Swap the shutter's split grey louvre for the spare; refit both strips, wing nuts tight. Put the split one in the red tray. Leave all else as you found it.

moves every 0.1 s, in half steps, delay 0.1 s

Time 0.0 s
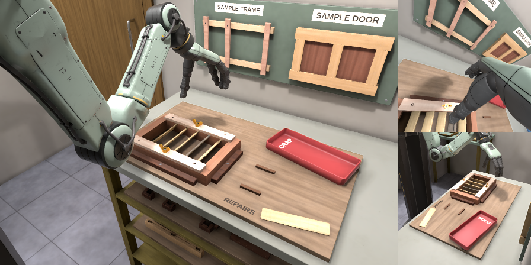C533 R501594458500600500583500556115t519487648i527625649m505626650r484626645e448586374

hold
R500494500
R500480500e500482500
R500464500e500464500
R500458500e500456500
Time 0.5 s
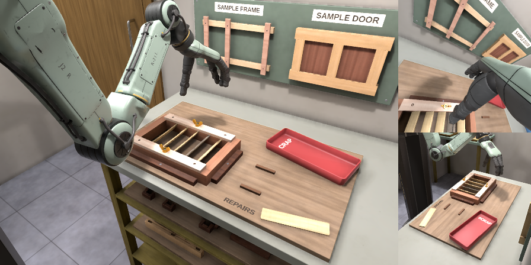C533 R501591458500600500583500556115t519487648i527625649m505626650r484626645e448585374

R499464498e499460496
R500476500e499470496
hold
hold
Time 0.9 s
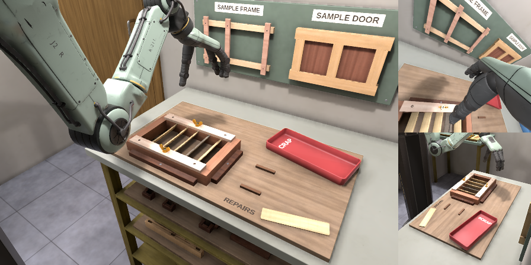C533 R501584458500600500583500556115t519487648i527625649m505626650r484626645e448576374

hold
hold
hold
B498500500
B489500500
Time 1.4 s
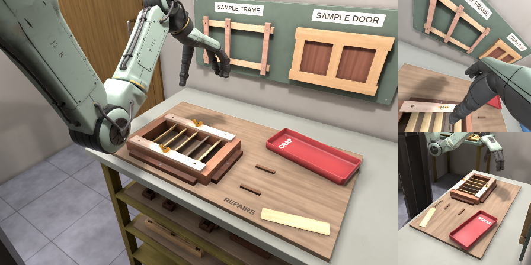C533 R501584458500600500583500556115t519487648i527625649m505626650r484626645e448576374

B475500501
R494496496 B462500501
B455500501
B453500501
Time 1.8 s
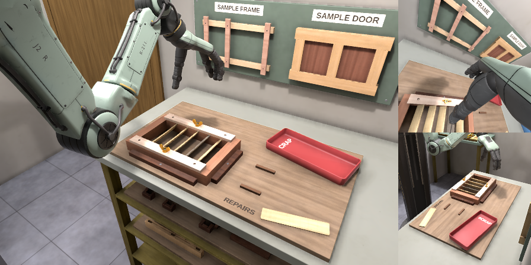C533 R493584454499600500583501556115t519487648i527625649m505626650r484626645e440576369

B457500501
B467500501
B480500501
hold
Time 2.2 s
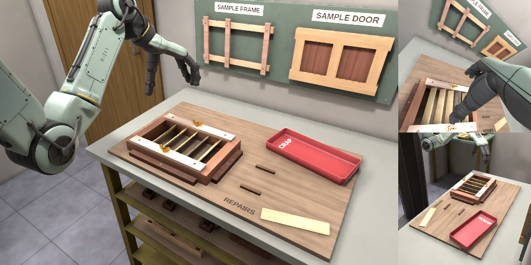C533 R476583442500600500583500556115t519487648i527625649m505626650r484626645e425576358

hold
hold
hold
hold
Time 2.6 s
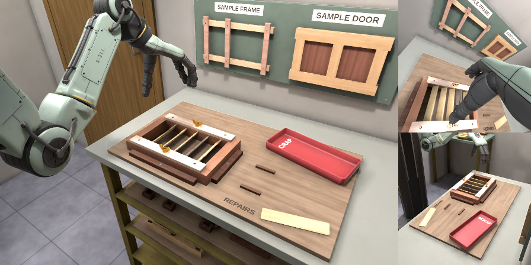C533 R475584442500600500583500556115t519487648i527625649m505626650r484626645e423576357

hold
Ri499500500m500496500
Ri497500500m500472496r500482501
Ri494500500m501440475r500449490
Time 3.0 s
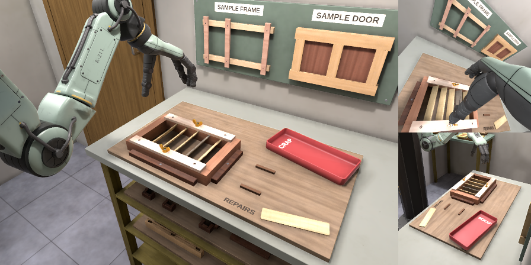C533 R475584442500600500583500556115t519487648i527625649m505625650r484626645e423576357

Ri494500499m502441453r502428457
Rm502464451r503447439
Rm502487472r502480450
Rm501497490r501498477
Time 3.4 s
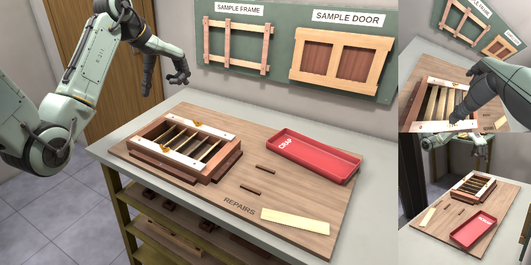C533 R475584442500600500583500556083t519487647i520621650m507557604r486550603e423576357

Rm500498494
Rt500501500i499500500
R498502494500490500500t500504501i499497500
R497506486500478500500t500507501i500494500
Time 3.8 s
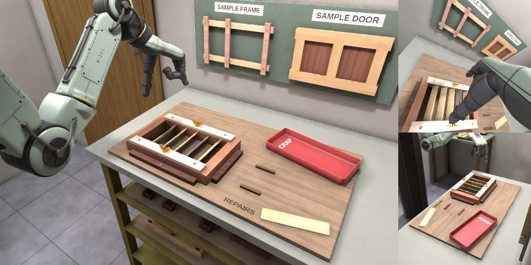C533 R475584442500600500583500556079t520487648i520620650m508552591r487548580e423576357

R497510480500472500500t500509501i500491500
R497510480500470500500t500510500i500491499
R495510480500470500500t500510500i500491500
R495508480502470499500t500510500i500491500
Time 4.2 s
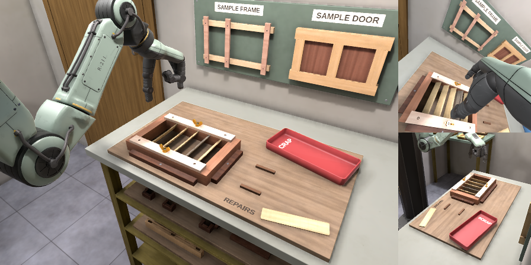C533 R474586438500600500570500571063t520498649i520609650m507552590r487548580e423577352

R495510479500470500500t500511500i500490500
R495510480500468500500t500511500i500489500
R495510480500468500500t500511500i500489500
R497510480500470500500t500510500i500489500
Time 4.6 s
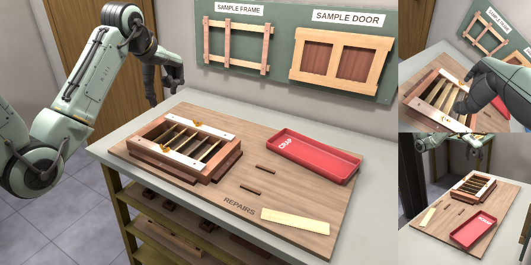C533 R473588434501600500551500586043t520512649i520596650m507552590r487548580e422579346

R497510480501470502500t500510500i500489500
R495510480501470502500t500510500i501489500
R495510480500470500500t500510500i501489500
R495512480498470501500t500510500i501494500
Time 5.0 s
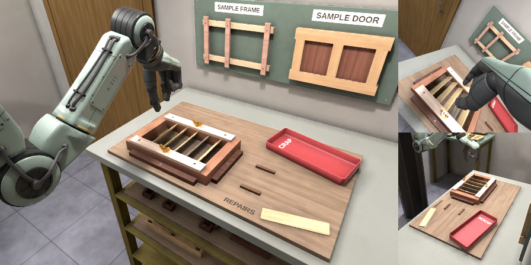C533 R472590430500600501529499596023t520524649i520583650m508552590r487548580e422579343

R496516478498470501500t500510500i500496500
R496518478500470500500t500503499i500494499m500501499r500500499
R494524477500470500500i500499500m500501500
R493532475500472500500t500502500
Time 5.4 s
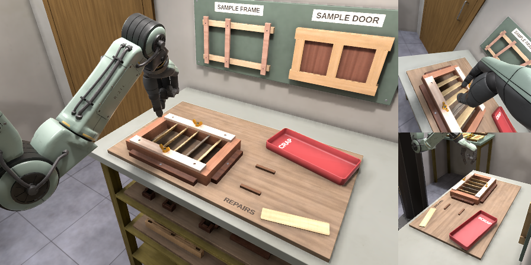C533 R471593425501600500506500600008t520536649i521574650m508552590r487548580e422579341

R494540477498480501500t500505499i500496499m500500499
R496542482499488503500t500499500i499500500m500499500
R497538486t500500501i500501500
R498534488500500500500t500500501m500500501
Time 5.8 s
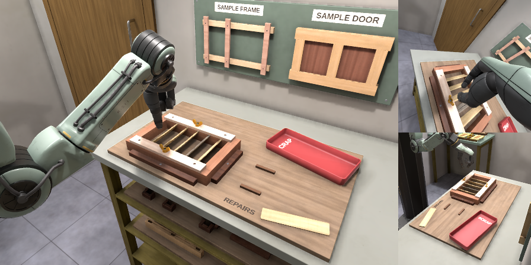C533 R470602420500600500490500600006t520537648i521572650m508552589r487548579e420580338

R499522492
R499508498
hold
hold
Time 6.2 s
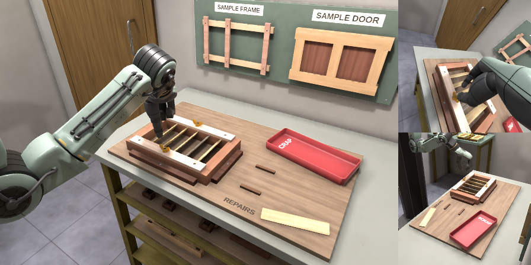C533 R470606418500600500490500599007t520537649i521574650m508552590r487548579e418580336

hold
hold
R503514497501500491500
R505530496501500485500
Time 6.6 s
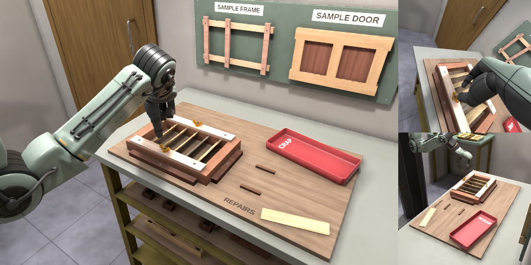C533 R470607419501600500490500600007t520537649i521574650m508552590r487548579e418580336

R505540496502498482500
R507540495502498482500
R503536497500500489500
R502530499
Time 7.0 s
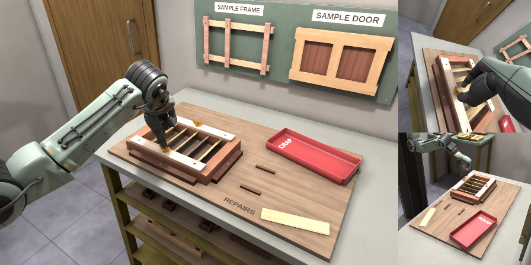C533 R472615418513599501489500599007t520537649i521574650m508552590r487548579e413581331

R500526500
R500522500502498499500
R500512500502488499500
R500502500500476500500
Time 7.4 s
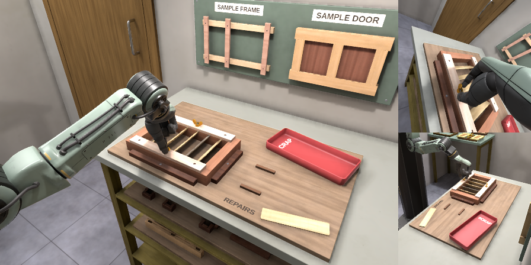C533 R472621418514599502488500599007t520537649i521574650m508552590r487548579e411581330

R502500499500464500500
R501500497500456500500
R500500500500452500500
R500500500498450501500
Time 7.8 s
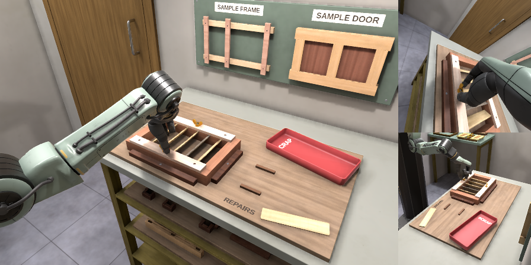C533 R472621418513599506460500592007t520537649i521575650m508552590r487548579e416581334

R499500498498448501500t499501500
R501500497498448501500
R502500499498454501500
R502500499500460500500
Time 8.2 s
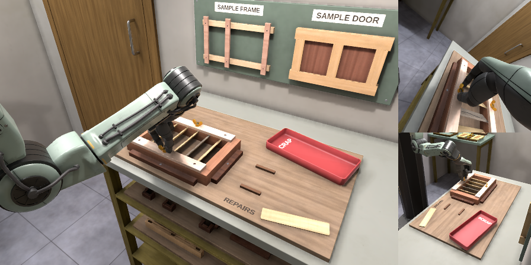C533 R472621418510599510428500569007t520537649i521575650m508552590r487548579e425579341

R500500500500470500500t499501499i499500500
R500500500498480501500
hold
hold
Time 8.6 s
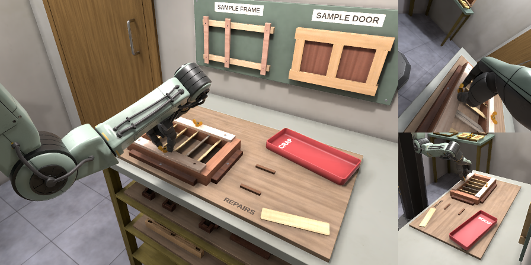C533 R472621418508599512415500553007t520537648i521575650m508552590r487548579e430577345

R500478500501502502500t499499500i500502500
R501460502499510503500t499494500i499506500
R500466506496534506500t499490500i498510500
R500484511493556509500t500491500i499509500
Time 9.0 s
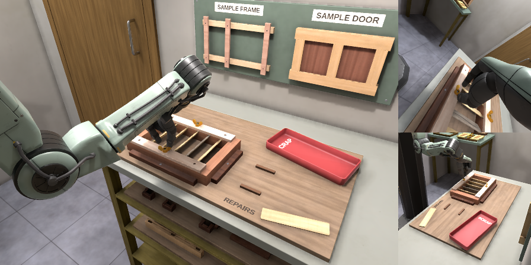C533 R472615418507599510419500559013t519534648i520579650m508552590r487548579e431577346

R500494513491568512500
R500498513493570511500i500501499
R501510510494556508500
R501522508496538506500
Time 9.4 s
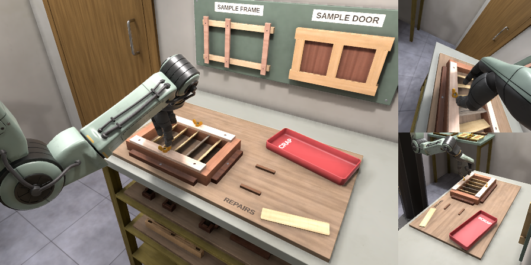C533 R472614420502600502457499590023t519527648i520585650m508552590r487548579e426579342

R501528504499520503500
R501526502
R500518500
hold
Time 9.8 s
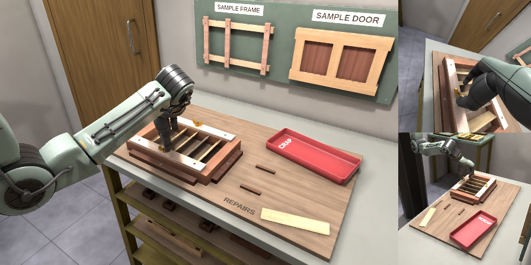C533 R472620421500600500469500595023t519527648i520585649m508552590r487548579e422580339

hold
hold
R505500502500502500500
R509500507500506500500
R511500513500506500500
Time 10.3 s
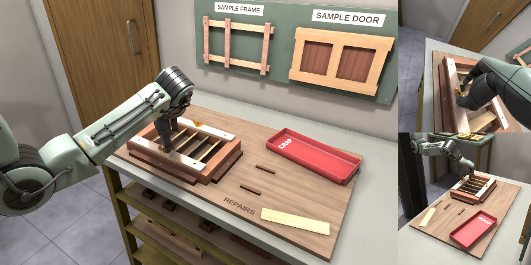C533 R472620421500600500469500595023t519527648i520585649m508552590r487548579e422580339

R512500517500506500500
R509498520500508500500
R506498523500508500500
R500500523499506498500t499503500
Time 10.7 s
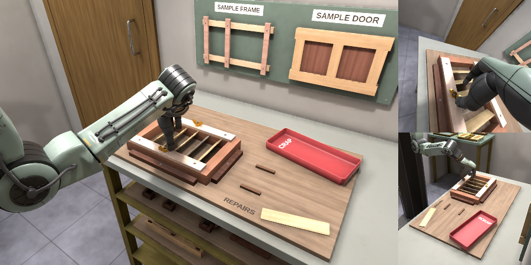C533 R475620425500600500475500597025t520524649i520585649m508552590r487548579e424579341

R493500522499506498500t499504500
R489500517502506499500t500505500i500500501
R486498514502508499500
R482500510500508500500t502505499
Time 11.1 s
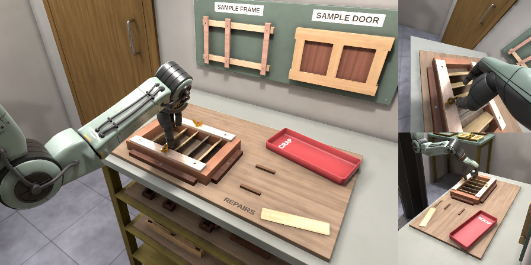C533 R474620429500600500479500598025t518524649i520586650m508552590r487548579e424579342

R479500505500506500500t502505499
R479500501500506500500
R482500496501508502500t503502500
R481500490501508502500
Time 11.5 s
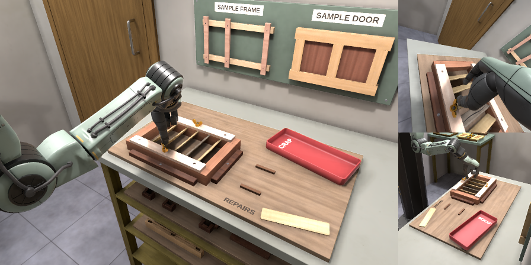C533 R470620430501600500485500599020t518529648i520586650m508552590r487548579e421580340

R484500484500508500500t503499501
R490500482500508500500t503497501
R493500481500508500500t502496501
R499500479500508500500t502494501
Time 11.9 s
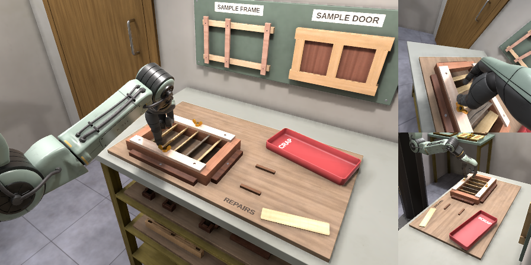C533 R467620428500600500491500600018t520532648i520586650m508552590r487548579e417580337

R503502478500506500500t501494501
R510502480500506500500t500493500
R515500482500508500500t499493500
R518500485500508500500t498494500
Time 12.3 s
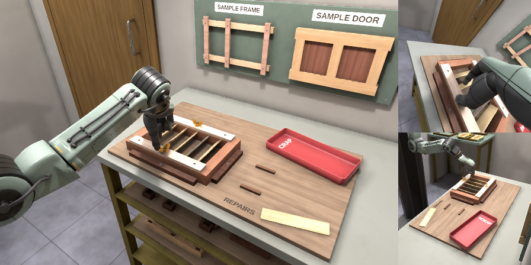C533 R467620423500600500496500600021t522529649i520586650m508552590r487548579e415581333

R521500488500506500500t497495500
R523500492500506500500
R523498498499508498500t496497501
R523498505499508498500t496499501
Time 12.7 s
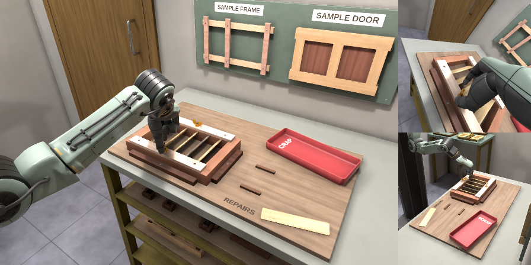C533 R471620421500600500501500600026t522524649i520586650m508552590r487548579e415581333

R522500509500506500500t496501500
R519500512500506500500
R519500517500506500500t497503499
R513500519500506500500t497504499
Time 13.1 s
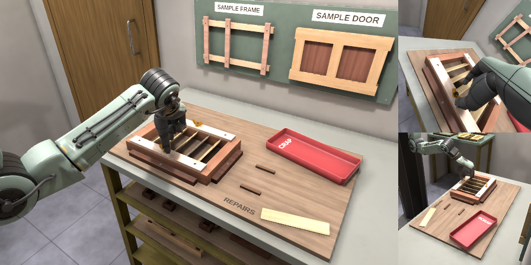C533 R476620422500600500507500600028t520522649i520586650m508552590r487548579e417580335

R505498521500508500500t498505499
R499498522500508500500t499506499
R497498522502506499500
R492500520501506497500t501506500
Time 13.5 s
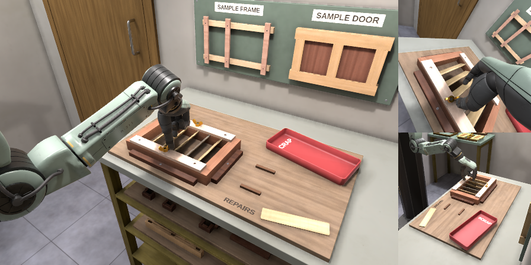C533 R478620427499600500513500599026t517524649i520586650m508552590r487548579e419580337

R486500515500508500500t503506500
R482500510500508500500
R481500507500506500500t504503500
R481500500500506500500
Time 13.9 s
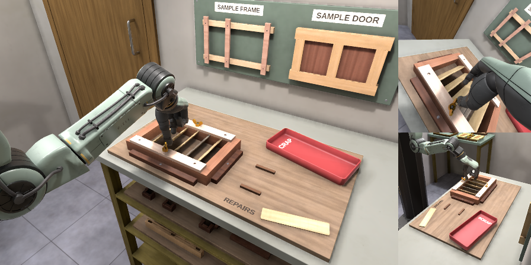C533 R475620430500600500518500598021t517528648i520586650m508552590r487548579e418580337

R480500497500508500500t504500500
R480500492500508500500t504498500
R485502486500508500500t504497500
R488500485500508500500t503496501
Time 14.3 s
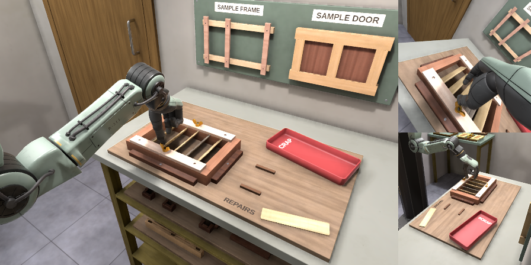C533 R471620430500600500523500597018t519532648i520586650m508552590r487548579e415581335

R491502480500508500500t502494501
R495502479500506500500t501494501
R499500479500506500500t500494501
R502500487t498494501
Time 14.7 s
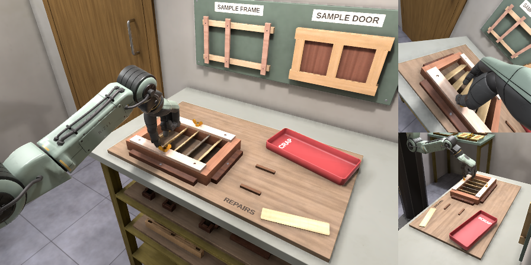C533 R469620426500600500529500596020t522530648i520586650m508552590r487548579e412581331

Rt498494501
Rt497495500
Rt497496500
Rt497497500
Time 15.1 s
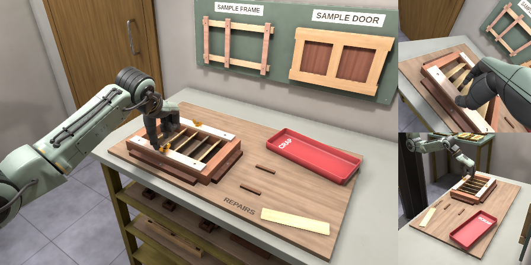C533 R470620424500600500530500595024t522526649i520586650m508552590r487548579e411581330

Rt497498500
hold
hold
Rt497499500
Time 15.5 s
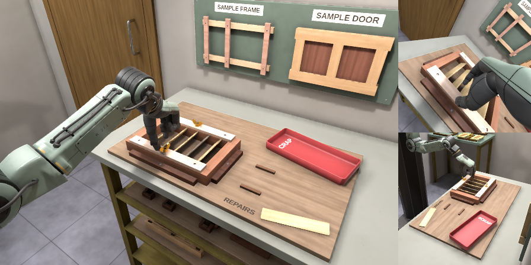C533 R470620424500600500530500595025t520525649i520586650m508552590r487548579e411581330

R504500494500502500500
R508500487500504500500t497500500
R513500483500506500500
R517500483500508500500
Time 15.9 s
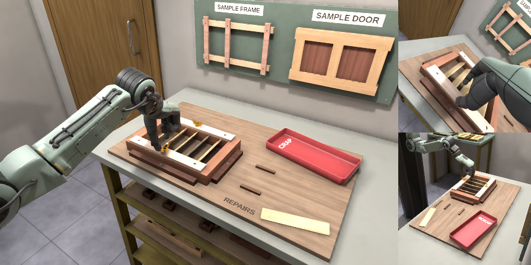C533 R470620423500600500532500595024t519526649i520586650m508552590r487548579e410581329

R521500486500508500500
R523500492500506500500t497499500
R525500498500506500500
R522500503500506500500t498501499
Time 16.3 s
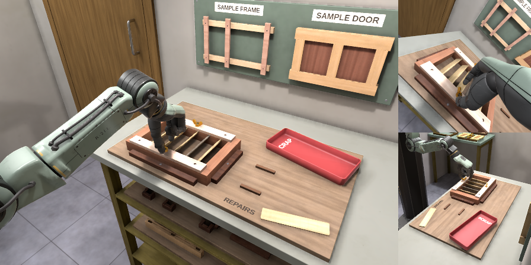C533 R474620420500600500537500593025t519525649i520586650m508552590r487548579e410581329

R522498509500506500500
R520498514500508500500t498503499
R516498516499508498500
R510500518499506498500t499504500
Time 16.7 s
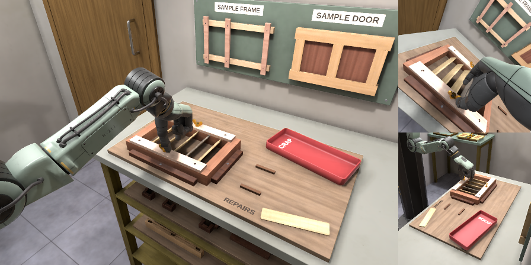C533 R479620422500600500542500591026t518523649i520586650m508552590r487548579e413581332

R505500521500506500500t500505500
R501500521500508500500t501505500
R497500520500508500500t502505499
R490500519502506499500t503505499
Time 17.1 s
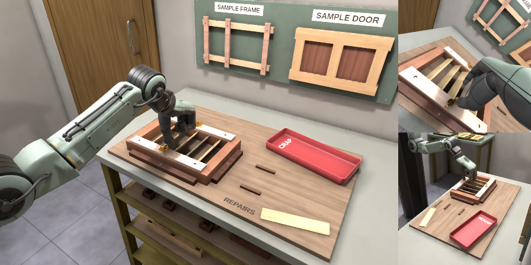C533 R481620426500600500547500588024t516525649i520586650m508552590r487548579e415581334

R486498515502506499500
R484498510500508500500t504502500
R481500507500508500500
R479502501500508500500t504499501
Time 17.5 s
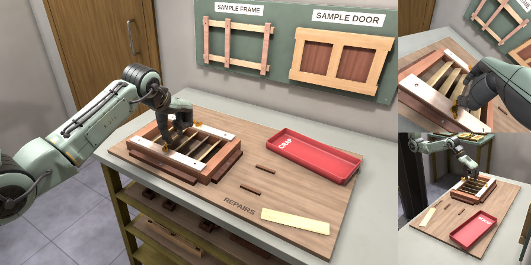C533 R478619429500600500552500585020t518530648i520586650m508552590r487548579e415581335

R480502497500506500500t503498501
R481500490500506500500t503497501
R485500486500508500500t502496501
R488500483500508500500t501495501
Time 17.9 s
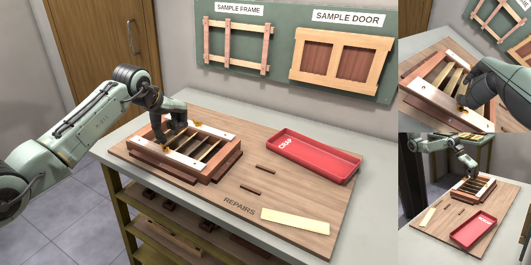C533 R474619429500600500556500583019t521531648i520586650m508552590r487548579e412581332

R491502480500508500500t500494501
R495500479500506500500t499494501
R500500477500506500500t499494500
R507500476500508500500t498494500
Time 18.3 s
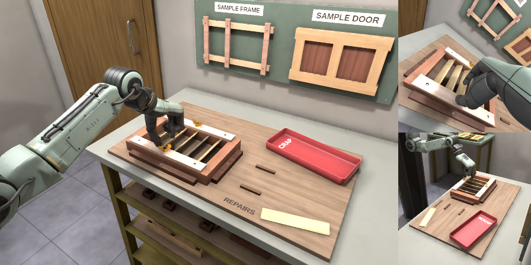C533 R472619425501600500561499579021t522529649i520586650m508552590r487548579e410581328

R512500479500508500500
R515500482500506500500t497497500
R518500485500506500500t496498500
R522500490498506501500t496499500
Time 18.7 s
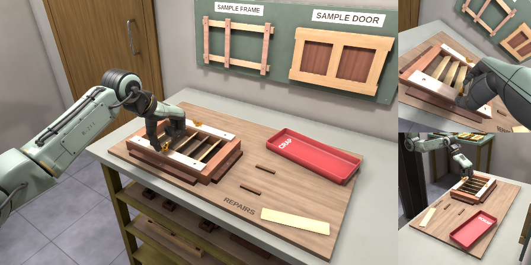C533 R474619420500600501565499576026t522524649i520586650m508552590r487548579e408581326

R523500494498508501500t496500500
R523500500500508500500t496502500
R521498505500506500500t497503500
R520498510499506498500t498505499
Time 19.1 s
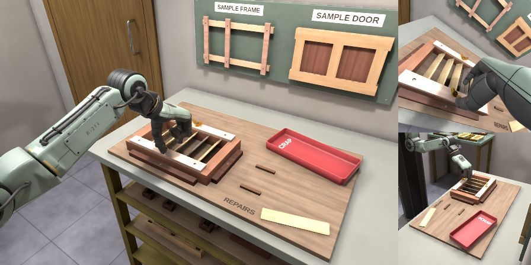C533 R479620419500600500570500572028t519522649i520586650m508552590r487548579e409581328

R518500515499506498500
R513500519500508500500t499506499
R509498520502508499500t500506499
R503500520502506499500t502506500
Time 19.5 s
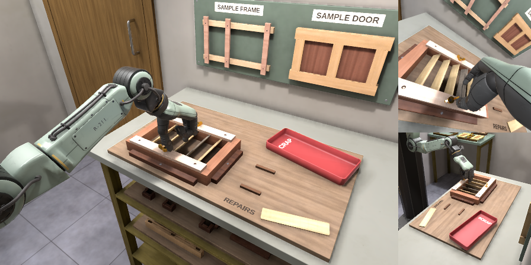C533 R482619421500600500573500568026t516524649i520586650m508552590r487548579e412581331

R498500518500506500500t503505500
R493498517500508500500t503504500
R489500517500508500500t504502500
R484500514500508500500t504501500
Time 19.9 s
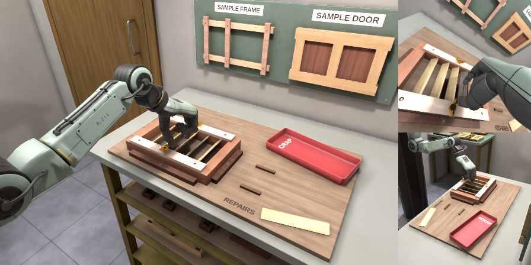C533 R482619425500600500577500564021t517529648i520586650m508552590r487548579e414581334

R486500507t504500500
R492500503500502500500t504498500
Rt503497500
Rt503496501
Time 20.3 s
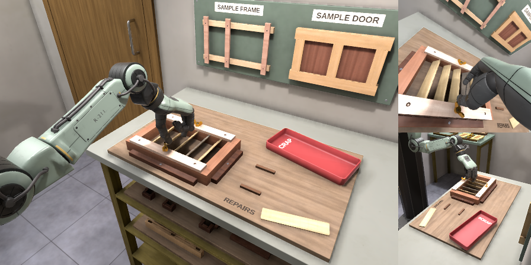C533 R480619427500600500579500561019t519531648i520586650m508552590r487548579e414581334

Rt502496501
Rt502496501
hold
Rt501496500
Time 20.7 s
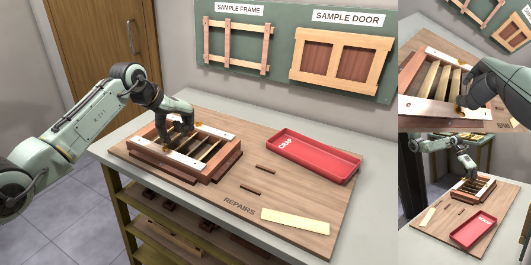C533 R480619427500600500579500561021t521528649i520586650m508552590r487548579e414581334

hold
hold
Rt500496501
R496500499500502500500
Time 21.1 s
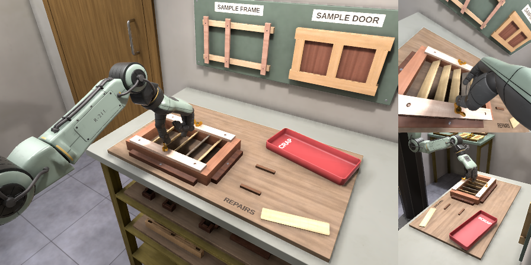C533 R480619427500600500579500561022t521527648i520586650m508552590r487548579e414581334

R487500500500504500500
R480502498500506500500t499496500
R480502492500508500500
R481500488500508500500
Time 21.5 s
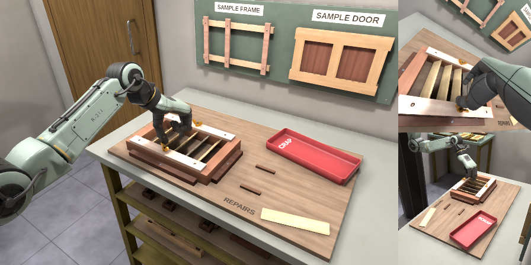C533 R478619427500600500581500559023t520527649i520586650m508552590r487548579e413581334

R484500484500508500500
R489500481500506500500
R493500479500506500500
R498498477500508500500
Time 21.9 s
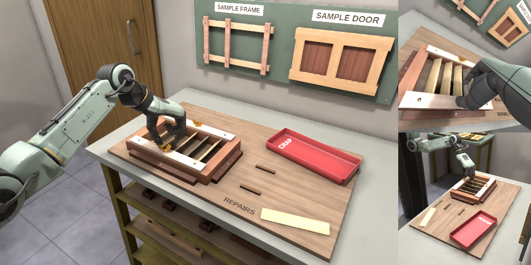C533 R474619424500600500584500554024t521526649i520586650m508552590r487548579e411581330

R502500476500508500500t498498501
R507500478500506500500
R512500481500506500500t497499500
R517500483498506501500t497500500
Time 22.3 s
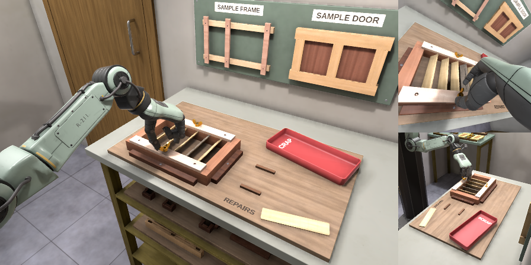C533 R475619420500600501587500549025t521524649i520586650m508552590r487548579e409581327

R521500486498508501500
R523498492500508500500t496502500
R522498496499506498500t497503499
R522500501499506498500t497504499
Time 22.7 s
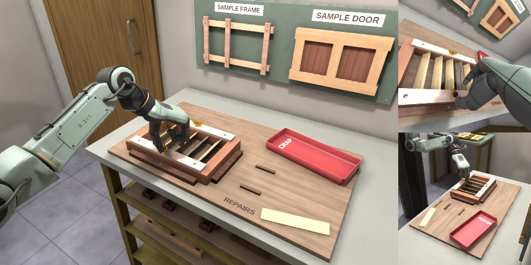C533 R479619417500600500590500544027t520522650i520586650m508552590r487548579e409581328

R519500506500506500500t500503499
R517500511500506500500t502501500
R514500516500508500500
R510498518500508500500
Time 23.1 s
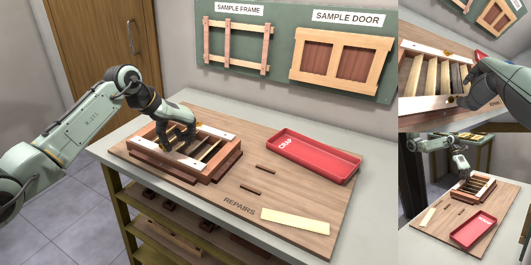C533 R483619418500600500592500540023t518526649i520586650m508552590r487548579e411581331

R504500518500506500500
R500500519500506500500
R495500517500508500500
R491498516500508500500
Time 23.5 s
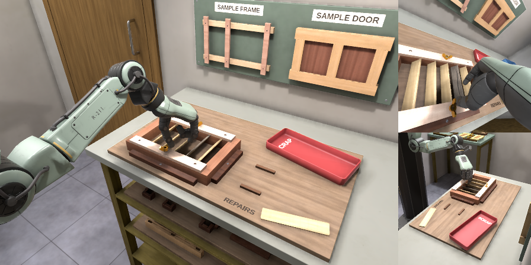C533 R484619422500600500594500535023t519526649i520586650m508552590r487548579e414581335

R486498514500506500500
R484500510500506500500
R480500505500508500500
R479500501500508500500
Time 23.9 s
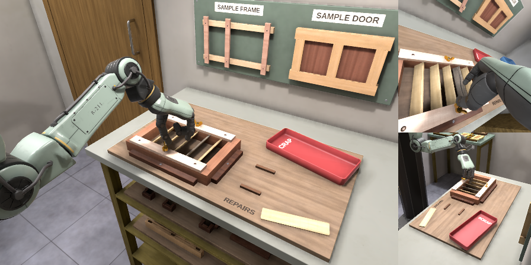C533 R482619425500600500595500530023t519526649i520586650m508552590r487548579e415580337

R482500496500506500500
R482500491500506500500
R483500487500508500500
R486500484500508500500
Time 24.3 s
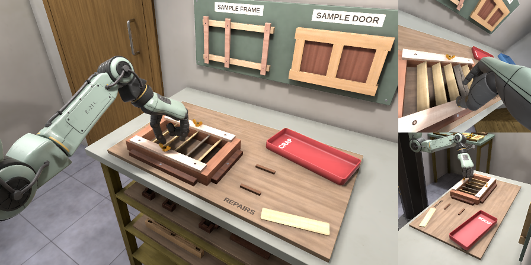C533 R477619424500600500597500524023t519526649i520586650m508552590r487548579e413581336

R491500480500506500500
R496500476500506500500
R500500477500508500500
R505500479500508500500
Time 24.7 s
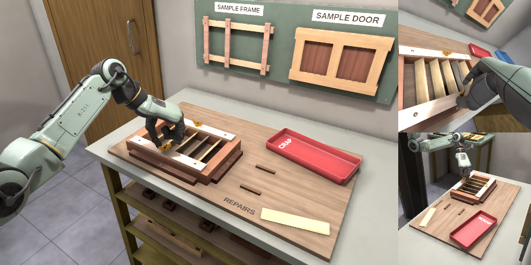C533 R475619420501600500598499519023t519526649i520586650m508552590r487548579e412581333

R508500480500506500500
R511500483498506501500
R512500487498506501500
R504500492500504500500
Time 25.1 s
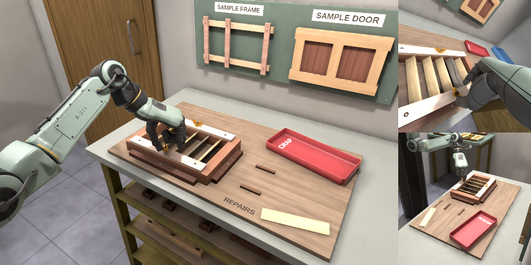C533 R477619415500600500599500514023t519526649i520586650m508552590r487548579e411581331

R490502495
R480502498
R477502500
R481502500
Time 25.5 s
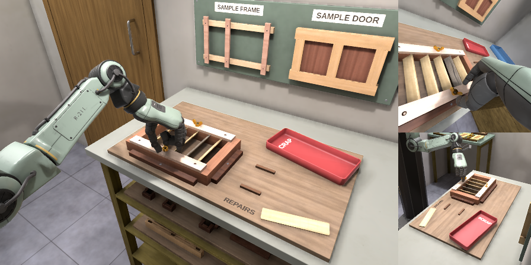C533 R475619414500600500599500512023t519526649i520586650m508552590r487548579e410581330

hold
hold
hold
R502500499500492500500t500503500i500495500
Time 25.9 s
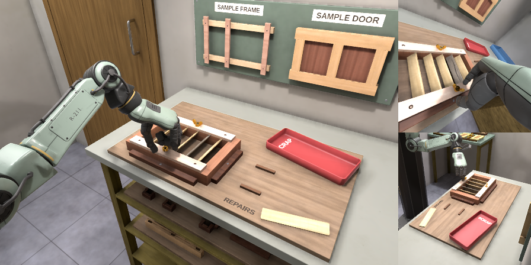C533 R473619414501600500599499512023t519526649i520586650m508552590r487548579e410581329

R502500499500484500500t500505500i500494500
Rt500505500i500493500
Rt500505500i500493500
Rt500504500i501493500
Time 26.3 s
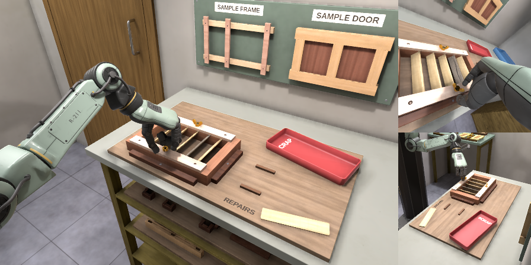C533 R473620414500600500598500519016t519531649i520580651m508552590r487548579e409581327

Rt500504500i501493500
Rt500504500i501493500
Rt500505500i501493500
R500498500500498500500t500505500i501493500
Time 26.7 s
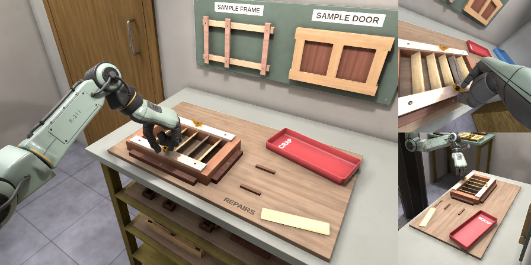C533 R473619414500600500598500519007t520536649i521571651m508552590r487548579e409581327

Rt500505500i501493500
Rt500505500
Rt500505500
Rt500501499i500497499
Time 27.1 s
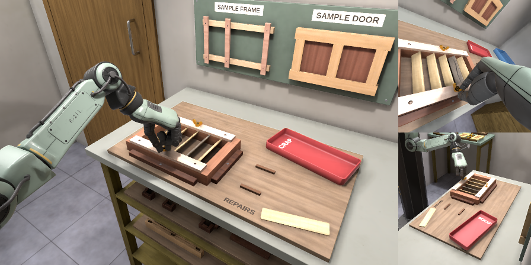C533 R473619414500600500598500520000t520542649i522563651m508552590r487548579e409581327

Rt500506498i501493498m500500498r500500499
R502500499500494500500t501510496i502488496m500499496r500500497
R503500501500480500500t501514496i502487495r500500496
R503500501500464500500i502487495m500500496
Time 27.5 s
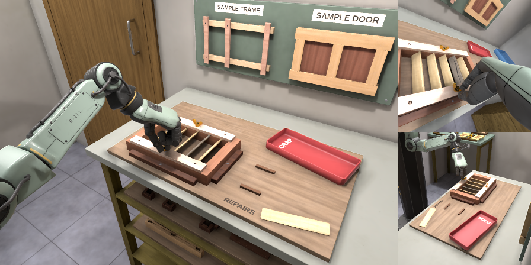C533 R474619414500600500598500521000t520543648i523561650m508552588r487548578e409581327

R504500501500452500500m500500496r500500497
R505500502500446500500m501500496r500500497
R504500505500444500500t501511496m501500496r500500497
R504500505500442500500m500500496r500501497
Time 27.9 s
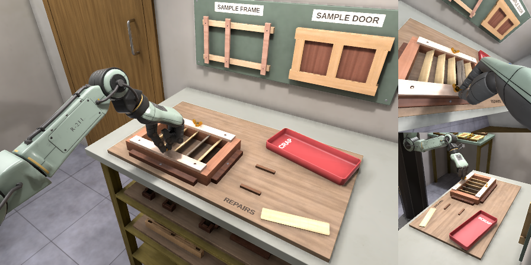C533 R475619415500600500585500552000t519544648i522562650m508552583r487548574e407581324

R504500505500442500500
R503500503501444502500m500501497r500501497
R504500505503444501500
R504500505502448499500
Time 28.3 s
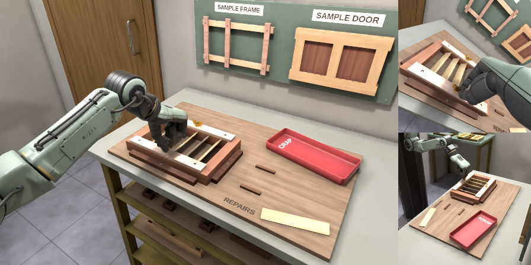C533 R476619416500600499556500583000t519544648i522562650m508552578r487549570e407581325

R501500504500458500500t502511497m500501498r500502499
R501500502500472500500
R500500500500486500500
hold
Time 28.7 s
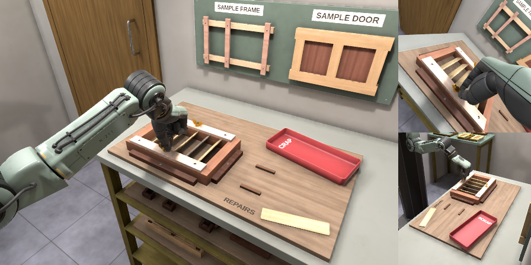C533 R476619417501600500528499596000t520544648i522562650m508554576r487551568e411581329

hold
R499496498
R499492498
hold
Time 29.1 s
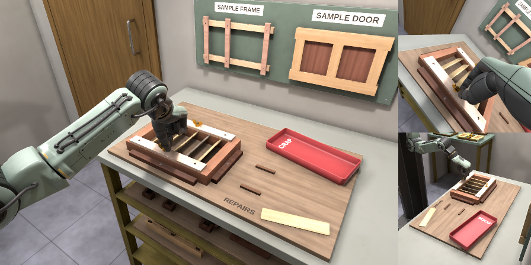C533 R476619417501600500526499597000t520544648i522562650m508554576r487551568e411581330

hold
hold
R513482493
R529466481
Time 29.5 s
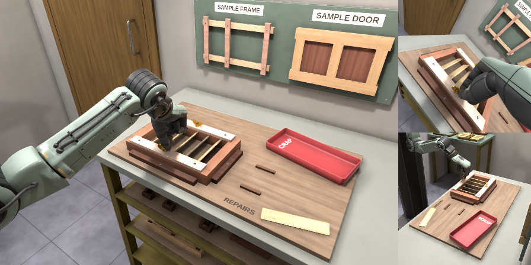C533 R476618417501600500526500597000t519544648i522561650m508554575r487551568e411581330

R553468464
R573480449503498501500
R586490442504498501500
R591496439
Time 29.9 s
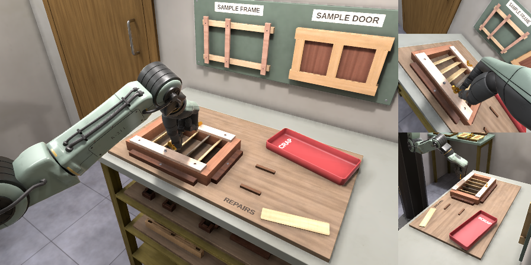C533 R487612410500600502526498597000t519544648i522561650m508554575r487551568e415581332

R593500438502498499500
R591502439504498499500
R589508439504498499500
R582518444
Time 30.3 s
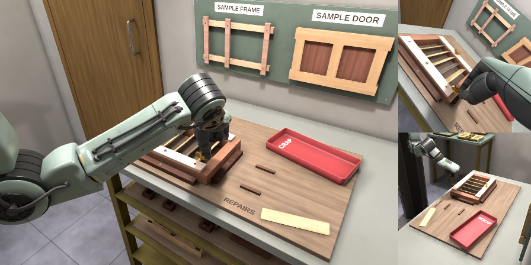C533 R507612396500600505524495597000t519544648i522561650m508554575r487551568e426579335

R563542457502500499500
R541566473
R522574484
R510568492
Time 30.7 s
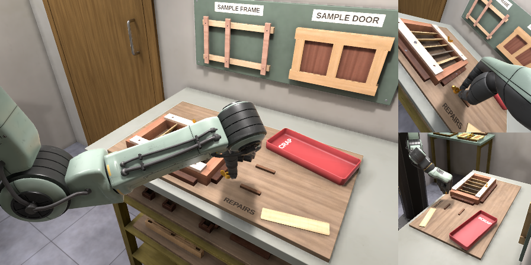C533 R521621387500600508523493597000t519544648i522561650m508554575r487551568e436577334

R503552497
R502534499
R500516500t504511496r500500499
R500502500499500498500
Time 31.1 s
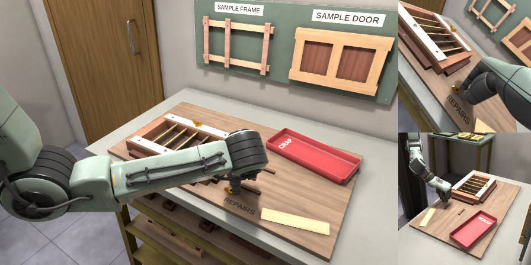C533 R523633385500600507523493597000t519544648i522561650m508554575r487551568e436577334

R498502501
hold
Rt503509498i502490497
Rt501503499i501497499
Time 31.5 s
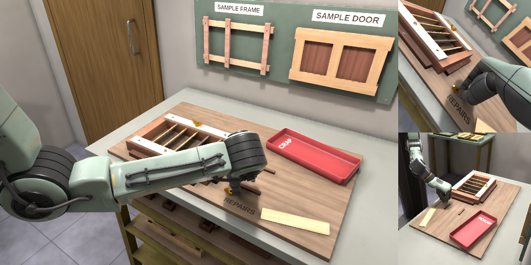C533 R523633385501600507523493597000t519544648i523561650m508554575r487551567e436577334

Rt500499500i500501500
hold
Ri499501500
Rt500499500
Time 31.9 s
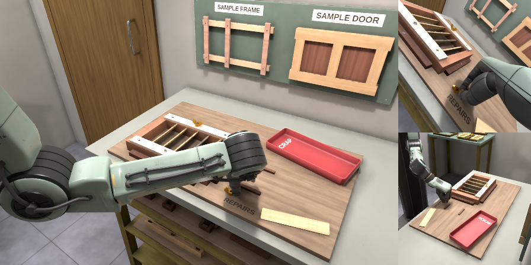C533 R523633385501600507523493597000t519542648i523563650m508554575r487551567e436577334

Rt500497500i499503500
Rt501493500i499509499m500499504r500499504
Ri499510499r500499506
Rt500497500i499507500m500499509r500499506
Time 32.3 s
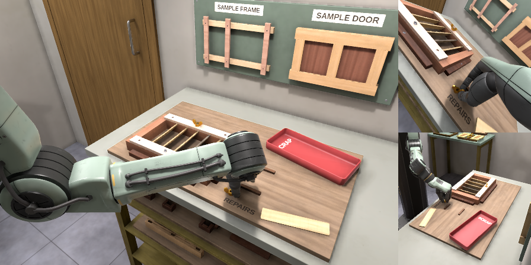C533 R523633385501600507523493597002t519539648i522566650m508553577r487551568e436577334

Rt500500501m500500505r500499506
Rt500502501i500501501r500499506
Rt500503500m500500503r500499505
hold
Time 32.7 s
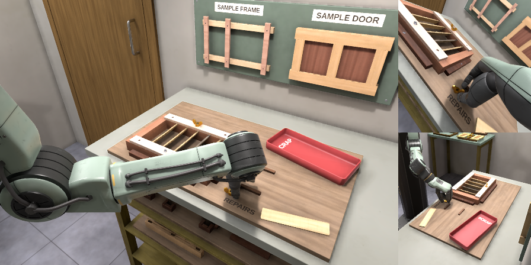C533 R523633385501600507523493597008t519536649i521574650m508553584r487549577e436577334

hold
R499478503t500499500i500501500m499500503
R498454507t500499500
R497434510m500500502
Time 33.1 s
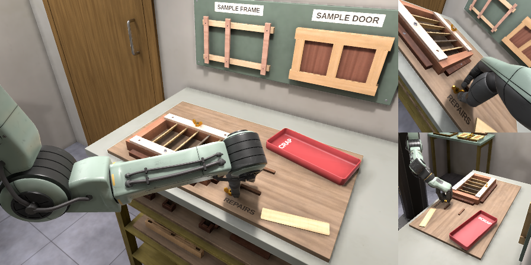C533 R523631386501600507523493597006t519538648i521574650m508552587r487549580e436577334

R495422515
R489420529498496501500
R481430549498494501500
R471458574498490501500
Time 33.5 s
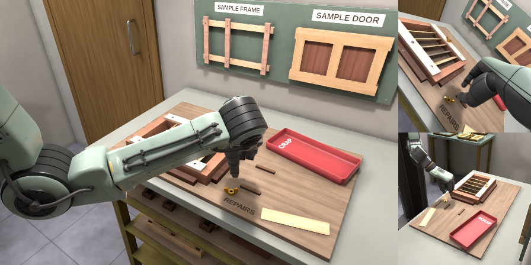C533 R521615389501600506522494597007t519537648i521575650m508552589r487549580e437577335

R463484594498486501500
R459496606498484501500
R459498608498484501500
R459500606498484501500
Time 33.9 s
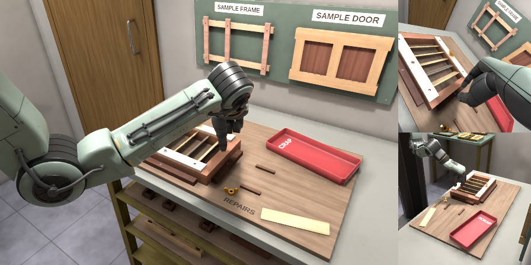C533 R514609409501600504513496599007t519537648i521575650m508552589r487549580e439576342

R459500606498484501500
R459500606498484501500
R460500605500484500500
R462500598500484500500
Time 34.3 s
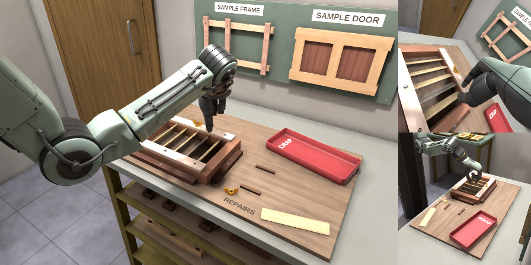C533 R505609432500600501501499600007t519537648i521575650m508552589r487549580e442573352

R465500588500486500500
R474500566500490500500
R483500542500494500500
R492500520
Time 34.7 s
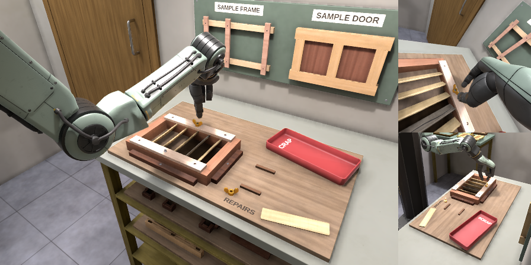C533 R497609451500600500490500600007t519537648i521575650m508552589r487549580e445569362

hold
R502500499502500499500
hold
R500504500
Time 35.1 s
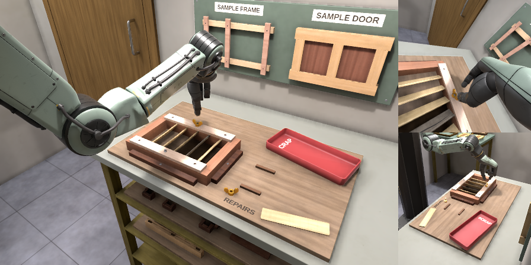C533 R496609453500600500489500599007t519537648i521575650m508552589r487549580e445568364

R499518498
R501534497
R501538497
R500534500
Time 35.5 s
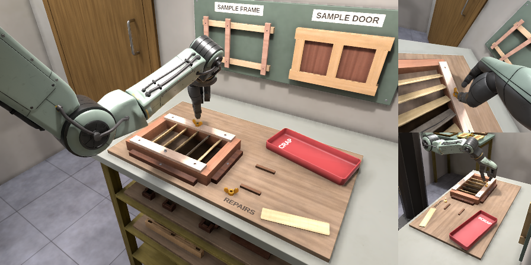C533 R496613453500600500489500599007t519537648i521575650m508552589r487549580e444568363

R500530500
R500524500500498500500
R500514500500488500500
R500504500500476500500
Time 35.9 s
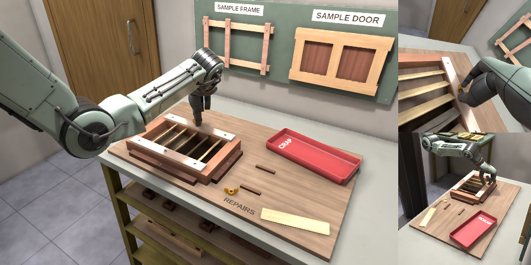C533 R496620453500600500489500599007t519537648i521575650m508552589r487549580e444569363

R500500500500464500500
R500498500500456500500
R502498499500452500500
R502500499500448500500
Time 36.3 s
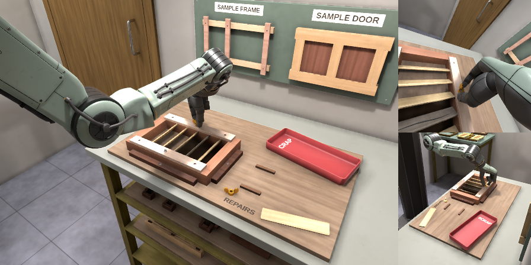C533 R496621453500600500464500593007t520537649i521575651m508552589r487549580e450565367

R500500500500448500500
R501500502500450500500t499501500i499499499
R501500502498454501500
R500498500498460501500
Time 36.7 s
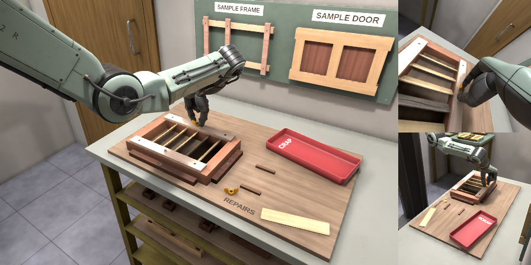C533 R496621453500600501431500572007t520537649i521575650m508552589r487549580e459555375

R500498500500470500500
R500500500500480500500t498501500
R500500500500490500500
hold
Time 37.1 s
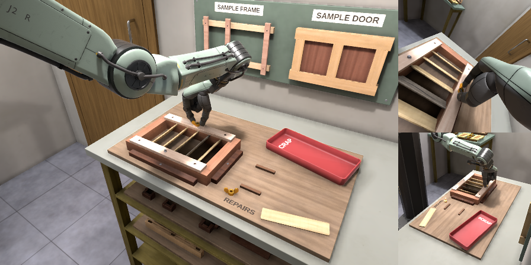C533 R496621453500600500416500554007t520537649i521575650m508552589r487549580e464547382

hold
R500480500500502500500t499498500i500502500
R499462503500510500500t499494500i499506500
R499466504500532500500t499490499i499509500
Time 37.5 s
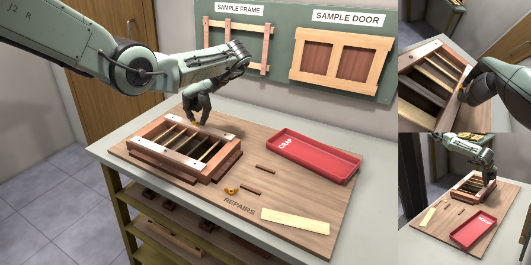C533 R496619453500600501415500553007t519537649i521575650m508552589r487549580e464547382

R498482507500554500500t500491500i499509500
R499494509500568500500i499505500
R499500509500572500500t501498500
R499510509501558502500
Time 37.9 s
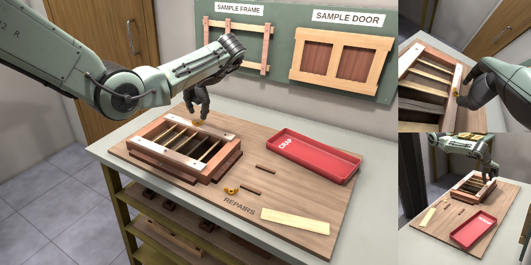C533 R496614455501600500440500580022t519527649i520585650m508552589r487549580e457558374

R500520506501540502500
R501528504500522500500
R500528500
R500518500
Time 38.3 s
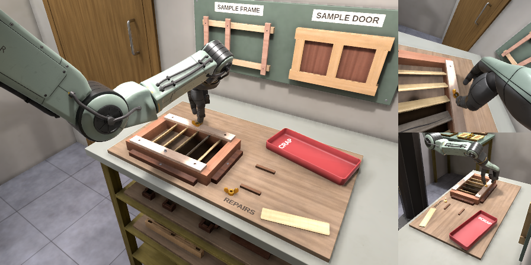C533 R496618456500600500469500595023t519527648i520585650m508552589r487549580e450564369

R500506500
hold
hold
R503500503500502500500
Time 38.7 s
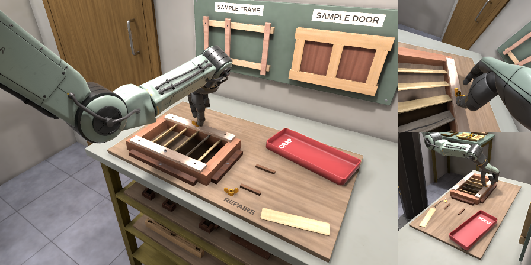C533 R496620456500600500469500595023t519527648i520585650m508552589r487549580e450564368

R509500507500504500500
R511500513500506500500
R512498517502508499500
R509498520502508499500
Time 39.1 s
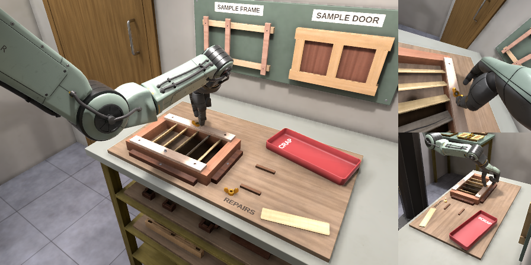C533 R498620458500600500471500596023t519526648i520585650m508552589r487549580e451563369

R504500522500506500500
R500500523500506500500t499503500
R495500521499506498500
R490500519499508498500t499505500
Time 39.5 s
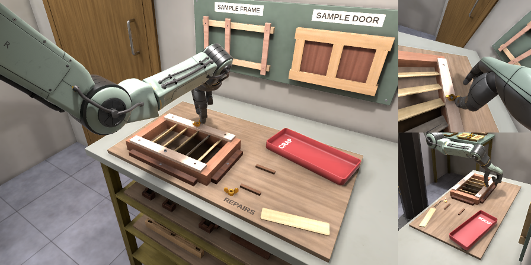C533 R499620462500600500477500597026t520524649i520585650m508552589r487549580e452562372

R484498514502508499500
R482498509502508499500t501505499
R480500505500508500500
R481500500500506500500
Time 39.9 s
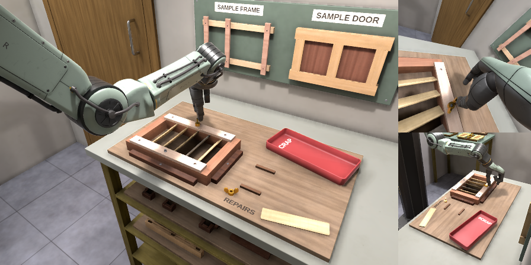C533 R496620465500600500482500598023t517527649i520585650m508552589r487549580e449563372

R480502497500506500500t503502500
R482500491500508500500t503500500
R486500486500508500500t503499501
R489500481501508502500t503497501
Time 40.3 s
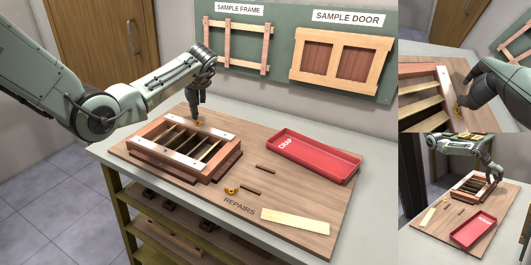C533 R492620465501600500488500599019t518531648i520585650m508552589r487549580e445566370

R493500479501508502500t503496501
R498502477500506500500t502495501
R505502479500506500500t501495501
R510502480498508501500t500494501
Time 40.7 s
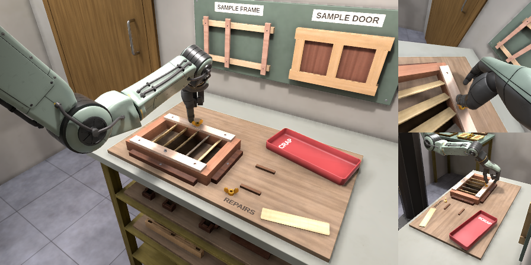C533 R490620461500600501493499600019t521530648i520585650m508552589r487549580e442569365

R515500482500508500500
R518500485500506500500t498494500
R519500489500506500500
R523498494500508500500t497496500
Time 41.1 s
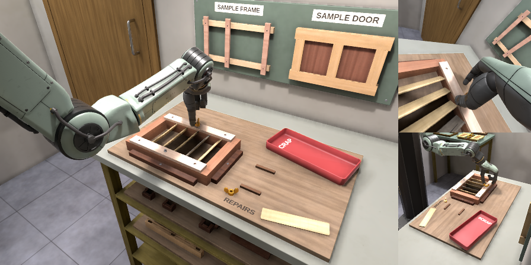C533 R493620457500600500498500600023t522526649i520585650m508552589r487549580e441570363

R525498498500508500500t497498500
R523498505499506498500t496499500
R522500509499506498500
R519500512500506500500t496501499
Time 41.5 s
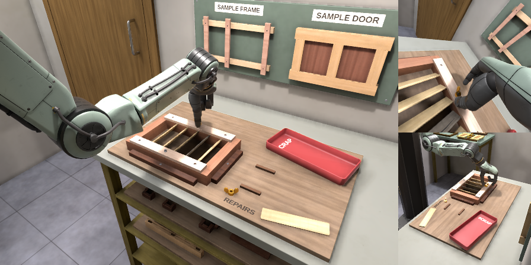C533 R498620456500600500504500600026t521523649i520585650m508552589r487549580e443569363

R516498516500506500500t496503499
R511500519500508500500t497504499
R506498523502508499500t498505499
R499498522502506499500t499505500
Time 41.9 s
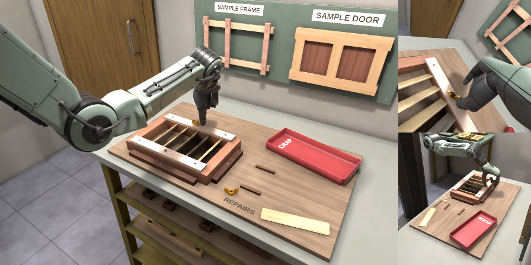C533 R502620460500600500510500600027t518523649i520585650m508552589r487549580e445567366

R497500520500506500500t501505500
R491500518500508500500t502505500
R486500515500508500500t503505500
R483500512500506500500
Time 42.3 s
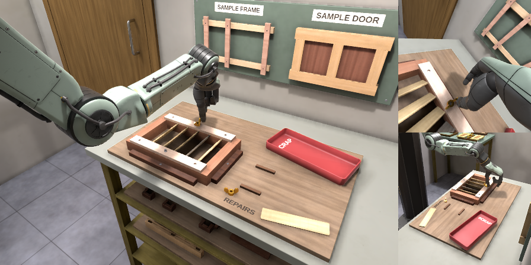C533 R501620464500600500515500599024t516525649i520585650m508552589r487549580e445566368

R481500507500506500500t503504500
R481500500500508500500t504502500
R480500497500508500500
R480500492500508500500t504498500
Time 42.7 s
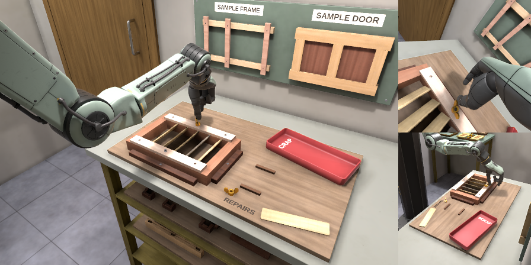C533 R497620466500600500520500598019t518530648i520585650m508552589r487549580e442567368

R485502488500508500500t503497500
R488502483500506500500t502496500
R491500480500506500500t501495501
R496500478500508500500t501494501
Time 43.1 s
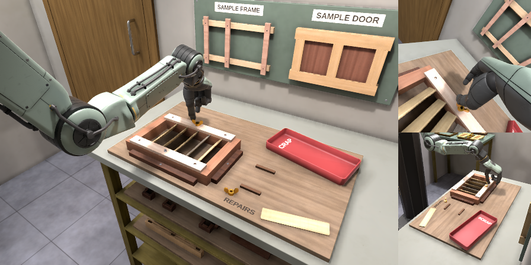C533 R494620463500600500526500597019t521531648i520585650m508552589r487549580e438570365

R501500478500508500500t500494501
Rt499494501
R501500496
Rt498496500
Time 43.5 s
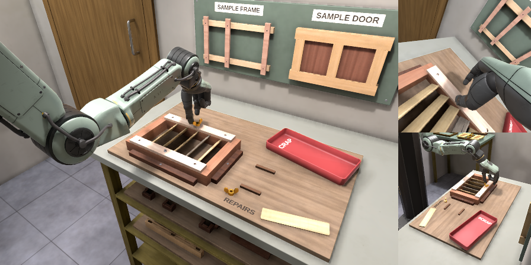C533 R493620459500600501530499595022t522527649i520585650m508552589r487549580e436572362

Rt497497500
hold
Rt497498500
Rt497498500
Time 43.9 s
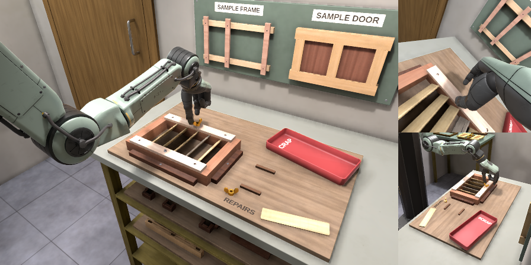C533 R493620460500600500530500595024t521525649i520585650m508552589r487549580e436572362

hold
Rt497499500
hold
Rt497500500
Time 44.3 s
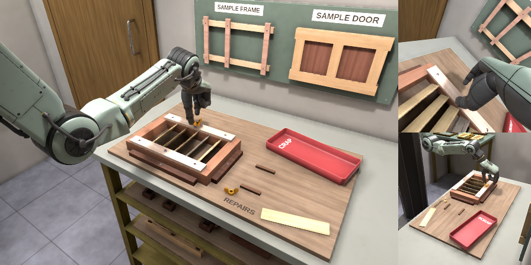C533 R493620459500600500530500595025t520525649i520585650m508552589r487549580e436572362

hold
Rt498501500
R504500494500502500500
R508500487500504500500t498501499
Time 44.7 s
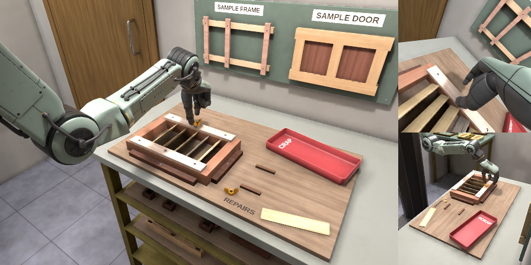C533 R493620459500600500530500595025t519525649i520585650m508552589r487549580e436572362

R513500483500506500500t498501499
R517500483500506500500
R521498488500506500500
R523500492500508500500t497498500
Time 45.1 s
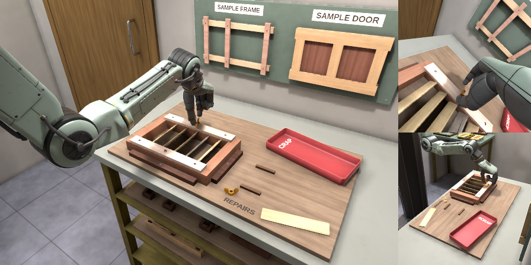C533 R496620457500600501534500594021t520528648i520585650m508552589r487549580e436572360

R525500498500508500500
R524500502500506500500
R522498509499506498500t497501500
R519498512499506498500
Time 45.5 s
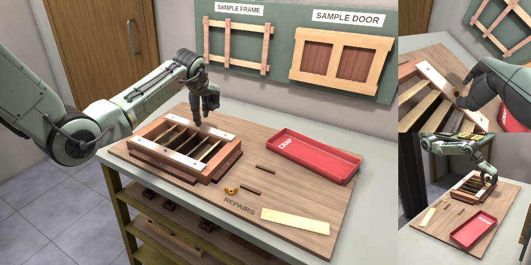C533 R501620456500600501539500592025t519525648i520585650m508552589r487549580e438572361

R514498516500506500500t499503500
R511500519500508500500
R505500521500508500500t501504500
R499500522500506500500t501505500
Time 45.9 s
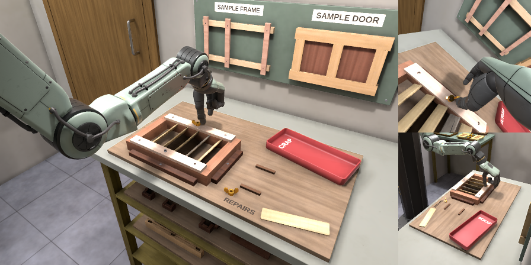C533 R504619459500600500544500590026t517524649i520585650m508552589r487549580e440570364

R497500520502506499500t502505500
R491500518502508499500
R486500514500508500500t503503500
R482500510500508500500
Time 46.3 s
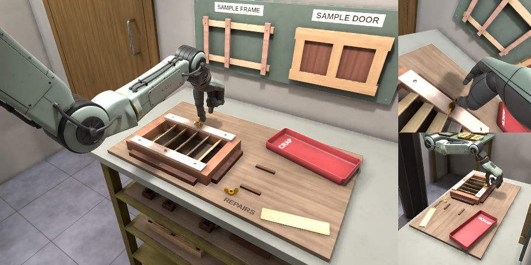C533 R504620463500600501549499587022t517527649i520585650m508552589r487549580e440569367

R481500507500508500500t504501500
R481500500500506500500
R480500497500506500500t503498500
R480500490500508500500t503497500
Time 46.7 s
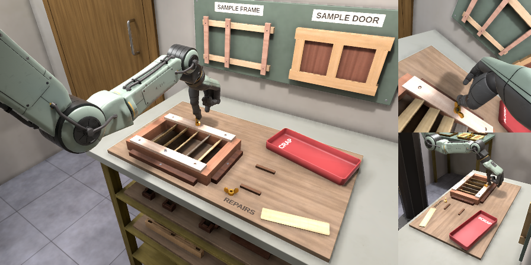C533 R500619465500600501554500584019t519530648i520585650m508552589r487549580e438569367

R482502485500508500500t502496500
R488502483500508500500t501495501
R491502480498506501500t500494501
R496500478498506501500t499494501
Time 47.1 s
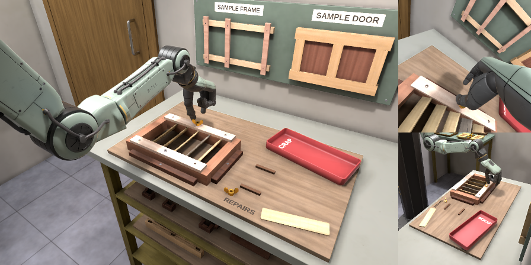C533 R497619462500600501559499581019t522530648i520585650m508552589r487549580e434572364

R503500478500508500500t499494501
R507500476500508500500t498495500
R510500480500506500500t497496500
R516498484500506500500
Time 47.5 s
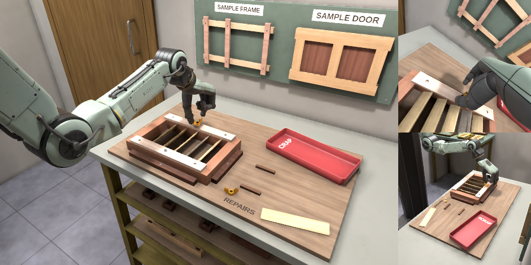C533 R496620457500600500563500578024t522526649i520585650m508552589r487549580e432573361

R520500485500508500500t497499500
R521500488500508500500t497500500
R521498495499506498500t496501500
R523498500499506498500t496502500
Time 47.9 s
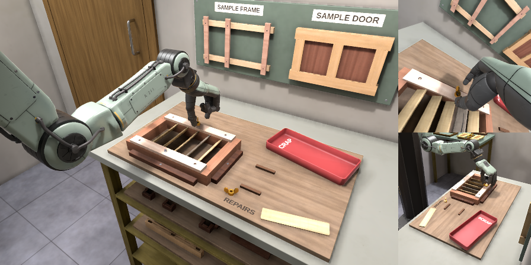C533 R500619454500600501567500574026t521523649i520585650m508552589r487549580e433573360

R524500507500506500500
R521498512500506500500t498504499
R517500513500508500500t499505499
R512498517500508500500t500506499
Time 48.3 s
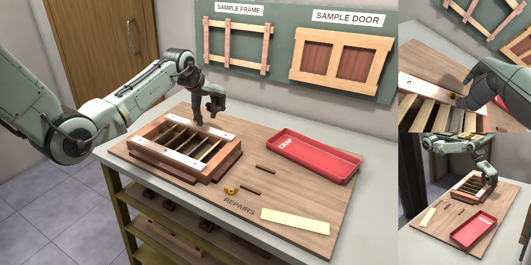C533 R505619455500600500571500571027t518523649i520585650m508552589r487549580e435572362

R507498519500506500500
R503500520500506500500t501505499
R498500520500508500500t502505500
R492500520499508498500t503504500
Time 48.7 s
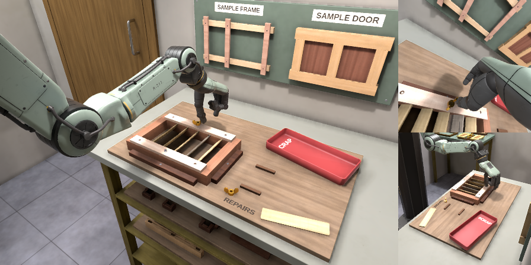C533 R507619459500600500575500567024t516526648i520585650m508552589r487549580e437570366

R486500515500508500500
R485500512502508499500t504501500
R486500509
R492500503500502500500t504498500
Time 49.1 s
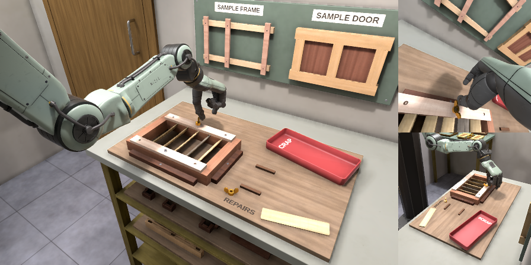C533 R505619462500600500578500562019t518531648i520585650m508552589r487549580e436569368

Rt503497501
Rt503496501
Rt502496501
Rt501496500
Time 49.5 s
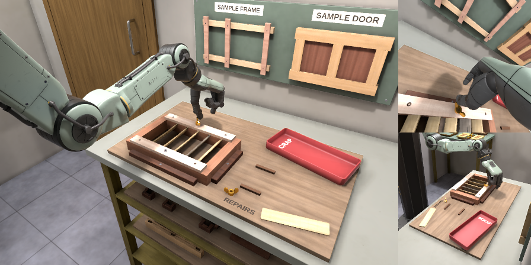C533 R504619463500600500579500561020t520530648i520585650m508552589r487549580e436569368

Rt501495500
hold
Rt500495501
hold
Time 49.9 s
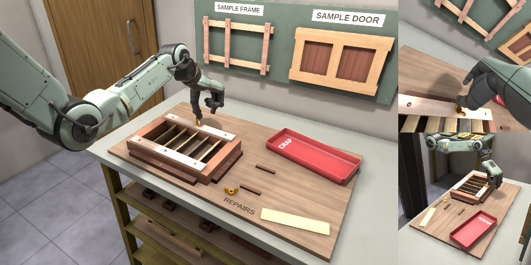C533 R504619463500600500579500561022t521528648i520585650m508552589r487549580e436569368

Rt499496501
hold
R497500499t498496500
R491502499500502500500
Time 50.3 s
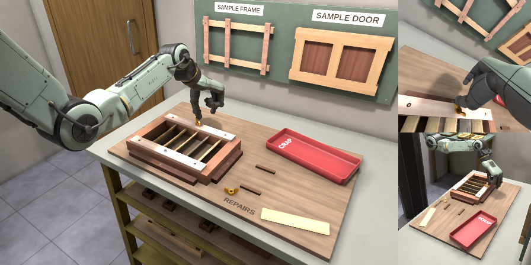C533 R504619463500600500579500561023t521527649i520585650m508552589r487549580e436569368

R485502499500506500500
R482500496500508500500t499496500
R480500492500506500500
R482502485500506500500
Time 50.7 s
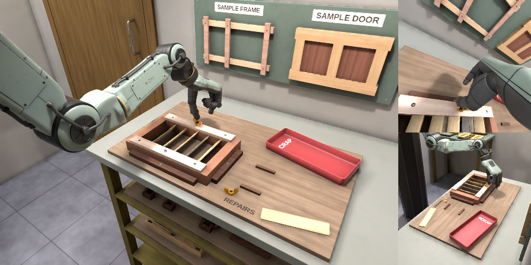C533 R501619462500600500581500558023t519526648i520585650m508552589r487549580e434570368

R485500482500508500500t500497501
R491500480500508500500
R495500479500508500500
R500500477498506501500
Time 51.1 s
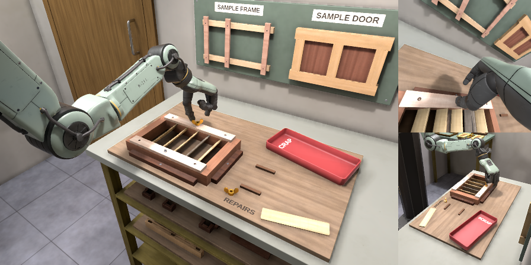C533 R498619459500600501584500554024t520525649i520585650m508552589r487549580e431572365

R507500476500506500500t498499500
R512500479500506500500
R514500480500506500500
R518498485500508500500t497500499
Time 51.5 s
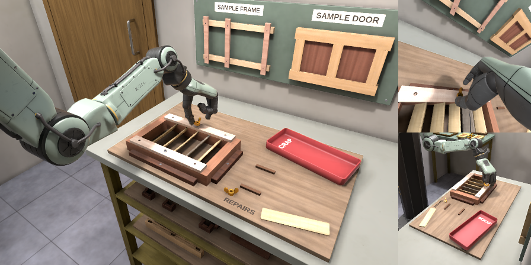C533 R499619454500600501587500549025t521525649i520585650m508552589r487549580e430573362

R521498488500508500500t497501499
R524498496499506498500t497503499
R523500500499506498500
R521500505500508500500t499504500
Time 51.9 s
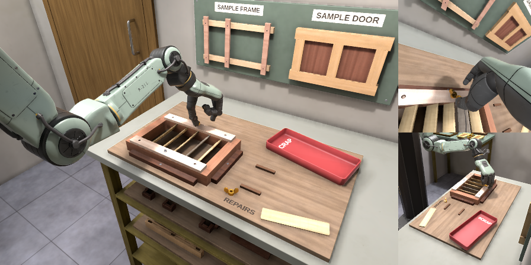C533 R503619452500600501590499544026t519523649i520585650m508552589r487549580e432573362

R518500509498508501500t502501500
R515498512500506500500
R510500516500506500500
R506500517500508500500
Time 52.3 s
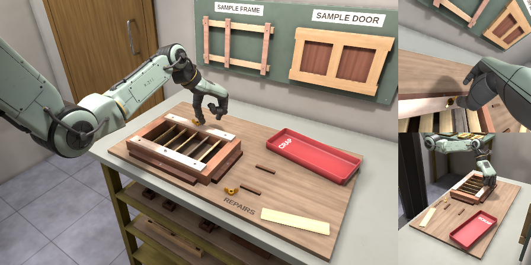C533 R508619454500600500592500539023t519526648i520585650m508552589r487549580e434571366

R503498520500508500500
R498500518500506500500
R493498517500506500500
R488500515500508500500
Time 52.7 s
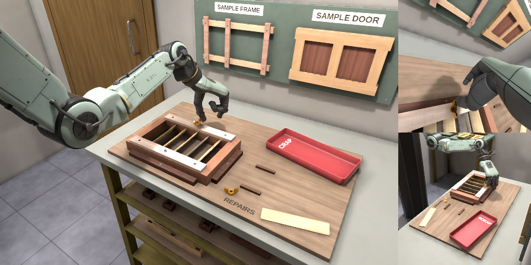C533 R508619458500600500594500534023t519526648i520585650m508552589r487549580e436569370

R485500512500508500500
R481500507500506500500
R480500503500506500500
R480500498500508500500
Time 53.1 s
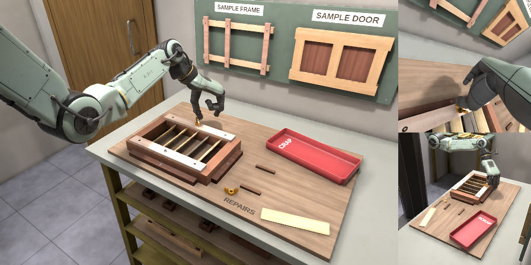C533 R505619460500600500596500529023t519526648i520585650m508552589r487549580e435568372

R481500494500508500500
R483500487500506500500
R486500484500506500500
R489500481500506500500
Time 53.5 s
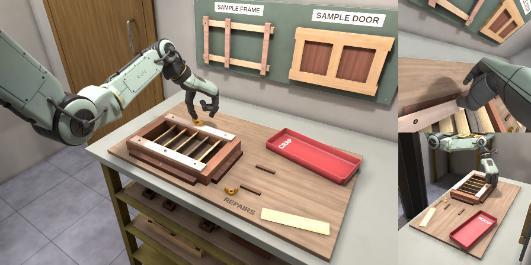C533 R501619459500600500597500524023t519526648i520585650m508552589r487549580e432569371

R493498479500508500500
R496500478500508500500
R502500480500506500500
R507500478498506501500
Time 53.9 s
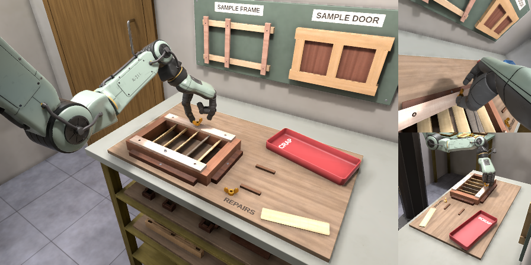C533 R499619454500600501598499518023t519526648i520585650m508552589r487549580e430571368

R512500479498508501500
R512500485500506500500
R509500490500504500500
R498500494
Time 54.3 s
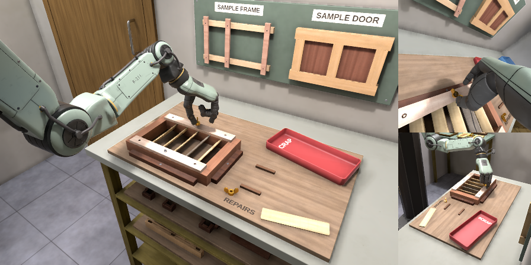C533 R501619450500600500599500513023t519526648i520585650m508552589r487549580e431571366

R484502497
R476504498
R478502499
R487500500
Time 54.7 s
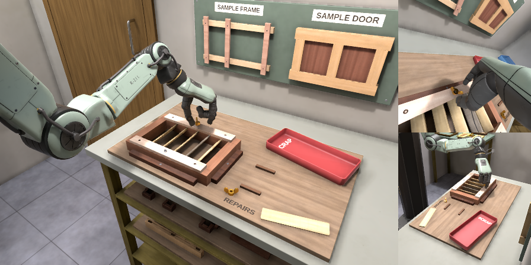C533 R499619449500600500599500513023t519526648i520585650m508552589r487549580e429572365

hold
hold
R500500500500490500500i500499500
R500500500500482500500t500504500i501496500
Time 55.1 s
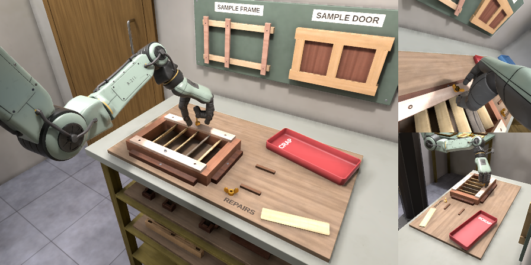C533 R497619449500600500599500512023t519526648i520585650m508552589r487549580e428573365

R502500499500488500500
Rt500504500i500496500
Rt500503500i500496500
Rt500503500i500496500
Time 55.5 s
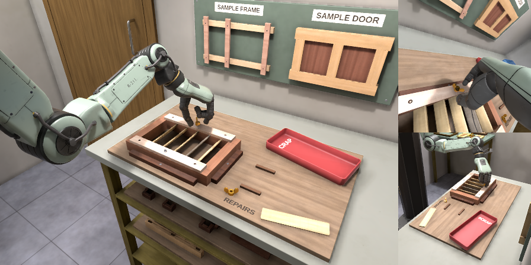C533 R497619449500600500598500521017t520530648i520581650m508552589r487549580e428573363

Rt500503500i501496500
Rt500504500i501496500
Ri500496500
Rt500504500i500496500
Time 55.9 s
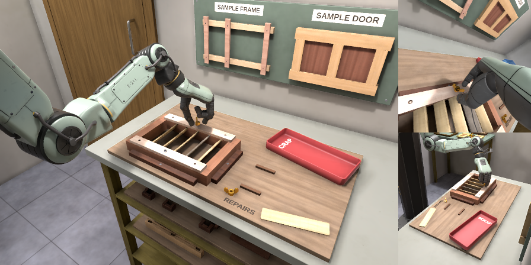C533 R497619449500600500598500521011t520534648i521576650m508552589r487549580e428573363

Rt500503500i500496500
Rt499504500i500496500
Rt499504500i500496500
Rt500504500i501495500
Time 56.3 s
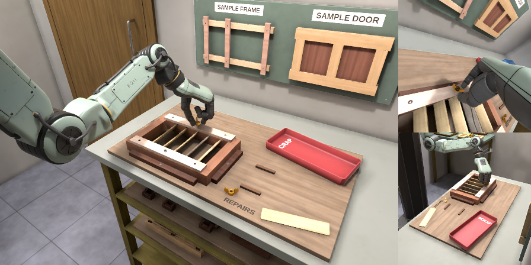C533 R497619449500600500598500521004t520538648i521571650m508552589r487549580e428573363

R500500500500496500500t500504500i500495500
R503500501500484500500t500504500i500495500
R504500501500472500500t500504500i501495500
R504500501500460500500t500504500
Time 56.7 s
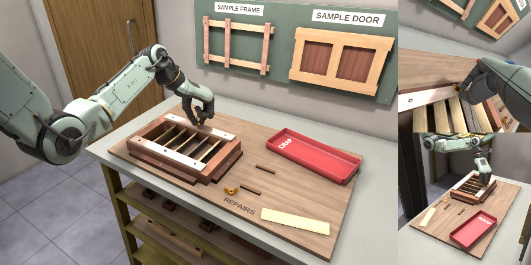C533 R498619450500600500597500526000t519543648i522566650m508552589r487549580e428573362

R505500502500450500500t500502499i500497499
R505500502500446500500t501506498i501493497m500500498r500500498
R506500504500444500500t501511496i502488495m500500496r500500496
R506500504503444501500t501512496i502488495
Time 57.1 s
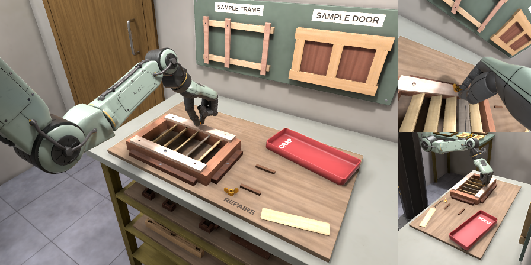C533 R499619450500600499582500558000t520545648i522564650m508552589r487549579e429575358

R504500505503446501500m500500496r500500497
R504500505500446500500i502488496m500500496r500500497
R504500505500446500500m500500496r500500497
R502498506501454502500m500500496r500500497
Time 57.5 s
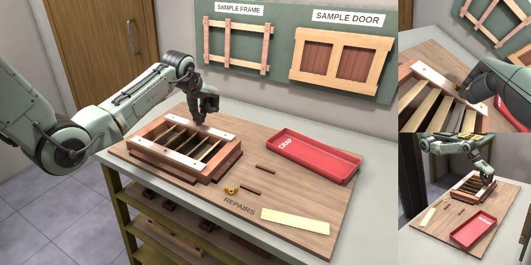C533 R500619451501600500551500586000t520546648i522564650m508552583r487549574e434574357

R501500504501466502500m500500496r500501497
R501500502500480500500
Rm500501497r500501497
hold
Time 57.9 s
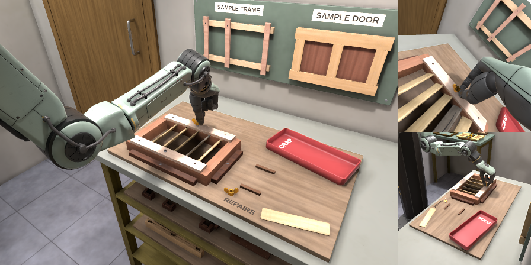C533 R500619452501600500526500597000t520546648i522563650m508552578r487550571e438572359

hold
R502494499m500501499r500502499
R502492499
R500494500
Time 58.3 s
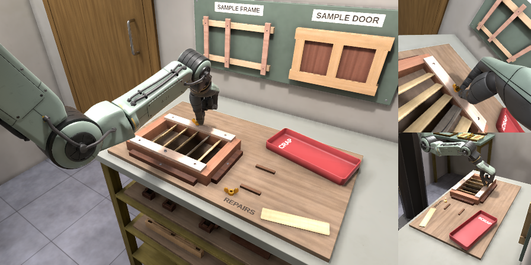C533 R500619452500600500526500597000t520546648i522563650m508554576r487551568e438572359

hold
R500498500
hold
hold
hold
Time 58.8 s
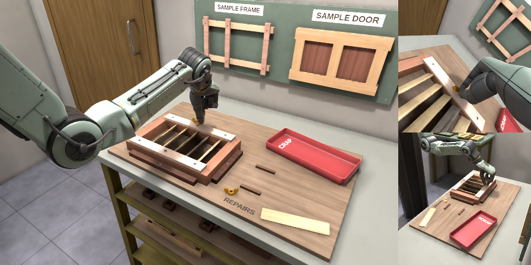C533 R500618452500600500526500597000t519546648i522563650m508554576r487552568e439572359

R512482492
R528468482
R552470467503500501500
R576480450
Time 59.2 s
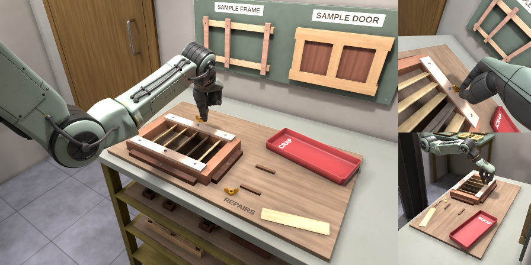C533 R504614450501600501526499597000t519546648i522563650m508554576r487552568e440571359

R590490441504498499500
R593496440504498499500
R593500440504500499500
R593500440504500499500
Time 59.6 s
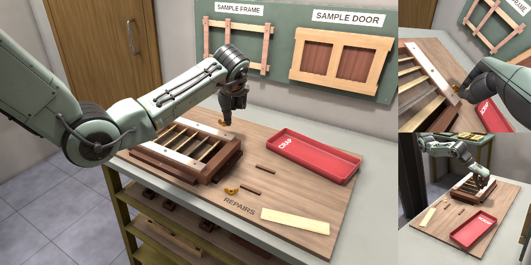C533 R524612437501600504525496597000t519546648i522563650m508554576r487552568e449569357

R590508441504498499500
R585518445504498499500
R566542458
R541564473
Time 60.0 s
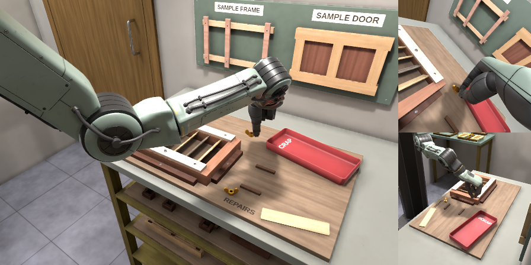C533 R543615425501600507524493597000t519546648i522563650m508554576r487552568e461563354

R523574486
R512572492
R505552496
R502532499
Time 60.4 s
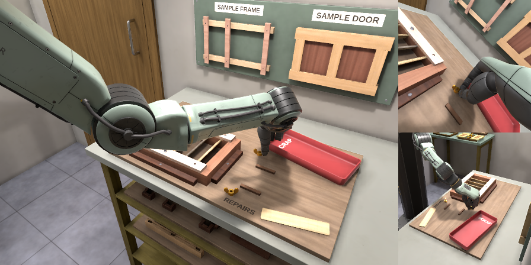C533 R548630422501600507524493597000t519546648i522563650m508554576r487552568e467560354

R500516500
R498504501502500499500
Rt503511497
hold
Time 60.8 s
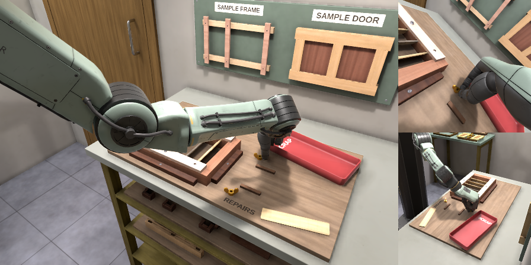C533 R548633422501600508524492597000t519546648i522563650m508554576r487552568e468559354

Rt502508498i501491497
Rt501503499i501497499
Rt500500499i500501500
Rt500499500
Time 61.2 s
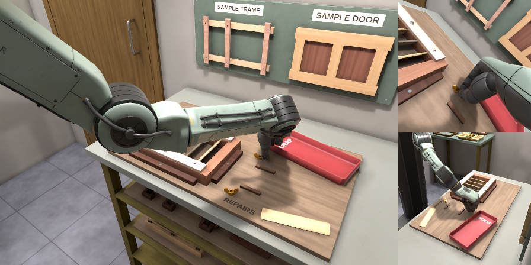C533 R548633422501600508524492597000t519545648i522564650m508554576r487552568e468559354

Ri500501500
Rt500499500
Rt500497500i499503500
Rt501493500i499508500m500498503r500498503
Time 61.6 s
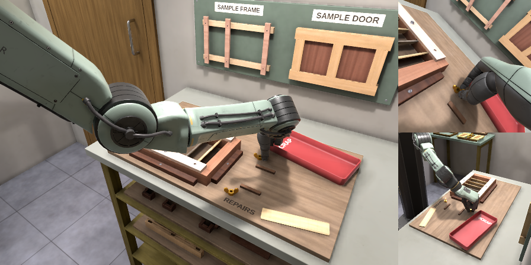C533 R548633422501600508524492597000t519543648i522565650m508554576r487552568e468559354

R500500500i499508500m500499504r500499506
Rt500497500m500499509r500499506
Rm500500505r500499506
Rt500501501r500498505
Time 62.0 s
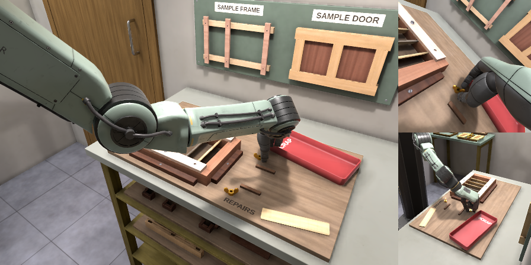C533 R548633422501600508524492597006t519537648i521573650m508552583r487550574e468559354

Rm500500503r500498504
Rr500499503
Rt500501500
R500498500m500500503
R500484500
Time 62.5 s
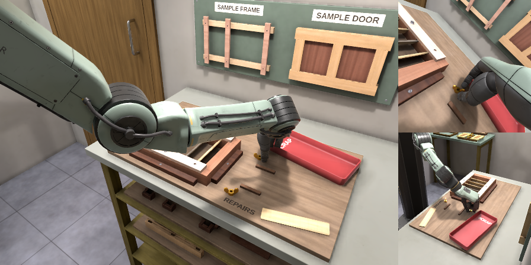C533 R548633422501600508524492597005t519538649i521574650m508552586r487548579e468559354

R500468500m500500502
R498452501
R498440501
R500434500
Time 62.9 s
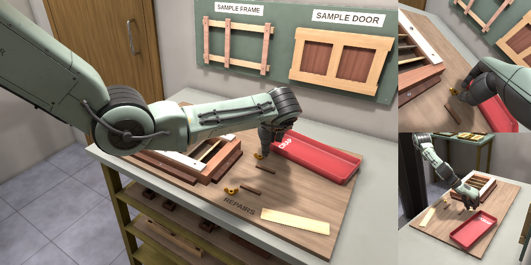C533 R548627422501600508524492597005t519539649i521574650m508552589r487548580e467560353

R500438500
R500454500
R500470500
R500484500
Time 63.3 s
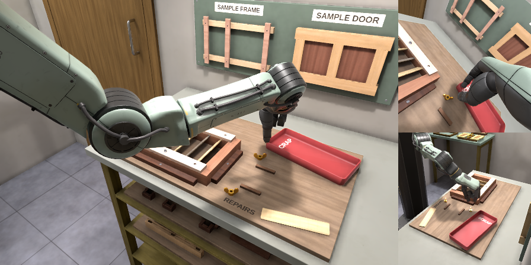C533 R548614422502600508524492597005t519539649i521574650m508552589r487548580e466561353

hold
hold
hold
Rt500498500i499503500
Rt500488502i499515502
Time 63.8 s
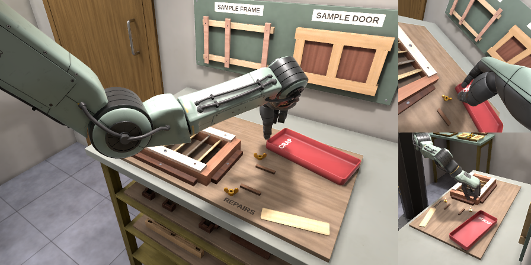C533 R548612422501600508524492597005t519539649i521574650m508552589r487548580e466561353

Rt500470502i498533502
Rt500458499i499538499
Rt501464497i500533496
Rt501477496i501519496
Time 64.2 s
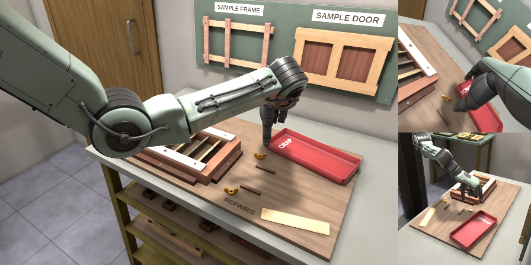C533 R548612422501600508524492597061t519502650i519612651m508552589r487548580e466561353

hold
Rt500497499
hold
hold
R482500510500504500500t499507501i499497500
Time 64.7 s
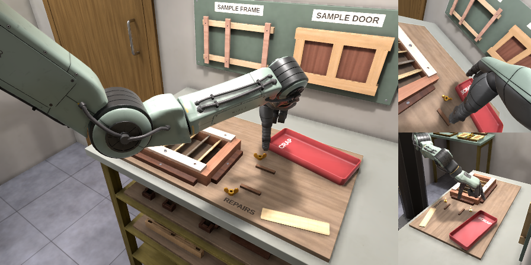C533 R548612422501600508524492597081t520487647i520623649m508552589r487548580e466561353

R462500524498508501500t499511501i499494501
R447500531498510501500t500512501i500492500
R442498535497512499500t500511500i500494499
R440500536498514501500t500510500
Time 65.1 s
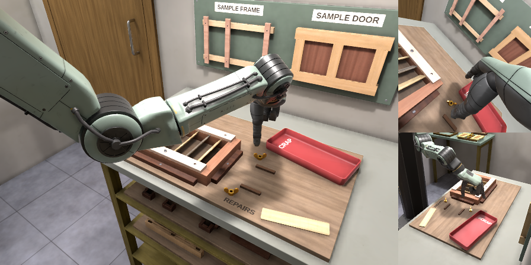C533 R541612426501600507529493595066t519498649i519614652m508552589r487548580e460564353

R441500538498512501500t500510499i500495499
R440502536498512501500t500509495i500493500
R439500536500512500500t501511487i500490495
R441500538500512500500t502510483i500490489
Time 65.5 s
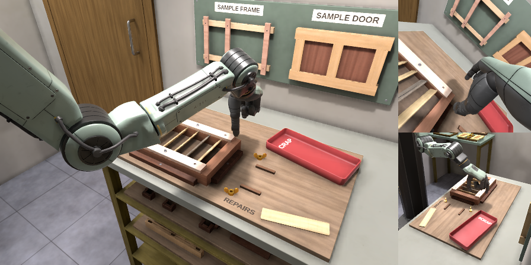C533 R528612434502600505538495592048t519512647i520606650m508552589r487548580e449570354

R441500538498512501500i502491485
R440500536499512503500t501504493i502492486
R440500536498512501500t501505497i502496492
R440502536498512501500i501496497
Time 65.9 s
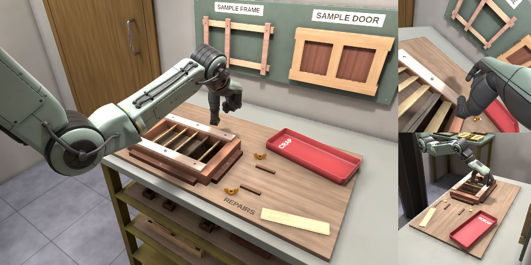C533 R515612442502600504547496588030t522522630i521591634m508552589r487548580e440573355

R442504535500512500500t500499500i500500501
R448516533500508500500t500501499i500497499m500500498r500500498
R455528529498506501500t500499500i500498499m500500501r499500500
R469534519t500502500i500500499r500500501
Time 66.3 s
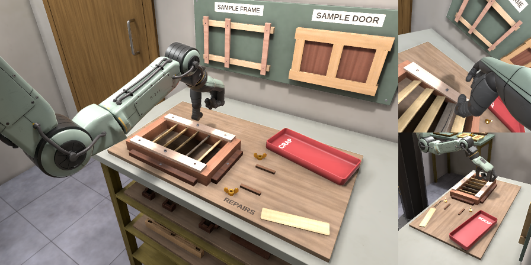C533 R502613450502600503554496584026t522525629i522588631m508552589r487548579e434574356

R479532514501502502500t500501500i500500501r500500501
R489520506i500499500
Ri500499500
hold
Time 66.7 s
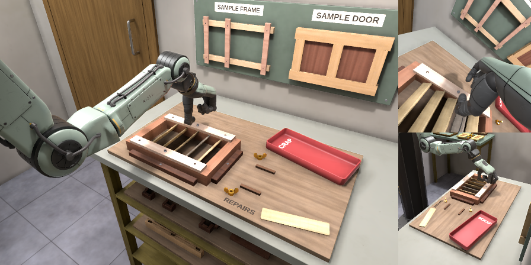C533 R497620453501600502556498583024t522526629i522587631m508552590r487548580e431575356

hold
R499516498
R499532498
R502538499
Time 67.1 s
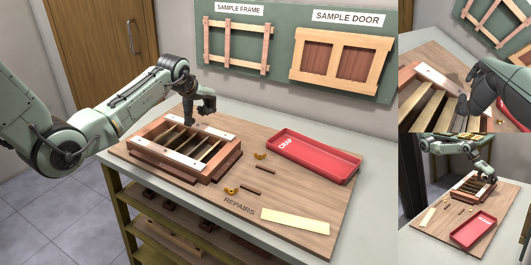C533 R497622453501600502556498583023t522527628i522586630m508552590r487548580e431575356

R502534499
R500528500
R499520498
hold
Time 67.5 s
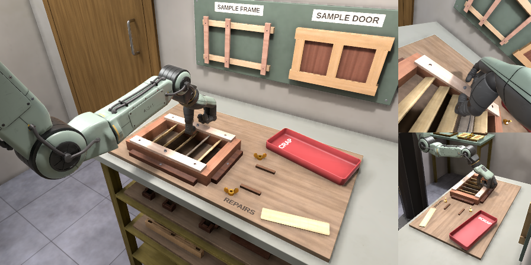C533 R497629453501600502556498583023t522527628i522586630m508552590r487548580e431575356

R500502500
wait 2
Rt500501500i500498500
Rt500505500i501495500
Ri501495500
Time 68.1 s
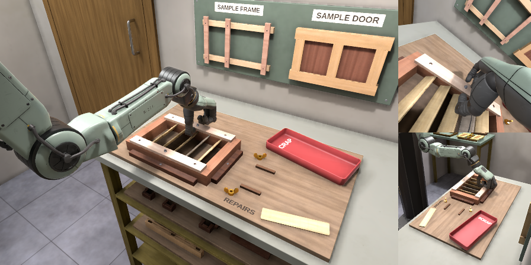C533 R497630452501600502556497583022t522527628i522585630m508552590r487548580e431575355

Ri501495500
Rt500502500i500495500
Ri499500500
Rt500499500i500499499m500500499
Rt501501499i501497498m500500497r500500498
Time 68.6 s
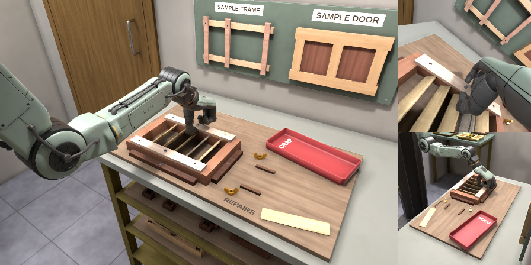C533 R497630453501600502556497583015t522531629i523580631m508552590r487548580e431575355

Rt501503499i501494498m500499496r500500496
Rm500500496
Rt500505499i501494499m500500496r500500496
Rm500500496r500500497
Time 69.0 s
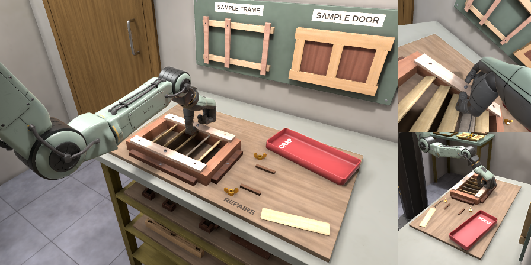C533 R497630453501600502556497583014t523532628i523578630m508552586r487548576e431575355

Rt500505498i501494498m500500496r500500497
Rt500505498m500500496r500501497
Rm500500496r500501497
hold
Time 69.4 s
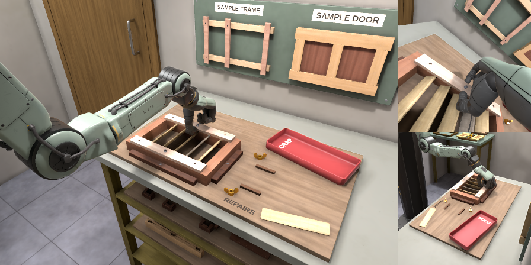C533 R497630452501600502556497583013t523533629i523578631m508552580r487549572e431575355

R500492500m500501497r500501497
R500484500
R500480500
R500480500m500501499r500502499
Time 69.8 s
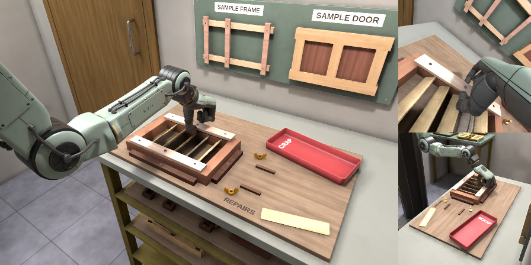C533 R497628452501600502556497583014t523533629i523578631m508553577r486550569e431575355

R500482500
R500484500
R500490500
R500496500
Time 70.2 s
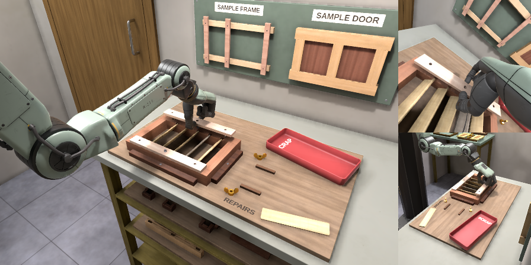C533 R497624452501600502556497583014t523533629i523578631m508554576r486552568e431575356

hold
hold
R513500519
R527500541
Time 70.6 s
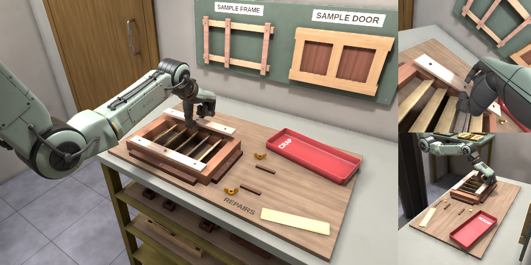C533 R497624453501600502556497583014t523533629i523578631m508554576r486552568e431575356

R544498565
R553502579
R549508574
R540516560
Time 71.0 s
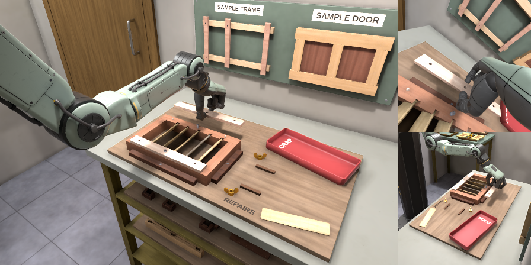C533 R507624468501600502556498583014t523533629i523578631m508554576r486552568e440568368

R534524549
R525538534
R516554522
R508554512
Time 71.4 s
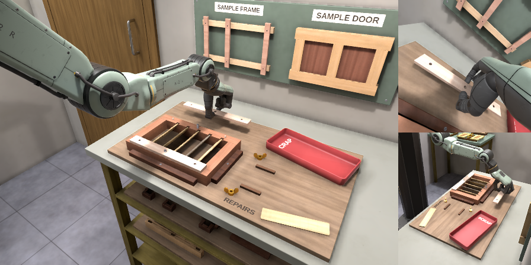C533 R514632477501600502556498583014t523533629i523578631m508554576r486552568e449558380

R504540505
R500524500
hold
R499502498
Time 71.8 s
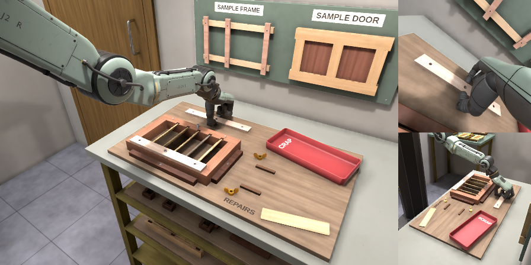C533 R514639478501600502556498583014t523533629i523578631m508554576r486552568e452553385

hold
hold
Rt500502499i501496499
Rt500500501i500499500
Rt500499500i500501500
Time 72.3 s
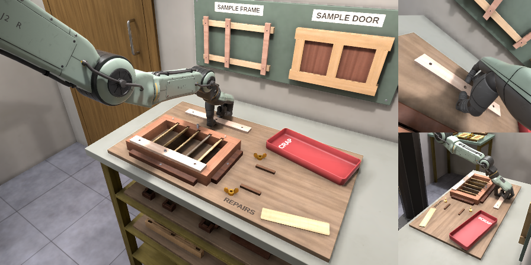C533 R514639478501600502556497583014t523533629i524579631m508554576r486552568e452553385

hold
Rt500499499i500501499
Rt500498500
Rt500494500i499505500m500500501r500500501
Rt500494500i499507500m500499506r500498505
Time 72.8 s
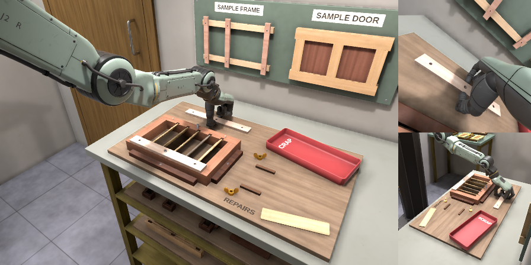C533 R514639478501600502556497583018t523530629i523581630m508554576r486552568e452553385

Ri499505500m500499507r500499506
Rm500500507r500499506
Rt500501500m500500507r500499506
Rm500499506r500498505
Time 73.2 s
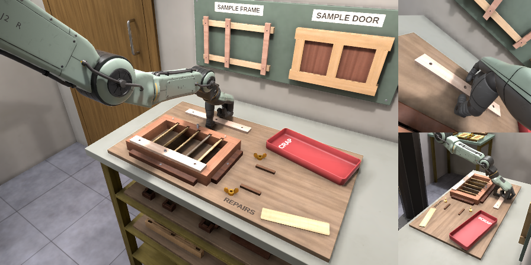C533 R514639478501600502556497583026t523525629i522587631m508553584r487550575e452553385

Rr500498504
Rr500499502
Rm500500501
R500490500
R499470496
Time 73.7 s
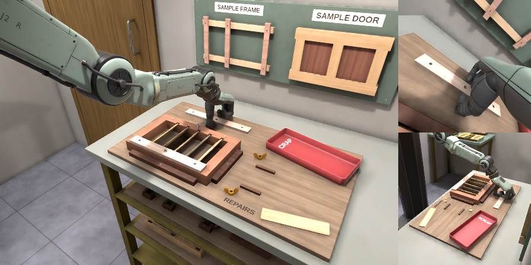C533 R514639478501600502556497583024t523526629i522587631m508552589r487548580e452553385

R495448493
R495430491
R492420488
R491416486
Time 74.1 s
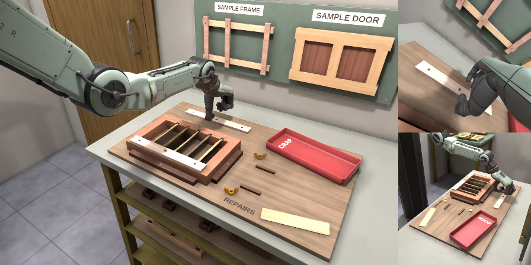C533 R514629477502600503556497583024t523526629i522587631m508552589r487548580e449558380

R483428474
R469452454
R457472437
R448486423
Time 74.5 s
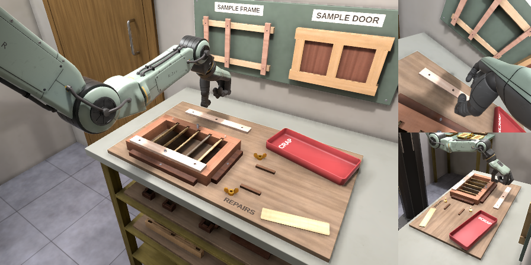C533 R509614471502600503556497583024t523526629i522587631m508552589r487548580e444564373

R442496412
R439502409
R439502409
R439504409
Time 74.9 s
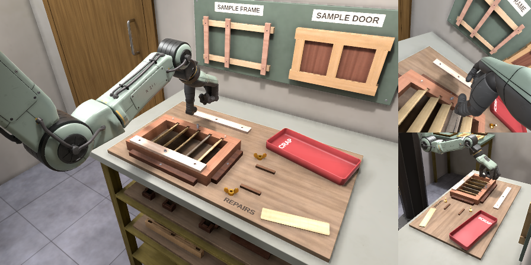C533 R497612453502600503556496583024t523526629i522587631m508552589r487548580e432575357

R437504410
R437502410
R439506411
R446520419
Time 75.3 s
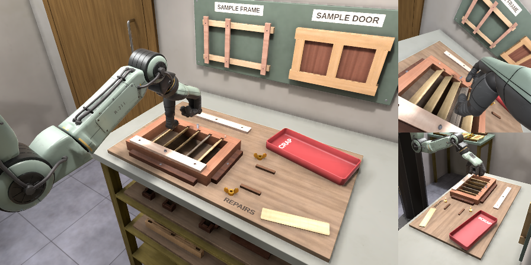C533 R484612433502600503556496583024t523526629i522587631m508552589r487548580e418580339

R455534433
R470538457
R484534478
R495520491
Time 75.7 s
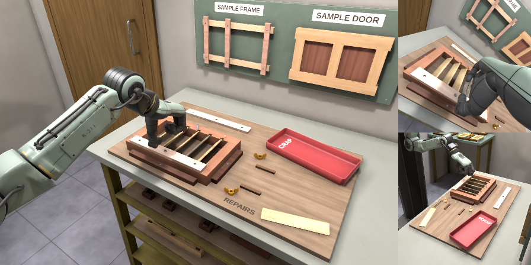C533 R474617418502600503556497583024t523526629i522587631m508552589r487548580e407581325

hold
R500500500
hold
R498504501
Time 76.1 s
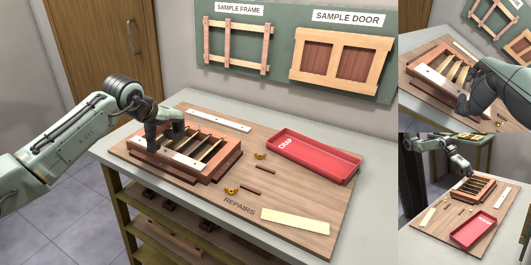C533 R473620417501600502556497583024t523526629i522587631m508552589r487548580e405581323

R500518500
R500530500
R500536500
R500534500
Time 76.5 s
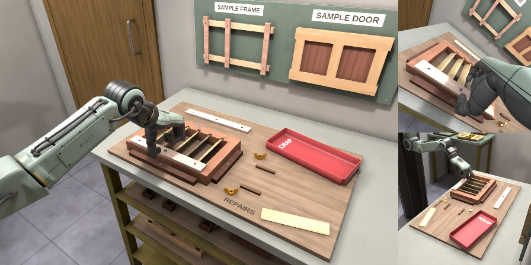C533 R473624417501600502556498583024t523526629i522587631m508552589r487548580e405581323

R500526500
R500518500
hold
R500502500
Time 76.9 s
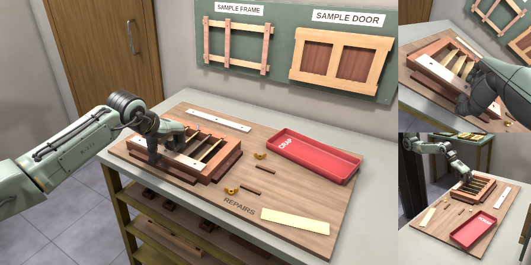C533 R473630417501600502556498583024t523526629i522587631m508552589r487548580e405581322

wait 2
Rt499502500i500498500
Rt500505500i501495500
Rt500505500i501495500
Ri501495500
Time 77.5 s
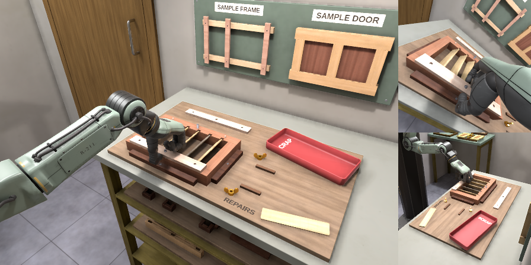C533 R473630417501600502556497583019t522529629i523583631m508552589r487548580e405581322

Ri501495500
Rt499501500i500495500
Rt500498500i500499500
Rt500501499i500498499m500500499r500500499
Rt501503499i501496498m500500496r500500496
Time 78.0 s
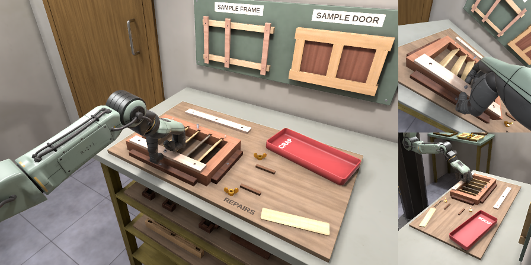C533 R473630417501600502556497583016t522530629i523579631m508552589r487548580e405581322

Rt501504498i501495497
Rt500503499m500500496r500500496
Rt500505499i501493498m500500496r500500497
Rm500500496r500500497
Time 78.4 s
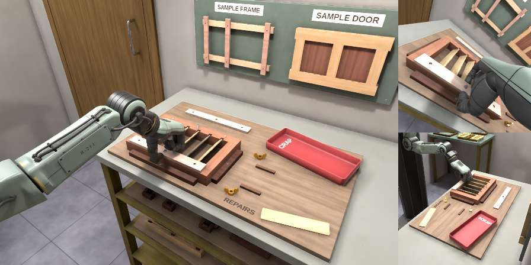C533 R473630417501600502556497583014t523532628i524578630m508552584r487548575e405581322

Rm500500496r500501497
Rm500500496r500501497
R500498500
R500492500m500501497r500501497
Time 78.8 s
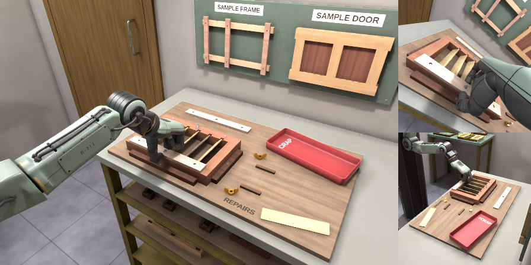C533 R473630417501600502556497583014t523532629i523578631m508552579r487549571e405581322

R500484500
R500480500
R500480500m500501499r500502499
R500482500
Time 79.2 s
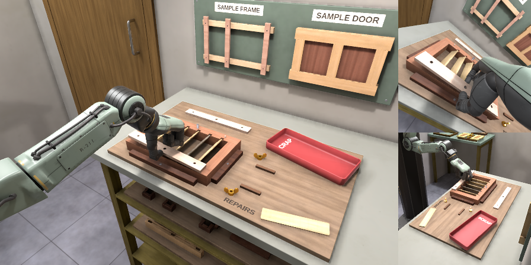C533 R473627417501600502556497583014t523532629i523578631m508553577r487550568e405581322

R500484500
R498490501
hold
hold
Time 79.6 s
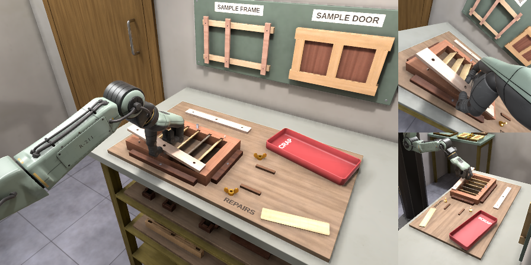C533 R473624417501600502556497583015t523532629i523578631m508554576r487552568e405581323

R501498504
R512498521499500498500
R527500541499500496500
R542500566496500495500
R556498586495500493500
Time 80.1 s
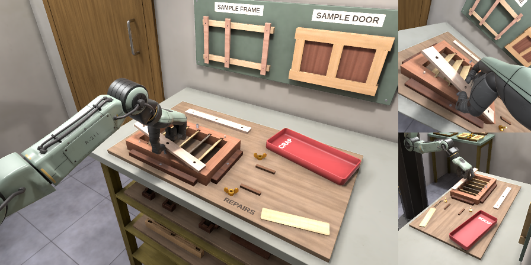C533 R476624421502600502556497583015t524532630i523578631m508554576r487552568e408581327

R562498599495498493500t498506496
R565500600494498494500t499507496i501493498
R566498598495500493500
R566498598497500492500
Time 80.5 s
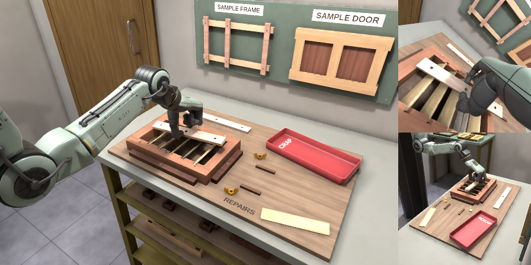C533 R489624441506600497556499583015t522532629i523578631m508554576r487552568e422579346

R565498594495500493500
R561498591495500493500
R556502580497500492500
R548506570498500494500
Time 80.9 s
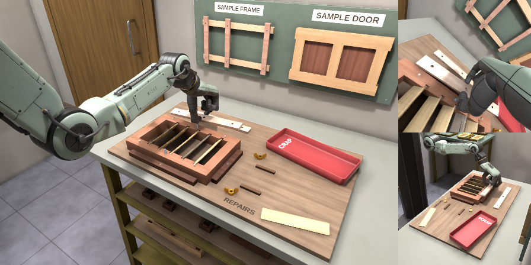C533 R503624462510599493556500583014t522533629i523578631m508554576r487552568e436570367

R543510561498498494500
R534526548
R522546533501500497500
R513552519
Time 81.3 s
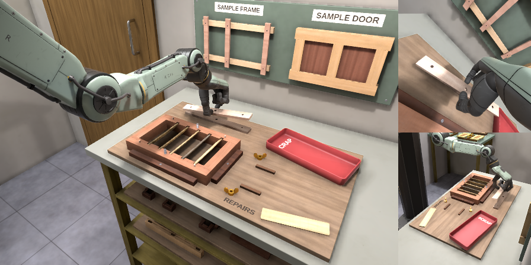C533 R513627475513599491555500583014t522533629i523578631m508554576r487552568e445559381

R508542510
R503526501
R501512497
hold
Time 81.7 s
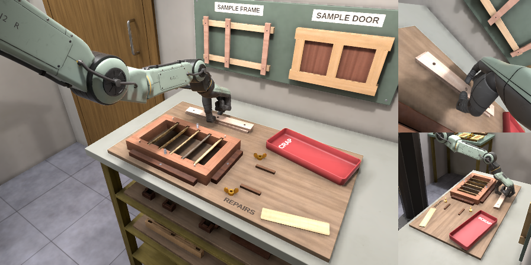C533 R515635478514599492555499583014t522533628i523578632m508554576r487552568e448554387

hold
Rt500503499i501495498
Rt500501500i500499500
Rt500499500i500501500
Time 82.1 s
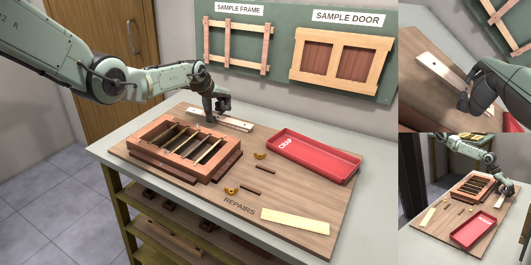C533 R515635478514599492555499583014t522533628i523579632m508554576r487552568e448554387

hold
Rt500498500i500500499
Rt500498501i500501500
Rt500494502i499504500
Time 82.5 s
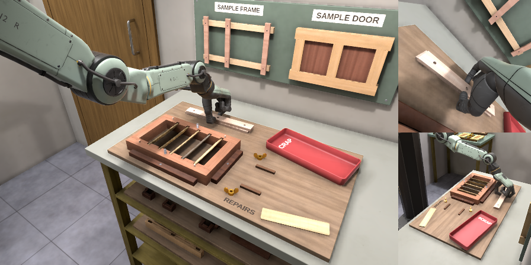C533 R515636478514599492555499583016t522532628i523581632m508554576r487552568e448554386

Rt500492501i499508499m500499506r500498505
Rt500495500i499506499m500500507r500499506
Rt501499499i500502499m500500507r500499506
Rm500500506r500499506
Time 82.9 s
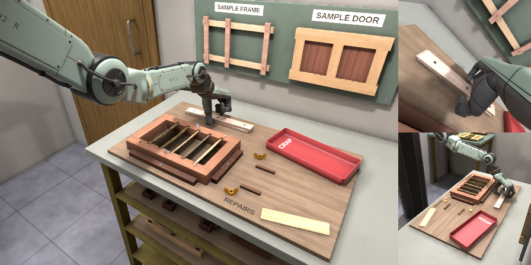C533 R515637478514599492555499583027t522525629i522588631m508553581r487550572e448554386

Rt500501500m500499506r500498505
Ri500499500r500499504
Rr500499502
hold
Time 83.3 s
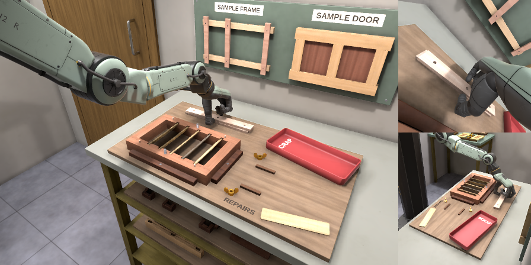C533 R515636478514599492555499583025t522526629i522587631m508553589r487549579e448554386

R500492500
R500474500
R500454500
R500438500
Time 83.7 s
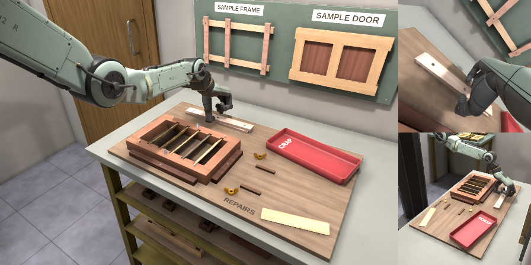C533 R515633478514599492555499583025t522526629i522586631m508553589r487548579e448555385

R497430499
R500426500
R500436500
R500454500
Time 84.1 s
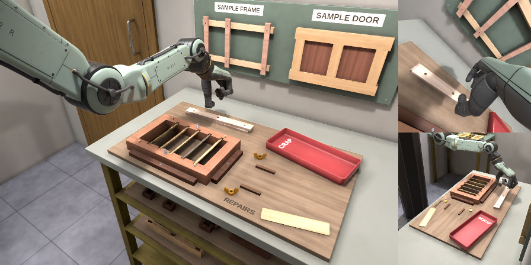C533 R515617478514599492555498583025t522526629i522586631m508553589r487548579e446557383

R500472500
hold
R500496500
hold
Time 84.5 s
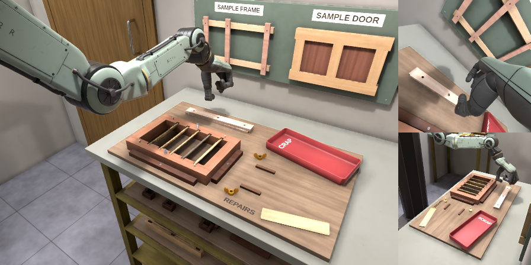C533 R515612478514599492555499583025t522526629i522586631m508553589r487548579e446557383

hold
Rt500500501i500501502
Rt500495508i498508510
Rt501482518i497522518
Rt499471517i498528515
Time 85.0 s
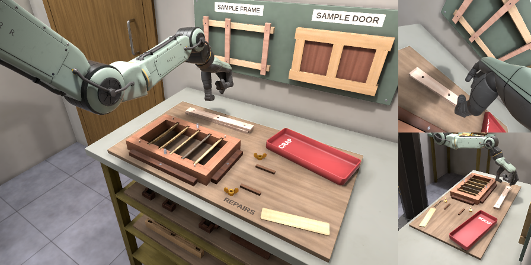C533 R514612478514599492555499583031t522522635i521593639m508553589r487548579e446557383

Rt500469508i500526505
Rt498480501
Rt498491499i501506499
Ri500502500
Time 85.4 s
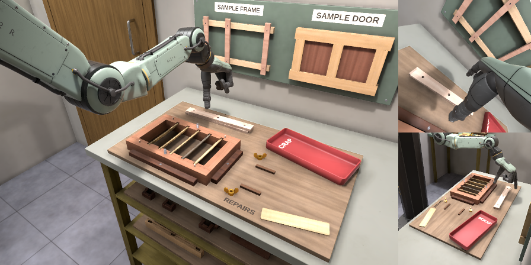C533 R514612478514599492555499583081t521488648i520624649m508553589r487548579e446557383

hold
R500500494501506502500t500503501i500492502
R497500480501518504500t500507501i500490501
R493500467503530508500t500510501i500490500
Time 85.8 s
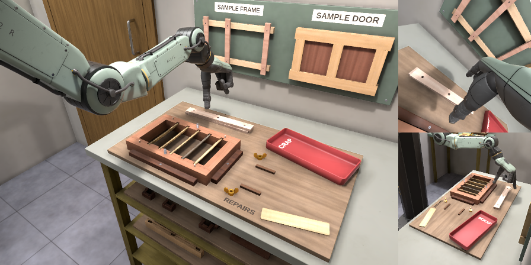C533 R514612477513599492558499581077t520489648i520618651m508553589r487548579e446558383

R491498463503534508500t500510500i500493499
R491500461501536508500t499510500i499493500
R492500460501536510500t500510500i500492500
R492500460501536510500t500510500i500490500
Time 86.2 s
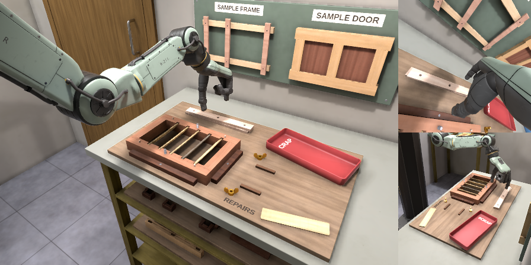C533 R512612468504600491577502563058t519503649i519607650m508553589r487548579e443561379

R492500460501536508500t500511500i500490500
R491500461501536508500t500510500i500490500
R491500461501536508500t500510500i500490500
R491500461501536508500t500510500i500490500
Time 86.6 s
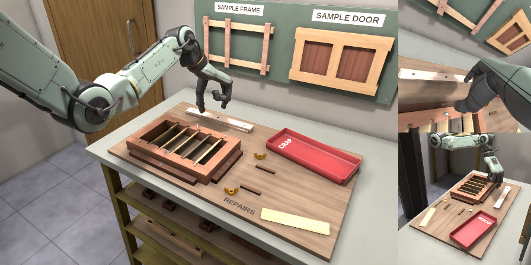C533 R510612460495600494592507540038t520516649i520594650m508553589r487548579e440564376

R491500461501536510500t500509500i501490500
R492500458501534510500t500510500i501490500
R492500458501534510500t500510500i501489500
R492500460501536508500t500511500i500494500
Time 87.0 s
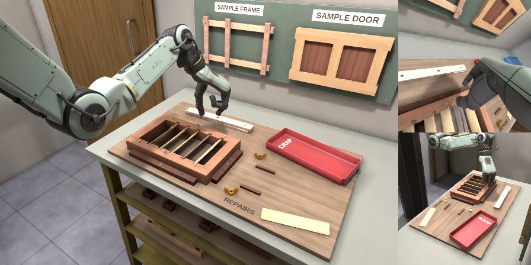C533 R507612451487599498598513514019t519528649i521581650m508553589r487548579e439566373

R492500460501536508500t500503500
R490502459501536510500t500504499i501493499m500500499r500500499
R490500459501536510500t500501500i500498500m499500501r500500501
R492500458501536510500t500504500i500499500r500500501
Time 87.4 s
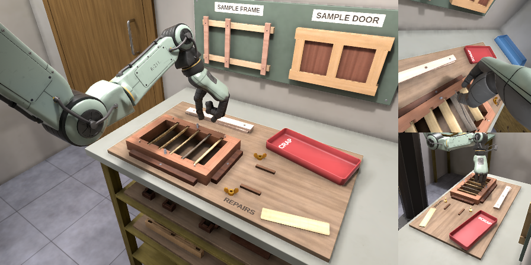C533 R505612442481598505597520486008t520536649i521573650m508553589r487548579e438568370

R492502458501534508500t500503499i500497499m500499500r500501500
R489506457501534508500t500501500i500501500m500499500r500500499
R489508457501536510500t500501500i500501500m501500500r500499500
R489518457501532510500m500501500r500500501
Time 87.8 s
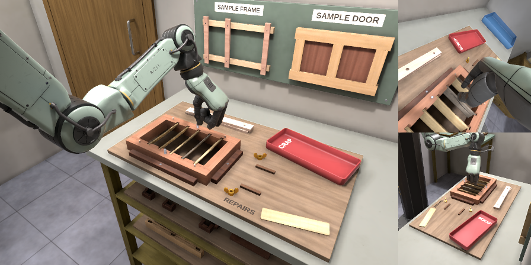C533 R503613433477596512588526461005t520538648i521572650m508552589r487549579e438569367

R490532459501526508500
R492540465499518504500
R494538477
R495530487r500500499
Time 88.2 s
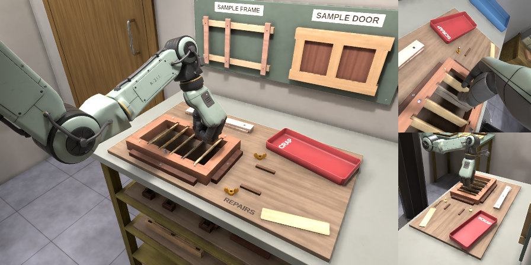C533 R501620425475595517579531447005t520539649i521573650m508553589r487549580e436572362

R499514496500500500500
hold
hold
hold
R493510505
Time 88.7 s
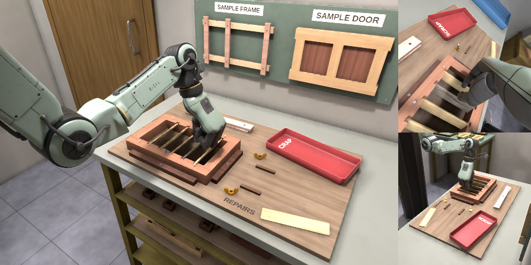C533 R500622424475595517579531447005t520539649i521573650m508553589r487549579e435572361

R487518511
R483522512
R483520512
R486518509
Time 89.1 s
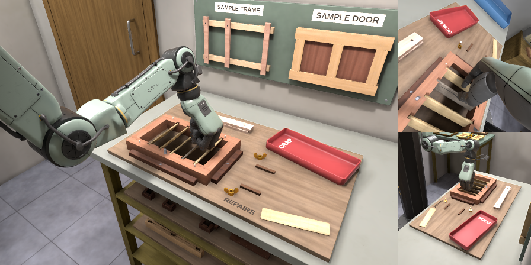C533 R498626426475595517579531447005t520539649i521573650m508553589r487549579e434573361

R490514508
R492512507
R492512507
hold
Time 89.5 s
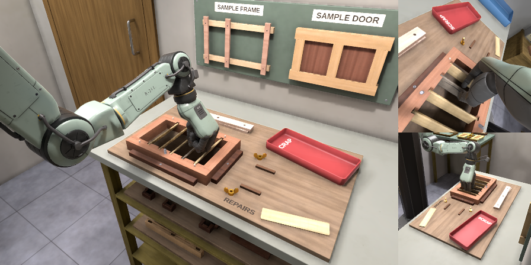C533 R496629428475595517579531447005t520539649i521573650m508553589r487549579e433573361

hold
hold
hold
Rt500501500i500499500
Rt499505500i500496500
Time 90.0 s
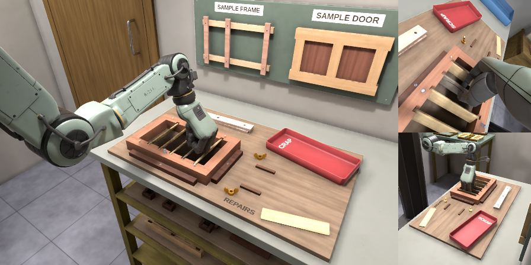C533 R495630428475595517579531447005t520539649i521573650m508553589r487549579e433573361

hold
Rt500505500i501496500
Rt500504500i500496500
Rt501500500i500496500
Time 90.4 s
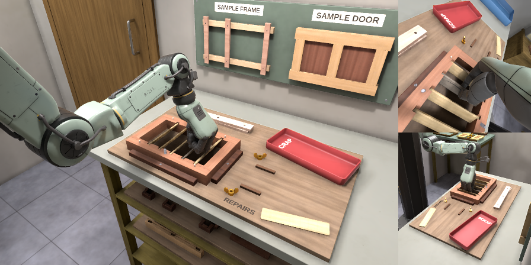C533 R495630428475595517579531447000t519544649i522569650m508553589r487549579e433573361

Rt500501500i500499500
Rt501505498i501496498m500499499r500500499
Rt501510497i501493497m500500496r500500497
Rt501511497i502491497m500500496r500500496
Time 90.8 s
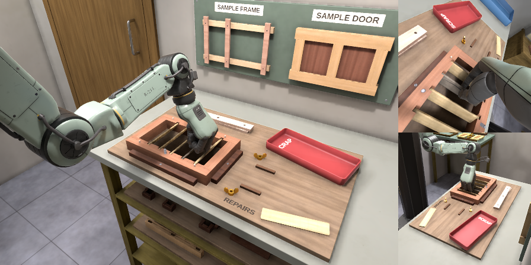C533 R495630428475595517579531447000t520545649i522567650m508552589r487549579e433573361

Rm500500496
Rm500500496r500500497
Rm500500496r500500497
Ri501491497m500500496r500500497
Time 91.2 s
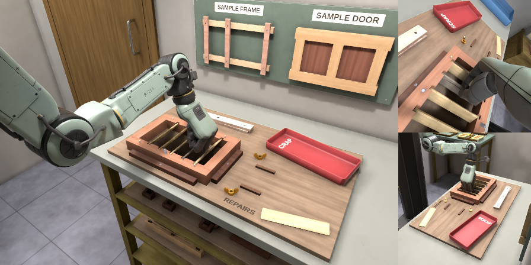C533 R495630428475595517579531447000t520546649i523567650m508553583r487549574e433573361

Rm500500496r500501497
R502500499
R507492495m500500497r500501497
R512482492
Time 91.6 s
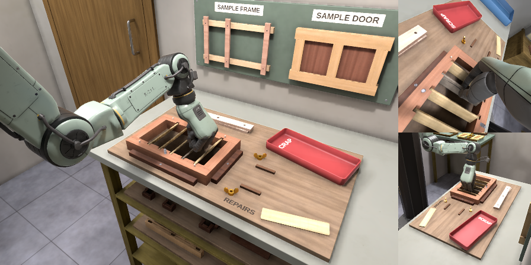C533 R495630428475595517579531447000t520545649i522567650m508553578r487550571e433573361

R515478488m500501498r500501498
R517478488
R518478490r500502499
R516480490
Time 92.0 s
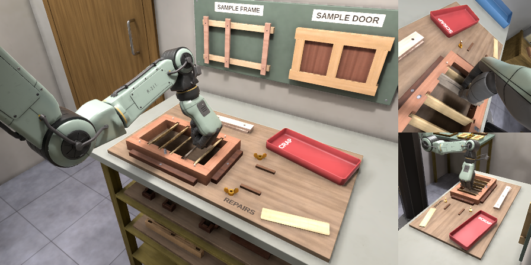C533 R498625426475595517579531447000t520545649i522567650m508554576r487551568e434573361

R514480491
R514482491500500500500
R508490493
hold
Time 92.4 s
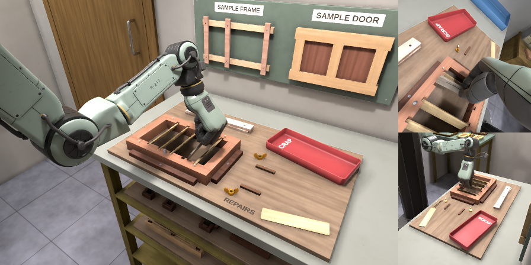C533 R502621424475595518579531447000t519546649i522566650m508554576r487552568e436572361

hold
hold
hold
R511480500
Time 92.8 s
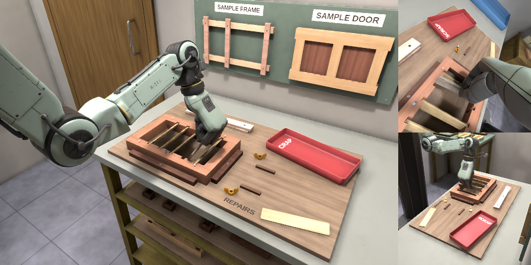C533 R501621424475595517579531447000t519546649i522566650m508554576r487552568e436572361

R528460501501494497500
R556456502501480491500
R579466502501468485500
R596480502501458478500
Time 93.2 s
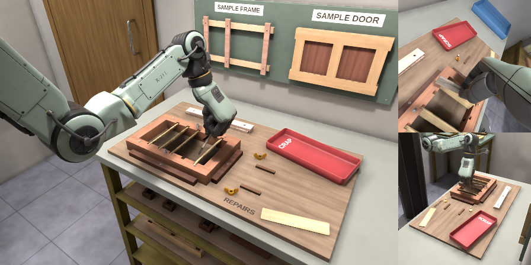C533 R510613424477596516585528455000t519546649i522566650m508554576r487552568e439571362

R603494502502450476500
R604500502502446474500
R607500503503446471500
R607498503505446471500
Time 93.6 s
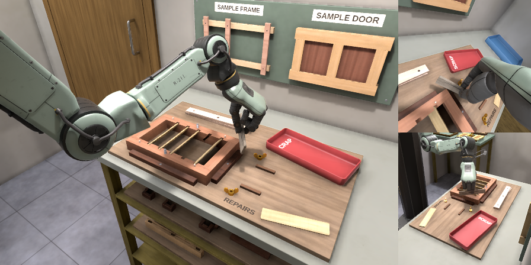C533 R533612424489599510599512491000t519546649i522566650m508554576r487552568e445569361

R604500502505448473500
R602500500503448473500
R597500500503450473500
R589502501505456477500
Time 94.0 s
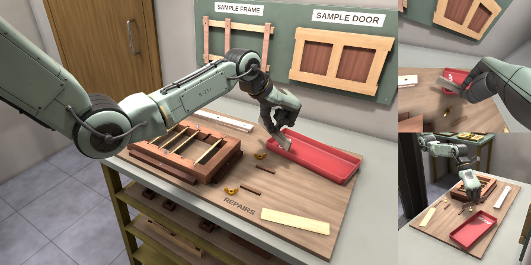C533 R557612425504599510595493531000t519546649i522566650m508554576r487552568e454566359

R580502499505460479500
R572500500503464480500
R561508500503472484500
R551516499502480489500
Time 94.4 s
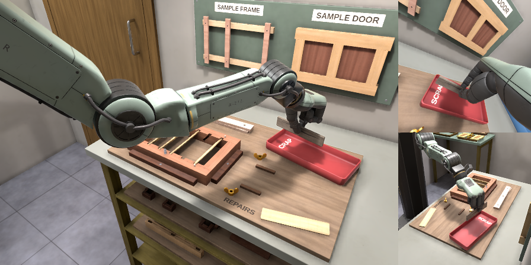C533 R574612425514598514580480557000t519546649i522566650m508554576r487552568e466559358

R542520500503482490500t503510497i501493498
R538522499502484493500
R532528500502490495500
R521530499
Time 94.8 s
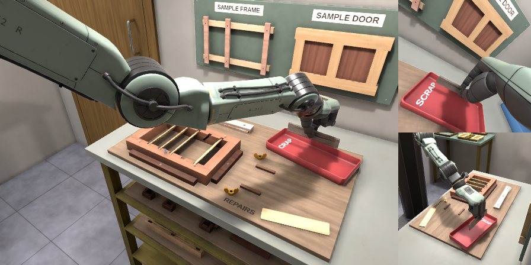C533 R584617425518597517570475566000t520546649i522566650m508554576r487552568e478549358

R510520499
hold
hold
hold
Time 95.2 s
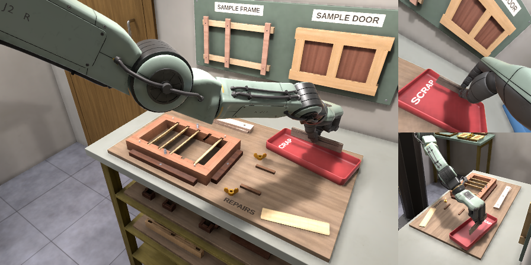C533 R586620425519597518570474567000t520546649i522566650m508554576r487552568e483543360

R497514503
R498528505
R499526504
R498518501e536440517
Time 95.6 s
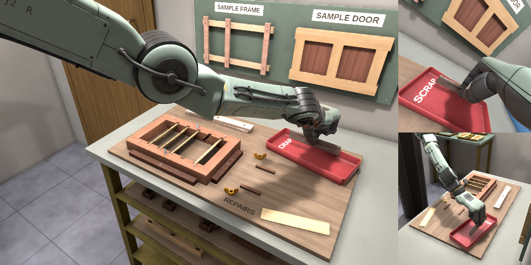C533 R586624426519597518570474567000t520546649i522566650m508554576r487552568e486540361

Re525458512
hold
R499498498498500501500
Re500498500
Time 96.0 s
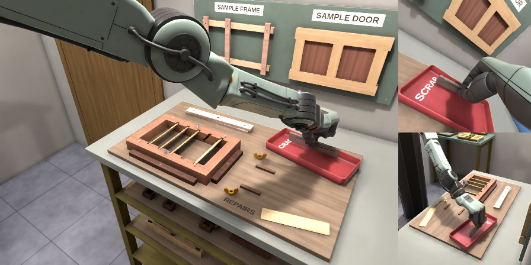C533 R585626426519597518570474567000t520546649i522566650m508554576r487552568e491531363

hold
R498502501
hold
hold
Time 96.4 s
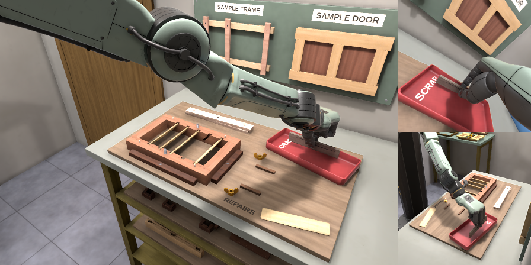C533 R585626425519597518570474567000t520546649i522566650m508554576r487552568e491531363

R500508500e500508500
R500522500e500520500
R500530500e500528500
R503520501e500520500
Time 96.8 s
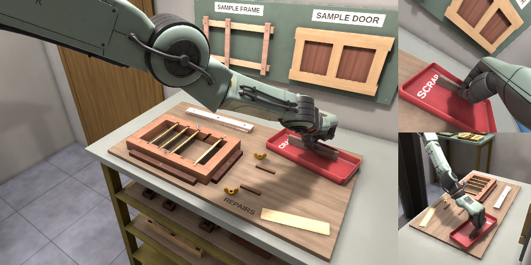C533 R585629425518597518570475567000t520546649i522566650m508554576r487552568e490534363

hold
hold
hold
hold
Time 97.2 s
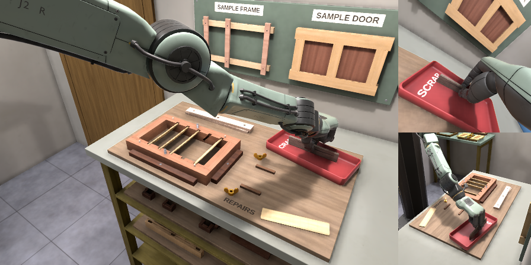C533 R586630426519597518570474567000t520547648i522567650m508554576r487552568e491536363

R496504499t501506498i501493497e480534490
R492506496t500502499i500497499e462564482
R491506493t500499500i500501500e462558482
R488506491e472540487
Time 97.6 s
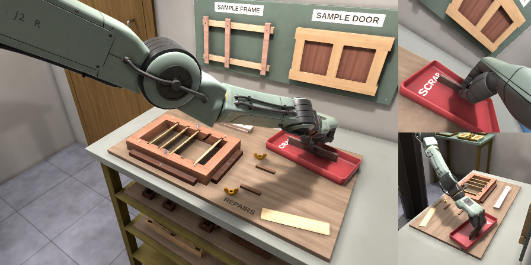C533 R585631425518597518570475567000t520546648i522567650m508554576r487552568e487542362

R491504493t500499500i500501500e479528488
R492504494t501499500
R492504494t501498500i500502500
R491504493t500494500i499506500m500500502r500499503
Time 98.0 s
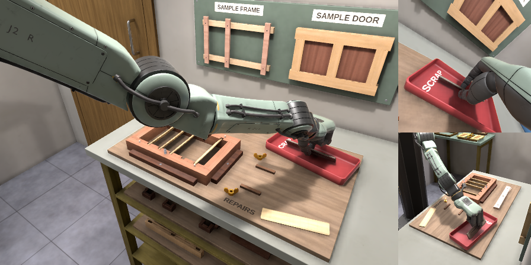C533 R583631424518597518570475567000t520544649i522569650m508554576r487552568e482550359

R492504494t500490499i498510499m500501505r500498506
R494502494t500492500m500500506r500499506
R494502496t500493501i499503500m500496507r500499506
Rm500497506r500498505
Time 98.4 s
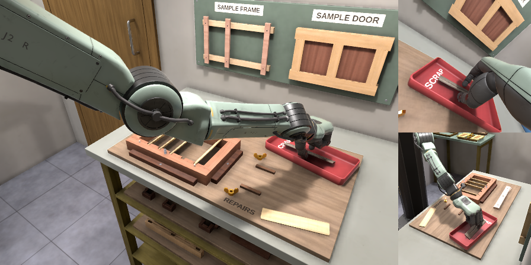C533 R581632422519597518570474567011t520536648i520579650m508554582r487550574e479553358

Rm500500506r500498504
R500504500t499496501i500499500r500499503
Rt499495501m500501502
Rm500500501
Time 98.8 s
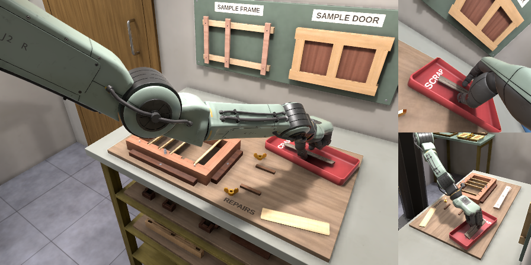C533 R581632422519597518570474567011t520535648i520578650m508552588r487548579e478554357

hold
hold
R497500499
R497490499e499486498
R500478500e502470499
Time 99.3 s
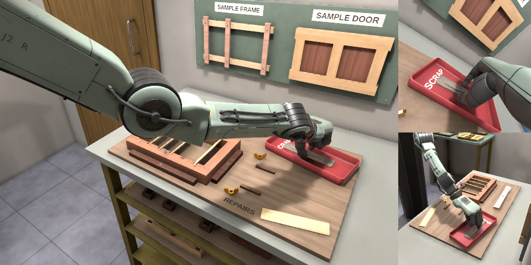C533 R581631422518597518570475567012t519534649i520578650m508552589r487548580e478554357

R503472501501500497500t500501500e503468501
R498486501t500503500e500484500
Re500496500
R500500500
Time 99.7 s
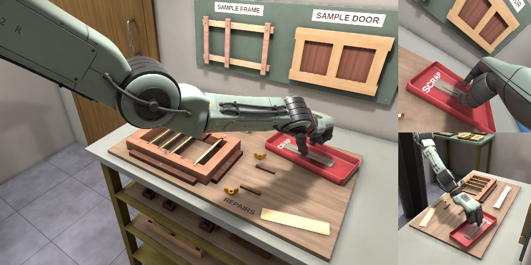C533 R581627422519596518570474567013t519533649i520578650m508552589r487548580e478549357

hold
hold
R500482500
R500462500
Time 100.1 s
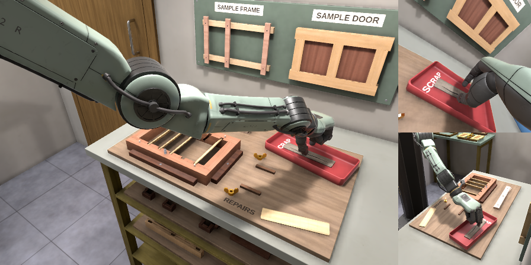C533 R581627422519596518570474567012t519534649i520578650m508552589r487548580e478549357

R500446500
R500440500
R500448500
R500466500
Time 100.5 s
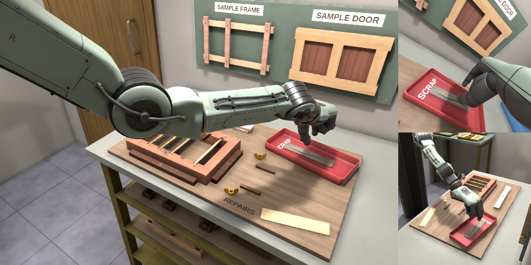C533 R581616422519596518570474567012t519534649i520578650m508552589r487548580e474553356

R500484500
hold
R500500500
hold
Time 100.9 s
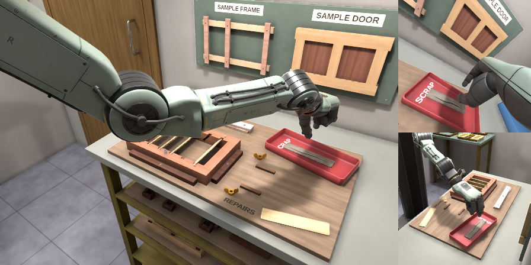C533 R581612422519596518570474567012t519534649i520578650m508552589r487548580e473554355

hold
Rt500495501i499507502
Rt500481502i499522502
Rt500465501i499533501
Rt501464498i500533497
Rt501473496i501524496
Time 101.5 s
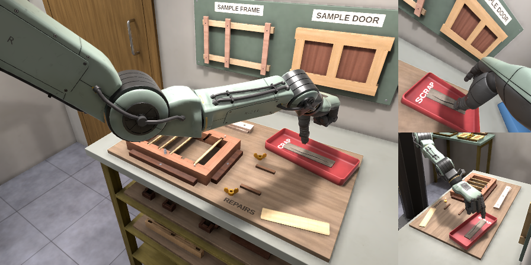C533 R581612422519596518570474567054t519507651i519608653m508552589r487548580e473554355

hold
hold
Ri500504499
Rt500499500
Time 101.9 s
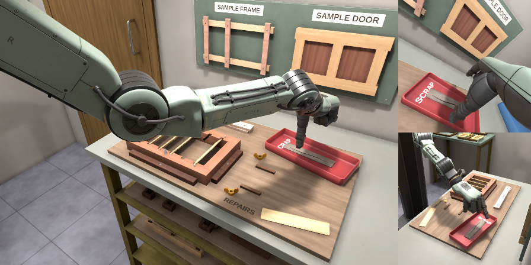C533 R581612422519596518570474567080t520488648i520623649m508552589r487548580e473554355

R498500494498498501500t499506501i499496501
R492500477497494503500t499510501i499491501
R482500455497490503500t500512501i500489501
R474500433495486504500i500490500
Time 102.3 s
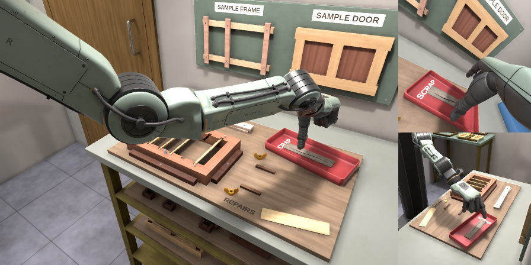C533 R580612419517597517568476569071t519494648i519616650m508552589r487548580e473555354

R466500416491482505500t501506500i500491500
R464498409490480508500t500503498i500490500
R462500405490478508500t500502498i500490494
R464500403490478508500t499505500i500490489
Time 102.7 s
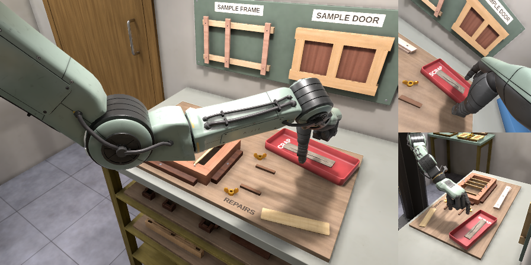C533 R572612400512598513559482579055t520503649i520603650m508552589r487548580e469561345

R462502403491478510500t500508500i502491485
R462500403491478510500t500509495i501495491
R462504403488478508500t501511487i501496492
R463510407488480508500t502510482i501497495
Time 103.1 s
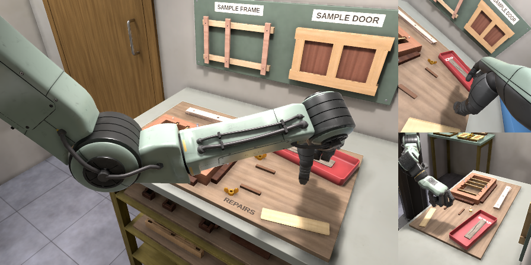C533 R563612379506600508546490589039t520513646i521591634m508552589r487548580e466564336

R469524418492484507500t501505490
R476546438494488506500t501504492
R484558459t499501501i500498500
R490548478t500499500i500500501
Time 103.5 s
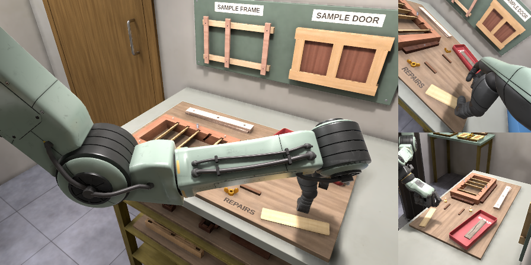C533 R557619363501600503536497593029t522522630i522589630m508552589r487548580e465565330

R497532491t501502498
R499514498t500502498i500498499r500500499
Rt500502498i500500499r499500500
Ri500501500r500500501
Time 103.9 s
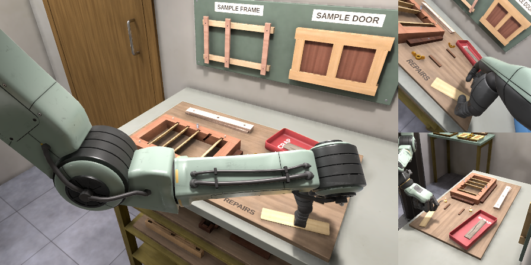C533 R556625360501600503536497593027t522524630i522587630m508552589r487548579e464565329

Rr500500501
R498506501
R498518501500498500500
R498532501500496500500
R499538503
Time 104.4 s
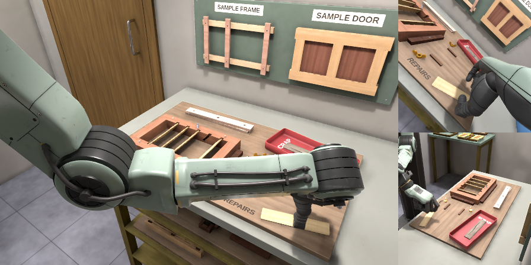C533 R556628361501600502535498594027t522524629i522589630m508552589r486548580e464565329

R499540503500498500500
R498540501
R498534501499498498500
R498524501
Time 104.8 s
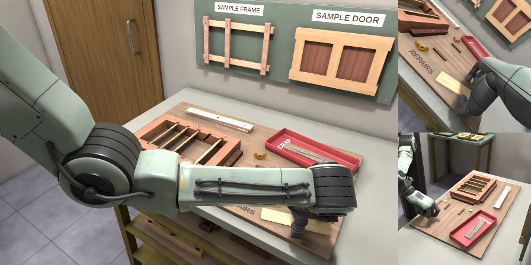C533 R556637361500600502533498594027t522524629i522589630m508552589r486548580e466564329

R500516500
R500508500500500500500
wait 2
Rt500503500i500497500
Rt500505500i500495500
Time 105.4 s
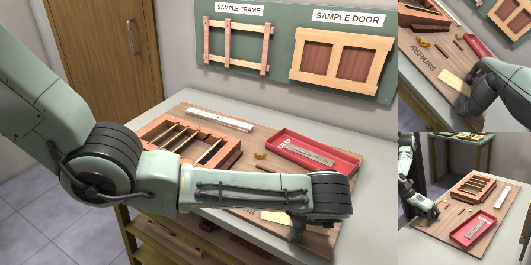C533 R556639361501600502533498594027t522524629i522589630m508552589r486548580e466564329

hold
Rt500504500i500495500
Ri500495500
Ri500495500
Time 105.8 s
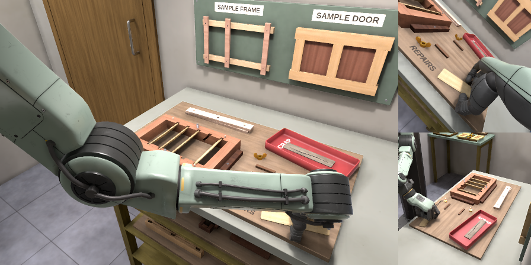C533 R556639361501600502533498594020t522529629i523583630m508552589r486548580e466564329

Rt500502500i500495500
Rt500499500i500499500
Rt501501499i501498499m500500498r500500498
Rt501502499m500500496r500500496
Rt501504499i501496499
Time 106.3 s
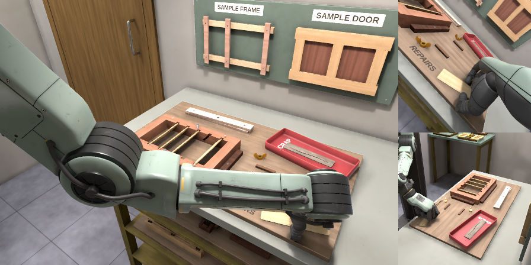C533 R556639361501600502533498594017t522530628i523579630m508552588r486548579e466564329

Rt500503499i500496499m500500496r500500496
Rm500500496r500500497
Rm500500496r500500497
Rm500500496r500501497
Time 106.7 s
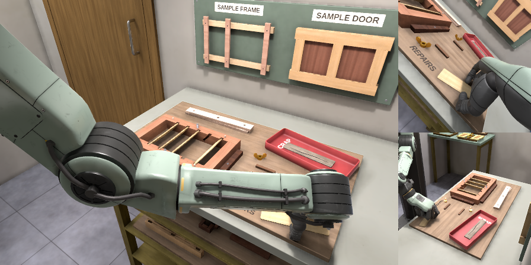C533 R556639361501600502533498594016t522531628i523580631m508552582r486548574e466564329

R500498500
R500488500m500501497r500501497
R501480502
R500476500
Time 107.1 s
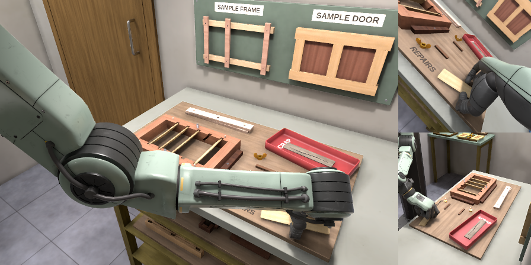C533 R556637361501600502533498594016t523532629i523580631m508553578r486550570e466564329

R500480500
hold
hold
hold
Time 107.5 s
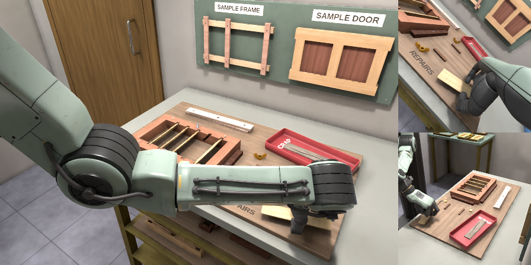C533 R556634361501600502533498594016t523532629i523580631m508553578r486550570e465565329

hold
R497478503
R491456510
R481440519500506500500
R470436530500514500500
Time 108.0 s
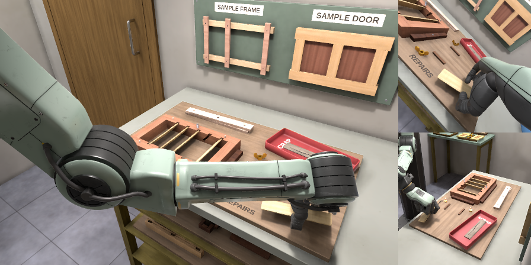C533 R555630362501600502533498594016t523532629i523580631m508553578r486550570e463566329

R455454546501528502500
R445476560501542502500
R440492564500548500500
R440498564500548500500
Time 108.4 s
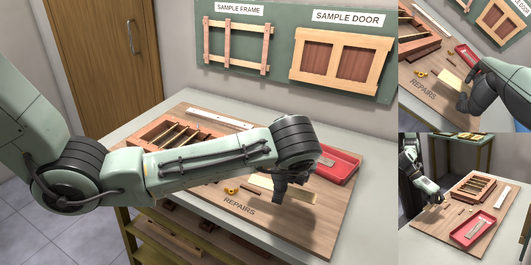C533 R546620371501600502552498586016t523532629i523580631m508553578r486550570e449573333

R441500561500548500500
R444500558500546500500
R447500555502544499500
R449500554502542499500
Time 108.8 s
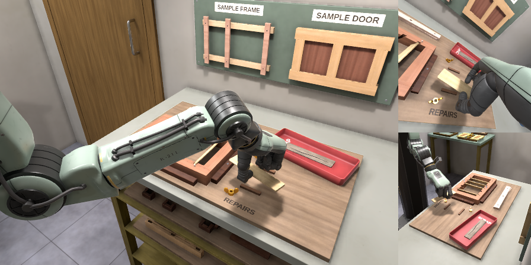C533 R533619385502600501579498561016t523532629i523580631m508553578r486550570e431578335

R449502554500542500500
R450500556500542500500
R447500555501542502500t499501500i501495498r500501499
R449500554501542502500
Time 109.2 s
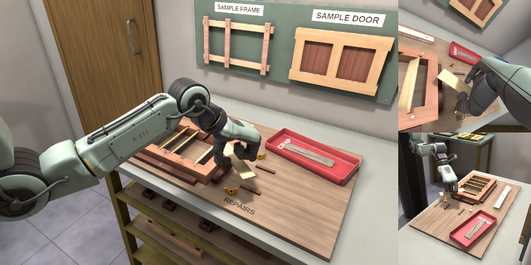C533 R522619396503600500594497533016t523532629i523580631m508553578r486550570e422580336

R448500556500544500500
R445500560500546500500
R442500563500548500500
R437502569501554502500
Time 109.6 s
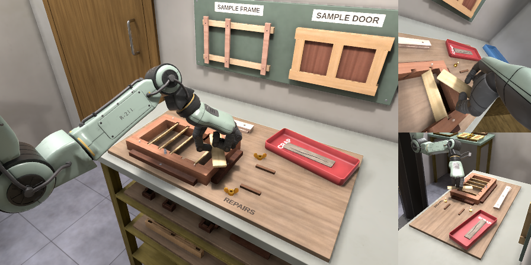C533 R510619409503600500600497500016t522531629i523579631m508553578r486551569e421579342

R432500573501556502500
R432502573501554502500
R435508569501550502500
R451514553499534503500
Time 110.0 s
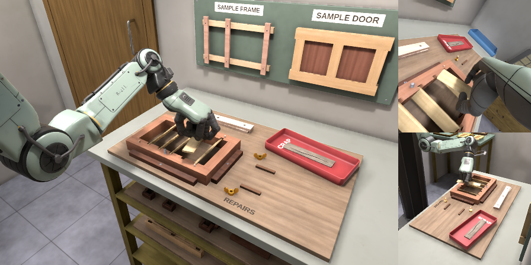C533 R495620424504600499591496460016t522531629i523579631m508553578r486551569e424576357

R468520535499516504500
R484516516
hold
R500502500501500502500
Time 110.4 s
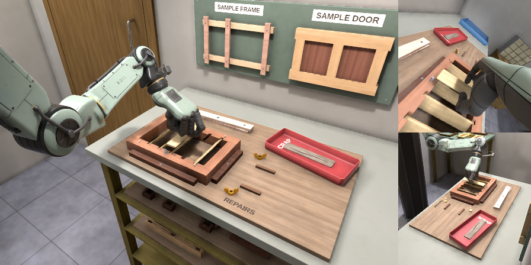C533 R487623433503600498583497445016t522531629i523579631m508553578r486551569e425572367

hold
hold
R500506500
R501514497
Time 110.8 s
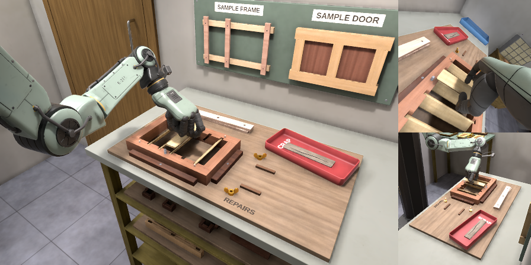C533 R487623433502600499583498445016t522531629i523579631m508553578r486551569e425572367

R503518497
R501518497
R501518497
R501516497
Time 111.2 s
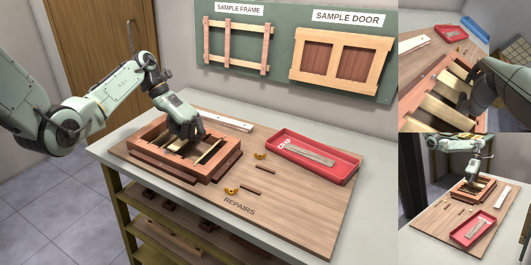C533 R487627432502600499583498445016t522531629i523579631m508553578r486551569e426572367

R501510497
hold
hold
R500500500
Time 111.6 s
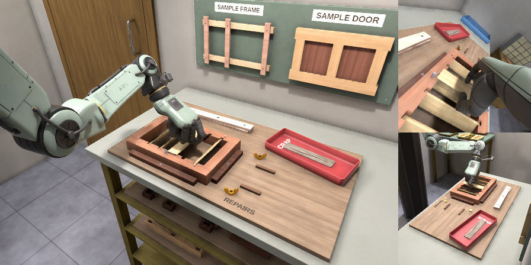C533 R487629432502600499583498445016t522531629i523579631m508553578r486551569e425572366

Rt499501499i500498499
Rt500499500i500501500
hold
Rt500499500i500501500
Rt500498500i500502500
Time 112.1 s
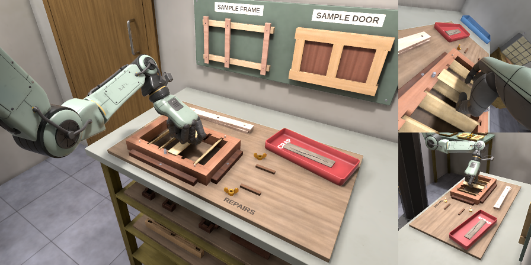C533 R487629432502600499583498445017t522530629i523580631m508553578r486551569e425572366

Rt500496500i499505500m500499505r500499505
Rt500494500i499507500m500499508r500498507
Rt500496500m500499508r500498508
Rm500500506r500499505
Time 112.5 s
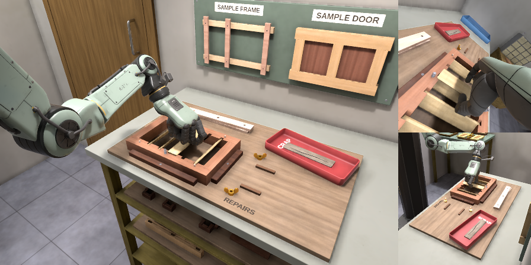C533 R487629432502600499583498445024t522526629i522585631m508552582r486549573e425572366

Rm500500504r500500503
Rt500500499r500500502
hold
hold
R500488500
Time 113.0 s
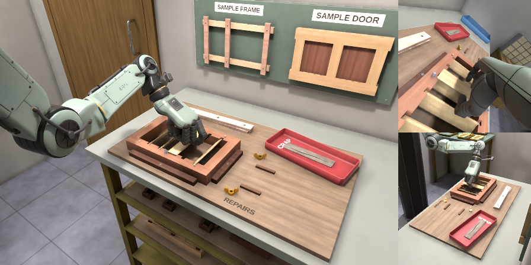C533 R487629432502600499583498445026t522524628i522588631m508552589r486548579e425572366

R500472500
R500462500
R500458500
R500464500
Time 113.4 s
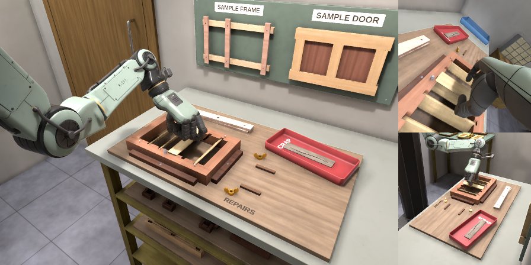C533 R487624432502600499583498445026t522524628i522588631m508552589r486548579e425572366

R500476500
R500488500
hold
hold
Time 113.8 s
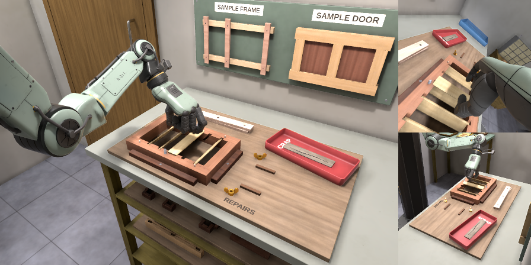C533 R487618432502600499583498445026t522524628i522588631m508552589r486548579e426572367

hold
Rt500500502i500501502
Rt500495510i498509511
Rt500482519i497522518
Rt501470516i498528514
Rt498471507i500521505
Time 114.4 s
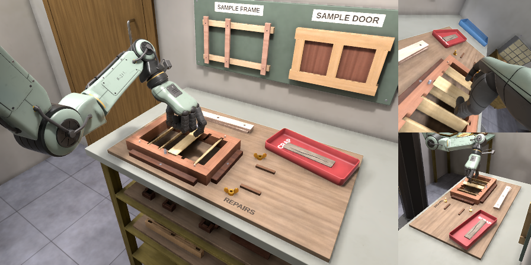C533 R487618432502600499583498445040t522517641i520601644m508552589r486548579e426572367

hold
Rt498494500i501506499
Rt499497499i500504499
Rt499499500
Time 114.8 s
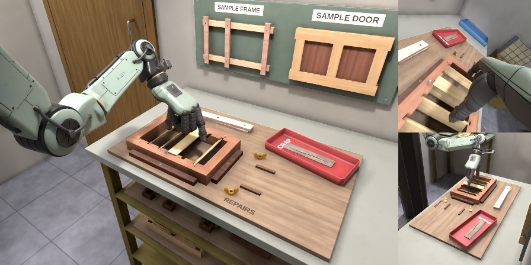C533 R487618432502600499583498445080t520488648i520623649m508552589r486548579e426572367

Rt500502500
R504494499501500502500t500505502i500498501
R508484497505500507500t500508501i500495501
R509484495508500512500t500510501i500492501
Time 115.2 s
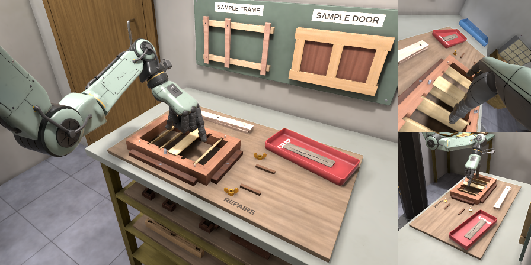C533 R488618432501600499584498445079t520489648i520623649m508552589r486548579e426572367

R509492495509500514500t500509500i500491500
R507498495510500516500i500490500
R506500498510500516500t500504498i500490500
R505502496509500514500t500503498i500490500
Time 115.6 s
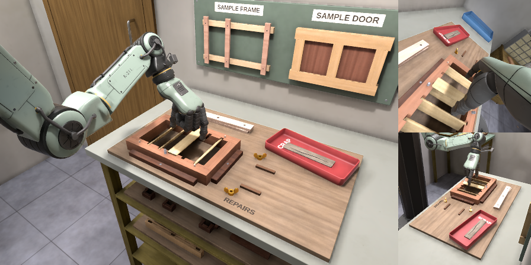C533 R489616431491599506583511445060t520502650i520611650m508552589r486548579e428572366

R505500496511502513500t500506500i500490500
R507500495512502515500t500509500i500490500
R505500496510500516500t500510500i500490500
R505500496509500514500t500511500i500489500
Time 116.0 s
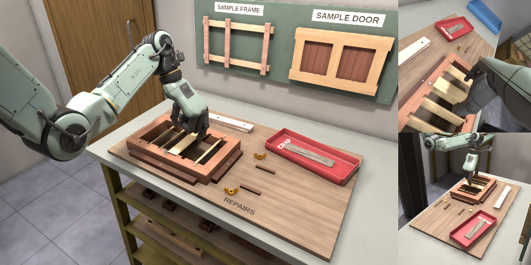C533 R490616431480597514581524446047t520508649i520597650m508552589r486548579e431572364

R506500498509500514500t499511500i500489500
R506502498510500516500t500510500i501489500
R507500495509500514500t500510500i500495500
R505500496509500514500t500510500i500496500
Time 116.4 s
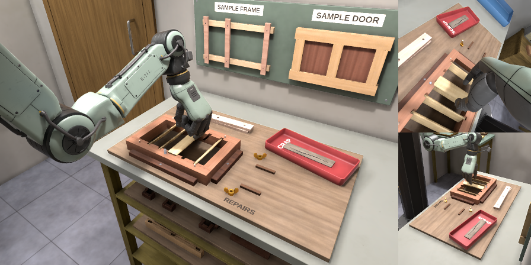C533 R490616431469593521577537448027t519522649i520583650m508552589r486548579e434572363

R506500498510500516500t500500499i500496500
R506502498510500516500t500503499i501492499m500500498r500500498
R506502498511500513500t500502500i500500499m500500501r500500501
R505502496511502513500i500503500r500500501
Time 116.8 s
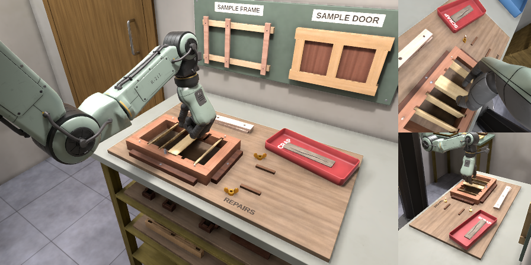C533 R491616430459587527572549451017t519528648i521577650m508552589r486548579e437571362

R505500496510502516500t500503501
R505500496509500514500t500501500i500498500m500500499r500500499
R505502496508500512500t500501500i499500500m499500500r501500500
R503502497506500511500t500501500r500500501
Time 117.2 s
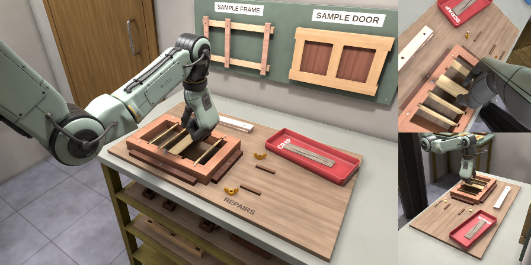C533 R492616430450580534566560455015t520532649i521579650m508552590r486548580e440571360

R502500499i500502500r500500501
hold
hold
R500502500
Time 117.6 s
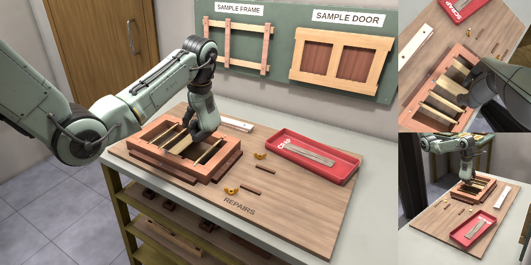C533 R492616430446576536563564457014t520532649i521579650m508552590r487548580e441571360

R498516501
R496532501500498500500
R494540502
R495538504502498499500
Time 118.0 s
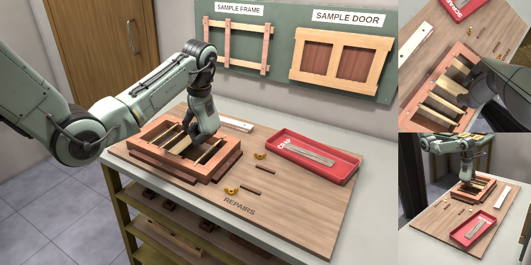C533 R492619430446576535563564457014t520533649i521580650m507552590r487548580e441571359

R491528505
R486518509
R484510510499500498500
R484504510
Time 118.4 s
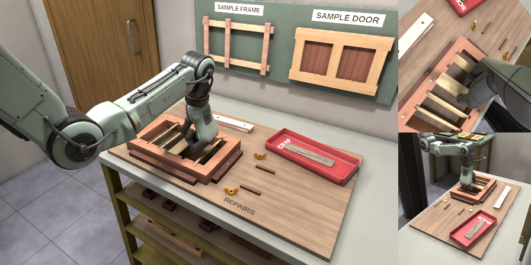C533 R490626431446576536564565458014t520533649i521580650m507552590r487548580e439572359

hold
R497500503
R500500500
hold
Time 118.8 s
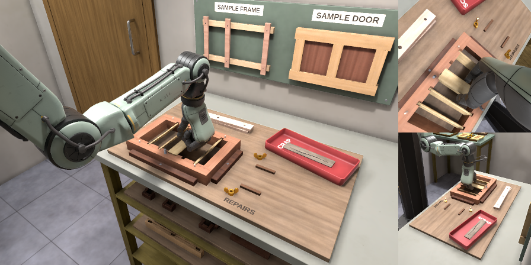C533 R487627433446577535564564458014t520533649i521580650m507552590r487548580e438572359

Rt500502500
R502496499t500505500i500497500
R503494497t500505500
R503492497t499505500i500496500
R503494497t499505500i500496500
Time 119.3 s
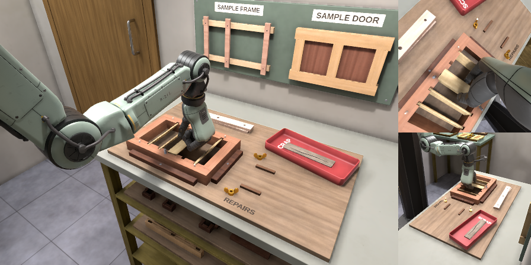C533 R488626432446577535564564458009t520537649i521578650m507552590r487548580e438572359

R504494499t500505500i500496500
R504492499t500505500i500496500
R504492499t500505500i500496500
R503494497t500505500i501496500
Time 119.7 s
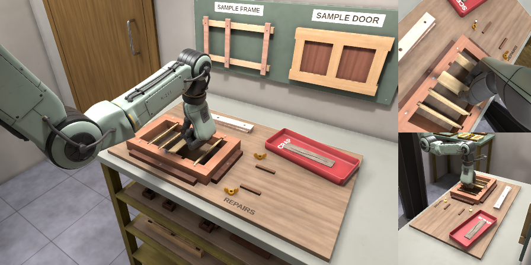C533 R489624432446577535564564458001t520543649i521573650m507552590r487548580e438572359

R503496497t500505500i501495500
R502498499t500505500i501495500
Rt500503499i500498499m500500499r500500499
Rt501507497i501494497m501500497r500500497
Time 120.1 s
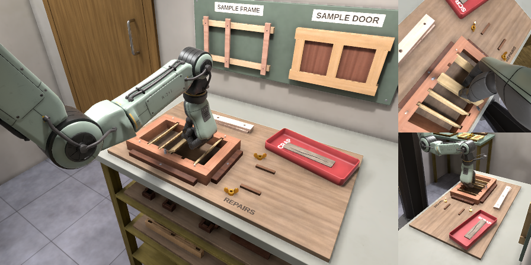C533 R489623431446577535564564458000t520547650i522569651m507552590r487548580e439572359

R500496500t501510495i501491496m501500496r500500496
R500490500t501510496m500500496r500500496
R500486500m500500496r500500496
R500486500m500500496r500500497
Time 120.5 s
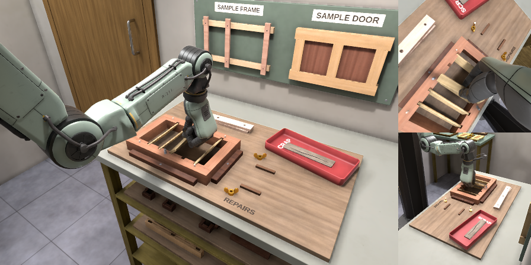C533 R489622432446577535564564458000t519548648i522568649m508552586r487548576e439572359

R500490500m500500496r500500497
Rm500500496r500501497
hold
Rm500500496r500501497
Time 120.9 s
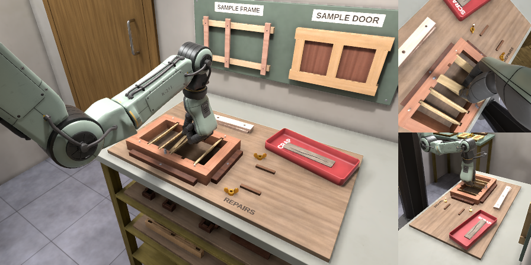C533 R489620432447577535564564458000t519548648i522568649m508553581r487549572e439572359

R502500499
R510498492497504499500m500501497r500501498
R521498486496506495500
R526498483495508493500m500501499r500502499
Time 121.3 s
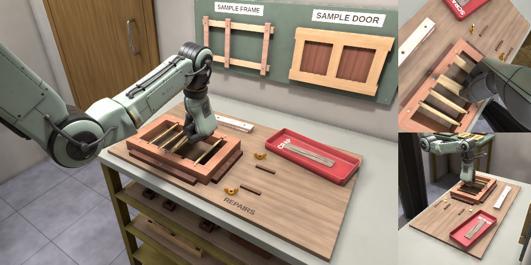C533 R490620431447577535564564457000t519548648i522568649m508553577r487550569e439571359

R526498483494508494500
R526498483493508492500
R526498484493508492500
R524498485494508494500
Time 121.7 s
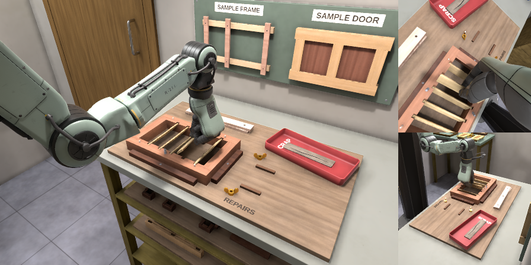C533 R496620427454581535565558450000t519548648i522568649m508554576r487552568e440571359

R521498486496506495500
R510500492497504497500
R503500497
hold
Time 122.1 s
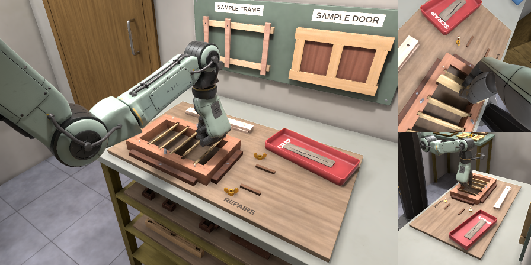C533 R501620424458584534564554445000t519548648i522568649m508554576r487552568e441571359

hold
R500504500501500497500
R499508498
R499510498501500497500
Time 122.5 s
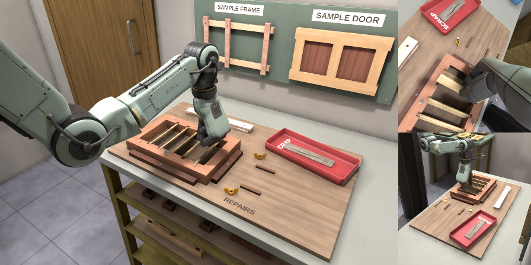C533 R501621424459585534565553445000t519548648i522568649m508554576r487552568e441571359

R500508500
R496508501
R494506500
R493504498
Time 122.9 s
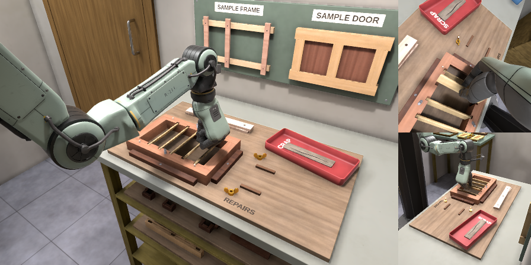C533 R500623424460585534565553446000t519548648i522568649m508554576r487552568e440572358

R496502499500498500500
R494504502498496501500
R495508504497496503500
R496508506497498503500
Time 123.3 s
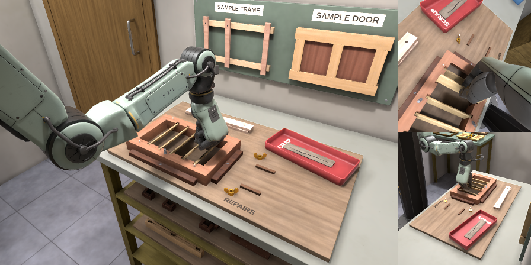C533 R499623424459585533566553446000t519548648i522568649m508554576r487552568e439572358

R496506508496498501500
R496506506
R495506504
R495506504
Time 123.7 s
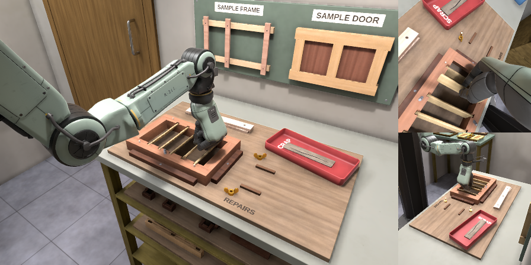C533 R498625426457585531566552446000t519548648i522568649m508554576r487552568e440571360

R496506506t503509497i501493498
R497506503
hold
hold
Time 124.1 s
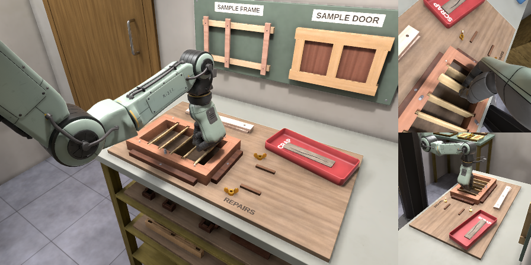C533 R497626426458585531566552446000t520548648i522568649m508554576r487552568e440571360

hold
R497502503496500495500
R493504505492500490500
R490508508492500488500
R490508508492500488500
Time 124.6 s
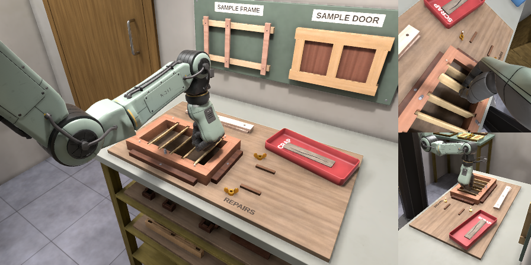C533 R497627427461587528568548445000t520548648i522568649m508554576r487552568e438571360

R491508505491500486500
R491508505491500486500
R491508505492500488500
R493506505494500489500
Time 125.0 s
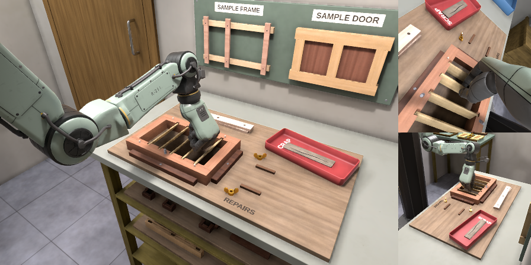C533 R495629428470593522572538442000t520548648i522569650m508554576r487552568e435572362

R495506504
R497506503
R498504501
hold
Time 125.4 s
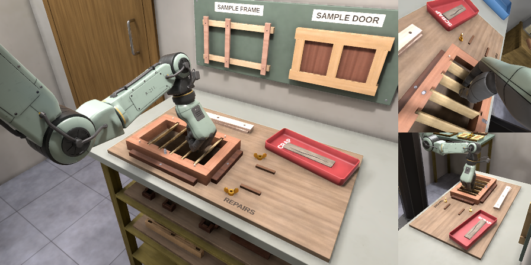C533 R494630429474595520574533441000t520548648i522569650m508554576r487552568e434572362

hold
R500502500498500501500t501506498i501493498
Rt500502499i500498499
Rt500499500i500501500
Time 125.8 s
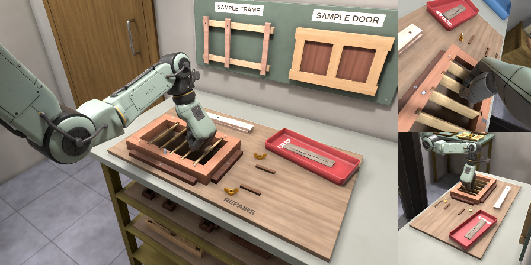C533 R494630429474595519574533441000t520548648i522569650m508554576r487552568e434572362

hold
Rt500499500i500501500
hold
Rt501498500i500502500
Rt501497500
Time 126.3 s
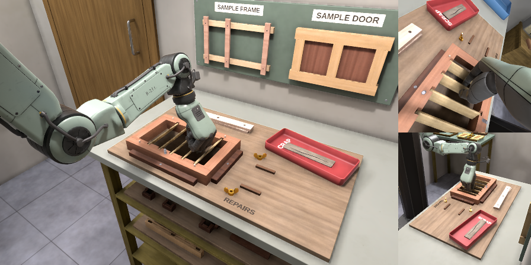C533 R494630429474595519574533441000t519546648i521571650m508554576r487552568e434572362

Rt500498500
Rt500496500m500500502r500498505
Rm500499509r500497508
Rt500497501m500499506r500497508
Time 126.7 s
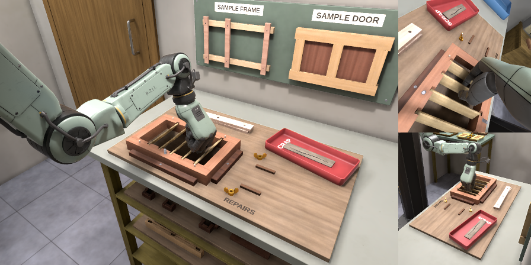C533 R494630429474595519574532441002t520542648i522573650m508554577r487550571e434572362

Rm500499509r500499506
Rm500500506r500500504
Rt500499500m500499504
R500498500m500500502
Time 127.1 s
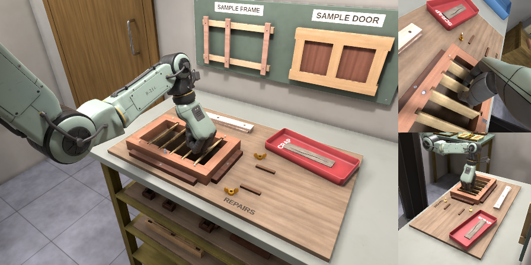C533 R494630429474595519574532441003t520540649i522573650m508552588r487549579e434572362

R507490495
R514480491
R515468488
R515458488
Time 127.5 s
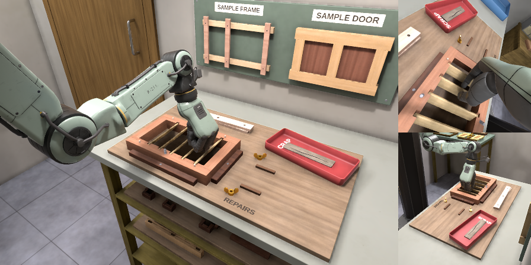C533 R496627427474595519574533441004t520539649i522573650m508552589r487549579e434572362

R514456491
R511462494
R506478498
hold
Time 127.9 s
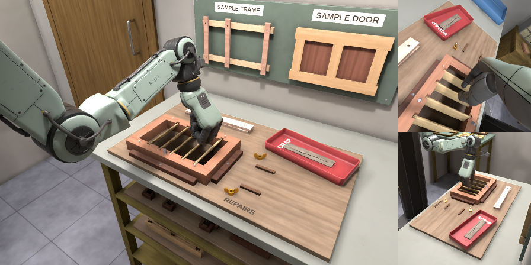C533 R498619426474595519574533441004t520539649i522573650m508552589r487549579e436571362

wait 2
Rt500499500i499503501
Rt499488503i498515503
Rt500469503i498533502
Rt500457500i499543498
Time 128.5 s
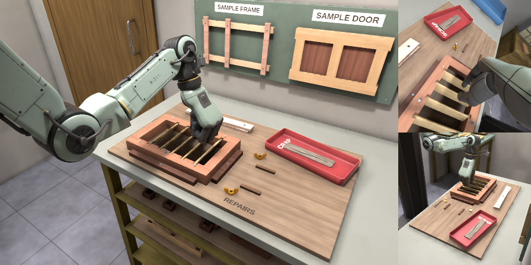C533 R498619426474595519574532441010t519536650i520579652m508552589r487549579e436571363

Rt501462496i500534495
hold
hold
hold
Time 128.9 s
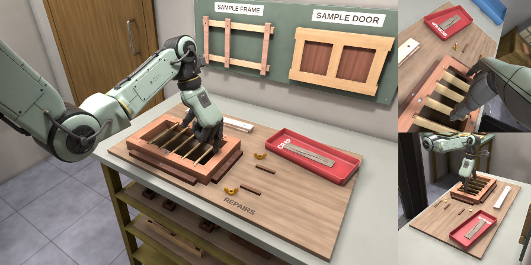C533 R498619426474595519574532441078t520490648i519623649m508552589r487549579e436571363

Ri500501500
R501498502t500501500i500492502
R505494520501492497500t500504501i500488502
R511490538501482496500t500507501i500487501
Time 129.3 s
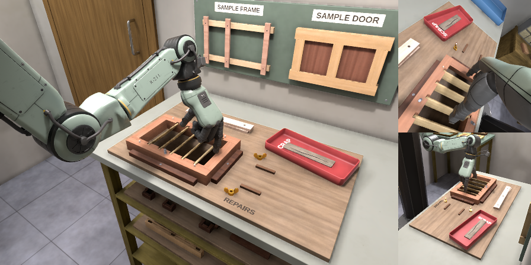C533 R499618426474595519574532441078t520489648i519620650m508552589r487549579e436571363

R516492552501466491500t500509501i500490500
R519496559504450488500t500510500i500490500
R518500557504442486500t500510500i500490497
R518498557504440486500t499510500i500490491
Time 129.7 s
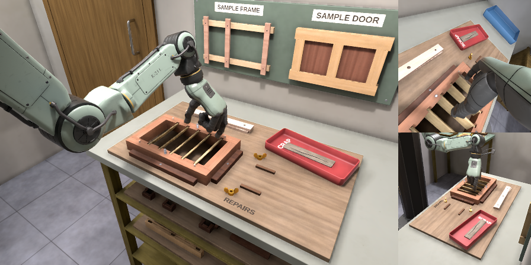C533 R502617438475596513590527467059t520500649i520604650m508552589r487549579e438569367

R518498557505440485500t499509499i501491486
R516498558505440483500t500510493i502491484
R516500558505440483500t501510487i501497492
R515500556505440485500t502510483i501497496
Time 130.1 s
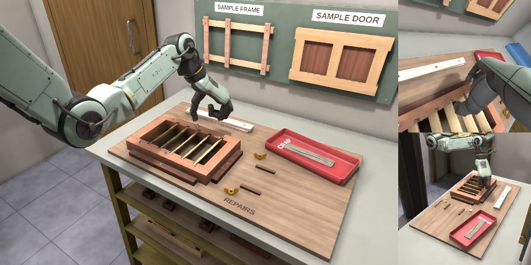C533 R506617450482598504598517511038t520514645i521590632m508552589r487549579e438568369

R517500555505440485500t502509487i501497499
R517498555505440485500t501504493
R517500555505440485500t500503497
R517502555505442485500t500502499
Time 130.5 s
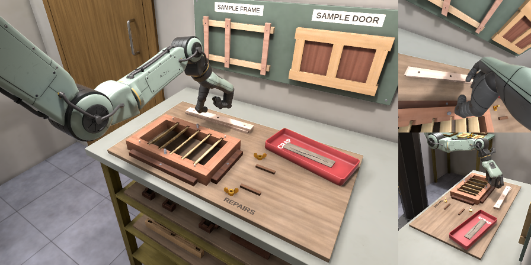C533 R510617462491600501584507554027t522524629i522587631m508552589r487549579e441566372

R518514557505446485500t500499502i500498499
R519528559504450488500t501500500i500499499
R516536545504466492500t501501500
R510536528503484497500t500502499i500501500
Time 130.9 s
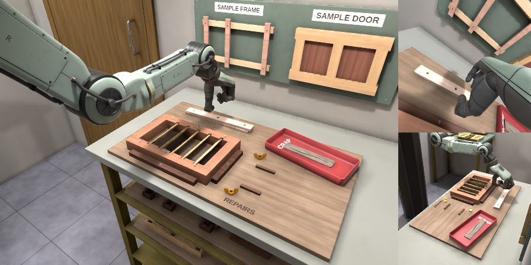C533 R514621475500600501557499582025t522525629i523586630m508552589r487549579e448560378

R504526511
hold
R500500500502500499500
hold
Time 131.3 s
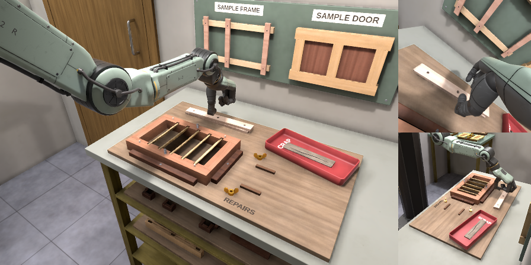C533 R515625477501600502553498585024t522526629i523587630m508552589r487549579e450556381

R500502500
R500516500
R500532500
R500538500
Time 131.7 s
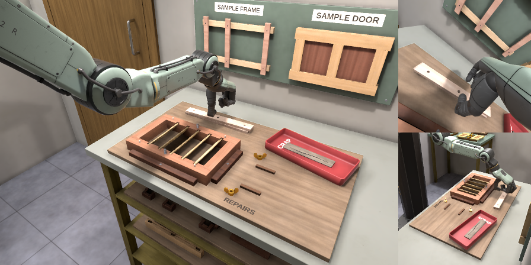C533 R515628477501600502553498585024t522526629i523587630m508552589r487549579e451556381

R503538501
R502534499
R500524500501500497500
R500512500
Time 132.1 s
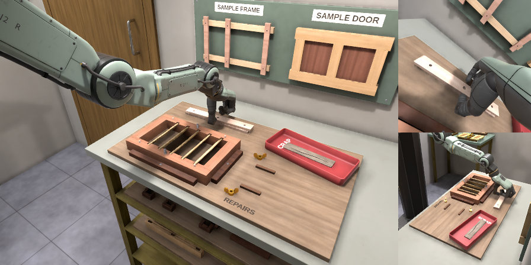C533 R516636477501600502553498585024t522526629i523587630m508552589r487549579e452554383

hold
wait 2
Rt500501500i500499500
Rt500504500i500496501
Rt500505500
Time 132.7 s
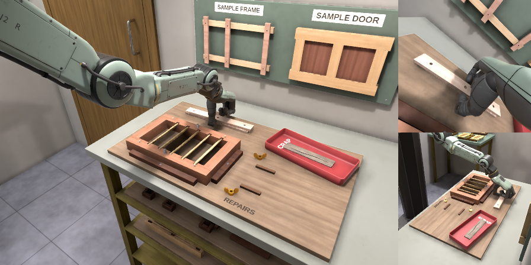C533 R516637477502600502553497585023t522527629i523586630m508552589r487549579e452554383

Ri500495500
Ri501495500
Rt500502500i501495500
Rt500502500i500499500
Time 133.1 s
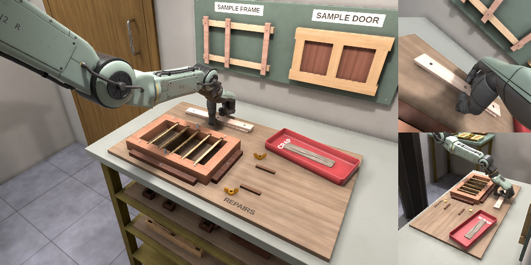C533 R516637477502600502553497585016t522531629i523580631m508552589r487549579e452554383

Rt500499499i500499499
Rt500501499i500496498m500500497r500500498
Rt501504498i501494497m500500496r500500496
Ri501495498m500500496
Rt500506498i501494498m500500496r500500497
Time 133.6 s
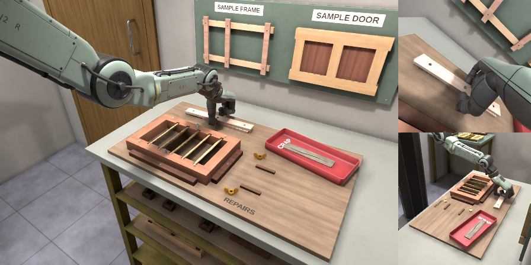C533 R516637477502600502553497585014t522532628i523578630m508552586r487549577e452554383

Rm500500496r500500497
Rm500500496r500500497
Rm500500496r500501497
Rm500500496r500501497
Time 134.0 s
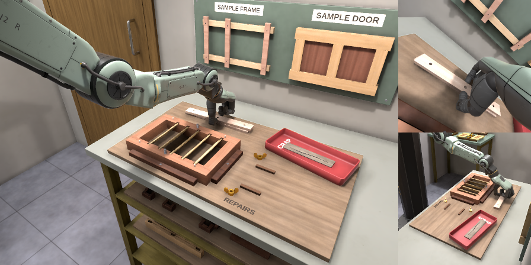C533 R516637477502600502553497585013t522533628i523579630m508552581r487549573e452554383

R500494500
R500488500t500504498m500501498r500501497
R500486500
R498488501
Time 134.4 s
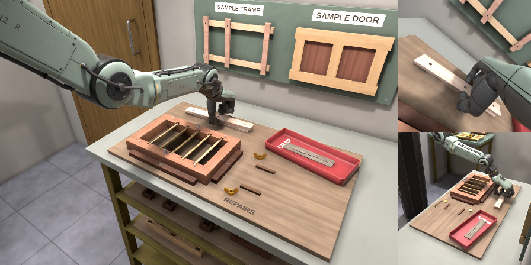C533 R516635478502600503553497585014t522533629i523579630m508553577r487550570e452554383

R500492500m500501499r500501499
hold
hold
hold
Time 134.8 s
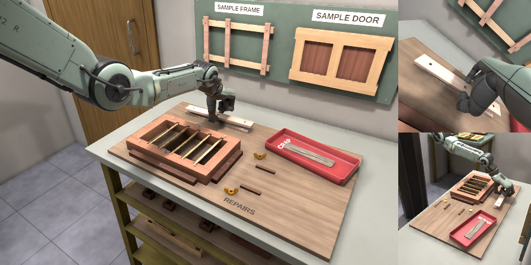C533 R516634478502600503553497585014t522533629i523579630m508554576r487551568e452555382

R500476500
R497454497
R485454480
R472466461
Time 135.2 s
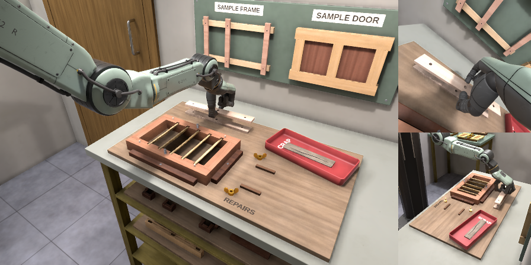C533 R515628477502600503553496585014t522533628i523579630m508554576r487551568e450557381

R463478447
R454488436499502503500
R449498427499502503500
R442502419
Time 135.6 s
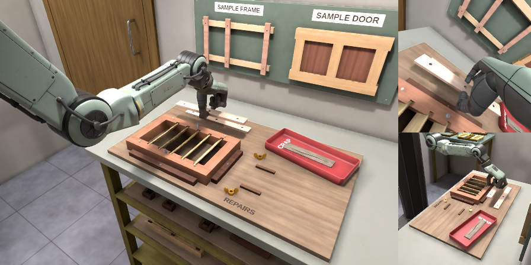C533 R506623465502600503554497584014t523533628i523579630m508554576r487551568e441567369

R438504414500502500500
R437504410
R435502411499502503500
R435502411
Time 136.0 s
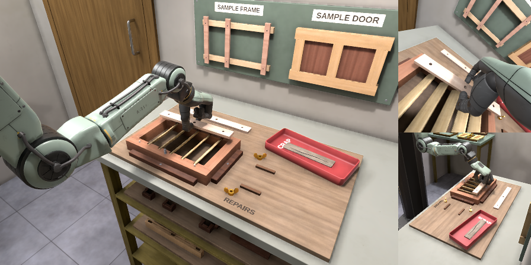C533 R493623446503600503555496583014t522533628i523579630m508554576r487551568e428577351

R437502410499502503500
R437502412
R441504417498502501500
R453506434
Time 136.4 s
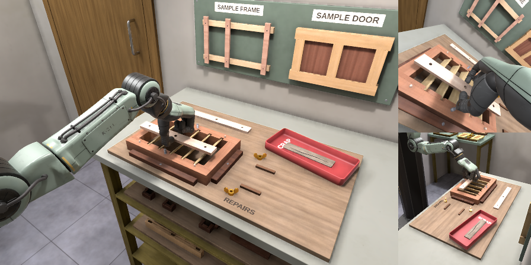C533 R479623426502600504556496583014t522533628i523579630m508554576r487551568e413581333

R467506454
R483504476
hold
hold
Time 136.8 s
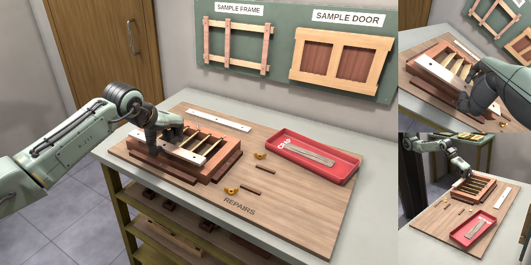C533 R473624418502600503557496582014t523533628i523579630m508554576r487551568e405580322

hold
R500506500498500501500
R500512500498502501500
R500512500
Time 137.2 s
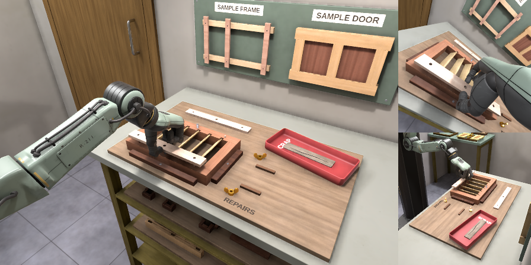C533 R473625418502600502557497582014t522533628i523579630m508554576r487551568e405580323

R500510500
hold
hold
hold
R500506500
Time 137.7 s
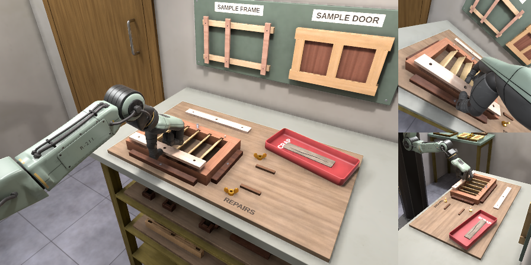C533 R473627418501600502557498582014t522533628i523579630m508554576r487551568e405580323

R501512497
R499514498501500502500
R500512500
hold
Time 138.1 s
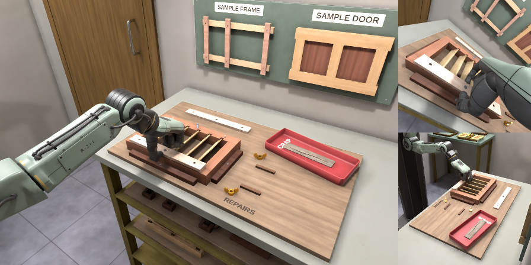C533 R473629418501600502557498582014t522533628i523579630m508554576r487551568e405580322

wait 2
Rt500502499i500497499
Rt501500500i500499500
Rt500499500i500501500
hold
Rt500499500i500501500
Rt500498500
Rt500494501i499505499m500500501r500500501
Rt500492500i499508499m500499506r500498505
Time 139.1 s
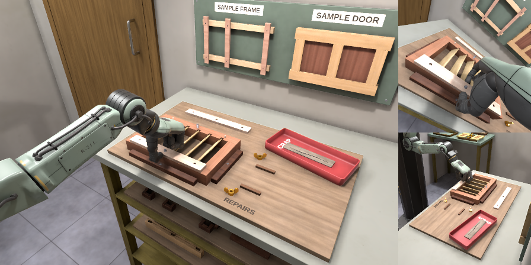C533 R473630418501600502557498582017t523531629i523581631m508554576r487551568e405580322

Rt499496500i499506500m500499507r500499506
Rm500500507r500499507
Rt500501500m500500507r500499506
Ri500499500m500499506r500498505
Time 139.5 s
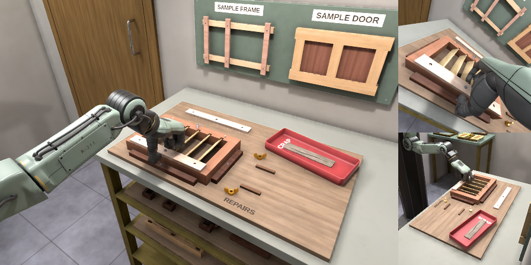C533 R473630418501600502557498582027t522525629i522588630m508553583r487550574e405580322

Rr500499503
hold
Rr500500501
R500492500
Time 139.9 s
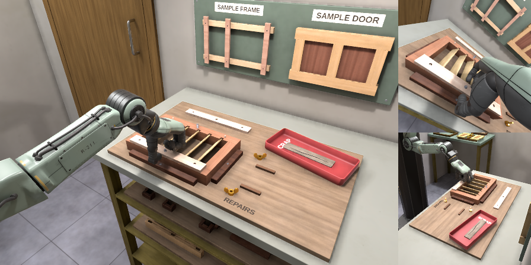C533 R473630418501600502557498582025t522525629i522587630m508552589r487548579e405580323

R500476500
R500466500
R500468500
R500476500
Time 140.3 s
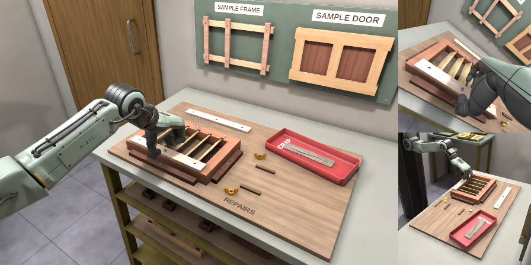C533 R473624418501600502557498582025t522525629i522587630m508552589r487548580e405580323

hold
hold
hold
R509484514t500501500i500499500
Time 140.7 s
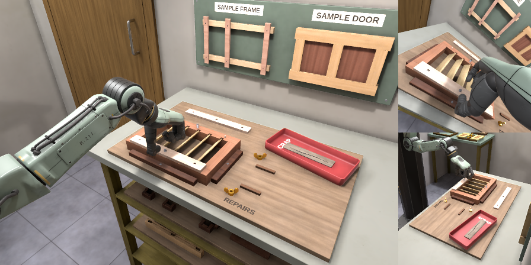C533 R473622418501600502557498582025t522525629i522587630m508552589r487548580e406580323

R521470531
R539476556
R552488577
R560494587500498500500
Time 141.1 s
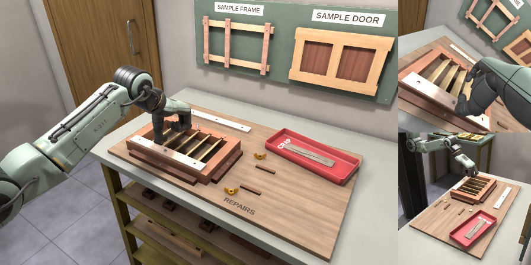C533 R479618427501600502557498582024t522526629i522586630m508552589r487548580e411581330

R561498591
R561498591
R562498593501500497500
R562498593
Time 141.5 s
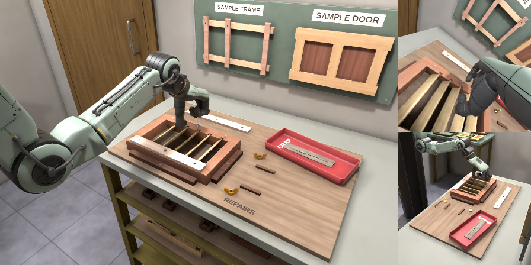C533 R493617447500600502557498582024t522526629i522586630m508552589r487548580e426577349

R562500593
R561502589
R556504582
R547518566
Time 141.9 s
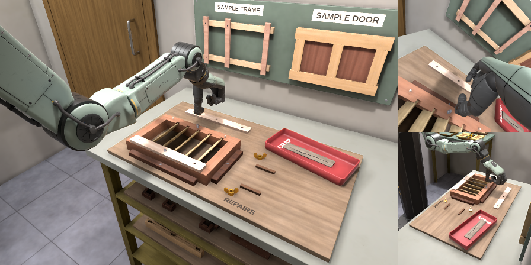C533 R506618467500600501557499582024t522526629i522586630m508552589r487548580e439568368

R535536551
R526546538
R517542524
R508534510
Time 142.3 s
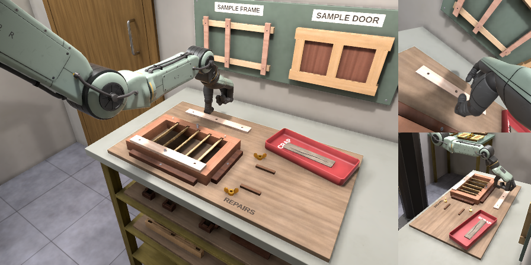C533 R514625477501600501557498582024t522526629i522586630m508552589r487548580e448558380

R501518504
R500506500
hold
hold
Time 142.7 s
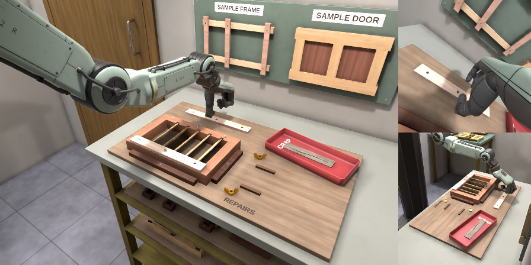C533 R514628478501600502557498582024t522526629i522586630m508552589r487548580e450556382

R500516500
R500534500
R500542500
R502540499
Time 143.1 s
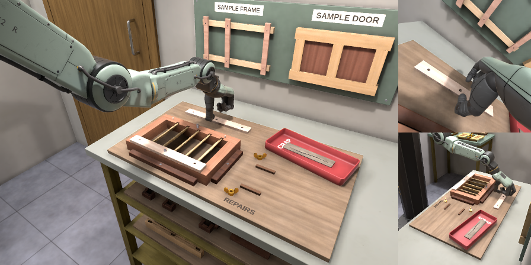C533 R514633478501600502557498582024t522526629i522586630m508552589r487548580e450556383

R499532498
R500520500
R500510500
hold
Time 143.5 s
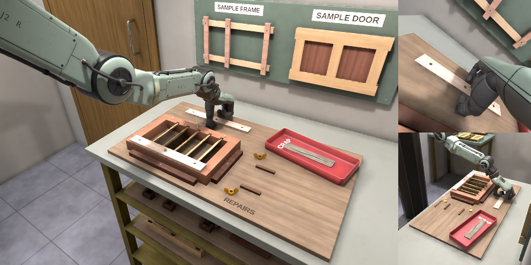C533 R514639479501600502557497582024t522526629i522586630m508552589r487548580e452553385

hold
Rt500501500i500498500
Rt500505500i501495500
hold
Ri501495500
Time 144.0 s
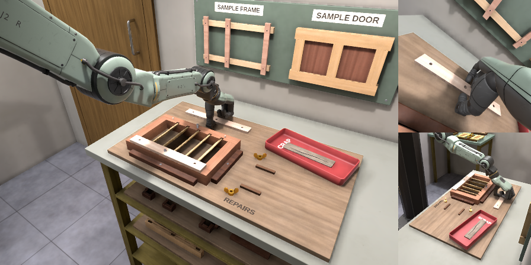C533 R514639478501600502557497582020t522529629i523583630m508552589r487548580e452553385

Rt500502500i500495500
Rt500502500i500495500
Rt500498500i500499500
Rt500501499i500499499m500500499r500500499
Rt501504498i501497498m500500496r500500496
Ri501496498
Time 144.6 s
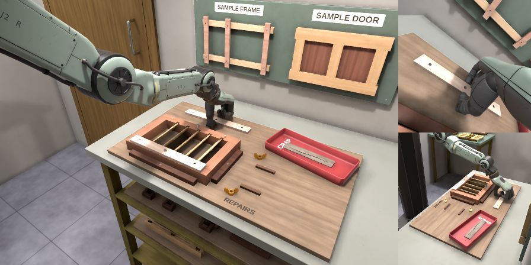C533 R514639478501600502557497582016t522530628i523579630m508552589r487548580e452553385

Rt500505499i501494498m500500496r500500496
Rm500500496r500500497
Rm500500496r500500497
Rm500500496r500501497
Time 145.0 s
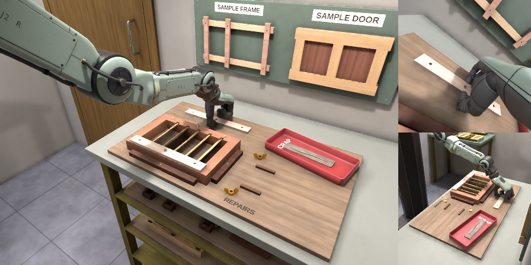C533 R514639478501600502557497582014t523533628i523579630m508552583r487548574e452553385

hold
Rm500500496r500501497
R500496500
R500490500m500501498r500501497
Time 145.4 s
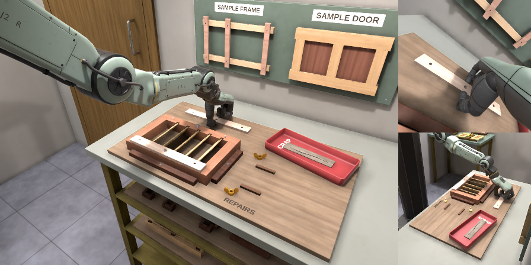C533 R514639478501600502557497582013t523533628i523579630m508552579r487549571e452553385

R500486500
R500486500
R500490500m500501499r499501499
hold
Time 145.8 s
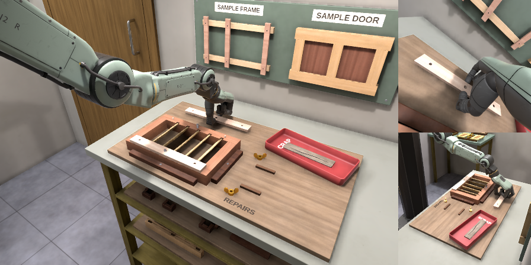C533 R514637478501600502557497582014t523533628i523579630m508553577r487550568e451554384

hold
hold
R500478500
R499456498
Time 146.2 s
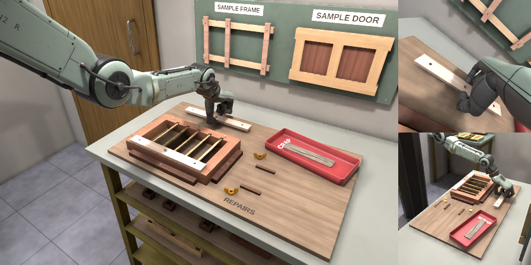C533 R514636478501600502557498582014t523533628i523579630m508554576r486551567e451554384

R494444489
R484444478
R470460457
R459486436
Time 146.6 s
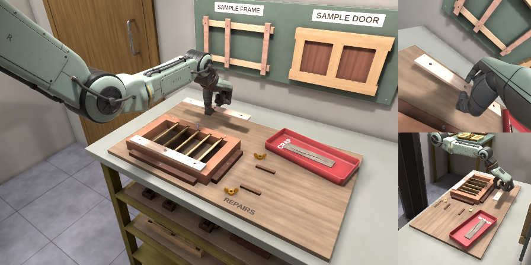C533 R512624475502600503557497582014t523533628i523579630m508554576r486551567e447560379

R450500424
R447502421
R452504430
R464506447499500503500
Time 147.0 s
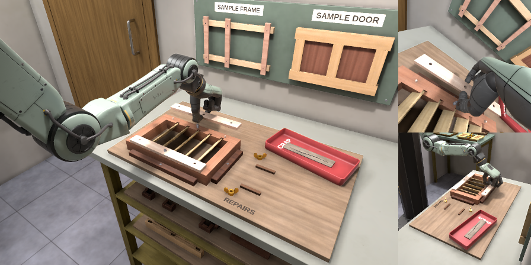C533 R501624459502600503557497582014t523533628i523579630m508554576r486551567e436571363

R478504467
R492504488499498503500
R499502498
hold
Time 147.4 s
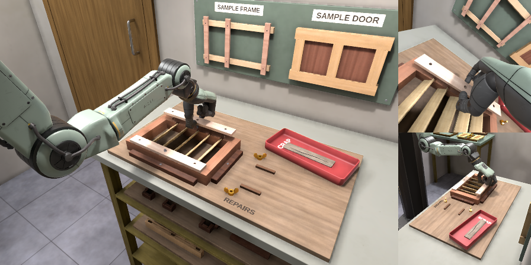C533 R497624453501600503556497583014t523533628i523579630m508554576r486551567e431575356

hold
R497504499500502500500
R497510499
R497512499
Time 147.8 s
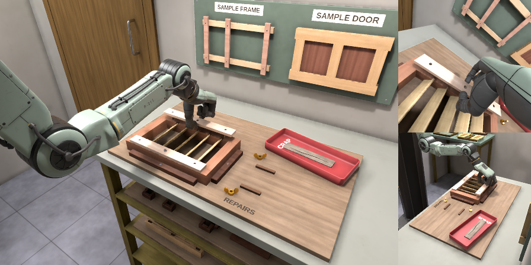C533 R497625453500600503557498582014t523533628i523579630m508554576r486551567e431575356

R500510500
R500506500
hold
hold
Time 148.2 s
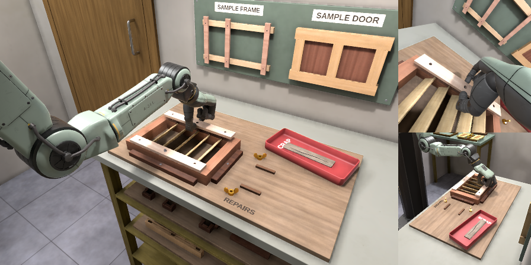C533 R497627453500600503557498582014t523533628i523579630m508554576r486551567e431575356

R500506500
R500512500
R500512500
R500512500
hold
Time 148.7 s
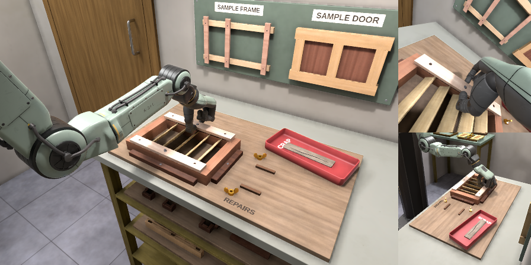C533 R497629453500600502557498582014t523533628i523579630m508554576r486551567e431575356

R500502500
hold
hold
Rt500502499i501497499
Rt500500499i500499500
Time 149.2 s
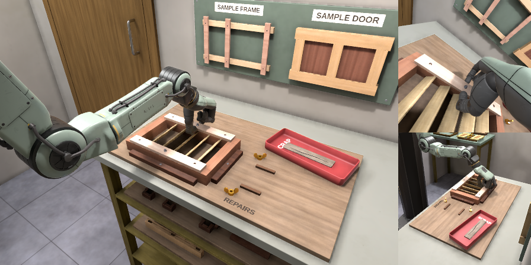C533 R497630453501600503557498582014t523533628i523579630m508554576r486551567e431575356

Rt500499500i500501500
hold
Rt500499500i500501499
Rt500498500i500501500
Rt500494501i499505500m500500501r500500501
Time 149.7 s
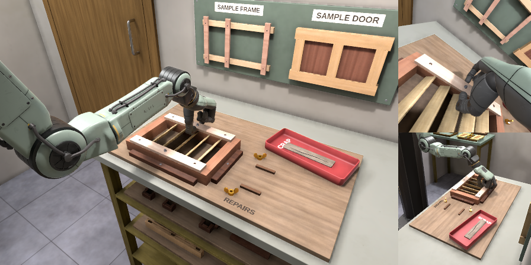C533 R497630453501600503557498582017t523531628i523581630m508554576r486551567e431575356

Rt500493500i499507500m500499506r500498506
Rt500496500i499505500m500499507r501499506
Rm500500507r501499507
Rm500500507r500499506
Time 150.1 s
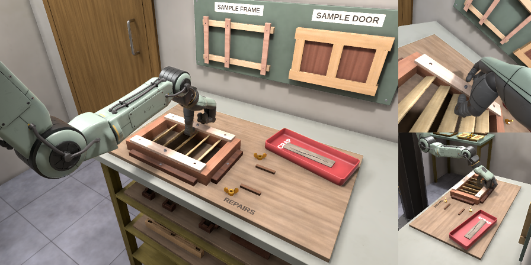C533 R497630453501600503557498582026t522525629i522587630m508553582r486550573e431575356

Rm500499506r500499505
Rr500499503
hold
Rm499500501r500500501
R500492500
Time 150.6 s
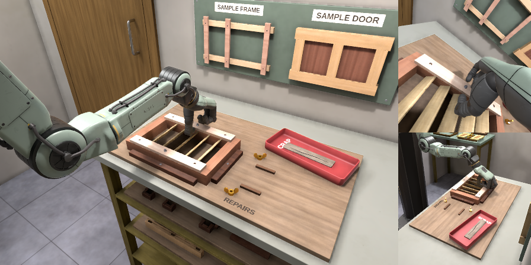C533 R497630453501600503557498582025t522525629i522587630m508552589r487548579e431575356

R500476500m500500501
R500466500
R500466500
R500476500
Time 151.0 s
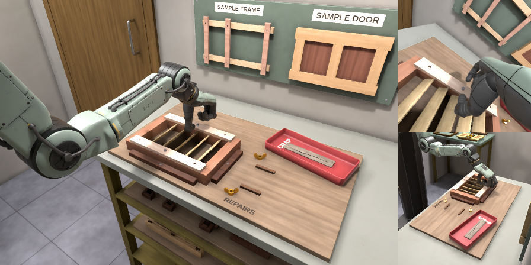C533 R497625453501600503557497582025t522525629i522587630m508552590r486549580e431575356

hold
R500498500
hold
hold
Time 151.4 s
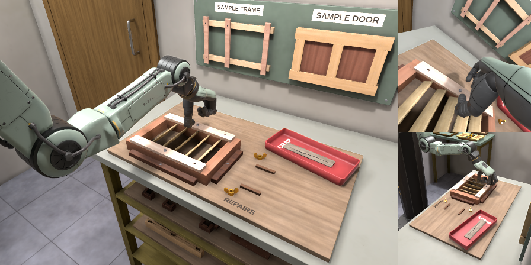C533 R497622453501600503557498582025t522525629i522587630m508552590r486549580e431575356

R500478500
R500458500
R500452500
R500460500
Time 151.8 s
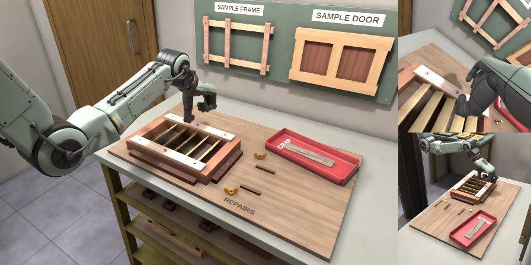C533 R497616453501600503557497582025t522525629i522587630m508552590r486549580e431574356

R500476500
hold
hold
hold
Rt500500501i500501502
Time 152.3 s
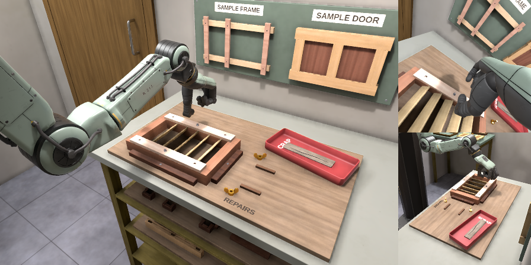C533 R497612453501600503557498582025t522525629i522587630m508552590r486549580e432574357

Rt500494510i498509512
Rt501481518i497523518
Rt499470517i498529514
Rt499471507i500521505
Rt497483501
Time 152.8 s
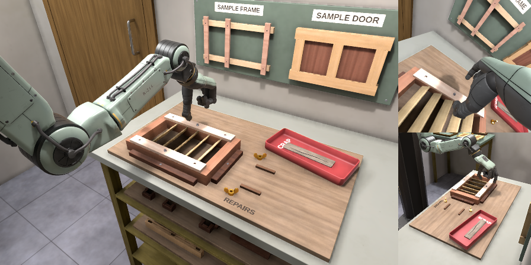C533 R497612453501600503557498582058t523505648i519613649m508552590r486549580e432574357

Rt498493499i501506499
Rt498498499i500504499
hold
hold
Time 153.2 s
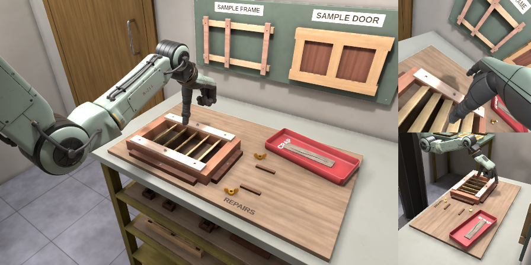C533 R497612453501600503557498582081t520488648i520625648m508552590r486549580e432574357

R516500492500494500500t500506501i500493502
R532500482500488500500t500510502i500489502
R539498478500486500500t500512501i500487501
R540500475500484500500t500511500i500489500
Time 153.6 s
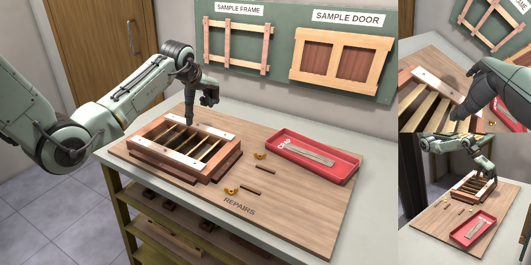C533 R500612451501600503553498585072t520493649i520618650m508552590r486549580e434574357

R540500475500484500500t500510500i500490500
R538500476500486500500t500510500i500490500
R538500476498486501500t500510500i500490500
R540500475498486501500t500511500i500490500
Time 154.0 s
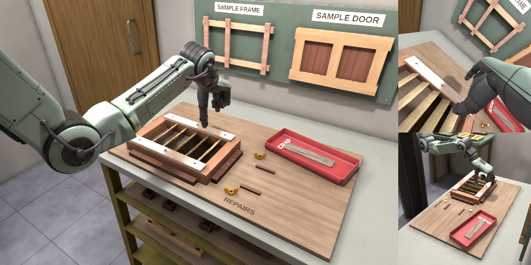C533 R509612446500600503543497590051t520507649i520603650m508552590r486549580e439572357

R540500475500486500500t500510500i500490500
R540500475500484500500t500510500i500489500
R540500475498484501500t500509500i500489500
R541498477497486499500t500510500i501489500
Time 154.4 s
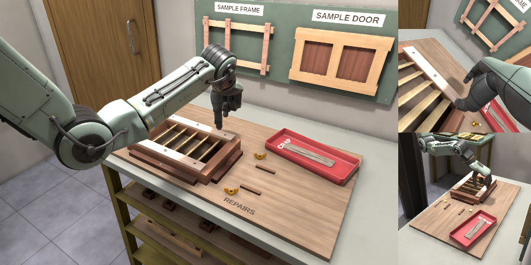C533 R518612440500600502532498595031t520520649i520590650m508552590r486549580e446570357

R540500475499486498500t500510500i501489500
R539500478500486500500t500510500i501494500
R540500475500486500500t500503500
R540500475500486500500t500505498i501493498m500500499r500500499
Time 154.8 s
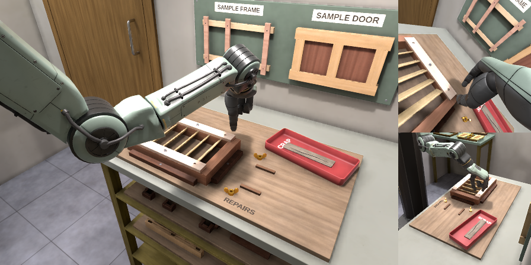C533 R527612435500600501521499598013t520533649i521577650m508552590r486549580e454566357

R539500478498486501500t500501500i500498500m500501500r500499500
R541500477497484499500t500504500i500499500r500500501
R540500475499484498500r500500501
R538502476500486500500t500504499i500495499m500500499r500500499
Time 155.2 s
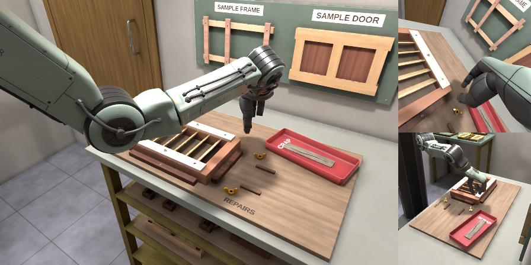C533 R536612430500600500509500600008t520536649i521574650m508553590r487548580e463561358

R535508479500488500500t501510497i502488497m500499496r500500496
R533514480500490500500t500501500i499500500m500499500r500500499
R528522482498492501500t499497501i499506501r500500501
R523526488499494498500r500500502
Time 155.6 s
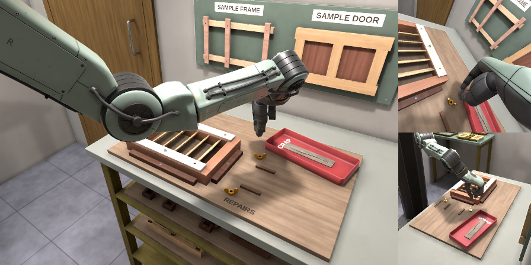C533 R544614425500600501500499600000t520543647i522566648m508552588r487548578e471555358

R516530492
R512532492500500500500
R510530492
R509526495
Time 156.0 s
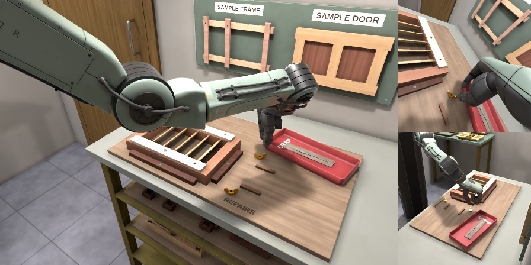C533 R548621423500600500497500600005t519539648i521573650m508552590r486548579e476551358

R504516499
hold
hold
hold
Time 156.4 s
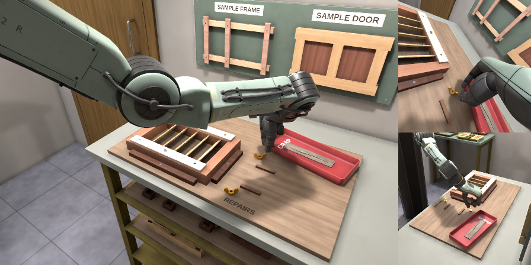C533 R549624422500600500497500600005t519539648i521573650m508552590r486548579e478549358

R500516500500506500500
R501530497500510500500
R501530497500508500500
R502524499
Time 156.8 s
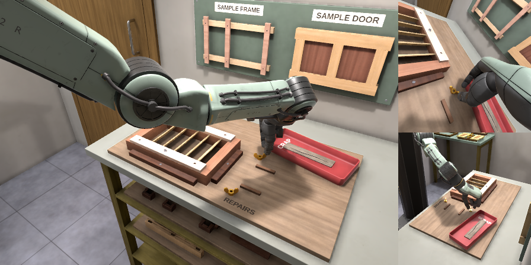C533 R549628422500600500501500600005t519539648i521573650m508552590r486548579e477550358

R500522500
R498520501
R500512500
hold
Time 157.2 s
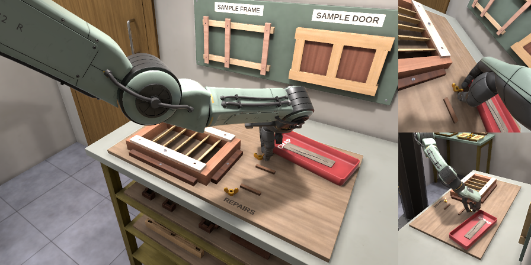C533 R549633422500600500502500600005t519539648i521573650m508552590r486548579e479548359

hold
hold
Rt500503500i500498500
Rt500505500i500497500
hold
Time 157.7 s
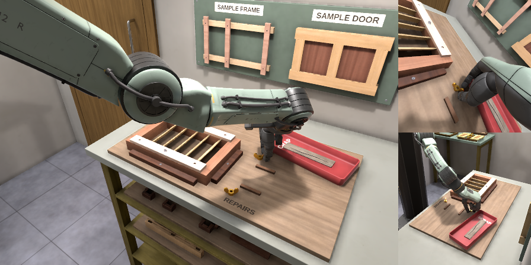C533 R549633422500600500502500600003t519540648i521572650m508552589r486548579e479548359

Rt500504500i500497500
Rt500504500i500497500
Ri500497500
Rt500504500i500496500
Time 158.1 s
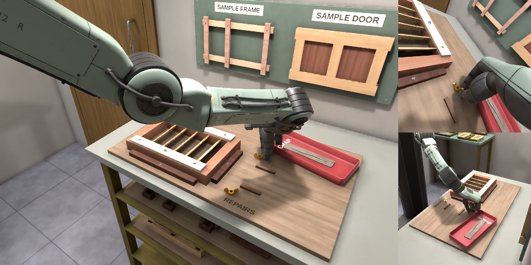C533 R549633422500600500502500600000t519545648i522569650m508552589r486548579e479548359

Rt500504500i500496500
Rt500500499i500499500
Rt501503498i501496498m500500499r500500499
Rt501507497i501493497m500500496r500500496
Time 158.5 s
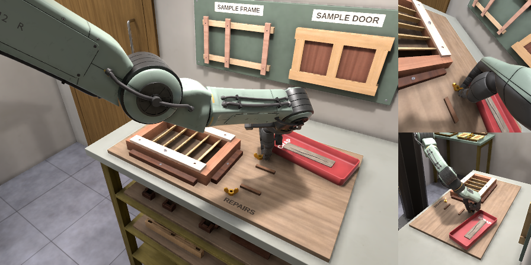C533 R549633422500600500502500600000t519546648i522567650m508552589r486548579e479548359

Rt501510497i501492497
Rm500500496r500500496
Rt501508498m500500496r500500497
Rm500500496r500500497
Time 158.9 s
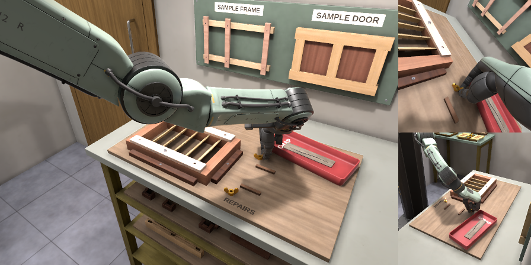C533 R549633422500600500502500600000t519548648i522566650m508552585r487548575e479548359

Rm500500496r500501497
hold
R500496500m500500496r500501497
R500490500
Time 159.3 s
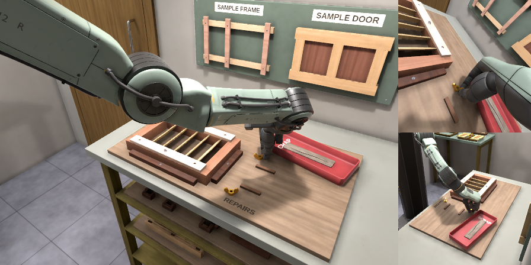C533 R549633422500600500502500600000t519548648i522566650m508552580r486549571e479548359

R500488500m500501497r500501497
R500486500
R498490501
Rm500501499r500501499
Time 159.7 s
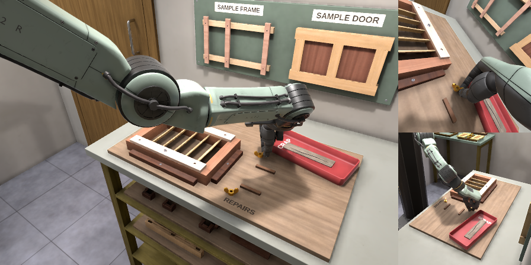C533 R549630422500600500502500600000t519548648i522566650m508553577r486550568e478549358

hold
hold
R497478503
R489454506
R476438515
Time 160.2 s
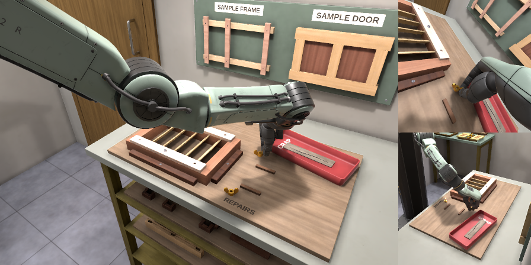C533 R549629422500600500502500600000t519548648i522566650m508554576r486551567e477550358

R461436522
R439454538
R419476554501498502500
R407494560503496501500
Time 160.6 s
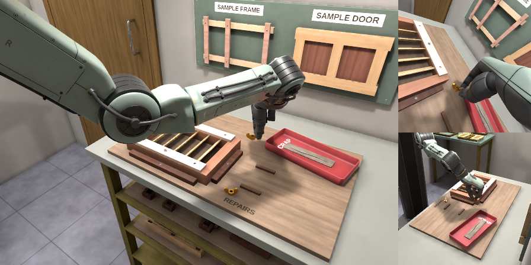C533 R540616427500600501502499600000t519548648i522566650m508554576r486551567e468558358

R403500562
R403502562503498501500
R407500560503498501500
R410502557503498501500
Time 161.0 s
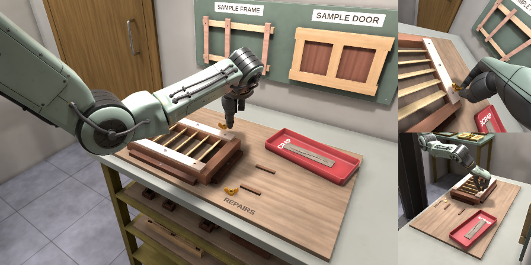C533 R519615441500600502500498600000t519548648i522566650m508554576r486551567e454565360

R419506554504498501500
R440512540
R462518524
R482512510
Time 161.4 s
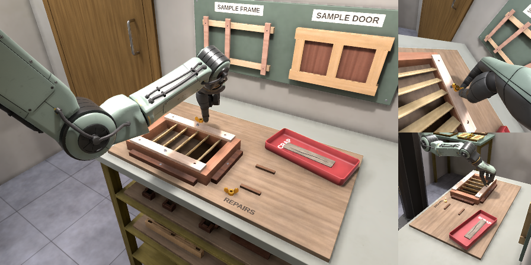C533 R502617452500600504499496600000t519548648i522566650m508554576r486551567e445569361

hold
hold
R502504499501500502500
R502508499
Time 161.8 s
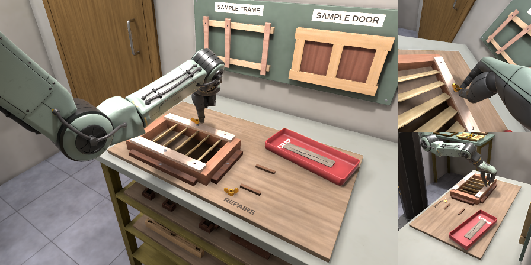C533 R500618454500600504499496600000t519548648i522566650m508554576r486551567e444569361

R503508501
R502508499
R499504498500508500500
R499500496500520500500
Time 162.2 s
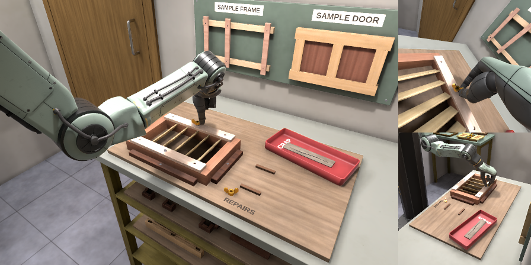C533 R500620454499600504499496600000t519548648i522566650m508554576r486551567e444569361

R498502494500534500500
R497502492500546500500
R497502492500556500500
R497502492499560498500
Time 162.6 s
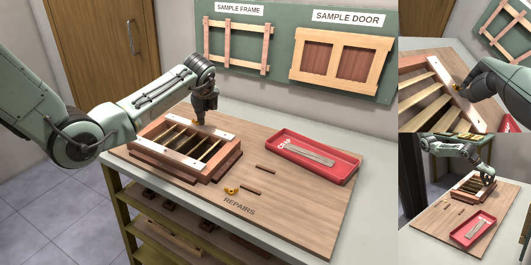C533 R500620453500600504523496597000t519548648i522567650m508554576r486551567e438572358

R495502493499558498500
R494502494500558500500
R494502494500556500500
R494502494499552498500
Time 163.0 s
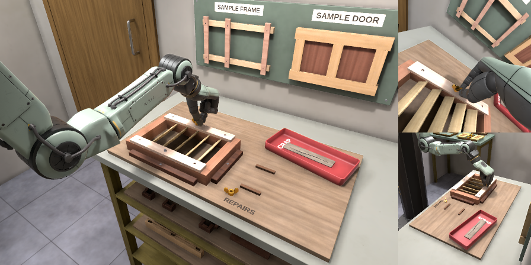C533 R500620451502600504563496577000t519548648i522567650m508554576r486551567e431575355

R494502496497542499500
R495502498498530501500
R497502499500518500500
Rt503507497
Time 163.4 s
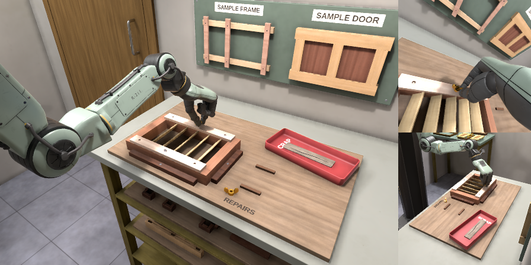C533 R499620450503600503585496553000t519548648i522567650m508554576r486551567e428575357

hold
hold
R500494500
R500488500498500501500
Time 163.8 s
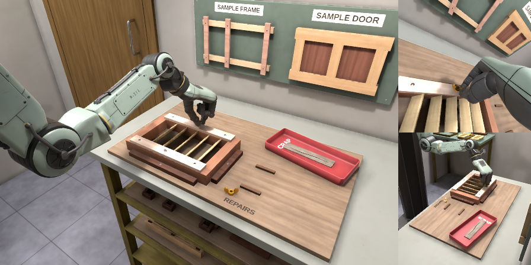C533 R499620450503600503586496551000t519548647i522566650m508554576r486551567e428575357

hold
R499492503
hold
hold
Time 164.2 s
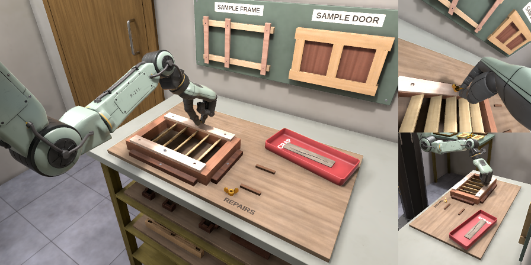C533 R498619450503600502586496551000t519548648i522566650m508554576r486551567e428575357

R500500500t502506498i501494498
R500502500t500502499i500498499
R500502500t500499500i500501500
hold
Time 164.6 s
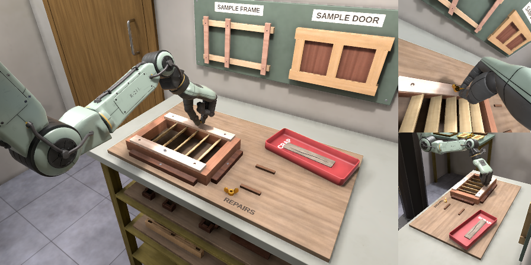C533 R498620450503600502586496551000t519547648i522567650m508554576r486551567e428575357

Ri500501500
R500500500t501499500
R500500506t500497500i499503500
R500500513499500503500t500492500i499507500m500498503r500499504
R502500516497500503500t500488501i498510500m500499504r500499506
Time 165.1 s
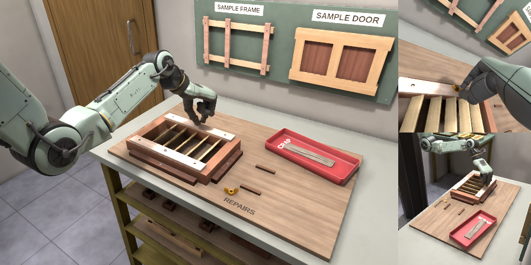C533 R498619451503600502586496551000t519545648i522569650m508554576r486551567e428575358

R502500516497500503500t501486501i499512500m500499509r500499507
R501498515499500503500t501488500i499511500m500501506r500499507
R500498513499500503500t500493500m500500503r500499506
Rm500500503r500499504
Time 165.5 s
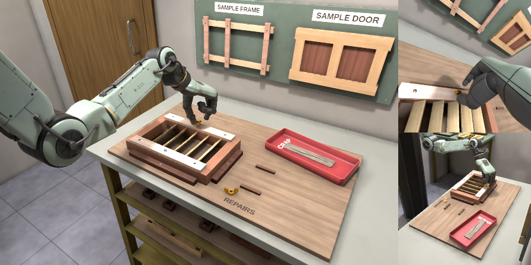C533 R499619454501600501586499551019t520530649i520582650m508553584r487550575e430573362

hold
R500500500m499500503
Rm499500503
hold
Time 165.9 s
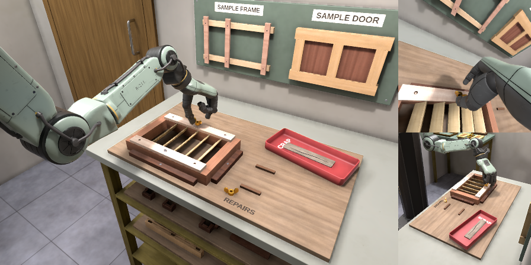C533 R499619455500600500586500551024t519526648i520586650m508553587r487549579e431573363

R498500507500498500500
R496500512500496500500
R496500518500494500500
R499500522500492500500
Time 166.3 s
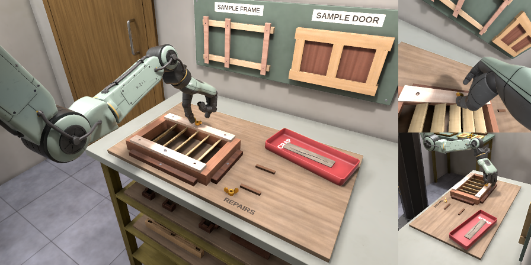C533 R498619457500600500585500553024t519526649i520586650m508553589r487549579e431572363

R504500522500492500500
R509500520500492500500
R512500517500492500500
R517500513500492500500t502504500
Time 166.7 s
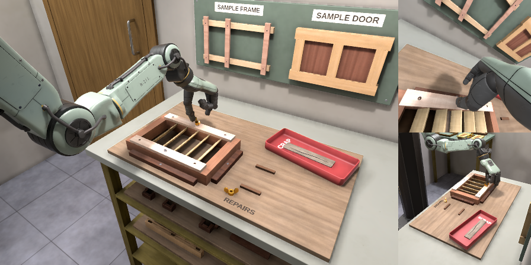C533 R499619461500600500582500558026t518524649i520586650m508553589r487549579e433571367

R520498510502494499500
R521500505502494499500t501505500
R521500499500492500500
R519500493500492500500t499504499
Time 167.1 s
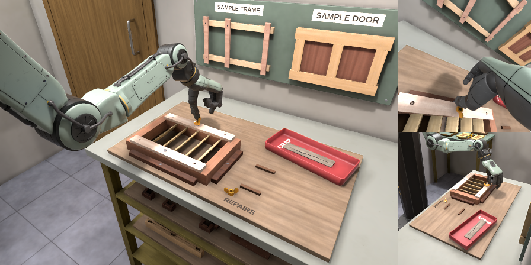C533 R503619463500600500578500562024t521526649i520586650m508553589r487549579e435569369

R516500490500492500500t498503499
R512500487500492500500
R509500484500492500500t497500500
R506500481500492500500
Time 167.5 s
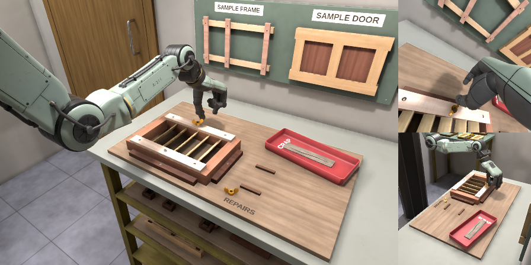C533 R506619461500600500574500567021t521530648i520586650m508553589r487549579e437569368

R501500478500492500500t496498500
R495502479500492500500
R489502481500492500500t497496500
R486502484500492500500t498495501
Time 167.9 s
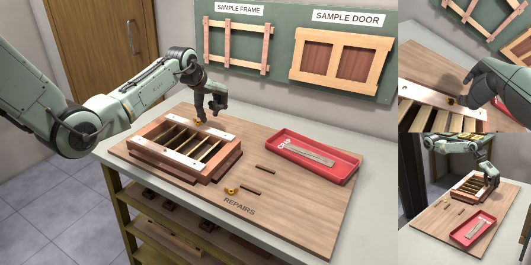C533 R506619457500600500570500571019t519531648i520586650m508553589r487549579e437570364

R483502487500492500500t499494501
R480502490501492502500t500494501
R478500497501492502500t501495501
R477500502500492500500t502495500
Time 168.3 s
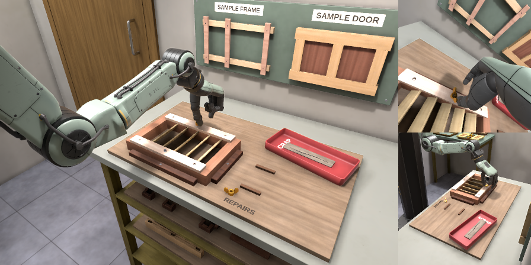C533 R502619454500600500566500575023t517527649i520586650m508553589r487549579e434572361

R477500506500492500500t502496500
R479500512500494500500t503497500
R483498517500494500500
R486498520500492500500t504500501
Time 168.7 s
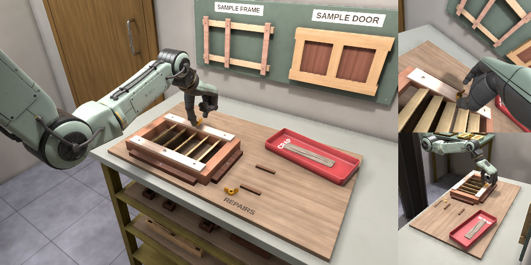C533 R498620456500600500562500579027t517524648i520586650m508553589r487549579e433573360

R488500521500492500500
R495500523500492500500t504503500
R500500523500492500500t504504500
R504500522500494500500t503505499
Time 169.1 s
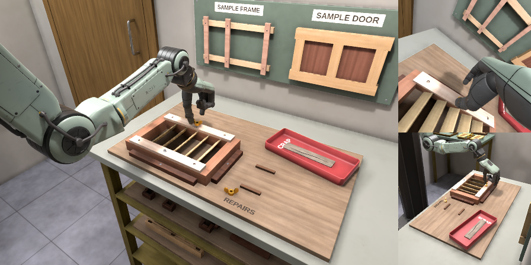C533 R496620461500600500556500583028t519522649i520586650m508553589r487549579e434572362

R510500518500494500500t502506499
R514500516502492499500t501506499
R517500511502492499500t500506499
R520498508500492500500t499505500
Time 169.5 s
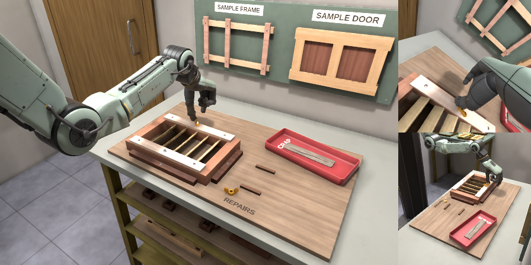C533 R498620465500600500551500586024t523526649i520586650m508553589r487549579e436570366

R520500502500492500500t498504500
R520500497500492500500t497502500
R518500491500492500500t496500500
R515500488500494500500t496499500
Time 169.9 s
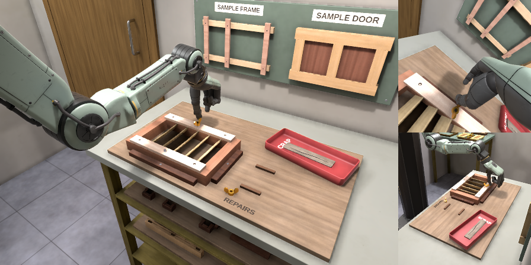C533 R502619465500600500546500589020t522530649i520586650m508553589r487549579e440568368

R508500493500496500500t496498500
R503500497t496498500
Rt497497500
Rt497496500
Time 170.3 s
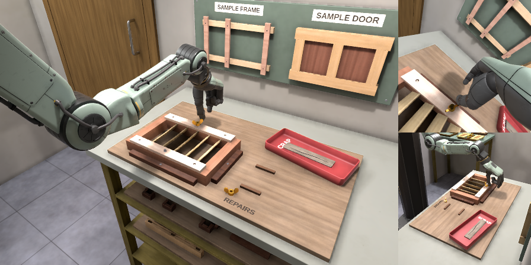C533 R504619464500600500544500590020t519530649i520586650m508553589r487549579e441568367

hold
Rt498496500
Rt499496500
R501502491500496500500
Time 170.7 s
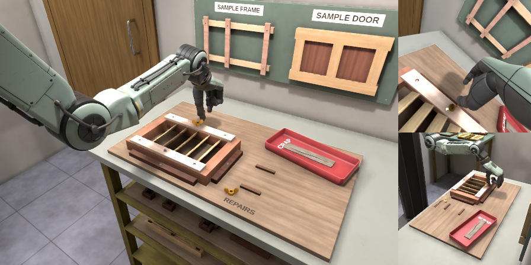C533 R504619464500600500544500590022t518528648i520586650m508553589r487549579e441568367

R504500482500492500500t500496500
R503500478501492502500
R499500479501492502500t500496501
R493500479500492500500
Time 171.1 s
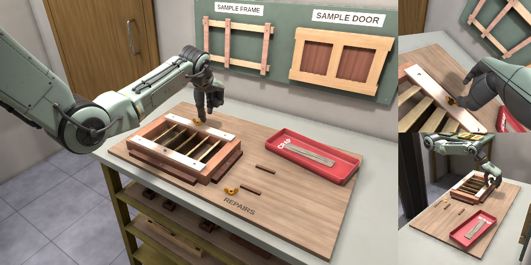C533 R504620460500600500539500592023t519527648i520586650m508553589r487549579e441569366

R489502481500492500500
R484502484500492500500
R481500488500492500500t501498500
R478498493500494500500t502498500
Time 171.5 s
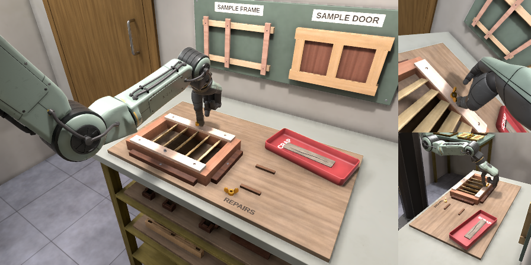C533 R501620456500600500534500594024t518526649i520586650m508553589r487549579e440570362

R478500497500494500500
R475500502500492500500
R477500508500492500500t503499500
R481500513500492500500
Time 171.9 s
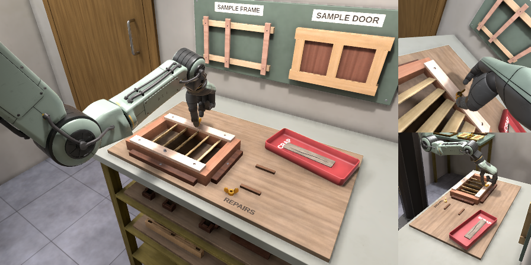C533 R497620456500600500528500596026t518524649i520586650m508553589r487549579e437572361

R483500517501492502500t504501500
R486500520501492502500t503502500
R490500520500492500500t503504500
R497498520500494500500
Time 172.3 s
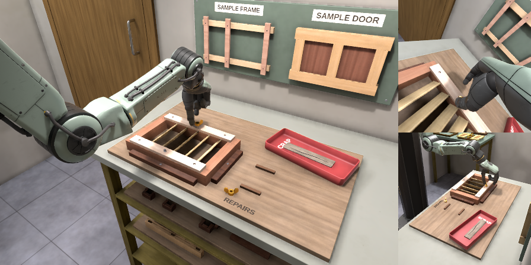C533 R493620460500600500522500598027t520523649i520586650m508553589r487549579e437571362

R501500521500494500500t502505500
R507500521500492500500t501505500
R510500518500492500500t500505500
R514498514502492499500t499505500
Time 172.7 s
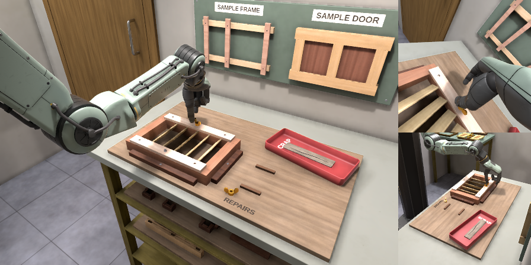C533 R494620464500600500516500599025t522525649i520586650m508553589r487549579e440569366

R517498511502494499500
R518500504500494500500
R522500501500492500500t497502499
R520502495500492500500
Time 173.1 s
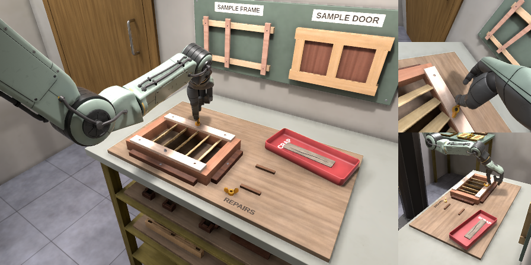C533 R497620466500600500511500599021t522529649i520586650m508553589r487549579e443566369

R518502490500492500500t496500499
R514500486500492500500t496498500
R511500483500492500500t496496500
R505502479500492500500t497495500
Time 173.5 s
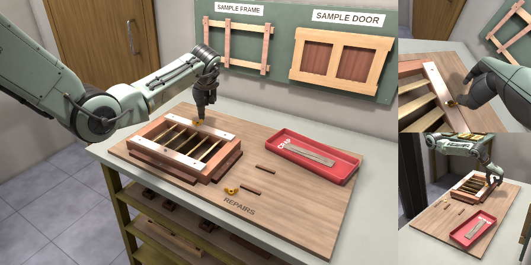C533 R501620464500600500505500600018t520532648i520586650m508553589r487549579e446565369

R502502476500492500500t498494500
R496502478500492500500t499494501
R491500480500492500500t500494501
R487500481498492501500t501495501
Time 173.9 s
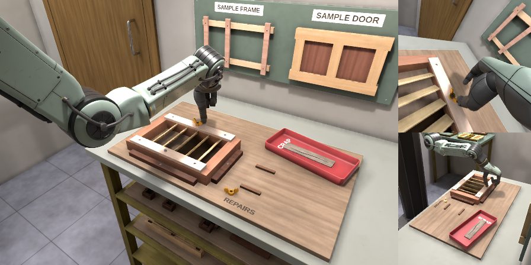C533 R501620459500600500499500600022t517528648i520586650m508553589r487549579e447566367

R484500484498492501500t502496501
R479500488500492500500
R478500493500492500500t503497501
R480500497501494502500t504499500
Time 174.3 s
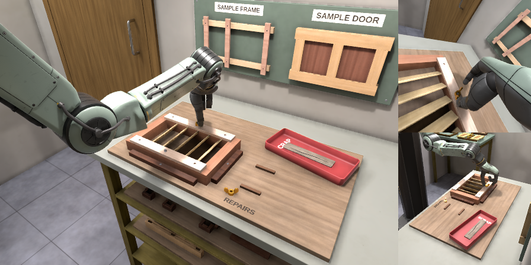C533 R497620456500600500493500600026t517524649i520586650m508553589r487549579e445568365

R485500499501496502500t504500500
R492500501t504501500
R496500501t503502500
Rt503503500
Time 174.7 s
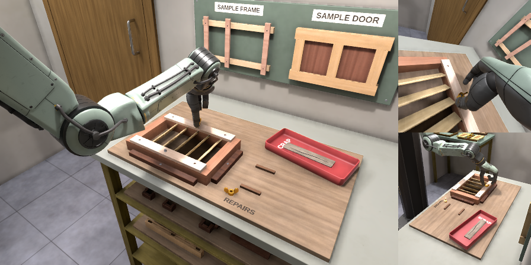C533 R494620456500600500490500600027t519523649i520586650m508553589r487549579e444568364

hold
Rt502503500
hold
R497500503t501503499
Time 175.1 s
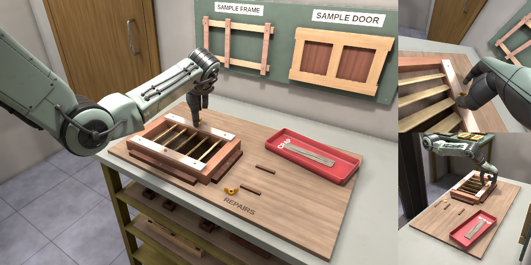C533 R494620456500600500490500600025t520525649i520586650m508553589r487549579e443568364

R491500505
R486500509t501503499
R484500514t501503500
R485498518t501503500
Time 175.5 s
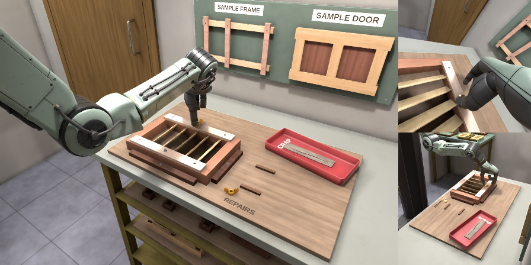C533 R492620457500600500490500600024t520526648i520586650m508553589r487549579e443569364

R490498519t501504500
R496500518
R499500515
R500500511
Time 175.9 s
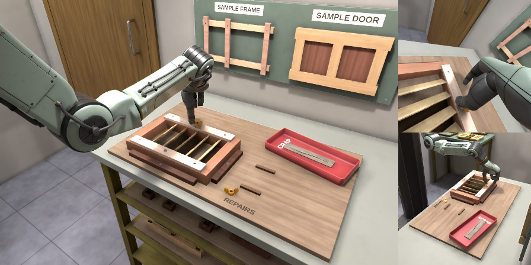C533 R490620461500600500490500600024t520526649i520586650m508553589r487549579e442568366

hold
hold
R504500505
R506500511t499503499
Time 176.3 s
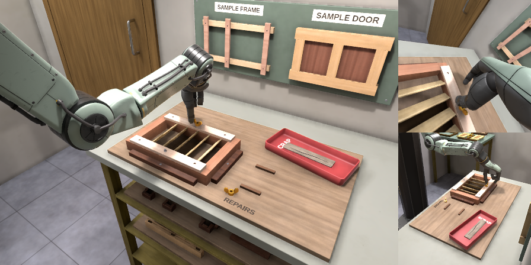C533 R490620462500600500490500600023t521527649i520586650m508553589r487549579e443567367

R510500516
R514500516t498502499
R517500513t498502500
R520500508t497501500
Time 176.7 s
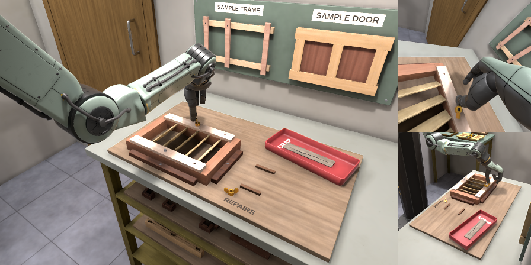C533 R493620465499600500490500600022t521528648i520586650m508553589r487549579e445565370

R518500502
R515500499t497499500
R510500499
Rt497498500
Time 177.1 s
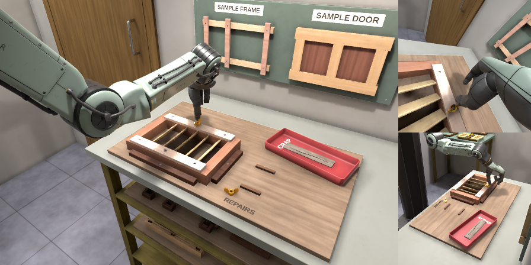C533 R496620466499600500491500600021t520529648i520586650m508553589r487549579e447563371

hold
Rt497497500
Rt497496501
R506500498
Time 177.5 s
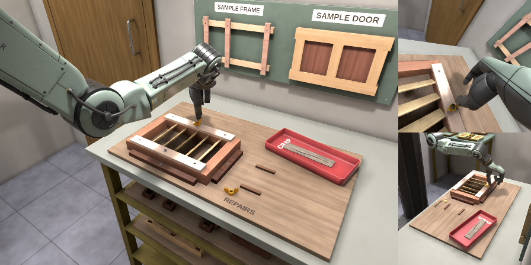C533 R496620466500600500491500600021t519529648i520586650m508553589r487549579e448563371

R511500494t498496501
R516502490t499497500
R516502486t499497500
R512500481
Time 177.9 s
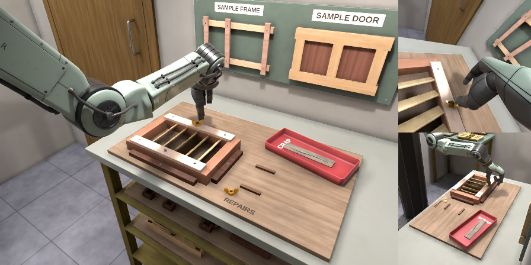C533 R499620465500600500490500600023t518527649i520586650m508553589r487549579e449563371

R507500478
R504500482t500496500
R501500485t501496500
hold
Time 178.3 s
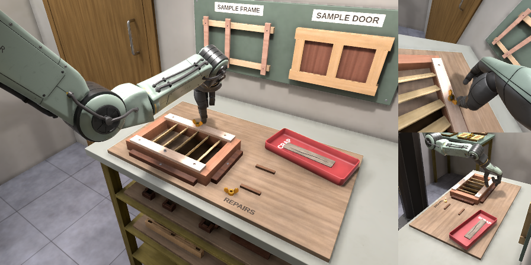C533 R500620461500600500490500600023t517527649i520586650m508553589r487549579e449564369

Rt502497500
hold
hold
Rt502498501
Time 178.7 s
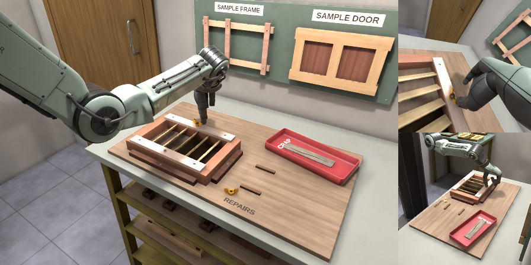C533 R500620460500600500490500600025t518526648i520586650m508553589r487549579e449564369

R499500496
R497500491t503499501
R495500485
R490500482
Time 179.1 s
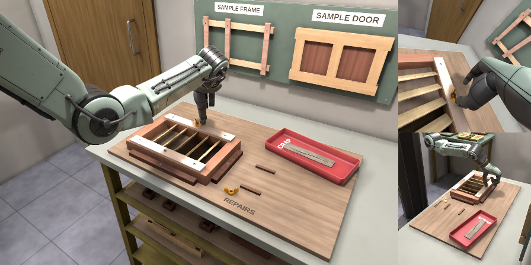C533 R500620459500600500490500600024t519526649i520586650m508553589r487549579e448565368

R486500484
R481500488
R478502493t502499500
R482500498
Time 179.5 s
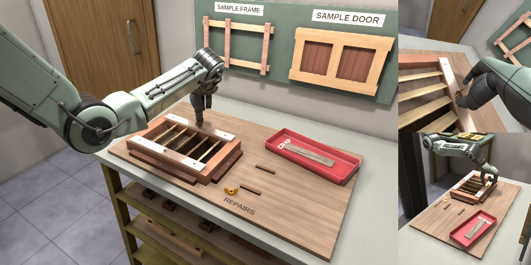C533 R497620456500600500490500600025t519525649i520586650m508553589r487549579e445567365

R487500500
hold
Rt502501499
Rt502502499
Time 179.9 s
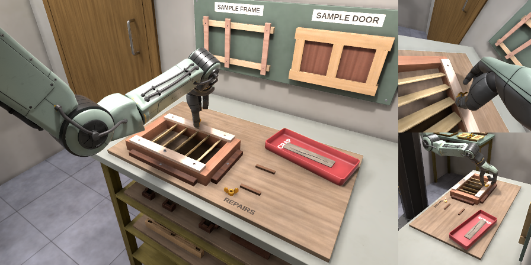C533 R494620456500600500490500600026t519525649i520586650m508553589r487549579e443568364

hold
R496498501t502502500
R491498503t502503500
R486498507
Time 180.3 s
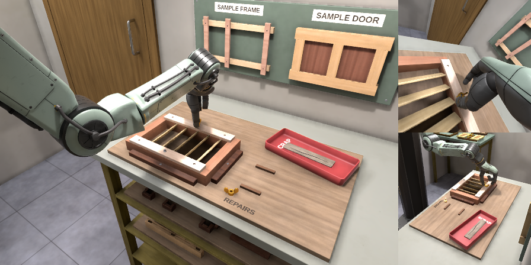C533 R494620456500600500490500600025t519525648i520586650m508553589r487549579e443569364

R482500510t502503500
R484500514
R488500519t503504500
R491500522
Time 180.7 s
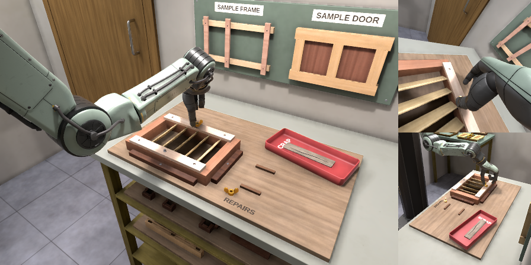C533 R491620458500600500490500600026t519524649i520586650m508553589r487549579e442569364

R495500521t503507499
R497500516t504509499
R498500511t504512499
Rt504515499
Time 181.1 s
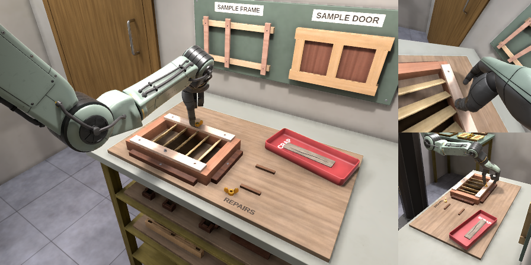C533 R491620461500600500490500600031t519519649i520586650m508553589r487549579e443568366

Rt504516498
Rt504518498
Rt503514498i499501500
R498498501t501506499i500497500
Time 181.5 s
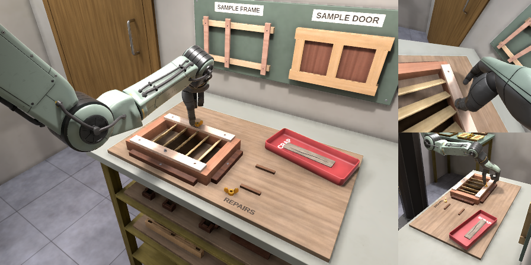C533 R491620461500600500490500600031t519519649i520586650m508553589r487549579e443568366

R500496489t500504499i500494500
R502482487500506500500i501490500
R505464490500518500500t500503500i499500500
R507466491500536500500t500507499i500497499m500500499r500500499
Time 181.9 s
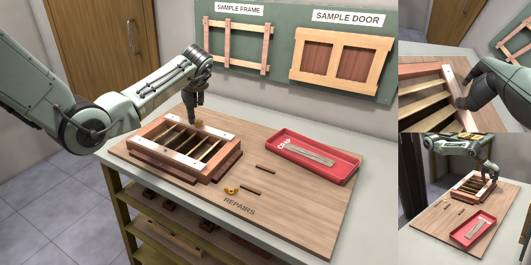C533 R491618459500600500494500600024t519523648i521579650m508553589r487549579e442569365

R509486488500556500500t501512499i501494498m500500496r500500496
R511500488500566500500t500501500i500497500m500500501r500500501
R511502488500566500500t500501501i500499501
R511502490499564498500t500502501
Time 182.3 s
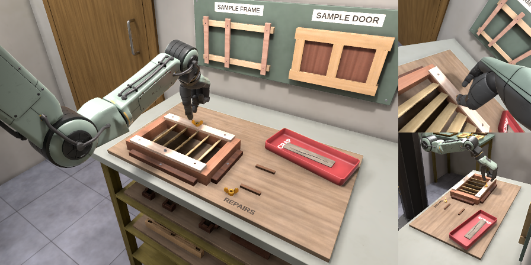C533 R493614457499600500535500594015t520530648i521577649m508552588r487548578e435572360

R511502488499564498500i500498500
R511500488499564498500t500506500i500498500
R509508490497558499500t500502500i500499500
R508518493498550501500t500505499i501496499m500500499r500500499
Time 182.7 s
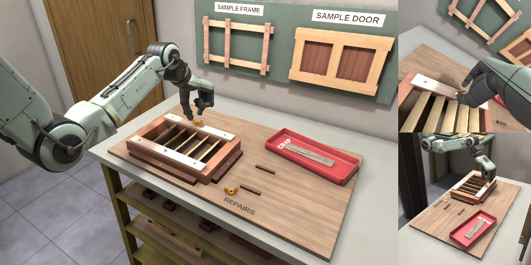C533 R495615454500600501575500566010t520535649i521575650m508553590r487549580e430574359

R507526495500532500500t500502500i500499500m501500500r500499500
R503528497499514498500t500502500m501500500r500499500
R499522498t500504499i500497499m500500498r500500498
Rt500501500i500499500m499500500r500501500
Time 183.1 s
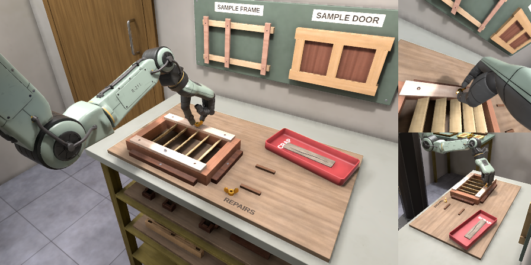C533 R496620453500600500587500550007t520537649i521574650m509553589r487548580e429574360

Ri500501500
Rt500501500i500499500r500500501
Rt500503499m500500497r500500497
R500500500500510500500t500502499
R500500500500526500500t500502500i500498500m500500496r500500496
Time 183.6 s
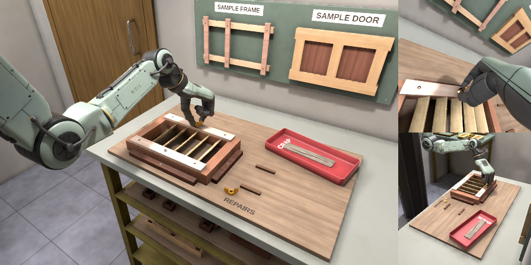C533 R496621453500600500587500549004t520540648i521573650m508553588r487549578e429574360

R500500500500542500500m500500496r500501497
R500500500500554500500
R500502500498560501500
R499502498498564501500
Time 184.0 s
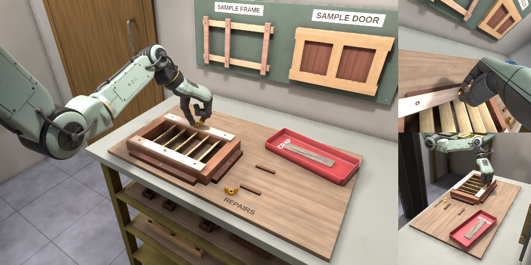C533 R496621453500600501599500517005t516538648i522573650m508553583r487550574e429572365

R499502498498564501500t505502500i500499500
R499502498498564501500t505501500m500500501r500499501
R499502498500556500500i499500500m500500502
R497502499500540500500r500499502
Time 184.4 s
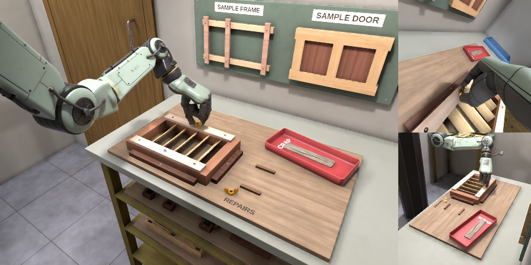C533 R496621453500600501596500470006t512538648i523573650m508553584r487549575e431566377

R497502497498524501500m500500502
Rr500500502
Rm500500502
hold
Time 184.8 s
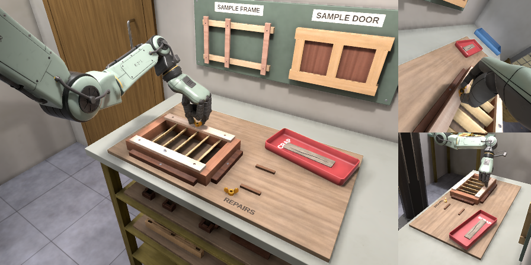C533 R496621453500600500590500457006t511538648i523573650m508553587r487549577e433562383

R499502496t508501501r500500501
R499502496500494500500
R499502496500478500500
R499502496501464502500
R499502498501456502500m500500501
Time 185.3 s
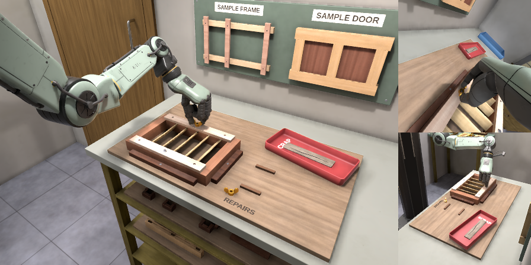C533 R496621453500600500595500468006t513538649i522573650m508553587r487549578e432564381

R499502498500450500500t506501500
R500502500500448500500
R500492500500456500500
R502478499502470499500t501502500i500499500
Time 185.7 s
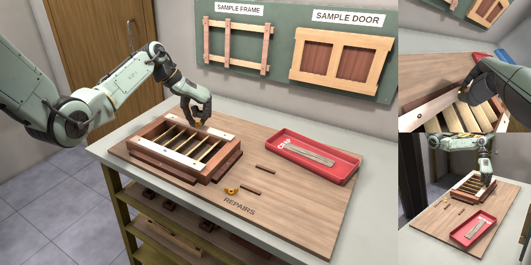C533 R496621453499600499600501504005t519539649i521573650m508553588r487549578e430569371

R501468502502482499500t501500500i500501500
R500464500t500498500m500500502r500500502
R500474500t500498500
R500488500
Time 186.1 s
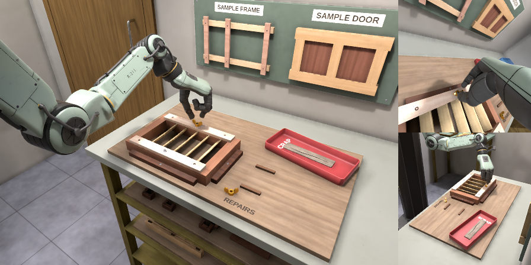C533 R496614453500600500599500515006t520538649i521574650m508553589r487549579e429571368

hold
hold
R503500497t500501500
R509496482500496500500
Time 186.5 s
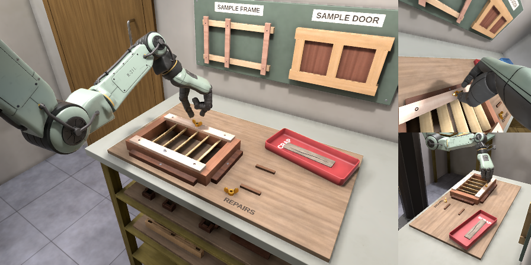C533 R496613453500600500599500515006t519538649i521574650m508553590r487549580e429571368

R516492461500488500500
R524494441500472500500
R529496426500456500500
R530498424500450500500
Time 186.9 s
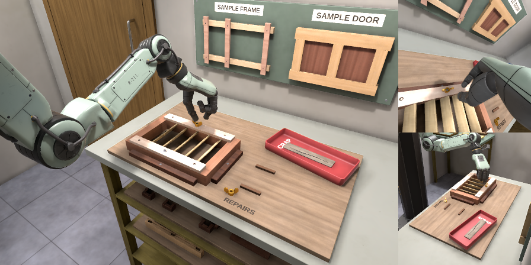C533 R500612443500600500595500530006t520539649i521574650m508553590r487549580e429574361

R529500426500450500500
R528500429500452500500
R528500429500452500500
R529500431500452500500
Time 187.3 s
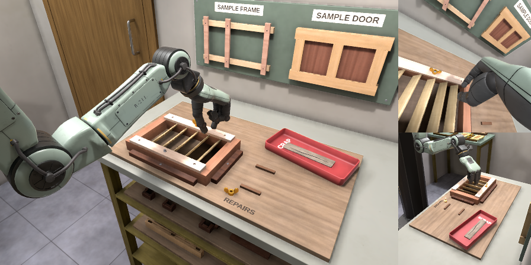C533 R507612427500600500577500564006t520539649i521574650m508553590r487549580e427578347

R531502430500452500500
R531502430500452500500
R530500428500450500500
R531500426500448500500
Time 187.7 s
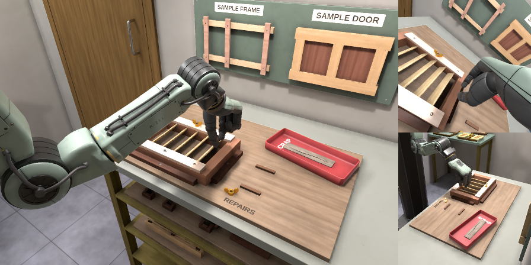C533 R513612411500600501549500587006t520539649i521574650m508553590r487549580e430578341

R532504421498446501500
R534508416498444501500
R532522423498452501500
R525546438498466501500
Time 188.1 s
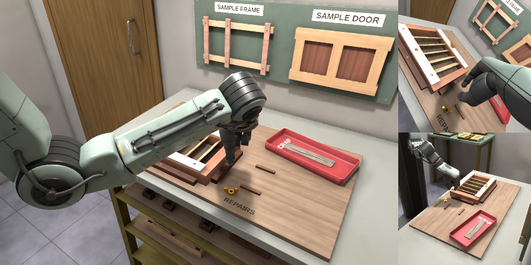C533 R520613394501600501510499599006t520539649i521574650m508553590r487549580e440576339

R515556459498480501500
R509546478
R505528490
R501512497
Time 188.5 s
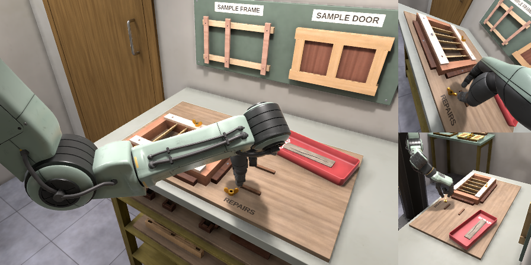C533 R524624386500600501497499600006t520539649i521574650m508553590r487549580e446574337

hold
hold
R498514501498508501500
R497528499498516501500
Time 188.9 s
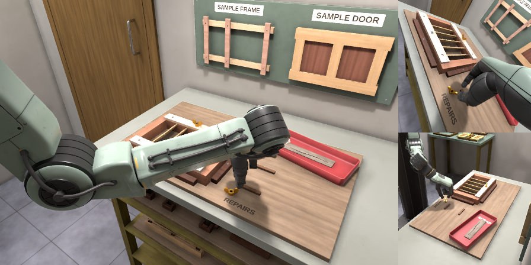C533 R524625385500600500498500600006t520539649i521574650m508553590r487549580e446574337

R497530499
R500524500
R500522500
R500520500
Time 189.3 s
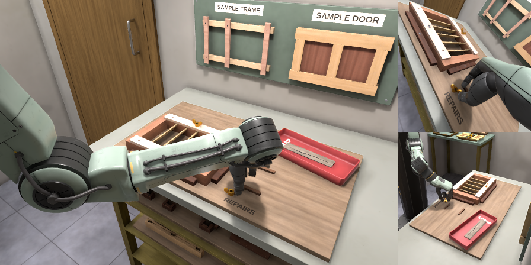C533 R523631385499600500505500600006t520539649i521574650m508553590r487549580e444575336

R500512500
hold
hold
R500500500500502500500t500502500i500498500
Rt500505500i500495500
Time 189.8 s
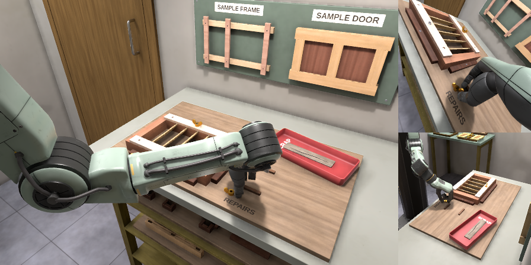C533 R523633385500600500505500600006t520539649i521574650m508553590r487549580e444575336

Rt500505500i500495500
Rt500505500i501494500
Rt500504500i501494500
Rt500504500i501494500
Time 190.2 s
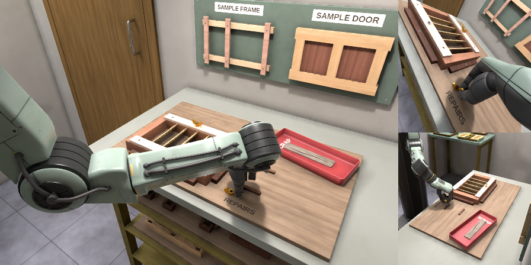C533 R524633385500600500505500600000t520544649i522569650m508553590r487549580e443575336

Rt500505500
Rt500503498i500496498m500500499
Rt501507497i501492497m500500497r500500497
Rt501510496i502489496m500499496r500500496
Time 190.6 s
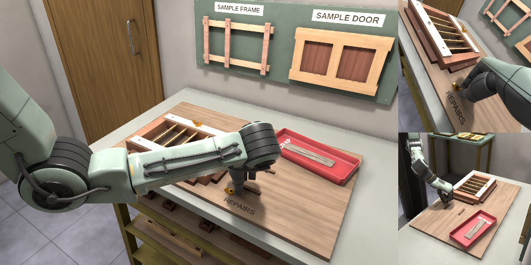C533 R524633385500600500505500600000t519546649i522565651m508553590r487549580e443575336

Rm500500496
Rm500500496r500500497
R500494500m500500496r500500497
R500488500m500500496r500500497
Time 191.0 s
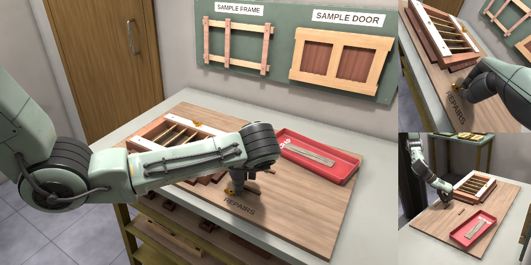C533 R524633385500600500505500600000t519547648i522564650m508553584r487549575e443575336

R500486500m500500496r500501497
R500486500m500500496r500501497
hold
Rm500501497r500501497
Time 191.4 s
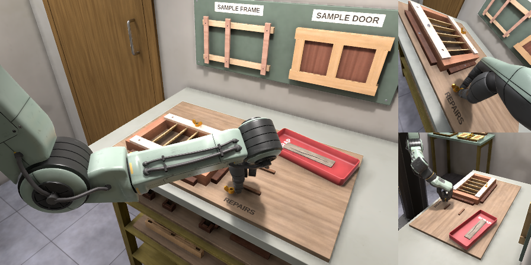C533 R523630385500600500505500600000t519547648i522564650m508553579r487550571e443575336

hold
hold
R495478504t502510497r500501499
R488454508
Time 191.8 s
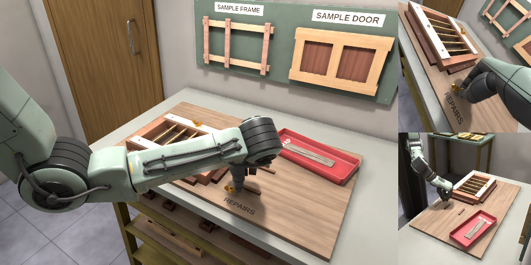C533 R524630385500600500505500600000t519547648i522564650m508554576r486551568e443575336

R476436517502496499500
R461432528502490499500
R439452545503478501500
R417480559503468503500
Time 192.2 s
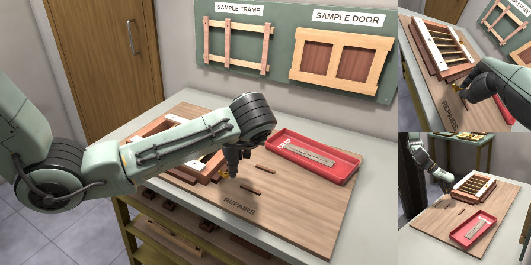C533 R518618389501600501502499600000t520547648i522564650m508554576r486551568e441576337

R409496566506466504500
R407500568506464504500
R407500568505464502500
R409502566505464502500
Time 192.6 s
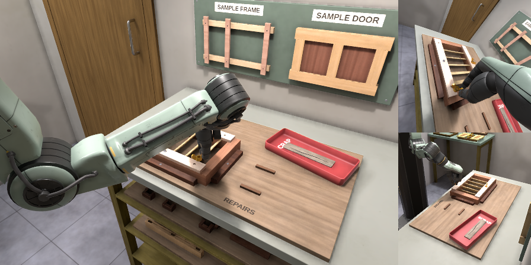C533 R499615403499600503477497597000t520547648i522564650m508554576r486551568e435577339

R412504563506466504500
R421508558506470504500
R441514542505482502500
R462518526
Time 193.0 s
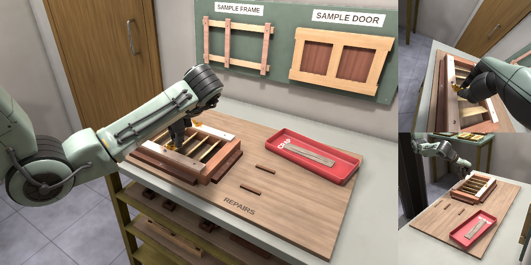C533 R480616417496600505454493588000t520547648i522564650m508554576r486551568e431578342

R483512512503498501500
hold
hold
hold
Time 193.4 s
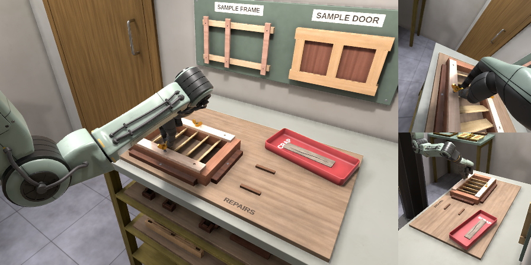C533 R475618420496600507451492587000t520547648i522564650m508554576r486551568e429578342

R500504500
R502510499
R501510497
R500508500500502500500
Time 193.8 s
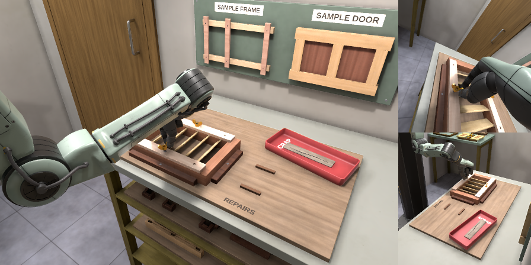C533 R475619420496600507451492587000t520547648i522564650m508554576r486551568e429578342

R500504500500510500500
R501502496500520500500
R500502494500534500500
R502500493500546500500
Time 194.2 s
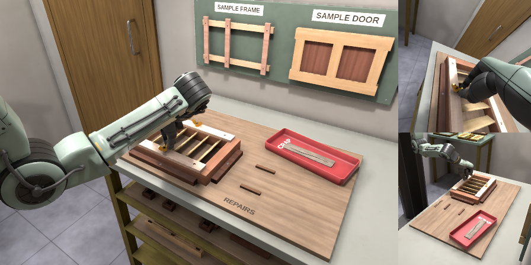C533 R476620420496600507458492590000t520547648i522565650m508554576r486551568e427579341

R501502491500556500500
R500502489500562500500
R499500490500562500500
R499500490499562498500
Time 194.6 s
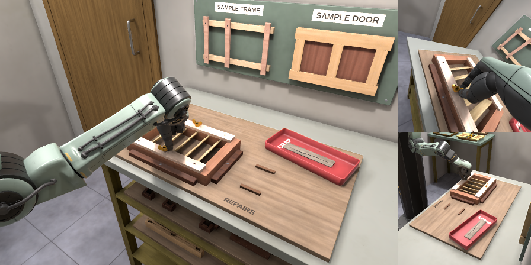C533 R476620418498600508497492600000t519547648i522565650m508554576r486551568e415580333

R497502491499560498500
R495502491500554500500
R495500493502540499500t503509497
R497500497501526497500
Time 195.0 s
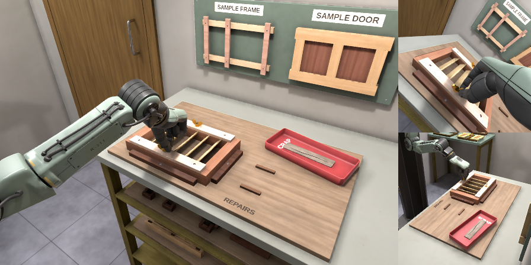C533 R476620417502600508540492591000t519547648i522565651m508554576r486551568e406580325

R497500499499512498500
hold
R499500498
hold
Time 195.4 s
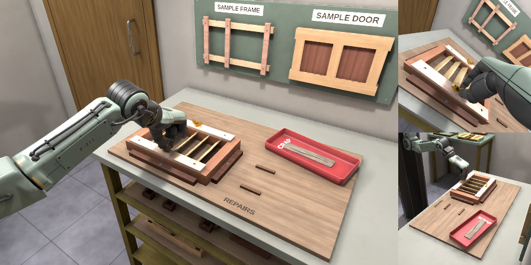C533 R476620416504600508550492586000t519547648i522565651m508554576r486551568e404580322

hold
R497496499
R498492501
R500490500
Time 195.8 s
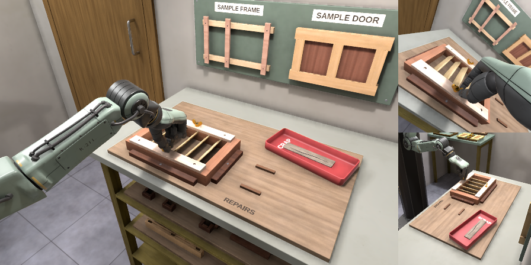C533 R476620416504600507550492586000t520547648i522565651m508554576r486551568e404580322

R500492500500502500500
hold
hold
R497500499t502506498i501492497
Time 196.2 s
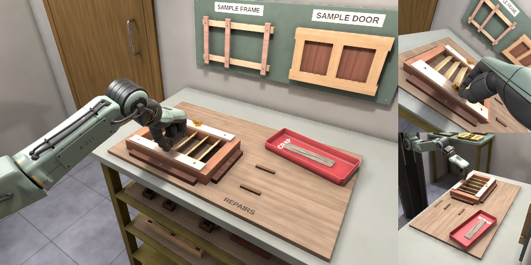C533 R476619416504600507551492586000t520547648i522565651m508554576r486551568e404580322

R497502499t501502499i500497499
Rt500499500i500501500
R500500500
Ri500501500
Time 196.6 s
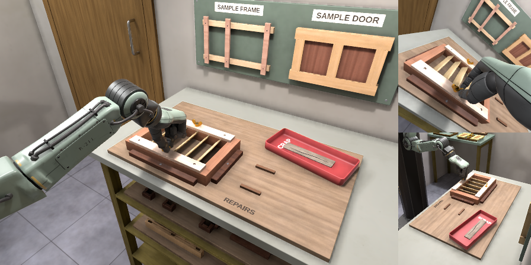C533 R476620416504600507551492586000t519545648i522566651m508554576r486551568e404580322

R500500500t500499500i500501500
R496500506496500501500t501497500i500503500
R494498513495500504500t500492500i499507500m500500502r500499503
R493498517495500504500t500490500i499510499m500497505r500498507
R493498517492500503500t500488500i498511499m500499508r500497508
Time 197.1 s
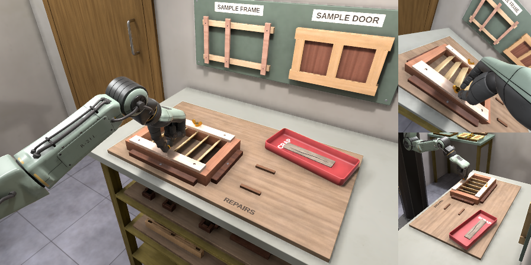C533 R475620417503600505551494586001t520541648i522570651m508554577r487551569e405580323

R493498515492500503500t500489500i498511500m500500505r500499506
R492498513495500504500t500491500i498509500m500500503r500500505
R494500508497500503500t500495500i499505500m500500503r500500503
Rt500499500
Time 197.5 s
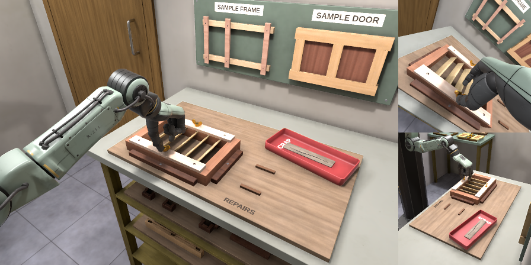C533 R473619421500600500551500586021t519528648i520583650m508552584r487549578e408581327

Rm500500503r500500501
Rm500500503
hold
R495500504500498500500m500501502
R491500510500496500500
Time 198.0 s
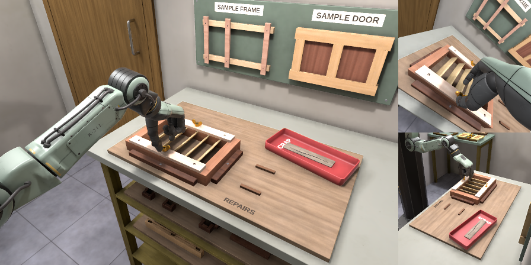C533 R473619421500600500551500586023t519527648i520586650m508552589r487549580e409581327

R490500514500494500500
R491500518500494500500
R495500521500494500500
R499500522500494500500
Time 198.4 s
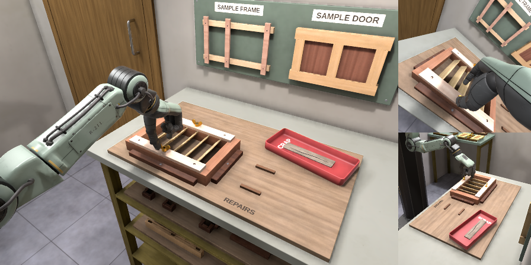C533 R471619424500600500547500588025t518525649i520586650m508552589r487549580e410581328

R505500521500494500500
R512500521500494500500t502503500
R514500516500494500500t501504500
R517500511502494499500t500505500
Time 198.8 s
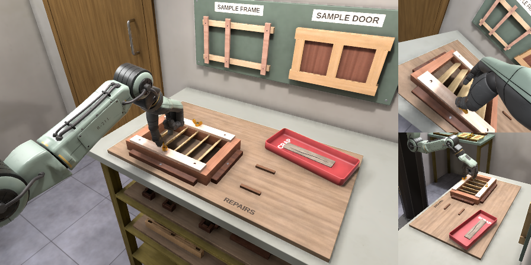C533 R472619429500600499543501590026t520524649i520586650m508552589r487549580e413581332

R520500508502494499500t500505500
R520500502500494500500t499505499
R520500497500494500500
R521500493500494500500t497503499
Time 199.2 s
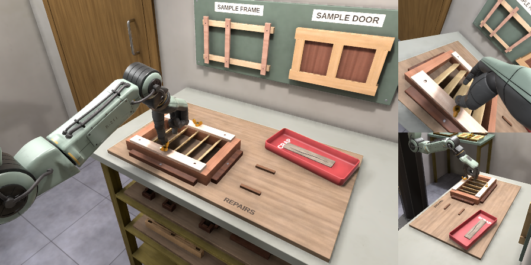C533 R476619430500600500539500592022t522528649i520586650m508552589r487549580e415580335

R517500488500494500500
R513502483500494500500t496499500
R505502479500494500500t496497501
R501502478500494500500t497496501
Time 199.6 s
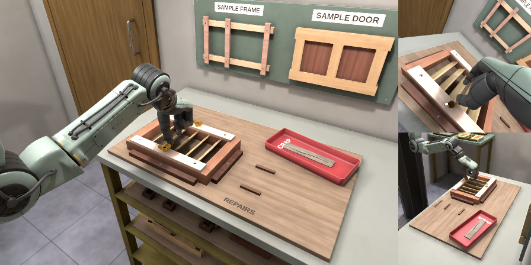C533 R479619427500600500535500594018t520532648i520586650m508552589r487549580e416580336

R496502478500494500500t498495501
R493500479500494500500t499494501
R489500481500492500500t500493501
R484500484500492500500
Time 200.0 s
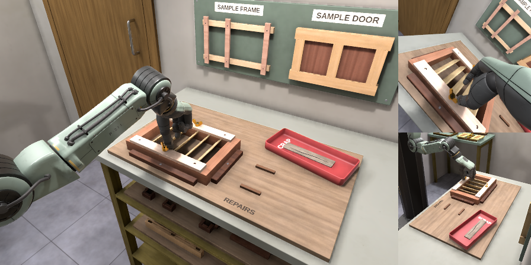C533 R478619423500600500530500595021t517529649i520586650m508552589r487549580e415580333

R480500490500494500500t501494500
R476500493500494500500t502496500
R476500498498494501500
R478500504499494503500t503498500
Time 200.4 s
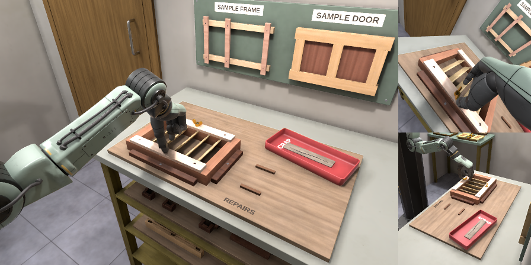C533 R474620421500600500525500597025t517525649i520586650m508552589r487549580e412581331

R480500509501494502500t504499500
R481500513500496500500t504500500
R484500516500496500500t504502500
R488500519500494500500t503503500
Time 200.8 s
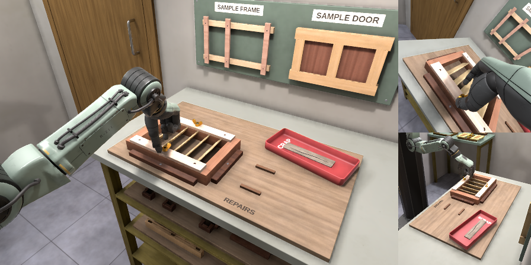C533 R470620423500600499521501598028t519522649i520586650m508552589r487549580e411581330

R493500522500494500500t503504500
R497500522500494500500t502505500
R504500522500494500500t502505500
R509500520502494499500t501505500
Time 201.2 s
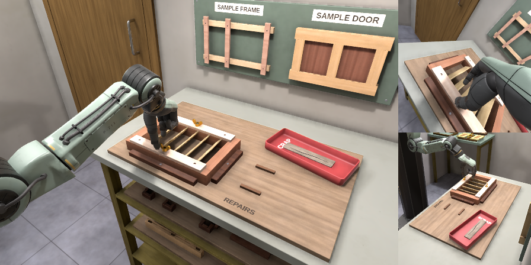C533 R468620427500600499516501599026t521524649i520586650m508552589r487549580e413581333

R512500517502494499500t500505500
R517500513500494500500t499505499
R520500508500494500500
R520500503501494502500t497504499
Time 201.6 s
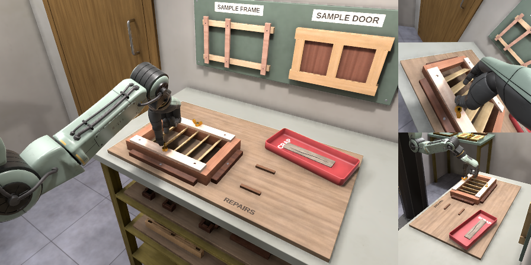C533 R471620430500600500512500599023t522527649i520586650m508552589r487549580e417580336

R520500497500494500500
R519500493500494500500t496500500
R517500488500494500500t496498500
R513500483500494500500t496497500
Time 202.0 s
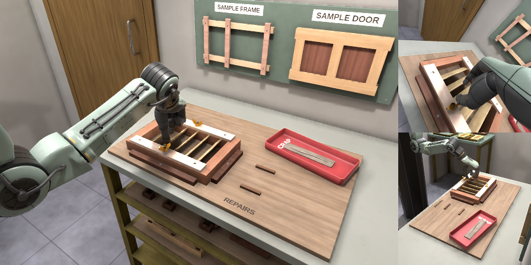C533 R475620430500600500507500600019t521531648i520586650m508552589r487549580e419580339

R508502480500494500500t496496500
R505502479500494500500t497495501
R501500478500494500500t498494501
R495500479500494500500t499494501
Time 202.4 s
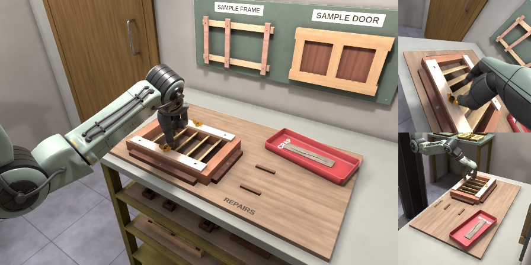C533 R477620426500600500503500600020t518530648i520586650m508552589r487549580e420580338

R493502487500496500500t500494501
R496502495t501494501
Rt502495501
Rt503496500
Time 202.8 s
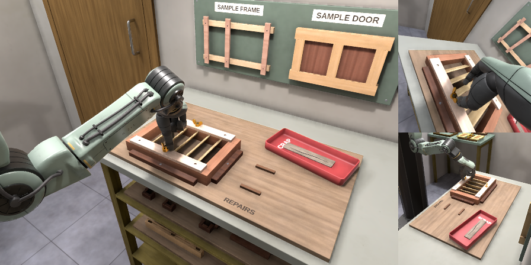C533 R476620424500600500500500600024t517526649i520586650m508552589r487549580e419580337

Rt503497500
Rt503498500
hold
R496500495500498500500t503499500
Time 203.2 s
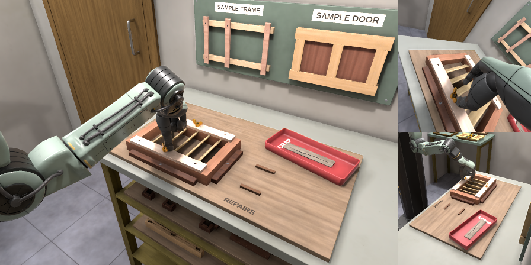C533 R476620424500600500500500600025t518525649i520586650m508552589r487549580e419580337

R492500488500496500500
R486500486500496500500
R481500488500494500500
R476498493500494500500t503499500
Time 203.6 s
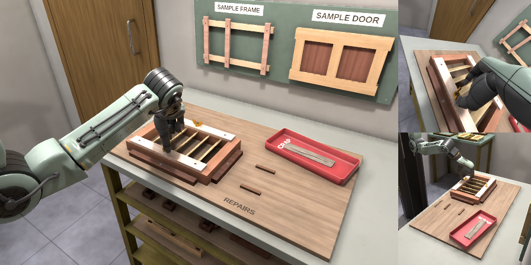C533 R474620421500600500497500600024t519526649i520586650m508552589r487549580e418580335

R477500500500494500500
R478500504500494500500
R479500507500494500500t502501501
R481500513500494500500t502502501
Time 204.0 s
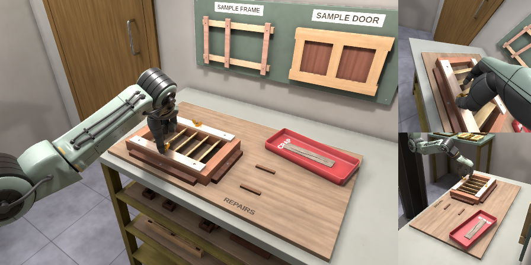C533 R469620421500600500492500600026t519524649i520586650m508552589r487549580e415580334

R483500519500494500500t502503500
R488500521500494500500t502504500
R495500521501494502500t502505499
R501500521501494502500t501506499
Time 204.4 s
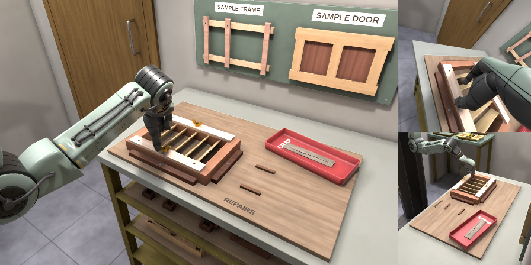C533 R466620425500600500487500599027t521523649i520586650m508552589r487549580e416580335

R505500521500494500500
R509498520500494500500t500505499
R514498516500494500500t499505499
R517500511500494500500t498504499
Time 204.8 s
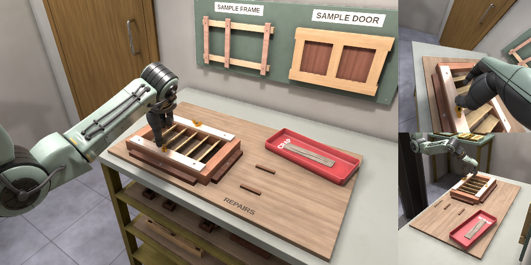C533 R467620429500600500483500598023t522527649i520586650m508552589r487549580e419580339

R519500506502494499500t497503500
R522500501500494500500t496501500
R521502495500494500500t496499500
R518502491500494500500t496497500
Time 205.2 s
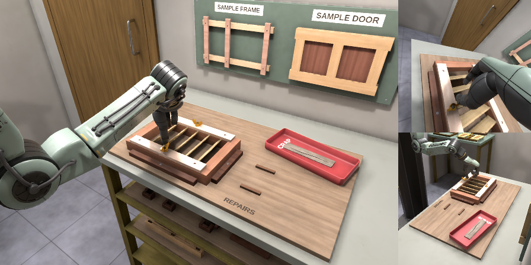C533 R472620430500600500478500598018t521531648i520586650m508552589r487549580e423579342

R514502486500494500500t496496500
R513500483500494500500t497495501
R510500480500494500500t498494501
R503500478500494500500t499494501
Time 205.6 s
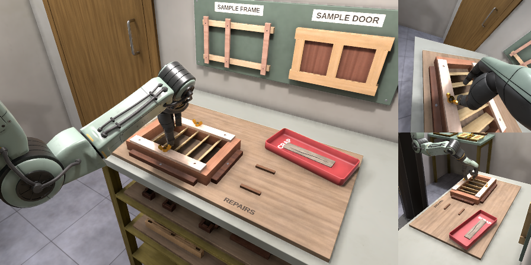C533 R475620427500600500474500597019t518530648i520586650m508552589r487549580e425579342

R496502478500494500500t500494501
R492502477500494500500t501494501
R488500479500494500500
R484500484498494501500t502496500
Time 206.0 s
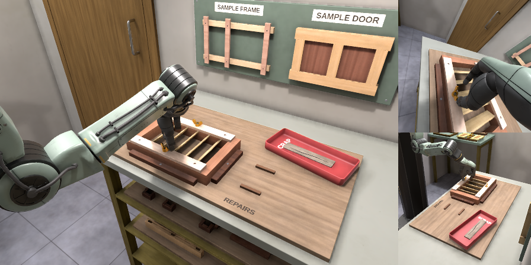C533 R474620423500600500470500595024t517526649i520586650m508552589r487549580e424579341

R481500488498494501500t503497500
R478500493500494500500t504499500
R476500498500494500500
R475500502500494500500t504501500
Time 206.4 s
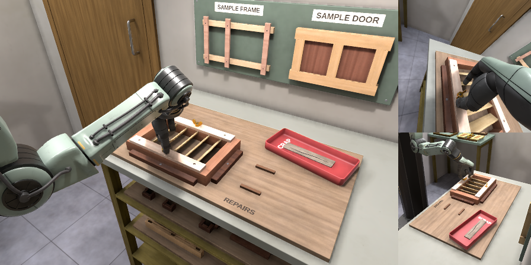C533 R470620420500600500465500594027t518523649i520586650m508552589r487549580e422580339

R479500505500494500500t504502500
R481500511501494502500t504503500
R484500516501494502500t503504500
R488500519500494500500t502505500
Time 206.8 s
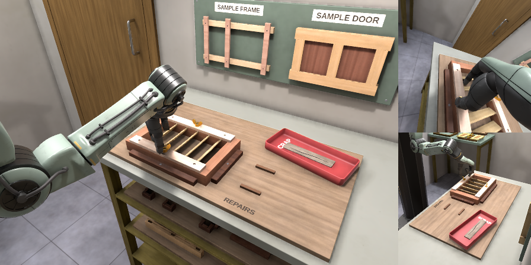C533 R465620422500600500460500592027t520523649i520586650m508552589r487549580e420580338

R492500520500494500500t501506499
R499500522500494500500t500506499
R503500520500494500500t499506499
R509500518500494500500
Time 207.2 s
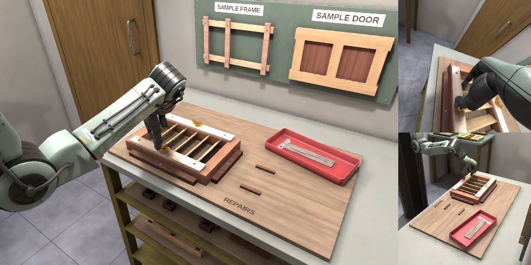C533 R464620426500600500456500590024t522526649i520586650m508552589r487549580e422579341

R514498516500494500500t498504499
R515500512500496500500t497503500
R515500507502496499500t496501500
R510500503
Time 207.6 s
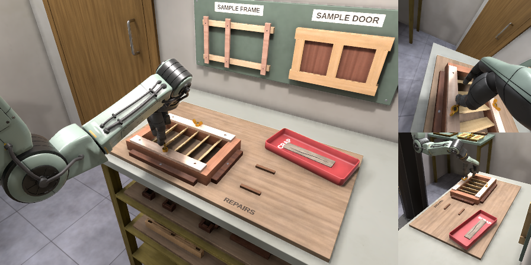C533 R466620429500600500453500588020t522530648i520586650m508552589r487549580e426578345

R505500502500498500500t496498500
Rt496497500
Rt496496500
hold
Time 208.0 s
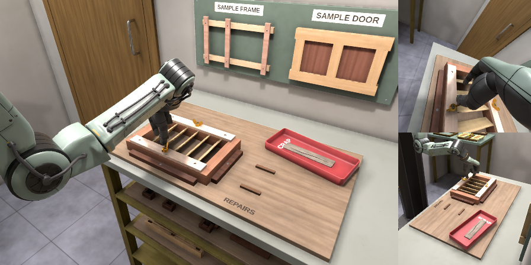C533 R467620430500600500452500588020t519530648i520586650m508552589r487549580e427578346

Rt498496500
R502500499t498496501
R506500500t498496501
R513500502t499495501
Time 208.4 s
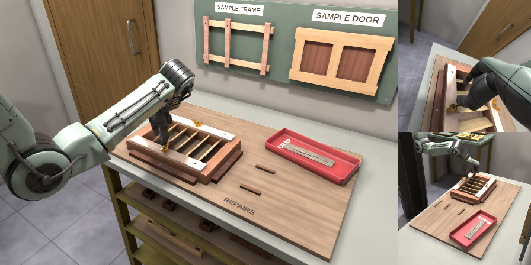C533 R468620430500600500452500588022t518528649i520586650m508552589r487549580e427578346

R516500498
R519502493
R518502490
R514500486
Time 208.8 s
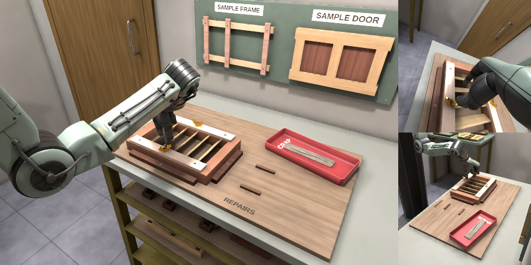C533 R471620429500600500452500588023t519527649i520586650m508552589r487549580e429577347

R511500483t500496500
R509500482
R503500480
R499500479t501497500
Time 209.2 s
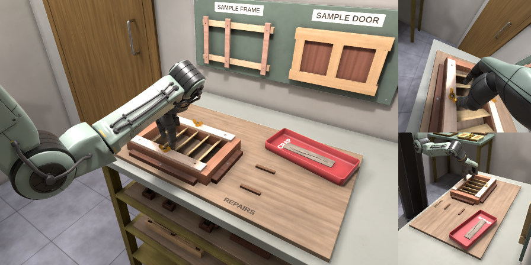C533 R473620426500600500452500587024t518526649i520586650m508552589r487549580e429577346

R493502481t502498500
R490500482
R488500485t503499500
R487500488
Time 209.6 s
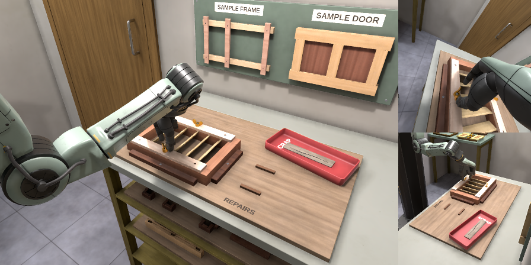C533 R472620422500600500452500587025t518525648i520586650m508552589r487549580e427578343

R486500490
R487500494t503500500
hold
Rt504501501
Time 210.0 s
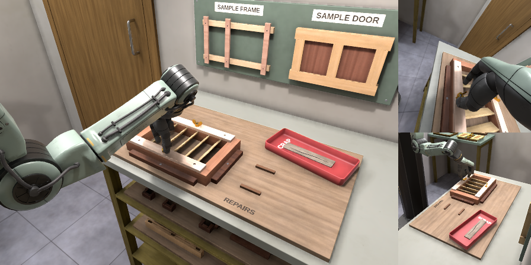C533 R470620420500600500451500587025t518524648i520586650m508552589r487549580e425579341

R498500501
Rt504502500
Rt503503500
Rt502502500
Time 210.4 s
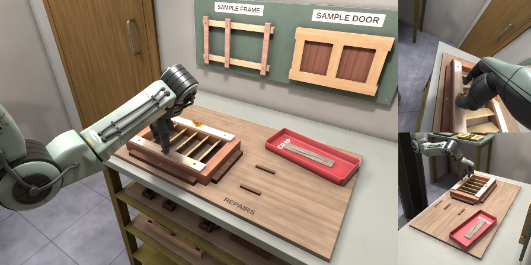C533 R469620420500600500451500587025t520525649i520586650m508552589r487549580e425579341

R503492501t500501500i500496500
R509482501i501493500
R511476496500494500500i501490500
R512476487500484500500t499505499i500498499
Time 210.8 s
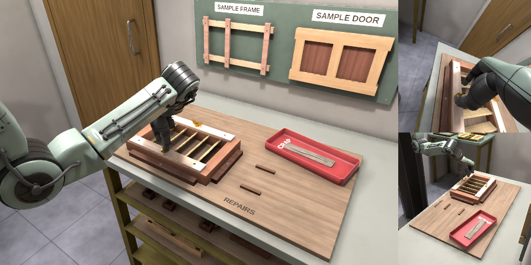C533 R470618420500600500451500587022t520525649i520581650m508552589r487549580e425579342

R511492488500482500500t499501500i499500500
R506514492500488500500t499504500i500498501
R501526497t500506500i500497501
R500524500i500496500
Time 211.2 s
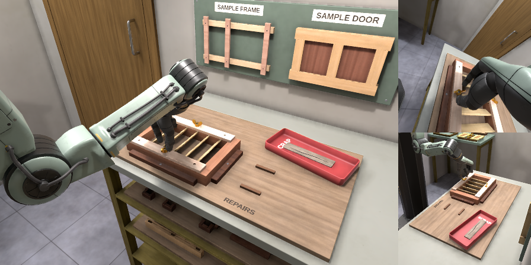C533 R472618418500600500442500582017t519529649i520578651m508553590r487549580e428578343

R499516498t500505500
Rt500505500
R500502500t500501499i500498499
Rt500502500i500501500
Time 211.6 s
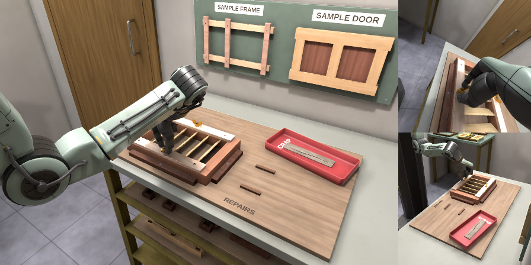C533 R472621418500600500442500582009t519536649i521575650m508553590r487549580e428578343

Ri500501500
R500500500500510500500i500501500
R500498500500526500500t500501500
R500498500500544500500
R500500500500556500500
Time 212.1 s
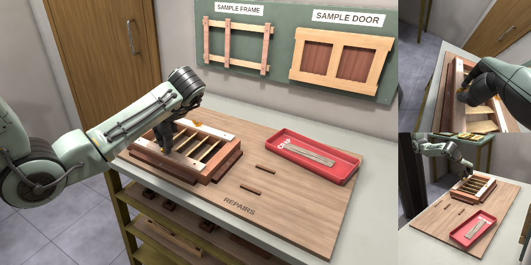C533 R472621418500600500450500587007t520537649i521575650m508553590r487549580e426579341

R499500498500562500500
R499500498500564500500
R500500500501564497500
R500500500501562497500
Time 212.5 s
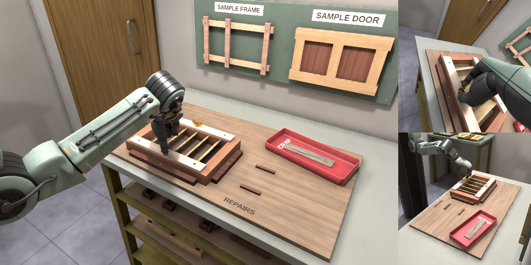C533 R472621418499600499493501600008t519537649i521575650m508553590r487549580e416580334

R499500498500560500500
R500500500500560500500t501501500
R500500500499558498500i499499500
R500500500501556497500
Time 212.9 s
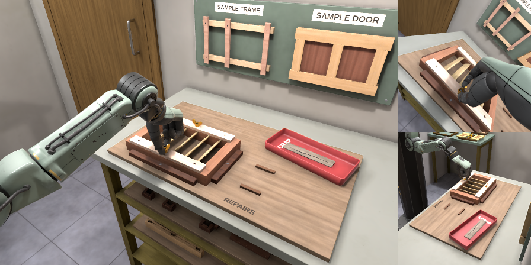C533 R472621418499600500539501592008t518537649i521575650m508553590r487549580e408581327

R500500500502554499500t502502500
R499500498500554500500
R500500500500556500500
R500500500500558500500t504502500
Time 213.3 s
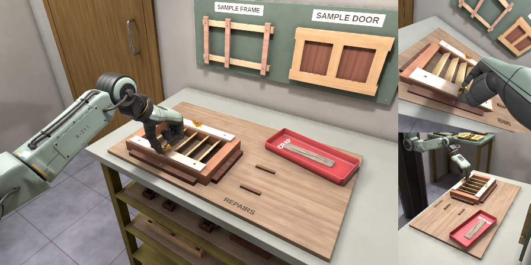C533 R472621418499600500573500568008t517537649i521575650m508553590r487549580e406580323

R501500497498560501500
R501500497498550501500t506503500i500498500
R501500497499536498500t507503499
R499500498499522498500t508504499
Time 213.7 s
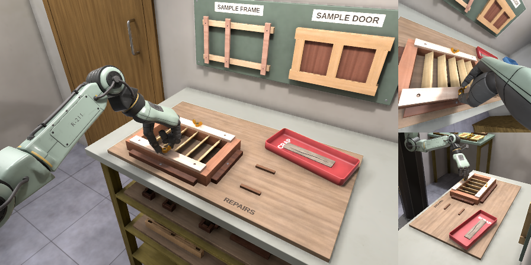C533 R472621418499600500594500533009t515536649i521576651m508553590r487549580e409581327

Rt510504499
hold
Rt511505500i498497499
Rt511505500
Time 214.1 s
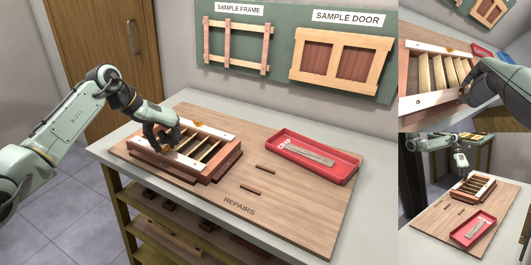C533 R472621418501600500597499525009t515536648i522576651m508553590r487549580e410581328

R500500500501490502500t512505500
R499500498501476502500t513505499
R499500498500464500500t513505499i499497499
R500500500500456500500
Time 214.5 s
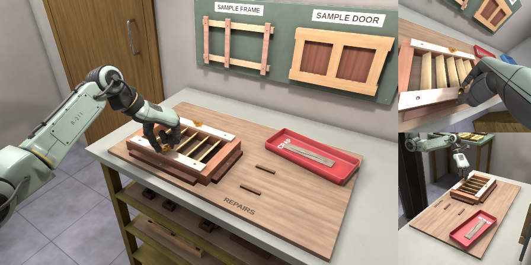C533 R472621418500600500594500534008t518537649i521576651m508553590r487549580e409581327

R501488502500462500500t509505499
R501474502500476500500t506504499i499497499
R501466502500488500500t503504499
R498464501t502503499
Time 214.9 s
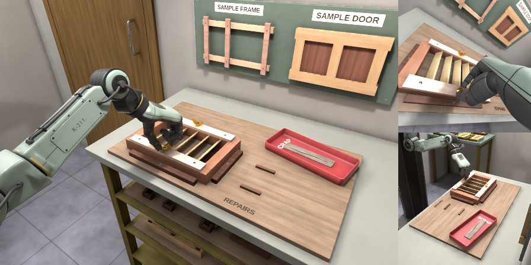C533 R472619417500600499581501558006t526538649i521575650m508553590r487549580e407581324

R500476500t496500500i499500500
R500490500t493497500i500502500
Rt493496500
hold
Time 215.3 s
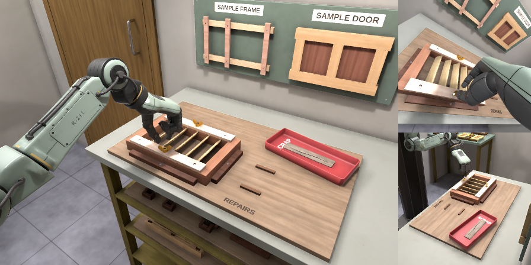C533 R472613418500600500580500560003t524540648i521573650m508553590r487549580e408581326

Rt498497501i499503501
R495486493t499494501i499506501
R490466484t500492500i499508500
R486450477t500490500i499510500
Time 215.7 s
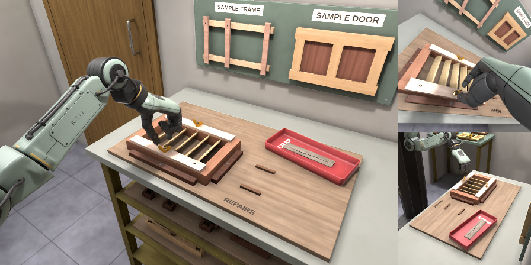C533 R472612417500600500580500560010t520535649i520577651m508553590r487549580e408581325

R482442472t500492500i499508500
R479438471
R480440473
R483448476t500499500
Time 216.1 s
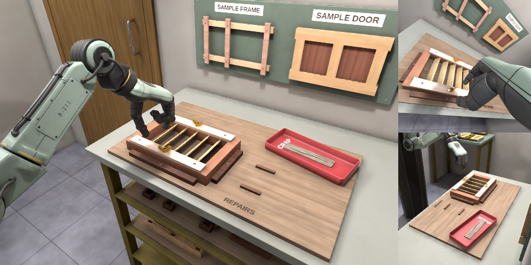C533 R468600411500600500580500560025t519525649i520587650m508553590r487549580e407580323

R489460481
R494478489
R497492497
hold
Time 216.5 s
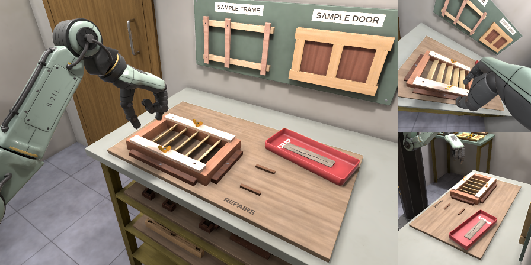C533 R465591407500600500580500560026t519524649i520587650m508553590r487549580e407580324

hold
hold
hold
hold
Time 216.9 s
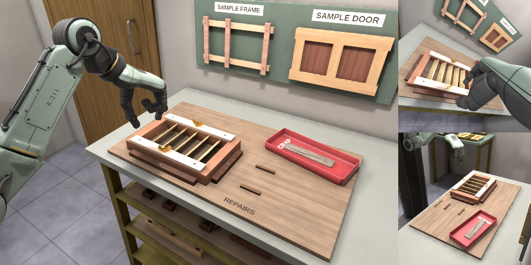C533 R465591407500600500580500560026t519524649i520587650m508553590r487549580e407580324

hold
hold
hold
hold
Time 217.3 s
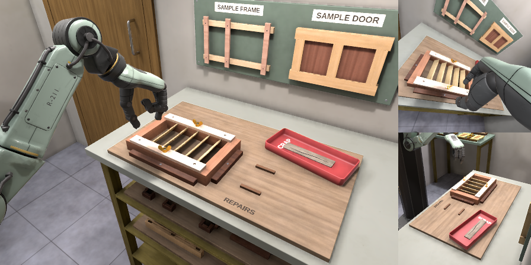C533 R465591407500600500580501560026t519524649i520587650m508553590r487549580e407580324

hold
hold
hold
hold
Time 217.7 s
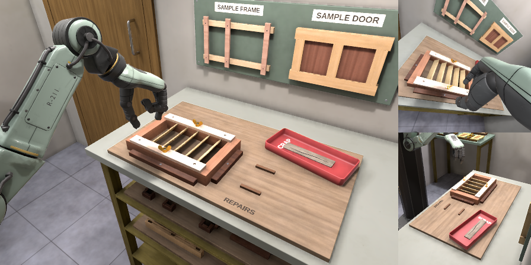C533 R465591407500600500580501560026t519524649i520587650m508553590r487549580e407580324

done
